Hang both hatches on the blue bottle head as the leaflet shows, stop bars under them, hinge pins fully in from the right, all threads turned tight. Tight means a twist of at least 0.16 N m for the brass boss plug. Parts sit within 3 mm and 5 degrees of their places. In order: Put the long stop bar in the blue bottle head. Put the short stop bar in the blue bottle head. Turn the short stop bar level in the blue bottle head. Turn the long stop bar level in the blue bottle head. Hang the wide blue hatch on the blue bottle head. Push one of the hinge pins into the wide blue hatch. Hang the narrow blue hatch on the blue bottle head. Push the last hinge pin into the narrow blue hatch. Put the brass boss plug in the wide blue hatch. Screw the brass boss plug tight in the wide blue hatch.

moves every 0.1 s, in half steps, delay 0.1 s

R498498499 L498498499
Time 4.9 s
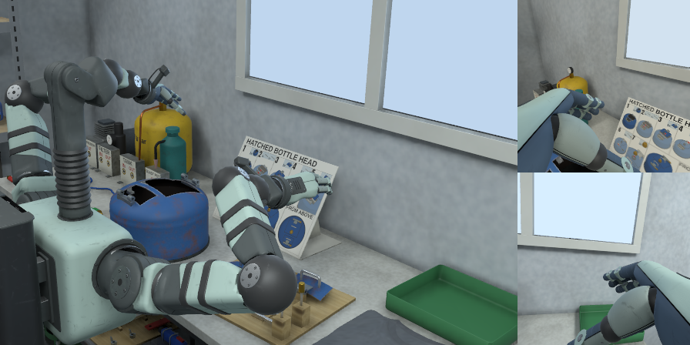C520 R529625569513558580592462513081t513490603i518589604m503590605r489590602e509624466 L452605675574561528526512404081t513510603i518411604m503411605r489410602e362592631

hold
Ri501500500r500491501
Rm501500500r500464495
Ri502500500m502500500r502446473
Rr502455456
Rr502478459
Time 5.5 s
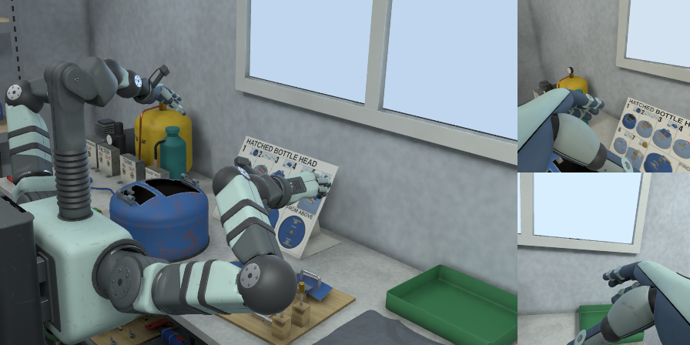C520 R529625569513558580592462513081t513490603i519589604m505590605r490545589e509624466 L452605675574561528526512404081t513510603i518411604m503411605r489410602e362592631

Rr501496477
hold
Rr500500497
R497494498 L497494498
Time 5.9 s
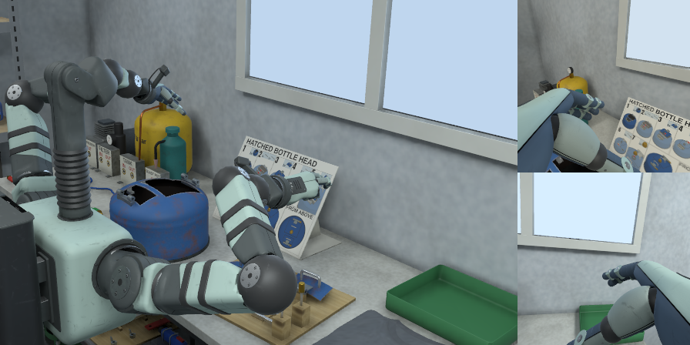C520 R529625569513558580592462513081t513489603i520589604m505590605r492534557e509624466 L452605675574561528526512404081t513510603i518411604m503411605r489410602e362592631

R497480498e500482500 L497480498e500482500
R497462501e502464501 L497462498e502464501
R497450501e501452503 L497450501e502454501
R498448499e499452502 L497450501e503454499
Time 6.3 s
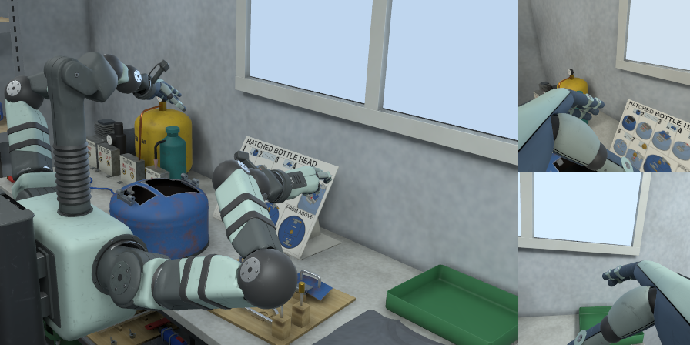C520 R529619569513558580592462513081t513489603i520589604m505590605r491534555e509617466 L451599674574561528526512404081t513510603i518411604m503411605r489410602e362586631

R498450499e500454500 L498452499e501454498
R497464498e501460498 L497462498e501458503
R497482498e501476498 L498480499e499474504
hold
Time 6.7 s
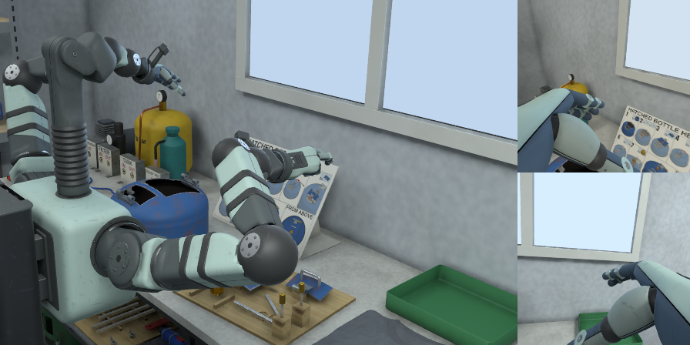C520 R529610569513558580592462513081t513489603i520589604m505590605r491534555e509609466 L451590675574561528526512404081t513510603i518411604m503411605r489410602e362578631

hold
hold
L497498498
hold
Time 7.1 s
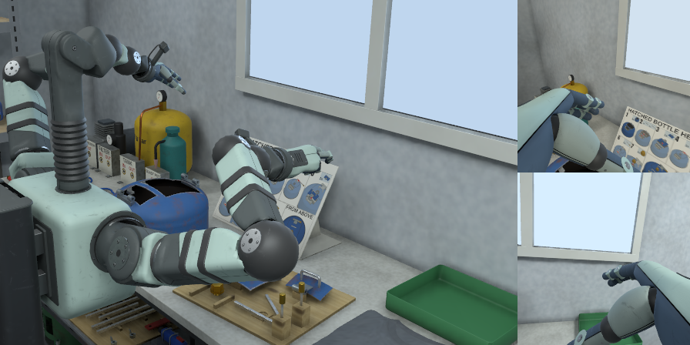C520 R529610569513558580592462513081t513489603i520589604m505590605r491534555e509609466 L452590675574561528526512404081t513510603i518411604m503411605r489410602e362578631

B500503501
B500510502
B501520505
B501529507
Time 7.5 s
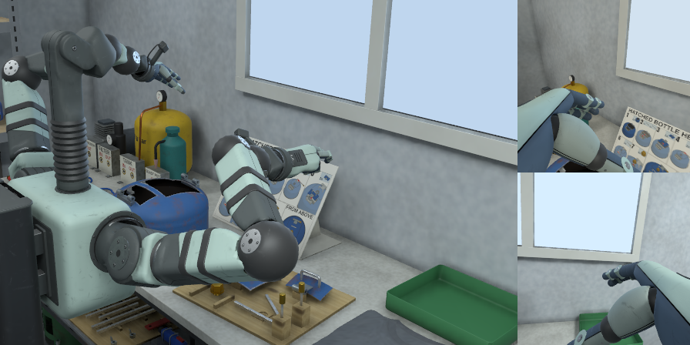C520 R528611570513558580592462513081t513489603i520589604m505590605r491534555e507609470 L450590676574561528526513404081t513510603i518411604m503411605r489410602e359578634

B501538509
B501546510
B501552512
B501558514
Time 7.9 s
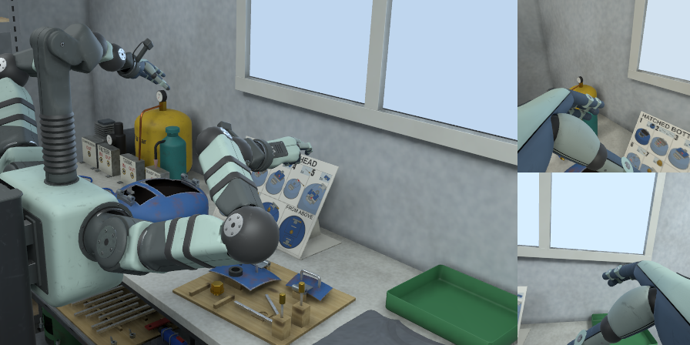C520 R517610585511558580591462515081t513489603i520589604m505590605r491534555e500609482 L437590689573561530529512405081t513510603i518411604m503411605r489410602e349578643

B502562515
B502566515
B502570516
B501571516
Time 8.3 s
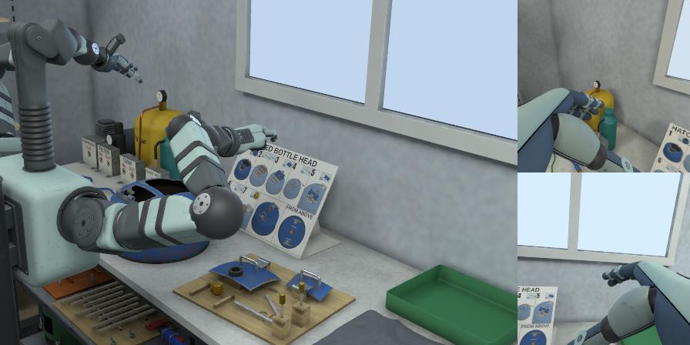C520 R495610612507558581590462519081t513489603i520589604m505590605r491534555e481609512 L411590712572561533533512406081t513510603i518411604m503411605r489410602e321578664

B501571517
B501570517
B502567516
B502565515
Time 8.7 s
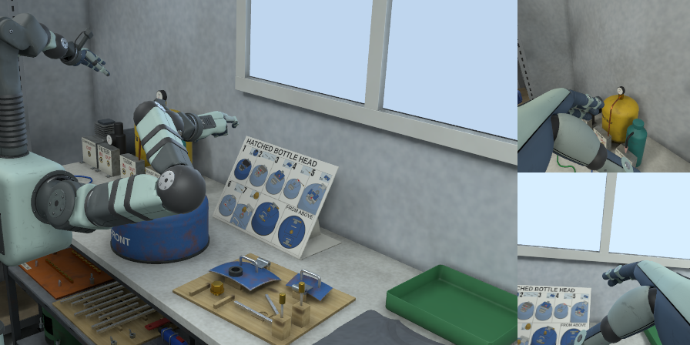C520 R471610639503558581589462524081t513489603i520589604m505590605r491534555e462609538 L381590735570561537538512408081t513510603i518411604m503411605r489410602e296578682

B501560514
B501554513
B501548511
B501540509
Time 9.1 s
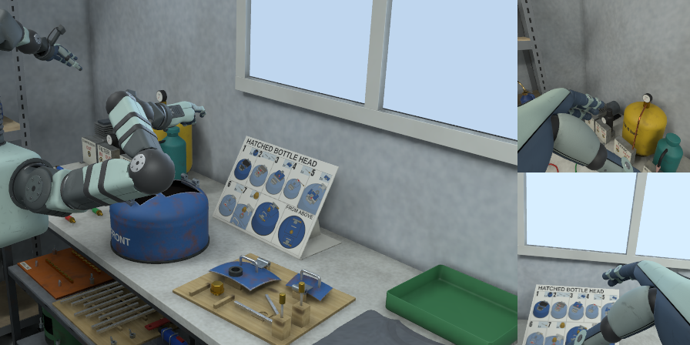C520 R451610661500559581588462527081t513489603i520589604m505590605r491534555e447609557 L357591752569561539541512410081t513510603i518411604m503411605r489410602e275578695

B501532507
B501524506
B501515504
hold
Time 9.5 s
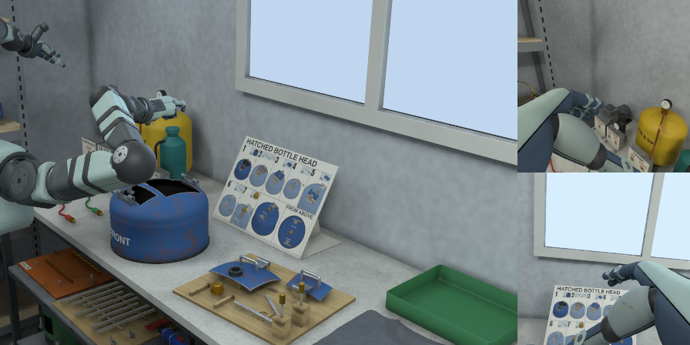C520 R440610671498558581588462529081t513489603i520589604m505590605r491534555e439610566 L345590761568561541543512411081t513510603i518411604m503411605r489410602e265578701

hold
hold
hold
hold
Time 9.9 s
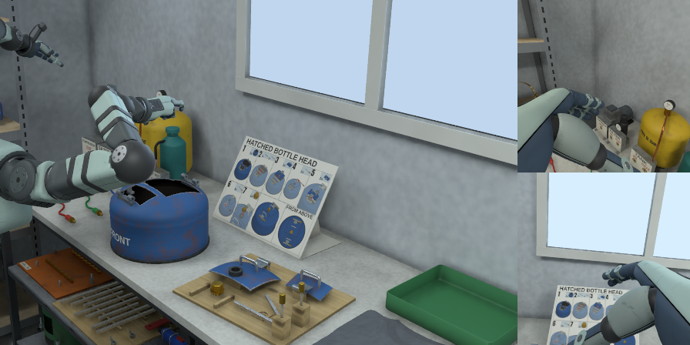C520 R440610671498558581588462529081t513489603i520589604m505590605r491534555e439609567 L345590761568561541543512411081t513510603i518411604m503411605r489410602e265578702

hold
hold
hold
hold
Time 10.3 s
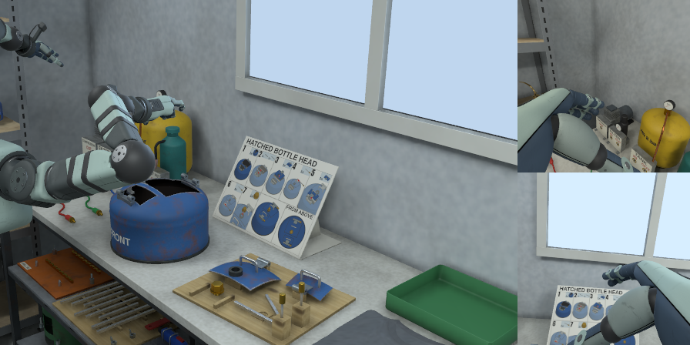C520 R440610672498558581588462529081t513489603i520589604m505590605r491534555e439609567 L344590761568561541543512411081t513510603i518411604m503411605r489410602e265578702

R512524494496498499500t500502501i500495501m500498500 L491514513502500489500
R527552489489496498500t500505501i500492501m500494500 L480532532503500478500
R540574488483496496500t500508501i500489501m500491500 L473548550504502469500
R546586486479494495500t500510501i500489500m500489500 L470554557506502463500e443600558
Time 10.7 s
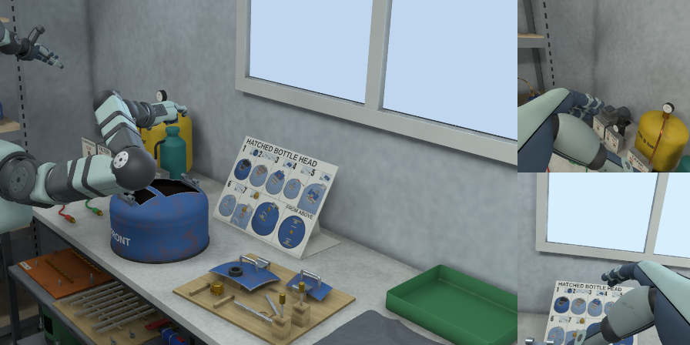C520 R444618670497562578587462533079t513493604i520583605m505586605r491534555e440617564 L343594765574553542544509411081t513510603i518411604m503411605r489410602e258586707

R551590482479494495500t500511500i500489500m500489500 L470558557506502460500e445622559
R555590477479494495500t500512500i500489500m500489500 L469560559506500460500e448632547
R558586472478494492500t500511500i500489500m500489500 L469558556507500461500e450628526
R560584466479494488500t500511500i500489500m500489500 L468556553506500463500
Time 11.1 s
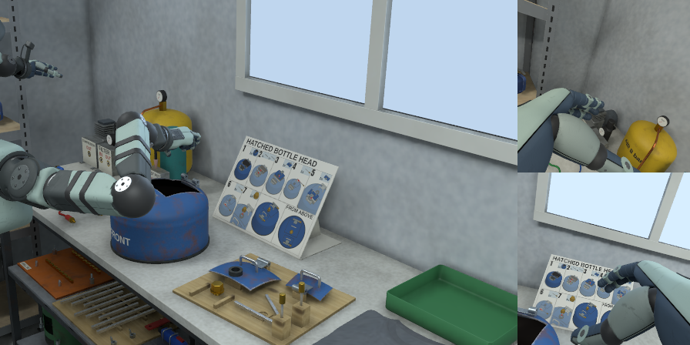C520 R456637666497574568584465542053t513506605i520569606m505573605r491534555e439630558 L337606778586529543544500410081t513510603i518411604m503411605r489410602e247612716

R560578461479494485500t500511500i500489500m500488500 L472546544504500469500
R564574457478496482500t500510500i500494500m500488500 L480534532504500476500
R566568450478496482500t500510500i500494500m500492500 L490518518505500486500
R567566444478496482500t500505500i500496500m500495500 L497506505502500494500
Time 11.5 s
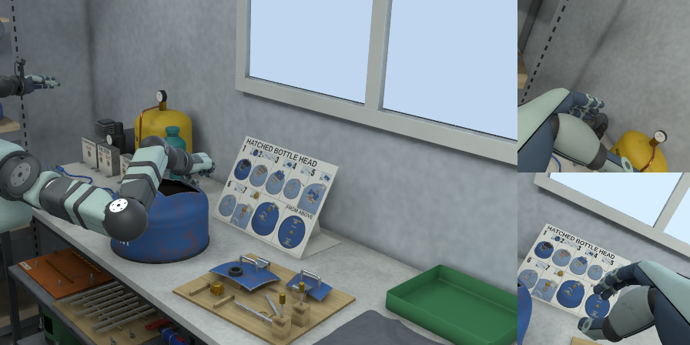C520 R469654658503583555578463550028t513518605i520558606m505559605r491534555e435640552 L333614787590509543544494410081t513510603i518411604m503411605r489410602e241626715

R565562440476496481500t500504500m500497500
R564560435475496480500t500503499i500497499m500498499
R561554433475498483500t501513497i499493498m500493498r500500498
R559554429477498484500t500502500i501500500m500499500r501500500
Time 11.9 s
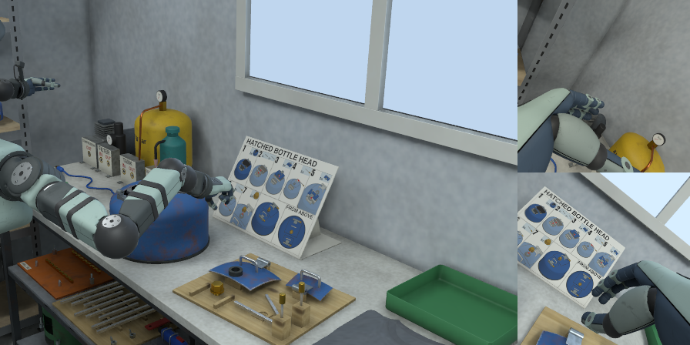C520 R484667645513590541572463559018t513523604i520554605m505555605r491534555e431646548 L333614787590508543544494410081t513510603i518411604m503411605r489410602e241626715

R557552425476498489500t500506498i500497499m500497499r500500499
R552550421475498495500t499495501i501503501m500503501r500500501
R547548418476498500500
R545550414475496507500i500503501
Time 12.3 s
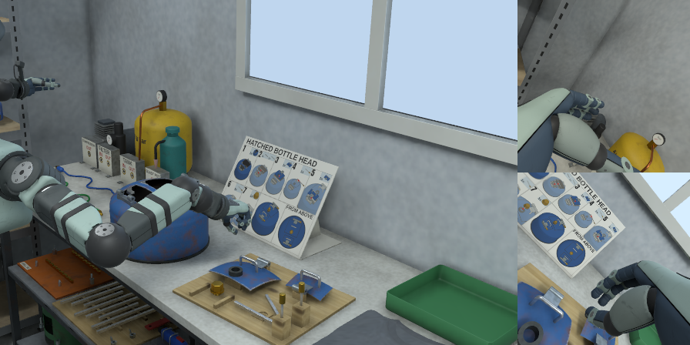C520 R496678628519595524568469566012t513528603i520552605m505553605r492534555e428648546 L333614787590508543544494410081t513510603i518411604m503411605r489410602e241626715

R540548411477496513500t500498501
R535546410478498519500
R532548411478498521500
R529550418479498520500
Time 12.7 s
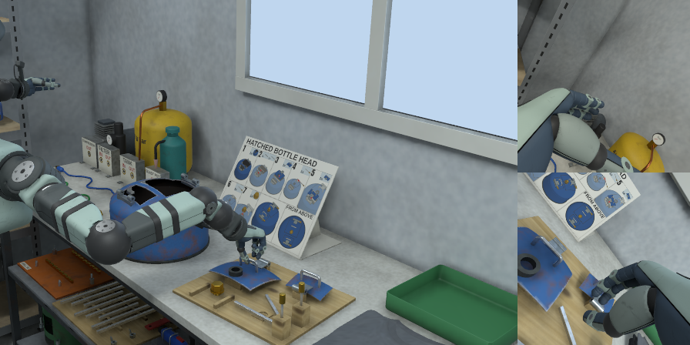C520 R504689609508599509569488571017t512524605i520554605m505554605r492534555e431644548 L333614787590508543544494410081t513510603i518411604m503411605r489410602e241626715

R519554445485498514500
R508552474
R500532493
hold
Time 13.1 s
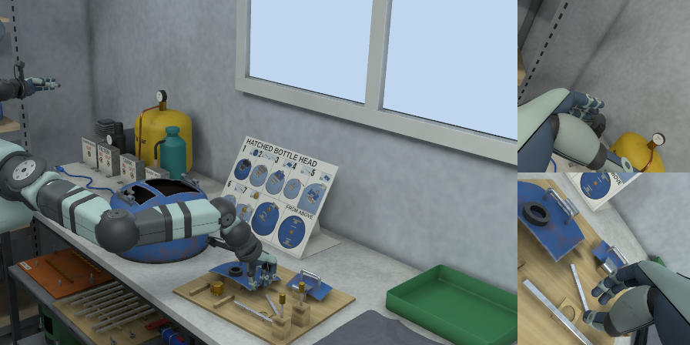C520 R508700600500600500568500573017t512524605i520554605m505554605r492534555e433641550 L333614787590508543544494410081t513510603i518411604m503411605r489410602e241626715

hold
hold
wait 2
L497498498
R497496501
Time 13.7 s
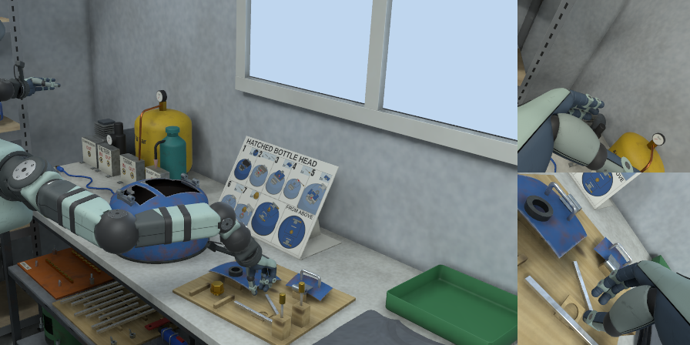C520 R508700600500600500569500573017t512524605i520554605m505554605r492534555e433642550 L333614787590508543544494410081t513510603i518411604m503411605r489410602e241626715

hold
hold
hold
R495520497499500502500
R495540494497500501500
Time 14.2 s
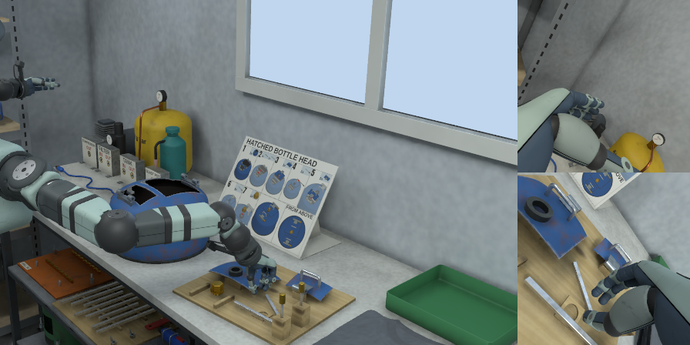C520 R508700600500600500569500573017t512524605i520554605m505554605r492534555e433642550 L333614787590508543544494410081t513510603i518411604m503411605r489410602e241626715

R495548494
R495542497
R497524498
hold
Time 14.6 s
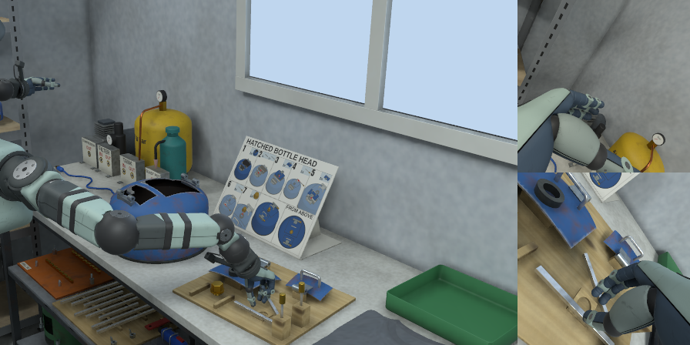C520 R507710599500600499568501573017t512524605i520554605m505554605r492534555e433642550 L333614787590508543544494410081t513510603i518411604m503411605r489410602e241626715

hold
R498498499
R498502499
R498508499
R498510499
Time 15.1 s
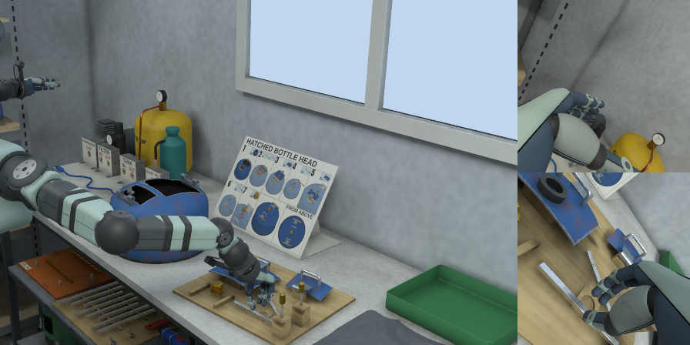C520 R507711599500600499569501573017t512524605i520554605m505554605r492534555e433642550 L333614787590508543544494410081t513510603i518411604m503411605r489410602e241626715

R498510499
R498510499
R498510499
R498510499
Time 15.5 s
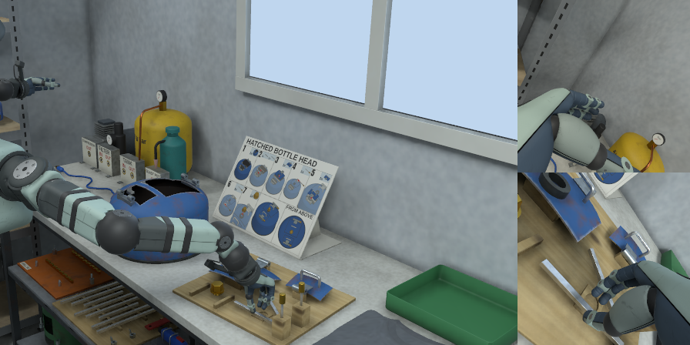C520 R507713599500600499569501573017t512524605i520554605m505554605r492534555e434642551 L333614787590508543544494410081t513510603i518411604m503411605r489410602e241626715

R497510501
R497508501
R497506501
R498504499
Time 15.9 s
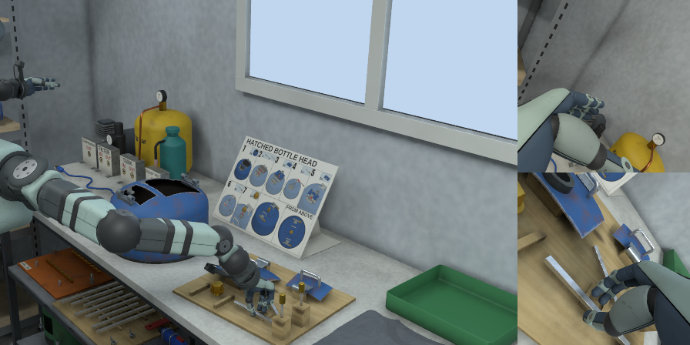C520 R507716599500600499568501573017t512524605i520554605m505554605r492534555e434642551 L333614787590508543544494410081t513510603i518411604m503411605r489410602e241626715

hold
R498500499
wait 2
Rt500504500i500497500m500497500
Rt500506500i500495500m500495500
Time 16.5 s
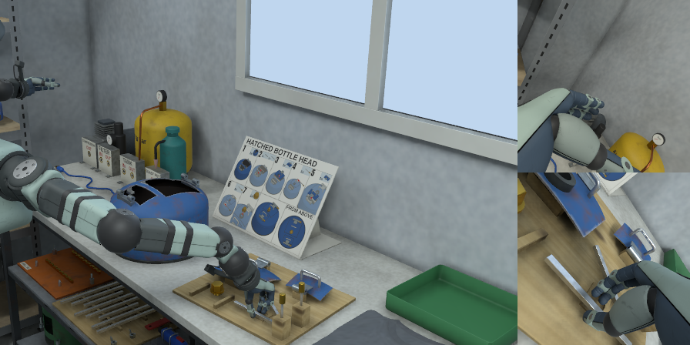C520 R507716599500600499568501573017t512524605i520554605m505554605r492534555e434642551 L333614787590508543544494410081t513510603i518411604m503411605r489410602e241626715

Ri500495500
Rt500506500i500494500m500495500
Rt500506500i500494500m500495500
Rt500504500i500494500m500495500
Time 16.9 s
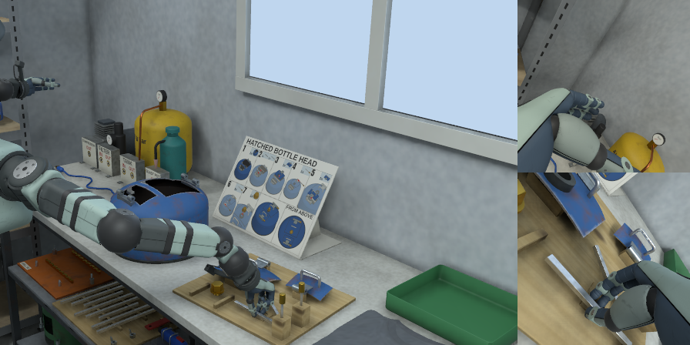C520 R507716599500600499568501573006t512530605i520549606m505549605r492534555e434642551 L333614787590508543544494410081t513510603i518411604m503411605r489410602e241626715

Rt500504499i499497499m500499499
Rt501511496i499495498m500497498r500500499
Rt502517493i498493496m500494496r500500497
Rt502519492i498491496m499492496
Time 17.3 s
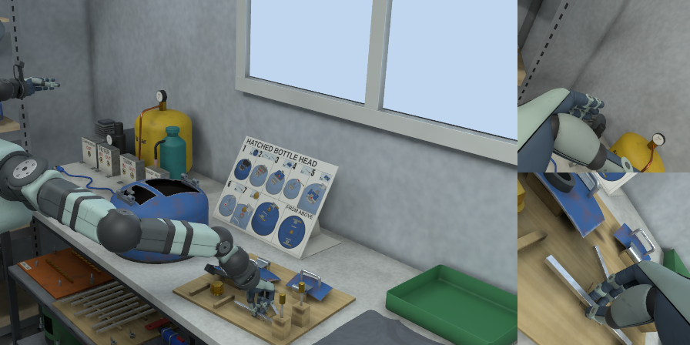C520 R507716599500600499568501573004t512531605i520547606m505548605r492534555e434642551 L333614787590508543544494410081t513510603i518411604m503411605r489410602e241626715

Ri498490496m499491496
Rr500500498
Rr500500498
Rr500500498
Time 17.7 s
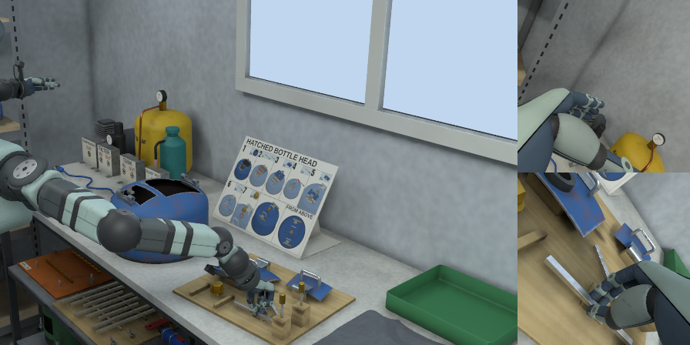C520 R507716599500600499569501573003t512532604i521547606m505548605r492534551e434642551 L333614787590508543544494410081t513510603i518411604m503411605r489410602e241626715

hold
R498488499r500500498
R498460499
R499424502
R499398502t503518493r500501498
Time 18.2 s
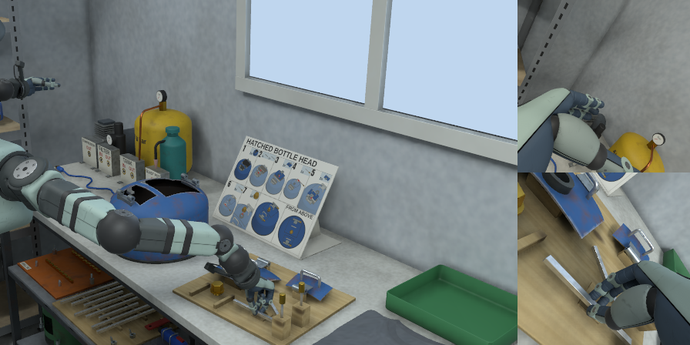C520 R507711599500600499569501573003t512532604i521547606m505548605r492534549e433642550 L333614787590508543544494410081t513510603i518411604m503411605r489410602e241626715

R499388509501502498500
R498388528500500493500
R498398549502500487500
R501416573502502480500m500491495r500501499
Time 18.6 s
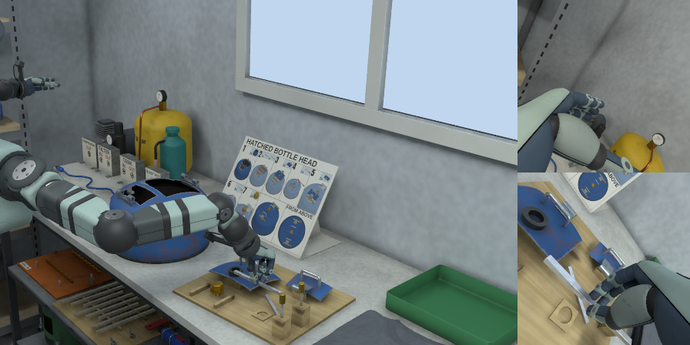C520 R507689603503600500569498573003t512532605i521547606m505548605r492535547e434640550 L333614787590508543544494410081t513510603i518411604m503411605r489410602e241626715

R501436590503502475500
R499456604504502473500
R496470609505502475500
R489478611507502476500
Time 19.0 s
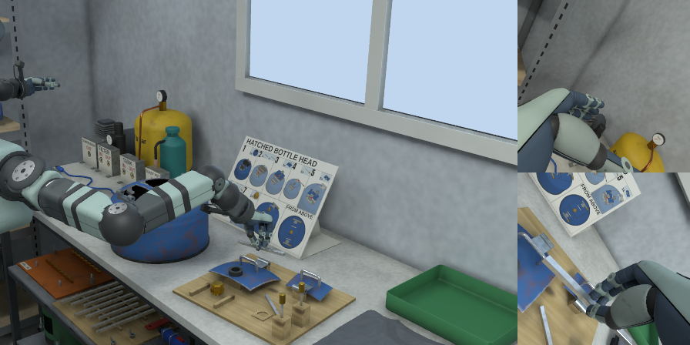C520 R508677622521598502568484571003t513532605i521547606m507548605r492536547e437637554 L333614787590508543544494410081t513510603i518411604m503411605r489410602e241626715

R481480608508500481500
R472480607510500485500
R466478605511500488500
R460482601512500494500
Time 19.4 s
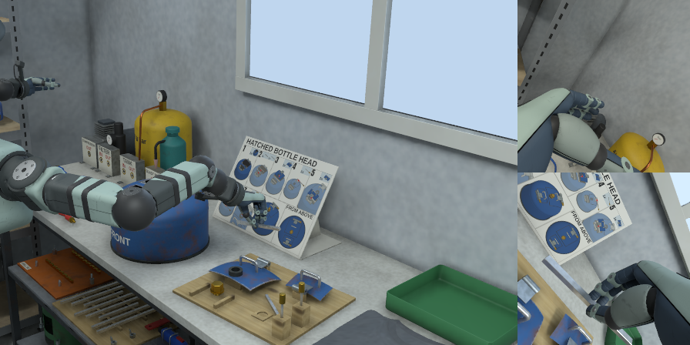C520 R504674646533594507566471569003t513532605i521547606m507548605r492536547e442630563 L333614787590508543544494410081t513510603i518411604m503411605r489410602e241626715

R452482601512500496500
R445482598512500501500
R440482595509500504500
R436482590507500507500
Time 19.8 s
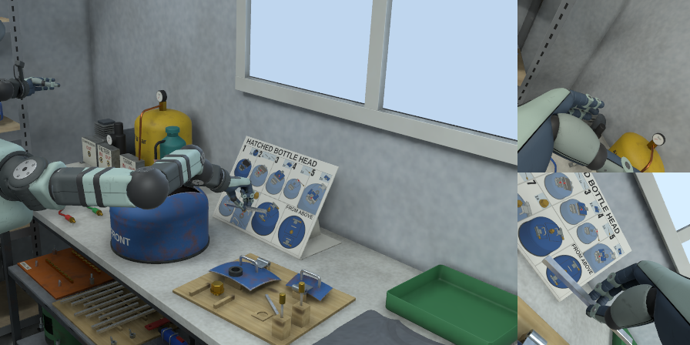C520 R493670667534593515566465567003t513532605i521547606m507548605r492536547e447622577 L333614787590508543544494410081t513510603i518411604m503411605r489410602e241626715

R429486585505500511500 L497498498
R423486580504500515500e506466587
R417486574501500516500e500468588
R414488569498500518500
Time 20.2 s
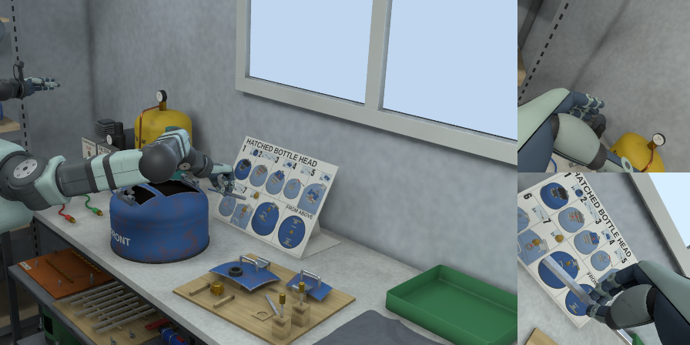C520 R478668685526595518569469566003t513532605i521547606m507548605r492536547e448614594 L332614787590508543544494410081t513510603i518411604m503411605r489410602e241626715

R408490563494500520500
R404488558490502522500
R402488551487502523500
R396492545482502522500
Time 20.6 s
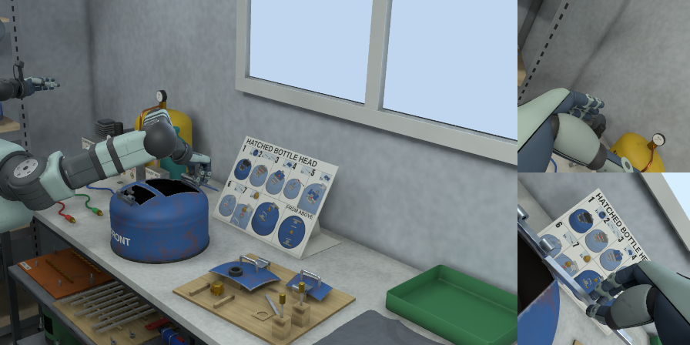C520 R458666698512599512573483567003t513532605i521547606m507548605r492536547e443605614 L332614787590508543544494410081t513510603i518411604m503411605r489410602e241626715

R395494537480502522500e446454589
R394494534478502521500t504518493m498491496e431442586
R407502529479502520500e432452574
R439520519487502513500e458484554
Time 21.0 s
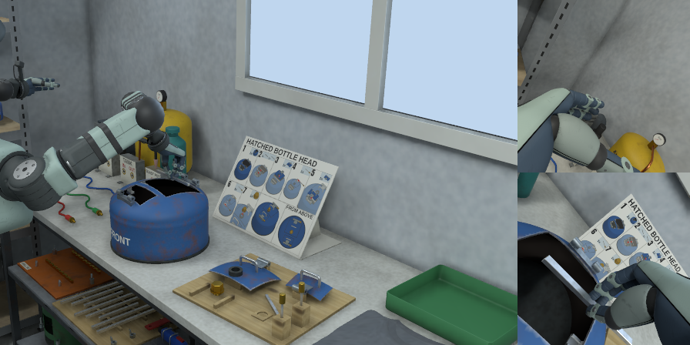C520 R435666706496600497574505567003t513532605i521547606m506548605r492536547e431595630 L332614787590508543544494410081t513510603i518411604m503411605r489410602e241626715

R468530507493500507500
R491522499
R499506497
hold
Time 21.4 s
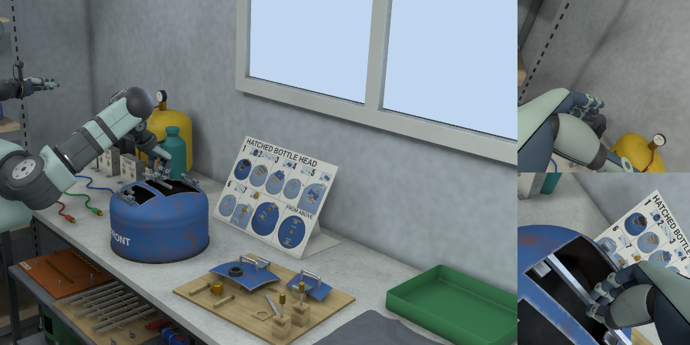C520 R429670708492599492574512566003t514532605i521547606m505547605r492536547e429596634 L333614787590508543544494410081t513510603i518411604m503411605r489410602e241626715

hold
hold
hold
R503500495
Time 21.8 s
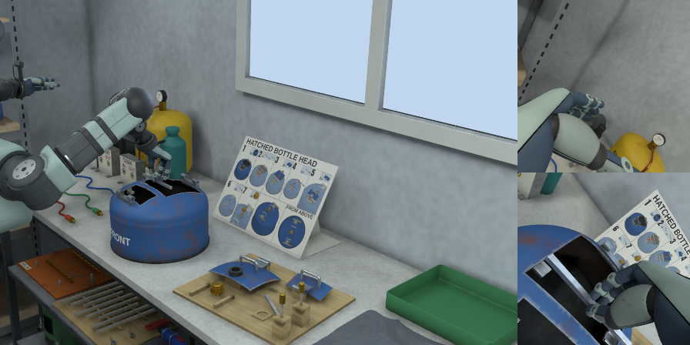C520 R429670708492599492574511566003t514532605i521547606m505547605r492536547e429596634 L332614787590508543544494410081t513510603i518411604m503411605r489410602e241626715

hold
hold
hold
R499504497
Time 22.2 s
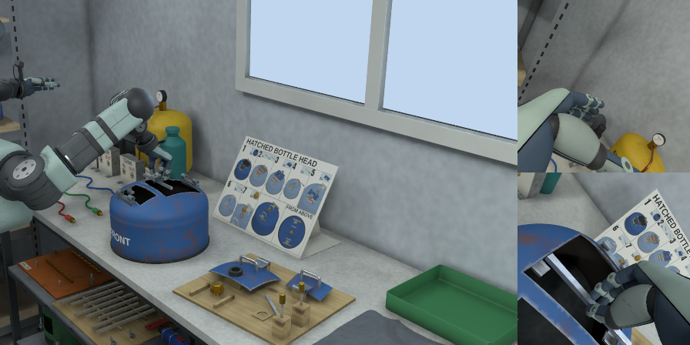C520 R429670708492599492574511566003t514532605i521547606m505547605r492536547e429596634 L332614787590508543544494410081t513510603i518411604m503411605r489410602e241626715

R498510499t502518493
R498512499501498503500
R498510499
R499508497500498500500
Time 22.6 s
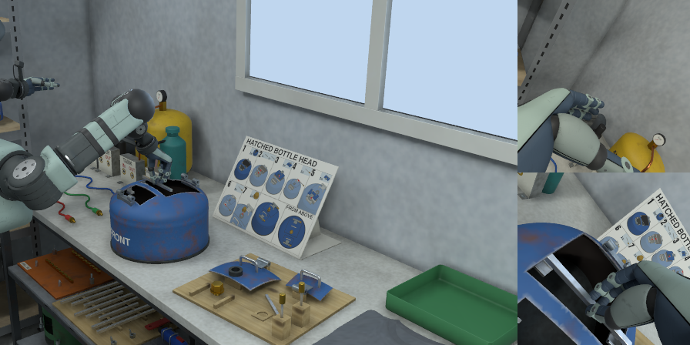C520 R429673708491599492574512567003t513532605i521547606m505547605r492536547e430597635 L332614787590508543544494410081t513510603i518411604m503411605r489410602e241626715

R499508497500498500500
hold
hold
R501498498
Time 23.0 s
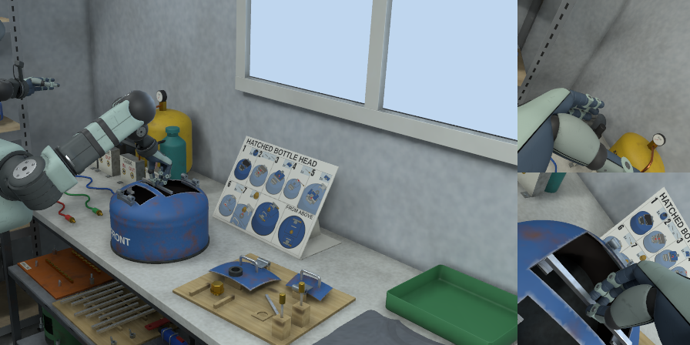C520 R429674708491599492573512567003t513532605i521547606m505547605r492536547e430598635 L332614787590508543544494410081t513510603i518411604m503411605r489410602e241626715

hold
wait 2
R499500497501502498500
R499502497
R499506497
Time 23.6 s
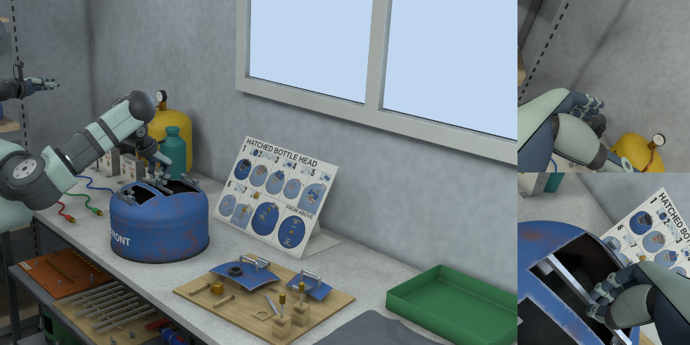C520 R429674708491599492574512567003t513532605i521547606m505547605r492536547e430598635 L332614787590508543544494410081t513510603i518411604m503411605r489410602e241626715

R499508497
R499510497
R499510497
R499510497
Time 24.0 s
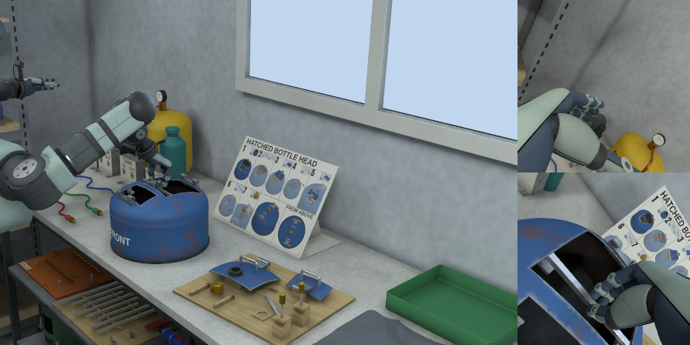C520 R429676708491599492574512567003t513532605i521547606m505547605r492536547e430599636 L332614787590508543544494410081t513510603i518411604m503411605r489410602e241626715

R499508497
R501508498
hold
hold
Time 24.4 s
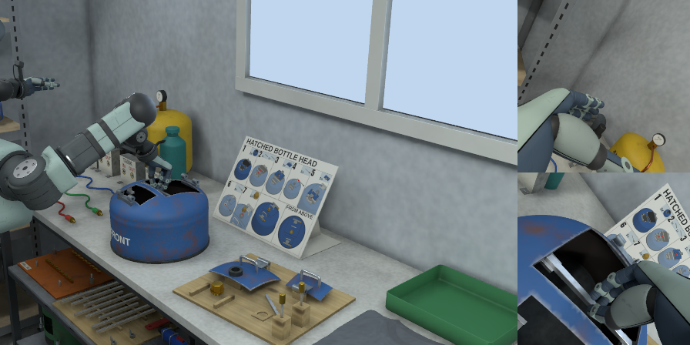C520 R429678709491599492574512567003t513532605i521547606m505547605r492536547e430600636 L332614787590508543544494410081t513510603i518411604m503411605r489410602e241626715

R501500496
hold
Rt501514495i498493497m500494497
R502500497t500505499i499497499m500498499
R503500499t500499500i500501500m500501500
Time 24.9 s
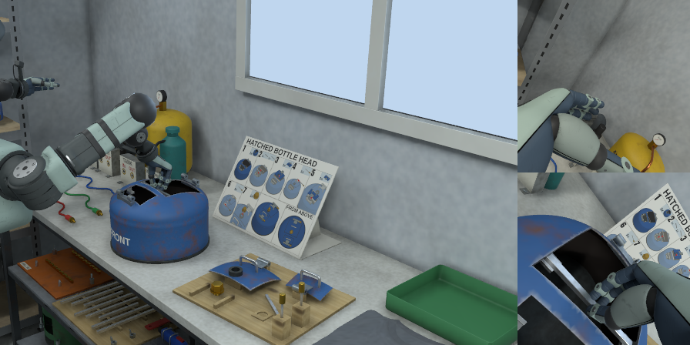C520 R429678708491599492574512567003t513532605i520547606m505547605r492536547e430600636 L332614787590508543544494410081t513510603i518411604m503411605r489410602e241626715

R504500501
R504498501t500500499i500501500m500501500
R504494501t500501499i500502500m500502500
R503488499t500499499i500504500m500504500
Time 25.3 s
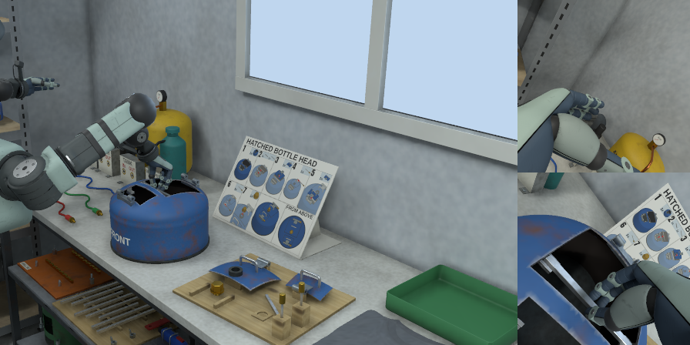C520 R429678709491599492574512567008t513528605i520548606m505548605r492536547e430600636 L332614787590508543544494410081t513510603i518411604m503411605r489410602e241626715

R501478498t500496499i500506500m500506500r500499503
R501466498t500495499r500498505
R501450496t500497500r500498505
R503438495m500501500r500499505
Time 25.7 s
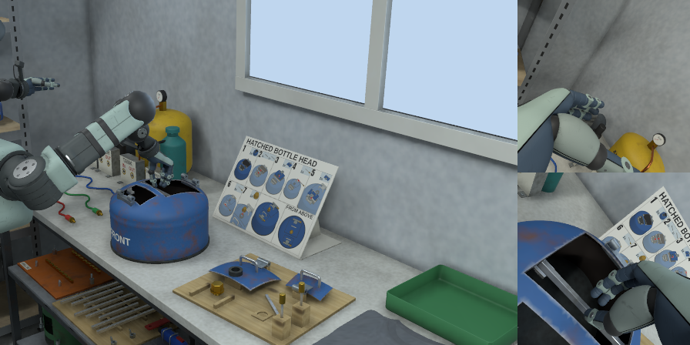C520 R430673709491599492574512567017t513524604i520554605m505554605r492534550e429596635 L332614787590508543544494410081t513510603i518411604m503411605r489410602e241626715

R522450489506502495500r500500504
R549470482513504487500
R577494473522506481500r500500502e537514453
R596510466528508478500
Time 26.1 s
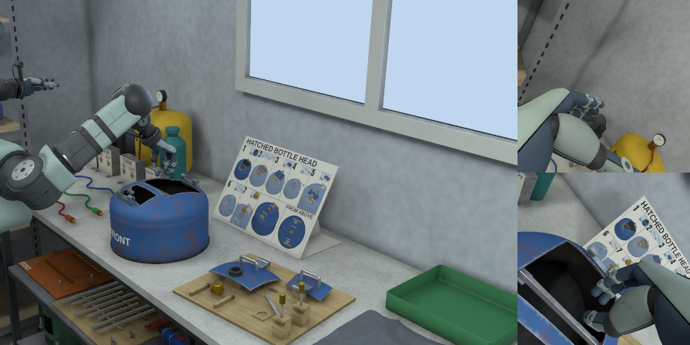C520 R437664708497600499575503566017t513524604i520554606m505554605r492534554e432594627 L332614787590508543543494410081t513510603i518411604m503411605r489410602e241626715

R602520461529510476500
R600522460528510478500
R597524455523510477500
R595524446520510478500
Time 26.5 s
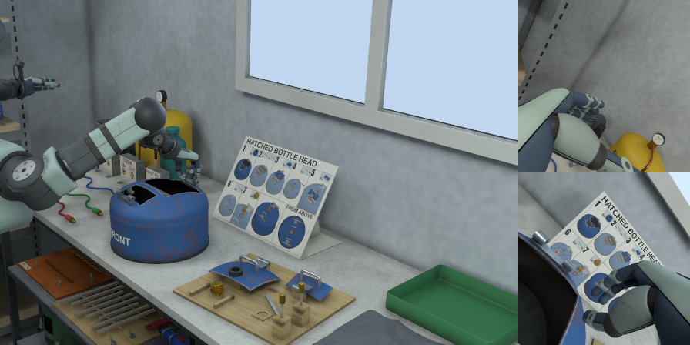C520 R459668701514597518578478558017t513524604i520554606m505554605r492534555e441601614 L332614787590508543543494410081t513510603i518411604m503411605r489410602e241626715

R592526440515510479500e533546431
R591530434511512481500
R586532431507512483500
R583532426504512483500
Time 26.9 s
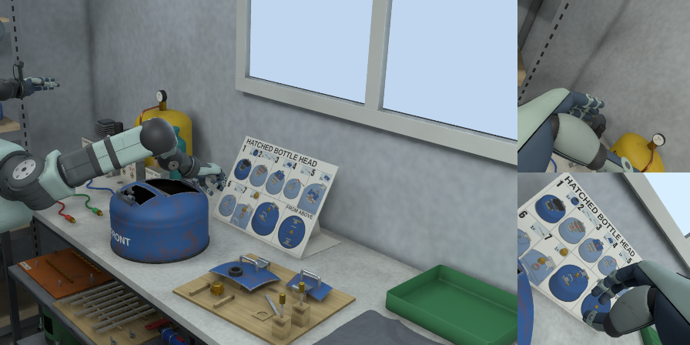C520 R479674689530592526578461549017t513524604i520554606m505554605r492534555e447610599 L332614787590508543543494410081t513510603i518411604m503411605r489410602e241626715

R576530421502512487500
R571530418498510492500
R567532413496510495500e501538435
R560534413494510498500
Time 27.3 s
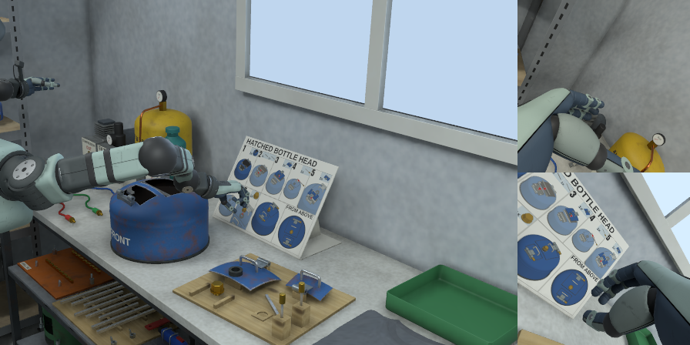C520 R495680673539589523578454543017t513524604i520554606m505554605r492534555e448617585 L332614787590508543543494410081t513510603i518411604m503411605r489410602e241626715

R556536408493512503500
R552534407491512506500
R547534404490510510500
R539536401490510515500
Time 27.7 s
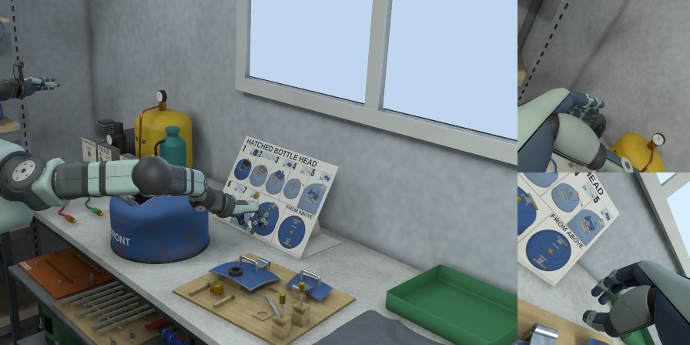C520 R507688653539591514582459539017t513524604i520554606m505554605r492534555e446623574 L333614787590508543544494410081t513510603i518411604m503411605r489410602e241626715

R531538398491510520500
R527538397492510526500
R523538397492508529500
R516538395492508533500
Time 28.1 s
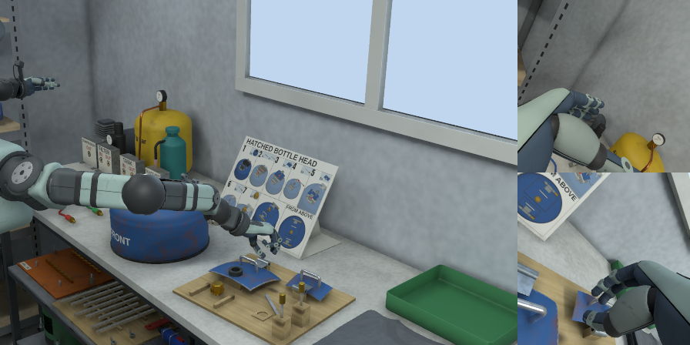C520 R514696632524597506590475535017t513524604i520554606m505554605r492534555e443630564 L333614787590508543543494410081t513510603i518411604m503411605r489410602e241626715

R514540395492510533500
R511542406493510532500
R508550435495506521500
R503550471496502509500
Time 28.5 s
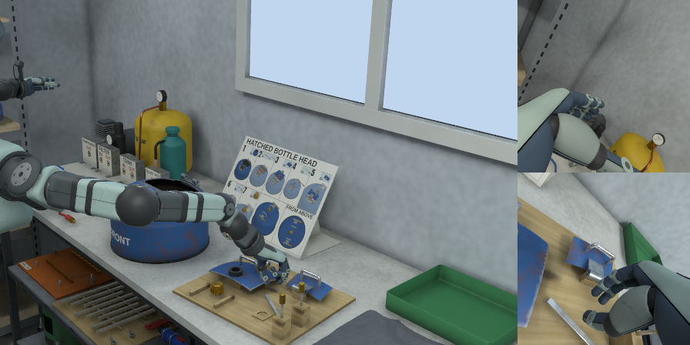C520 R517705611502600500595498530017t513524604i520554606m505554605r492534555e442631563 L333614787590508543544494410081t513510603i518411604m503411605r489410602e241626715

R498532492
R498510499500500500500
hold
R497498498
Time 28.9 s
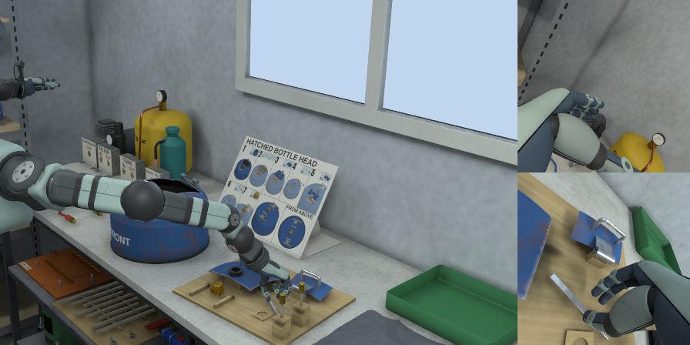C520 R517711609500600499595501530017t513524604i520554606m505554605r492534555e443630565 L333614787590508543544494410081t513510603i518411604m503411605r489410602e241626715

hold
R497502501
R497506501
R496510499
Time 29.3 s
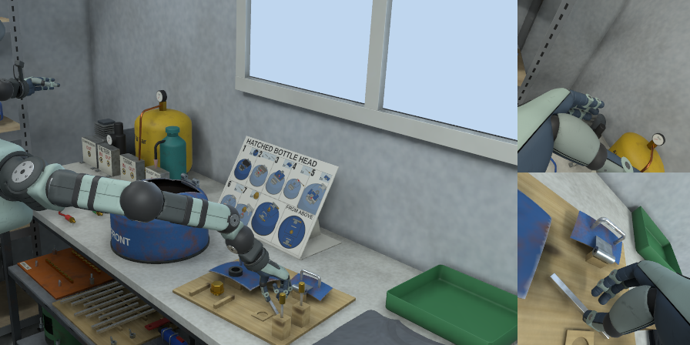C520 R517712609500600499595501530017t513524604i520554606m505554605r492534555e444630565 L333614787590508543544494410081t513510603i518411604m503411605r489410602e241626715

R496510499
R498510499
R498508499
R498508499
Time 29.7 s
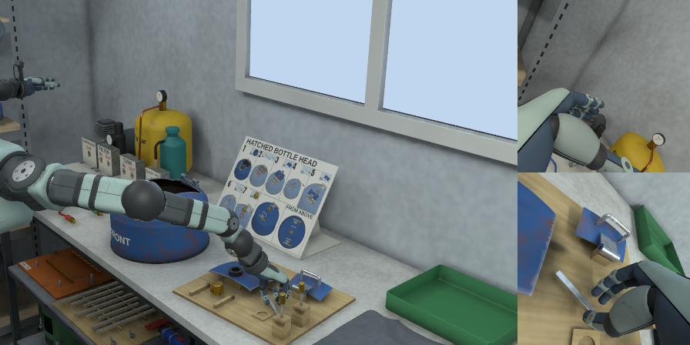C520 R517715609500600499595501530017t513524604i520554606m505554605r492534555e444631566 L333614787590508543544494410081t513510603i518411604m503411605r489410602e241626715

R498510499
R498508499
R498506499
R498504499501502498500
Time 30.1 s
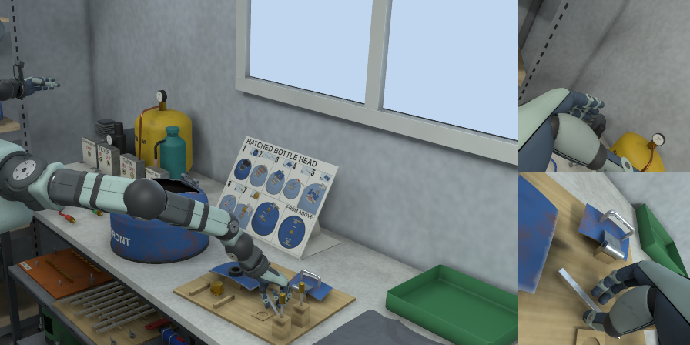C520 R517717609500600499595501530017t513524604i520554606m505554605r492534555e444631567 L333614787590508543544494410081t513510603i518411604m503411605r489410602e241626715

R498502499
R497504498
R498498499i499500500
hold
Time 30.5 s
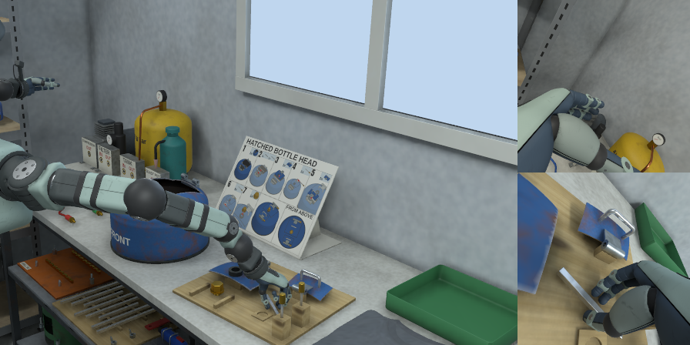C520 R517717609500600499596500529017t512524604i520554605m505554605r492534555e445631568 L332614787590508543544494410081t513510603i518411604m503411605r489410602e241626715

hold
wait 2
Ri501500500
Rt500503500i501496500m500497500
Rt500504500i500495500m500495500
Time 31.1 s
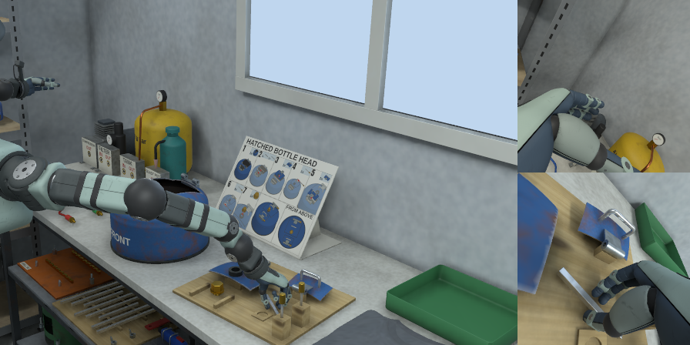C520 R517717609500600499596500529016t513525604i520553605m505554605r492534555e445631568 L333614787590508543544494410081t513510603i518411604m503411605r489410602e241626715

Rt500504500i500495500
Rt500504500i500494500m500495500
Rt500504500i500494500m500495500
Rt500504500i500494500m500495500
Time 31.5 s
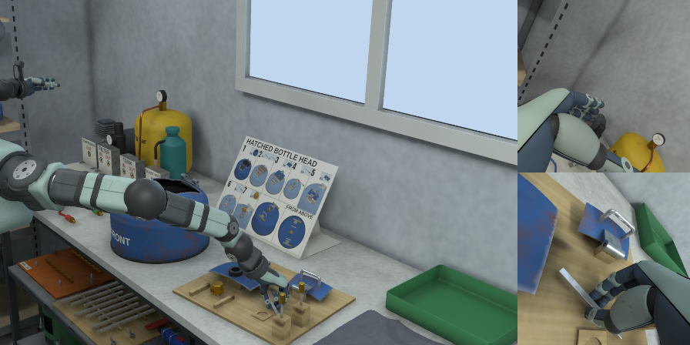C520 R517717609500600499596500529006t513529605i520547606m505548605r492534555e445631568 L333614787590508543544494410081t513510603i518411604m503411605r489410602e241626715

Rt500499500i499499499m500495500
Rt500505498i499496498m500498498
Rt501512496i498494497m499496497r500500498
Rt502519493i498492497m499495496
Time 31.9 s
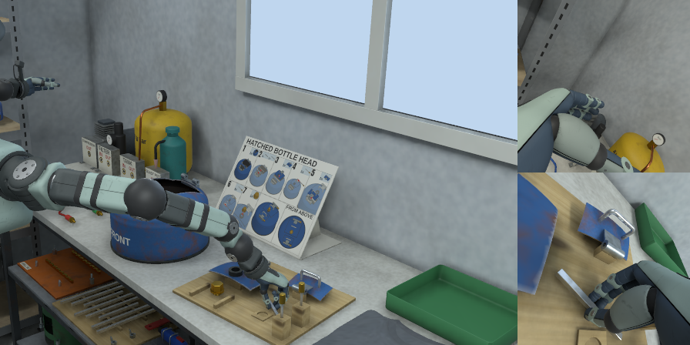C520 R517717609500600499596500529004t512529604i520545605m505546605r492534555e445631568 L333614787590508543544494410081t513510603i518411604m503411605r489410602e241626715

Rt502519493i498492497m499494497r500500497
hold
Rt502517494i498491497m500493497r500500498
Rr500500498
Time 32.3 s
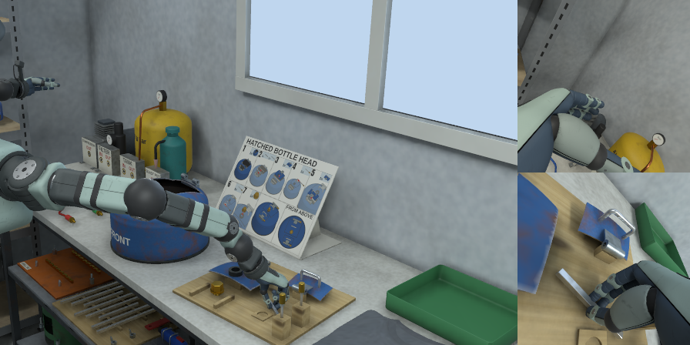C520 R517717609500600499596500529003t512530604i520546606m505546605r492534552e445631568 L333614787590508543544494410081t513510603i518411604m503411605r489410602e241626715

Rt502516494r500500498
hold
Rr500500498
R496500499
hold
Rm499493496r500501498
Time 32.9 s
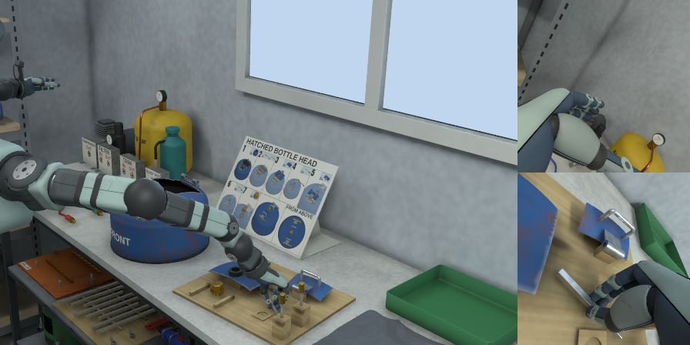C520 R517717609500600499596500529003t512530604i519546606m505546605r492534549e444631567 L333614787590508543544494410081t513510603i518411604m503411605r489410602e241626715

hold
hold
R497468501
R495438507501498498500r500501499
R488418531503496492500
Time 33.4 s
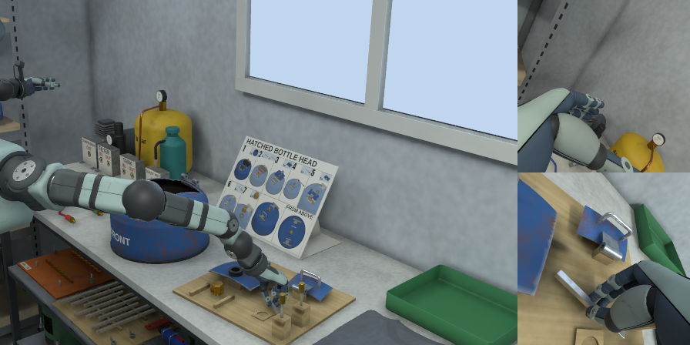C520 R517711610501600500596499529003t512530604i519546606m505546605r492535547e443631564 L333614787590508543544494410081t513510603i518411604m503411605r489410602e241626715

R479418556506496485500
R474422580508494478500
R470434589509492477500
R468440592509492477500
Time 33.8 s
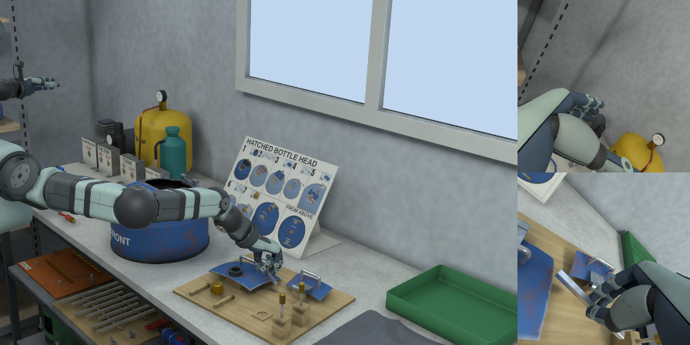C520 R512696625514599505593485533003t512530604i519546606m505546605r492536547e441632561 L333614787590508543544494410081t513510603i518411604m503411605r489410602e241626715

R468442592510494475500
R464444592511492476500
R460448589509492480500
R454450588510492482500
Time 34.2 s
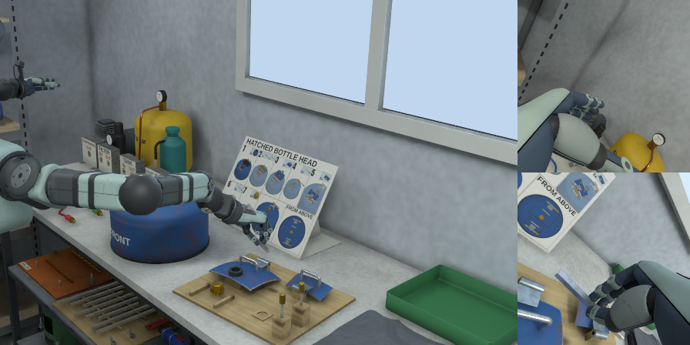C520 R507686642528595512588470536003t512530604i519546606m505546605r492536547e443627565 L333614787590508543544494410081t513510603i518411604m503411605r489410602e241626715

R446452589510492485500
R441454586511490488500e511460554
R436458582510490490500e510462560
R432464577507490493500e506460565
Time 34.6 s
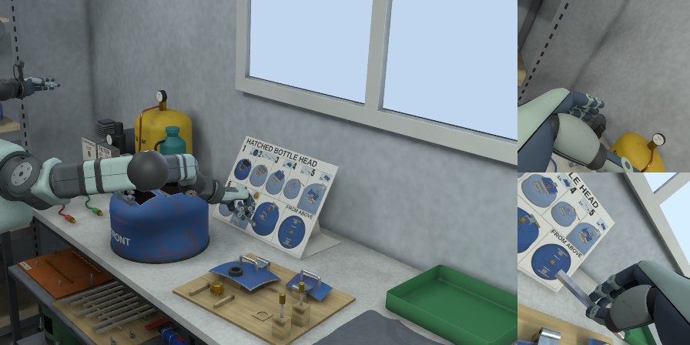C520 R494675663537590522582457539003t512530604i519546606m505546605r492536547e446615578 L332614787590508543544494410081t513510603i518411604m503411605r489410602e241626715

R426466575508490496500e503458573
R420468574507490497500e500458578
R416472569506490499500
R411476563503490502500
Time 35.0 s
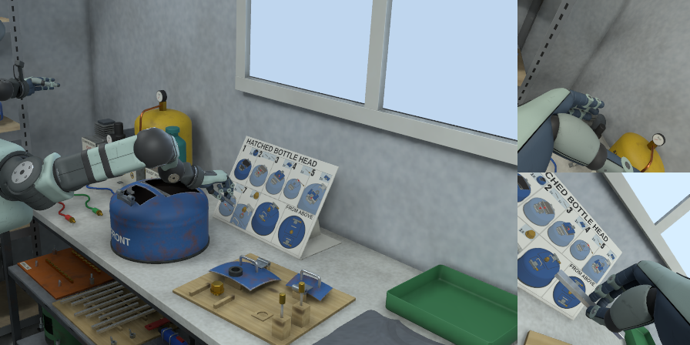C520 R477669679537588529578454543003t512530604i519546606m505546605r492536547e446606593 L332614787590508543544494410081t513510603i518411604m503411605r489410602e241626715

R404480558501490503500
R402482551499490504500
R401486546499492504500
R395490540497490505500
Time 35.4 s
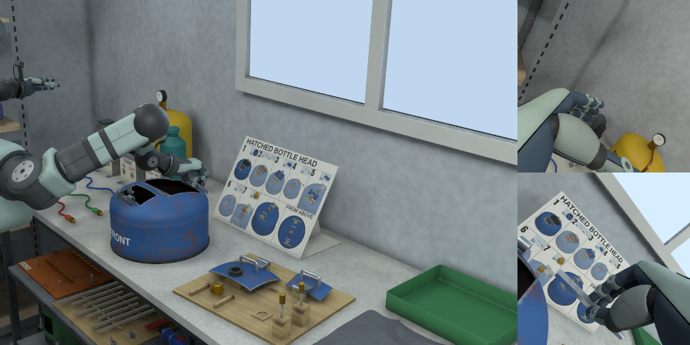C520 R457666691532589531576456548003t512530604i519546606m505546605r492536547e440597612 L332614787590508543544494410081t513510603i518411604m503411605r489410602e241626715

R390494533495490504500e425442594
R388498525493488503500e397428594
R389500516491490499500e386434584
R389504509490490500500e385450572
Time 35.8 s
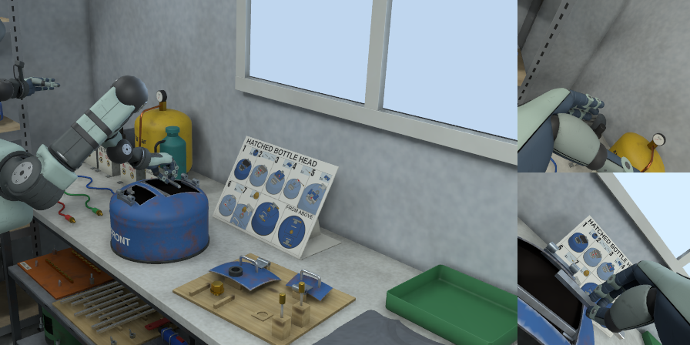C520 R433666697529591529572459557003t512530604i519546606m505546605r492536547e420584630 L332614787590508543544494410081t513510603i518411604m503411605r489410602e241626715

R395512505490490500500t501516494m500494497r500501500e395470564
R426526502493492500500e418490555
R457538499e440506549
R484528499499498502500e466508528
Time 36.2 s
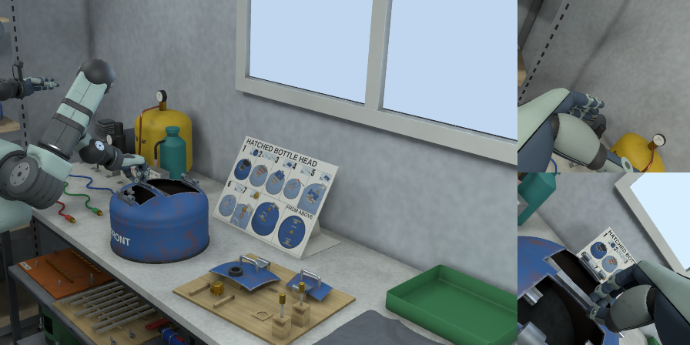C520 R417671697528593525569462562003t512531604i519546606m505547605r492536546e402580642 L332614787590508543544494410081t513510603i518411604m503411605r489410602e241626715

hold
hold
hold
hold
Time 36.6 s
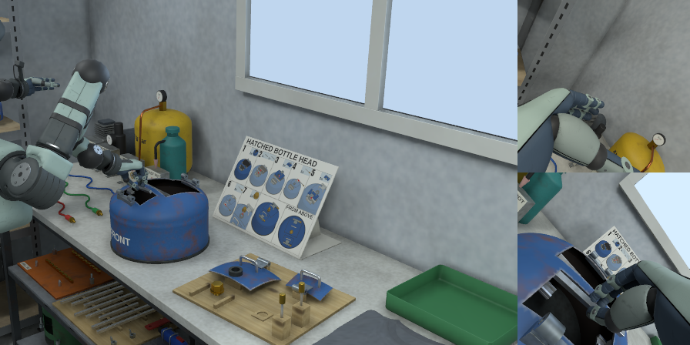C520 R416672697527593525569463563003t512531604i519546606m505547605r492536546e400581643 L332614787590508543544494410081t513510603i518411604m503411605r489410602e241626715

hold
hold
R502498497
hold
hold
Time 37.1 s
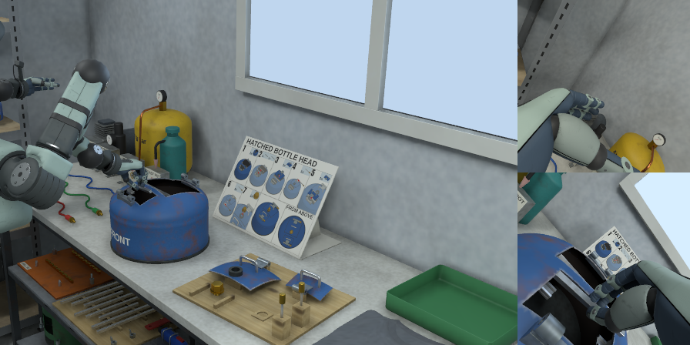C520 R416672698527593525569463563003t512531604i519546606m505547605r492536546e401581643 L332614787590508543544494410081t513510603i518411604m503411605r489410602e241626715

hold
R501502496
R501504496502502501500
R501506496503504502500
R501504496503504502500
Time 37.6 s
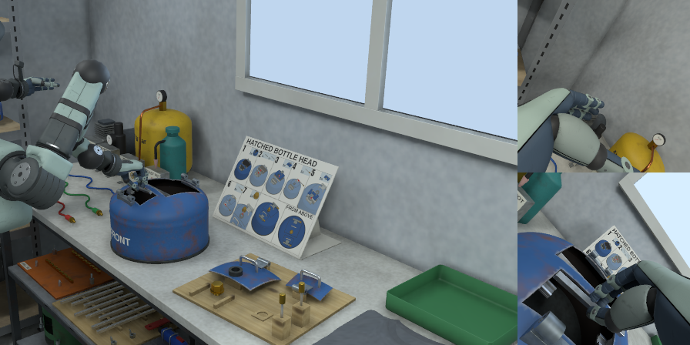C520 R417673697527593526570463561003t512531604i519546606m505547605r492536546e400581644 L332614787590508543544494410081t513510603i518411604m503411605r489410602e241626715

R501504496503504502500
R501504496
R502504497502502501500
R502502497503504502500
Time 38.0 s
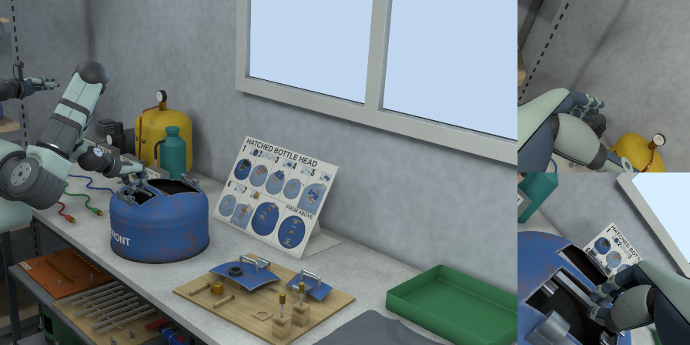C520 R417674697526593527571463559003t512531604i519546606m505547605r492536546e400582645 L332614787590508543544494410081t513510603i518411604m503411605r489410602e241626715

R501502496
R501502496502502501500
R501502496503502499500
hold
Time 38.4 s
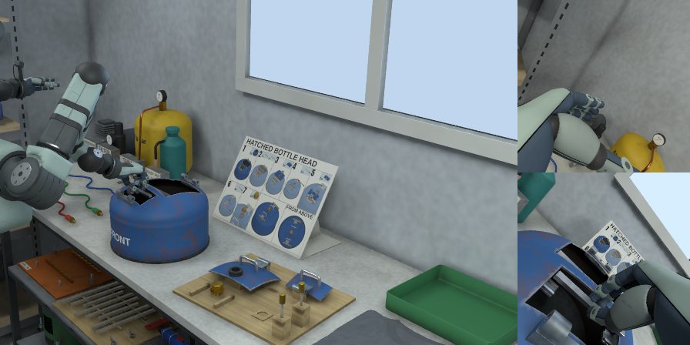C520 R417675697526593528573462557003t512531604i519546606m505547605r492536546e399583646 L332614787590508543544494410081t513510603i518411604m503411605r489410602e241626715

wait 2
Rt503515495i499492497
R499498497499500502500t502512496i499493497m499495498
R499500497499502502500t502511496i499494497
R499502497t502510497i499495498m500496499
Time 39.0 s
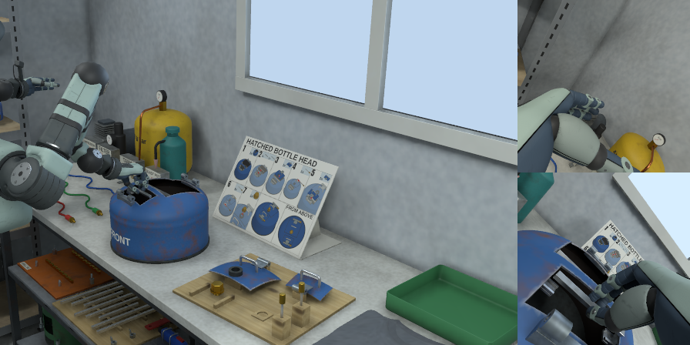C520 R417675697526593528573463557003t512530604i520545606m505547605r492536546e399583646 L332614787590508543544494410081t513510603i518411604m503411605r489410602e241626715

R499506497t502509497
R499508497t502508497m500496498
R499510497i499495499
R501510498t501508498
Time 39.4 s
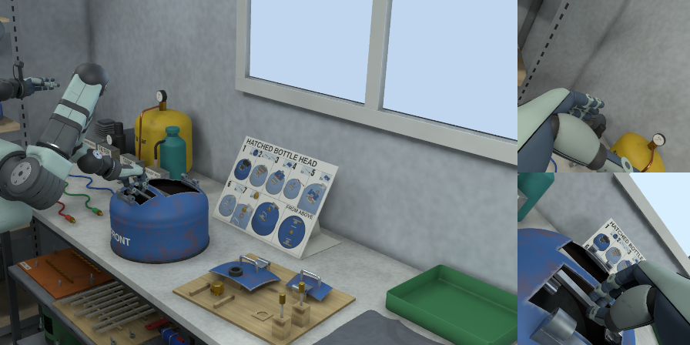C520 R417676697526593527574463556004t512530604i520546606m505547606r492536546e399584647 L332614787590508543544494410081t513510603i518411604m503411605r489410602e241626715

R502508497t501508498m500497499r500500501
R501508496i499496498
R499508497t501508498m500498499
Rm500497498
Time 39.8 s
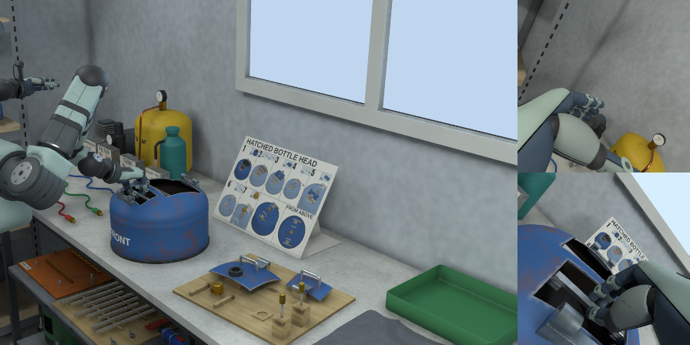C520 R417679697526593527574463556004t512530604i520546606m505547606r492536547e399586649 L332614787590508543544494410081t513510603i518411604m503411605r489410602e241626715

Rt501507498r500499500
hold
hold
Rt501503499i500498499m500498499
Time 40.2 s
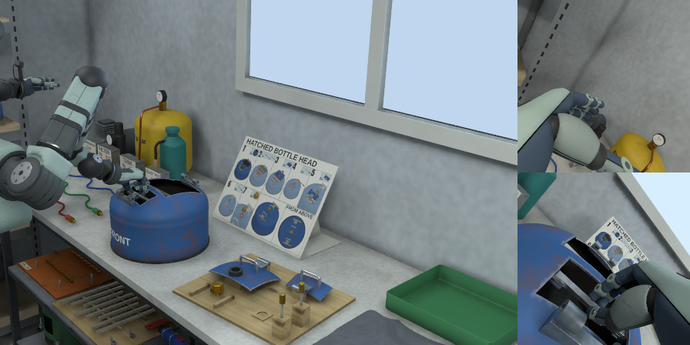C520 R417679697526593527574463556004t512530604i520546606m505547605r492536547e399586649 L332614787590508543544494410081t513510603i518411604m503411605r489410602e241626715

Rt500501500i500501500m500500501r500501500
Rt500499500m500501500
hold
Rt500499500i500501500m500502500
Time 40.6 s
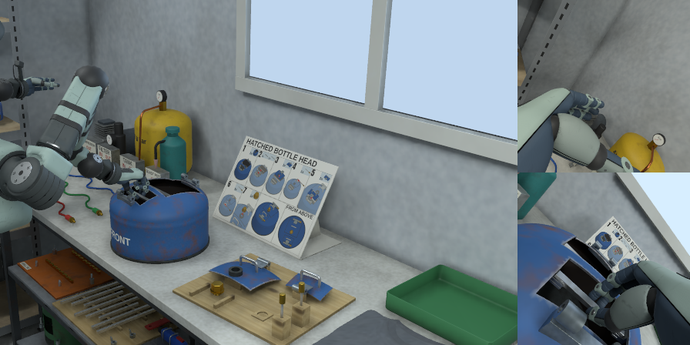C520 R417679697526593527574463556006t512529605i520547606m505548605r492536547e399586649 L332614787590508543544494410081t513510603i518411604m503411605r489410602e241626715

Rt500499500
Rt500497500i500503500m500505500
Rm500505500
Rt500499500m500506500
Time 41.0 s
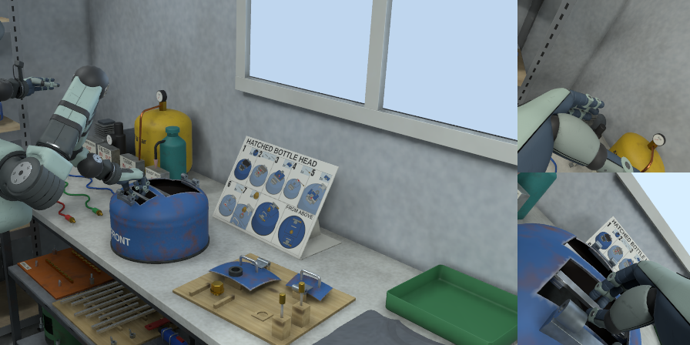C520 R417679697526593527574463556010t512526605i520550606m505548604r492537547e398586649 L332614787590508543544494410081t513510603i518411604m503411605r489410602e241626715

R502500497m500506501
R502498497m500507502
R504496498
R503490499m500507502
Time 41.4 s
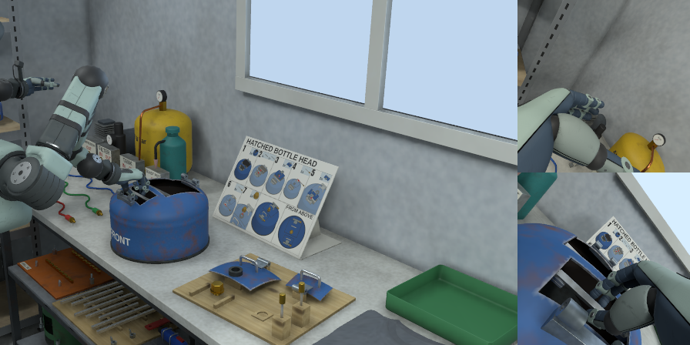C520 R416679697526593527574463557011t512526605i520550606m505550604r492537547e398586649 L332614787590508543544494410081t513510603i518411604m503411605r489410602e241626715

R501482498
R499472494m501507503
R494462491i500501500m501502501r500499501
R492456490i500502500m500497500r500499504
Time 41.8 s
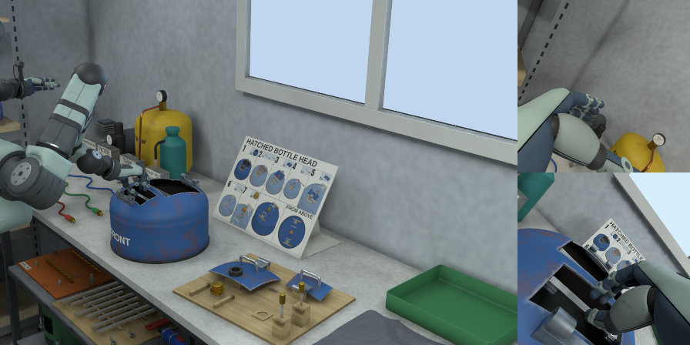C520 R416674696526593527574463556014t512526605i520551606m506556606r492536547e398581645 L332614788590508543544494410081t513510603i518411604m503411605r489410602e241626715

R491458489m500496499
R492470490i499501500r500499505
Rt501501500r500499504
Rm500499500r500499504
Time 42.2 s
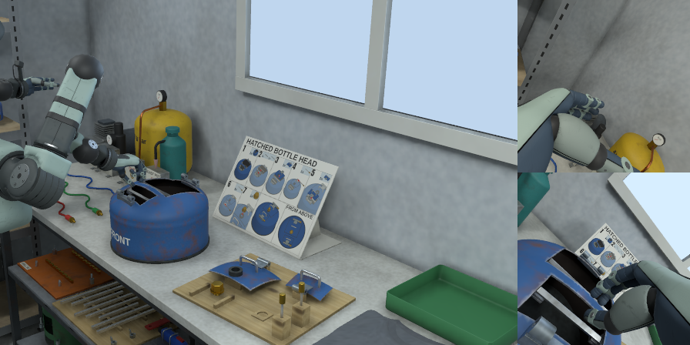C520 R415668695526593527574463556013t512527605i520552606m506553606r492535553e398577640 L332614787590508543544494410081t513510603i518411604m503411605r489410602e241626715

hold
hold
Rt500499500i500501500m500499499
Rt500491502i500510502m499494495
Rt500478502i498524502m499484479
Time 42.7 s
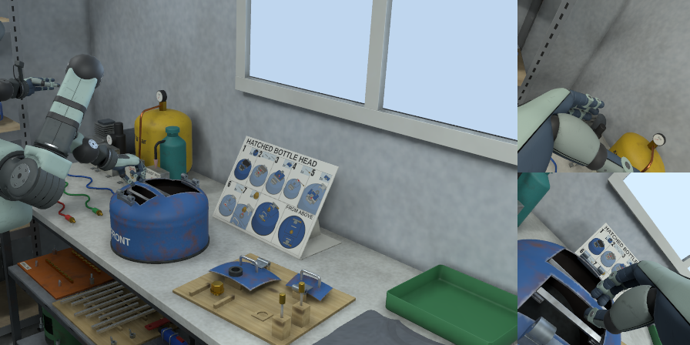C520 R415668695526593527574463556012t513527605i520553606m506551605r492534555e398577640 L332614787590508543544494410081t513510603i518411604m503411605r489410602e241626715

Rt500468500i495532499m499485467
Rt500470497i495527496m501491467
Ri495515496m501500477
Rm501501489
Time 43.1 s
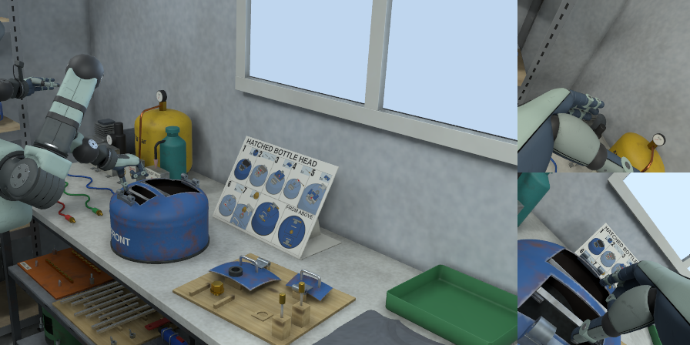C520 R415668695526593527574463556052t513496605i515585605m505535570r492534555e398577640 L332614787590508543544494410081t513510603i518411604m503411605r489410602e241626715

Rm500501495
hold
R498498496498498503500
R495500494492498509500
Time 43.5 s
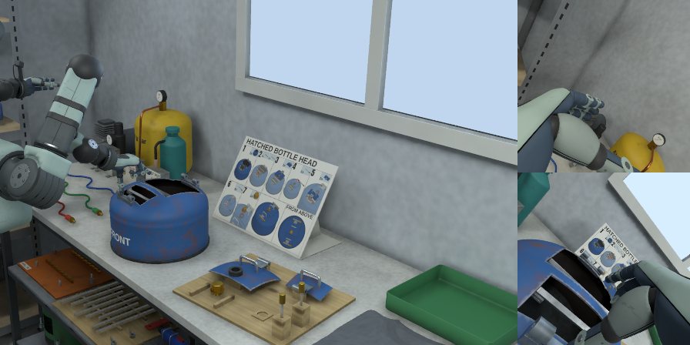C520 R415668695525593527574463557060t512490603i513589604m505537563r492534555e398577639 L332614787590508543544494410081t513510603i518411604m503411605r489410602e241626715

R493502493485498514500
R491506492479496520500
R490506490475494522500e552504467
R488506489475494522500
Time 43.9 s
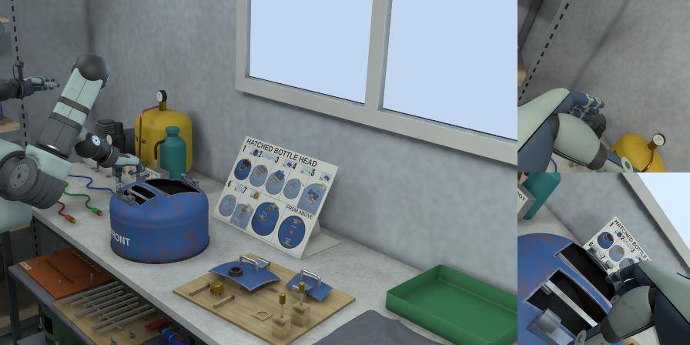C520 R413669694514598516576479562060t512490603i513589604m505537563r492534555e407576633 L332614787590508543544494410081t513510603i518411604m503411605r489410602e241626715

R487508491477494523500
R488512492478494521500
R493516495480496518500
R498524496485498514500
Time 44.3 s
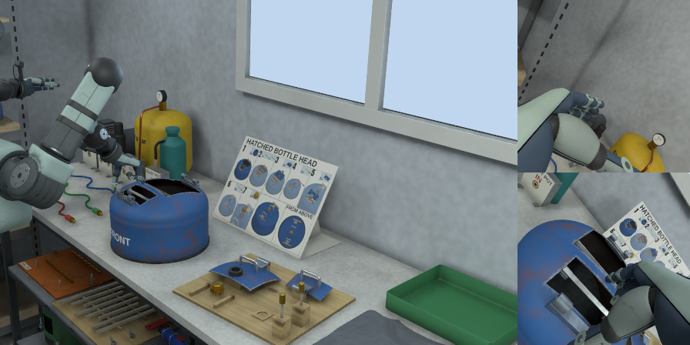C520 R410671692499600500574501567060t512490603i513589604m505537563r492534555e413578630 L332614787590508543544494410081t513510603i518411604m503411605r489410602e241626715

R501522498492500509500
R502512497497500505500
hold
hold
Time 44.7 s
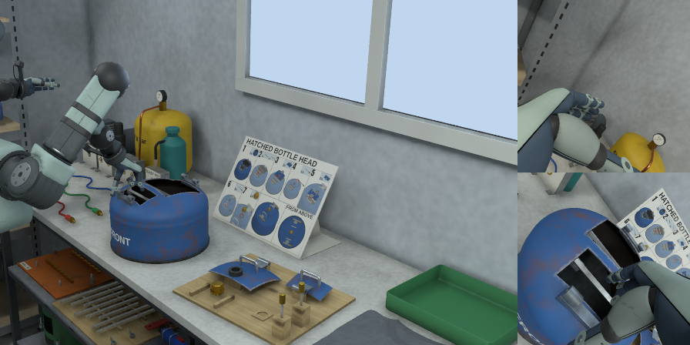C520 R410675692493600494574509567060t512490603i513589604m505537563r492534555e415580631 L332614788590508543544494410081t513510603i518411604m503411605r489410602e241626715

hold
R499502497
R497506498501502498500
R498510496
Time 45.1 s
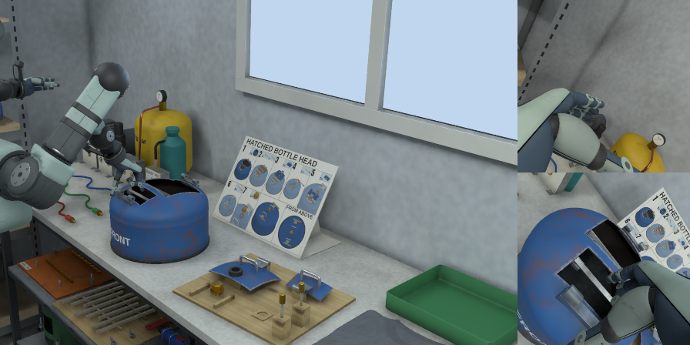C520 R409675692493600494574509567060t512490603i513589604m505537563r492534555e415580631 L332614787590508543544494410081t513510603i518411604m503411605r489410602e241626715

R498510496
R501510496
R501508496
R499508497
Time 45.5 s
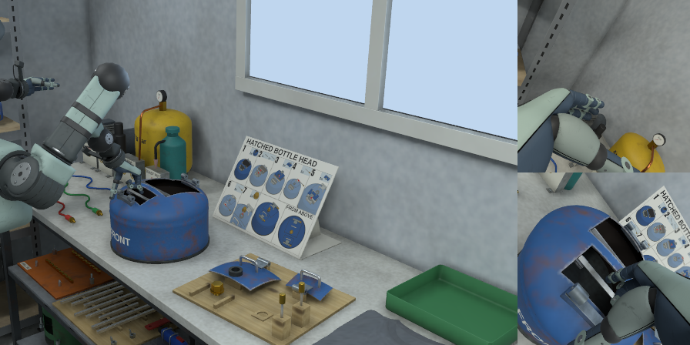C520 R409677692494600494574508566060t512490603i513589604m505537563r492534555e415581633 L332614787590508543544494410081t513510603i518411604m503411605r489410602e241626715

R499508497
R499506497
hold
hold
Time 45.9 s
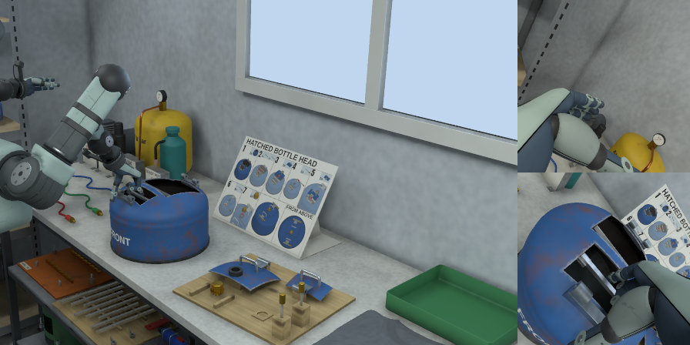C520 R409679692494600494574508566061t512490603i513589604m505537563r492534555e415582634 L332614787590508543544494410081t513510603i518411604m503411605r489410602e241626715

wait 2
R501500498
R503500499
R503498499
R503492499i499499500
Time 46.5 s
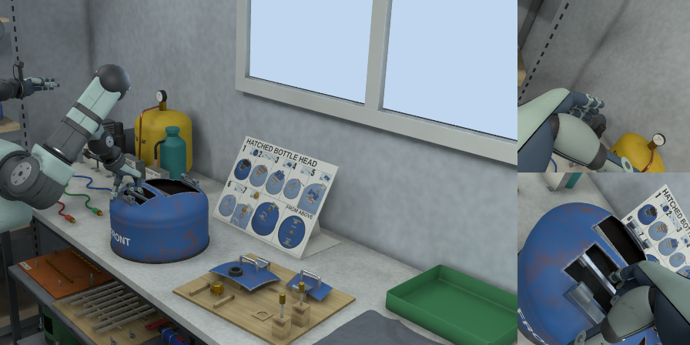C520 R409679692494600494574508566061t512490603i513589604m505537563r492534555e415582634 L332614787590508543544494410081t513510603i518411604m503411605r489410602e241626715

R502474497499500504500
R504454498495500507500
R516446509492500512500i500501500
R529450522487500515500
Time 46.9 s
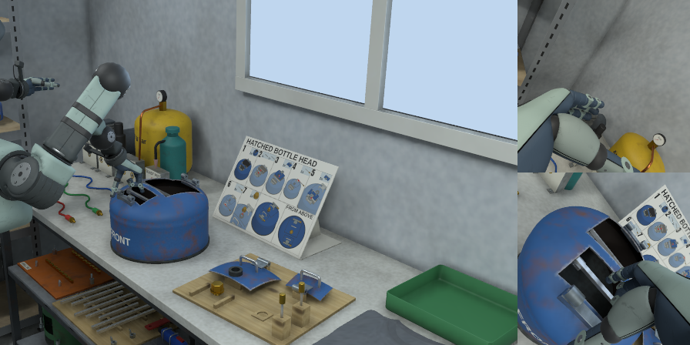C520 R410674692492599493574511566060t513490603i512588604m505537563r492534555e415580630 L332614787590508543544494410081t513510603i518411604m503411605r489410602e241626715

R539470532485500519500
R541494533485500519500
R529518522489500512500
R512528508
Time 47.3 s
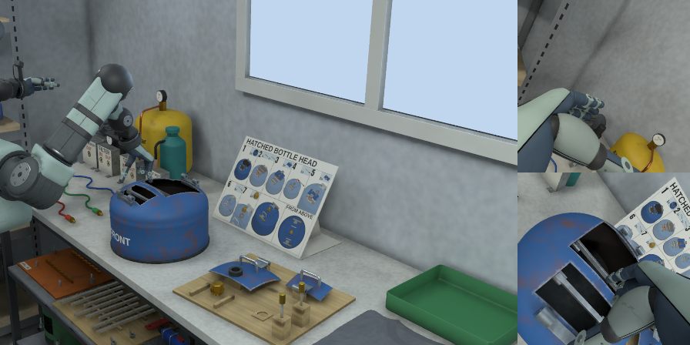C520 R417668699478596482571528564061t513490603i512589604m505537563r492534555e418583631 L332614788590508543544494410081t513510603i518411604m503411605r489410602e241626715

R499520497
R499506494
hold
hold
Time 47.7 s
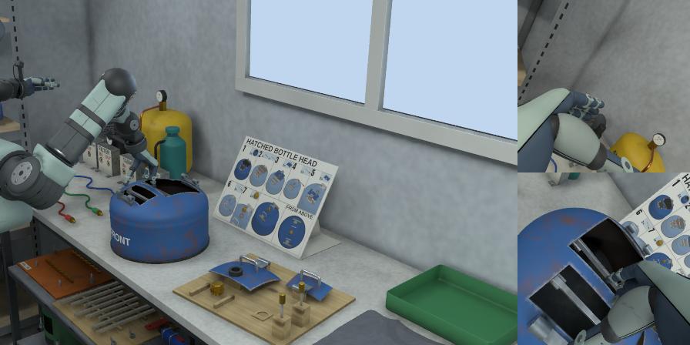C520 R417672699478596481571529564061t513490603i512589604m505537563r492534555e419584632 L332614787590508543544494410081t513510603i518411604m503411605r489410602e241626715

hold
R500504500
R500506500501498498500
R500508500
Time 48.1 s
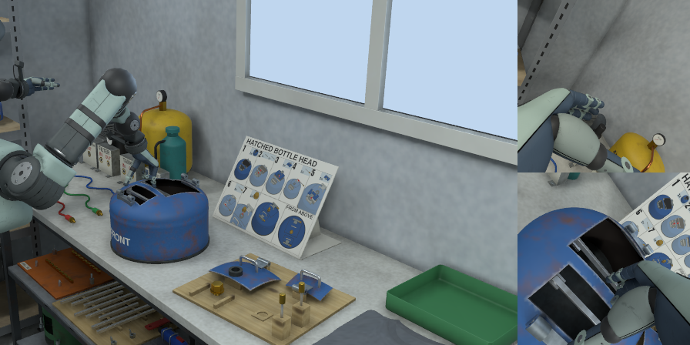C520 R418672699478596481571529564061t513490603i512589604m505537563r492534555e419584632 L332614787590508543544494410081t513510603i518411604m503411605r489410602e241626715

R499508497
R499510497
R501510496
R502508497
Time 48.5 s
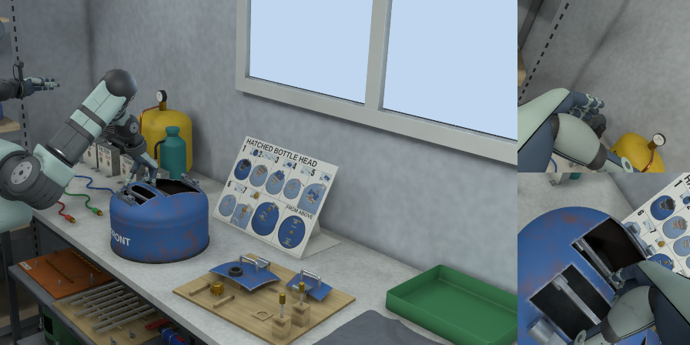C520 R417674700479596481571529565061t513490603i512589604m505537563r492534555e419585633 L332614787590508543544494410081t513510603i518411604m503411605r489410602e241626715

R501506498
hold
hold
hold
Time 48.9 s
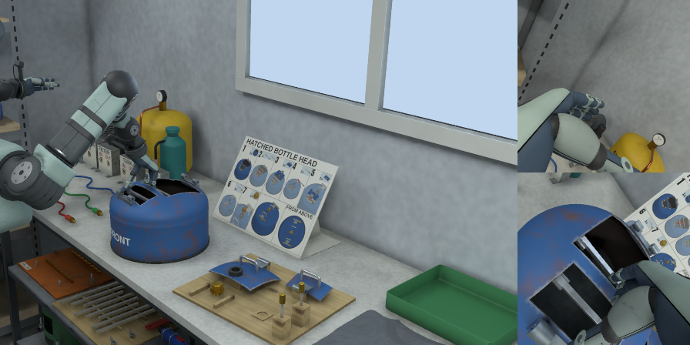C520 R418676700479596481571529565061t513490603i512589604m505537563r492534555e419585634 L332614787590508543544494410081t513510603i518411604m503411605r489410602e241626715

R499500494i501501500
R497498493
hold
R499490497
R501470496e498494492
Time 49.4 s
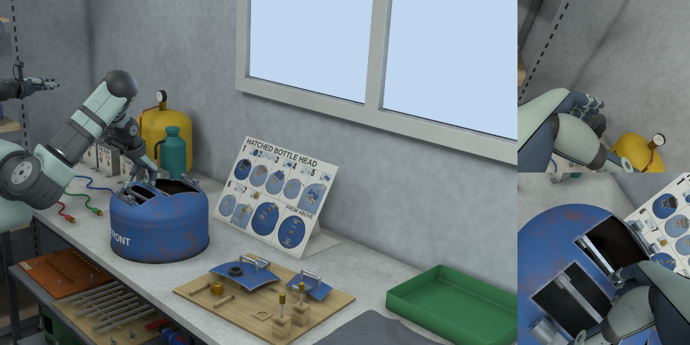C520 R417675699479596481571529565061t513490603i513589604m505537563r492534555e419585633 L332614787590508543544494410081t513510603i518411604m503411605r489410602e241626715

R502448494502502497500
R501446488511502488500
R500454486519500479500
R500466486519498479500
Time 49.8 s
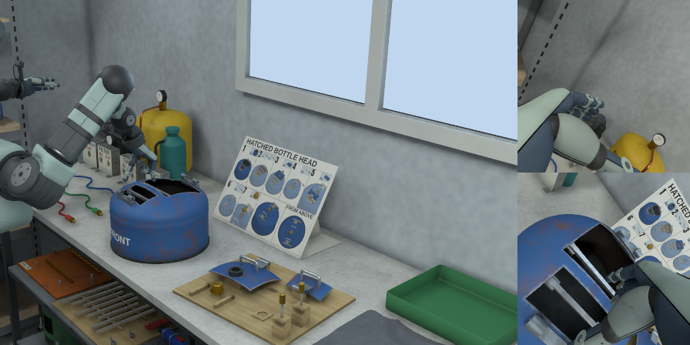C520 R418665698486598488573518566061t513490603i513589604m505537563r492534555e417580628 L332614787590508543544494410081t513510603i518411604m503411605r489410602e241626715

R501474488515500486500
R502486494507500493500
R501496496502500497500
hold
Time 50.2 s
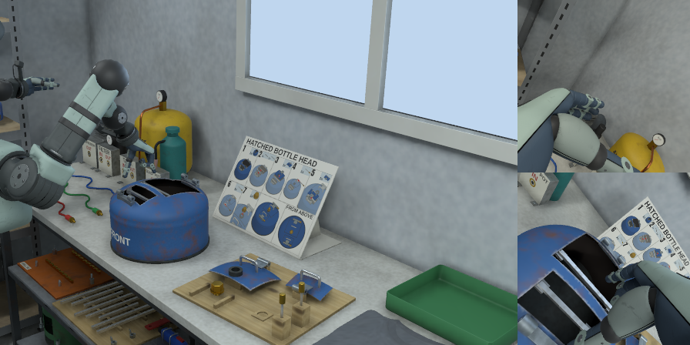C520 R418662697493600494574509567061t513490603i513589604m505537563r492534555e416577625 L332614787590508543544494410081t513510603i518411604m503411605r489410602e241626715

hold
hold
Rt515509502i501505498m500500504r500499501
Rt539531498i503515493m499507525r500500515
Rt550557484i507526483m498543543r497519539
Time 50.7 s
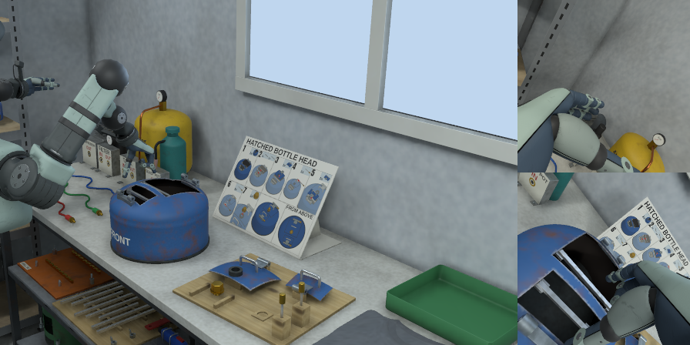C520 R418662697494600494574509567055t527497605i514594602m505536569r492533558e416577625 L332614787590508543544494410081t513510603i518411604m503411605r489410602e241626715

Rt535574467i508525481m498580527r494562541
Rt501572461i506516486m500582502r493585514
Ri503506494r496571490
Rt481524486i501504496m501520486r500529488
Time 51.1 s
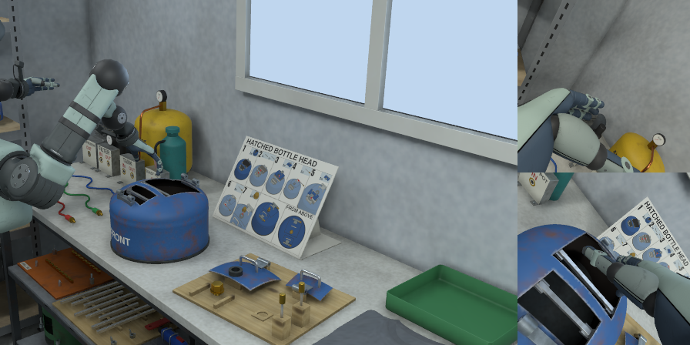C520 R418662697494600494574509567028t558579567i522618584m504620594r485610592e416577625 L332614787590508543544494410081t513510603i518411604m503411605r489410602e241626715

Rt490507496i500495503r501506495
Rt498501500i499476511m500487507r501491505
Rt503497503i498457509m500464511r502474508
Rt504495504i498459501m500453505r503459504
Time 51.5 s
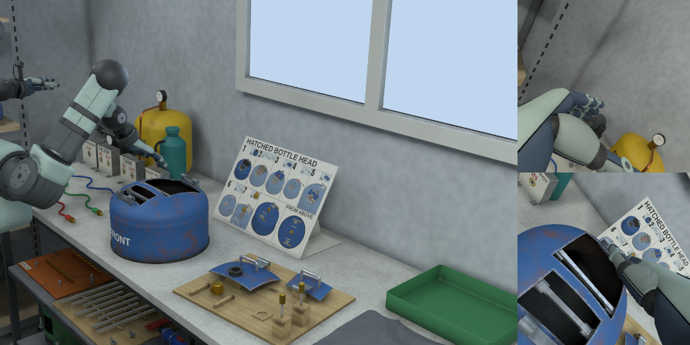C520 R418662697494600494574509567006t550585564i521596594m504611597r486606593e416577625 L332614787590508543544494410081t513510603i518411604m503411605r489410602e241626715

Rt501497503i498471494m500461497r502460497
Rt501498501m500479494r501476494
Rt502498500m500492496
Ri500499499m500497498r500497498
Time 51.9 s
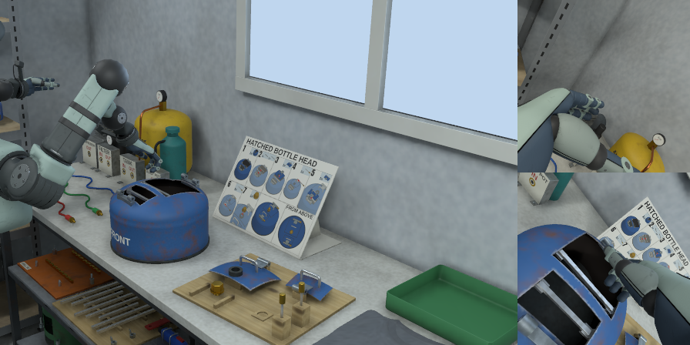C520 R418662697494600494574509567000t552581567i519568588m504572594r489568590e416577625 L332614787590508543544494410081t513510603i518411604m503411605r489410602e241626715

R501498498t502499500i500496498m500494497r501494497
R501496498i500489494m500487493r501487492
R499494497i500489494
Ri500490493m500489493r500490493
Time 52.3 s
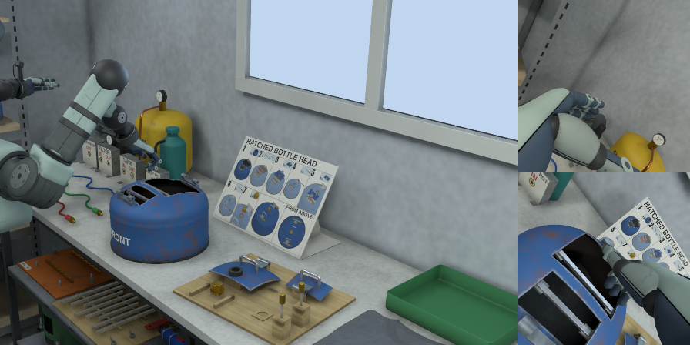C520 R418662697494600494574509567000t554580567i519559583m504561588r489557584e416577625 L332614787590508543544494410081t513510603i518411604m503411605r489410602e241626715

Ri500498499m500498498r500498499
Ri500498498m500498498r500498498
Rt499501500i500498498m500498498r500498498
Rt498501500i500498498m500497501
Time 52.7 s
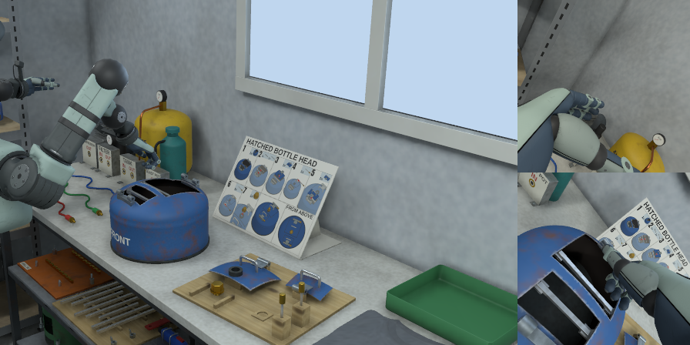C520 R418661697494600494574509567000t554581567i519555580m504557584r489553580e416577625 L332614787590508543544494410081t513510603i518411604m503411605r489410602e241626715

Rm500497501
Rm500503503
Rm500505503
hold
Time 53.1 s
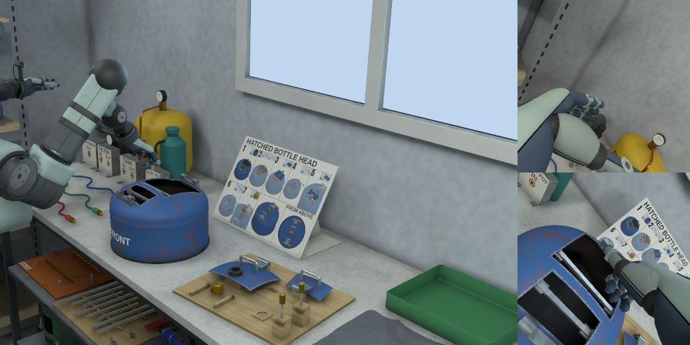C520 R418661697494600494574509567000t552581567i519553579m504557587r489551579e416577625 L332614787590508543544494410081t513510603i518411604m503411605r489410602e241626715

Rm500505503
Rm500505502
Rm500505502
Rm500505502
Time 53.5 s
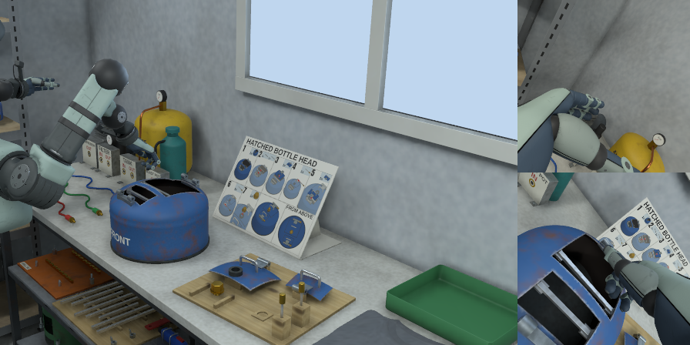C520 R418661697494600494574509567000t552581567i519553579m504563590r489551579e416577625 L332614787590508543544494410081t513510603i518411604m503411605r489410602e241626715

Rm500506502
Rm500506502
Rm500506502
Rm500505501
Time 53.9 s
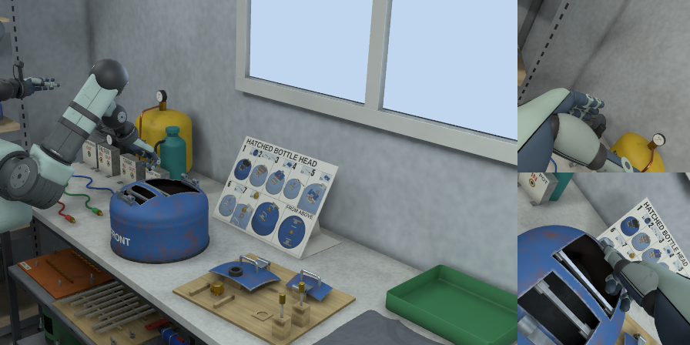C520 R418661697494600494574509567000t552581567i519553579m504570593r489551579e416577625 L332614787590508543544494410081t513510603i518411604m503411605r489410602e241626715

R504498498501500498500m500504501
R517490497506500495500m500503501
R533486498515500489500
R550494498524498483500m500502502
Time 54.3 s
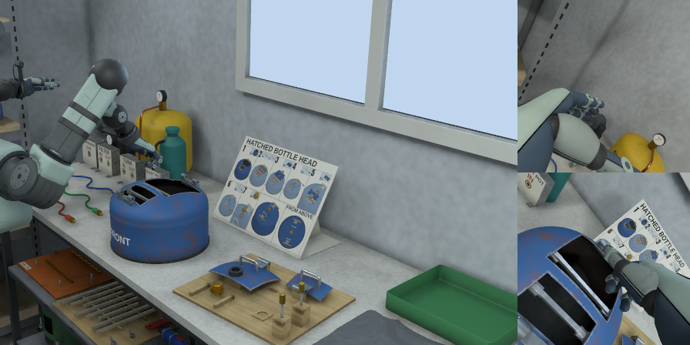C520 R421660698498600499574502567000t552581567i519553579m504574594r489551579e416577623 L332614788590508543544494410081t513510603i518411604m503411605r489410602e241626715

R563506497529498479500
R569514499530498477500
R572518498531498475500m500502501
R576520496530498474500m500502501
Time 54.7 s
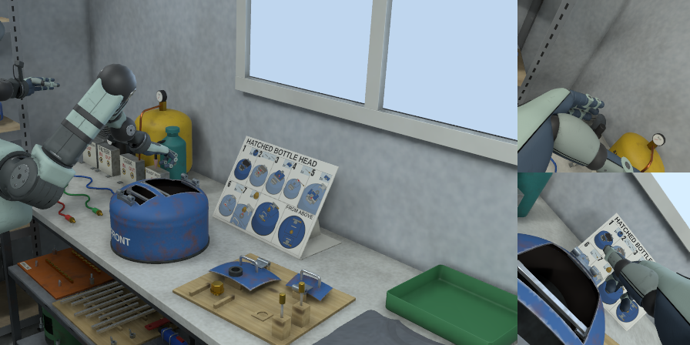C520 R436662699513597521571476566000t552581567i519553579m504576596r489551579e423581619 L332614787590508543543494410081t513510603i518411604m503411605r489410602e241626715

R583524489528498473500m500502501e556546478
R591530480524498473500m500502501e564558467
R598536470518498474500m500501501
R599540461511500476500m500501501
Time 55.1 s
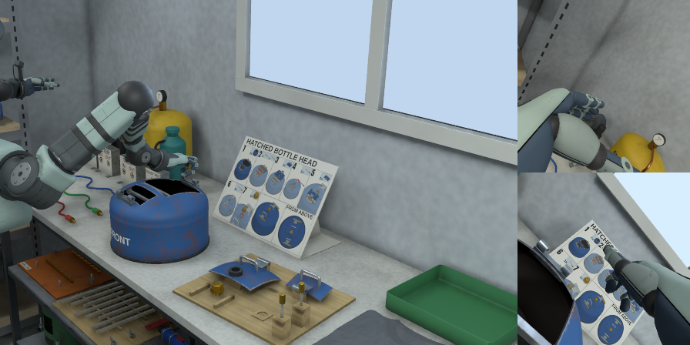C520 R455668696530588537563453561000t552581567i519553579m504578597r489551579e436591611 L332614787590508543544494410081t513510603i518411604m503411605r489410602e241626715

R594540455506500480500m500501501
R588542449500500486500m500502501
R583544443495498489500m500502501
R576546438493496495500m500502501
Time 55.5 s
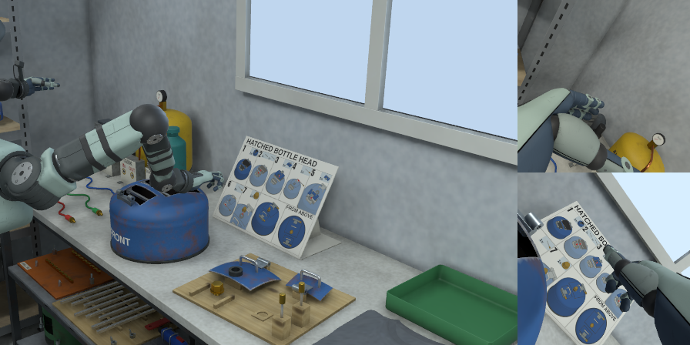C520 R475677686540584537558446561000t552581567i519553579m504580598r489551579e443600601 L332614787590508543543494410081t513510603i518411604m503411605r489410602e241626715

R574548435493496500500m500502501
R570550429493496503500
R565552423494496505500m500502501
R558554419497496508500
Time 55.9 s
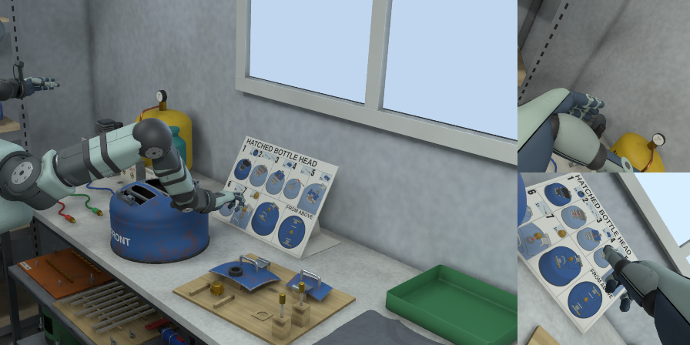C520 R490688672538586533557450565000t552581567i519553579m504582599r489551579e445606593 L332614787590508543543494410081t513510603i518411604m503411605r489410602e241626715

R553554420499496509500m500502501
R548558419498496511500m500502501e510546461
R542558425499498512500
R527560446m500502501
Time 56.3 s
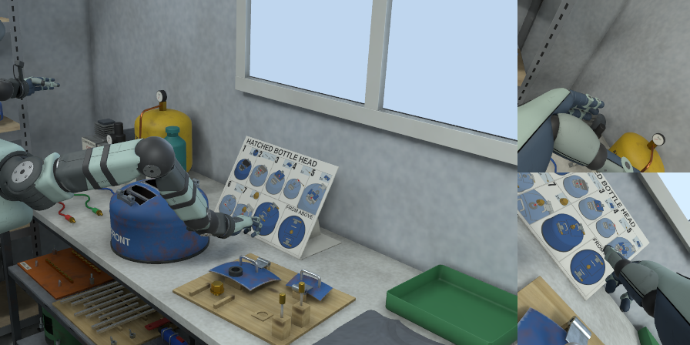C520 R500700655531589533559455567000t552581567i519553579m504585600r489551579e447615585 L333614787590508543543494410081t513510603i518411604m503411605r489410602e241626715

R513556475m500502501
R502532494
R497510501500500500500m500502501
R497498501m500502501
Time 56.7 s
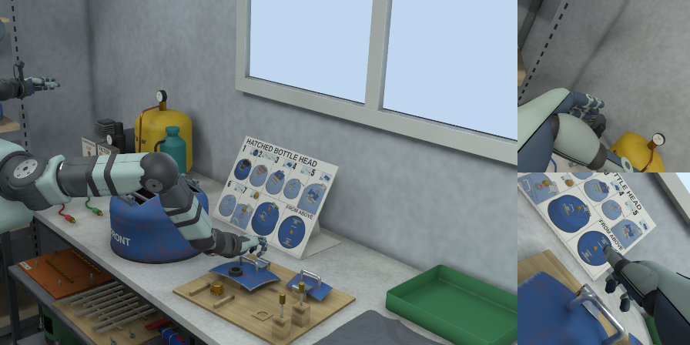C520 R502708652529590533559456567000t552581567i519553579m504587601r489551579e449621586 L333614787590508543544494410081t513510603i518411604m503411605r489410602e241626715

Rm500502501
R498500499m500503500
R498514499m500503500
R496526499501498498500
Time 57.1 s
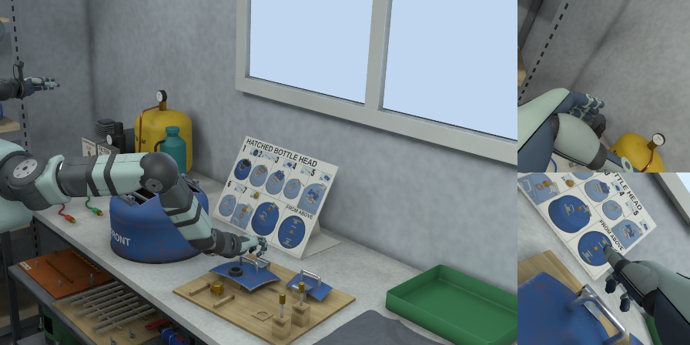C520 R502708652529590533559456567000t552581567i519553579m504590602r489551579e449621586 L332614787590508543544494410081t513510603i518411604m503411605r489410602e241626715

R492530497m500502501
R491526492m500502501
R486514485
R480504479m500503500
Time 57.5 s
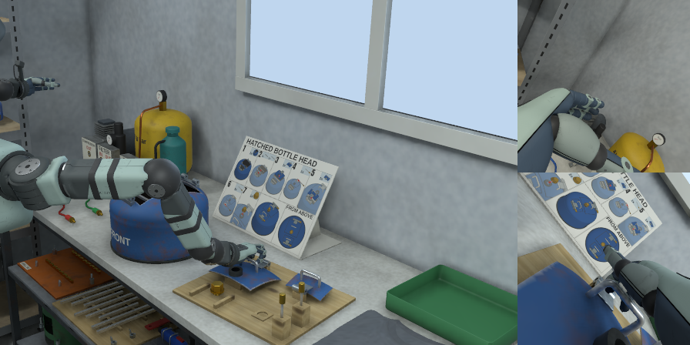C520 R500715651529589534558455568000t552581567i519553579m504593603r489551579e450626587 L333614787590508543544494410081t513510603i518411604m503411605r489410602e241626715

R482498480495500504500m500503500
R486496485492500509500m500503500
R490494490484500516500m500503500
R491492492476500520500
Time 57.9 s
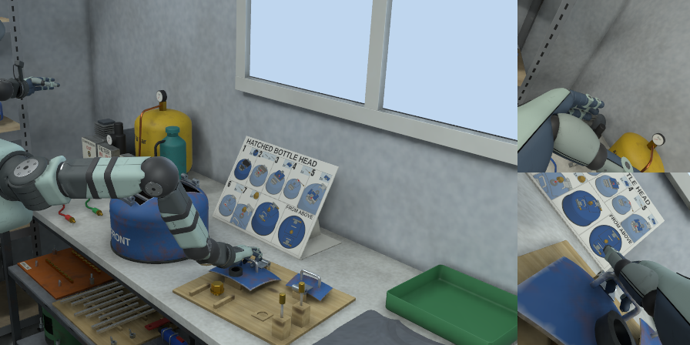C520 R497715648524593528561463570000t552581567i519553579m504597603r489551579e449622585 L332614787590508543544494410081t513510603i518411604m503411605r489410602e241626715

R493490495475500522500m500503500
R495488494476500520500
R496484495481500516500m500503500
R498478496489500509500m500503500e492472509
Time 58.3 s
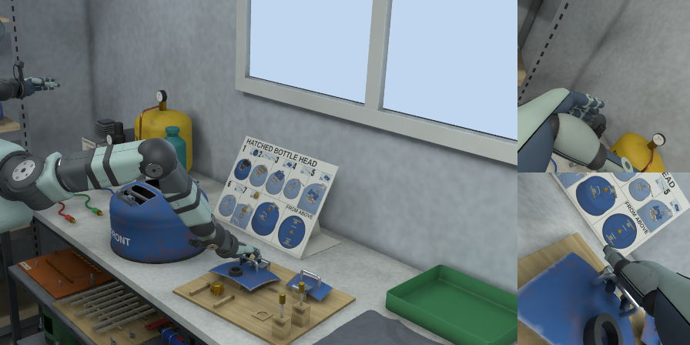C520 R496713646510599512564484575000t552581567i519554580m504600603r489551579e448613590 L333614787590508543544494410081t513510603i518411604m503411605r489410602e241626715

R499472497494500505500e493478500
R498470499496500502500m500502500
Ri500499499
R496488499m499501500
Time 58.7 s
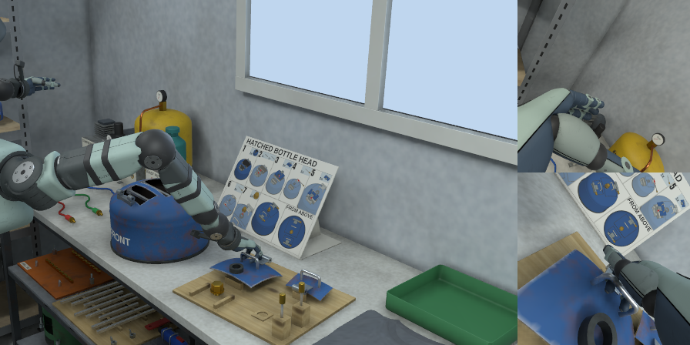C520 R496709646508599509565488575000t552581567i519554580m504603603r489552580e446609590 L333614787590508543544494410081t513510603i518411604m503411605r489410602e241626715

Rm499500500
hold
Rm499500499
Rm500496501
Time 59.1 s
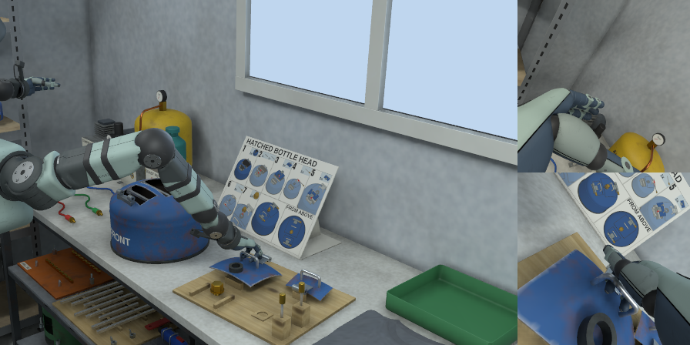C520 R496709646508599509565489575000t552581567i519553580m503603602r489551580e446609590 L333614787590508543544494410081t513510603i518411604m503411605r489410602e241626715

Rm500492503
hold
Rm500495502
Rm500499500
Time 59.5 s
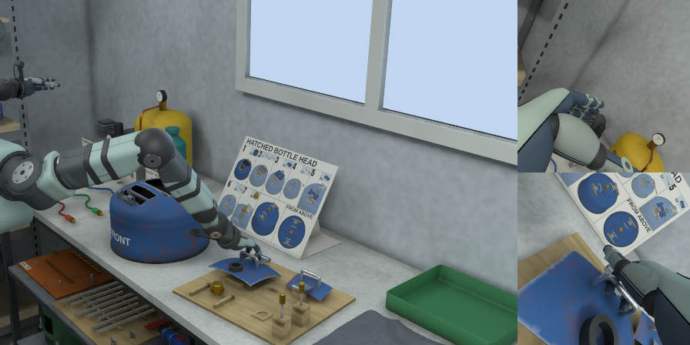C520 R496709646508599509565488575000t552581567i519553580m503598604r489551580e446609590 L333614787590508543544494410081t513510603i518411604m503411605r489410602e241626715

Rm500501500
Rr500499499
hold
hold
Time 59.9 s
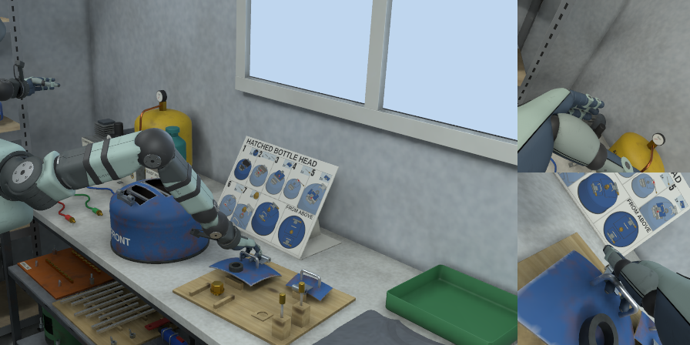C520 R496709646508599509565488575000t552581567i519553580m503600604r489551580e446609590 L333614787590508543544494410081t513510603i518411604m503411605r489410602e241626715

Rm500501500
Rm500501499
Rm500502499
hold
hold
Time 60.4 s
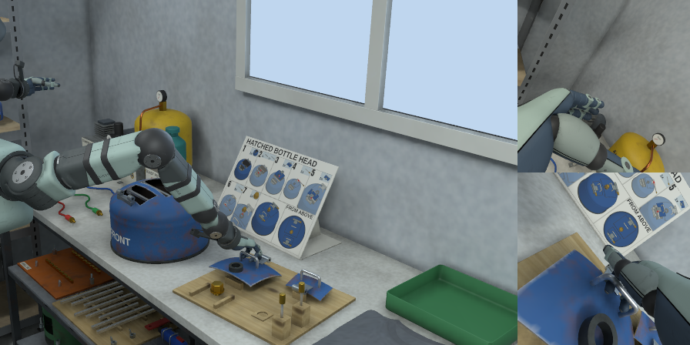C520 R496709646508599509565488575000t552581567i519553580m503601603r489551580e446609590 L333614787590508543544494410081t513510603i518411604m503411605r489410602e241626715

R497464505
R493432514i500499499
R485408536500502500500
R476408556r500499498
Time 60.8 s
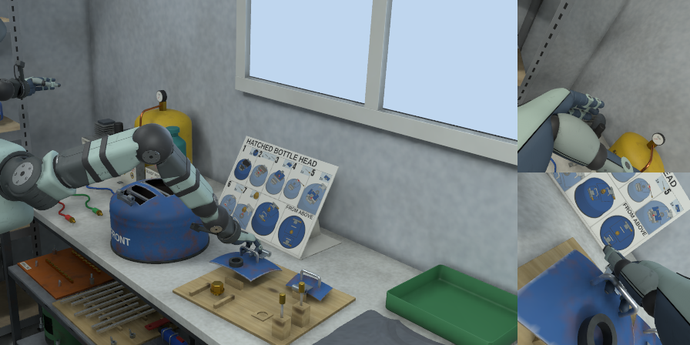C520 R495701648508599509565488575000t552581567i519553580m503602603r489551580e443601591 L333614787590508543544494410081t513510603i518411604m503411605r489410602e241626715

R473404571500502500500
R472408573
R469410573500504500500
R465414573
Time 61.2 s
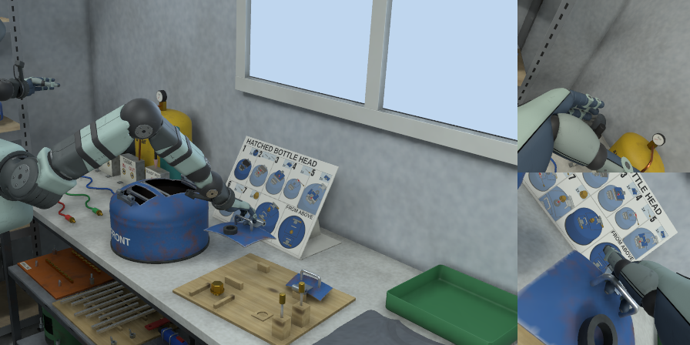C520 R490683663507599508566489574000t552581567i519553580m503602603r489550580e436589599 L333614787590508543544494410081t513510603i518411604m503411605r489410602e241626715

R458422575498504499500m500501500
R450428580
R445436584501504498500e461470553
R439444582501504498500m500499500e461476553
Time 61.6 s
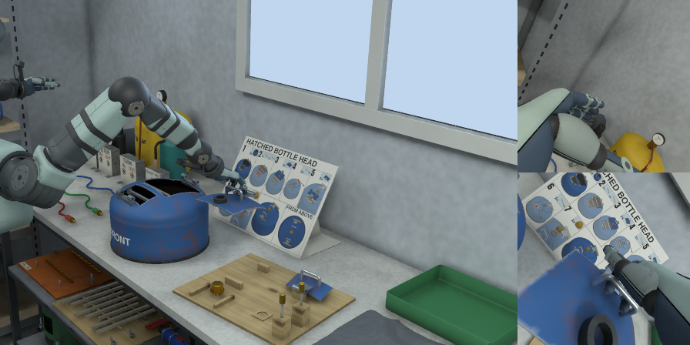C520 R481668679507599507568490572000t552581567i519553580m503603603r489550580e427581609 L333614787590508543544494410081t513510603i518411604m503411605r489410602e241626715

R433456580500504500500
R426464580
R418474577500504500500
R411484573500504500500
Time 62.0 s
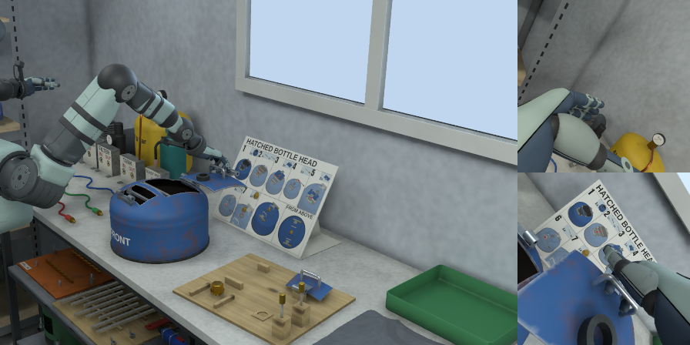C520 R466661697507599507570490570000t552581567i519552580m503603602r489550579e418577621 L333614787590508543544494410081t513510603i518411604m503411605r489410602e241626715

R410496564500504500500
R406504559500504500500
R405512554500504500500
R409520547500504500500
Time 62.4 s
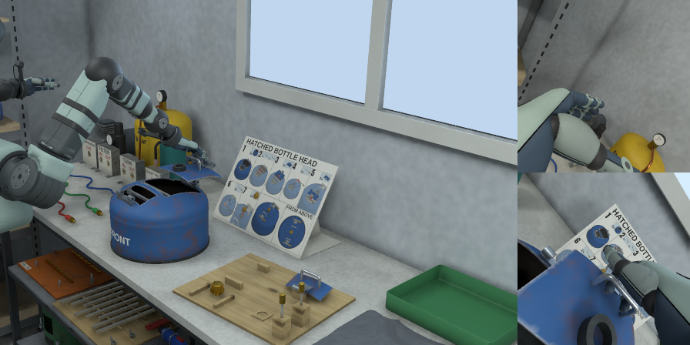C520 R446662711507600507573491568000t552581567i519552580m503603602r489550579e407577634 L332614788590508543544494410081t513510603i518411604m503411605r489410602e241626715

R434532532r500500499
R464536517
R489524502
R498504496
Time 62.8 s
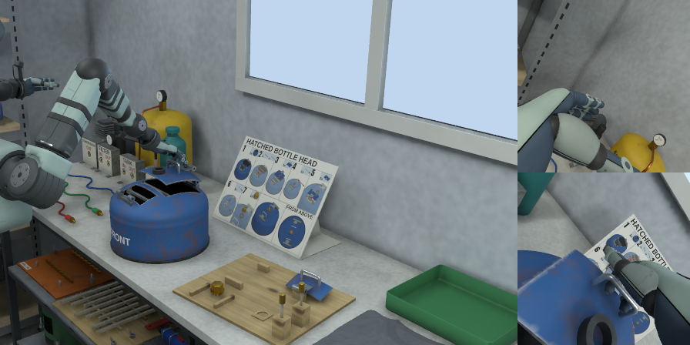C520 R434669717507600506574491567000t552581567i519552580m503603602r489550580e403580641 L332614788590508543544494410081t513510603i518411604m503411605r489410602e241626715

hold
hold
hold
hold
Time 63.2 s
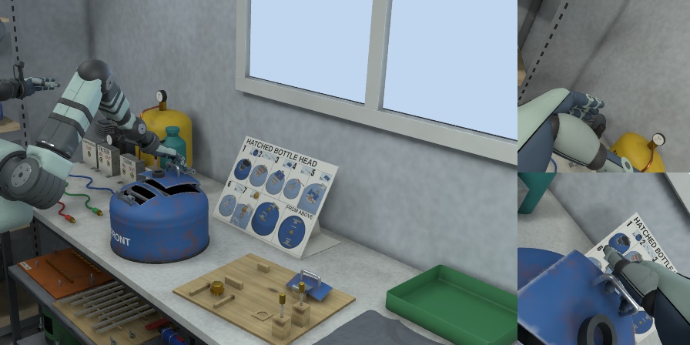C520 R434669717507600506574491567000t552581567i519552580m503603602r489551580e403580641 L332614787590508543544494410081t513510603i518411604m503411605r489410602e241626715

hold
hold
hold
hold
R501500496
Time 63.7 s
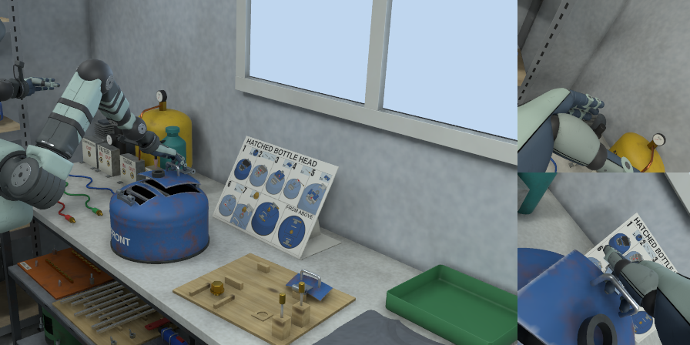C520 R434670717507600506573491567000t552581567i519552580m503603602r489551580e403580641 L332614787590508543544494410081t513510603i518411604m503411605r489410602e241626715

R501504496499502502500
R502506494
R502504494
R502500494500500500500i500500499
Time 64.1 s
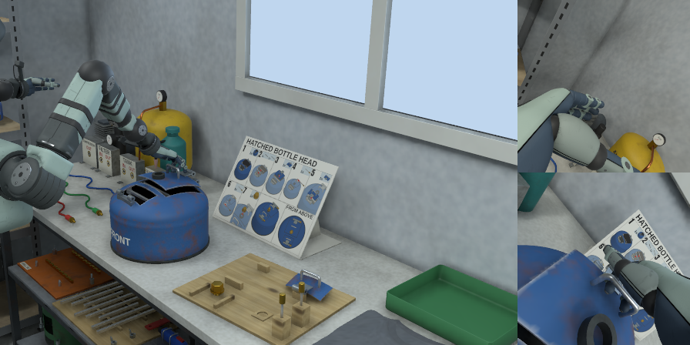C520 R434672717506600506574492567000t552581567i519552580m503603602r489551580e403581642 L332614788590508543544494410081t513510603i518411604m503411605r489410602e241626715

hold
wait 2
R499496497
R501498496
R501498496500498500500
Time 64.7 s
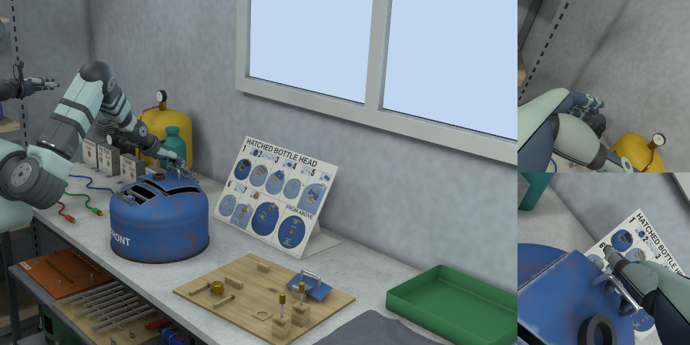C520 R435672717505600506574492567000t552581567i519553580m503603602r489551580e404581642 L332614787590508543544494410081t513510603i518411604m503411605r489410602e241626715

R498496496
R497496498
R496496499
R498498499
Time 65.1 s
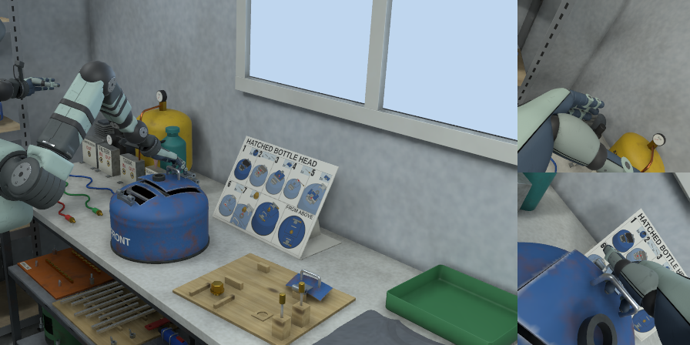C520 R434673717505600506574493567000t552581567i519553580m503603602r489551580e404582642 L332614787590508543544494410081t513510603i518411604m503411605r489410602e241626715

Rm500498501
R501500496
R501500496
R501504496
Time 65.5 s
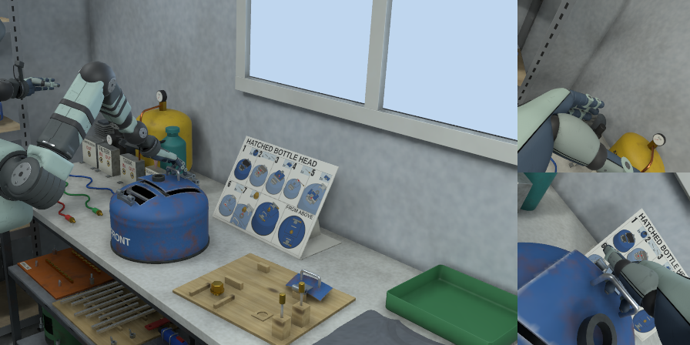C520 R434674717505600505574493567000t552581567i519553580m503603602r489551580e404582643 L332614788590508543544494410081t513510603i518411604m503411605r489410602e241626715

R501504496
R501504496
R501504496
R499506497
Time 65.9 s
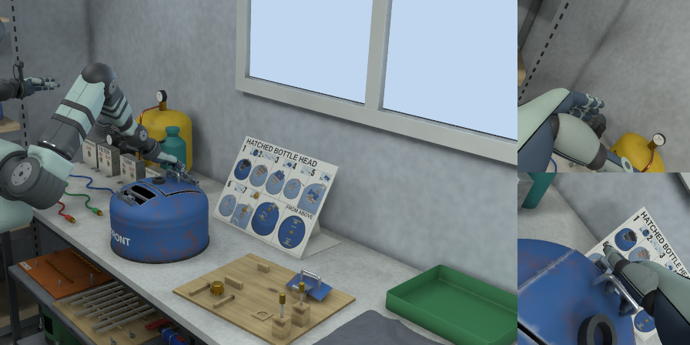C520 R434676717505600506574493567000t552581567i519553580m503603602r489551580e405583644 L332614788590508543544494410081t513510603i518411604m503411605r489410602e241626715

R499504497
R499502494
R499502494
hold
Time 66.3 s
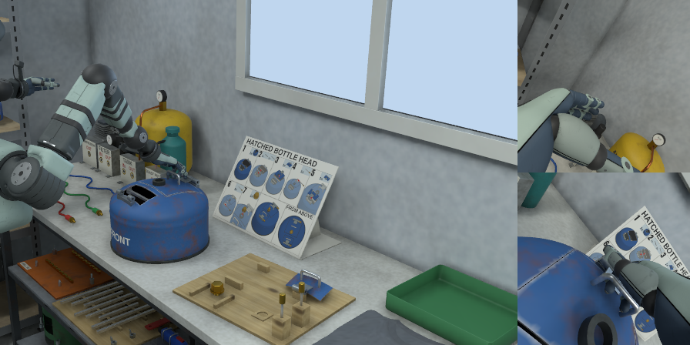C520 R434677717506600506574492567000t552581567i519553580m503604602r489551579e405583644 L332614787590508543544494410081t513510603i518411604m503411605r489410602e241626715

Rm500497501
hold
Rm500496502
hold
R501502496
Rm500495502
hold
R501502496
hold
Rm500494502
R501504496505500496500r501500500
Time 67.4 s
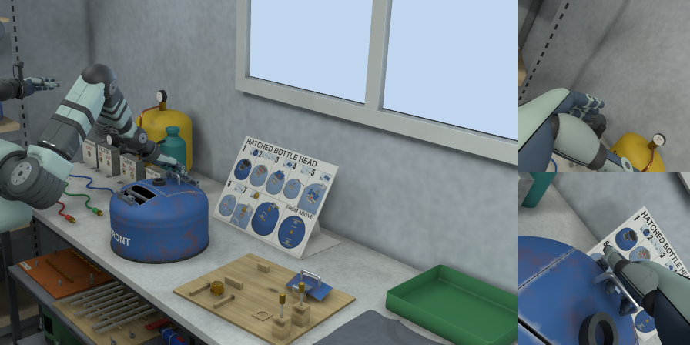C520 R434677717506600506573491567000t552581567i519553579m503604602r489551579e405584644 L332614787590508543544494410081t513510603i518411604m503411605r489410602e241626715

R502506497512502486500
R504506498518502478500m500492503r500501501
R504506501521502476500
R506506502523500474500
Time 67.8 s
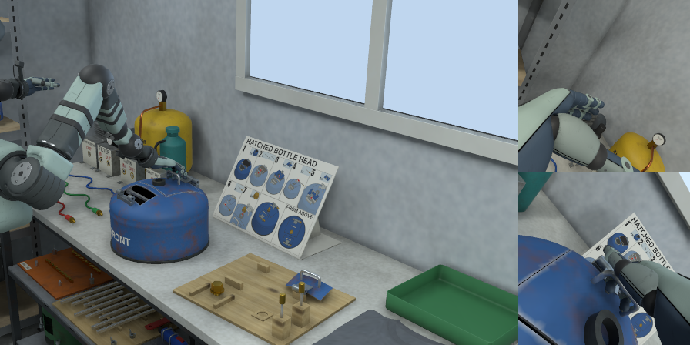C520 R436678717519597518572474564000t552581567i519553579m503597604r490551580e401585647 L332614787590508543544494410081t513510603i518411604m503411605r489410602e241626715

R508504503523500474500m500498501
R509504504516500480500
R513502509511500488500
R520500514506500495500
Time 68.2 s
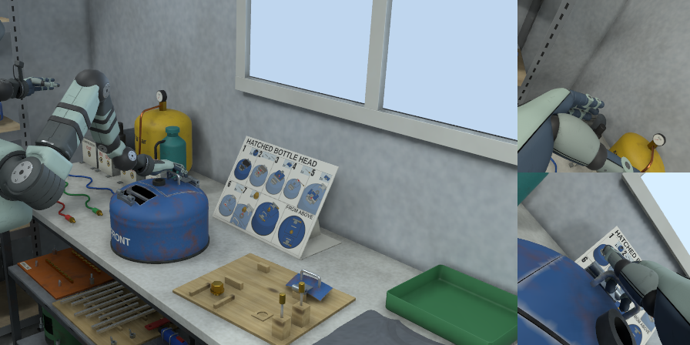C520 R438679719532590529567456560000t552581567i519552579m503595605r489551580e398589653 L332614787590508543544494410081t513510603i518411604m503411605r489410602e241626715

R523494516
R518472512499500502500
R512446508494502505500
R503426499488502514500
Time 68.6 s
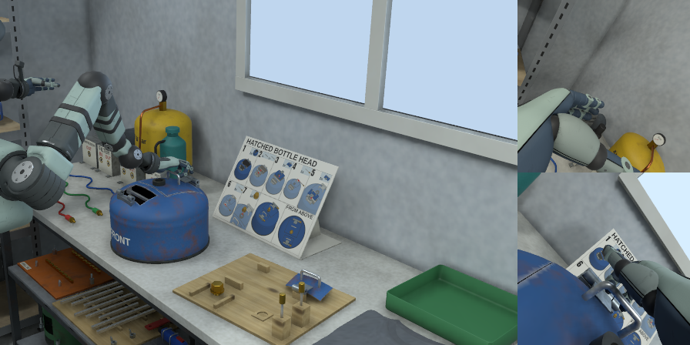C520 R442674723532591528568458560000t552581567i519552579m503595605r489551580e399587650 L332614788590508543544494410081t513510603i518411604m503411605r489410602e241626715

R494424491482500522500
R492436490482498522500
R494454491486498517500
R496474495
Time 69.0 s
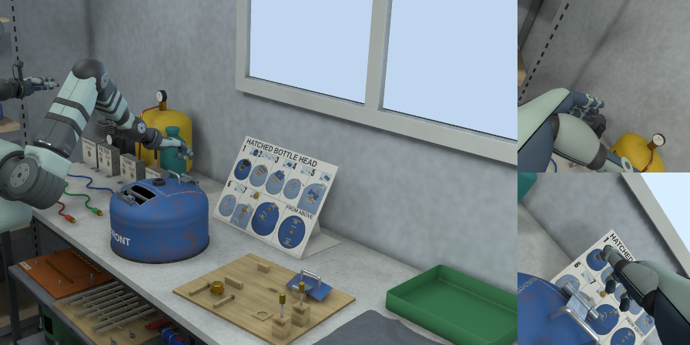C520 R440661721519597517572474565000t552581567i519552579m503595605r489551580e400579641 L332614787590508543544494410081t513510603i518411604m503411605r489410602e241626715

R499490497498500503500
hold
R499500497
hold
Rt507493504i499502508m500494501r500499499
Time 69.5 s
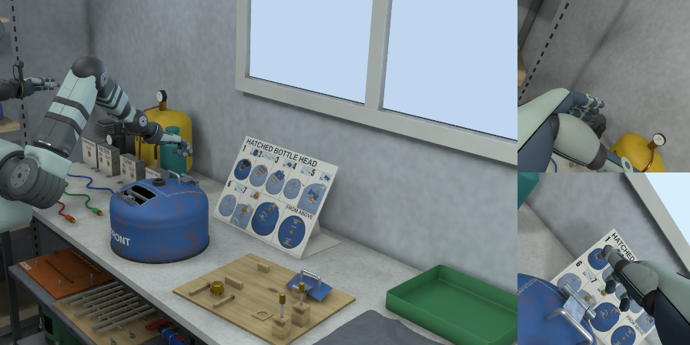C520 R440660721518597516572476565000t552581567i519552579m503595605r489551580e400578640 L332614787590508543544494410081t513510603i518411604m503411605r489410602e241626715

Rt511470520i497512521m500470497r500495496
Rt499443533i497527525m501449480r501487491
Rt467423534i495531517m502451465r502486484
Rt455434520i496524504m502470461r502488483
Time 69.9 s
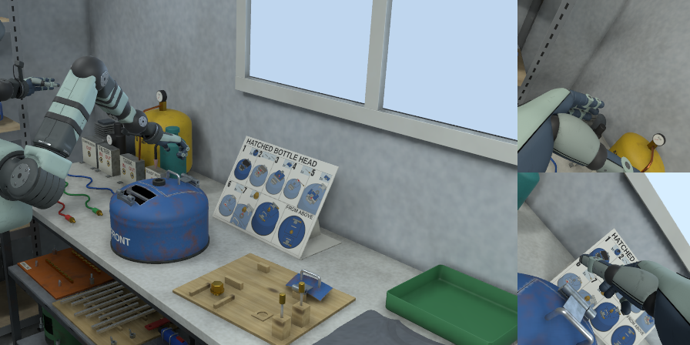C520 R440660721518597516572476565016t555533598i516578605m504547589r490541571e400578640 L332614787590508543544494410081t513510603i518411604m503411605r489410602e241626715

Rt459457506r501494487
Rt481480498i499504499
Rt494491498m500500496r500499495
Rt496496499
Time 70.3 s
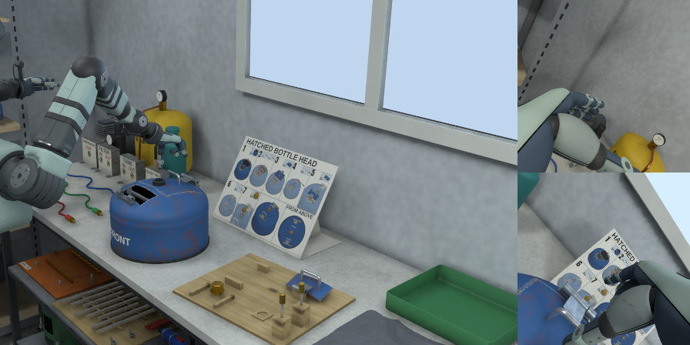C520 R440660721518597516572476565058t517491604i513588604m505536563r491535558e400578640 L332614787590508543544494410081t513510603i518411604m503411605r489410602e241626715

R503496495t496502501i500498501
R521488483501500496500t496507501i499494502r500499499
R542482468500502490500t498510501i499491501
R566490450501502484500t499511500i500489500
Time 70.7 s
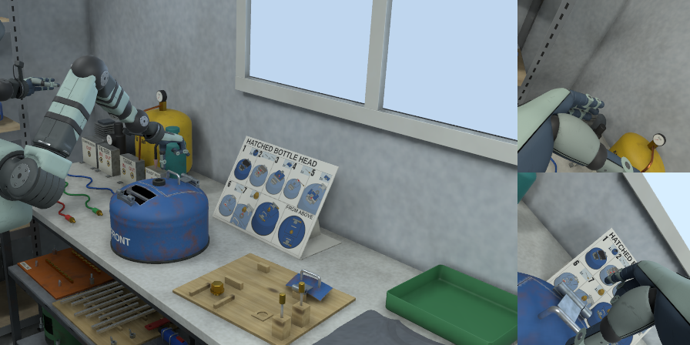C520 R444658718521596516572474565051t513496605i512583606m505537563r491534556e401577638 L332614788590508543544494410081t513510603i518411604m503411605r489410602e241626715

R582502440501500481500t499511500i500489500
R589508435499500480500t500511500i500490500
R588510432499502480500t500511500i500490500
R586510428498502482500t500511500i500489500
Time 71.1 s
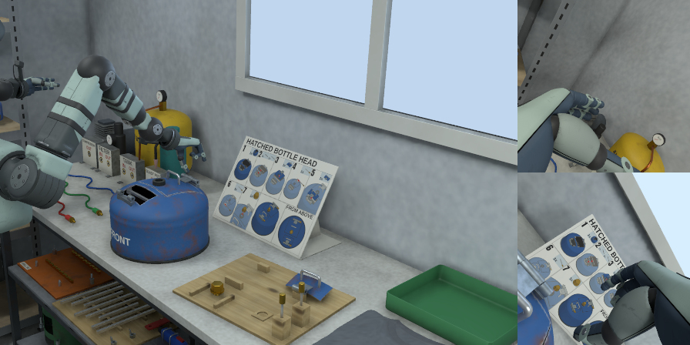C520 R460659708533593516568465564034t512507605i512572605m505537563r491534556e406577634 L332614787590508543543494410081t513510603i518411604m503411605r489410602e241626715

R580510426494502484500t500510500i500490500e543508469
R578510422491502484500t500503500i500496500m500500499e542508468
R576512418487502487500t500497500m500500499
R571512415486502488500t500498500i500498500m499500500
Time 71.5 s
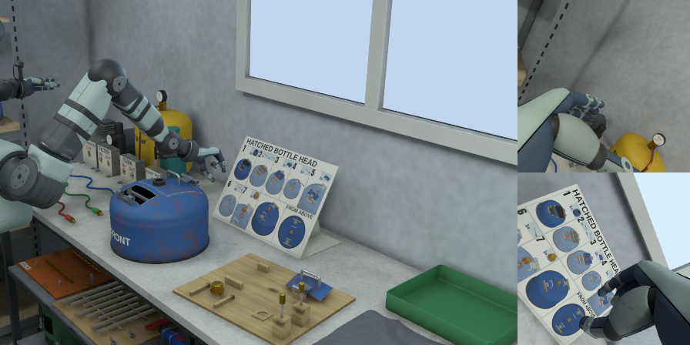C520 R480661690545589510564460566021t512516605i513562605m505537562r491534556e416578626 L332614787590508543543494410081t513510603i518411604m503411605r489410602e241626715

R566512412484502491500t500503500m500500501
R562512409481502492500t501507499i501494499m500499500r500500499
R559512407480504494500t500502500i500499500m501500500r501500500
R554514404479504495500t500502500i500498500r500501500
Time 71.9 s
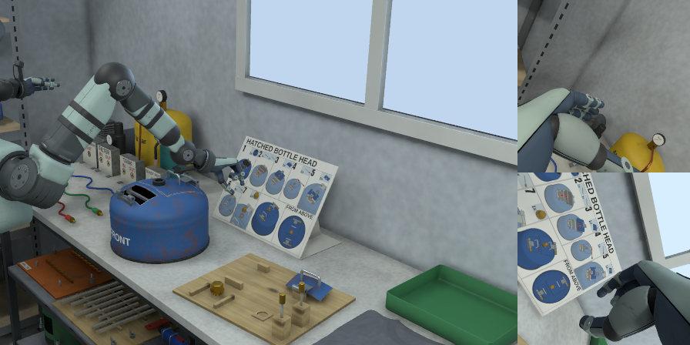C520 R493664672551586498563465570016t513519604i513558605m505536562r492534555e421578619 L332614787590508543544494410081t513510603i518411604m503411605r489410602e241626715

R550516403480502498500i500501500r500500501
R544516401480502501500
R540516399480502501500i500501500
R537514397480502501500m499500500
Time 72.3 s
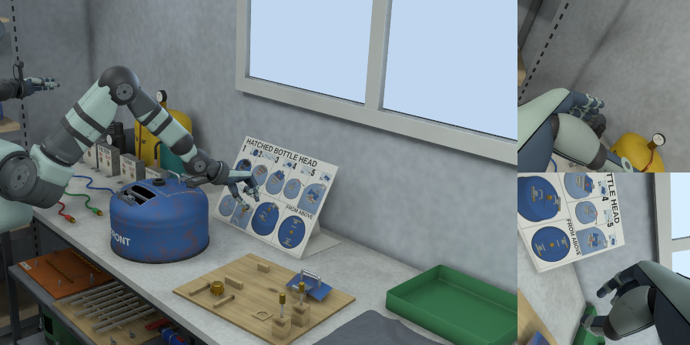C520 R503667651551584484564475573016t513519605i513559605m506536562r492534556e425579611 L332614787590508543543494410081t513510603i518411604m503411605r489410602e241626715

R534516395479500502500
R530516397481500504500
R526518394482502502500
R522518394483502500500
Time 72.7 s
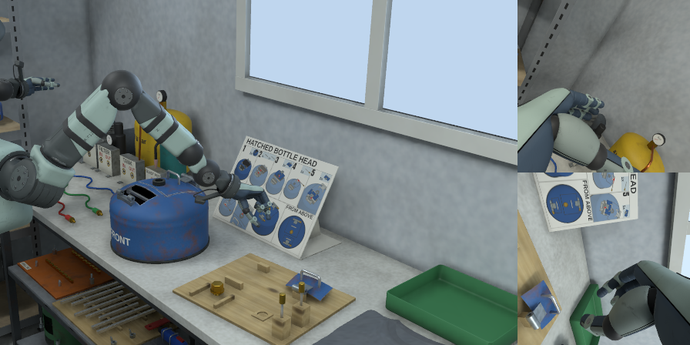C520 R510670629550582472564487575016t513519605i513560605m505536562r492534556e428580604 L332614787590508543543494410081t513510603i518411604m503411605r489410602e241626715

R518520393481500499500e516512460
R513520393482500498500
R512520391485500497500
R510520390486500495500
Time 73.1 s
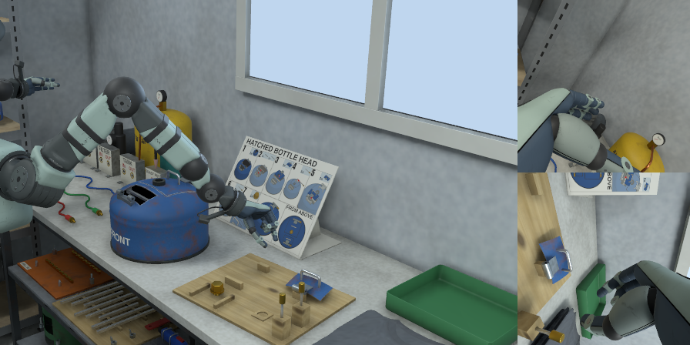C520 R514674606551577462564496577016t513519605i513560605m505536562r492534556e430583595 L332614787590508543543494410081t513510603i518411604m503411605r489410602e241626715

R508522394486500493500e517520485
R508534401487500494500e526530491
R510546412489500495500
R511554445
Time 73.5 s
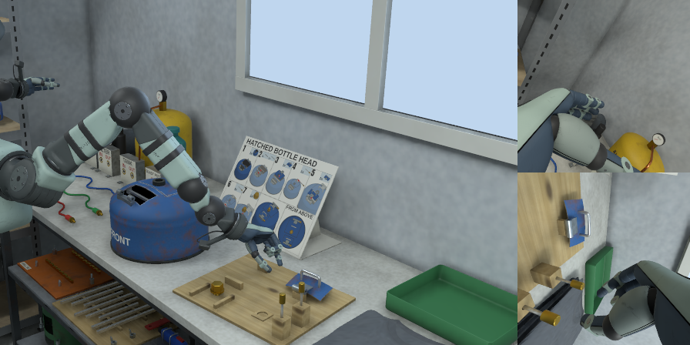C520 R516681585554571455564500577016t513519605i513560605m505536562r492534556e435589591 L332614787590508543544494410081t513510603i518411604m503411605r489410602e241626715

R509554472
R506534492
hold
hold
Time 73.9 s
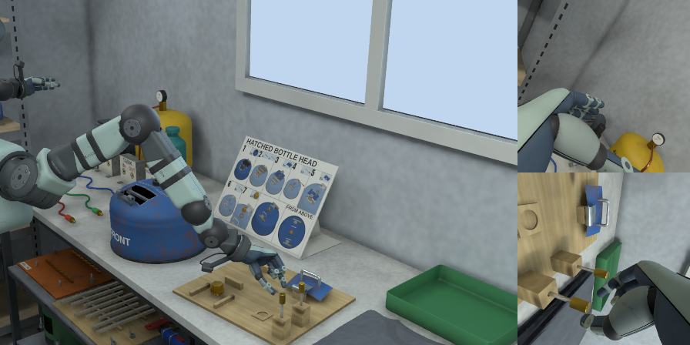C520 R518689582554570455564500577016t513519605i513560605m505536562r492534556e439595588 L333614787590508543544494410081t513510603i518411604m503411605r489410602e241626715

hold
hold
R499500497
R502504497
R505512493499498502500
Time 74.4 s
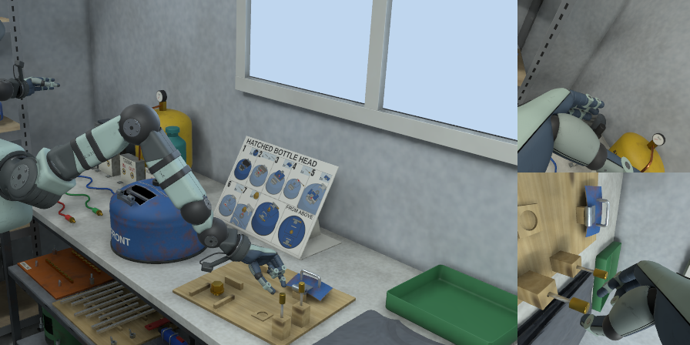C520 R518688582555570455564500577016t513519605i513560605m505536562r492534556e439595588 L333614787590508543544494410081t513510603i518411604m503411605r489410602e241626715

R508518491
R510522490
R508520491
R506518492
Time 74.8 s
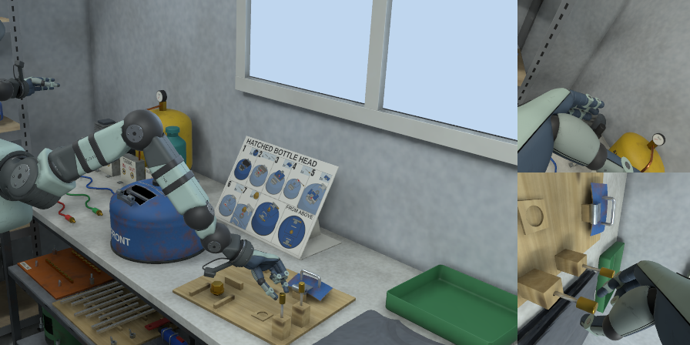C520 R520693580554571455563501577016t513519605i513560605m505536562r492534556e442600587 L333614787590508543544494410081t513510603i518411604m503411605r489410602e241626715

R503510495
R499504497
hold
hold
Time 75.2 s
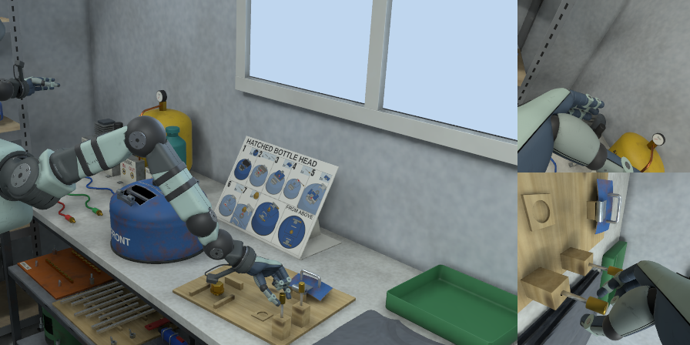C520 R521695580554571455563501577016t513519605i513560605m505536562r492534556e442601586 L333614787590508543544494410081t513510603i518411604m503411605r489410602e241626715

hold
hold
hold
R499496502
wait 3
Rt500504500i500497500
Rt500506500i500495500
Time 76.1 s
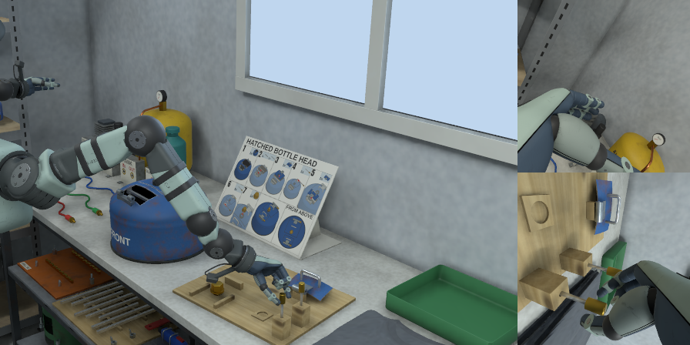C520 R521694580554571455563501577016t513520605i513559605m505536562r492534556e442601587 L333614787590508543544494410081t513510603i518411604m503411605r489410602e241626715

hold
Rt500505500i500495500
Rt500505500i500495500
Rt500505500i500495500
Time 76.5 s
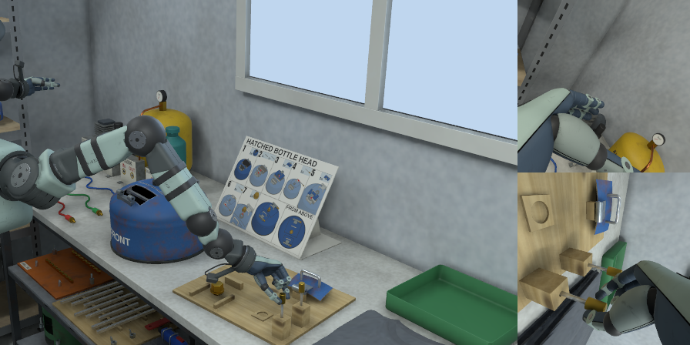C520 R521694580554571455563501577007t513526605i513554605m505536562r492534556e442601587 L333614787590508543544494410081t513510603i518411604m503411605r489410602e241626715

Rt500500499i500495500
Rt500499500i500495500
Rt500505499i500496499r500500499
Rt501511497i501494497m500500498r500500498
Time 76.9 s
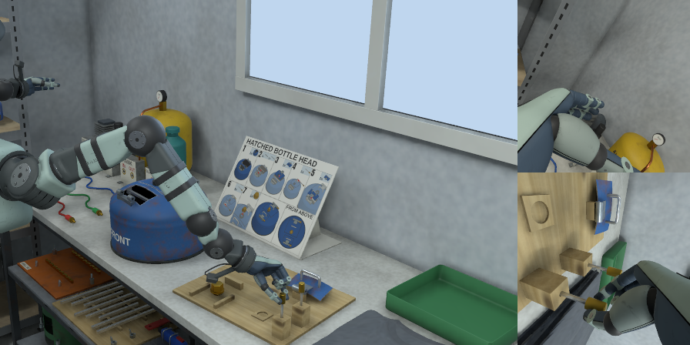C520 R521694580554571455563501577005t512525605i513550606m505536562r492534556e442601587 L333614787590508543544494410081t513510603i518411604m503411605r489410602e241626715

Rt502516495i502491496m500500497r500500497
Rt501514496i502490496
R497498501m500500497r500500498
Rt501512496m500500497r500500498
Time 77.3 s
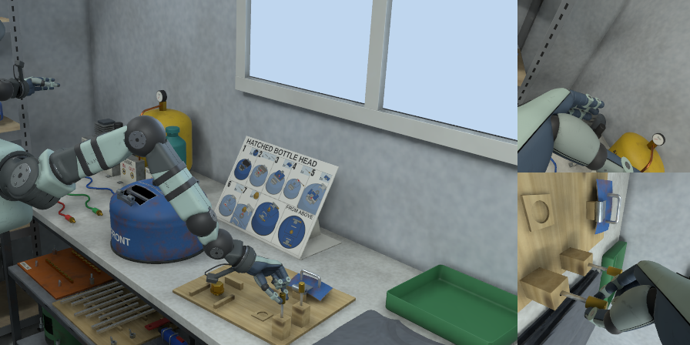C520 R521695580554571455563501577003t513528604i514550605m505537559r492534553e442601587 L333614787590508543544494410081t513510603i518411604m503411605r489410602e241626715

Rr500500498
hold
Rm500500497r500500498
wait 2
R498468499m500501498r500501498
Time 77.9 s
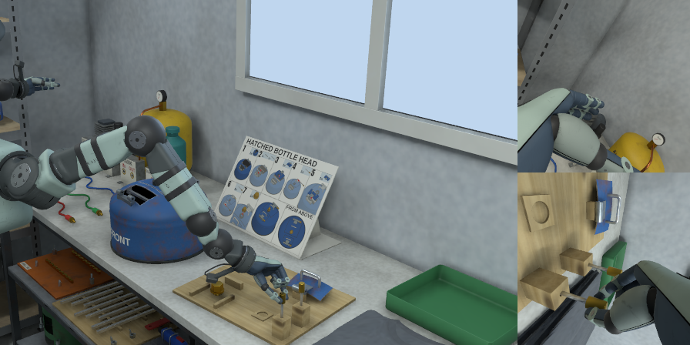C520 R521695580554571455563501577003t513528604i514550605m505537555r492534550e442601587 L333614787590508543544494410081t513510603i518411604m503411605r489410602e241626715

R497434501e475456507
R496402502e462436510
R494392508503500502500
R491412535513500509500r500501499e462446530
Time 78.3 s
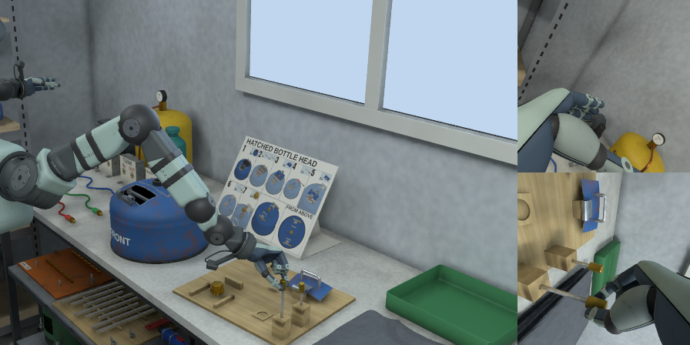C520 R521680581554571455563501578003t513529604i514550605m505538553r492535548e435589589 L333614787590508543544494410081t513510603i518411604m503411605r489410602e241626715

R487440564522498518500e473462540
R484470584527498524500
R484488591532498524500
R483498592532500524500
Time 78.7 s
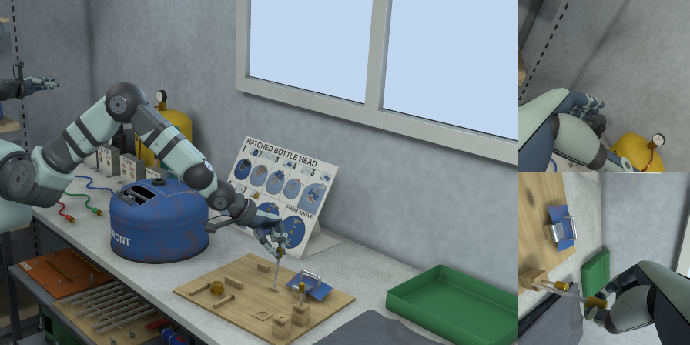C520 R518670595545584468563497578003t513529604i514550605m505538553r492536548e431583594 L333614787590508543544494410081t513510603i518411604m503411605r489410602e241626715

R480498593532498524500
R476498595532498524500
R474500594532498524500
R473502596532498524500
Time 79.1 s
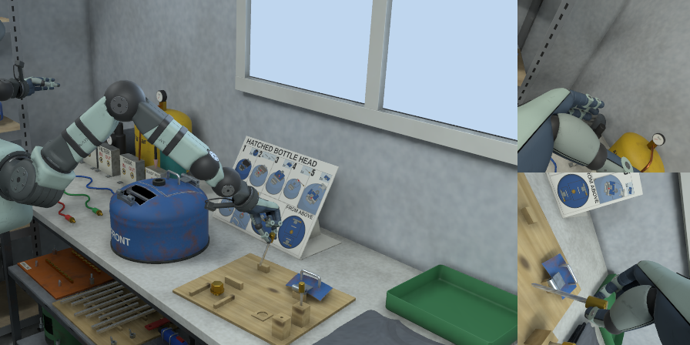C520 R513670616528595488563491577003t513529604i514550605m505538553r492536547e431584594 L333614787590508543544494410081t513510603i518411604m503411605r489410602e241626715

R473502593532498524500
R470502593532498524500
R470502593532500524500
R468502592532500524500
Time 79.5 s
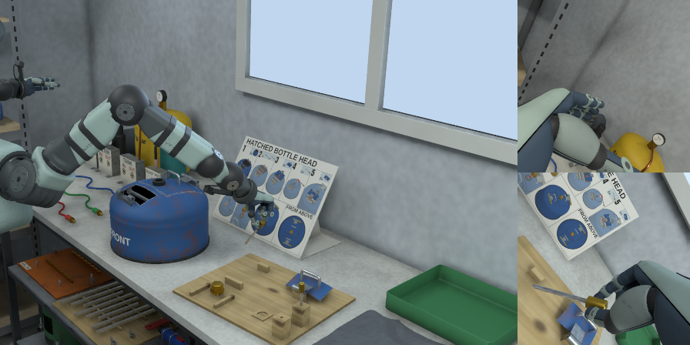C520 R506671637511599511565485575003t513529604i514550605m505538553r492536547e434587593 L333614787590508543544494410081t513510603i518411604m503411605r489410602e241626715

R467504594532498524500
R467502591533498523500
R466504588533498523500
R466504588532498524500
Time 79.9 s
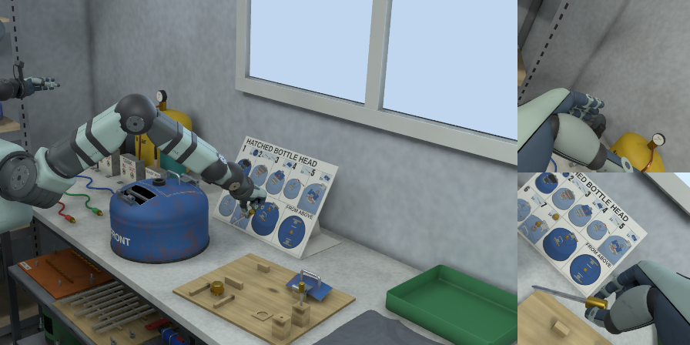C520 R499672657493594533567480571003t513529604i514551605m505538553r492536547e438593593 L333614787590508543544494410081t513510603i518411604m503411605r489410602e241626715

R466504588532500524500
R467504584532500524500
R463508582532498524500t502511497i501489496r500501499
R463506582533498523500
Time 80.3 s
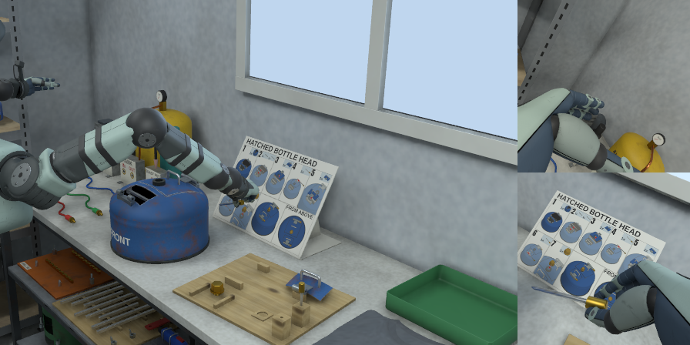C520 R491674676476582553571477567003t512529604i514551605m505538553r492536547e444603596 L332614787590508543544494410081t513510603i518411604m503411605r489410602e241626715

R461508582531500522500
R457508577523500516500
R455508566513500509500
R459504549
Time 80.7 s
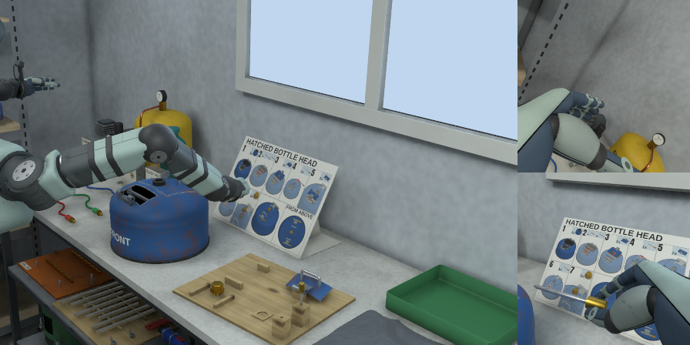C520 R482675694465566566574475563003t513528604i513550605m505538553r492537547e447610603 L333614787590508543544494410081t513510603i518411604m503411605r489410602e241626715

R467502533502500501500
R480500518
hold
hold
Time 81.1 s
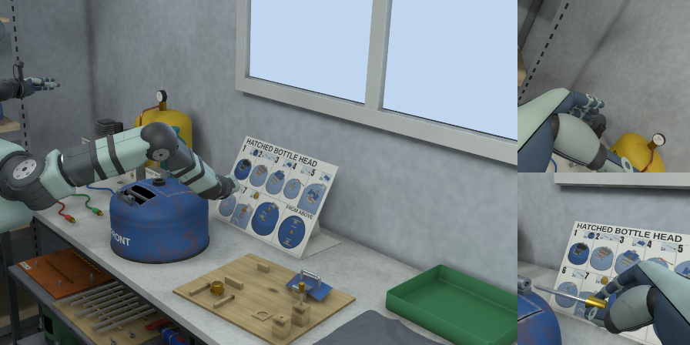C520 R476676700465565567574475563003t513528604i513550605m505538553r492537547e446610606 L332614787590508543544494410081t513510603i518411604m503411605r489410602e241626715

hold
hold
hold
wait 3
R497500498502500501500
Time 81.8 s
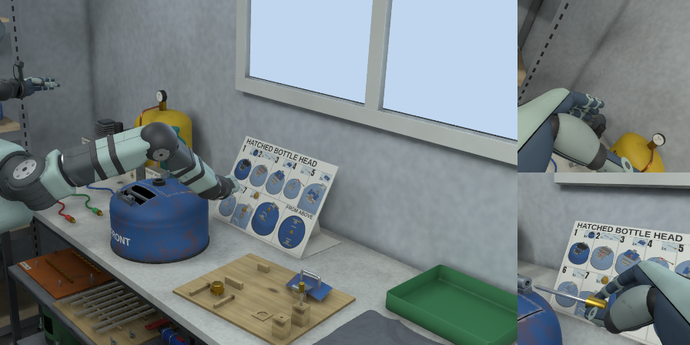C520 R476676700465565567574475563003t513528604i513550605m505538553r492537547e446610606 L332614787590508543544494410081t513510603i518411604m503411605r489410602e241626715

R497500498503498502500
R497500498505498503500
R497498501505498503500
hold
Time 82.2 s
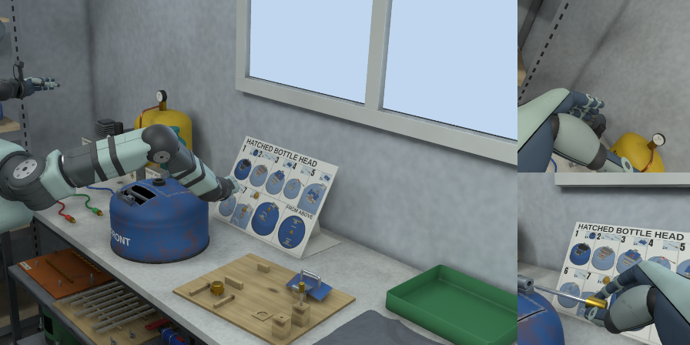C520 R476676700463563568574475563003t513528604i513550605m505538553r492537547e447611606 L332614787590508543544494410081t513510603i518411604m503411605r489410602e241626715

R496498499503498502500
R497498498
hold
hold
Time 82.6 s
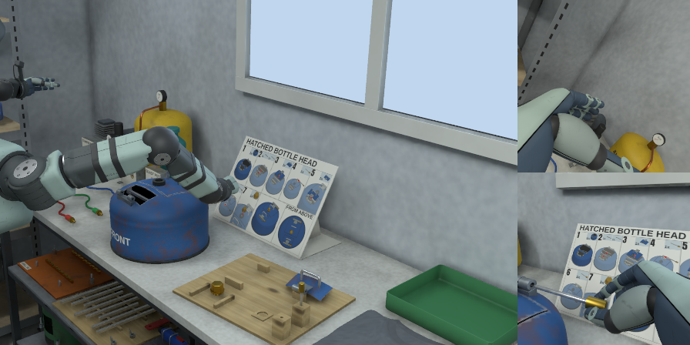C520 R475676701461561569573475563003t513528604i513550605m505538553r492537547e447612606 L332614787590508543544494410081t513510603i518411604m503411605r489410602e241626715

R498498499
R499498502
R497498505
R495498504
R493498503
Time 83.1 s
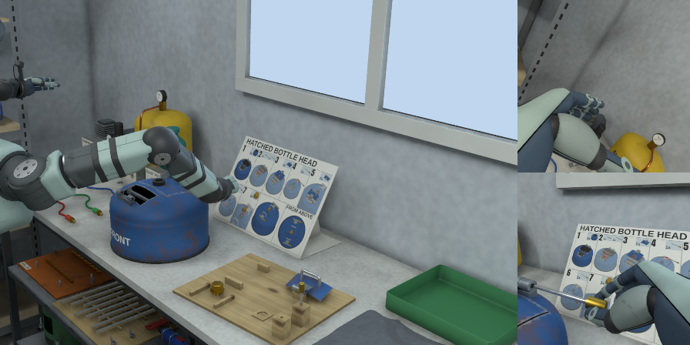C520 R475676702461561569573475563003t513528604i513550605m505538553r492537547e447612606 L332614787590508543544494410081t513510603i518411604m503411605r489410602e241626715

R493498503
hold
R497498501
hold
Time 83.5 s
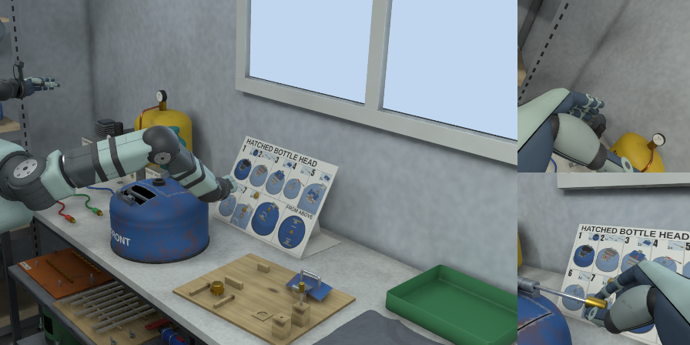C520 R474676702461561569573475563003t513528604i513550605m505538553r492537547e447612607 L332614787590508543544494410081t513510603i518411604m503411605r489410602e241626715

hold
R489500509
R475500522
R468500532
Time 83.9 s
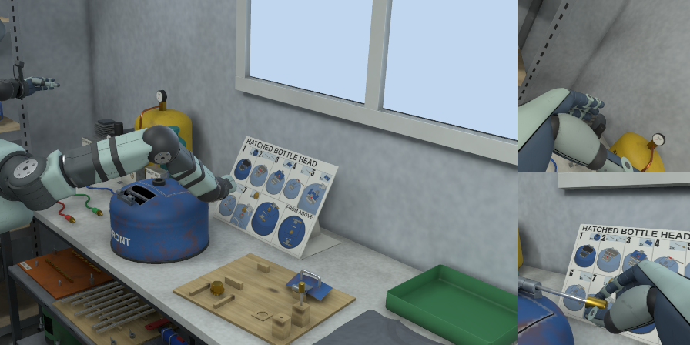C520 R472677705461561569573475563003t513528605i513550605m505538553r492537547e447612609 L333614787590508543544494410081t513510603i518411604m503411605r489410602e241626715

R466498535
R466498535
R466498535
R467498533
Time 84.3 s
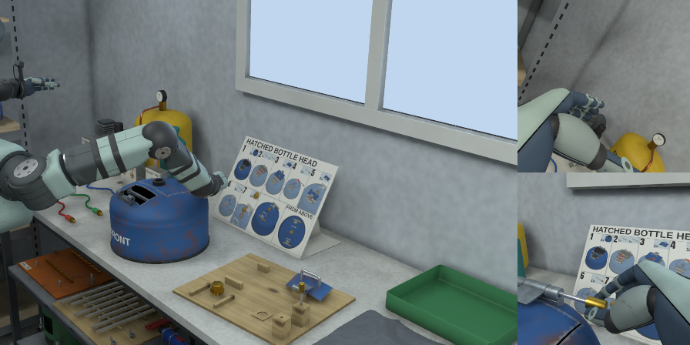C520 R466677712461561569573475563003t513528605i513550605m505538553r492537547e446611613 L332614787590508543544494410081t513510603i518411604m503411605r489410602e241626715

R468498532
R473498525
R481498516
hold
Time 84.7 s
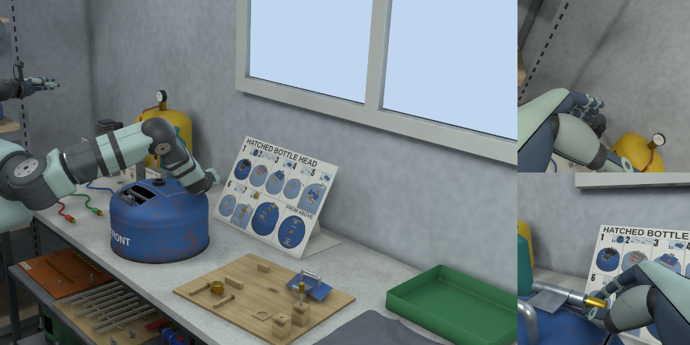C520 R460677718461561569573475563003t513528604i513550605m505538553r492537547e444610619 L332614787590508543544494410081t513510603i518411604m503411605r489410602e241626715

R497498501500500500500
hold
hold
Rt501508497i501492497
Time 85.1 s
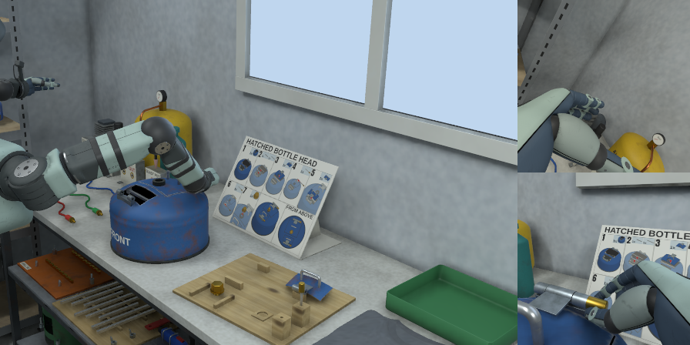C520 R460677718461561569573475563003t512528604i513551605m505538553r492537547e444610619 L332614787590508543544494410081t513510603i518411604m503411605r489410602e241626715

Rt500503499i500497499
Rt500499500i500501500
hold
Rt501499500i500501500
Rt501499500
R499498497t501497500i500503500
Rt501492500i500507500m500499502r500499502
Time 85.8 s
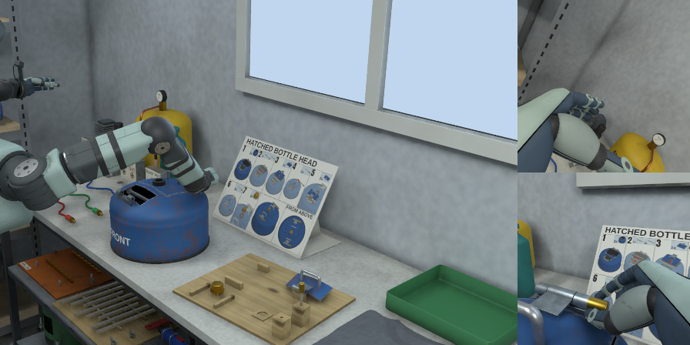C520 R460677719461561569573475563006t512526604i513553605m505538553r492537547e444610619 L332614787590508543544494410081t513510603i518411604m503411605r489410602e241626715

Rt500487500i500510500m500498504r500498505
Rt500485500i500511500m500499506r500498506
Rt499481499i500512500m500499506r500498506
Rt498477499i499512500m500501505r500499504
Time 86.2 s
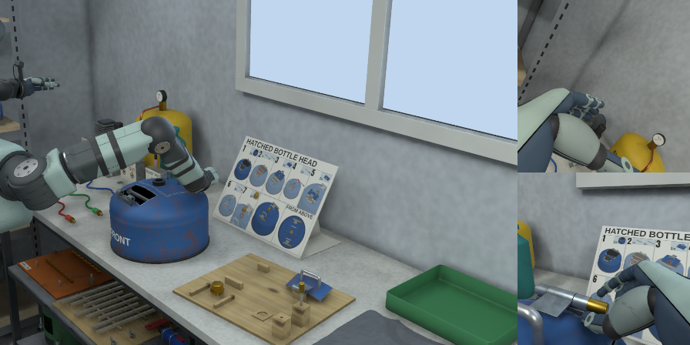C520 R460676719461561569573475563018t514519604i513564605m505536558r492534552e444610619 L332614787590508543544494410081t513510603i518411604m503411605r489410602e241626715

Rt498473498i500512500r500500503
Rt496470497i500511500m500501502
Rt496467495i500511500m500500501r500500501
Rt495467493i500508500
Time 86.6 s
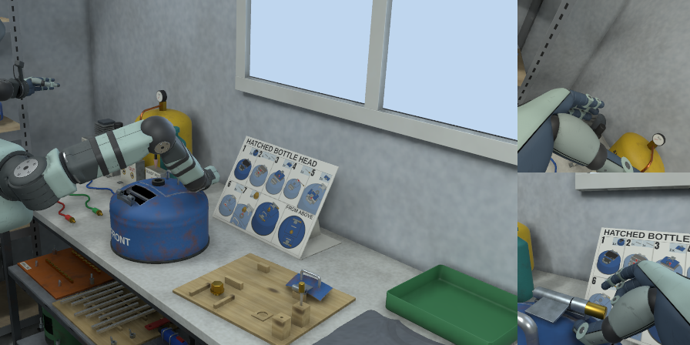C520 R460675719462561570574475563040t518505604i513578605m505537562r492534555e444609619 L332614787590508543544494410081t513510603i518411604m503411605r489410602e241626715

Rt492470491
Rt487474490
Rt487478490
Rt483482491
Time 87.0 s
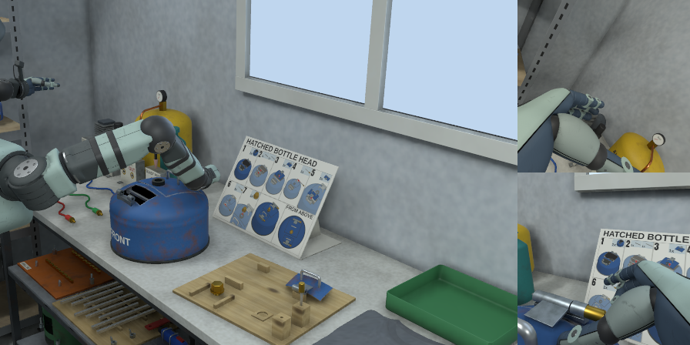C520 R461674719461560570574476563059t523489603i513585605m505537562r492534555e443609619 L332614787590508543544494410081t513510603i518411604m503411605r489410602e241626715

R493518493t482487492
R494514491t479493495
R499512487t479497497
R504506481t480499498
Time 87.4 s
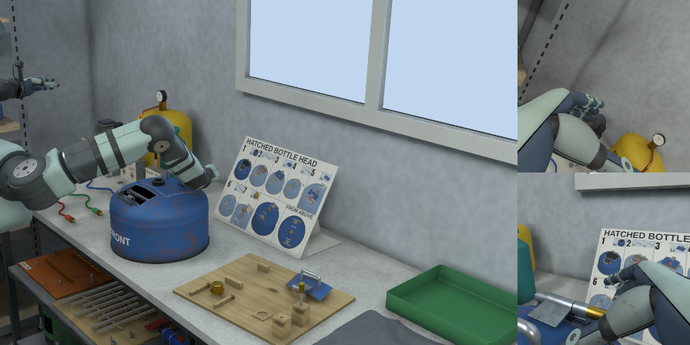C520 R460674719460561569574477563067t521481600i513584605m505537562r492534555e443608618 L332614787590508543544494410081t513510603i518411604m503411605r489410602e241626715

R508496474t478502499
R513478470t478505499
R517464468501500496500t483508500
R527462468498500492500t493508502
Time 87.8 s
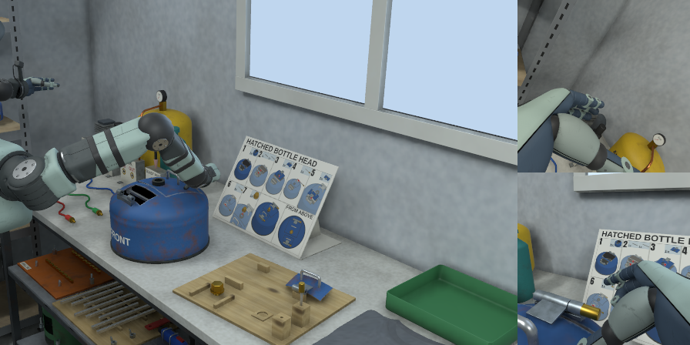C520 R462671714461562568574477563064t501484599i513584605m505537562r492534555e443605613 L332614787590508543544494410081t513510603i518411604m503411605r489410602e241626715

R540472462495502489500t510508505
R560490451491504484500t514506505
R576506438489504480500t513504503
R581516432488504479500
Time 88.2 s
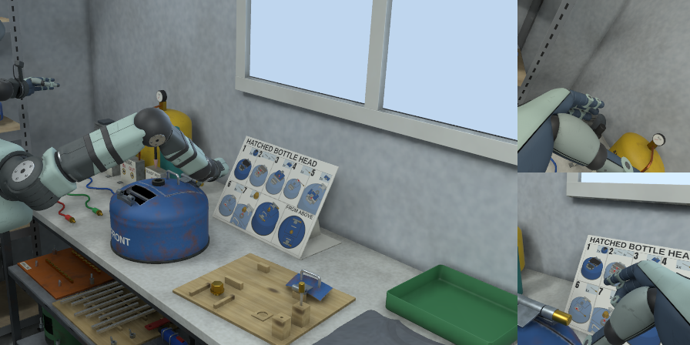C520 R472667706468568566573473563056t508492604i513584605m505537562r492534555e443602607 L332614787590508543544494410081t513510603i518411604m503411605r489410602e241626715

R580518429488506479500
R578518430489506478500
R574520427489506478500
R571522425489504478500
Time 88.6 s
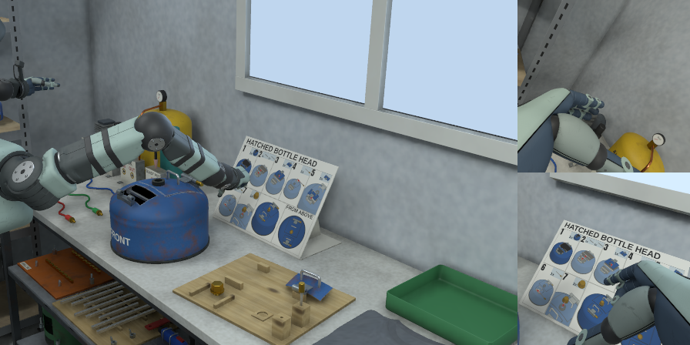C520 R488670693480576561570468563054t512494604i513584605m505537562r492534555e444603603 L333614787590508543544494410081t513510603i518411604m503411605r489410602e241626715

R569524424490504476500
R569526421490506476500
R564526420490506476500
R561526418490506476500
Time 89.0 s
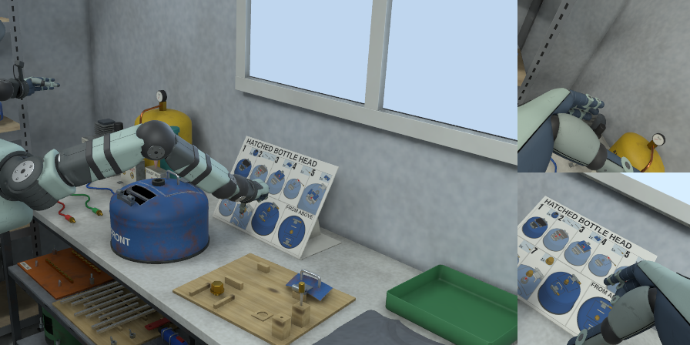C520 R505676675498584555566460564054t512494604i513584605m505537562r492534555e446609597 L333614787590508543544494410081t513510603i518411604m503411605r489410602e241626715

R561528415490506476500
R557528418489506478500
R553530415488506479500
R551530411488506482500
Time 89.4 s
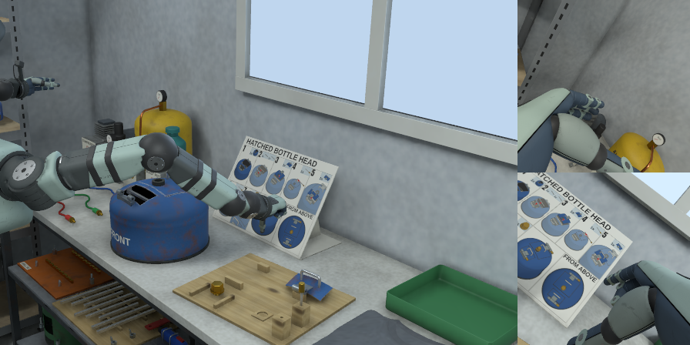C520 R519682658514587548561454565054t512494604i513584605m505537562r492534555e448615592 L333614787590508543544494410081t513510603i518411604m503411605r489410602e241626715

R548530409489506485500
R543530409489504488500
R542532407490504490500
R538534410488506492500
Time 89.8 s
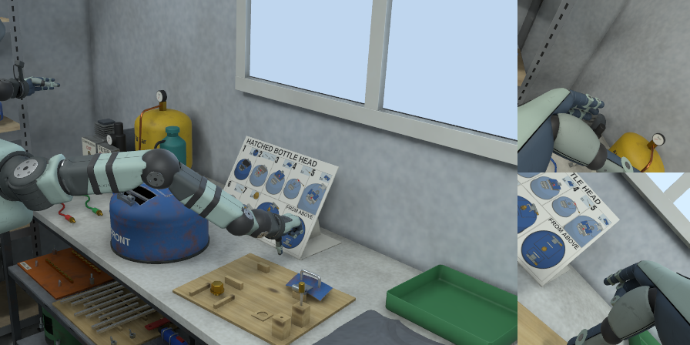C520 R530689639525588540558453567054t512494604i513584605m505537562r492534555e450625587 L333614787590508543544494410081t513510603i518411604m503411605r489410602e241626715

R536538416487506494500
R523544445
R508546474497502498500
R500530493
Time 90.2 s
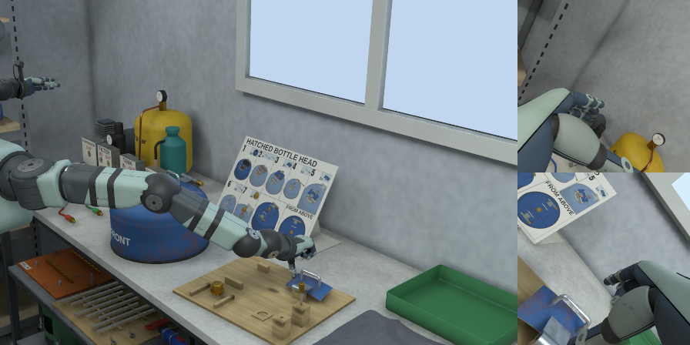C520 R536698625529590533559456568054t512494604i513584605m505537562r492534555e450638585 L333614787590508543544494410081t513510603i518411604m503411605r489410602e241626715

hold
hold
R497498501
hold
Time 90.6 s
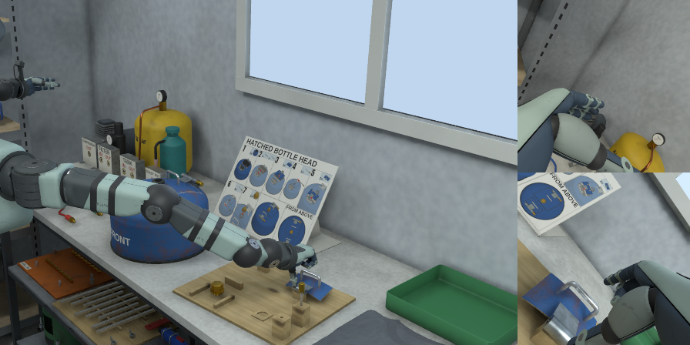C520 R537701624529590533559456568054t512494604i513584605m505537562r492534555e450640585 L333614787590508543544494410081t513510603i518411604m503411605r489410602e241626715

hold
hold
hold
R496496499
R494496501
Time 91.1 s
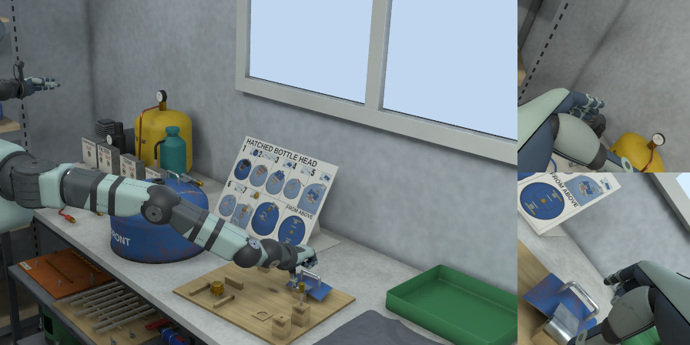C520 R537701625529590533559456568054t512494604i513584605m505537562r492534555e450640585 L333614787590508543544494410081t513510603i518411604m503411605r489410602e241626715

hold
hold
hold
R499506502
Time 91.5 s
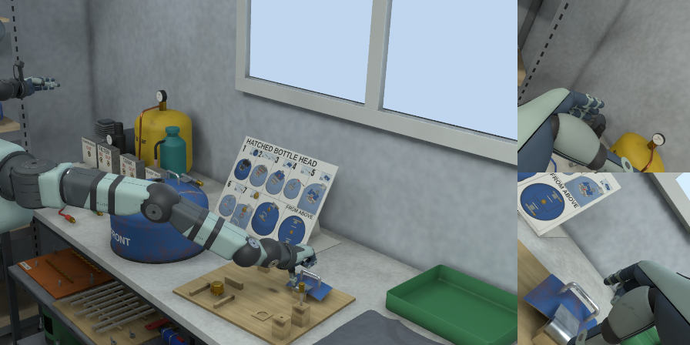C520 R536701625529590533559456568054t512494604i513584605m505537562r492534555e450639585 L333614787590508543544494410081t513510603i518411604m503411605r489410602e241626715

R498516503
R498520503
R498518503503498499500
R501516503
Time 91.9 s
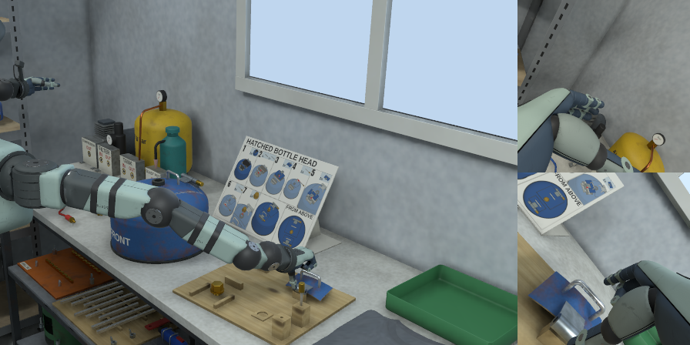C520 R536704626529590533559456568054t512494604i513584605m505537562r492534555e449646586 L333614787590508543544494410081t513510603i518411604m503411605r489410602e241626715

R500516500500500500500
R499514502
R499512502
R498508499
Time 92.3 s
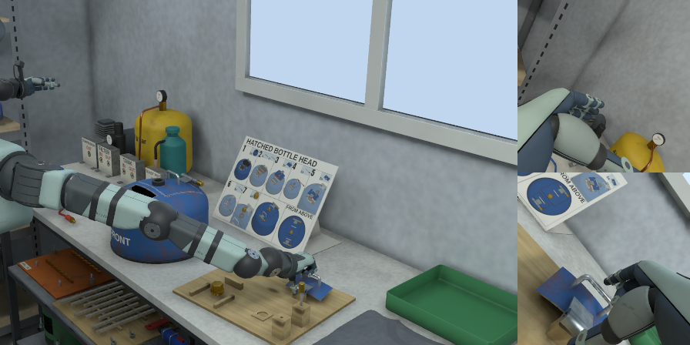C520 R537708626529590534558455568054t512494604i513584605m505537562r492534555e448654587 L333614787590508543544494410081t513510603i518411604m503411605r489410602e241626715

R498502499
hold
hold
Rt500503500i500499500
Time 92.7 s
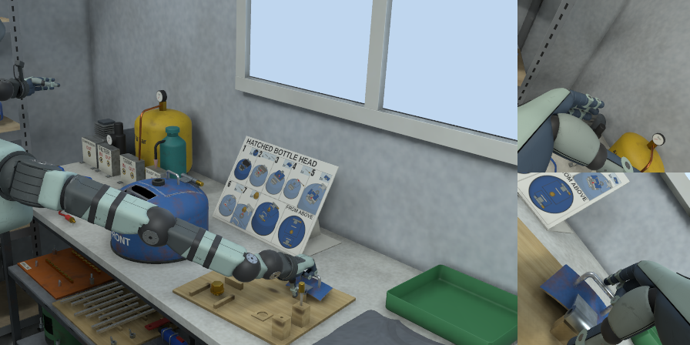C520 R537709626529590534558456568053t512494604i513584605m505537562r492534555e447655587 L333614787590508543544494410081t513510603i518411604m503411605r489410602e241626715

Rt500506500i500496500
hold
Rt500505500i500496500
Rt500505500i500496500
Rt500506500i500496500
Rt500501500i500496500
Ri500499500
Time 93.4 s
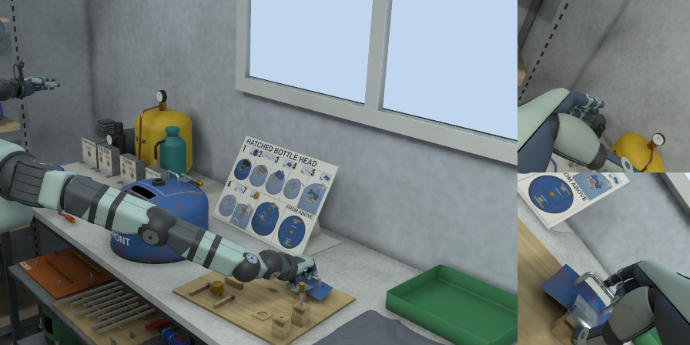C520 R537709626529590534558455568043t512501604i513577606m505537562r492534555e447655587 L333614787590508543544494410081t513510603i518411604m503411605r489410602e241626715

Rt500506501i500496501
Rt501513501i501490501m500500497r500500498
Rt501517500i501486500
Ri501486500r500500497
Rm500500497
Rr500500498
Rm500500497r500500498
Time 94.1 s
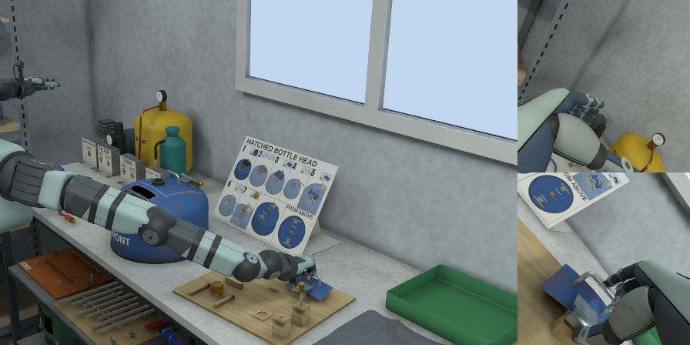C520 R537709626529590534558456568040t512504605i513575606m505537558r492534552e447655587 L333614787590508543544494410081t513510603i518411604m503411605r489410602e241626715

Rm500500497r500500498
hold
R497494501m500500498r500500498
R495478504e511456498
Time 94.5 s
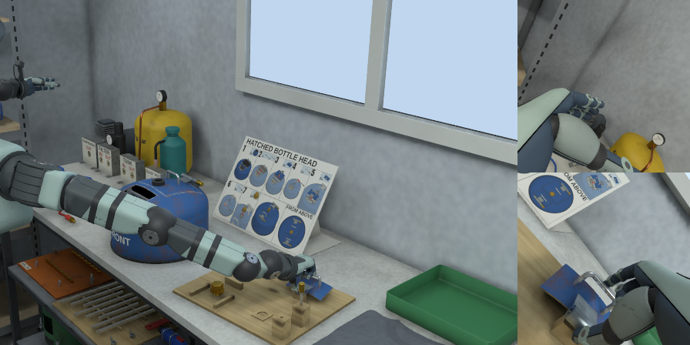C520 R537709626529590534558456568040t512503605i513575606m505537555r492534550e447655587 L333614787590508543544494410081t513510603i518411604m503411605r489410602e241626715

R495460504m500501498r500501498e515422493
R493448500
R484450516
R477450533501500498500
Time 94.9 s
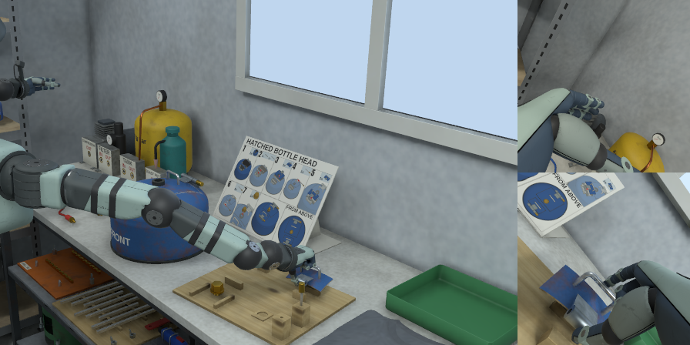C520 R536701628529590534558456568041t512503605i513575606m505538553r492535548e450638585 L333614787590508543544494410081t513510603i518411604m503411605r489410602e241626715

R474448548i500487500r500501499
R468446558501502498500
R460438572
R455430583
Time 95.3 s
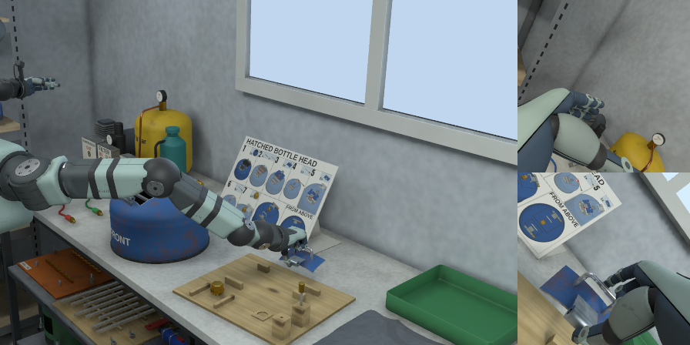C520 R530691639530589534559455567041t512503605i513575606m505538553r492536547e449620588 L333614787590508543544494410081t513510603i518411604m503411605r489410602e241626715

R453428586501500498500
R451432585501502496500
R448432586
R444436585
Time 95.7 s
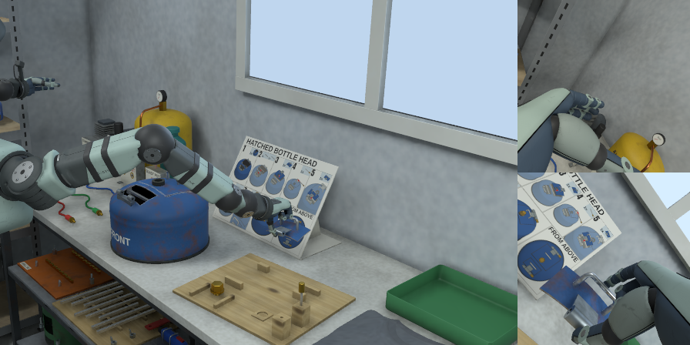C520 R520677657533588534559453566041t512503605i513575606m505538553r492536547e444604595 L333614787590508543544494410081t513510603i518411604m503411605r489410602e241626715

R438438583503500499500
R433442580503502499500
R428446577501502498500
R423450573501502498500
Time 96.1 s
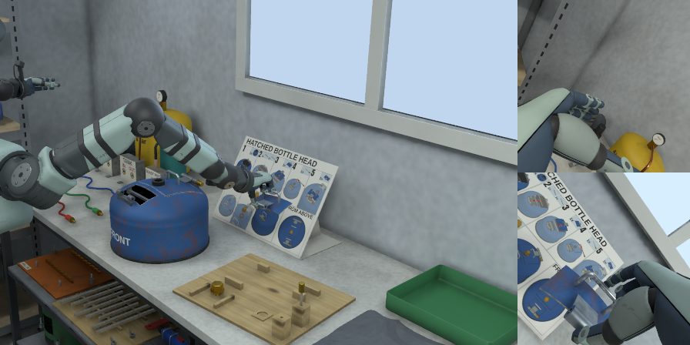C520 R507666674533588534559452565041t512503605i513575606m505538553r492536547e437591603 L333614787590508543544494410081t513510603i518411604m503411605r489410602e241626715

R417454571
R411460565503502499500
R408464560
R403466557502502501500
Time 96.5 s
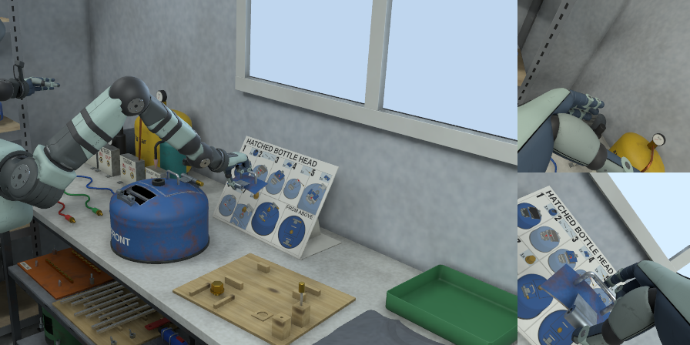C520 R488658689534587535560451564041t512503605i513575606m505538553r492536547e428582610 L332614787590508543544494410081t513510603i518411604m503411605r489410602e241626715

R398470549e448466537
R393476543500504500500e445468537
R390480536e438470540
R387486527502502501500
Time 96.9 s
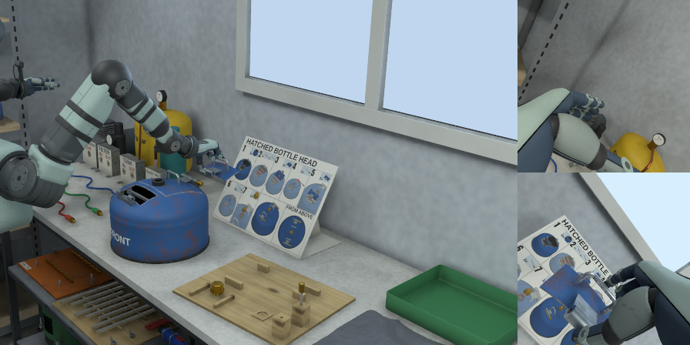C520 R466653699534587534561452562041t512503605i513575606m505538553r492536547e415574618 L332614787590508543544494410081t513510603i518411604m503411605r489410602e241626715

R387492517501502503500
R385498508501504503500
R386504499
R386514489499502502500
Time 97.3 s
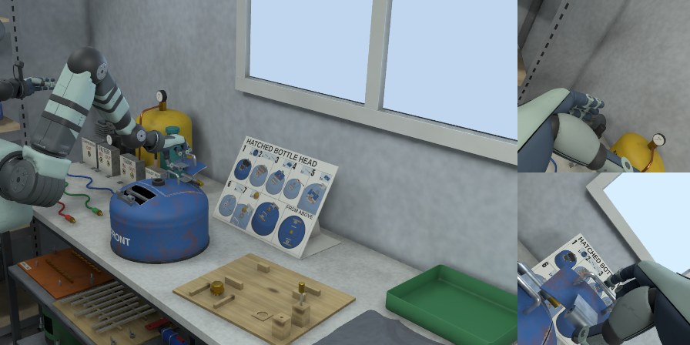C520 R442653701534588534563452561041t512503605i513575606m505538553r492536547e399569626 L332614787590508543544494410081t513510603i518411604m503411605r489410602e241626715

R388520479498504503500e418496538
R392526470496504502500e440506534
R397530466496504502500e463514536
R414536470e477524545
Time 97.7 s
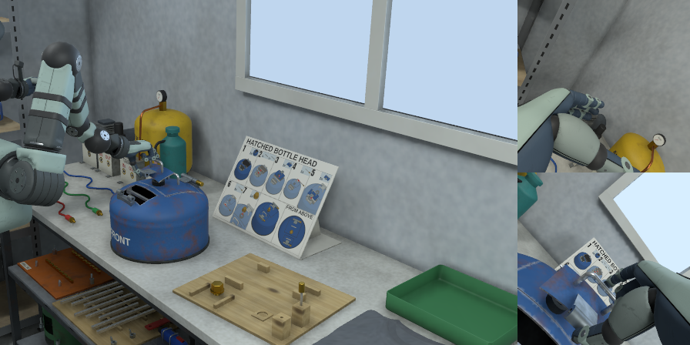C520 R419659696533589530565455561041t512503605i513575606m505538553r492536547e385570633 L332614787590508543544494410081t513510603i518411604m503411605r489410602e241626715

R444542479e486532556
R472538488e495532550
R492520494e501520527
R498504496
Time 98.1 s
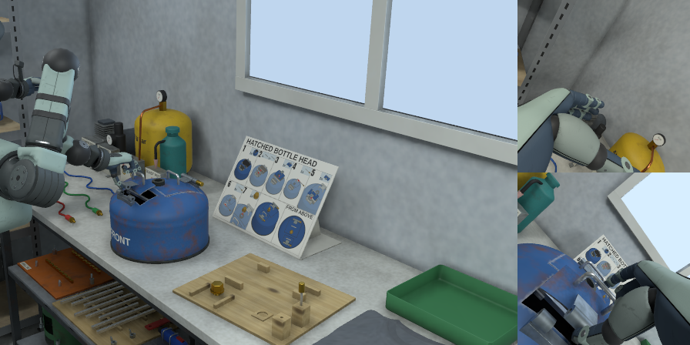C520 R411666693533590530566456561041t512503605i513575606m505538553r492536547e383575642 L332614788590508543544494410081t513510603i518411604m503411605r489410602e241626715

R501498496
hold
R501500496
R502504497500502500500
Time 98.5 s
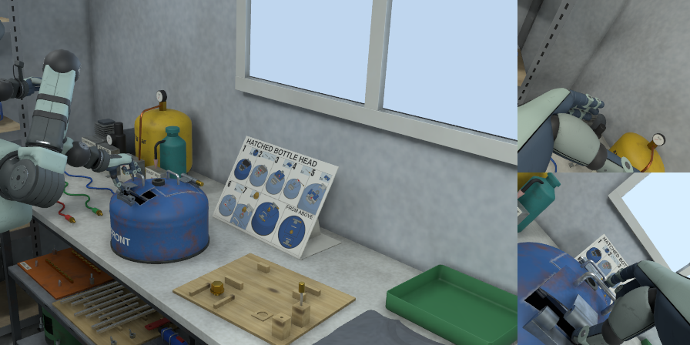C520 R411666693533590530566456561041t512503605i513575606m505538553r492536547e383575642 L332614787590508543544494410081t513510603i518411604m503411605r489410602e241626715

R503506495
R503506495498502499500
R502504494
hold
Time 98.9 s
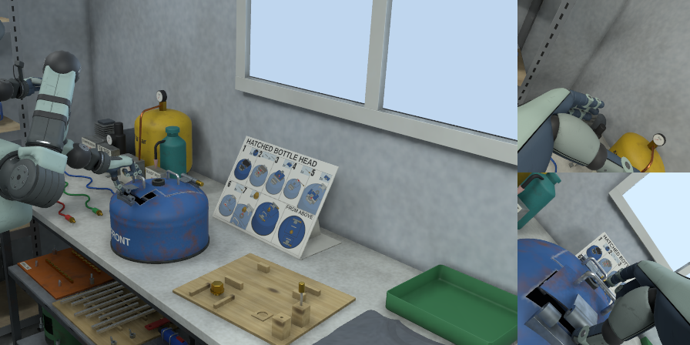C520 R412668692534590528567456560041t512503605i513575606m505538553r492536547e383576643 L332614787590508543544494410081t513510603i518411604m503411605r489410602e241626715

hold
hold
hold
hold
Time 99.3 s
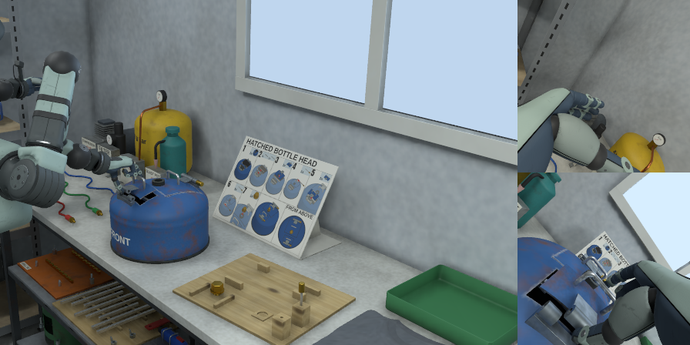C520 R412668692534590528567456560041t512503605i513575606m505538553r492536547e383576643 L332614787590508543544494410081t513510603i518411604m503411605r489410602e241626715

R502500494
hold
hold
Rt499515499r500501499
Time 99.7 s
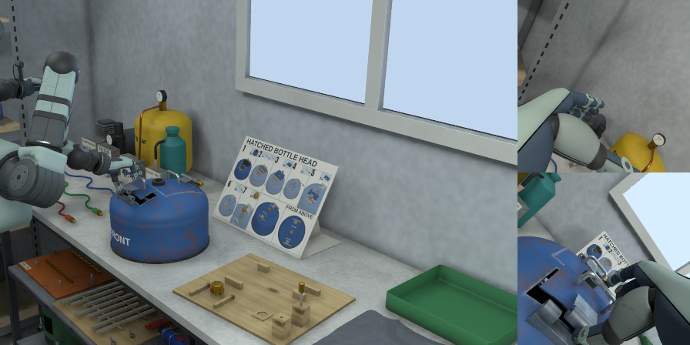C520 R412668692533590528567456560041t512503605i513575606m505538553r492536547e383576644 L332614787590508543544494410081t513510603i518411604m503411605r489410602e241626715

hold
hold
R499498497502498501500
R499498497503498502500
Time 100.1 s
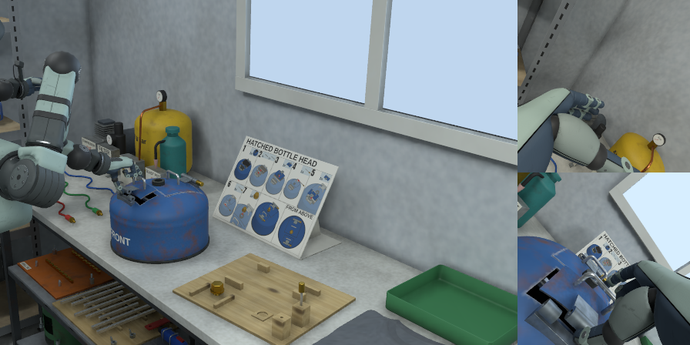C520 R412668692533590529567456560041t511503604i513575606m505538553r492537546e383576643 L332614787590508543544494410081t513510603i518411604m503411605r489410602e241626715

R499498497503498502500
R499496497503498502500t502515500
hold
R501498498502498501500
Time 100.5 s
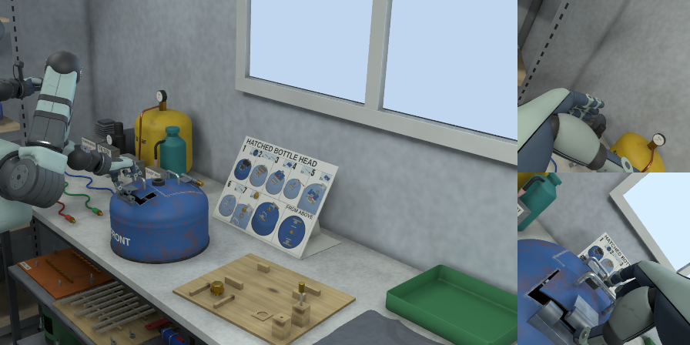C520 R412668692531590531567456561041t511503604i513575606m505538553r492537546e384576643 L332614787590508543544494410081t513510603i518411604m503411605r489410602e241626715

hold
R499498497502500501500
hold
hold
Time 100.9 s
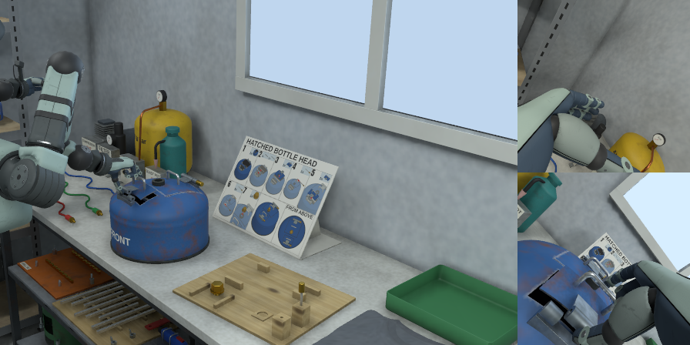C520 R412669692530590531567457561041t512503605i513575606m505538553r492537546e385576643 L332614787590508543544494410081t513510603i518411604m503411605r489410602e241626715

hold
hold
R499498497501502498500
R501498496
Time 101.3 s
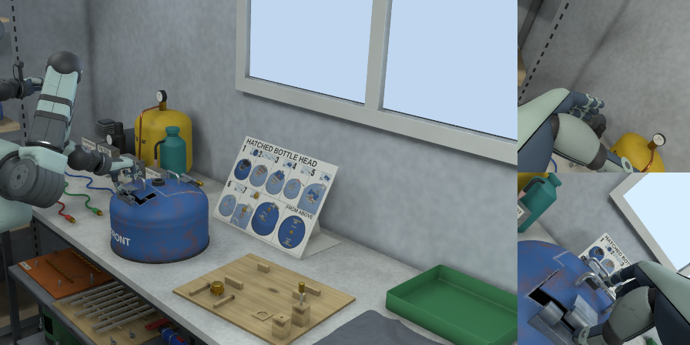C520 R412669692531590531567456560041t512503605i513575606m505538553r492537546e384576643 L332614787590508543544494410081t513510603i518411604m503411605r489410602e241626715

hold
R501498496
R499500497
R498500499
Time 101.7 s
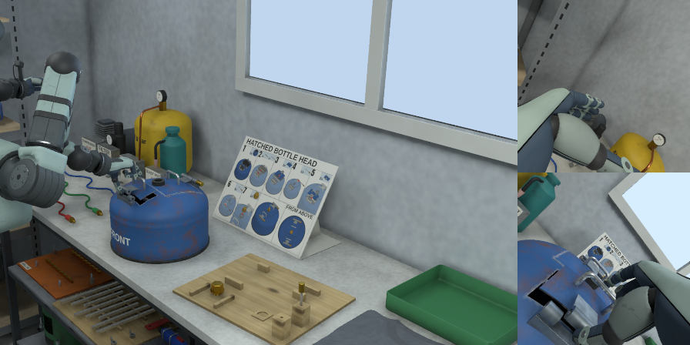C520 R412669692531590531567456560041t512503605i513575606m505538553r492537546e384576644 L332614787590508543544494410081t513510603i518411604m503411605r489410602e241626715

R497500501
R498500499
R501502496
R502504494
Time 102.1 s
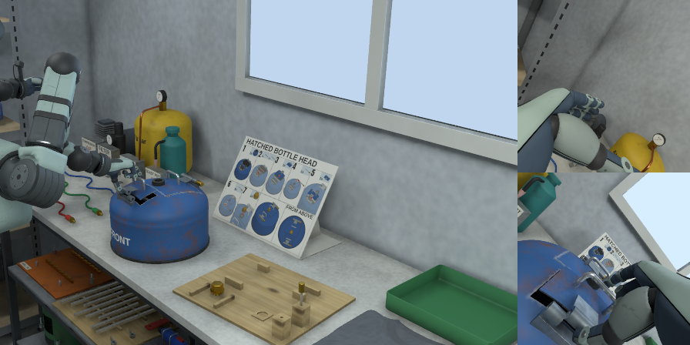C520 R412669693531590531567456560041t512503605i513575606m505538553r492537546e383577644 L332614787590508543544494410081t513510603i518411604m503411605r489410602e241626715

R501506496
R501506496e505512511
R499508497e514514512
R499508497e518516512
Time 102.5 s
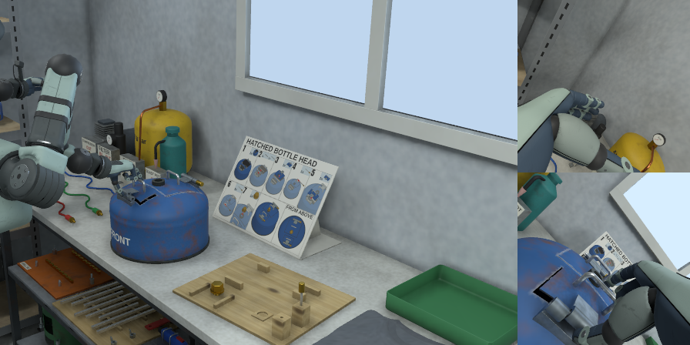C520 R412671692531590531567456560041t512503605i513575606m505538553r492537546e384579647 L332614787590508543544494410081t513510603i518411604m503411605r489410602e241626715

R501508496e515514513
R501506496e508512510
R499504497
hold
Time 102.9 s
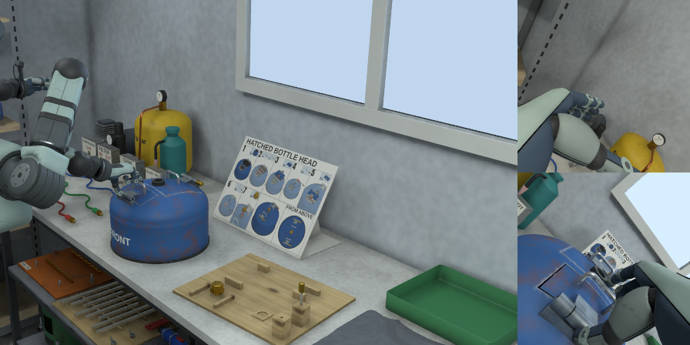C520 R412673692531590531567456560041t512503605i513575606m505538553r492537546e386581648 L332614787590508543544494410081t513510603i518411604m503411605r489410602e241626715

R499500497
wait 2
R499502497t501508500i500492500
Rt500501500i500499500
R499500497t500499500i500501500
hold
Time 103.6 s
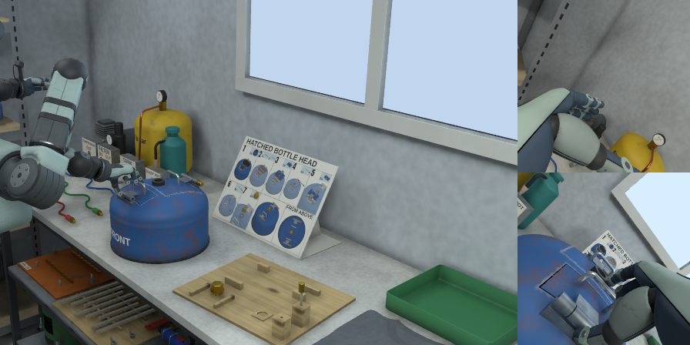C520 R412673692531590531567456560043t511502604i512578605m505538553r492537546e386581649 L332614787590508543544494410081t513510603i518411604m503411605r489410602e241626715

Rt500499500
Rt500499500i500500501
Rt500496500i500503500
Ri500503500
hold
Rt501498500m500499504r500499504
Rm500499506
Rm500499506r500499504
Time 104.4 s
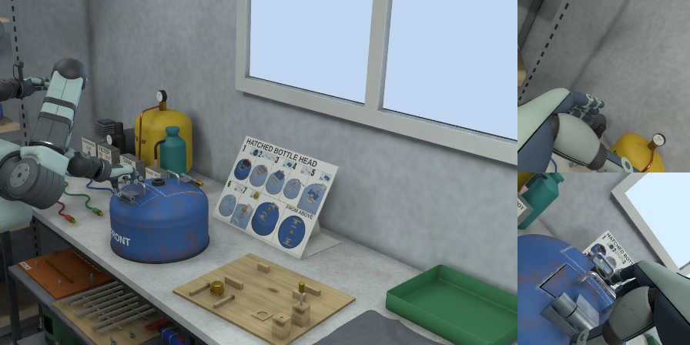C520 R412673692531590531567456560049t512498604i512581606m505537555r492536548e386581649 L332614787590508543544494410081t513510603i518411604m503411605r489410602e241626715

R501496496i500501500m500500505r500499504
R501492496m500500504r500499504
R498484496r500499504
R495474494r500499503
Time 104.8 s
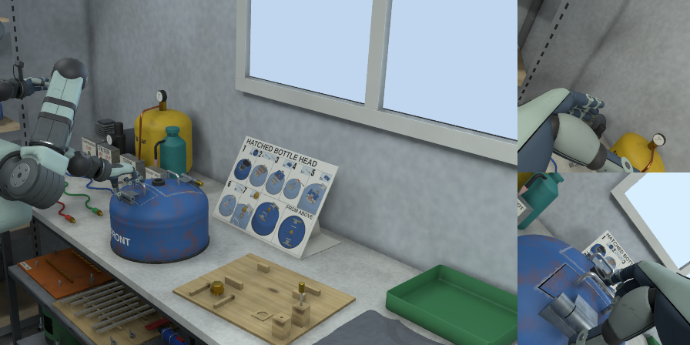C520 R412672692531590531567456560050t512497604i512582606m505537561r492535553e386580647 L332614787590508543544494410081t513510603i518411604m503411605r489410602e241626715

R494464491
R494454491
R494458491
R497476493
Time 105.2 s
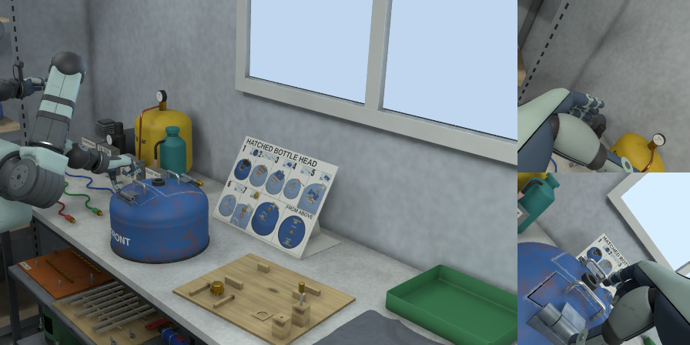C520 R410664691531590531567456560050t512497604i512582606m505537562r492534555e387574639 L332614787590508543544494410081t513510603i518411604m503411605r489410602e241626715

hold
hold
hold
hold
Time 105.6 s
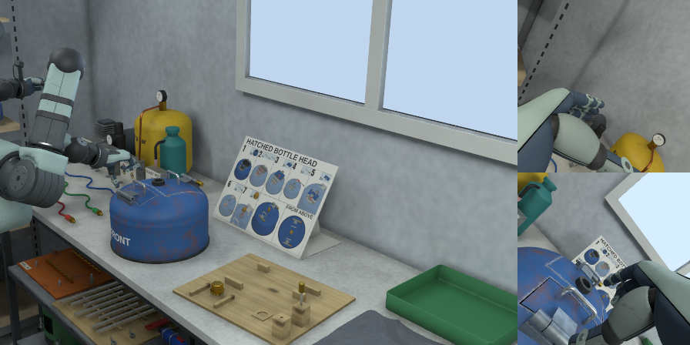C520 R410663691531590531567456560050t512497604i512582606m505537562r492534556e388573638 L332614788590508543544494410081t513510603i518411604m503411605r489410602e241626715

R522482496499500497500t500501500
R548468497497500493500t500505500i500496500
R578468496495500489500t500508500i500493500
R598476495492500487500t500511500i500490500
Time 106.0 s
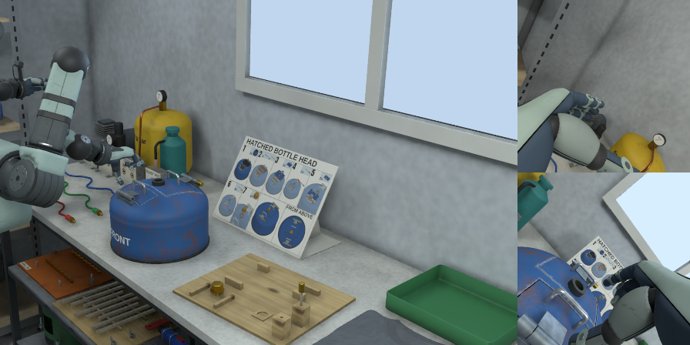C520 R417659691534589530565455561046t512500605i512580606m505537562r492534556e396571632 L332614787590508543544494410081t513510603i518411604m503411605r489410602e241626715

R608480492490500486500t500511500i500490500
R609482485490500486500t500511500i500490500e588516442
R605486478487502487500t500510500i500490500e581520439
R604490469485502487500t500508500i500490500
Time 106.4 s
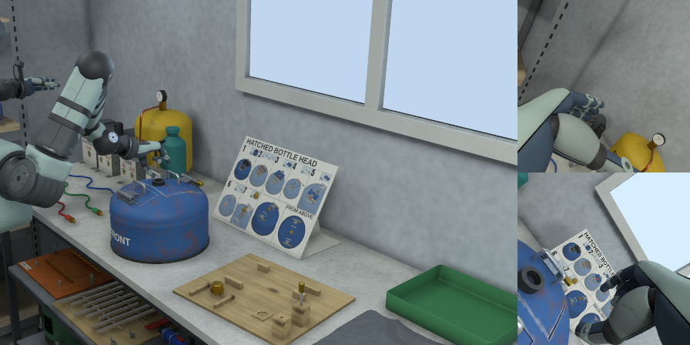C520 R440655690543587524561453564027t512512605i512568606m505537562r492534556e414574619 L332614787590508543544494410081t513510603i518411604m503411605r489410602e241626715

R602496461482500488500t501502499i501496499
R601498455481500489500t500497500i500498500
R598502449478502492500t500499500i500498500
R596504445478502492500t500501500i500498500
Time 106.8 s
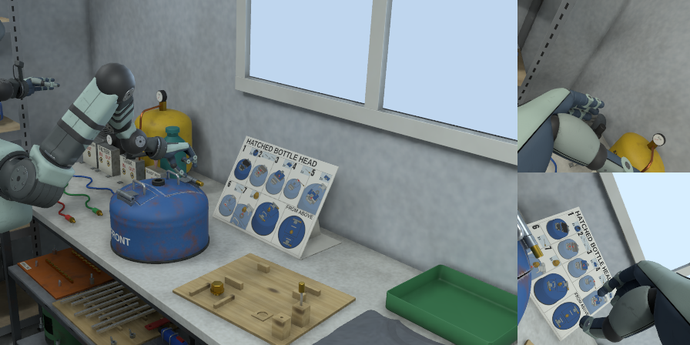C520 R461654682550586512558457569021t513515604i513562605m505537562r492534556e425579605 L332614787590508543543494410081t513510603i518411604m503411605r489410602e241626715

R594506438477500494500t501508499i501492498m500500499r500500499
R587508434477500494500t500502500i500499500m500500501r499500500
R583510429478500497500t500502500i500497500m500500501r499500500e525530439
R578514425478500500500t500506499i500494499m500500499r500500499e521530444
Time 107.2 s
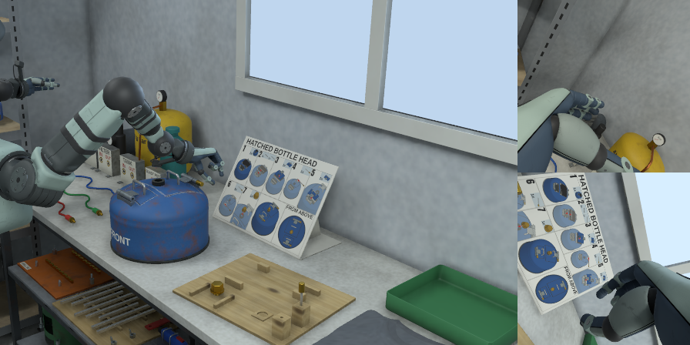C520 R481655669554584498557466575015t513519604i513558605m505536562r491534555e431584592 L332614787590508543543494410081t513510603i518411604m503411605r489410602e241626715

R576516421478500500500t499500500i500501500m500501500r501500500e516528448
R574518417478500500500t500499500m500501500e512526455
R568520416480500501500m500500501r500500501e509526458
R564522413480500501500e507526461
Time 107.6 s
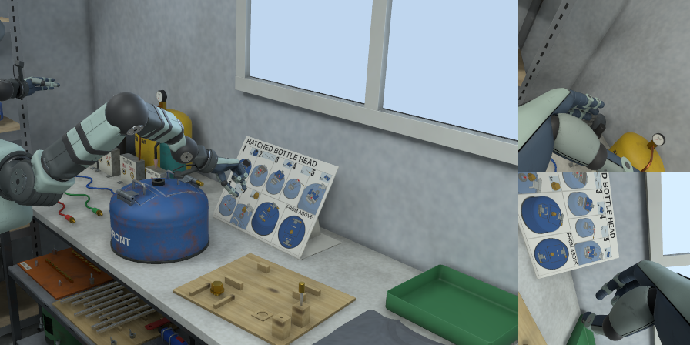C520 R495658655554583487557476579014t513521604i513557605m505537562r492534555e434589584 L332614787590508543543494410081t513510603i518411604m503411605r489410602e241626715

R560524410481500499500e506526463
R555528409482500498500e505526465
R551530409483500496500e503522468
R547534406485500497500e499506484
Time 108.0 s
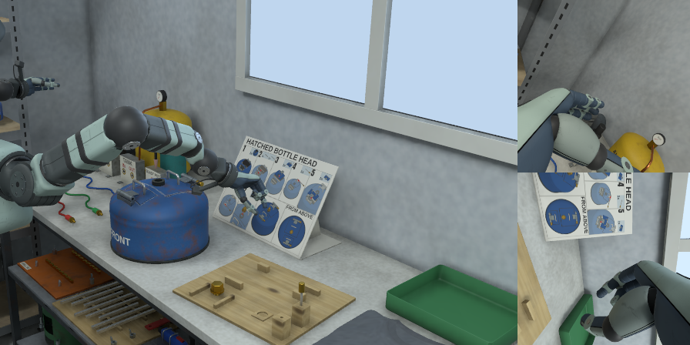C520 R510664633554580474557488582016t513519604i513559605m505537562r491534556e435595573 L332614787590508543543494410081t513510603i518411604m503411605r489410602e241626715

R545534407485500497500e494488505
R544534404486500495500e498482520
R542536403486500495500e502488528
R540538406488500496500e511498534
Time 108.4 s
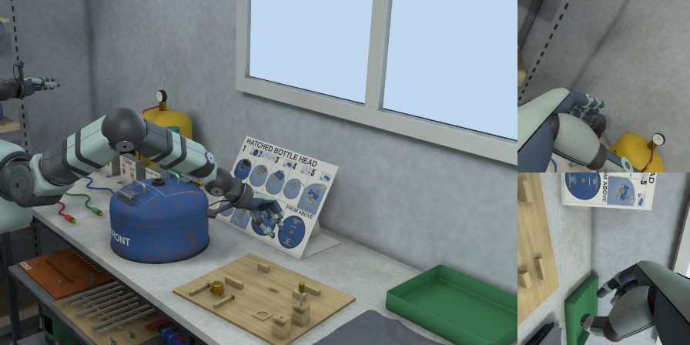C520 R520672613556575466556495583016t513519604i513559605m505537562r491534556e434593576 L332614787590508543544494410081t513510603i518411604m503411605r489410602e241626715

R538548412491500496500e523514537
R536556423491500496500e533530537
R527560450e533542523
R517556475
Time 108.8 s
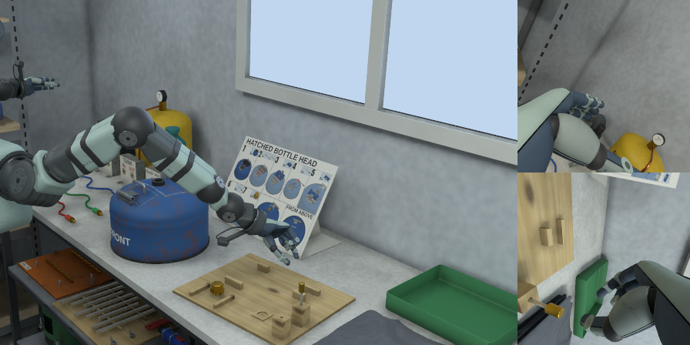C520 R528682597558571460556501583016t513519604i513559605m505537562r491534556e440598582 L333614787590508543544494410081t513510603i518411604m503411605r489410602e241626715

R506534492
hold
R497496501
hold
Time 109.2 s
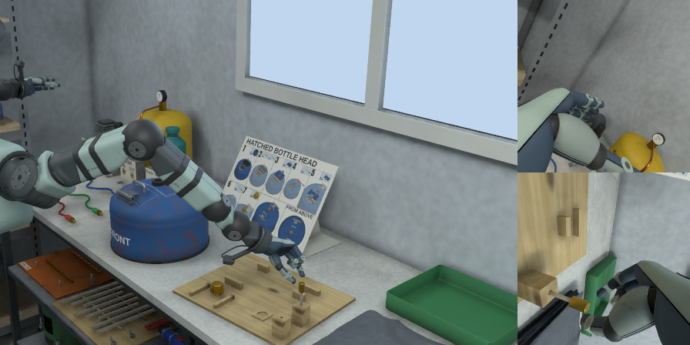C520 R530688595558571460556501583016t513519604i513559605m505537562r491534556e442602582 L333614787590508543544494410081t513510603i518411604m503411605r489410602e241626715

hold
hold
hold
R499498502
hold
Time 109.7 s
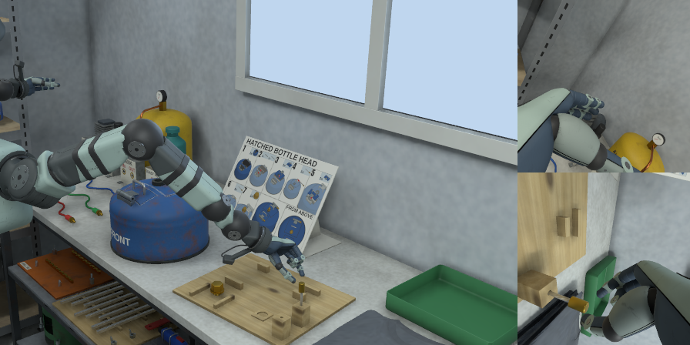C520 R530688595558571460556501583016t513519604i513559605m505537562r491534556e442602582 L333614787590508543544494410081t513510603i518411604m503411605r489410602e241626715

R497498501
hold
hold
R501508496
R503518492
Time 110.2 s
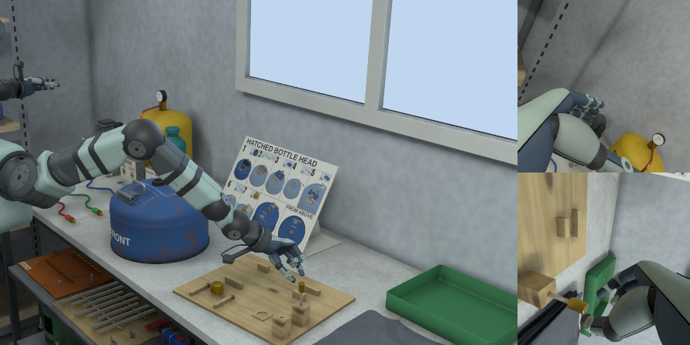C520 R530689595558571460556500583016t513519604i513559605m505537562r491534556e442602582 L332614787590508543544494410081t513510603i518411604m503411605r489410602e241626715

R507522490
R507522490499498497500
R506518492
R505514493
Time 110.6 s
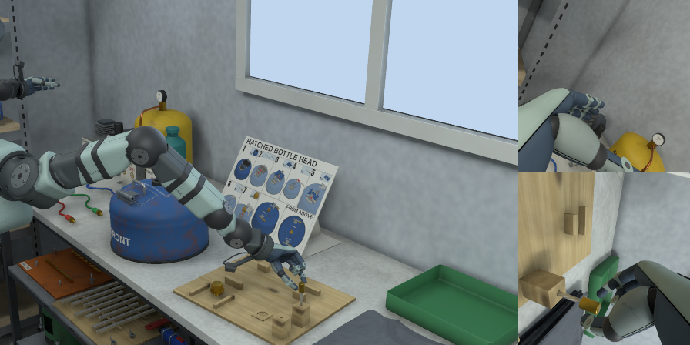C520 R532693594559570461555500584016t513519604i513559605m505537562r491534556e444607581 L333614787590508543544494410081t513510603i518411604m503411605r489410602e241626715

R503508495
hold
hold
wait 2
Rt500501500i500499500
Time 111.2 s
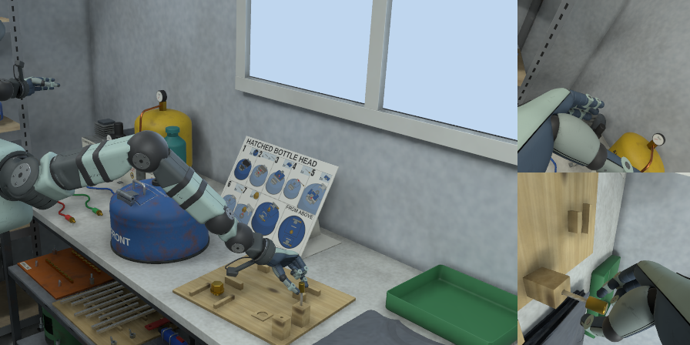C520 R533695593559570461555500584016t513519604i513559605m505537562r491534556e444608581 L333614787590508543544494410081t513510603i518411604m503411605r489410602e241626715

Rt500504500i500496500
hold
Rt500504500i500496500
Rt500503500i500496500
Rt500503500i500496500
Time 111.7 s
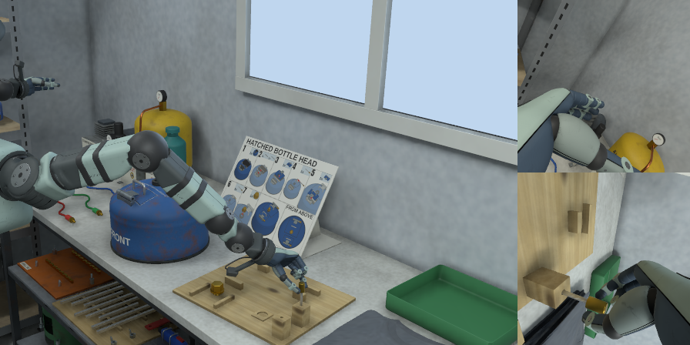C520 R533695593559570461555500584009t513524604i513554605m505537562r491534556e444608581 L333614787590508543544494410081t513510603i518411604m503411605r489410602e241626715

Rt500503500i500496500
Rt499503500i500495500
Rt499503500i500495500
Rt500501501i499500500
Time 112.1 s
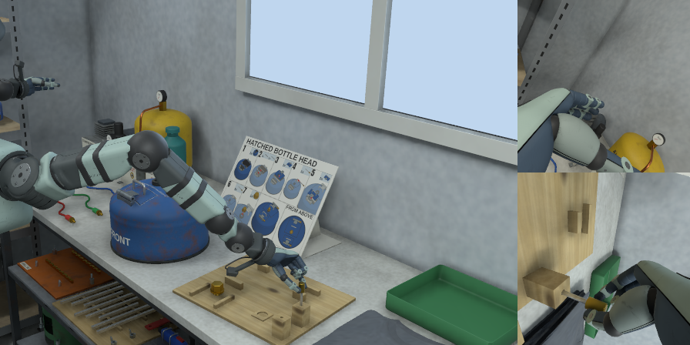C520 R533695593559570461555500584005t513526604i513551606m505537562r491534556e444608581 L333614787590508543544494410081t513510603i518411604m503411605r489410602e241626715

Rt501503499i501496498r500500499
Rt501507498i501491497m500500498r500500498
Rt501511496i502488495m500500497
Rt501510497i502489496r500500497
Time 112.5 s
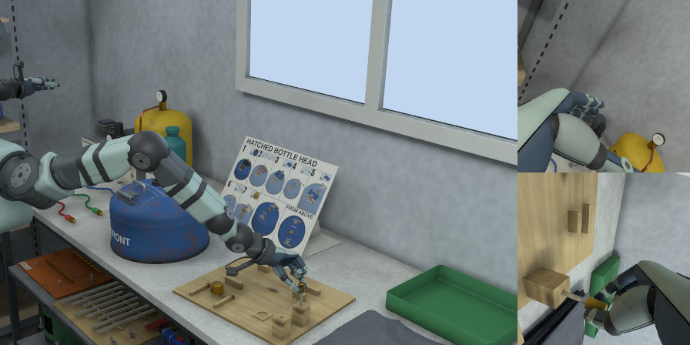C520 R533695593559570461555500584004t513527604i513550605m505537560r491534554e444608581 L333614787590508543544494410081t513510603i518411604m503411605r489410602e241626715

Rt501510497i502488496m500500497
Ri502489497m500500497r500500498
Rr500500498
Ri502489496m500500497r500500498
hold
Rm500500498r500501498
Rm500500498r500501498
R497498498
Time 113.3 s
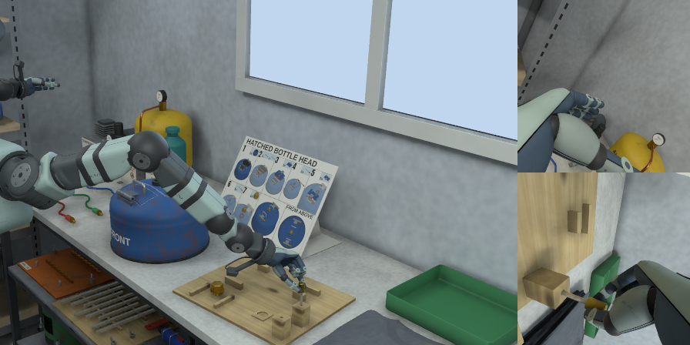C520 R533695593559570461555500584004t513527604i514550605m505537555r491535549e444608581 L333614787590508543544494410081t513510603i518411604m503411605r489410602e241626715

R495498497
Rm500501498r500501498
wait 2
R497468498
R497434498
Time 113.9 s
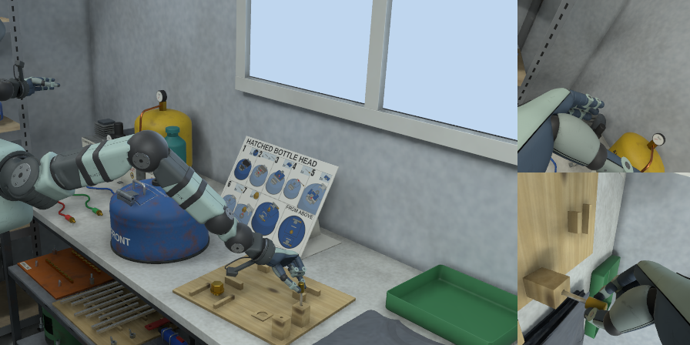C520 R532694593559570461555500584004t513527604i514550605m505538553r491536547e444606581 L333614787590508543544494410081t513510603i518411604m503411605r489410602e241626715

R496402502502500501500e469436503
R488392506504502505500e464430514
R468408522511504512500e461426536
R445440537518504520500e461432553
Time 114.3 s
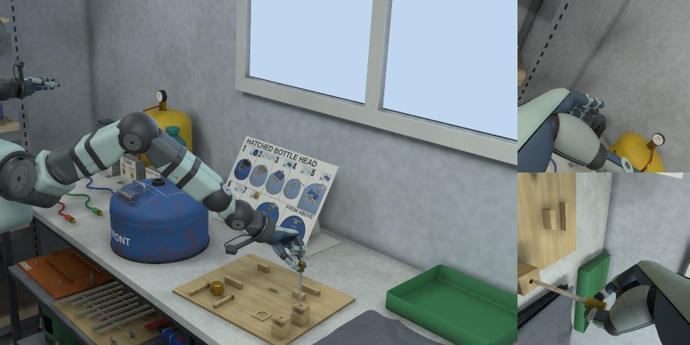C520 R531675594557572462556500583004t513527604i514550605m505538553r491536547e436592584 L333614787590508543544494410081t513510603i518411604m503411605r489410602e241626715

R432468550523504526500e466446549
R426488551526506530500e472460541
R423498552527506531500e475468526
R424500550527506531500e477474523
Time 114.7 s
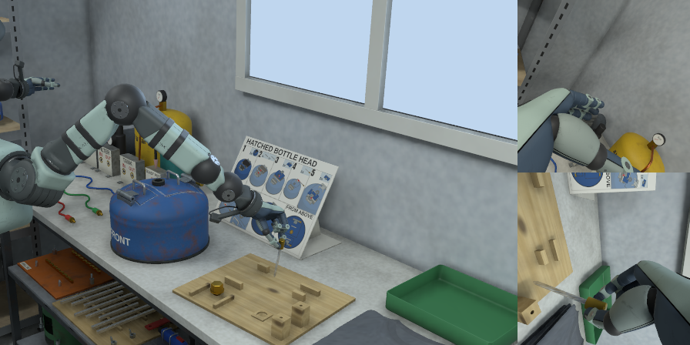C520 R516670605541587473559497581004t513527604i514550605m505538553r491536547e429582593 L333614787590508543544494410081t513510603i518411604m503411605r489410602e241626715

R423500552527504531500e477478526
R423500552526504530500e480482522
R422502553526506530500e481484521
R422502553528506529500e485486521
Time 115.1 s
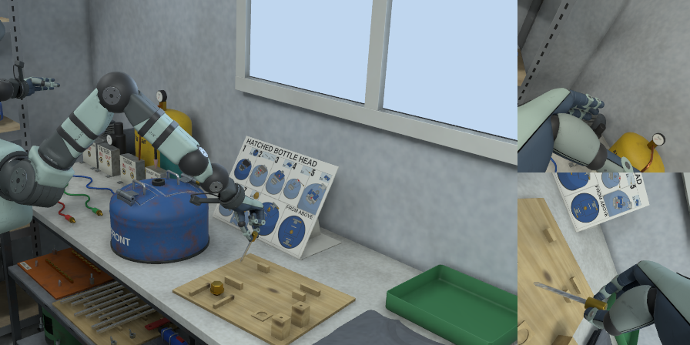C520 R499671616519598490563496578004t513527604i514550605m505538553r491536547e425578597 L333614787590508543544494410081t513510603i518411604m503411605r489410602e241626715

R422502550528504529500e489490524
R423504549526504530500e491492513
R426504548526506530500e493496510
R426504548527506531500e496498509
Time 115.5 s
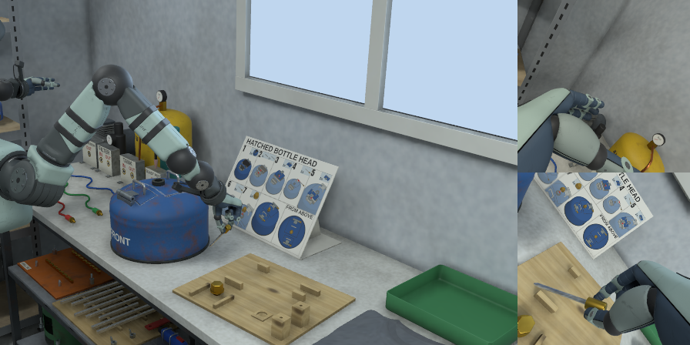C520 R482672628498600508567495574004t513527604i514550605m505538553r491536547e422575601 L332614787590508543544494410081t513510603i518411604m503411605r489410602e241626715

R425504546527504531500e501500503
R425506546526504530500e504504508
R426506544527506528500e507506505
R427506542527506528500e511510491
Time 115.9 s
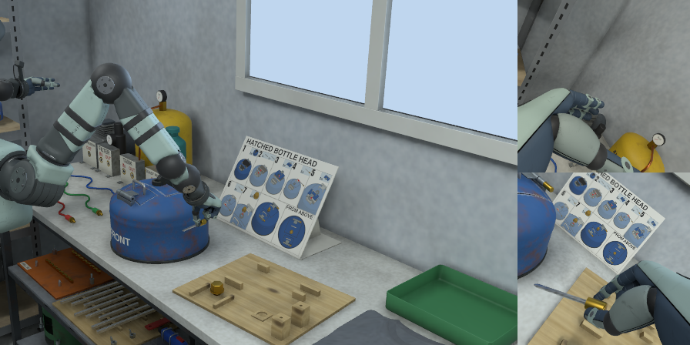C520 R466673638477594527571497570004t513527604i514550605m505538553r491536547e422576602 L332614787590508543544494410081t513510603i518411604m503411605r489410602e241626715

R430506539527506531500e518512478
R431506537527504531500
R430508539527504531500
R431508540525506527500
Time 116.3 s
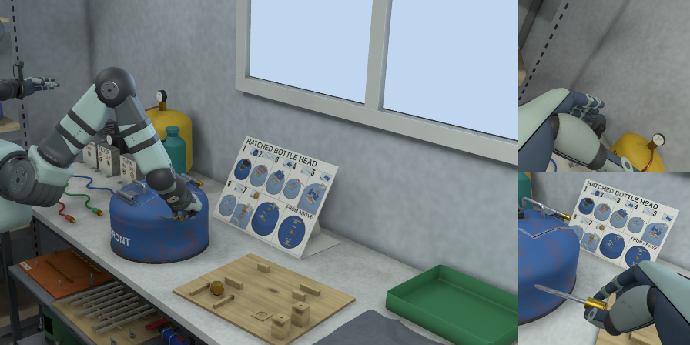C520 R450674648460580545574500567004t513527604i514550605m505538553r491536547e426579597 L332614787590508543544494410081t513510603i518411604m503411605r489410602e241626715

R434508547520504521500
R440508549511502512500
R452508542505500506500
R466506532
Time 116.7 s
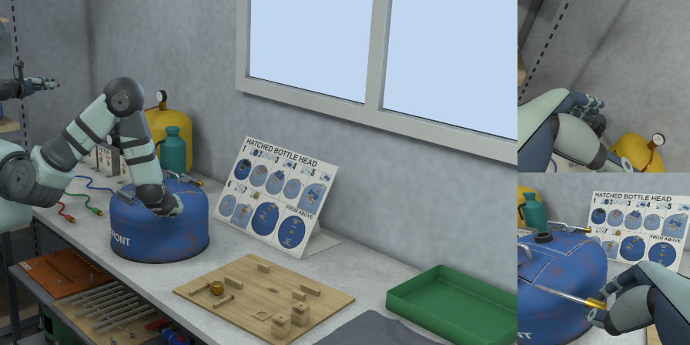C520 R437676658451568555576502565004t513527604i514550605m505538553r491536547e430583599 L332614787590508543544494410081t513510603i518411604m503411605r489410602e241626715

R480502518
hold
hold
hold
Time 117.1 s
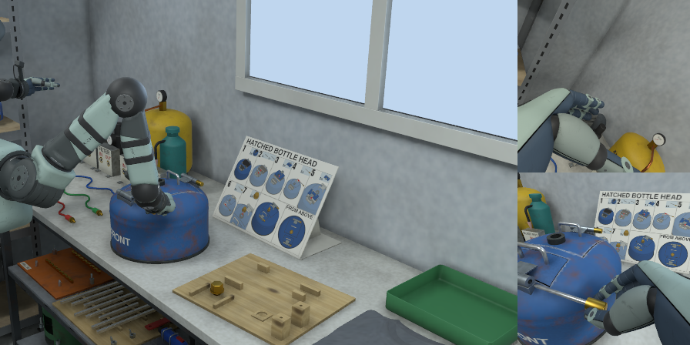C520 R433676661451567555576502565004t513527604i514550605m505538553r491536547e430583600 L332614787590508543544494410081t513510603i518411604m503411605r489410602e241626715

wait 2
R501500498
R502500497
hold
R501498498
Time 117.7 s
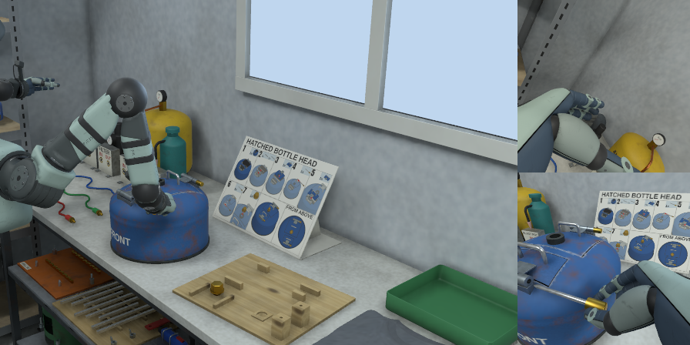C520 R433676661451567555576502565004t513527604i514550605m505538553r491536547e431583600 L332614787590508543544494410081t513510603i518411604m503411605r489410602e241626715

hold
hold
R498498499
R499496502502498501500t502511497
R498496503503498502500
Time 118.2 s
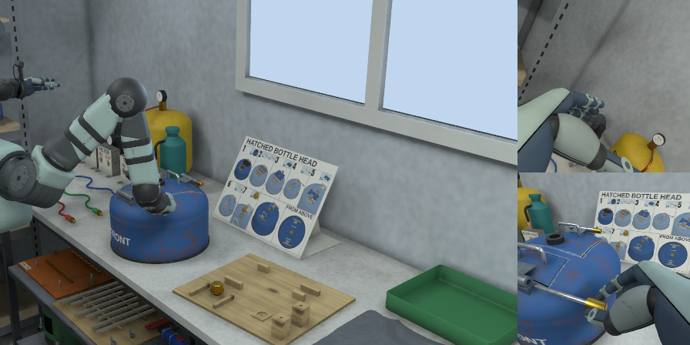C520 R433676662450567555576502565004t513527604i514550605m505538553r491536547e431583600 L332614787590508543544494410081t513510603i518411604m503411605r489410602e241626715

R498498503503498502500
R497498501
hold
hold
hold
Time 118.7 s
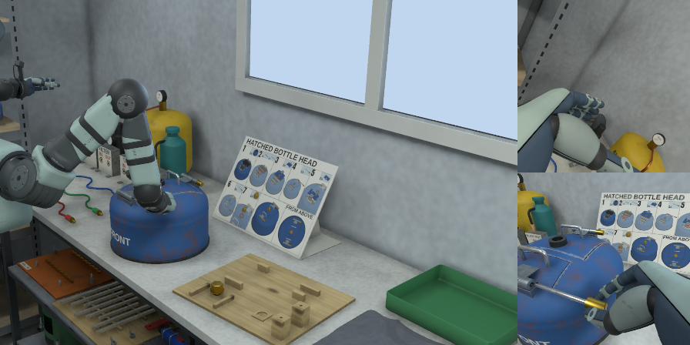C520 R433676662449566556575502566004t514527604i514550605m505538553r491536547e431584600 L332614787590508543544494410081t513510603i518411604m503411605r489410602e241626715

R499498497500498500500
R499498497500496500500
hold
R499500497
hold
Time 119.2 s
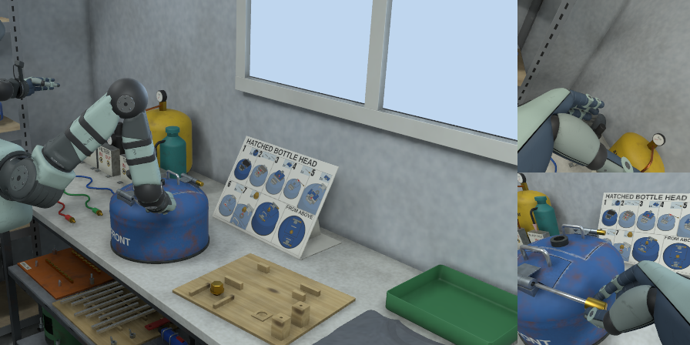C520 R433676662448566555574502567004t514527604i514550605m505538553r491536547e431584600 L332614787590508543544494410081t513510603i518411604m503411605r489410602e241626715

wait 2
R497498501
R496498502
R495500504
R495500504
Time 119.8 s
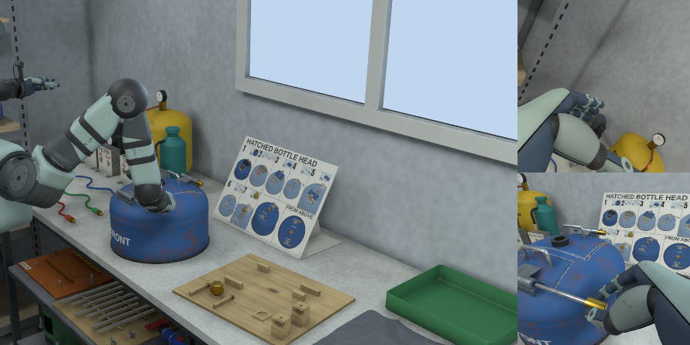C520 R433676663448566555574502567004t514527604i514550605m505538553r491536547e431584601 L332614787590508543544494410081t513510603i518411604m503411605r489410602e241626715

R495498504
hold
hold
hold
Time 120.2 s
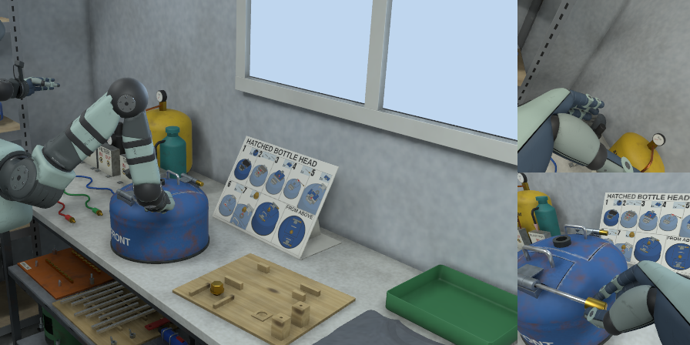C520 R432676664448566555574502567004t514527604i514550605m505538553r491536547e431583601 L332614787590508543544494410081t513510603i518411604m503411605r489410602e241626715

R488500511
R475500522
R467500531
R467500533
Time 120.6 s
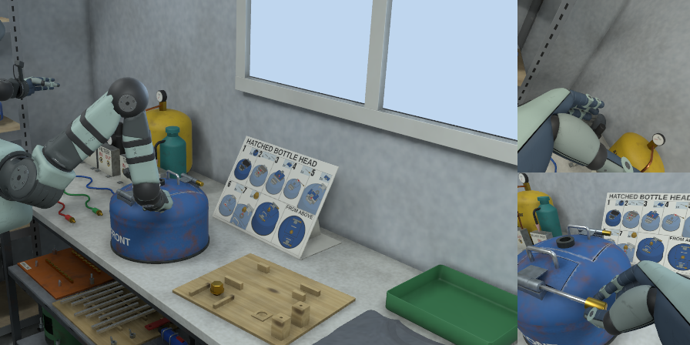C520 R429676667448566555574502567004t514527604i514550605m505538553r491536547e430583605 L332614787590508543544494410081t513510603i518411604m503411605r489410602e241626715

R467500533
R467498533
R470498533
R470498533
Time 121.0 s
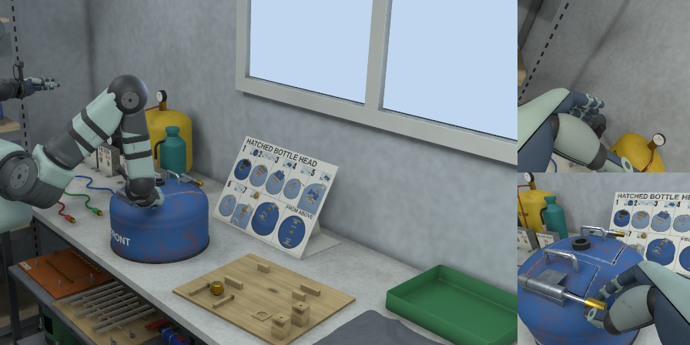C520 R422676675448566555574502567004t514527604i514550605m505538553r491536547e429583612 L332614787590508543544494410081t513510603i518411604m503411605r489410602e241626715

R476498525
R483498515
R491498506
hold
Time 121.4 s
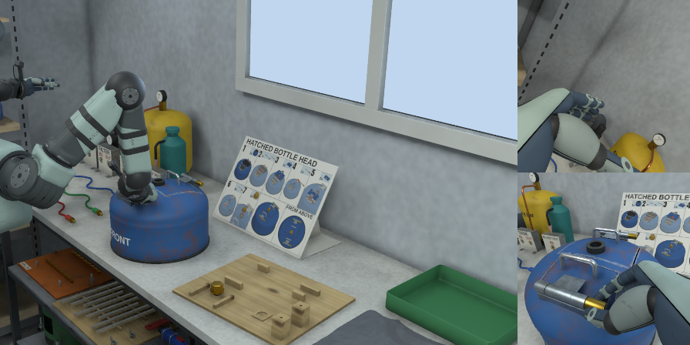C520 R417676680448566555574502567004t513527604i514550605m505538553r491536547e427583617 L332614787590508543544494410081t513510603i518411604m503411605r489410602e241626715

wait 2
Rt501508498i501492498
Rt500503499i500497499
Rt500499500i500501500
hold
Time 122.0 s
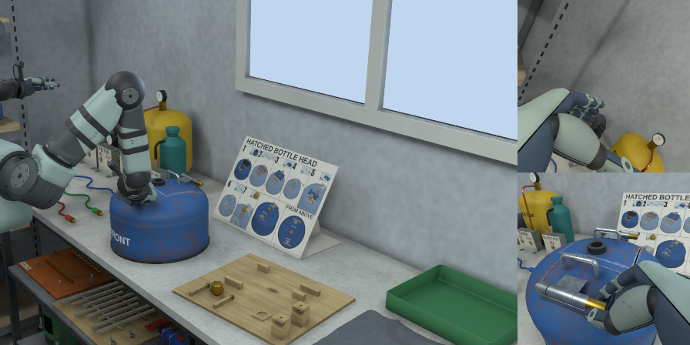C520 R417676680448566555574502567005t513527604i513551605m505538553r491536547e427583617 L332614787590508543544494410081t513510603i518411604m503411605r489410602e241626715

Ri500501500
Rt501499500
Rt501497500i500503500
Rt501492500i500508500m500499502r500499502
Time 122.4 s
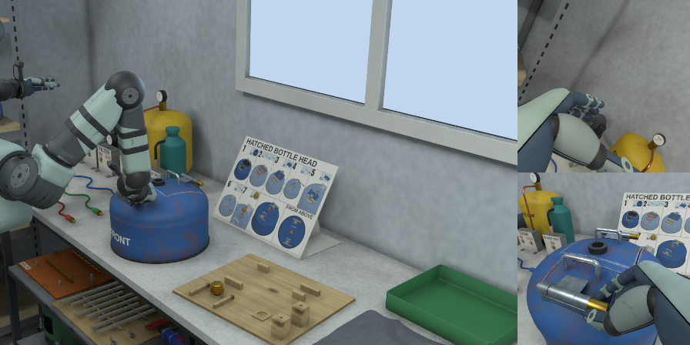C520 R417676680448566555574502568008t513525604i513552606m505538553r491536547e427583617 L332614787590508543544494410081t513510603i518411604m503411605r489410602e241626715

Rt500490500i500511500m500499503r500498505
Rt499489500i499512500m500499507r500498505
Rm500499506r500499505
Rm500500506r500500504
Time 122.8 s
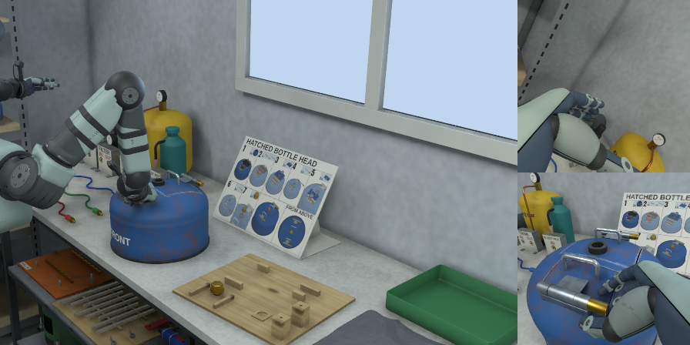C520 R417676680448566555574502568024t513514604i513565606m505536559r491534552e427583617 L332614787590508543544494410081t513510603i518411604m503411605r489410602e241626715

Rr500500503
Ri500502500r500500502
Rm500500501
Rr500500501
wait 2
R502498497i500502499
R503496495
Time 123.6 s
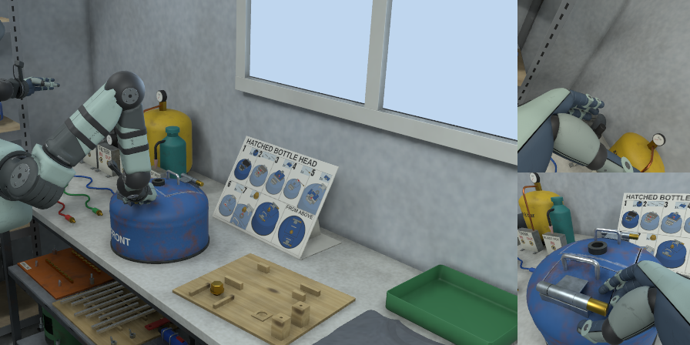C520 R417676680448566555574502568026t512512604i513566606m505537562r491534555e427583617 L332614787590508543544494410081t513510603i518411604m503411605r489410602e241626715

R506494492i500501500
R509486487
R511476484i500499500e482480483
R515462479i500499500e470468477
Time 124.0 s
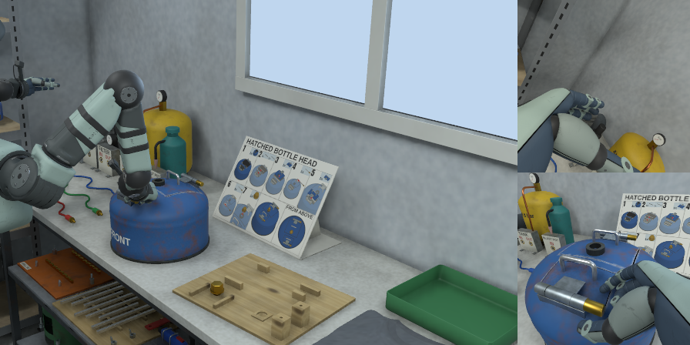C520 R419674679448566555574502567027t512512604i513568605m505537562r491534555e425580614 L332614787590508543544494410081t513510603i518411604m503411605r489410602e241626715

R519454476
R529462476493500495500
R541480472488502489500
R559502463481506482500
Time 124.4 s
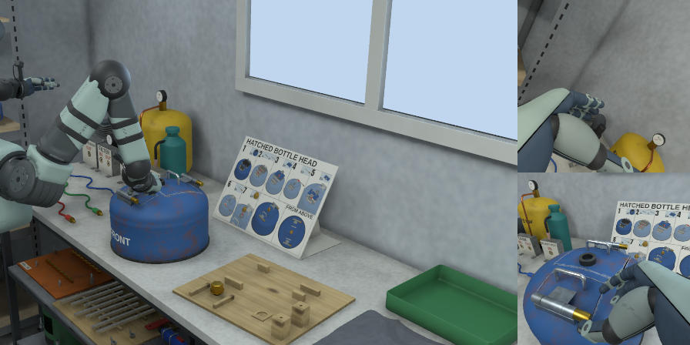C520 R422666675449567554574502567027t512512604i513567605m505537562r491534555e419574609 L332614787590508543544494410081t513510603i518411604m503411605r489410602e241626715

R572520455479508478500
R578526454479508474500
R573530453483506469500
R567530456485506465500
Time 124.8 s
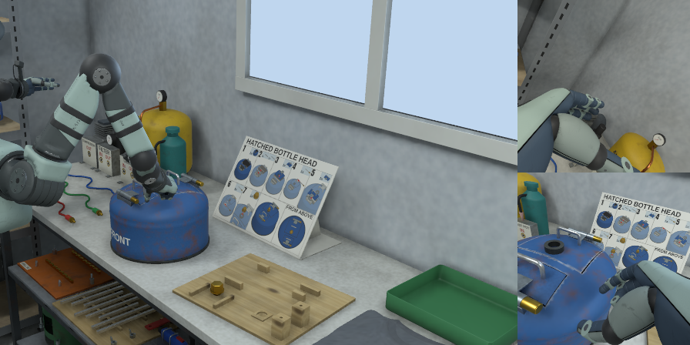C520 R439670666465582544577499563027t512512604i513567605m505537562r491534555e415572610 L332614787590508543544494410081t513510603i518411604m503411605r489410602e241626715

R564532457487508467500
R565534455487508467500
R564536452487508467500
R565540448485510468500
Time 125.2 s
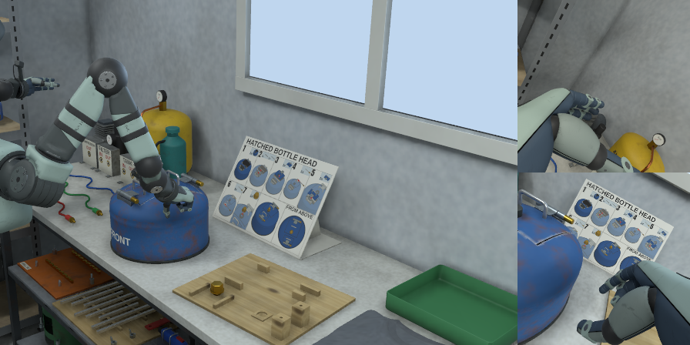C520 R454677657489592537578486560027t512512604i513567605m505537562r491534555e421576610 L332614787590508543544494410081t513510603i518411604m503411605r489410602e241626715

R566542443483512471500
R563544437479510478500e532534517
R561548433476510486500
R556550429474510499500
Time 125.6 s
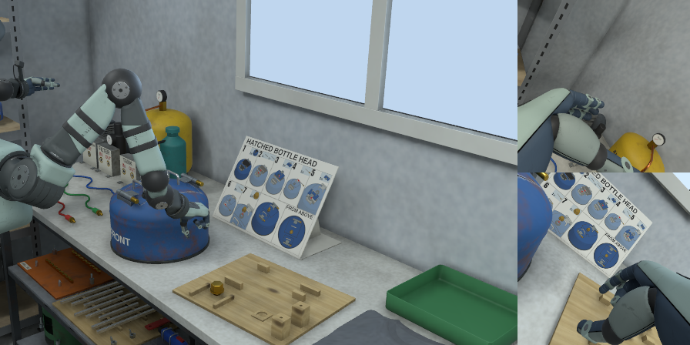C520 R468687644508597524579479557027t512512604i513567605m505537562r491534555e428583613 L332614787590508543544494410081t513510603i518411604m503411605r489410602e241626715

R549550429473510508500
R543552430473508515500
R536554437474508516500
R524556458483506510500
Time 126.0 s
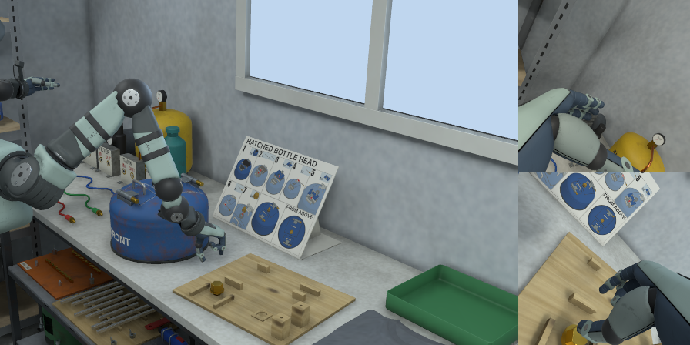C520 R478698630503600505583495555027t512512604i513567605m505537562r491534555e433590616 L332614787590508543544494410081t513510603i518411604m503411605r489410602e241626715

R510550482494502505500
R502530494
R497510498500500500500
hold
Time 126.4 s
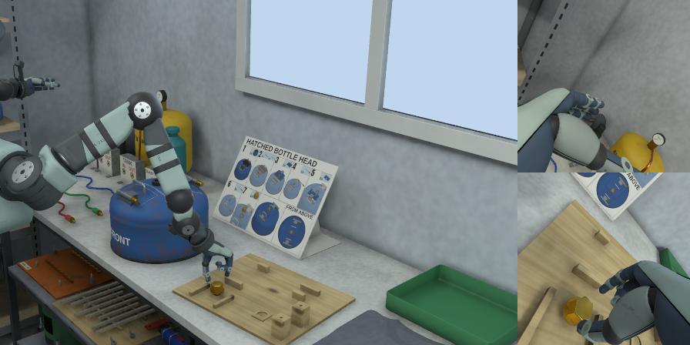C520 R480707626499600499584501554027t512512604i513567605m505537562r491534555e437595617 L333614787590508543544494410081t513510603i518411604m503411605r489410602e241626715

R498498499
R501500498
R501508498
R498516499501502498500
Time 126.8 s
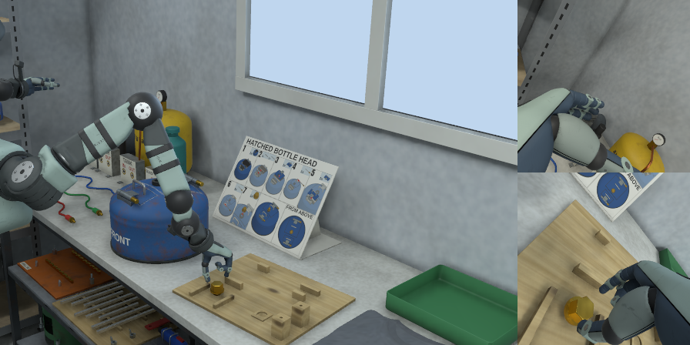C520 R480707626499600499584501554027t512512604i513567605m505537562r491534555e437595617 L332614787590508543544494410081t513510603i518411604m503411605r489410602e241626715

R498520499
R498520499
R499518497
R499514497
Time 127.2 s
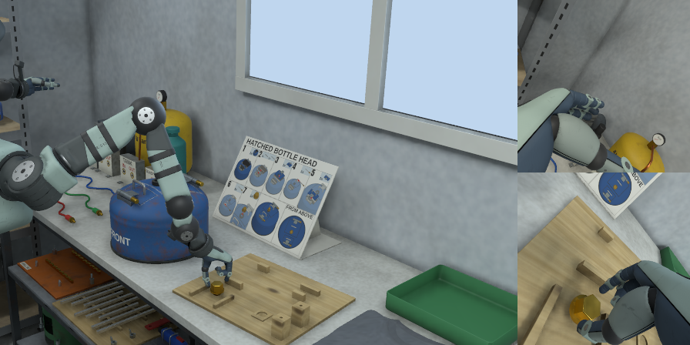C520 R480711626500600500585500553027t512512604i513567605m505537562r491534555e439599617 L332614787590508543544494410081t513510603i518411604m503411605r489410602e241626715

R498508499
hold
R498500499
hold
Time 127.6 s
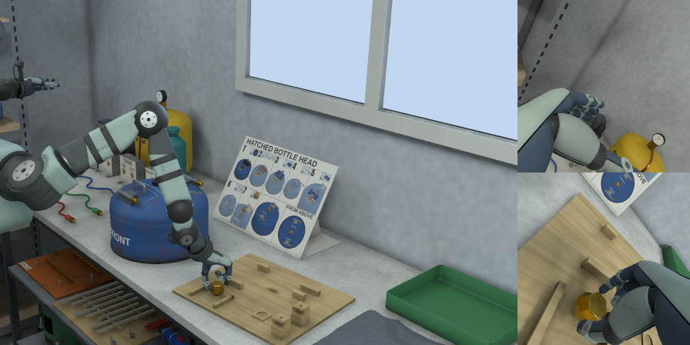C520 R480713626500600500585500553027t512512604i513567605m505537562r491534555e440600617 L332614787590508543544494410081t513510603i518411604m503411605r489410602e241626715

Rt500502500i500498500
Rt500505500i500495500
hold
Rt500505500i500495500
Rt500504500i500495500
Rt500504500
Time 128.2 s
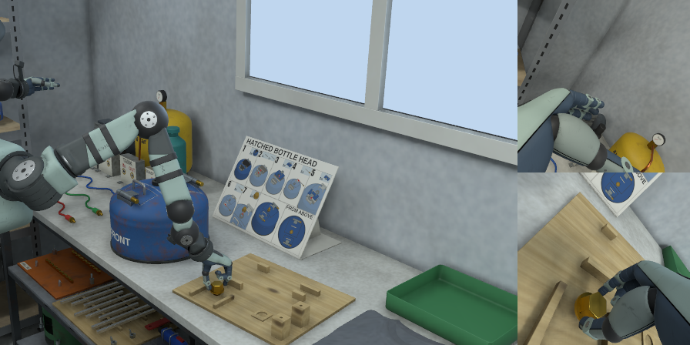C520 R480713626500600500585500553019t512517604i513561605m505537562r491534555e440600617 L332614787590508543544494410081t513510603i518411604m503411605r489410602e241626715

Rt500504500i500496500
Rt500504500i500495500
Rt500501500
Rt500502500i500498500
Rt501508498i501493498m500500499r500500499
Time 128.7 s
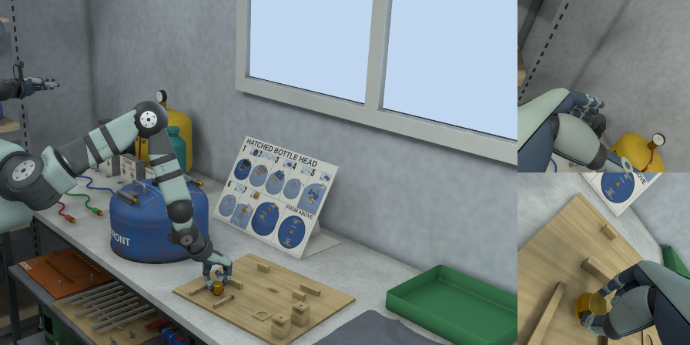C520 R480713626500600500585500553013t513521604i513557605m506537562r491534555e440600617 L332614787590508543544494410081t513510603i518411604m503411605r489410602e241626715

Rt501513496i502488496m500500497r500500497
Rt501515496i502487496
Rt501515496i502486496m500500497
Rm500500497r500500498
Rr500500498
Rm500500497r500500498
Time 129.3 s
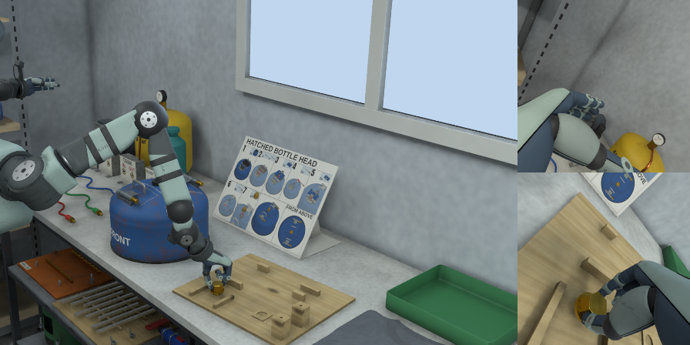C520 R480713626500600500585500553012t513522604i513556605m506537558r491534552e440600617 L332614787590508543544494410081t513510603i518411604m503411605r489410602e241626715

hold
Rm500500497r500500498
R499494497
R500468500498500499500
R499438504499498497500m500501499r500501498
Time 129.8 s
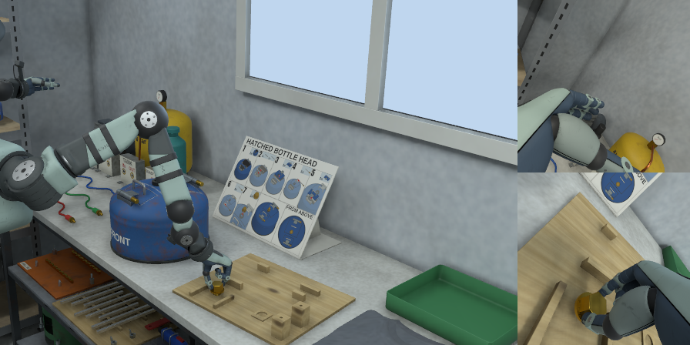C520 R480712626500600500585500553012t513522604i513556605m506537554r491534549e438598617 L333614787590508543544494410081t513510603i518411604m503411605r489410602e241626715

R499420523502490489500
R498420542502480482500
R499432555501476477500
R500444563504474473500m500500499r500501499
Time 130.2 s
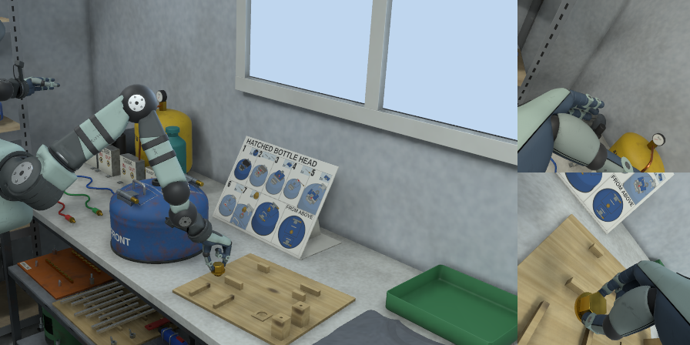C520 R480696632509600501579492561013t513522604i513556605m506538553r491535548e430587619 L332614787590508543544494410081t513510603i518411604m503411605r489410602e241626715

R500450568505472472500
R496452565504470473500
R492450568503468475500
R491450569503468475500
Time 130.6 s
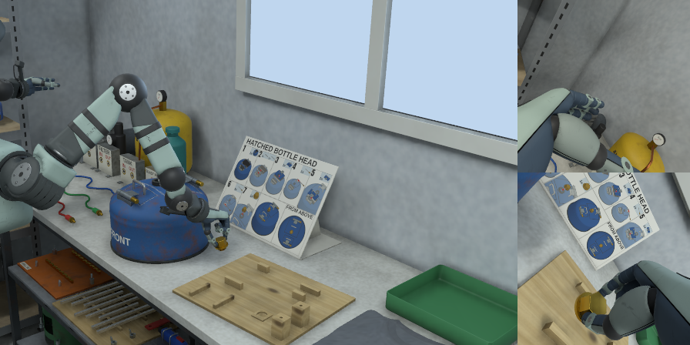C520 R480686647527596507562477575013t513522604i513556605m506538552r491536547e425583622 L333614787590508543544494410081t513510603i518411604m503411605r489410602e241626715

R485450572501468477500
R479450576502466480500
R473450578500464483500
R467452579497464486500
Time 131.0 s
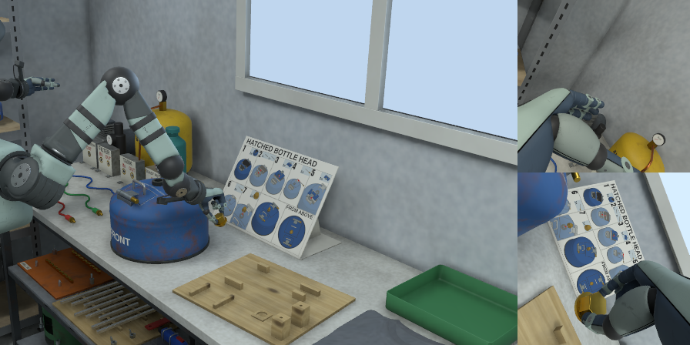C520 R477676663539591517537468587013t513522604i513556605m506538552r491536547e420580625 L332614787590508543544494410081t513510603i518411604m503411605r489410602e241626715

R462454580497462491500
R456456579495462494500
R452460574492462497500
R448464569490462500500
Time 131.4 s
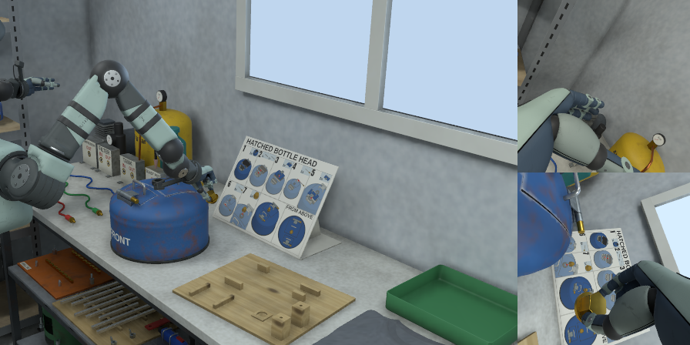C520 R469667680539589524510470595013t513522604i513556605m506538552r491536547e412577629 L332614787590508543544494410081t513510603i518411604m503411605r489410602e241626715

R445468566488462504500
R444472561485466507500
R441474554483466510500
R442478545482468512500
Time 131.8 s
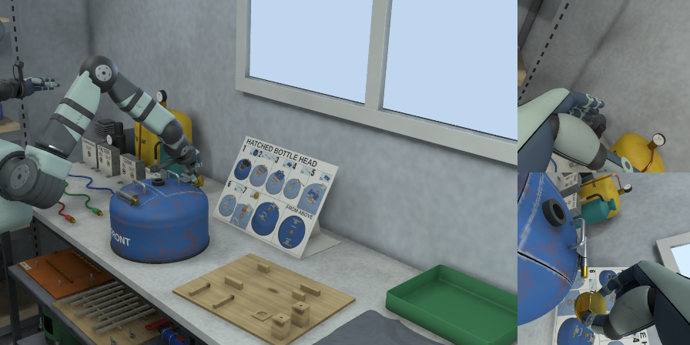C520 R456661694530592524486479597013t513522604i513556605m506538552r491536547e406576633 L332614787590508543544494410081t513510603i518411604m503411605r489410602e241626715

R444482539483470515500
R443486536481470516500
R444488532479470517500
R442490531479472517500
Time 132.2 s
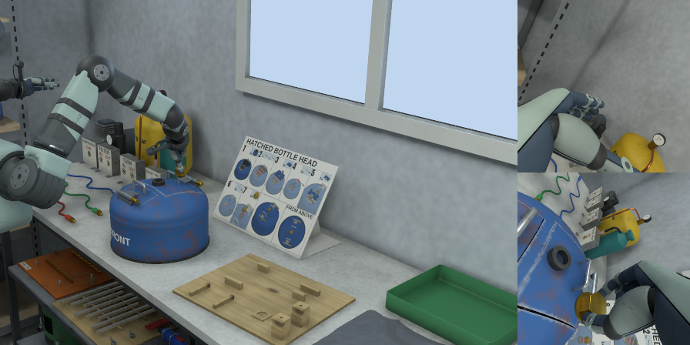C520 R445658702517597517468489594013t513522604i513556605m506538552r491536547e406577635 L332614787590508543544494410081t513510603i518411604m503411605r489410602e241626715

R444492529479472517500
R446496526480474518500
R460512519485480514500
R477528509493490507500
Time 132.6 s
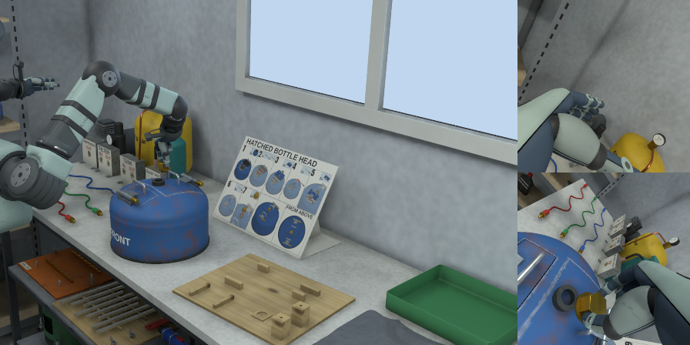C520 R431657709502600502448499586013t513522604i513556605m506538552r491536547e410583640 L332614787590508543544494410081t513510603i518411604m503411605r489410602e241626715

R490522500496496502500
R497508498
hold
R501498496502500501500
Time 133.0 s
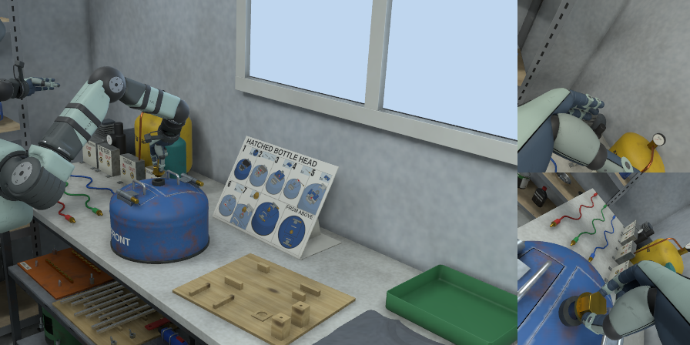C520 R429662709500600499446501584013t513522604i513556605m506538552r491536547e410585642 L332614787590508543544494410081t513510603i518411604m503411605r489410602e241626715

hold
hold
hold
R501502496
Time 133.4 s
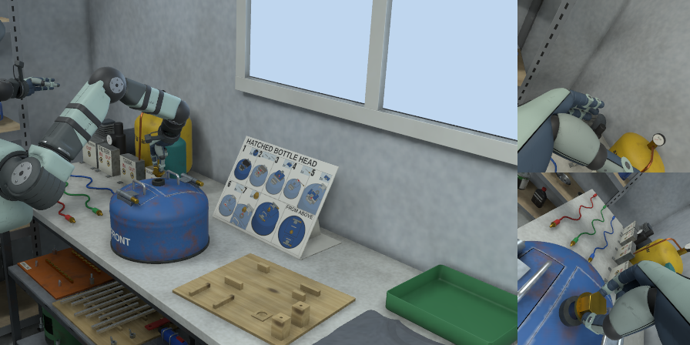C520 R430662709499600499446500584013t513522604i513556605m506538552r491536547e411585641 L332614787590508543544494410081t513510603i518411604m503411605r489410602e241626715

R499506494498500499500
R499510494
R501508496t502514496r500501500
R501508496
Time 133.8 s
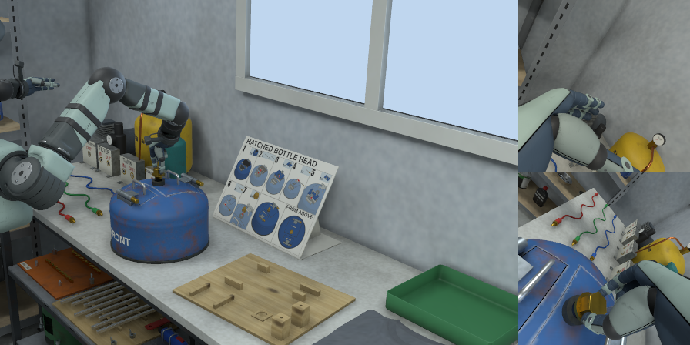C520 R429663709500600498446501584013t513522604i513556605m506538552r491536547e410585642 L332614787590508543544494410081t513510603i518411604m503411605r489410602e241626715

R501506496501500498500
R499506497
R499502497
R499502497
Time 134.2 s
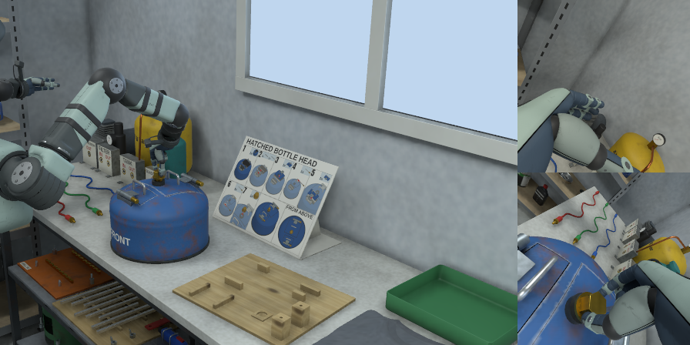C520 R429665709500600499446501584013t513522604i513556605m506538552r491536547e410586643 L332614787590508543544494410081t513510603i518411604m503411605r489410602e241626715

R499502497
R499502497
R499504497
R499498497
hold
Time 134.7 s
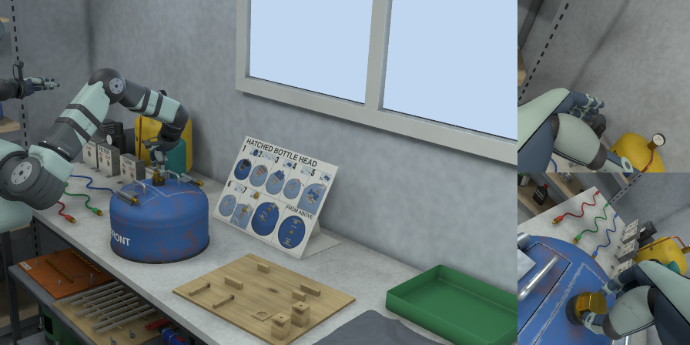C520 R429665709501600499446501584013t513522604i513556605m506538552r491537547e410586643 L332614787590508543544494410081t513510603i518411604m503411605r489410602e241626715

hold
hold
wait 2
R499498497500522500500
R499498497500548500500
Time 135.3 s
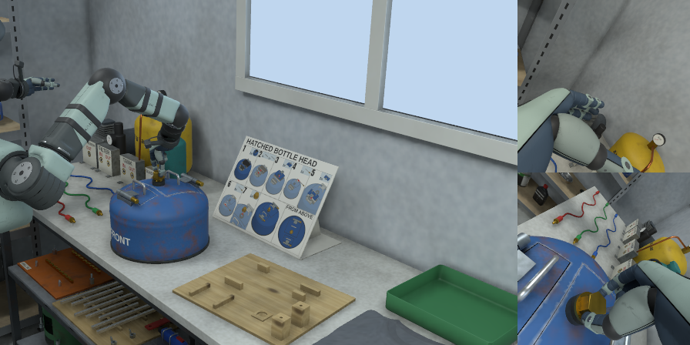C520 R429665709500600499450501587013t513521604i513556605m506538552r491537547e409585643 L332614787590508543544494410081t513510603i518411604m503411605r489410602e241626715

R499498497500572500500
R499498497501588498500
R499498497501596498500e430462486
R499498497501600498500e452466474
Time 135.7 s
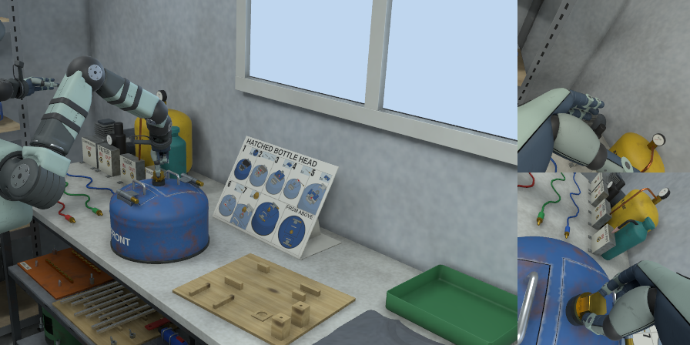C520 R429665709500600499498501600013t512521604i513556605m506538552r491537547e397579642 L332614787590508543544494410081t513510603i518411604m503411605r489410602e241626715

R501498496501600498500e473476476
R501498496501598498500e476492496
R499498497501600498500e489506512
R499496497501600498500e498522530
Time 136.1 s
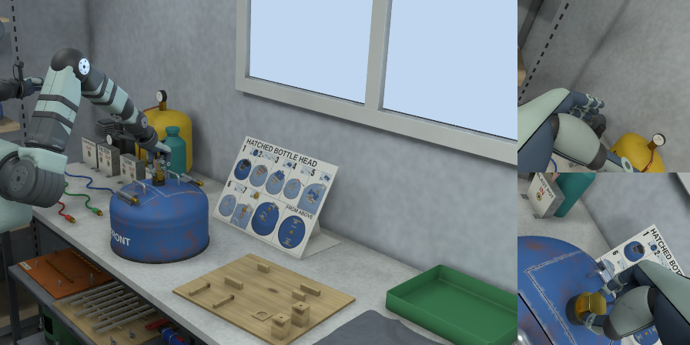C520 R430666709500600499571501570013t512521604i513556605m506538552r491537547e389574638 L332614787590508543544494410081t513510603i518411604m503411605r489410602e241626715

R499496497500602500500e502536547
R501496496500598500500e498548559
R499496497501582498500
R499496497501562498500e496544548
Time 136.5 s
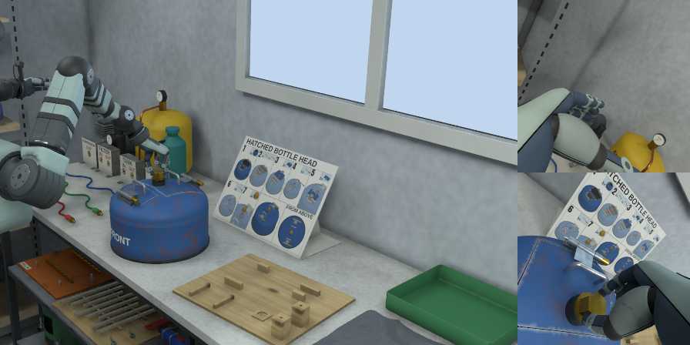C520 R430666709500600499599500510013t512521604i513556605m506538552r491537547e388581648 L332614788590508543544494410081t513510603i518411604m503411605r489410602e241626715

R501496496500536500500
hold
hold
Rt504514497
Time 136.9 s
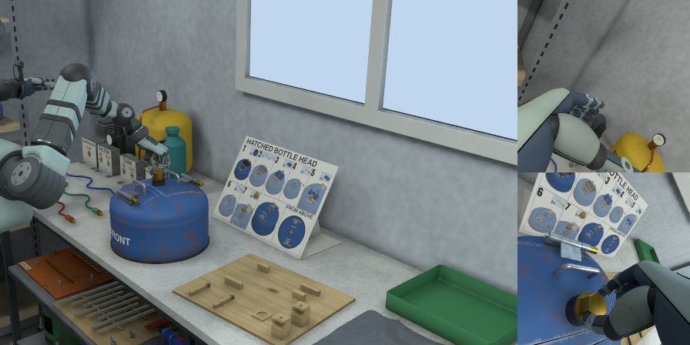C520 R430665709500600499600500495013t512521604i513556605m506538552r491537547e389585652 L332614787590508543544494410081t513510603i518411604m503411605r489410602e241626715

R501498496t503511498i501490497
R499498497500498500500t500504499i500497499
R499498497500492500500t499500500i500501500
R501498496500474500500t499499500
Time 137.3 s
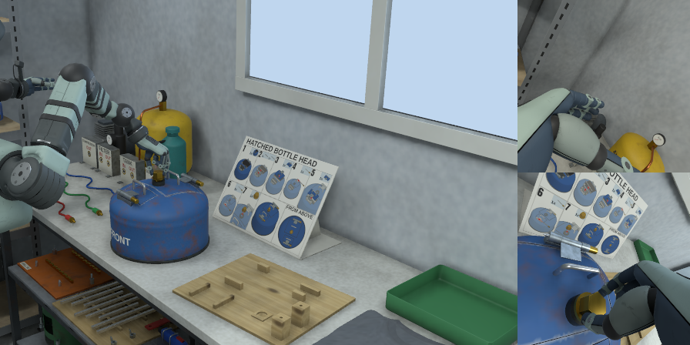C520 R430665709500600498600500497014t512521604i513557605m506538552r491537547e389584651 L332614787590508543544494410081t513510603i518411604m503411605r489410602e241626715

R501498496500454500500i501500500
R501498496502432501500t500499500i500501500
R499500497502416501500t500497500i500503500
R499500497501408503500t500493500i500507500m500499503r500499502
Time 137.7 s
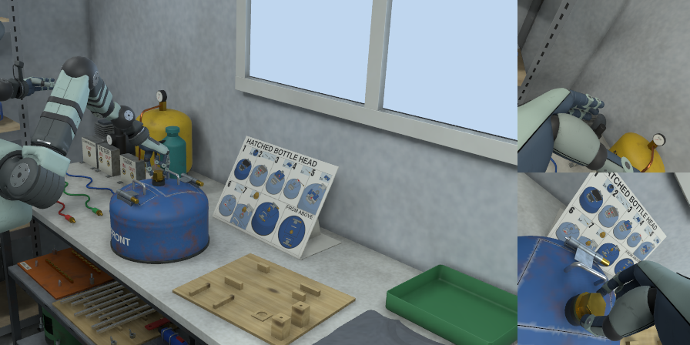C520 R430665709500600499591500541018t513518605i513560605m506538552r491537547e396577641 L332614787590508543543494410081t513510603i518411604m503411605r489410602e241626715

R499500497499408502500t500493500i500508500m500499505r500498505
R499500497500408500500t500496500r500498505
R499500497502406501500i499502500m500500505r500498506
R499498497501408503500m500500505r500499504
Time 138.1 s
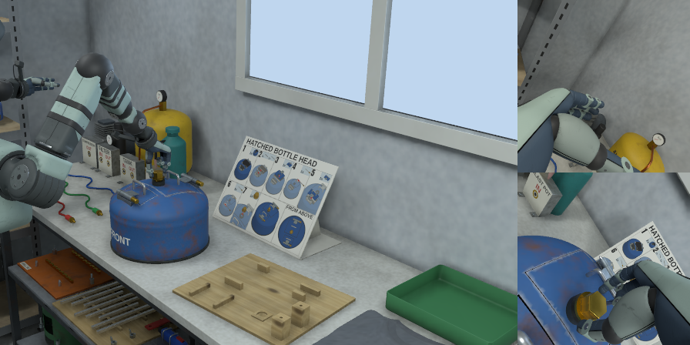C520 R429665709500600499546501589027t513512605i513567605m506536557r491534552e409575629 L332614787590508543543494410081t513510603i518411604m503411605r489410602e241626715

R502500497499408502500t500501500i500499500m500500505r500500503
R502500497499408502500i500499500
R502500497502408501500r500500501
R501500498502422501500
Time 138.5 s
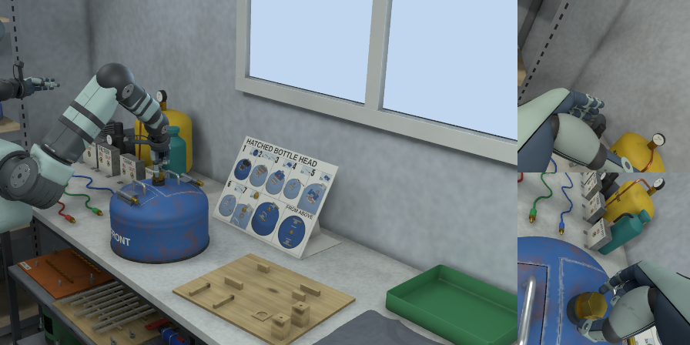C520 R430665709500600499482501598025t513513605i513566605m506536562r491534555e421581624 L332614787590508543544494410081t513510603i518411604m503411605r489410602e241626715

R499500497500440500500
R499498497500466500500
hold
hold
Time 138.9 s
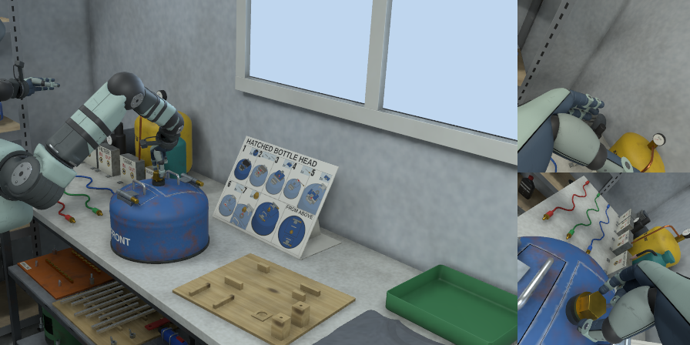C520 R430665709500600499454501589025t513513605i513566605m506536562r491534555e425585626 L332614788590508543544494410081t513510603i518411604m503411605r489410602e241626715

hold
R501500496500498500500t500502500i500498500
Rt500505500i500495500
R501498498500496500500i500495500
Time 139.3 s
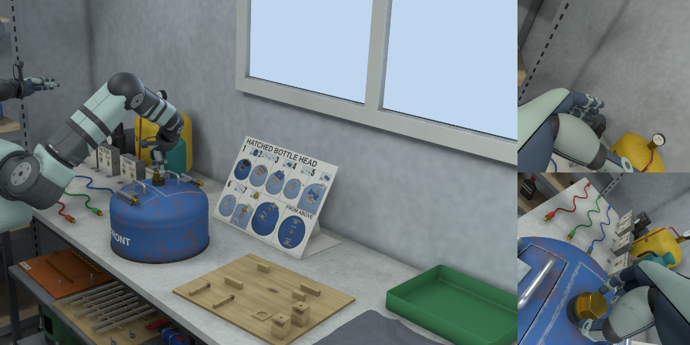C520 R430665709500600499454501589023t513515605i513564605m506536562r491534555e425585626 L332614787590508543544494410081t513510603i518411604m503411605r489410602e241626715

Rt500505500i500494500
Rt500504500i500494500
Rt500504500i500494500
Rt500504500i500494500
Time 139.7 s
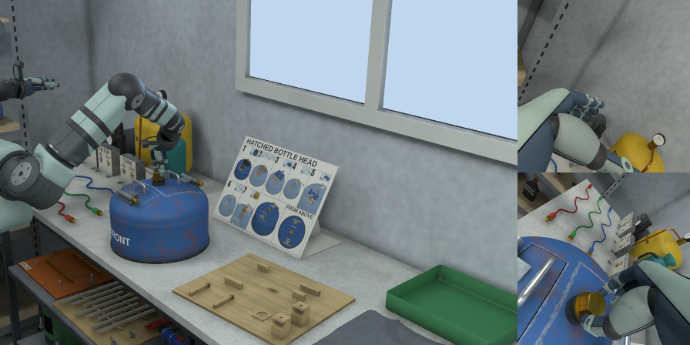C520 R430665709500600499452501588015t513519605i513558606m506536562r491534555e425585626 L332614787590508543544494410081t513510603i518411604m503411605r489410602e241626715

R501500496500504500500t500502500i500499500
R501500496500522500500t500505499i501493498
R501500496500546500500t501510497i502488496m500500497r500500498
R499500497500570500500t501514496i502484495
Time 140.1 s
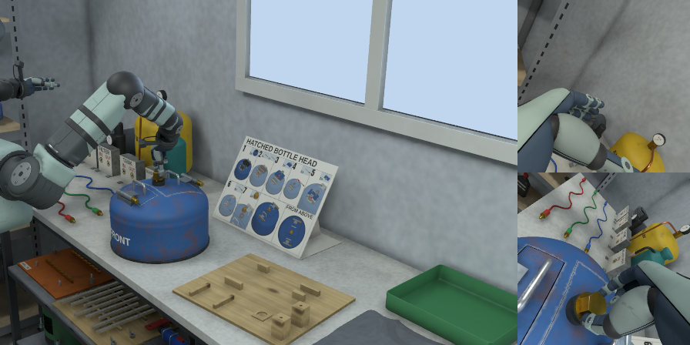C520 R430665709499600499467501595013t512521605i513557605m506537562r491534555e423583625 L332614787590508543544494410081t513510603i518411604m503411605r489410602e241626715

R501498496500586500500t502514496r500500497e466470496
R501498496501594498500i502486496m500500497
R501498496501594498500t503514497r500500498
R499498497501594498500m500500497r500500498
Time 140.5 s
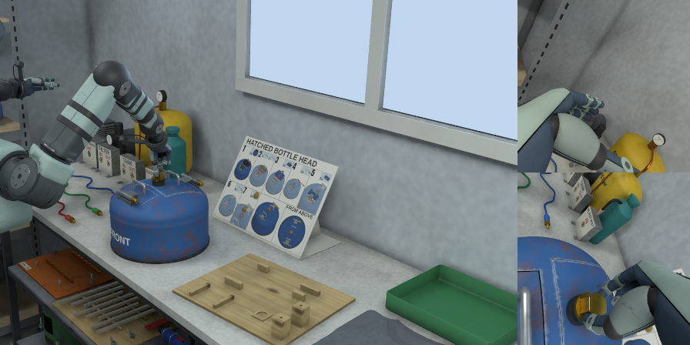C520 R430666709499600499531501595012t512521604i513556605m506537558r492534552e414577626 L332614787590508543544494410081t513510603i518411604m503411605r489410602e241626715

R499496497501596498500
R499496497500596500500m500500497r500500498
R499498497500594500500
R499498497501596498500m500500498r500501498
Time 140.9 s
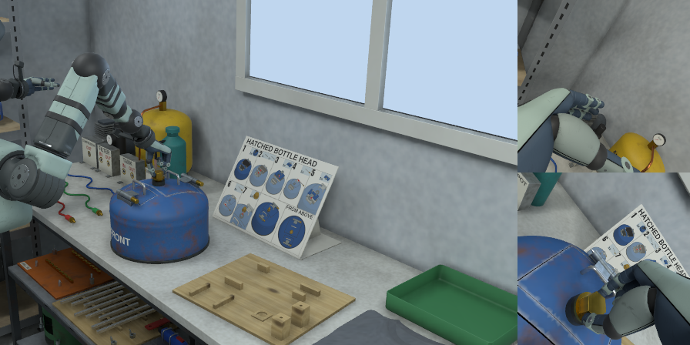C520 R430666709499600499584501554012t512521605i513556605m506537555r492534550e399576638 L332614788590508543544494410081t513510603i518411604m503411605r489410602e241626715

R499496497501594498500
R499496497500580500500t503514496m500501498r500501498
R501498498500562500500
R499496497500534500500
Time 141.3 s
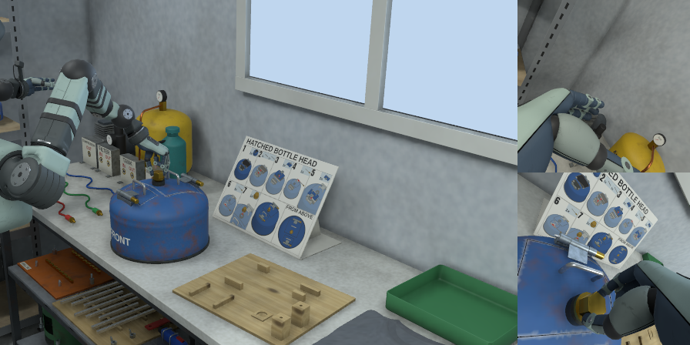C520 R430666709500600499600500500013t512521604i513556605m506537553r491535548e390584650 L332614788590508543544494410081t513510603i518411604m503411605r489410602e241626715

R499496497501512498500
Rt504514496r500501499
R501496496500500500500
hold
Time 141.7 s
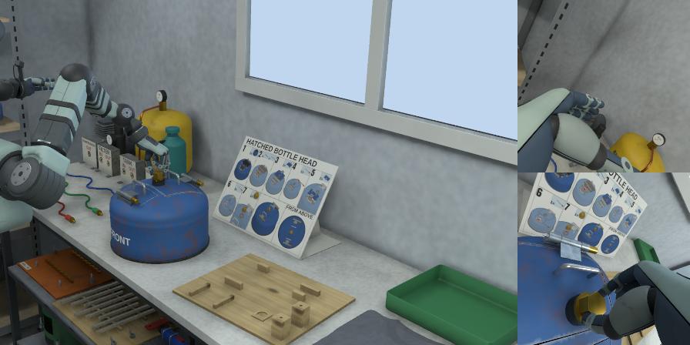C520 R430666709500600499600500494013t513521604i513556605m506538553r491536547e389585652 L332614787590508543544494410081t513510603i518411604m503411605r489410602e241626715

hold
R499496497500498500500t502510497i501489497
R501496498500492500500t500504499i500496499
R502496497500474500500t500499500i500501500
R501496496500454500500
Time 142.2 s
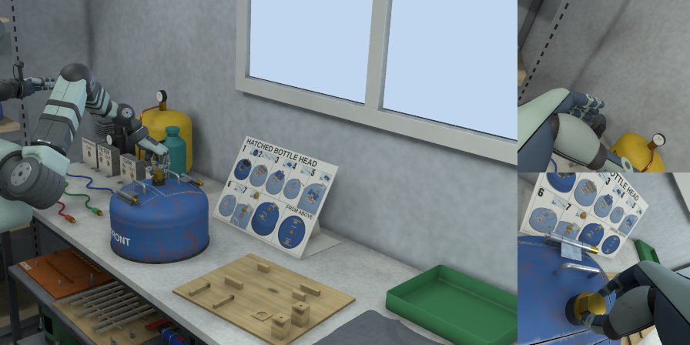C520 R430666709500600499600500499014t513520604i512556605m506538553r491536547e390583650 L332614787590508543544494410081t513510603i518411604m503411605r489410602e241626715

R501498496500432500500
R499500497500416500500t499500500i501501500
R501500496502410501500t499497500i500503500
R501500496501408503500t499494500i501507500m500499503r500499503
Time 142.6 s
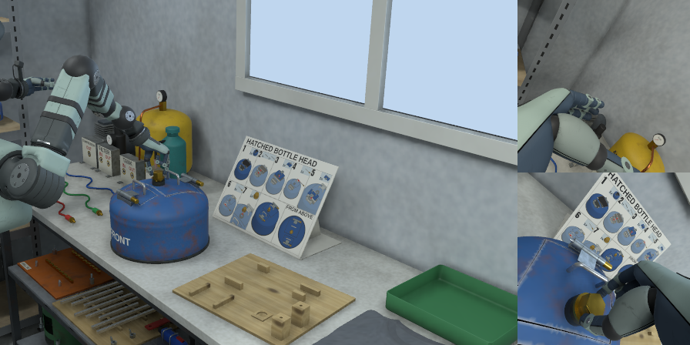C520 R430665709501600499588500548017t514519605i513559606m506538553r491536547e398576638 L332614787590508543543494410081t513510603i518411604m503411605r489410602e241626715

R499500497499406502500t499492499i500508499m500500505r500498505
R499500497500406500500t500495500i500506500m500500505r500498506
R499500497502408501500t500499500i500502500m500500505r500499505
R499502497499408502500m499500505r500500504
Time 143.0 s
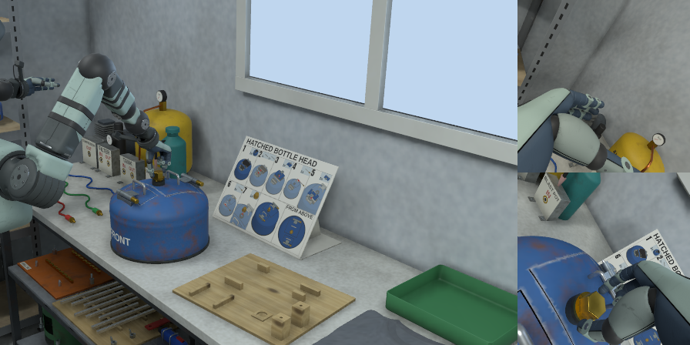C520 R430665709500600499539501592028t513512604i513567605m506537557r492534552e413576627 L332614787590508543544494410081t513510603i518411604m503411605r489410602e241626715

R501500498499408502500i500499500m499499504
R501498498500410500500
R502500497502422501500m500500501
R501500496502440501500
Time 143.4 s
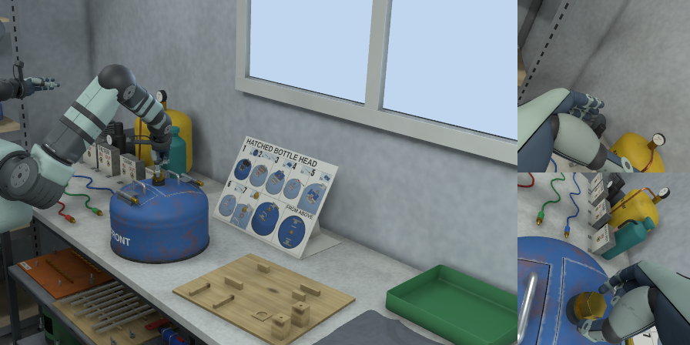C520 R430665709500600499482501598026t513513605i513566605m505536562r492534555e421581625 L332614787590508543544494410081t513510603i518411604m503411605r489410602e241626715

R501500496500466500500
hold
hold
hold
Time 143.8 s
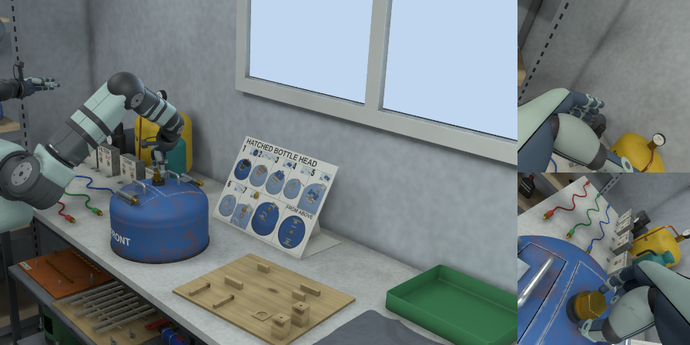C520 R430665709500600499455501589026t513513605i513566605m505537562r492534555e424585626 L332614787590508543544494410081t513510603i518411604m503411605r489410602e241626715

hold
R499498497500492500500t500503500i500497500
R499498497500482500500t500505500i500495500
R500498500500476500500
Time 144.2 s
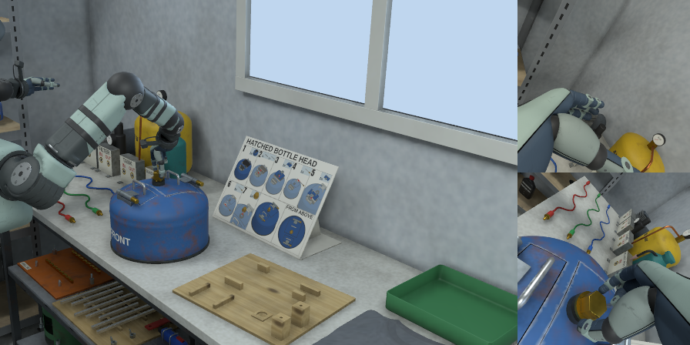C520 R430665709500600499451501587024t513514605i513565605m505537562r492534555e425586627 L332614787590508543544494410081t513510603i518411604m503411605r489410602e241626715

R501500498500478500500t500504500i500495500
Rt500504500i500495500
R499500497t500504500i500495500
Rt500504500i500495500
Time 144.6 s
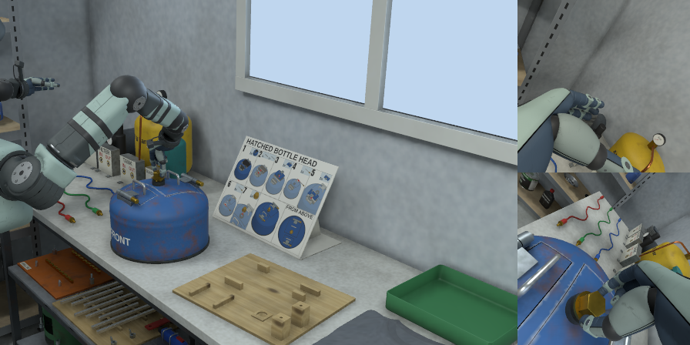C520 R430665709500600499441501581016t513519605i513559605m505537562r492534555e425587628 L332614788590508543544494410081t513510603i518411604m503411605r489410602e241626715

R498498496499504502500t500504500i500495500
R501500496502522501500t500504499i500496499
R501500496502546501500t501509498i501491498m500500498r500500498e494482481
R501498496500572500500t502514496i502487496m500500497
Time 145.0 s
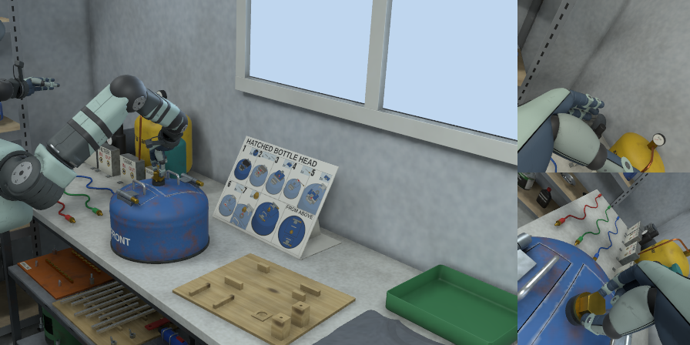C520 R430666709500600499450500587014t512520605i513557606m505537562r492534555e425585626 L332614788590508543544494410081t513510603i518411604m503411605r489410602e241626715

R499498497501592498500r500500498
R498498496501600498500t503515496i502485495m500500497r500500498
R498498496501602498500m500500497r500500498
R499498497501602498500r500500498
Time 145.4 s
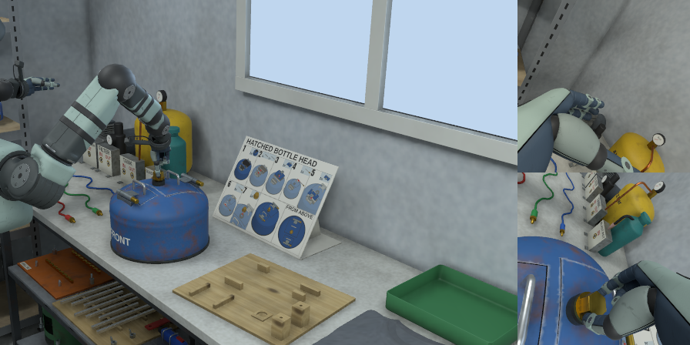C520 R430666709499600499514501599012t512522604i514557605m505537559r492534552e415577626 L332614787590508543544494410081t513510603i518411604m503411605r489410602e241626715

R499496497501602498500i501485496m500500497r500500498
R499496497501602498500
R498496499501604498500m500500498r500500498
R499496497501604498500m500500498r500501498
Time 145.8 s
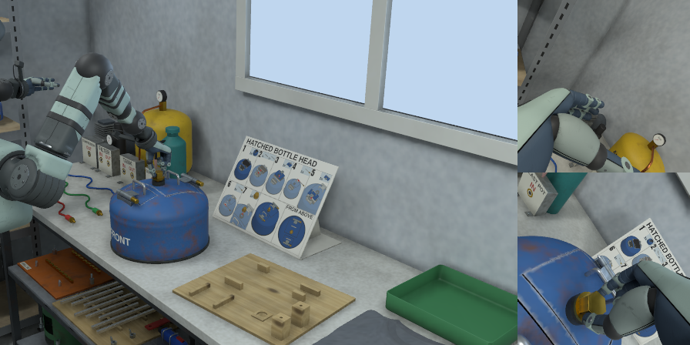C520 R430666709500600499577500564012t512522604i513556606m505537555r492534550e399576638 L332614787590508543544494410081t513510603i518411604m503411605r489410602e241626715

R499496497501600498500
R501496498500586500500
R499496497500564500500t503515496m500501499r500501498
R499496497500534500500
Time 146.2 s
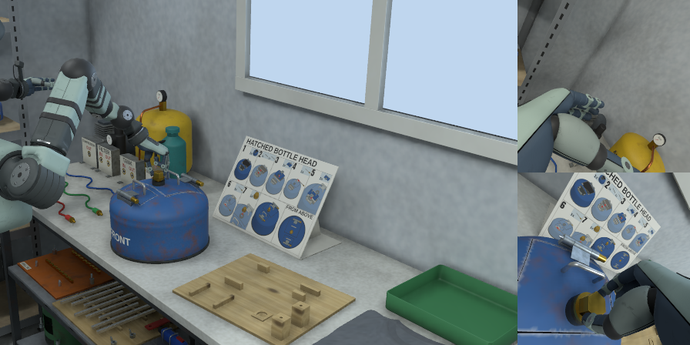C520 R430666709501600499600500504012t512522604i513556606m505537554r492535548e389584651 L332614788590508543544494410081t513510603i518411604m503411605r489410602e241626715

R499496497501512498500
hold
R499496497500500500500
hold
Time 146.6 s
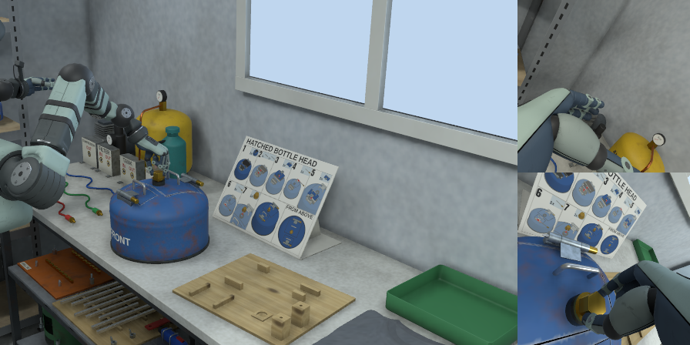C520 R430666709501600499600499494013t512522604i513556606m505538553r491536547e388585652 L332614787590508543544494410081t513510603i518411604m503411605r489410602e241626715

hold
R499496497500498500500t503511498i501489497
R499496497500492500500t501504499i500496499
R499496497500474500500t500499500i500501500
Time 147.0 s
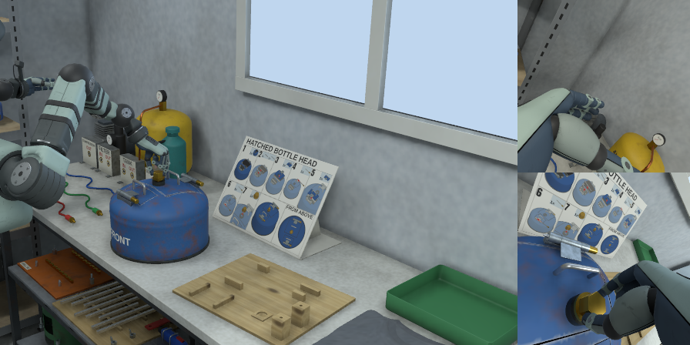C520 R430666709501600499600499495013t512521604i513556606m505538553r491536547e388585651 L332614787590508543544494410081t513510603i518411604m503411605r489410602e241626715

R499496497502454501500
R501498496502432501500t500499500i501501500
R501500496499416502500t500499500e552468441
R501500496499410502500t500497500i501502500
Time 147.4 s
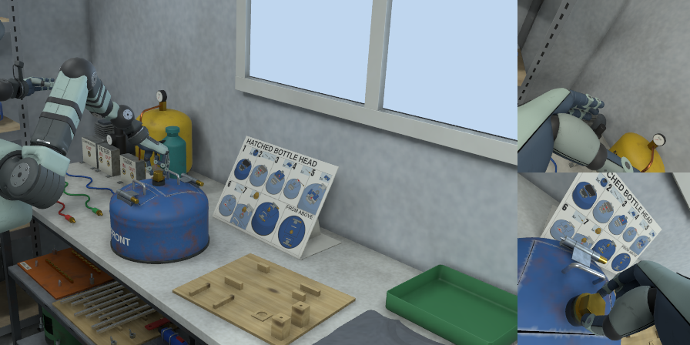C520 R429665709501600499594499533016t513519605i513559606m505538553r491536547e396578642 L332614787590508543543494410081t513510603i518411604m503411605r489410602e241626715

R501500498499408502500t499494500i500506500m500499503r500499502
R499500497499408502500t499492499i500508499m500500505r500499504
R499500497500406500500t500495500i500506499m500500505r500500505
R499500497500408500500t500498500i499502500m500500505r500499505
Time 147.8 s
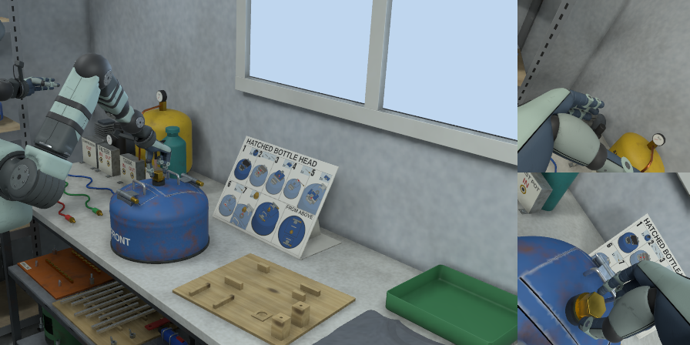C520 R429665709500600499554501584026t512513604i513566605m505537556r492535549e409576629 L332614787590508543544494410081t513510603i518411604m503411605r489410602e241626715

R501500496499408502500m500499504r500499504
R502500497499408502500t500501500m500499504r500499504
R501500498499410502500i500499500
R501500498500422500500
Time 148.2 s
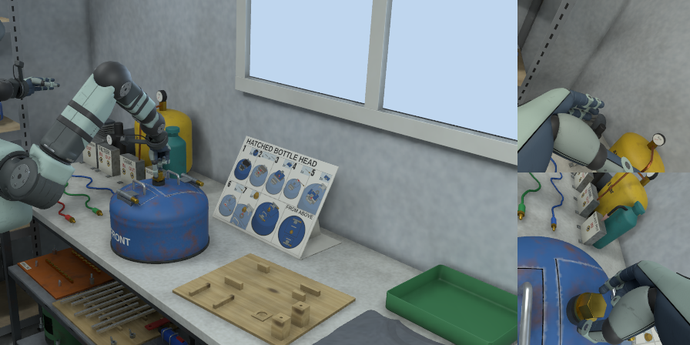C520 R429665709501600498490502600026t512512604i512566606m505536561r492534555e421581625 L332614787590508543544494410081t513510603i518411604m503411605r489410602e241626715

R501498496500440500500
R501498496500466500500
hold
R499498497500498500500
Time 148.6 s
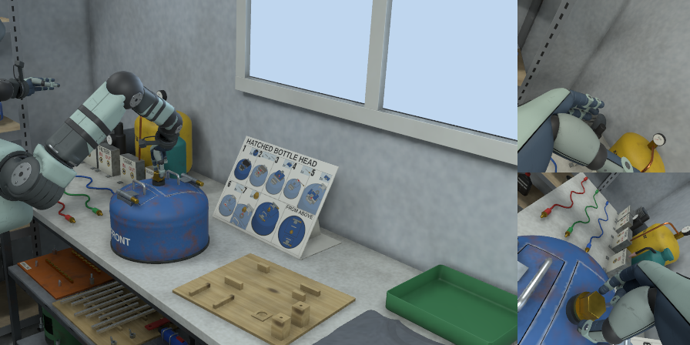C520 R430665709501600499455502590026t512513604i512566606m505536562r492534556e424585626 L332614787590508543544494410081t513510603i518411604m503411605r489410602e241626715

hold
R499500497
hold
hold
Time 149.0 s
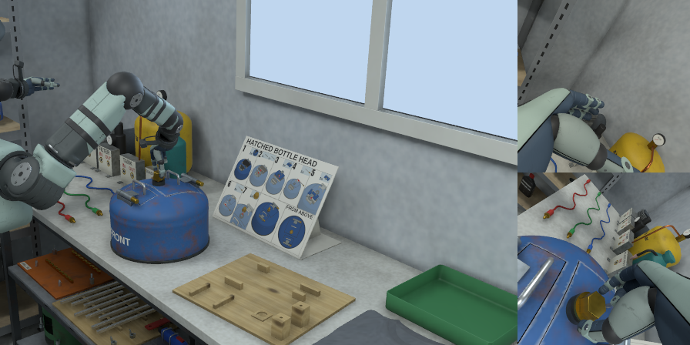C520 R430665709501600498455502589026t512513604i512566606m505536562r492534556e424585626 L332614787590508543544494410081t513510603i518411604m503411605r489410602e241626715

R499498497499492502500t500503500i500496500
R499500497499484502500t500505500i500494500
R501500498502478501500
R501500498502480501500t500504500i500494500
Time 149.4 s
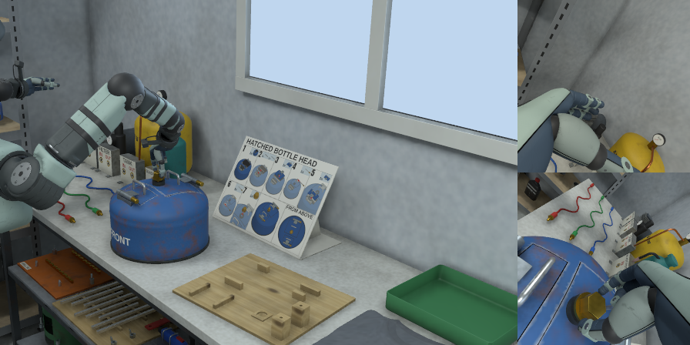C520 R429666709501600498449502586021t512515604i513562606m505536562r492534556e425587628 L332614787590508543544494410081t513510603i518411604m503411605r489410602e241626715

R499500497500488500500t500504500i500494500
R499500497t500504500i500494500
Rt500504500i500493500
R501500496500506500500t500499500i500497499
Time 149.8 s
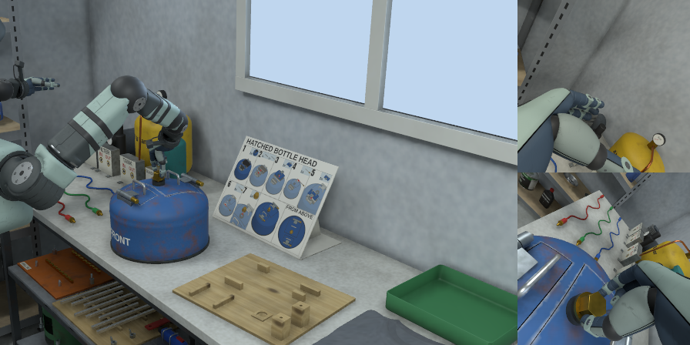C520 R429666710501600498442502581015t512519605i512557606m505536562r492534556e425588628 L332614787590508543544494410081t513510603i518411604m503411605r489410602e241626715

R501500496500524500500t500505499i501492498r500500499
R501500496500546500500t501511497i502488496m500500497r500500497
R501498496501572498500t502515496i503484495
R501498496501590498500e469464486
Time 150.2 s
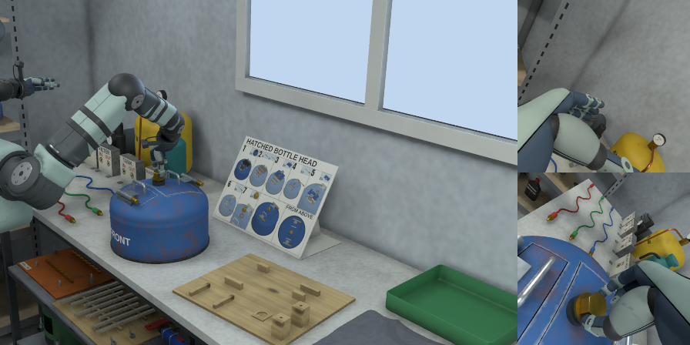C520 R429666710500600498462502592013t512520604i513555606m505537561r492534554e422583626 L332614788590508543544494410081t513510603i518411604m503411605r489410602e241626715

R501498496504600498500m500500497r500500498
R499498494502600497500t503513497r500500498
R498498496501602498500m500500497r500500498
R499496497501602498500i501485495m500500497r500500498
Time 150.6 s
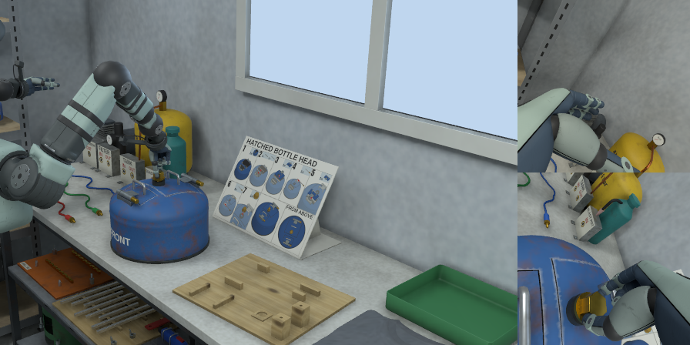C520 R430666709501600499532501595013t512521604i514555606m505537558r492534551e411576628 L332614787590508543544494410081t513510603i518411604m503411605r489410602e241626715

R498496499501602498500
R498496499502602497500m500500498r500501498
R499496497504602498500
R499496497504600498500t503514497m500501498r500501498
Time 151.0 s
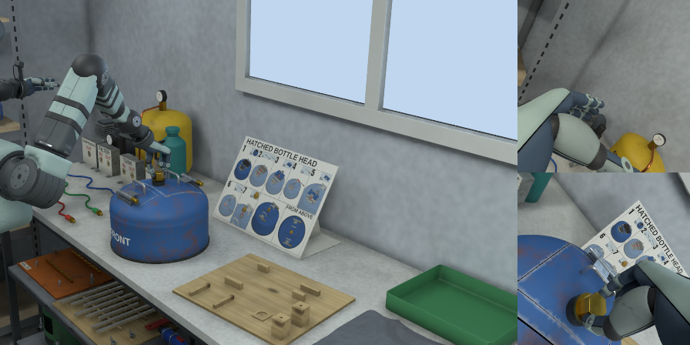C520 R430666709501600499587500550013t512520604i512555605m505537555r492535549e396578642 L332614787590508543544494410081t513510603i518411604m503411605r489410602e241626715

R498496499501586498500
R498496499501564498500
R498496499500536500500
R498496496500514500500r500501499
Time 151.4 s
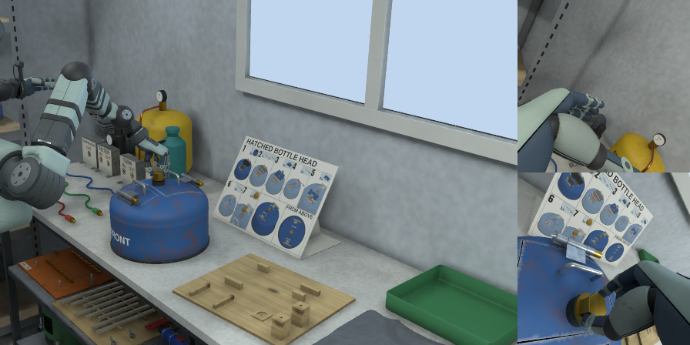C520 R430666709502600499600498497013t512520604i512555605m505538553r492535548e389585652 L332614788590508543544494410081t513510603i518411604m503411605r489410602e241626715

hold
hold
R498496499
hold
Rt502507498i501493498
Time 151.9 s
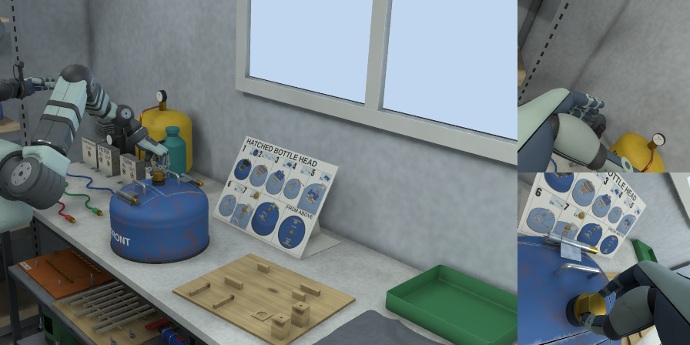C520 R430666709502600499600498494013t512521604i512555605m505538553r492536547e389586652 L332614787590508543544494410081t513510603i518411604m503411605r489410602e241626715

R499496497500496500500t501500500i500499500
R499496497500484500500t500499500i500501500
R499496497500464500500t500499500
R499498497500442500500t500499500
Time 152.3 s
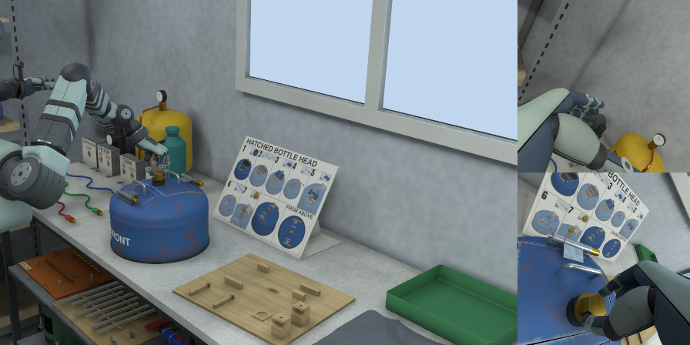C520 R430666710502600499600498507016t512519604i512558606m505538553r492536547e390583650 L332614788590508543544494410081t513510603i518411604m503411605r489410602e241626715

R501500496499422502500t500499500i500501500
R501500496499412502500t500495500i500504500
R501500496499408502500t500492500i500509499m500499504r500499504
R499500497499408502500t500492500i501509499m500500505r500498505
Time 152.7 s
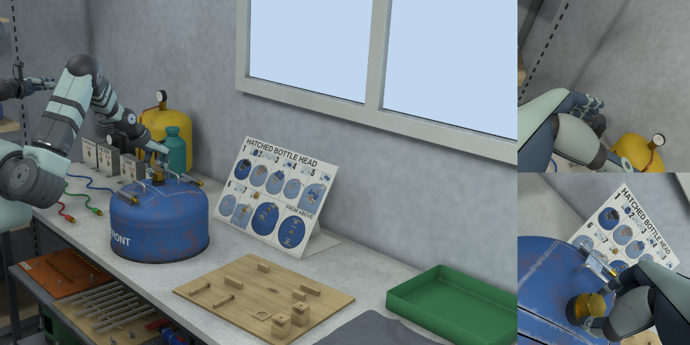C520 R429666709502600499578500562022t512515604i512562606m505537554r492536547e400576637 L332614787590508543543494410081t513510603i518411604m503411605r489410602e241626715

R499500497499408502500t500497500i500505500m500500505r500498506
R501500498499408502500t500501500i500501500m500500505r500499505
R502500497499408502500m500500504
R501500496499408502500i500499500m500499504r500500502
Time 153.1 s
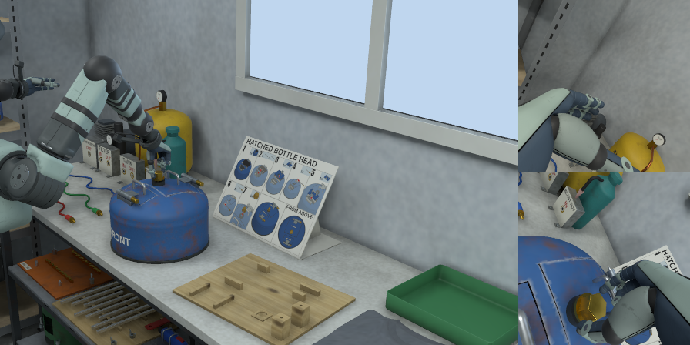C520 R429666709501600499523501597027t512512604i512566605m505537560r492534554e414577626 L332614787590508543543494410081t513510603i518411604m503411605r489410602e241626715

R499498497499408502500r500500501
R501498498499414502500m500500501r500500501
R501500498500430500500
R499500497500452500500
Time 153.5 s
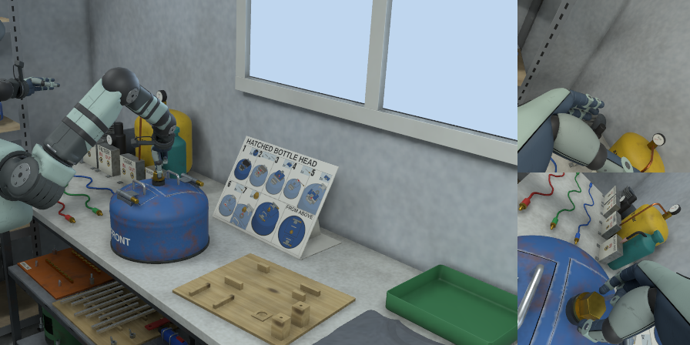C520 R430666709501600499463502593026t512513604i512566605m505537562r492534555e423584626 L332614787590508543544494410081t513510603i518411604m503411605r489410602e241626715

hold
hold
R501498496500500500500
hold
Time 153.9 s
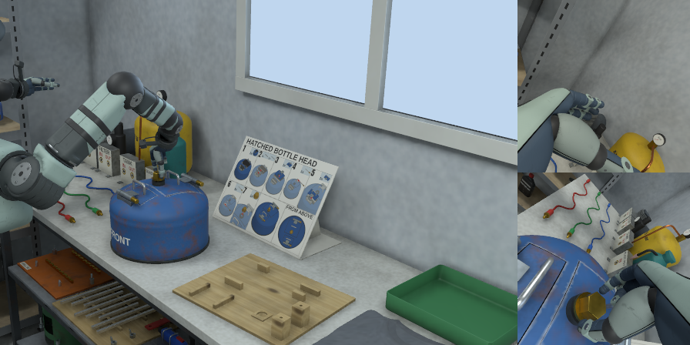C520 R429666709501600499455502589026t512513604i512566605m505537562r492534555e424585627 L332614787590508543544494410081t513510603i518411604m503411605r489410602e241626715

hold
R499500497500496500500t500503500i500496500
R501500496500492500500t500505500i500495500
R501500496500490500500i500495500
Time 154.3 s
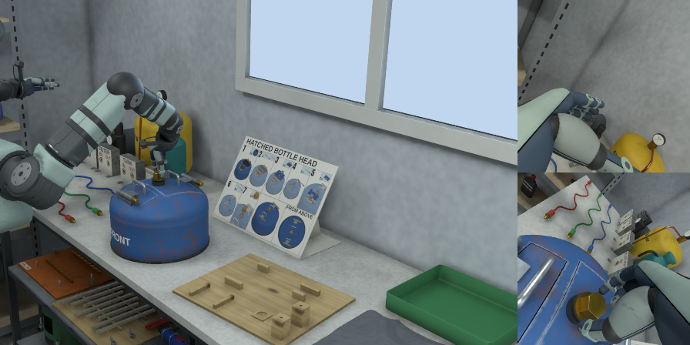C520 R430666709501600499452502588022t512515604i512563605m505537562r492534555e424585627 L332614787590508543544494410081t513510603i518411604m503411605r489410602e241626715

R502498497500490500500t500504500i500495500
Rt500504500i500495500
Rt500504500i500495500
R499500497t500504500i500495500
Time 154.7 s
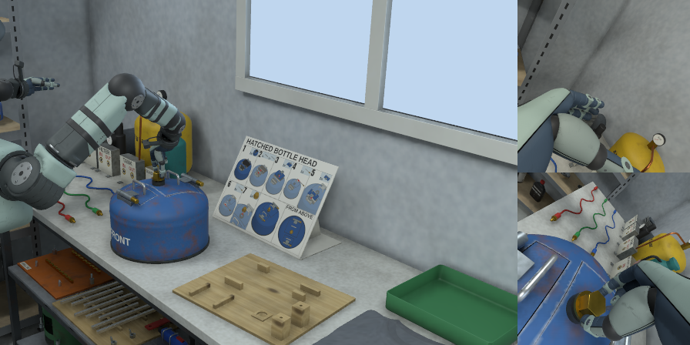C520 R430666709501600499448502586015t513520605i512559605m505537562r492534555e425586627 L332614787590508543544494410081t513510603i518411604m503411605r489410602e241626715

R499500497500504500500t500504500i501500500
R501500496500522500500t500502499i500497499
R501500496502546501500t501508498i501491498m500500499r500500499e491484484
R498500496503570499500t502512497i502485496m500500497r500500497
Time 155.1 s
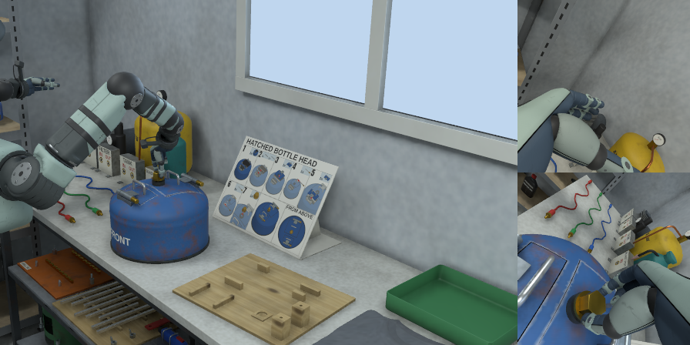C520 R430666709501600498463502593014t512521604i513558605m505537562r492534555e423584626 L332614787590508543544494410081t513510603i518411604m503411605r489410602e241626715

R499498497501588498500t502514497i502485496
R499498497501594498500m500500497
R499498497501598498500t503514496m500500497r500500498
R499498497501598498500r500500498
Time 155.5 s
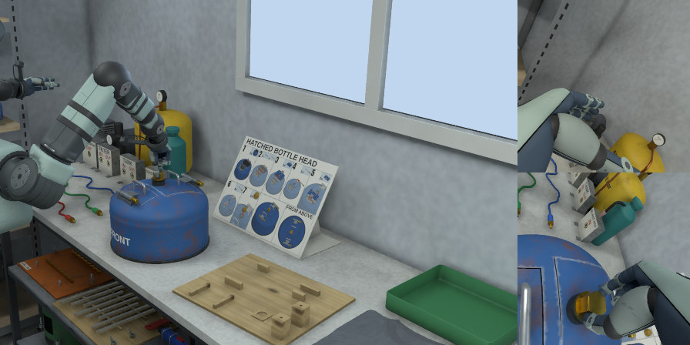C520 R430666709501600498528501596012t511522604i513557605m506537558r492534552e414577627 L332614787590508543544494410081t513510603i518411604m503411605r489410602e241626715

R499498497501598498500m500500497r500500498
R499498497502596497500
R499496497502598497500m500500498r500500498
R501496498503600499500m500500498
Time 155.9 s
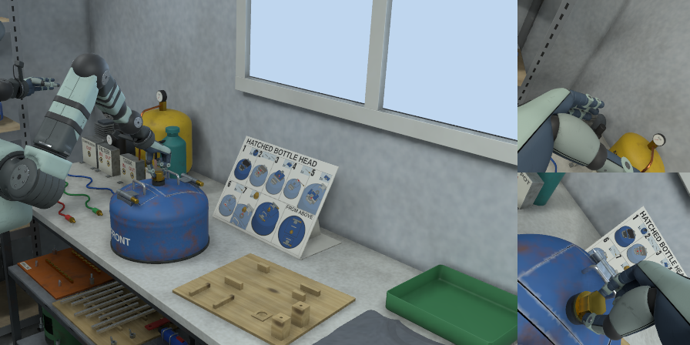C520 R430666709501600498583500555013t512522604i513556605m506537556r492534550e398577639 L332614787590508543544494410081t513510603i518411604m503411605r489410602e241626715

R501496498503596499500
R499496497503582499500m500500498r500501498
R498496499501562498500
R499496497500536500500
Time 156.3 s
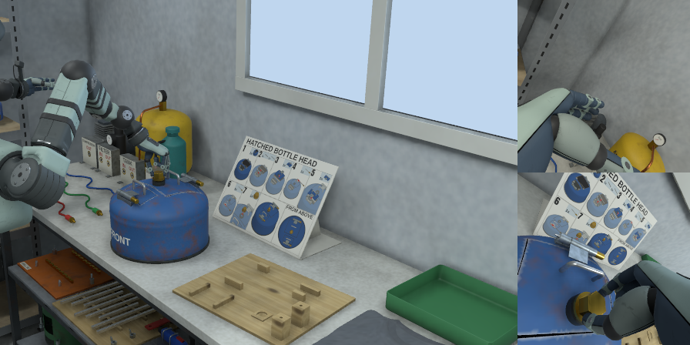C520 R430666709501600499600499500013t512521604i513556605m506537553r492535548e389584651 L332614788590508543544494410081t513510603i518411604m503411605r489410602e241626715

R499496497500514500500
Rt504514496m500501499r500501499
hold
Rt503511497i501490497
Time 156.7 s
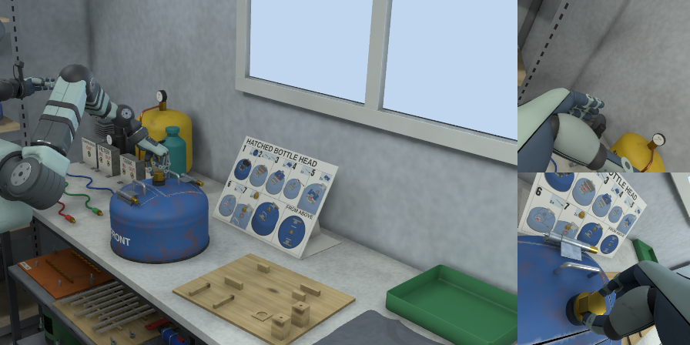C520 R430666709501600498600499494013t512521604i513556605m506538553r492536547e388586652 L332614787590508543544494410081t513510603i518411604m503411605r489410602e241626715

R501496498500498500500t501504499i501496499m500499500
R501496498500492500500t499500500i500501500m500499501r500499501
R501496498500474500500t499499500
R499498497500454500500t500499500i500501500
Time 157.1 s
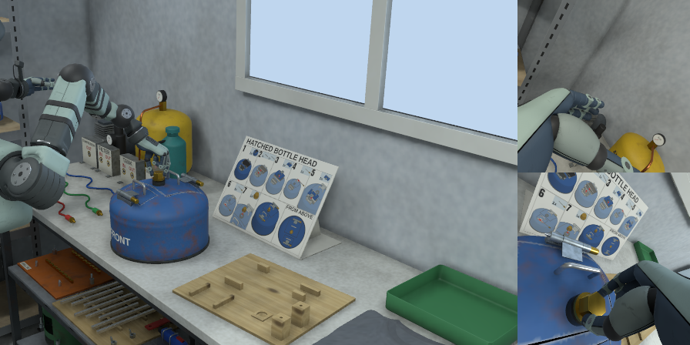C520 R430666709501600498600499502015t511520604i513558605m506537553r492535547e389584651 L332614788590508543544494410081t513510603i518411604m503411605r489410602e241626715

R501500496500432500500i500501500e541466451
R501500496499416502500t500498500i500503500
R501500496499408502500t500494500i500507500m500500503r500499502
R501500496499408502500t500492500i500509500m500500505r500499505
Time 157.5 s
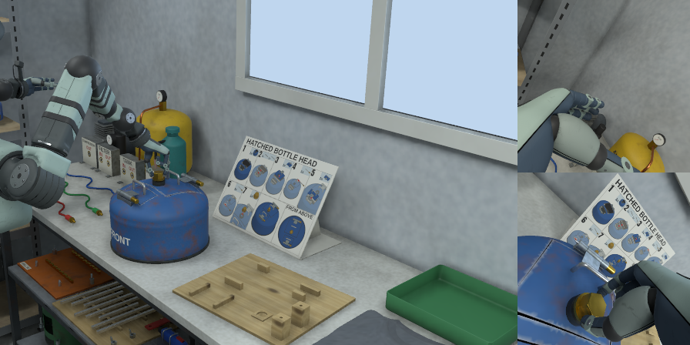C520 R430666709502600498583500555019t512517604i512561605m506537554r492535548e399577639 L332614787590508543543494410081t513510603i518411604m503411605r489410602e241626715

R499500497499406502500t501494500i500505500m500500505
R499500497499408502500t501498500m500500505r500500505
R499500497499408502500i500499500m500500504
R499500497499408502500t500501500m500500503r500500503
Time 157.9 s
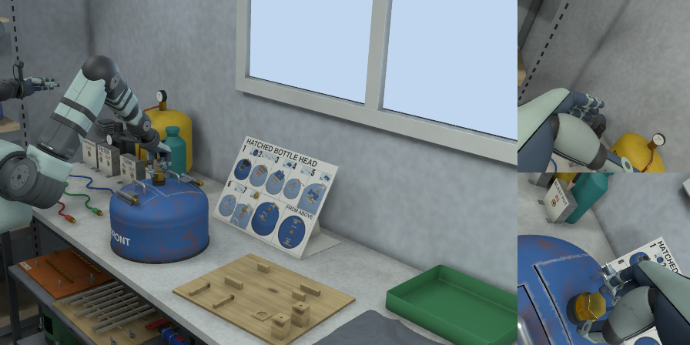C520 R429666709501600498531501595027t512512604i512566605m506537560r492534554e413577627 L332614787590508543543494410081t513510603i518411604m503411605r489410602e241626715

R502500497499408502500t500501500m500500502
R502500497499408502500
R502500497499422502500
R499498497499440502500
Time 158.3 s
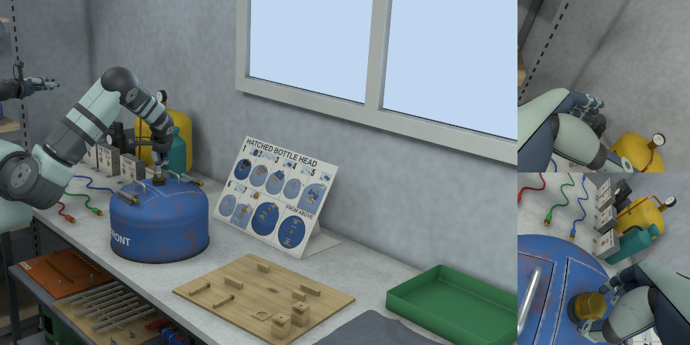C520 R430666709501600499469502595026t513513604i512566605m506537562r492534555e423583625 L332614787590508543544494410081t513510603i518411604m503411605r489410602e241626715

R499498497500466500500
R499498497500486500500
hold
hold
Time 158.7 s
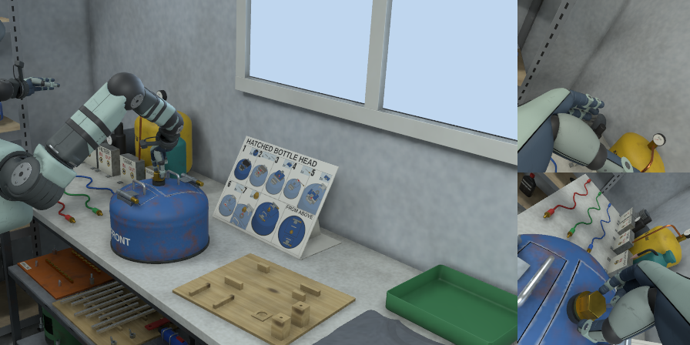C520 R430666709501600498454502589026t513513604i512566605m506537562r492534555e424585626 L332614787590508543544494410081t513510603i518411604m503411605r489410602e241626715

R499500497502496501500t500502500i500498500
R499500497500490500500t500505500i500495500
R499500497500486500500i500495500
R499500497500486500500t500504500i500494500
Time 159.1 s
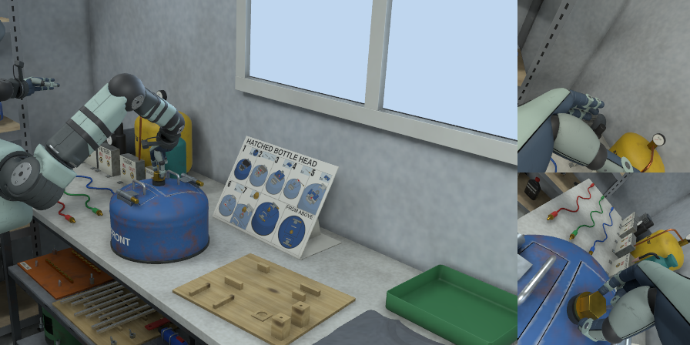C520 R430666709501600499449502586020t513516604i513562605m506537562r492534555e425586627 L332614787590508543544494410081t513510603i518411604m503411605r489410602e241626715

Rt500504500i500494500
Rt500504500i500494500
Rt500504500i500494500
R499500497500504500500t500504500i500499500
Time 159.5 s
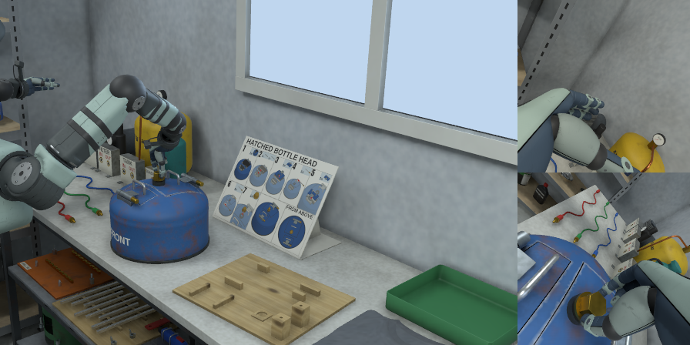C520 R430666709501600499446502584015t513520605i512557606m506537562r492534555e425587627 L332614787590508543544494410081t513510603i518411604m503411605r489410602e241626715

R501500496500522500500t500502500i501495499
R501498496500546500500t501507498i502490497m500500499r500500499
R499498497500570500500t501512497i502485496m500500497r500500497
R499498497501590498500t502514496i502484495
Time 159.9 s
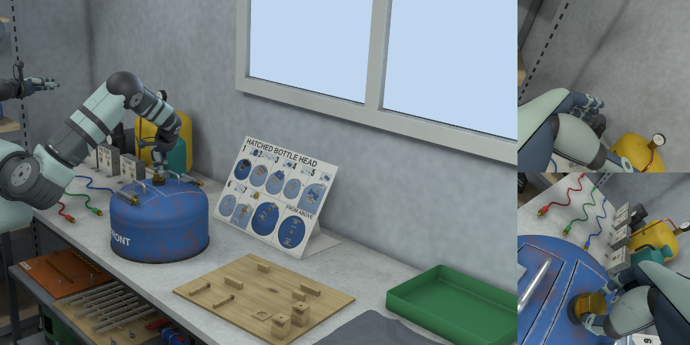C520 R430666709501600498473502596013t512521604i513556606m506537561r492534555e422583625 L332614787590508543544494410081t513510603i518411604m503411605r489410602e241626715

R499498494502598497500m500500497
R499498494502598497500t503514496m500500497r500500498e446472521
R499498497501598498500r500500498
R499496497503600499500m500500497r500500498
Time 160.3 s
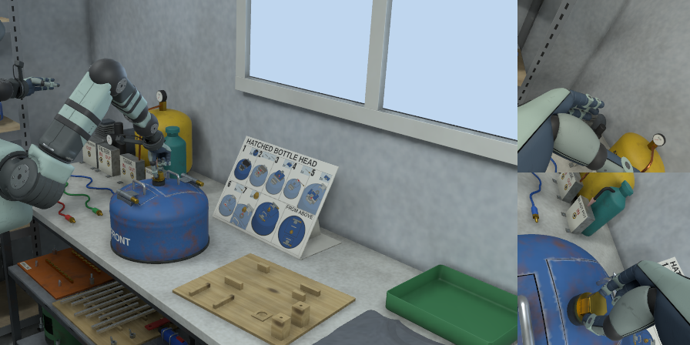C520 R430666709501600498543501590013t511521604i513556605m506537557r492534552e411576629 L332614787590508543544494410081t513510603i518411604m503411605r489410602e241626715

R499496497502600497500
R499496497502600497500t504514497m500500497r500500498
R499496497502602497500
R499496497503598499500
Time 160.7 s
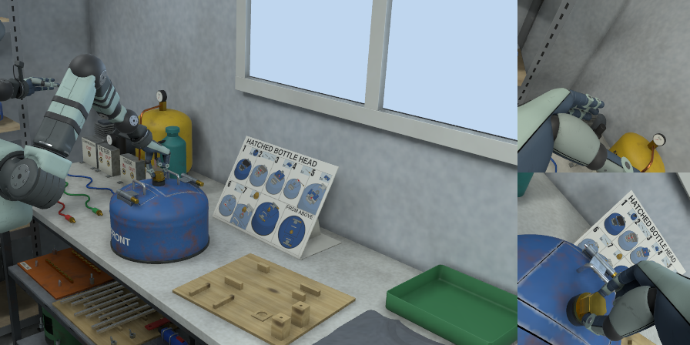C520 R430666709502600498592499540013t512521604i513556605m506537554r492534550e396578642 L332614788590508543544494410081t513510603i518411604m503411605r489410602e241626715

R499496497503582499500m500501499r500501498
R498496499501562498500
R499496497500536500500e487530533
hold
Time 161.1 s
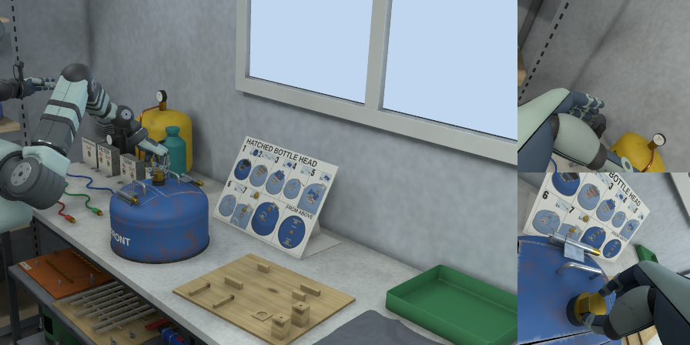C520 R430666709502600498600498495013t513521604i513556605m506538553r492535548e390586652 L332614788590508543544494410081t513510603i518411604m503411605r489410602e241626715

R499496497500502500500m500500499r500501499
hold
Rt502511498i501488497
R499496497500498500500t500504499i500496499m500500501
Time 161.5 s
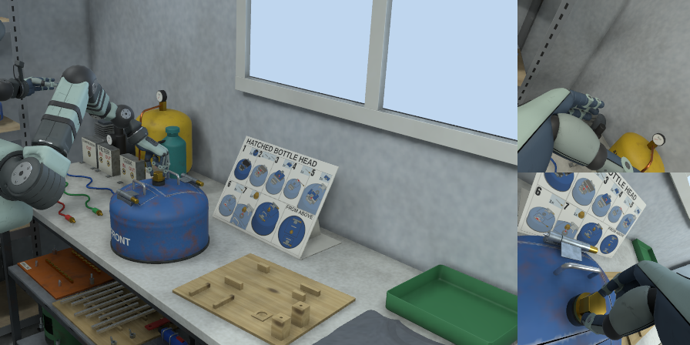C520 R430666709502600498600498494013t513521604i513556606m506538552r492536547e390586653 L332614787590508543544494410081t513510603i518411604m503411605r489410602e241626715

R499496497500492500500t500499500i501500500m500500501r500499501
R501496496500474500500i501500500
R501498496500454500500t501499500i501500500
R501500496499432502500t500499500i500501500
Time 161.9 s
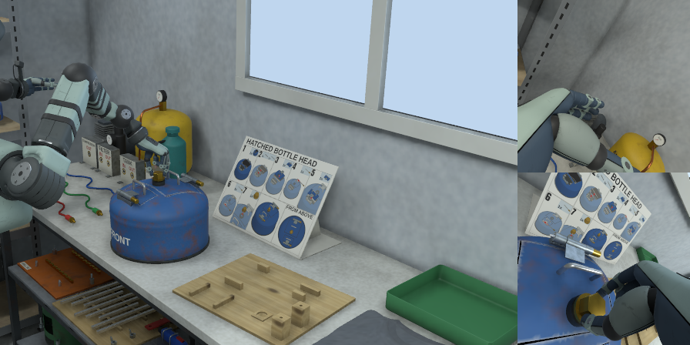C520 R430666709502600498599498512016t513519605i513558606m506538553r492535548e392583649 L332614788590508543544494410081t513510603i518411604m503411605r489410602e241626715

R499500497499416502500t500497500i500503500
R499500497499408502500t500493499i500508499m500499503r500500502
R499500497499408502500t500492500i500509499m500500505r500499505
R499500497499408502500t500494500
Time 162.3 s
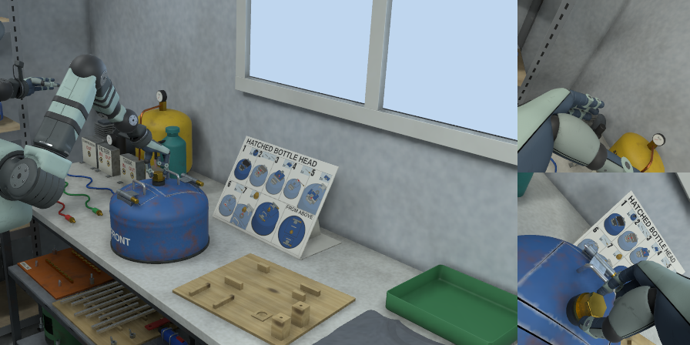C520 R430666709502600498573500568024t513514604i513564605m506537556r492534550e403576636 L332614787590508543543494410081t513510603i518411604m503411605r489410602e241626715

R499500497501408503500t500499500i500502500m499500505r500499505
R501498496501408503500m499499504
R501500496499408502500i500498500m500499504r500500503
R502500497499406502500
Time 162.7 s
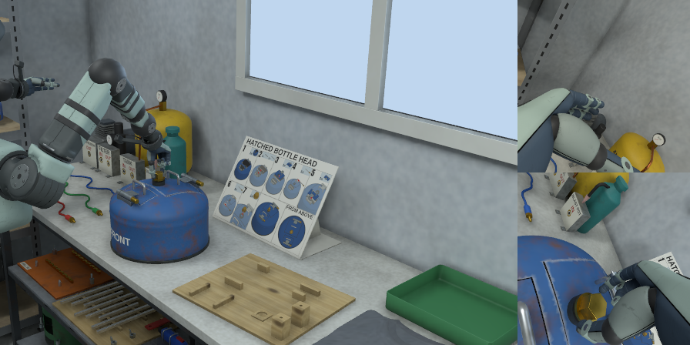C520 R429666709501600499516501599027t513512604i513566605m505536561r492533555e417578625 L332614787590508543543494410081t513510603i518411604m503411605r489410602e241626715

R501500498499410502500m500500501
R501498498499424502500
R499500497500440500500
R501500496500466500500
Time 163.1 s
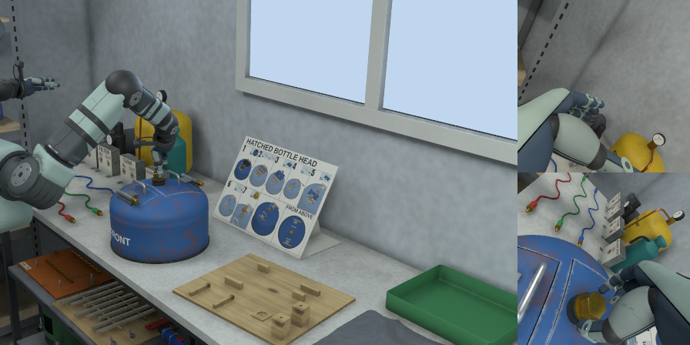C520 R430666709501600499461501592026t513512604i513566605m505536562r492534556e424585625 L332614788590508543544494410081t513510603i518411604m503411605r489410602e241626715

R501498496500486500500
hold
hold
R499500497499496502500t500501500i500499500
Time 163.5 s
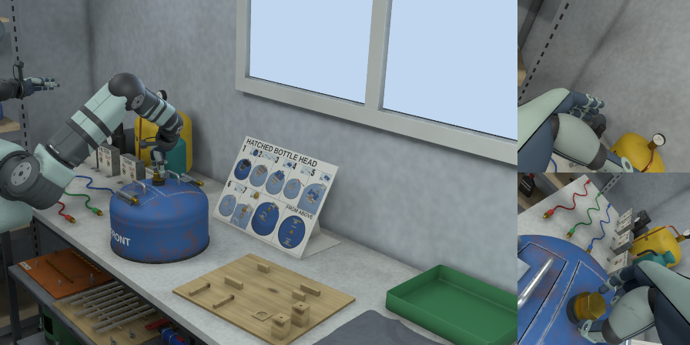C520 R430666709501600499455501589026t513512604i513566605m505536562r492534556e425585626 L332614787590508543544494410081t513510603i518411604m503411605r489410602e241626715

R499502497499492502500t500505500i500495500
R499500497500490500500
R499500497500490500500
Rt499504500i499496500
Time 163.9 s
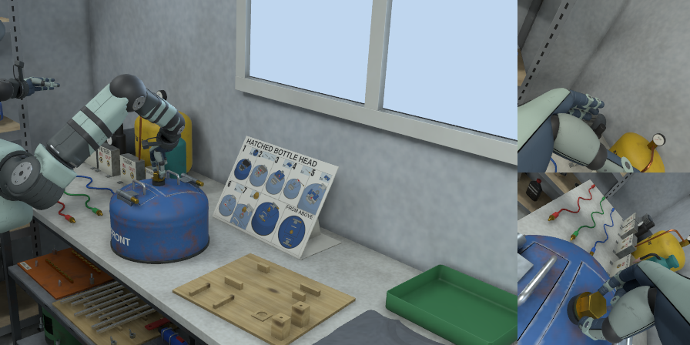C520 R429666709501600498449502586019t513517604i513561605m505536562r492534556e426587627 L332614787590508543544494410081t513510603i518411604m503411605r489410602e241626715

Ri499496500
Rt500503500
R501498496500504500500t500504500i500496500
R501498496501522498500i500496500e500494490
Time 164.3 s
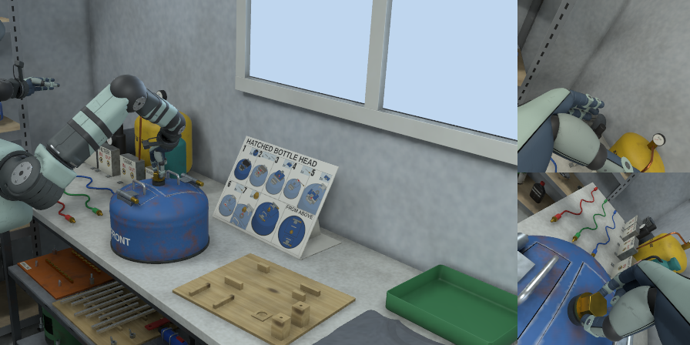C520 R429666709500600498449502586015t512520604i512558605m505536562r492534556e426587627 L332614787590508543544494410081t513510603i518411604m503411605r489410602e241626715

R499500497503546499500t500499500i500499500
R499498497503570499500t501504499i501495499r500500499
R501498496500588500500t502510498i502490497m500500498r500500497
R501498496501596498500t503515497i502486496m500500497
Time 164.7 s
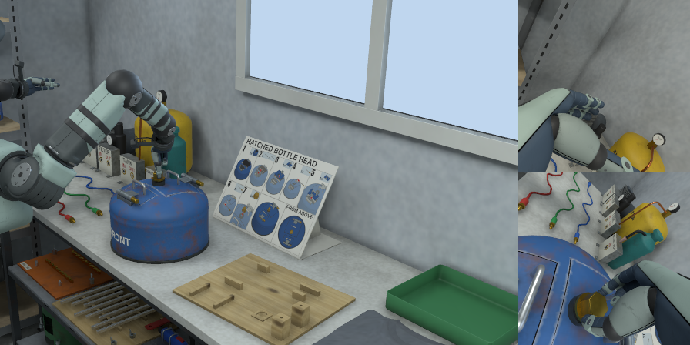C520 R429666709500600499493502600014t512520604i513558605m505536562r492534555e422581624 L332614787590508543544494410081t513510603i518411604m503411605r489410602e241626715

R499498497501598498500t502513497
R499498497501598498500t502514497i501486496m500500497r500500498
R499498497501596498500t502513497m500500497r500500498
R499496497501598498500r500500498
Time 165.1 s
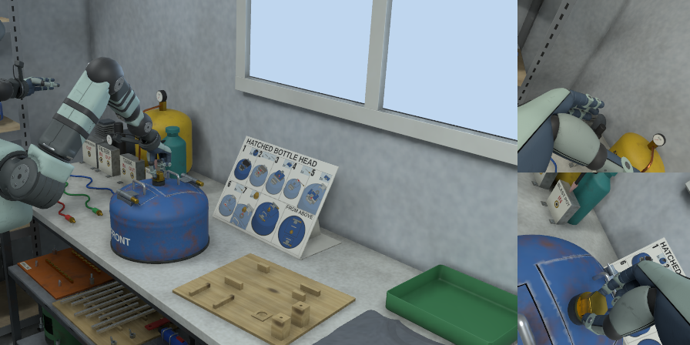C520 R429666709500600498559501581013t512521604i513557605m505536558r492534552e408576631 L332614787590508543544494410081t513510603i518411604m503411605r489410602e241626715

R501496496503598499500m500500497r500500498
R501496496504598498500
R501496496502596497500m500500498r500500498
R499496497501582498500
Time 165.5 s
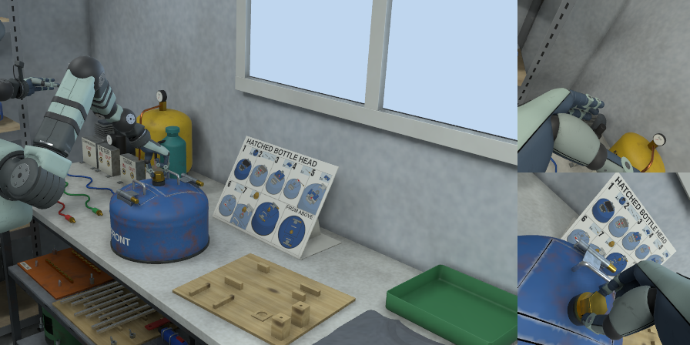C520 R429667709501600499597499523013t512521604i512557605m505536555r492534550e394581646 L332614787590508543544494410081t513510603i518411604m503411605r489410602e241626715

R501496496503562499500m500501498r500501498
R501496496503534499500
R501496496500512500500
hold
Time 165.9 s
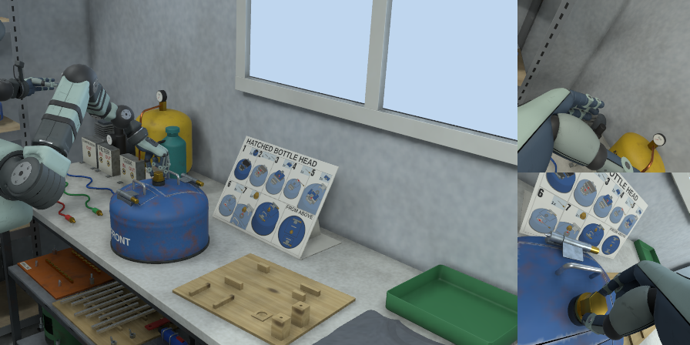C520 R429667709501600500600499494013t512521604i512557605m505537553r492535548e391585652 L332614788590508543544494410081t513510603i518411604m503411605r489410602e241626715

Rt503513496r500501499
hold
hold
R501494496
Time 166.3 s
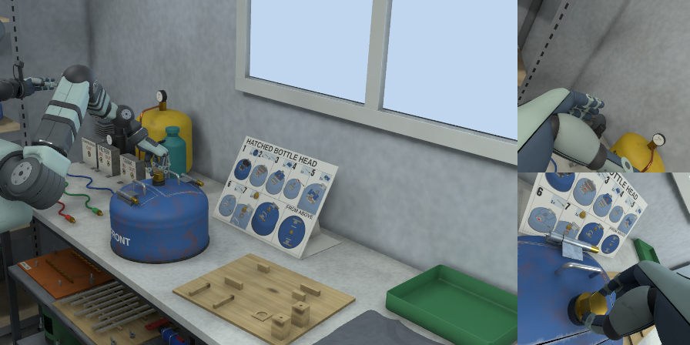C520 R429667709501600499600499494013t513521604i512557605m505537553r492536547e390586652 L332614787590508543544494410081t513510603i518411604m503411605r489410602e241626715

R499494494
hold
hold
hold
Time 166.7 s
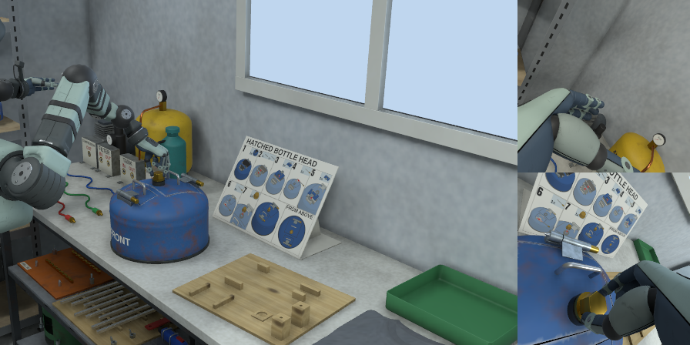C520 R429667709501600499600499494013t513521604i512557605m505537553r492536547e390586652 L332614788590508543544494410081t513510603i518411604m503411605r489410602e241626715

R501494496500498500500t500507499i501493499
R501494496500494500500t499500500i500499500
R501494496501476498500t500499500i500501500
R501496496500454500500
R501498496500430500500t500499500i500501500
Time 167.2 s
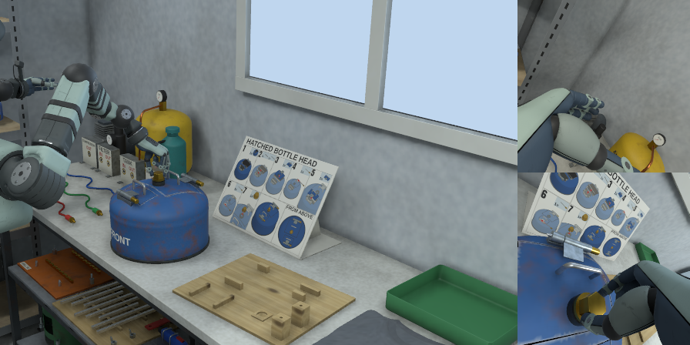C520 R430666709501600499600499506016t513520604i512558605m505537553r492536547e393582648 L332614788590508543544494410081t513510603i518411604m503411605r489410602e241626715

R501500496499416502500i500501500
R499500497499408502500t500495500i500505500
R499500497499408502500t499493500i500506500m500499504r500499504
R499500497500408500500i500506500m500499506r500498505e576498436
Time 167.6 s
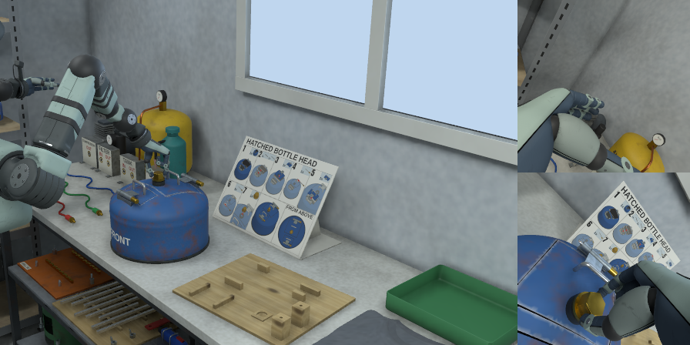C520 R430666709501600499584500555018t513518604i512560605m505537553r492536547e400577638 L332614787590508543543494410081t513510603i518411604m503411605r489410602e241626715

R499500497500408500500t499497500m500499506r500498507
R499500497499408502500t500499500m500500505
R499500497499408502500i501500500m500500504r500500503
R501500498499408502500r500500502
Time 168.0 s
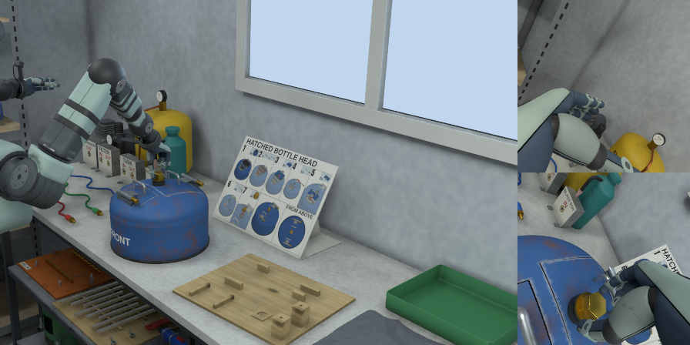C520 R429666709501600499523501597026t513513604i512566605m505536560r492533554e418579624 L332614787590508543543494410081t513510603i518411604m503411605r489410602e241626715

R502500497500410500500
R502498497500422500500r500500501
R499498497500438500500
R499498497500466500500
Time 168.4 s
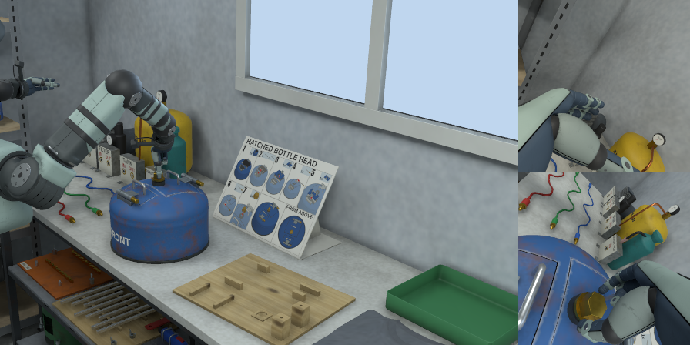C520 R430666709501600499470501595026t513513604i513566605m505536562r492533555e424584624 L332614787590508543544494410081t513510603i518411604m503411605r489410602e241626715

R501500496500488500500
hold
hold
hold
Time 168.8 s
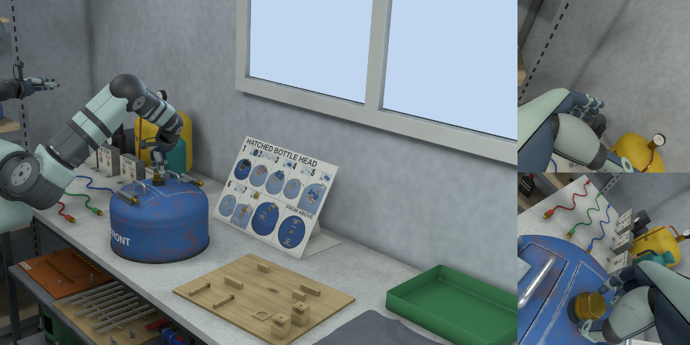C520 R430666709501600499455501589026t513513604i513566605m505536562r492534556e426586625 L332614787590508543544494410081t513510603i518411604m503411605r489410602e241626715

hold
R498500499
R498502499
hold
hold
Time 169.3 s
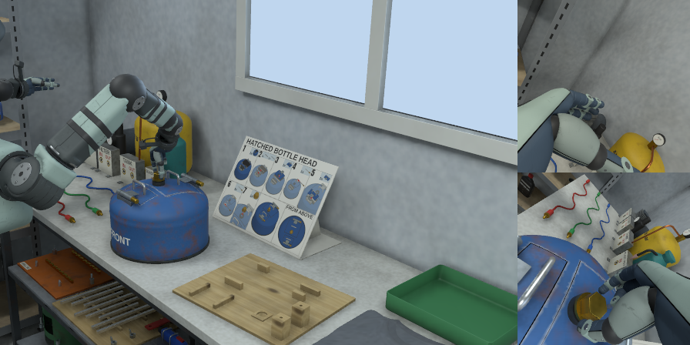C520 R429666709501600499455501589026t513513604i513566605m505536562r492534556e426586625 L332614787590508543544494410081t513510603i518411604m503411605r489410602e241626715

hold
R501498498500490500500t500504500i500497500
R501498498500478500500t500505500i500495500
R502498497500472500500t500505500
R502498497500474500500t500504500i500495500
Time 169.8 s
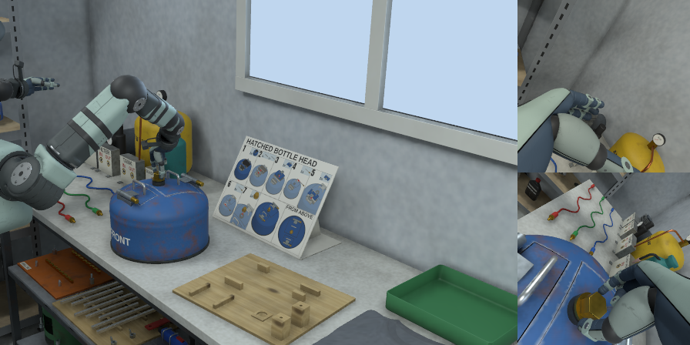C520 R429666709501600499446501584021t513516604i513563605m505536562r492534556e427588627 L332614787590508543544494410081t513510603i518411604m503411605r489410602e241626715

R501498496499484502500t500504500i500495500
R499498497t500504500i500495500
R499498497502500501500t500504500i500495500
R499500497502506501500t500504500i500499500
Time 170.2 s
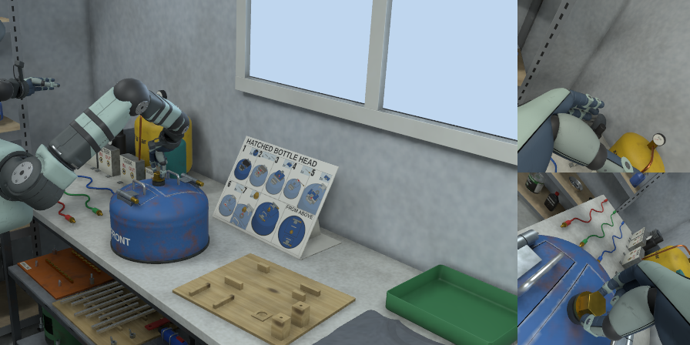C520 R430666709501600499438501579015t513520605i513558606m505536562r492534556e427589628 L332614787590508543544494410081t513510603i518411604m503411605r489410602e241626715

R501500496500524500500t500503499i500496499
R501500496501546498500t501508498i501490497m500500498r500500498
R499498497501572498500t502513496i502485495m500500497
R499498497500592500500t502513497r500500497
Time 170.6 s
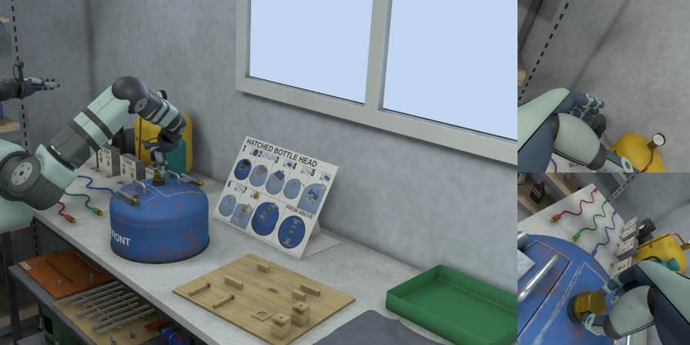C520 R430666709501600499458501591013t512521604i513557605m505536561r492534555e425585624 L332614787590508543544494410081t513510603i518411604m503411605r489410602e241626715

R499498497501604498500t502514497m500500497
R501498496501604498500m500500497r500500498
R499496497503602499500r500500498e441476537
R499496497503604499500t503513496i501486496m500500497r500500498
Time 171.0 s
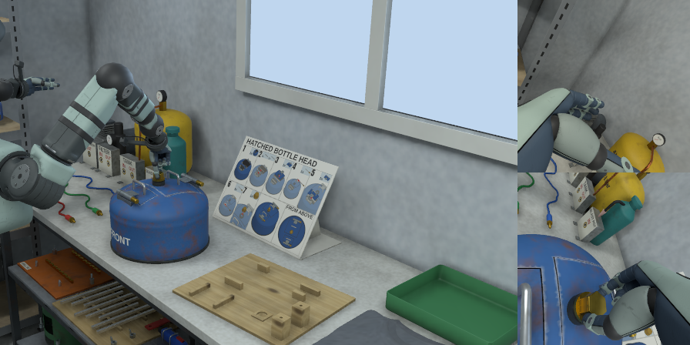C520 R430666709500600499521501598012t511521604i514556605m505536558r492534552e417578625 L332614787590508543544494410081t513510603i518411604m503411605r489410602e241626715

R499496497501604498500
R499496497501606498500t504514496m500500497r500500498
R499496497501604498500
R499496497503602499500
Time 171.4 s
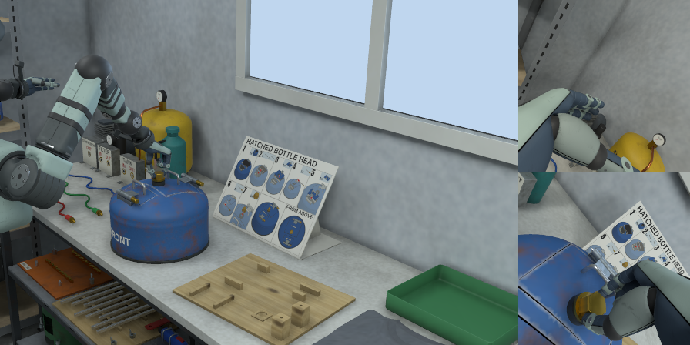C520 R430667709500600499587500550012t512521604i513556605m505536554r492534550e399579641 L332614788590508543544494410081t513510603i518411604m503411605r489410602e241626715

R499496497503586499500m500501499r500501498
R501496498501564498500
R499496497501536498500
R499496497
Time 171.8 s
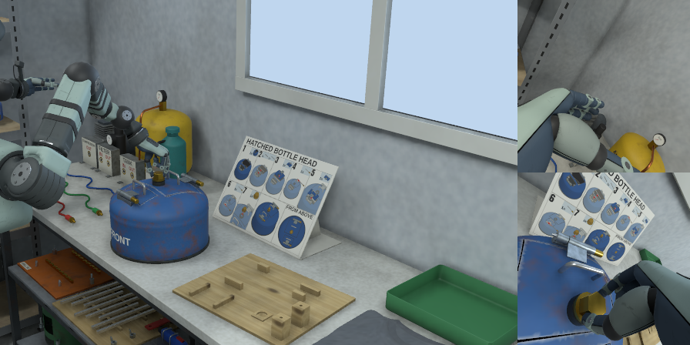C520 R430667709501600499600499497013t512521604i513556605m505537553r492535548e391586652 L332614788590508543544494410081t513510603i518411604m503411605r489410602e241626715

Rr500501499
hold
hold
hold
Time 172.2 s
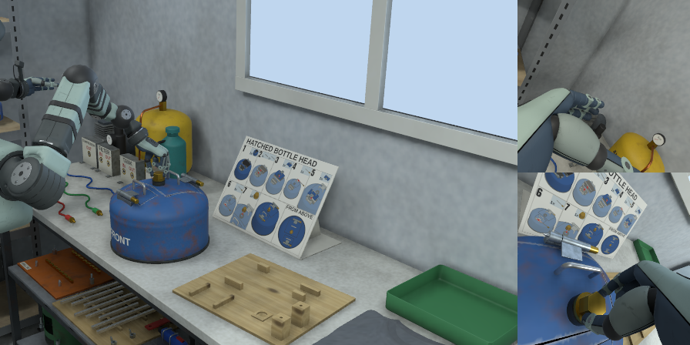C520 R430667709501600500600499494013t512521604i513556605m505537553r492536547e391586652 L332614787590508543544494410081t513510603i518411604m503411605r489410602e241626715

R499496497500498500500t501507499i501493499
R499496497500492500500t501500500i500499500
R502496497500474500500t500499500i500501500
R501496496500454500500
R501498496499432502500t500499500i500501500
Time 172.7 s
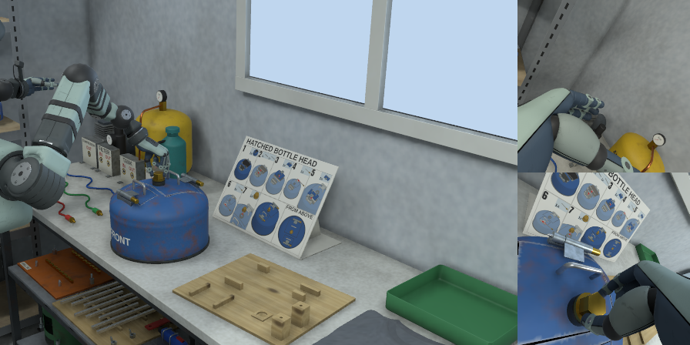C520 R430666709501600500600499507015t513519604i512557605m505537553r492536547e393582648 L332614788590508543544494410081t513510603i518411604m503411605r489410602e241626715

R501500496497416501500i500501500
R501500496498410499500t499495500i500505500r500500501
R499500497500408500500t499493500i500508500m500499504r500499504
R499500497499408502500i501508499m500500505r500498505
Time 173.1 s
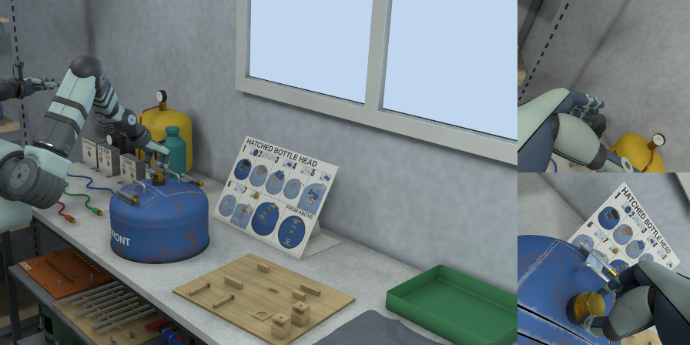C520 R430666709502600499578499562020t513517604i512561606m505537553r492536547e404576635 L332614787590508543543494410081t513510603i518411604m503411605r489410602e241626715

R499500497499408502500t500497500i500504500m500501506r500498505
R501500498499408502500m500500505r500499505e576520450
R501500496499408502500i500499500m500500504
R502500497500408500500m500499503
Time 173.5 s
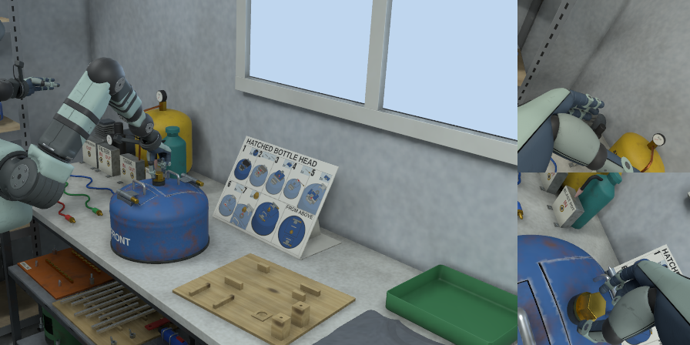C520 R430666709501600499523501597027t512512604i512567605m505537560r492533554e418579624 L332614787590508543543494410081t513510603i518411604m503411605r489410602e241626715

R501500498500410500500t500501500
R499500497500422500500
R499498497500438500500r500500501
R501498496500464500500
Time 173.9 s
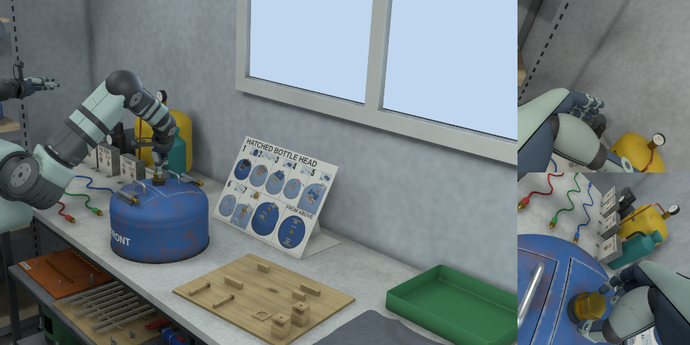C520 R430666709501600500464500593026t512513604i513566605m505536562r492533555e425585625 L332614787590508543544494410081t513510603i518411604m503411605r489410602e241626715

hold
hold
hold
R499500497500496500500t500502500i500499500
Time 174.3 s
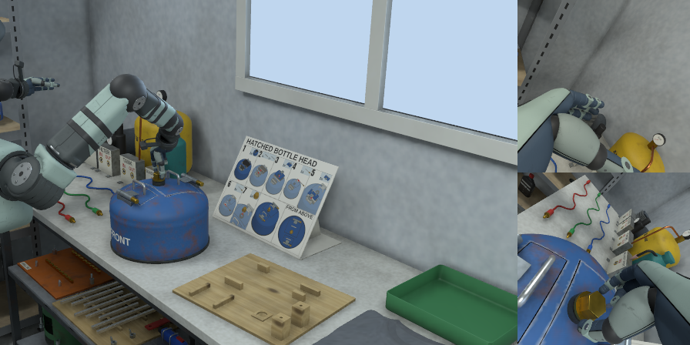C520 R430666709501600500455501589025t512513604i513566605m505536562r492533556e426586625 L332614787590508543544494410081t513510603i518411604m503411605r489410602e241626715

R498500499500492500500t500505500i500495500
R498500499500490500500
R499500497500490500500t500505500i500496500
Rt500504500i500496500
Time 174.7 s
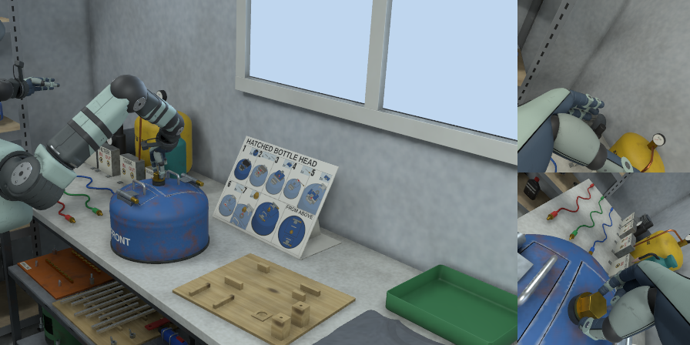C520 R429666709501600500450501587020t512516604i513562605m505536562r492533556e426587626 L332614787590508543544494410081t513510603i518411604m503411605r489410602e241626715

Rt500504500i500496500
Rt500504500i500496500
R499498497500504500500t500504500i500496500
R501498498500524500500t500502500i500498500
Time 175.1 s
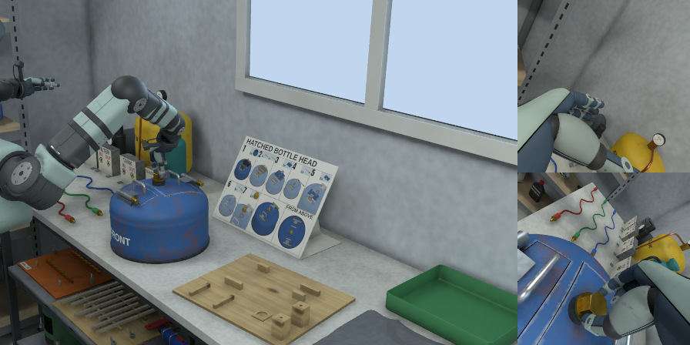C520 R429666709501600500448501586015t512520605i513559605m505536562r492533556e426587626 L332614787590508543544494410081t513510603i518411604m503411605r489410602e241626715

R499498497500546500500t501507498i501493498m500500499r500500499
R499498497503570499500t501512497i501488497m500500497r500500497
R499500497503588499500t502514496i501487496
R499498497503596499500t503515496i502487496m500500497
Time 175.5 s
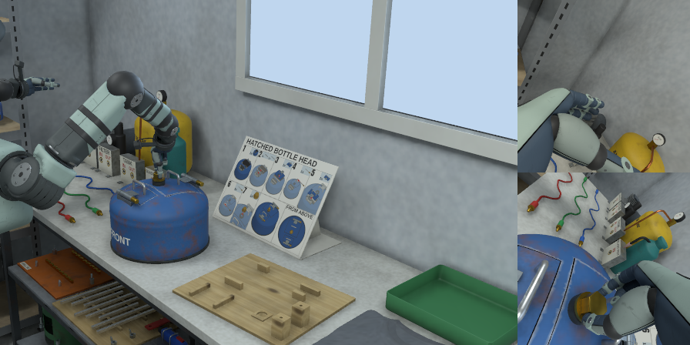C520 R430667709501600500485500599013t511521604i513557605m505536560r492533554e421581624 L332614787590508543544494410081t513510603i518411604m503411605r489410602e241626715

R499498497502596501500m500500497r500500498
R499498497502598501500i502486496r500500498e439480543
R499496497503600499500m500500497r500500498
R499496497501598498500
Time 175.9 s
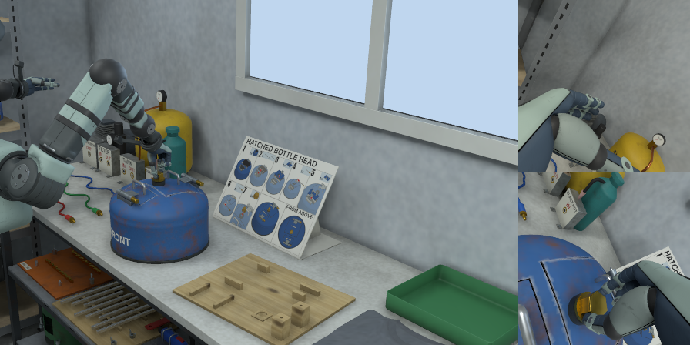C520 R430667709501600500552500585012t511522604i513557605m505536557r492534551e409576631 L332614787590508543544494410081t513510603i518411604m503411605r489410602e241626715

R499496497501598498500m500500497r500500498
R499496497503600499500
R499496497503596499500
R501496496503582499500m500501499r500501498
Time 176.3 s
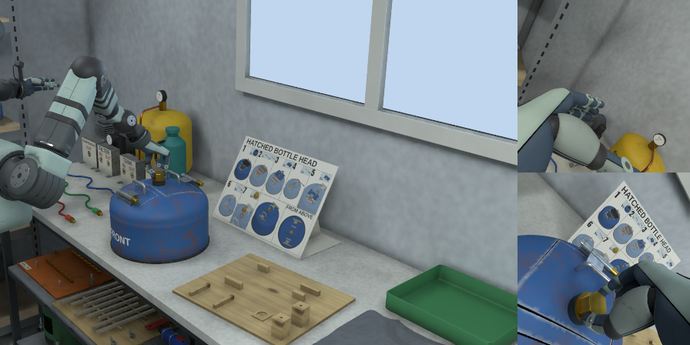C520 R430667709501600500595499531012t512522604i513557605m505536554r492534550e395581646 L332614788590508543544494410081t513510603i518411604m503411605r489410602e241626715

R501496496502562501500
R501496496502534501500
R501496496500512500500
Rt504514496m500501499r500501499
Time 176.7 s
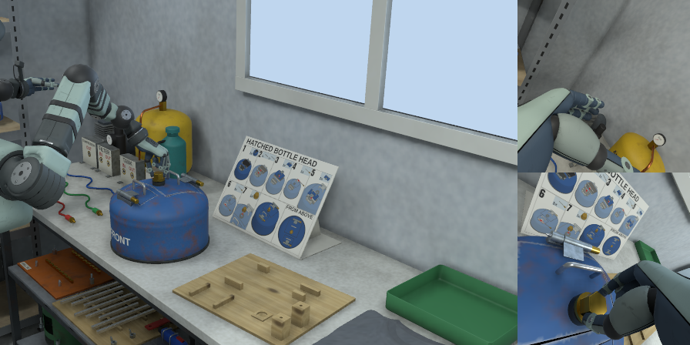C520 R430667709501600500600499494013t512522604i513557605m505537553r492534548e391586652 L332614788590508543544494410081t513510603i518411604m503411605r489410602e241626715

hold
Rt502511498i501490498
R499496497501498498500t500504499i500497499m500499500
R499496497501492498500t499500500i500501500m500499501r500499501
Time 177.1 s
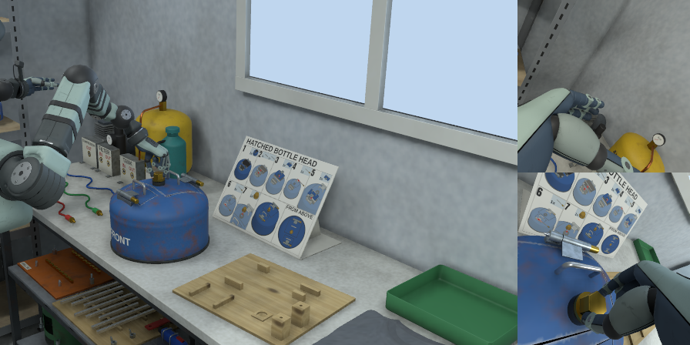C520 R430667709501600500600499494013t513522604i513557605m505538552r492535547e391586652 L332614787590508543544494410081t513510603i518411604m503411605r489410602e241626715

R499496497500474500500t499499500
R501498496499454502500
R501500496499432502500t500499500i500501500
R501500496500416500500t500497500i500503500
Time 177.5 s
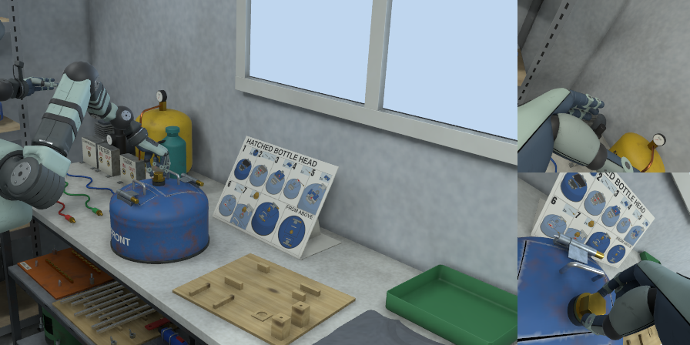C520 R429666709501600500598499518015t512520605i513559605m505537553r492534548e395581645 L332614787590508543544494410081t513510603i518411604m503411605r489410602e241626715

R501500496500408500500t500492500i500507500m500500503r500500502
R499500497500408500500t500492500i501508500m500500505r500499504
R501500498499408502500i500505500m500500505r500499505
R501500498499408502500t500498500i500501500m500500505r500500505e580510441
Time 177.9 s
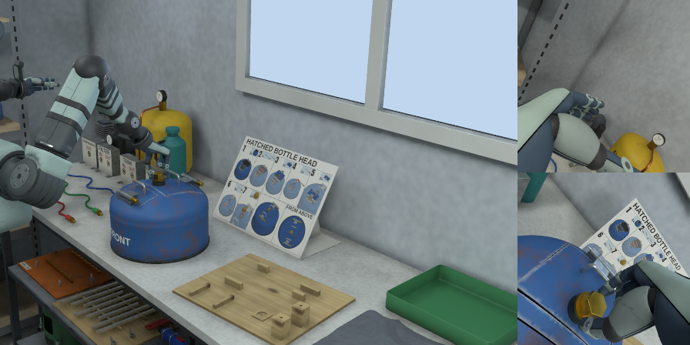C520 R429667709501600500567499574026t512513605i513566605m505537557r492534551e408576632 L332614787590508543543494410081t513510603i518411604m503411605r489410602e241626715

R499500497500408500500t501501500m500499504
R501500496500408500500t500501500r500500502
R501500496500408500500m500500502
R501498498500410500500r500500501
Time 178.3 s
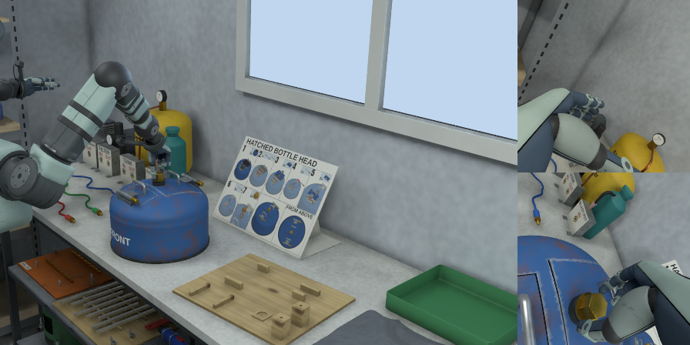C520 R429667709500600500507500600026t513513605i513566605m505536561r492534555e422581623 L332614787590508543544494410081t513510603i518411604m503411605r489410602e241626715

R501498498500422500500
R501498498500440500500
R501500496500466500500
R501500496500488500500
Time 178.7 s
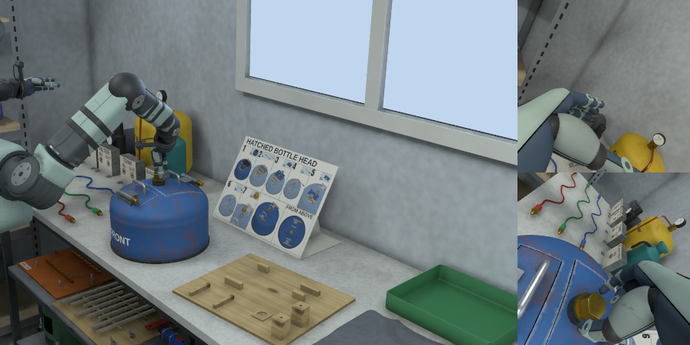C520 R430666709500600500457500590026t512513605i513566605m505537562r492534555e426586625 L332614788590508543544494410081t513510603i518411604m503411605r489410602e241626715

hold
hold
R499498497500494500500t500502500i500498500
R499498497500488500500t500505500i500495500
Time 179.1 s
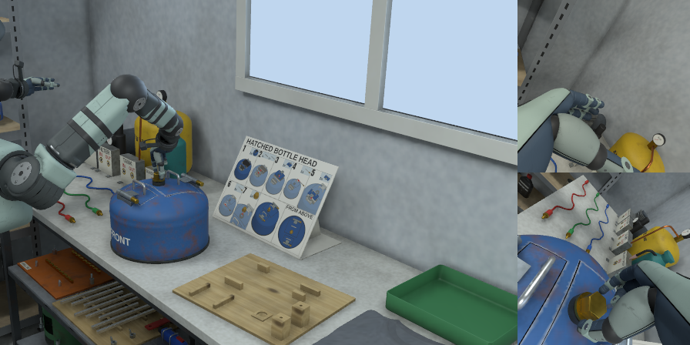C520 R430666709500600500455500589026t512513605i513566605m505537562r492534555e426586625 L332614787590508543544494410081t513510603i518411604m503411605r489410602e241626715

R499500497500484500500
R502500497500486500500t500505500i500495500
Rt500505500i500495500
R499498497t500505500i500495500
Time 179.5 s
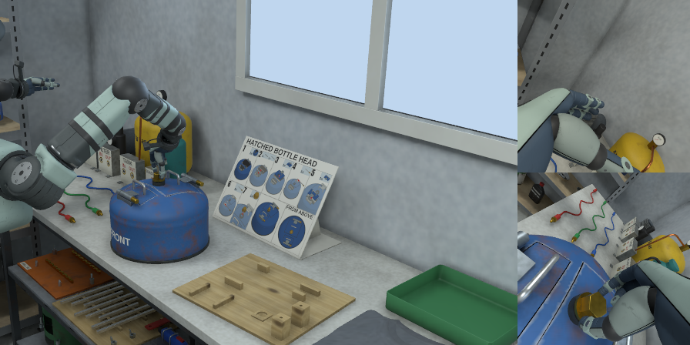C520 R430667709500600500446500584018t513518605i513561605m505537562r492534555e427588626 L332614787590508543544494410081t513510603i518411604m503411605r489410602e241626715

Rt500505500i500495500
R499498497500504500500t500505500i500500499
R501500496500522500500t500504499i500496499
R501500496500546500500t501509498i501491498m500500498r500500498
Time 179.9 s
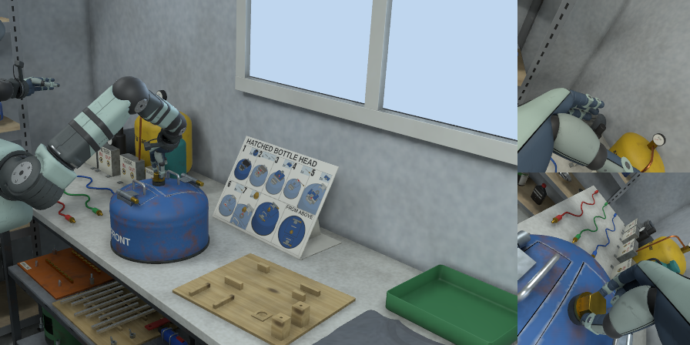C520 R430666709500600500449500586014t512521605i513559605m505537562r492534555e427587625 L332614787590508543544494410081t513510603i518411604m503411605r489410602e241626715

R499498497500570500500t502513496i502485497m500500497
R499498497500588500500t502513496i502485496r500500497
R499498497502598501500t503514496i502485496m500500497
R499498497502600501500m500500497r500500498e451474522
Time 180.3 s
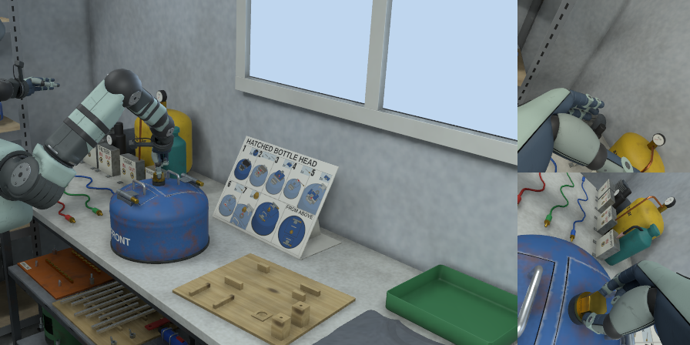C520 R430667709500600499500501600012t512522604i513557605m506537559r492534553e420580624 L332614787590508543544494410081t513510603i518411604m503411605r489410602e241626715

R501498496500598500500r500500498
R501496496500600500500m500500497r500500498
R499496497501600498500
R499496497501600498500m500500498r500500498
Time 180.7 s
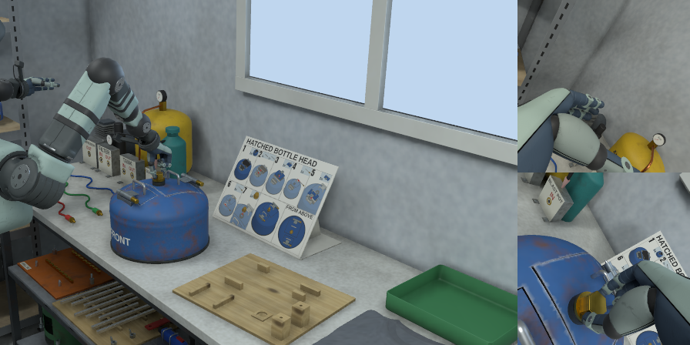C520 R430667709499600500565501576012t512522604i513557605m506537556r492534551e406577634 L332614788590508543544494410081t513510603i518411604m503411605r489410602e241626715

R499496497502600501500t502515496m500500498r500500498
R499496497502598501500
R499496497503582499500
R501496496501562498500m500501499r500501499
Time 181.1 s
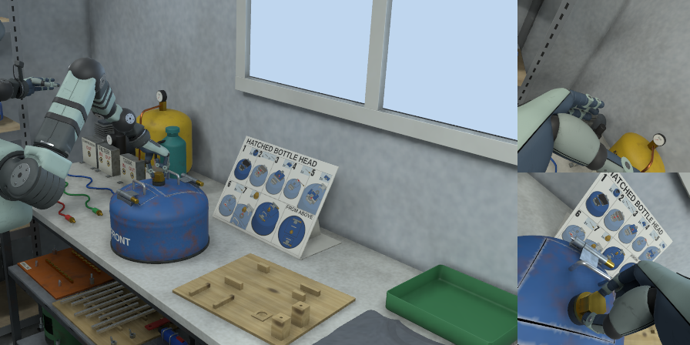C520 R430667709500600500599500516012t512522604i513557605m506537554r492534549e394583648 L332614788590508543544494410081t513510603i518411604m503411605r489410602e241626715

R501496496500534500500
R501496496500512500500
hold
Rr500501499
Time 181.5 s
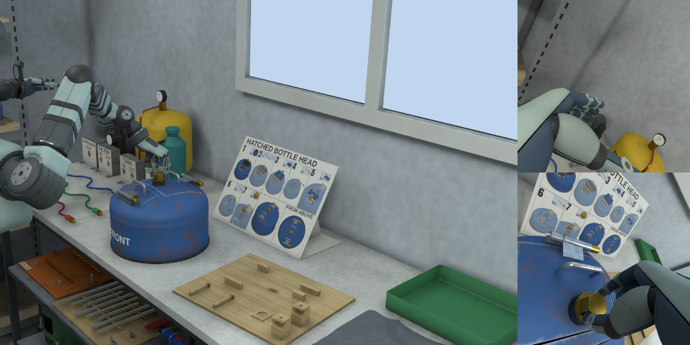C520 R430667709500600501600500494013t512522604i513557605m506538553r492535548e392586651 L332614787590508543544494410081t513510603i518411604m503411605r489410602e241626715

Rt502511497i501489497
R501496496500498500500t501504499i501496499
R501496496500492500500t500499500i500501500r500499501
R501496496500474500500r500499501
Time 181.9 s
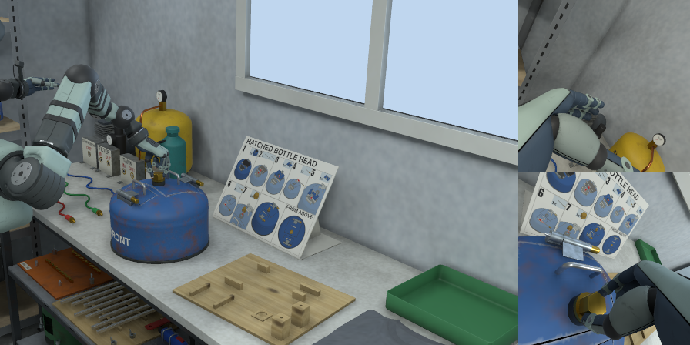C520 R430667709500600500600500497015t512521605i513557605m506538553r492536547e392585651 L332614788590508543544494410081t513510603i518411604m503411605r489410602e241626715

R499498497500454500500i500501500
R499498497500432500500t500499500i500501500
R501500496500416500500t500497500i500503500
R501500496500410500500t500493500i500507500m500499503r500499502
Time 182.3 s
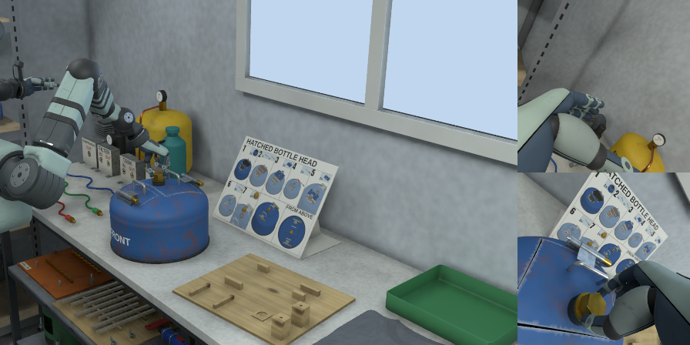C520 R430666709500600500594500534017t512519605i513559606m506538553r492535548e396580645 L332614787590508543543494410081t513510603i518411604m503411605r489410602e241626715

R499500497500410500500t500492499i500508499m500500505r500499505
R498500499500408500500t500494500i500505500m500500505
R499500497500408500500t500498500i500501500m500500505r500500505
R502500497500406500500m500499504
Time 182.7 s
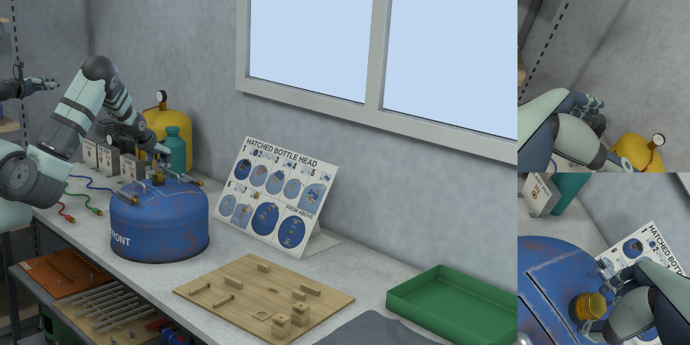C520 R429667709500600500547500588028t512512604i513567605m506538558r492534553e412577628 L332614787590508543543494410081t513510603i518411604m503411605r489410602e241626715

R502500497500408500500m500499504
R502500497500408500500t500501500r500500501
R499498497500410500500r500500501
R499500497500422500500
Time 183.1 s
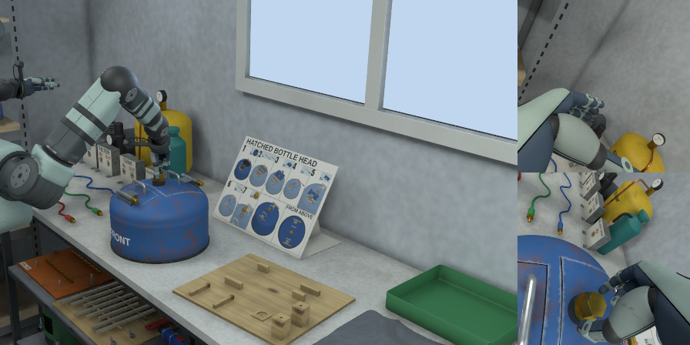C520 R430666709500600500483500598026t512512605i513566605m506536562r492534555e423583623 L332614787590508543544494410081t513510603i518411604m503411605r489410602e241626715

R499500497500438500500
R499498497500466500500
hold
R501498496500498500500
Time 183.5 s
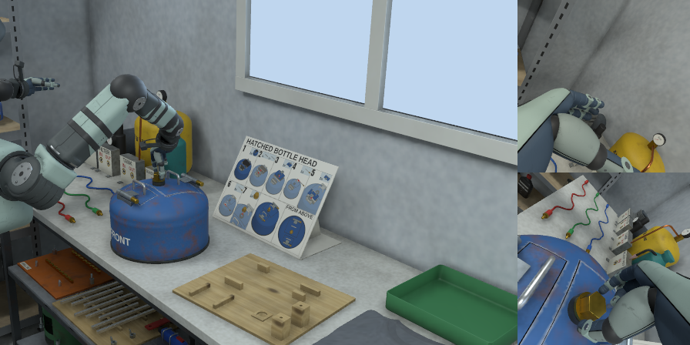C520 R430666709500600500455500589026t512513605i513566605m506536562r492534555e426586625 L332614787590508543544494410081t513510603i518411604m503411605r489410602e241626715

hold
hold
R501500498500496500500t500502500i500498500
R501500498500490500500t500505500i500495500
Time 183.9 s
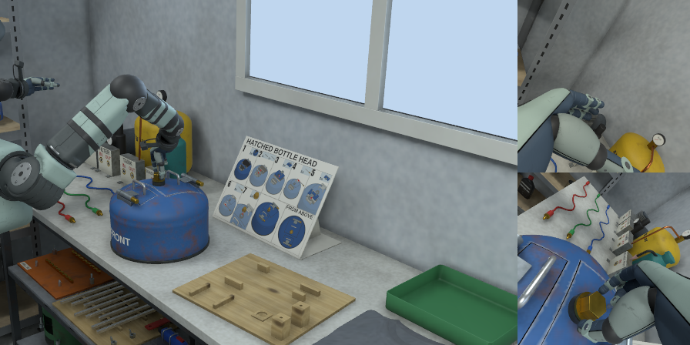C520 R430666709500600500454500589026t512513605i513565605m506536562r492534555e426586625 L332614787590508543544494410081t513510603i518411604m503411605r489410602e241626715

R499500497500486500500i500495500
R499500497500486500500t500505500i500495500
Rt500504500i500495500
Rt500504500i500495500
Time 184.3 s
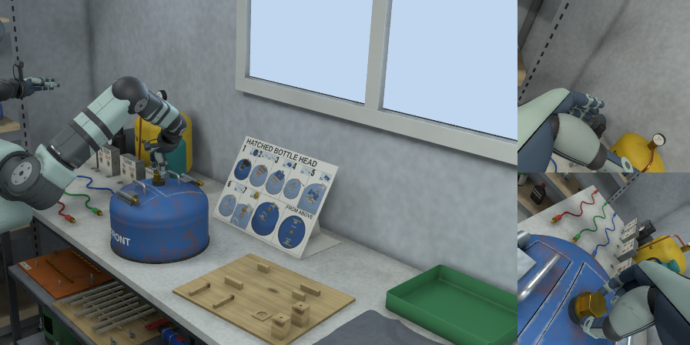C520 R430667709500600500446500584017t512518605i513559605m506536562r492534555e427588626 L332614787590508543544494410081t513510603i518411604m503411605r489410602e241626715

Rt500504500i500495500
Rt500505500i500499500
Rt500501499i500497499
Rt501509498i501490497m500500499r500500499
R501500498500504500500t502516495i503482494m500500497r500500497
R501500498500522500500t502521493i504477492
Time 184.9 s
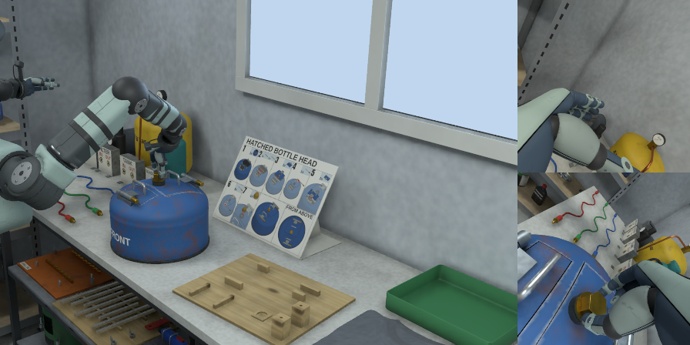C520 R430667709500600500446500584013t513521604i513557605m506537562r492534555e427588627 L332614787590508543544494410081t513510603i518411604m503411605r489410602e241626715

R501498496500546500500i503479493m500500497e494484484
R499498494501574498500m500500497r500500498
R499498497501594498500r500500498
R499498497501604498500m500500497r500500498
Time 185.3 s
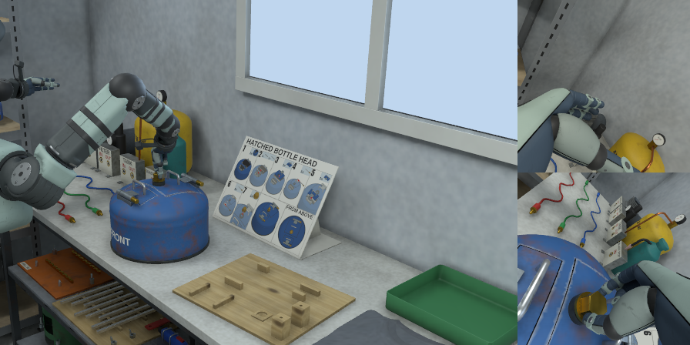C520 R430667709500600500484500599012t512522604i513556605m506537558r492534552e423582623 L332614787590508543544494410081t513510603i518411604m503411605r489410602e241626715

R499498497502606501500
R502498497502608501500t504520494m500500497r500500498
R502498497500608500500
R501496496500608500500
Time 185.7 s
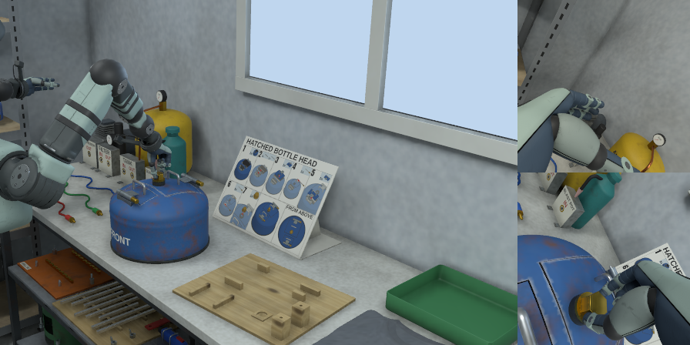C520 R430667709500600500556500583012t512522604i512556605m506537555r492534550e408577632 L332614787590508543544494410081t513510603i518411604m503411605r489410602e241626715

R499496497501606498500m500501498r500501498
R499496497501586498500
R499496497503566499500
R501496496502556501500
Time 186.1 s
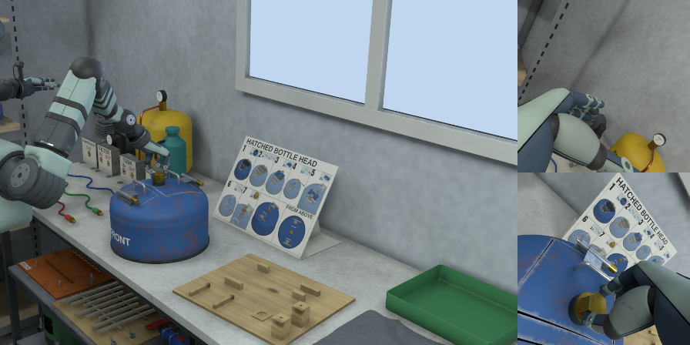C520 R430667709501600499596500529012t512522604i512556605m506538553r492535548e396581645 L332614788590508543544494410081t513510603i518411604m503411605r489410602e241626715

R501496496500552500500r500501499
R501496496500552500500
R501496496500550500500
R501496496500532500500
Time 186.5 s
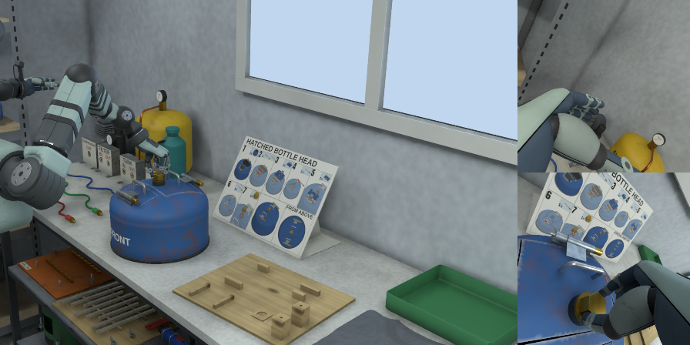C520 R430667709500600500600500491012t513522604i512556605m506538553r492536547e391587653 L332614787590508543544494410081t513510603i518411604m503411605r489410602e241626715

hold
R501496496
hold
Rt502516495i503485495
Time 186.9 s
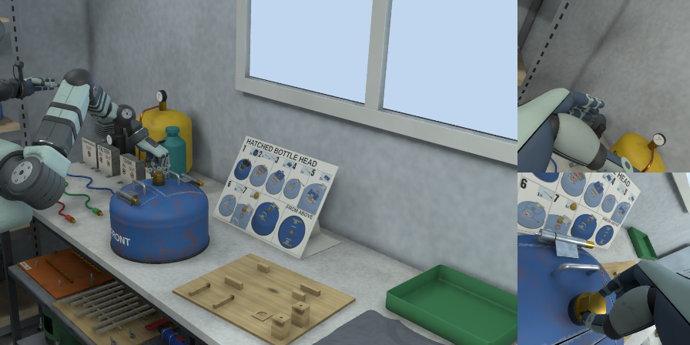C520 R430667709500600499598500482012t513522604i512556605m506538553r492536547e390589655 L332614787590508543544494410081t513510603i518411604m503411605r489410602e241626715

Rt501505499i501495499
Rt500499500i500501500
hold
Rt500499500i500501500
hold
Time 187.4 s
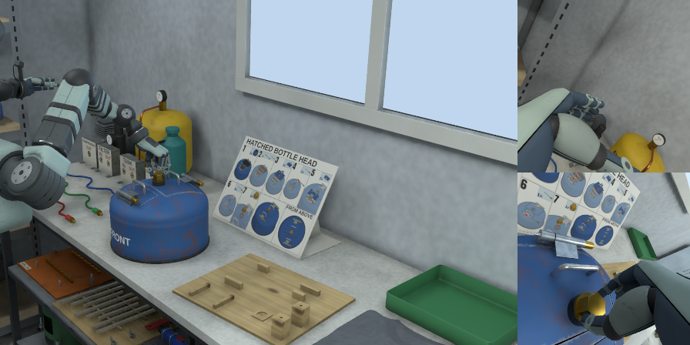C520 R430667709500600499598500482016t513519605i513558605m506538553r492536547e390589655 L332614787590508543544494410081t513510603i518411604m503411605r489410602e241626715

Rt500498500i500503500
Rt500494500i500506500m500499503r500499502
Rt500493500i500507500m500500505r500498505
Rt500495500m500500505r500498507
R499500497m500500505
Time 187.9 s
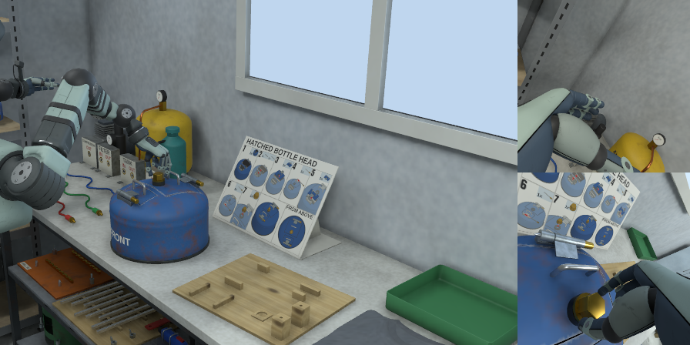C520 R430667709500600499598500482025t512513605i513564605m506537557r492534551e390589655 L332614787590508543544494410081t513510603i518411604m503411605r489410602e241626715

Rm499500505r500500504
Rm499499504
hold
Rr500500501
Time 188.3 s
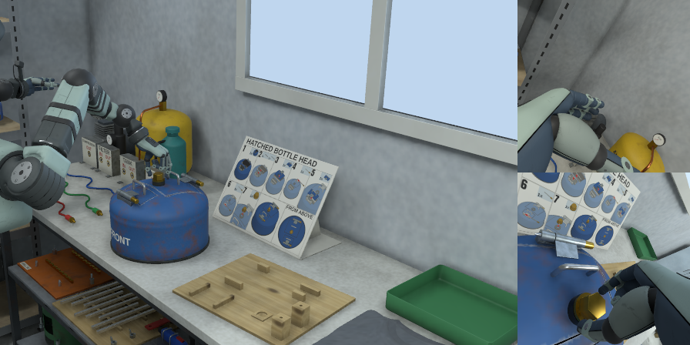C520 R430667709500600499598500482026t512512605i513565605m505536562r492534555e390589655 L332614787590508543544494410081t513510603i518411604m503411605r489410602e241626715

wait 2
R501498496500498500500
R501498496500492500500
R502498497500474500500
R502500497500454500500
R501500496500432500500
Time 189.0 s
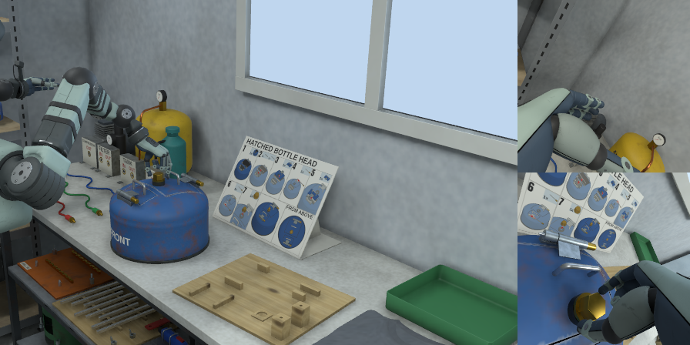C520 R430667709500600499600500495026t512512605i513565605m505536562r492534555e392585651 L332614788590508543544494410081t513510603i518411604m503411605r489410602e241626715

R498498496502416501500
R499498497502410501500
R499500497500410500500e566480436
R499500497499408502500
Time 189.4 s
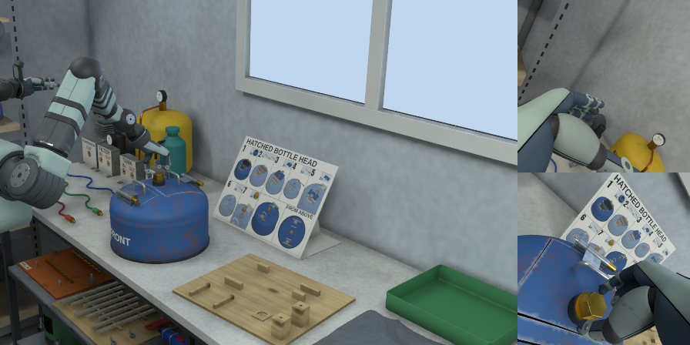C520 R430667709500600499585500553026t512512605i513565605m505536562r492534555e403577637 L332614787590508543543494410081t513510603i518411604m503411605r489410602e241626715

R501498498499408502500
R502498497500408500500
R501500496500408500500
R499500497499408502500
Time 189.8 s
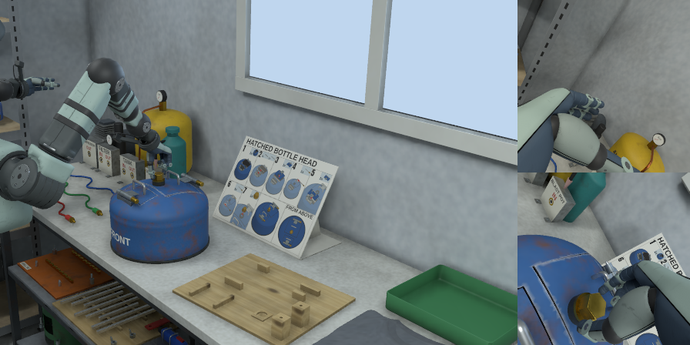C520 R430667709500600499535501594026t512512605i513565605m505536562r492534555e417579626 L332614787590508543543494410081t513510603i518411604m503411605r489410602e241626715

R501500498499410502500
R502500497500422500500
R502500497502440501500
R499498497502466501500
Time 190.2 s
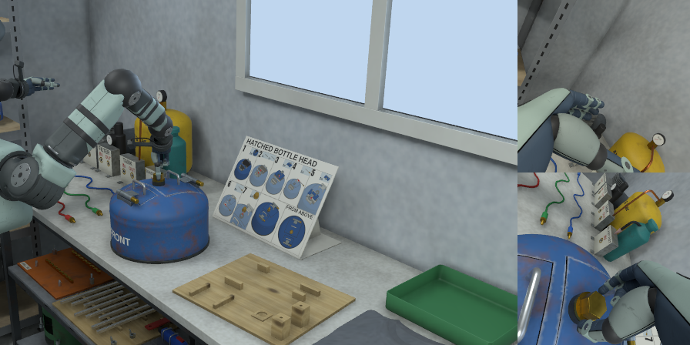C520 R430667709500600499481501598026t512512605i513565605m505536562r492534555e424583624 L332614787590508543544494410081t513510603i518411604m503411605r489410602e241626715

R499498497500488500500
hold
hold
R501500496500500500500t500502500i500498500
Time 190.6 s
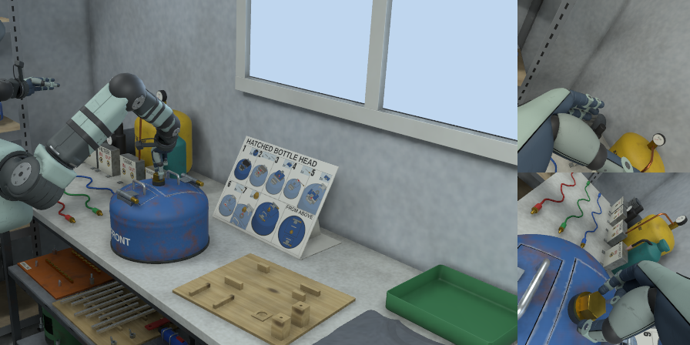C520 R430667709500600499466501594026t512512605i513565605m505536562r492534555e426585624 L332614787590508543544494410081t513510603i518411604m503411605r489410602e241626715

R501500496500498500500t500505500i500495500
R499500497500496500500t500505500i500495500
Rt500505500i500494500
Rt500505500i500494500
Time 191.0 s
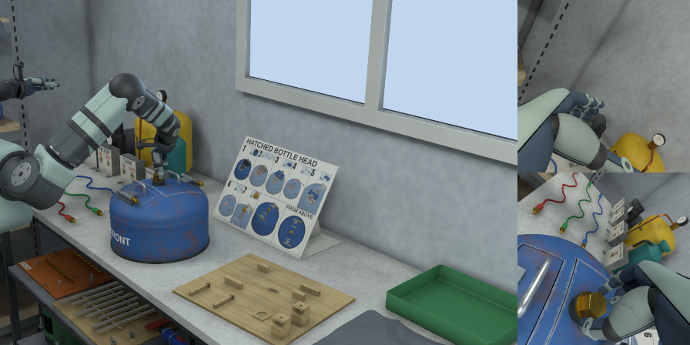C520 R430667709500600499464501593020t512516605i513561606m505536562r492534555e426585624 L332614787590508543544494410081t513510603i518411604m503411605r489410602e241626715

Rt500505500i500494500
Rt500505500i500494500
Rt500502500i500499500
Rt501508498i501491497r500500499
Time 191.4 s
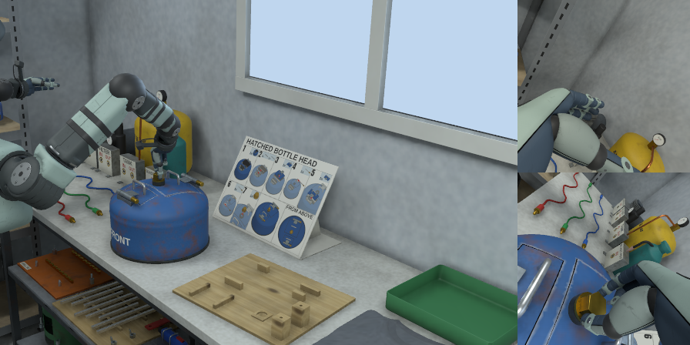C520 R430667709500600499464501593013t513521605i513557606m505536562r492534555e426585625 L332614787590508543544494410081t513510603i518411604m503411605r489410602e241626715

Rt501516495i502483494m500500498r500500497
R501500496500504500500t502521493i503477492m501500497
R501500496500522500500
R501498496500540500500t502521493i504478492m500500497r500500498
R501498496500550500500m500500497r500500498
R501498496500554500500r500500498
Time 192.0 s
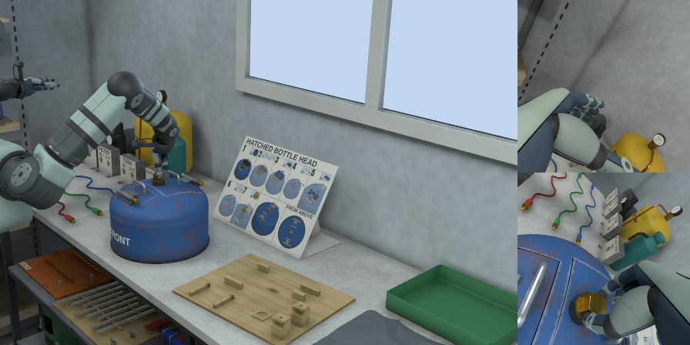C520 R430667709500600499482501598012t512522604i513556605m505536558r492534552e423583624 L332614787590508543544494410081t513510603i518411604m503411605r489410602e241626715

R501498496501554498500
R501498496501552498500m500500497r500500498
R501498496501552498500
R499498497500552500500
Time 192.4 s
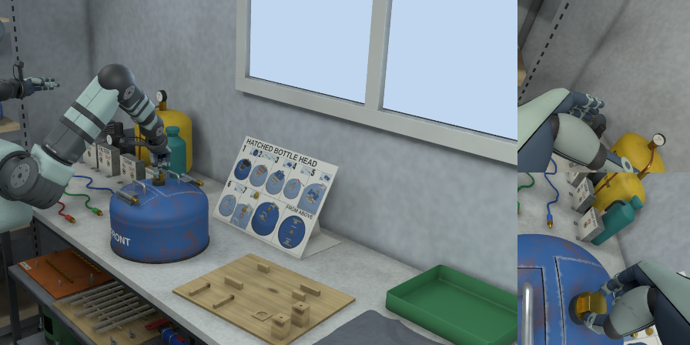C520 R430667709500600499521501598011t511522604i514556606m506536555r492534550e417579625 L332614787590508543544494410081t513510603i518411604m503411605r489410602e241626715

R499498497500554500500t504520494m500501498r500501498
R499498497500554500500
R499498497501552498500
R499498497501552498500
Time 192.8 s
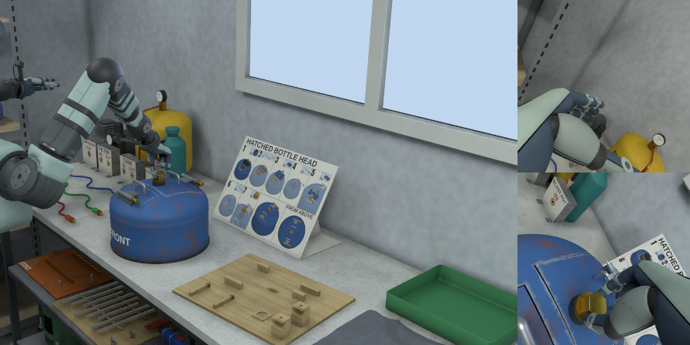C520 R430667709500600499552501585012t512522604i514556605m505537553r492535548e411577630 L332614787590508543544494410081t513510603i518411604m503411605r489410602e241626715

R499498497502554501500t504521493r500501499
R499498497502554501500
R499496497500554500500
R499496497500552500500
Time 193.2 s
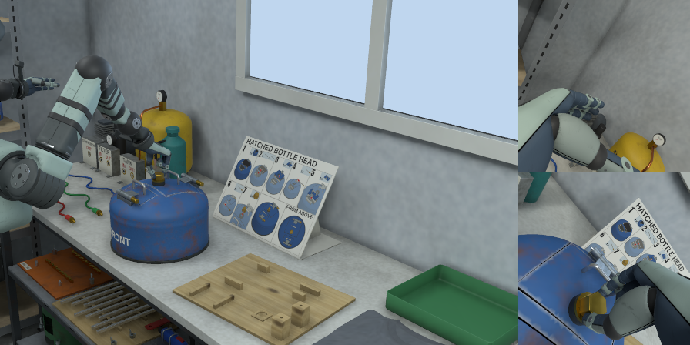C520 R430667709500600499583500555012t512522604i514556605m505537553r492536547e401578639 L332614787590508543544494410081t513510603i518411604m503411605r489410602e241626715

R499496497501552498500
R501496496501552498500
R501496496500554500500
R501498496500554500500
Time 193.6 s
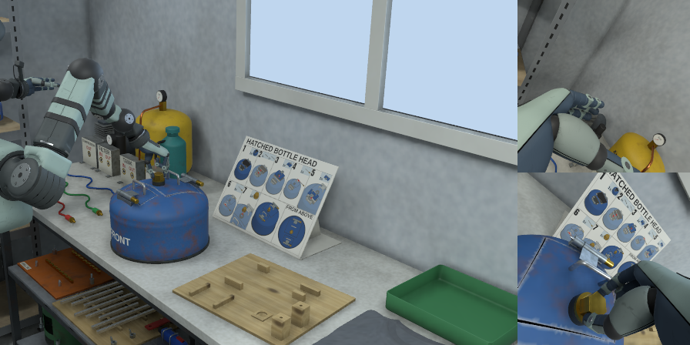C520 R430667709500600499598500520012t510522604i514556606m505537553r492536547e394582647 L332614788590508543544494410081t513510603i518411604m503411605r489410602e241626715

R501496496501552498500t507521493
R501496496501550498500
R501496496500534500500t511521493
hold
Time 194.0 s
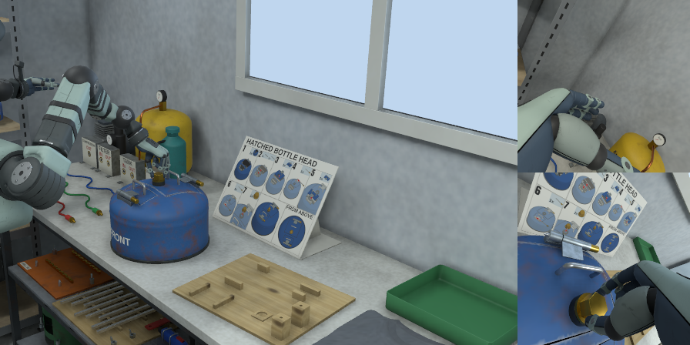C520 R430667710501600500599499484012t507522604i515555605m505537553r492536547e390589655 L332614788590508543544494410081t513510603i518411604m503411605r489410602e241626715

hold
Rt513521493i501479492
Rt511516496i501484495
R499496494t503506499i500495499
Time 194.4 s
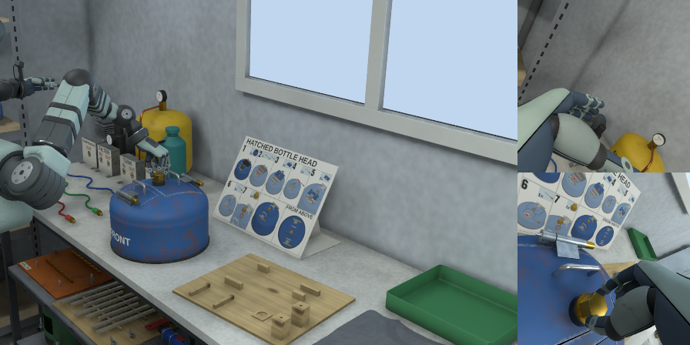C520 R430667710500600499599499483012t508522604i514555605m505537553r492536547e389589655 L332614787590508543544494410081t513510603i518411604m503411605r489410602e241626715

Rt499500500i501500500
Ri500501500
Rt499499500
Rt500499500i500501500
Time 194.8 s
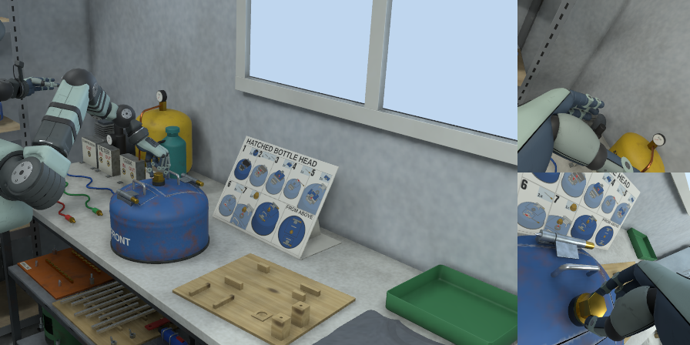C520 R430667709501600499598499482015t507520604i515557606m505537553r492536547e389589655 L332614787590508543544494410081t513510603i518411604m503411605r489410602e241626715

Rt500497500i500502500
Rt502494500i500506500m500499503r500499502
Rt504493500i499509499m500499506r500498505
Rt504495500i498506499m500499507r500498505
Rt503498500r500499505
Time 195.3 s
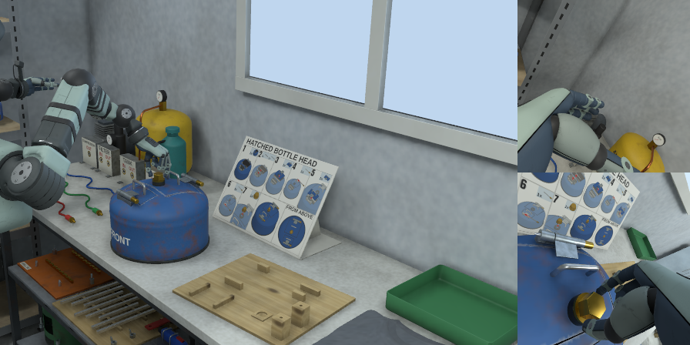C520 R430667709501600499598499482023t509514604i514564606m506536557r492534550e389589655 L332614787590508543544494410081t513510603i518411604m503411605r489410602e241626715

Rt503499500i499500500m500500504r500500504
Rt502500500r500500503
Rr500500502
hold
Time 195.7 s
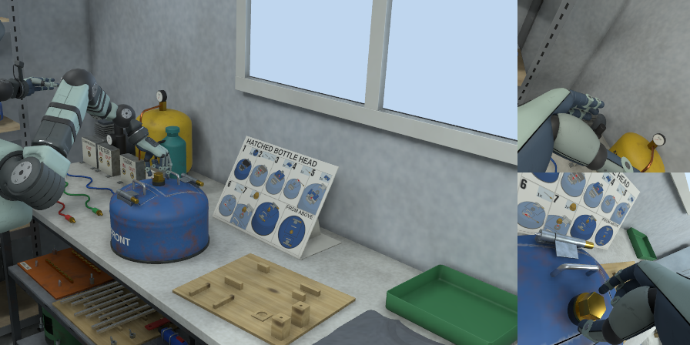C520 R430667709500600499598499482025t512513604i513566605m505536562r492534555e389589655 L332614787590508543544494410081t513510603i518411604m503411605r489410602e241626715

hold
R501492496t500497500i500503500m500501501
R501482496
R500460493502496497500e500488490
R500446490502490494500e506478480
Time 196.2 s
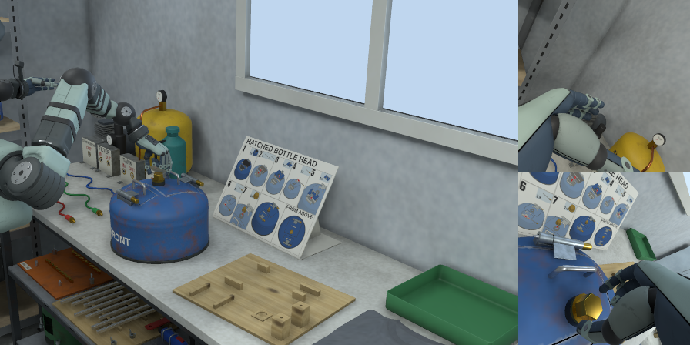C520 R430663709501600500599499483029t512511604i513568605m505537563r492534555e389587653 L332614788590508543544494410081t513510603i518411604m503411605r489410602e241626715

R498448482502482489500e504466469
R496458478502474482500e500460461
R495468475505470479500e497462459
R495470475505468479500
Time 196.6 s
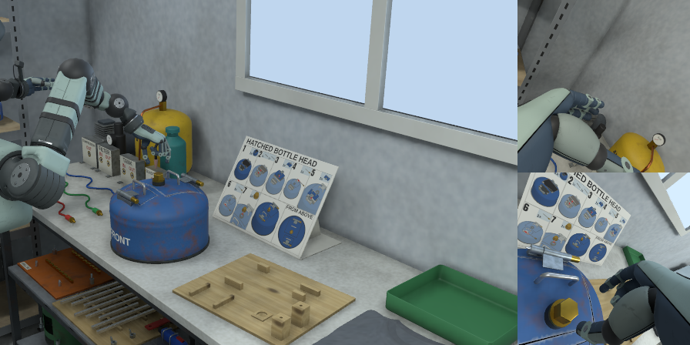C520 R429654706512599503599488500030t512510604i513568605m505537563r492534555e390579645 L332614787590508543543494410081t513510603i518411604m503411605r489410602e241626715

R494474477504470481500
R491474477505470479500
R489476478505468479500
R487478477504470481500
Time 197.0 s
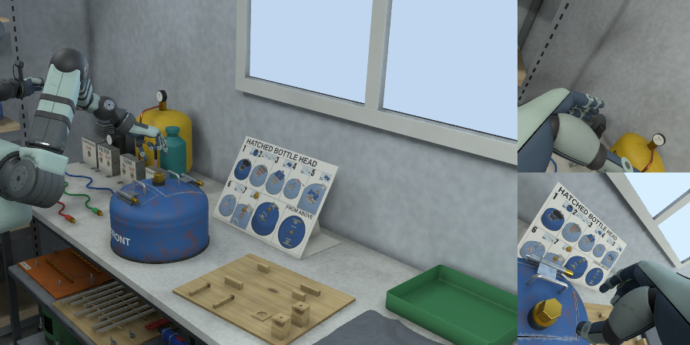C520 R428648702525596511594473521030t512510604i513568605m505537563r492534555e388572636 L332614787590508543544494410081t513510603i518411604m503411605r489410602e241626715

R484480477504470481500
R483482476504470481500e505482467
R481482478505470482500e517486468
R483484479505470482500e515490471
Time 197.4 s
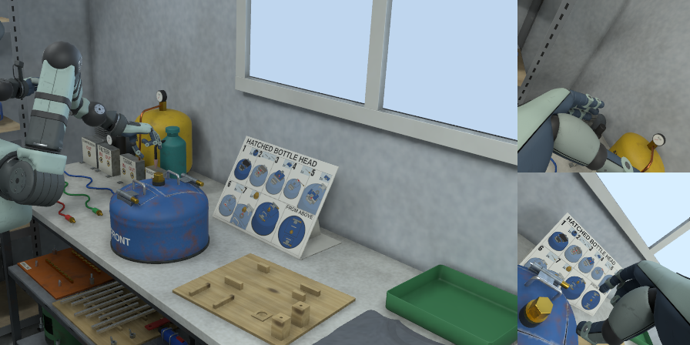C520 R425644698535591520582460540030t512510604i513568605m505537563r492534555e389567628 L332614787590508543543494410081t513510603i518411604m503411605r489410602e241626715

R485488483504476483500e515496479
R489490485502482487500e521500488
R494494491e518502495
hold
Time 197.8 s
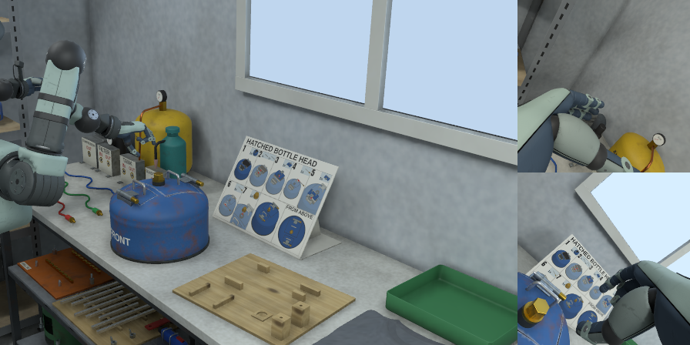C520 R423642695540588527572452550030t512510604i513568605m505537563r492534555e392567624 L332614787590508543543494410081t513510603i518411604m503411605r489410602e241626715

hold
hold
hold
hold
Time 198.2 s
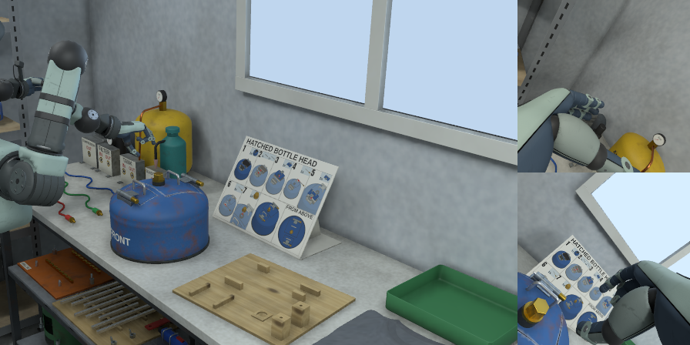C520 R423642695540588527572452550030t512510604i513568605m505537563r492534555e393567624 L332614787590508543544494410081t513510603i518411604m503411605r489410602e241626715

hold
hold
hold
hold
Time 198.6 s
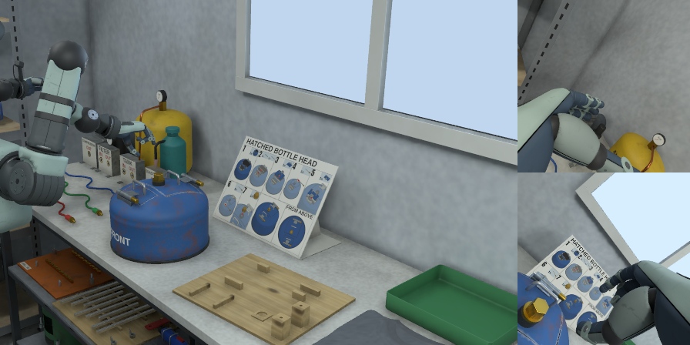C520 R423642695540588527572452550030t512510604i513568605m505537563r492534555e393567624 L332614787590508543544494410081t513510603i518411604m503411605r489410602e241626715

done
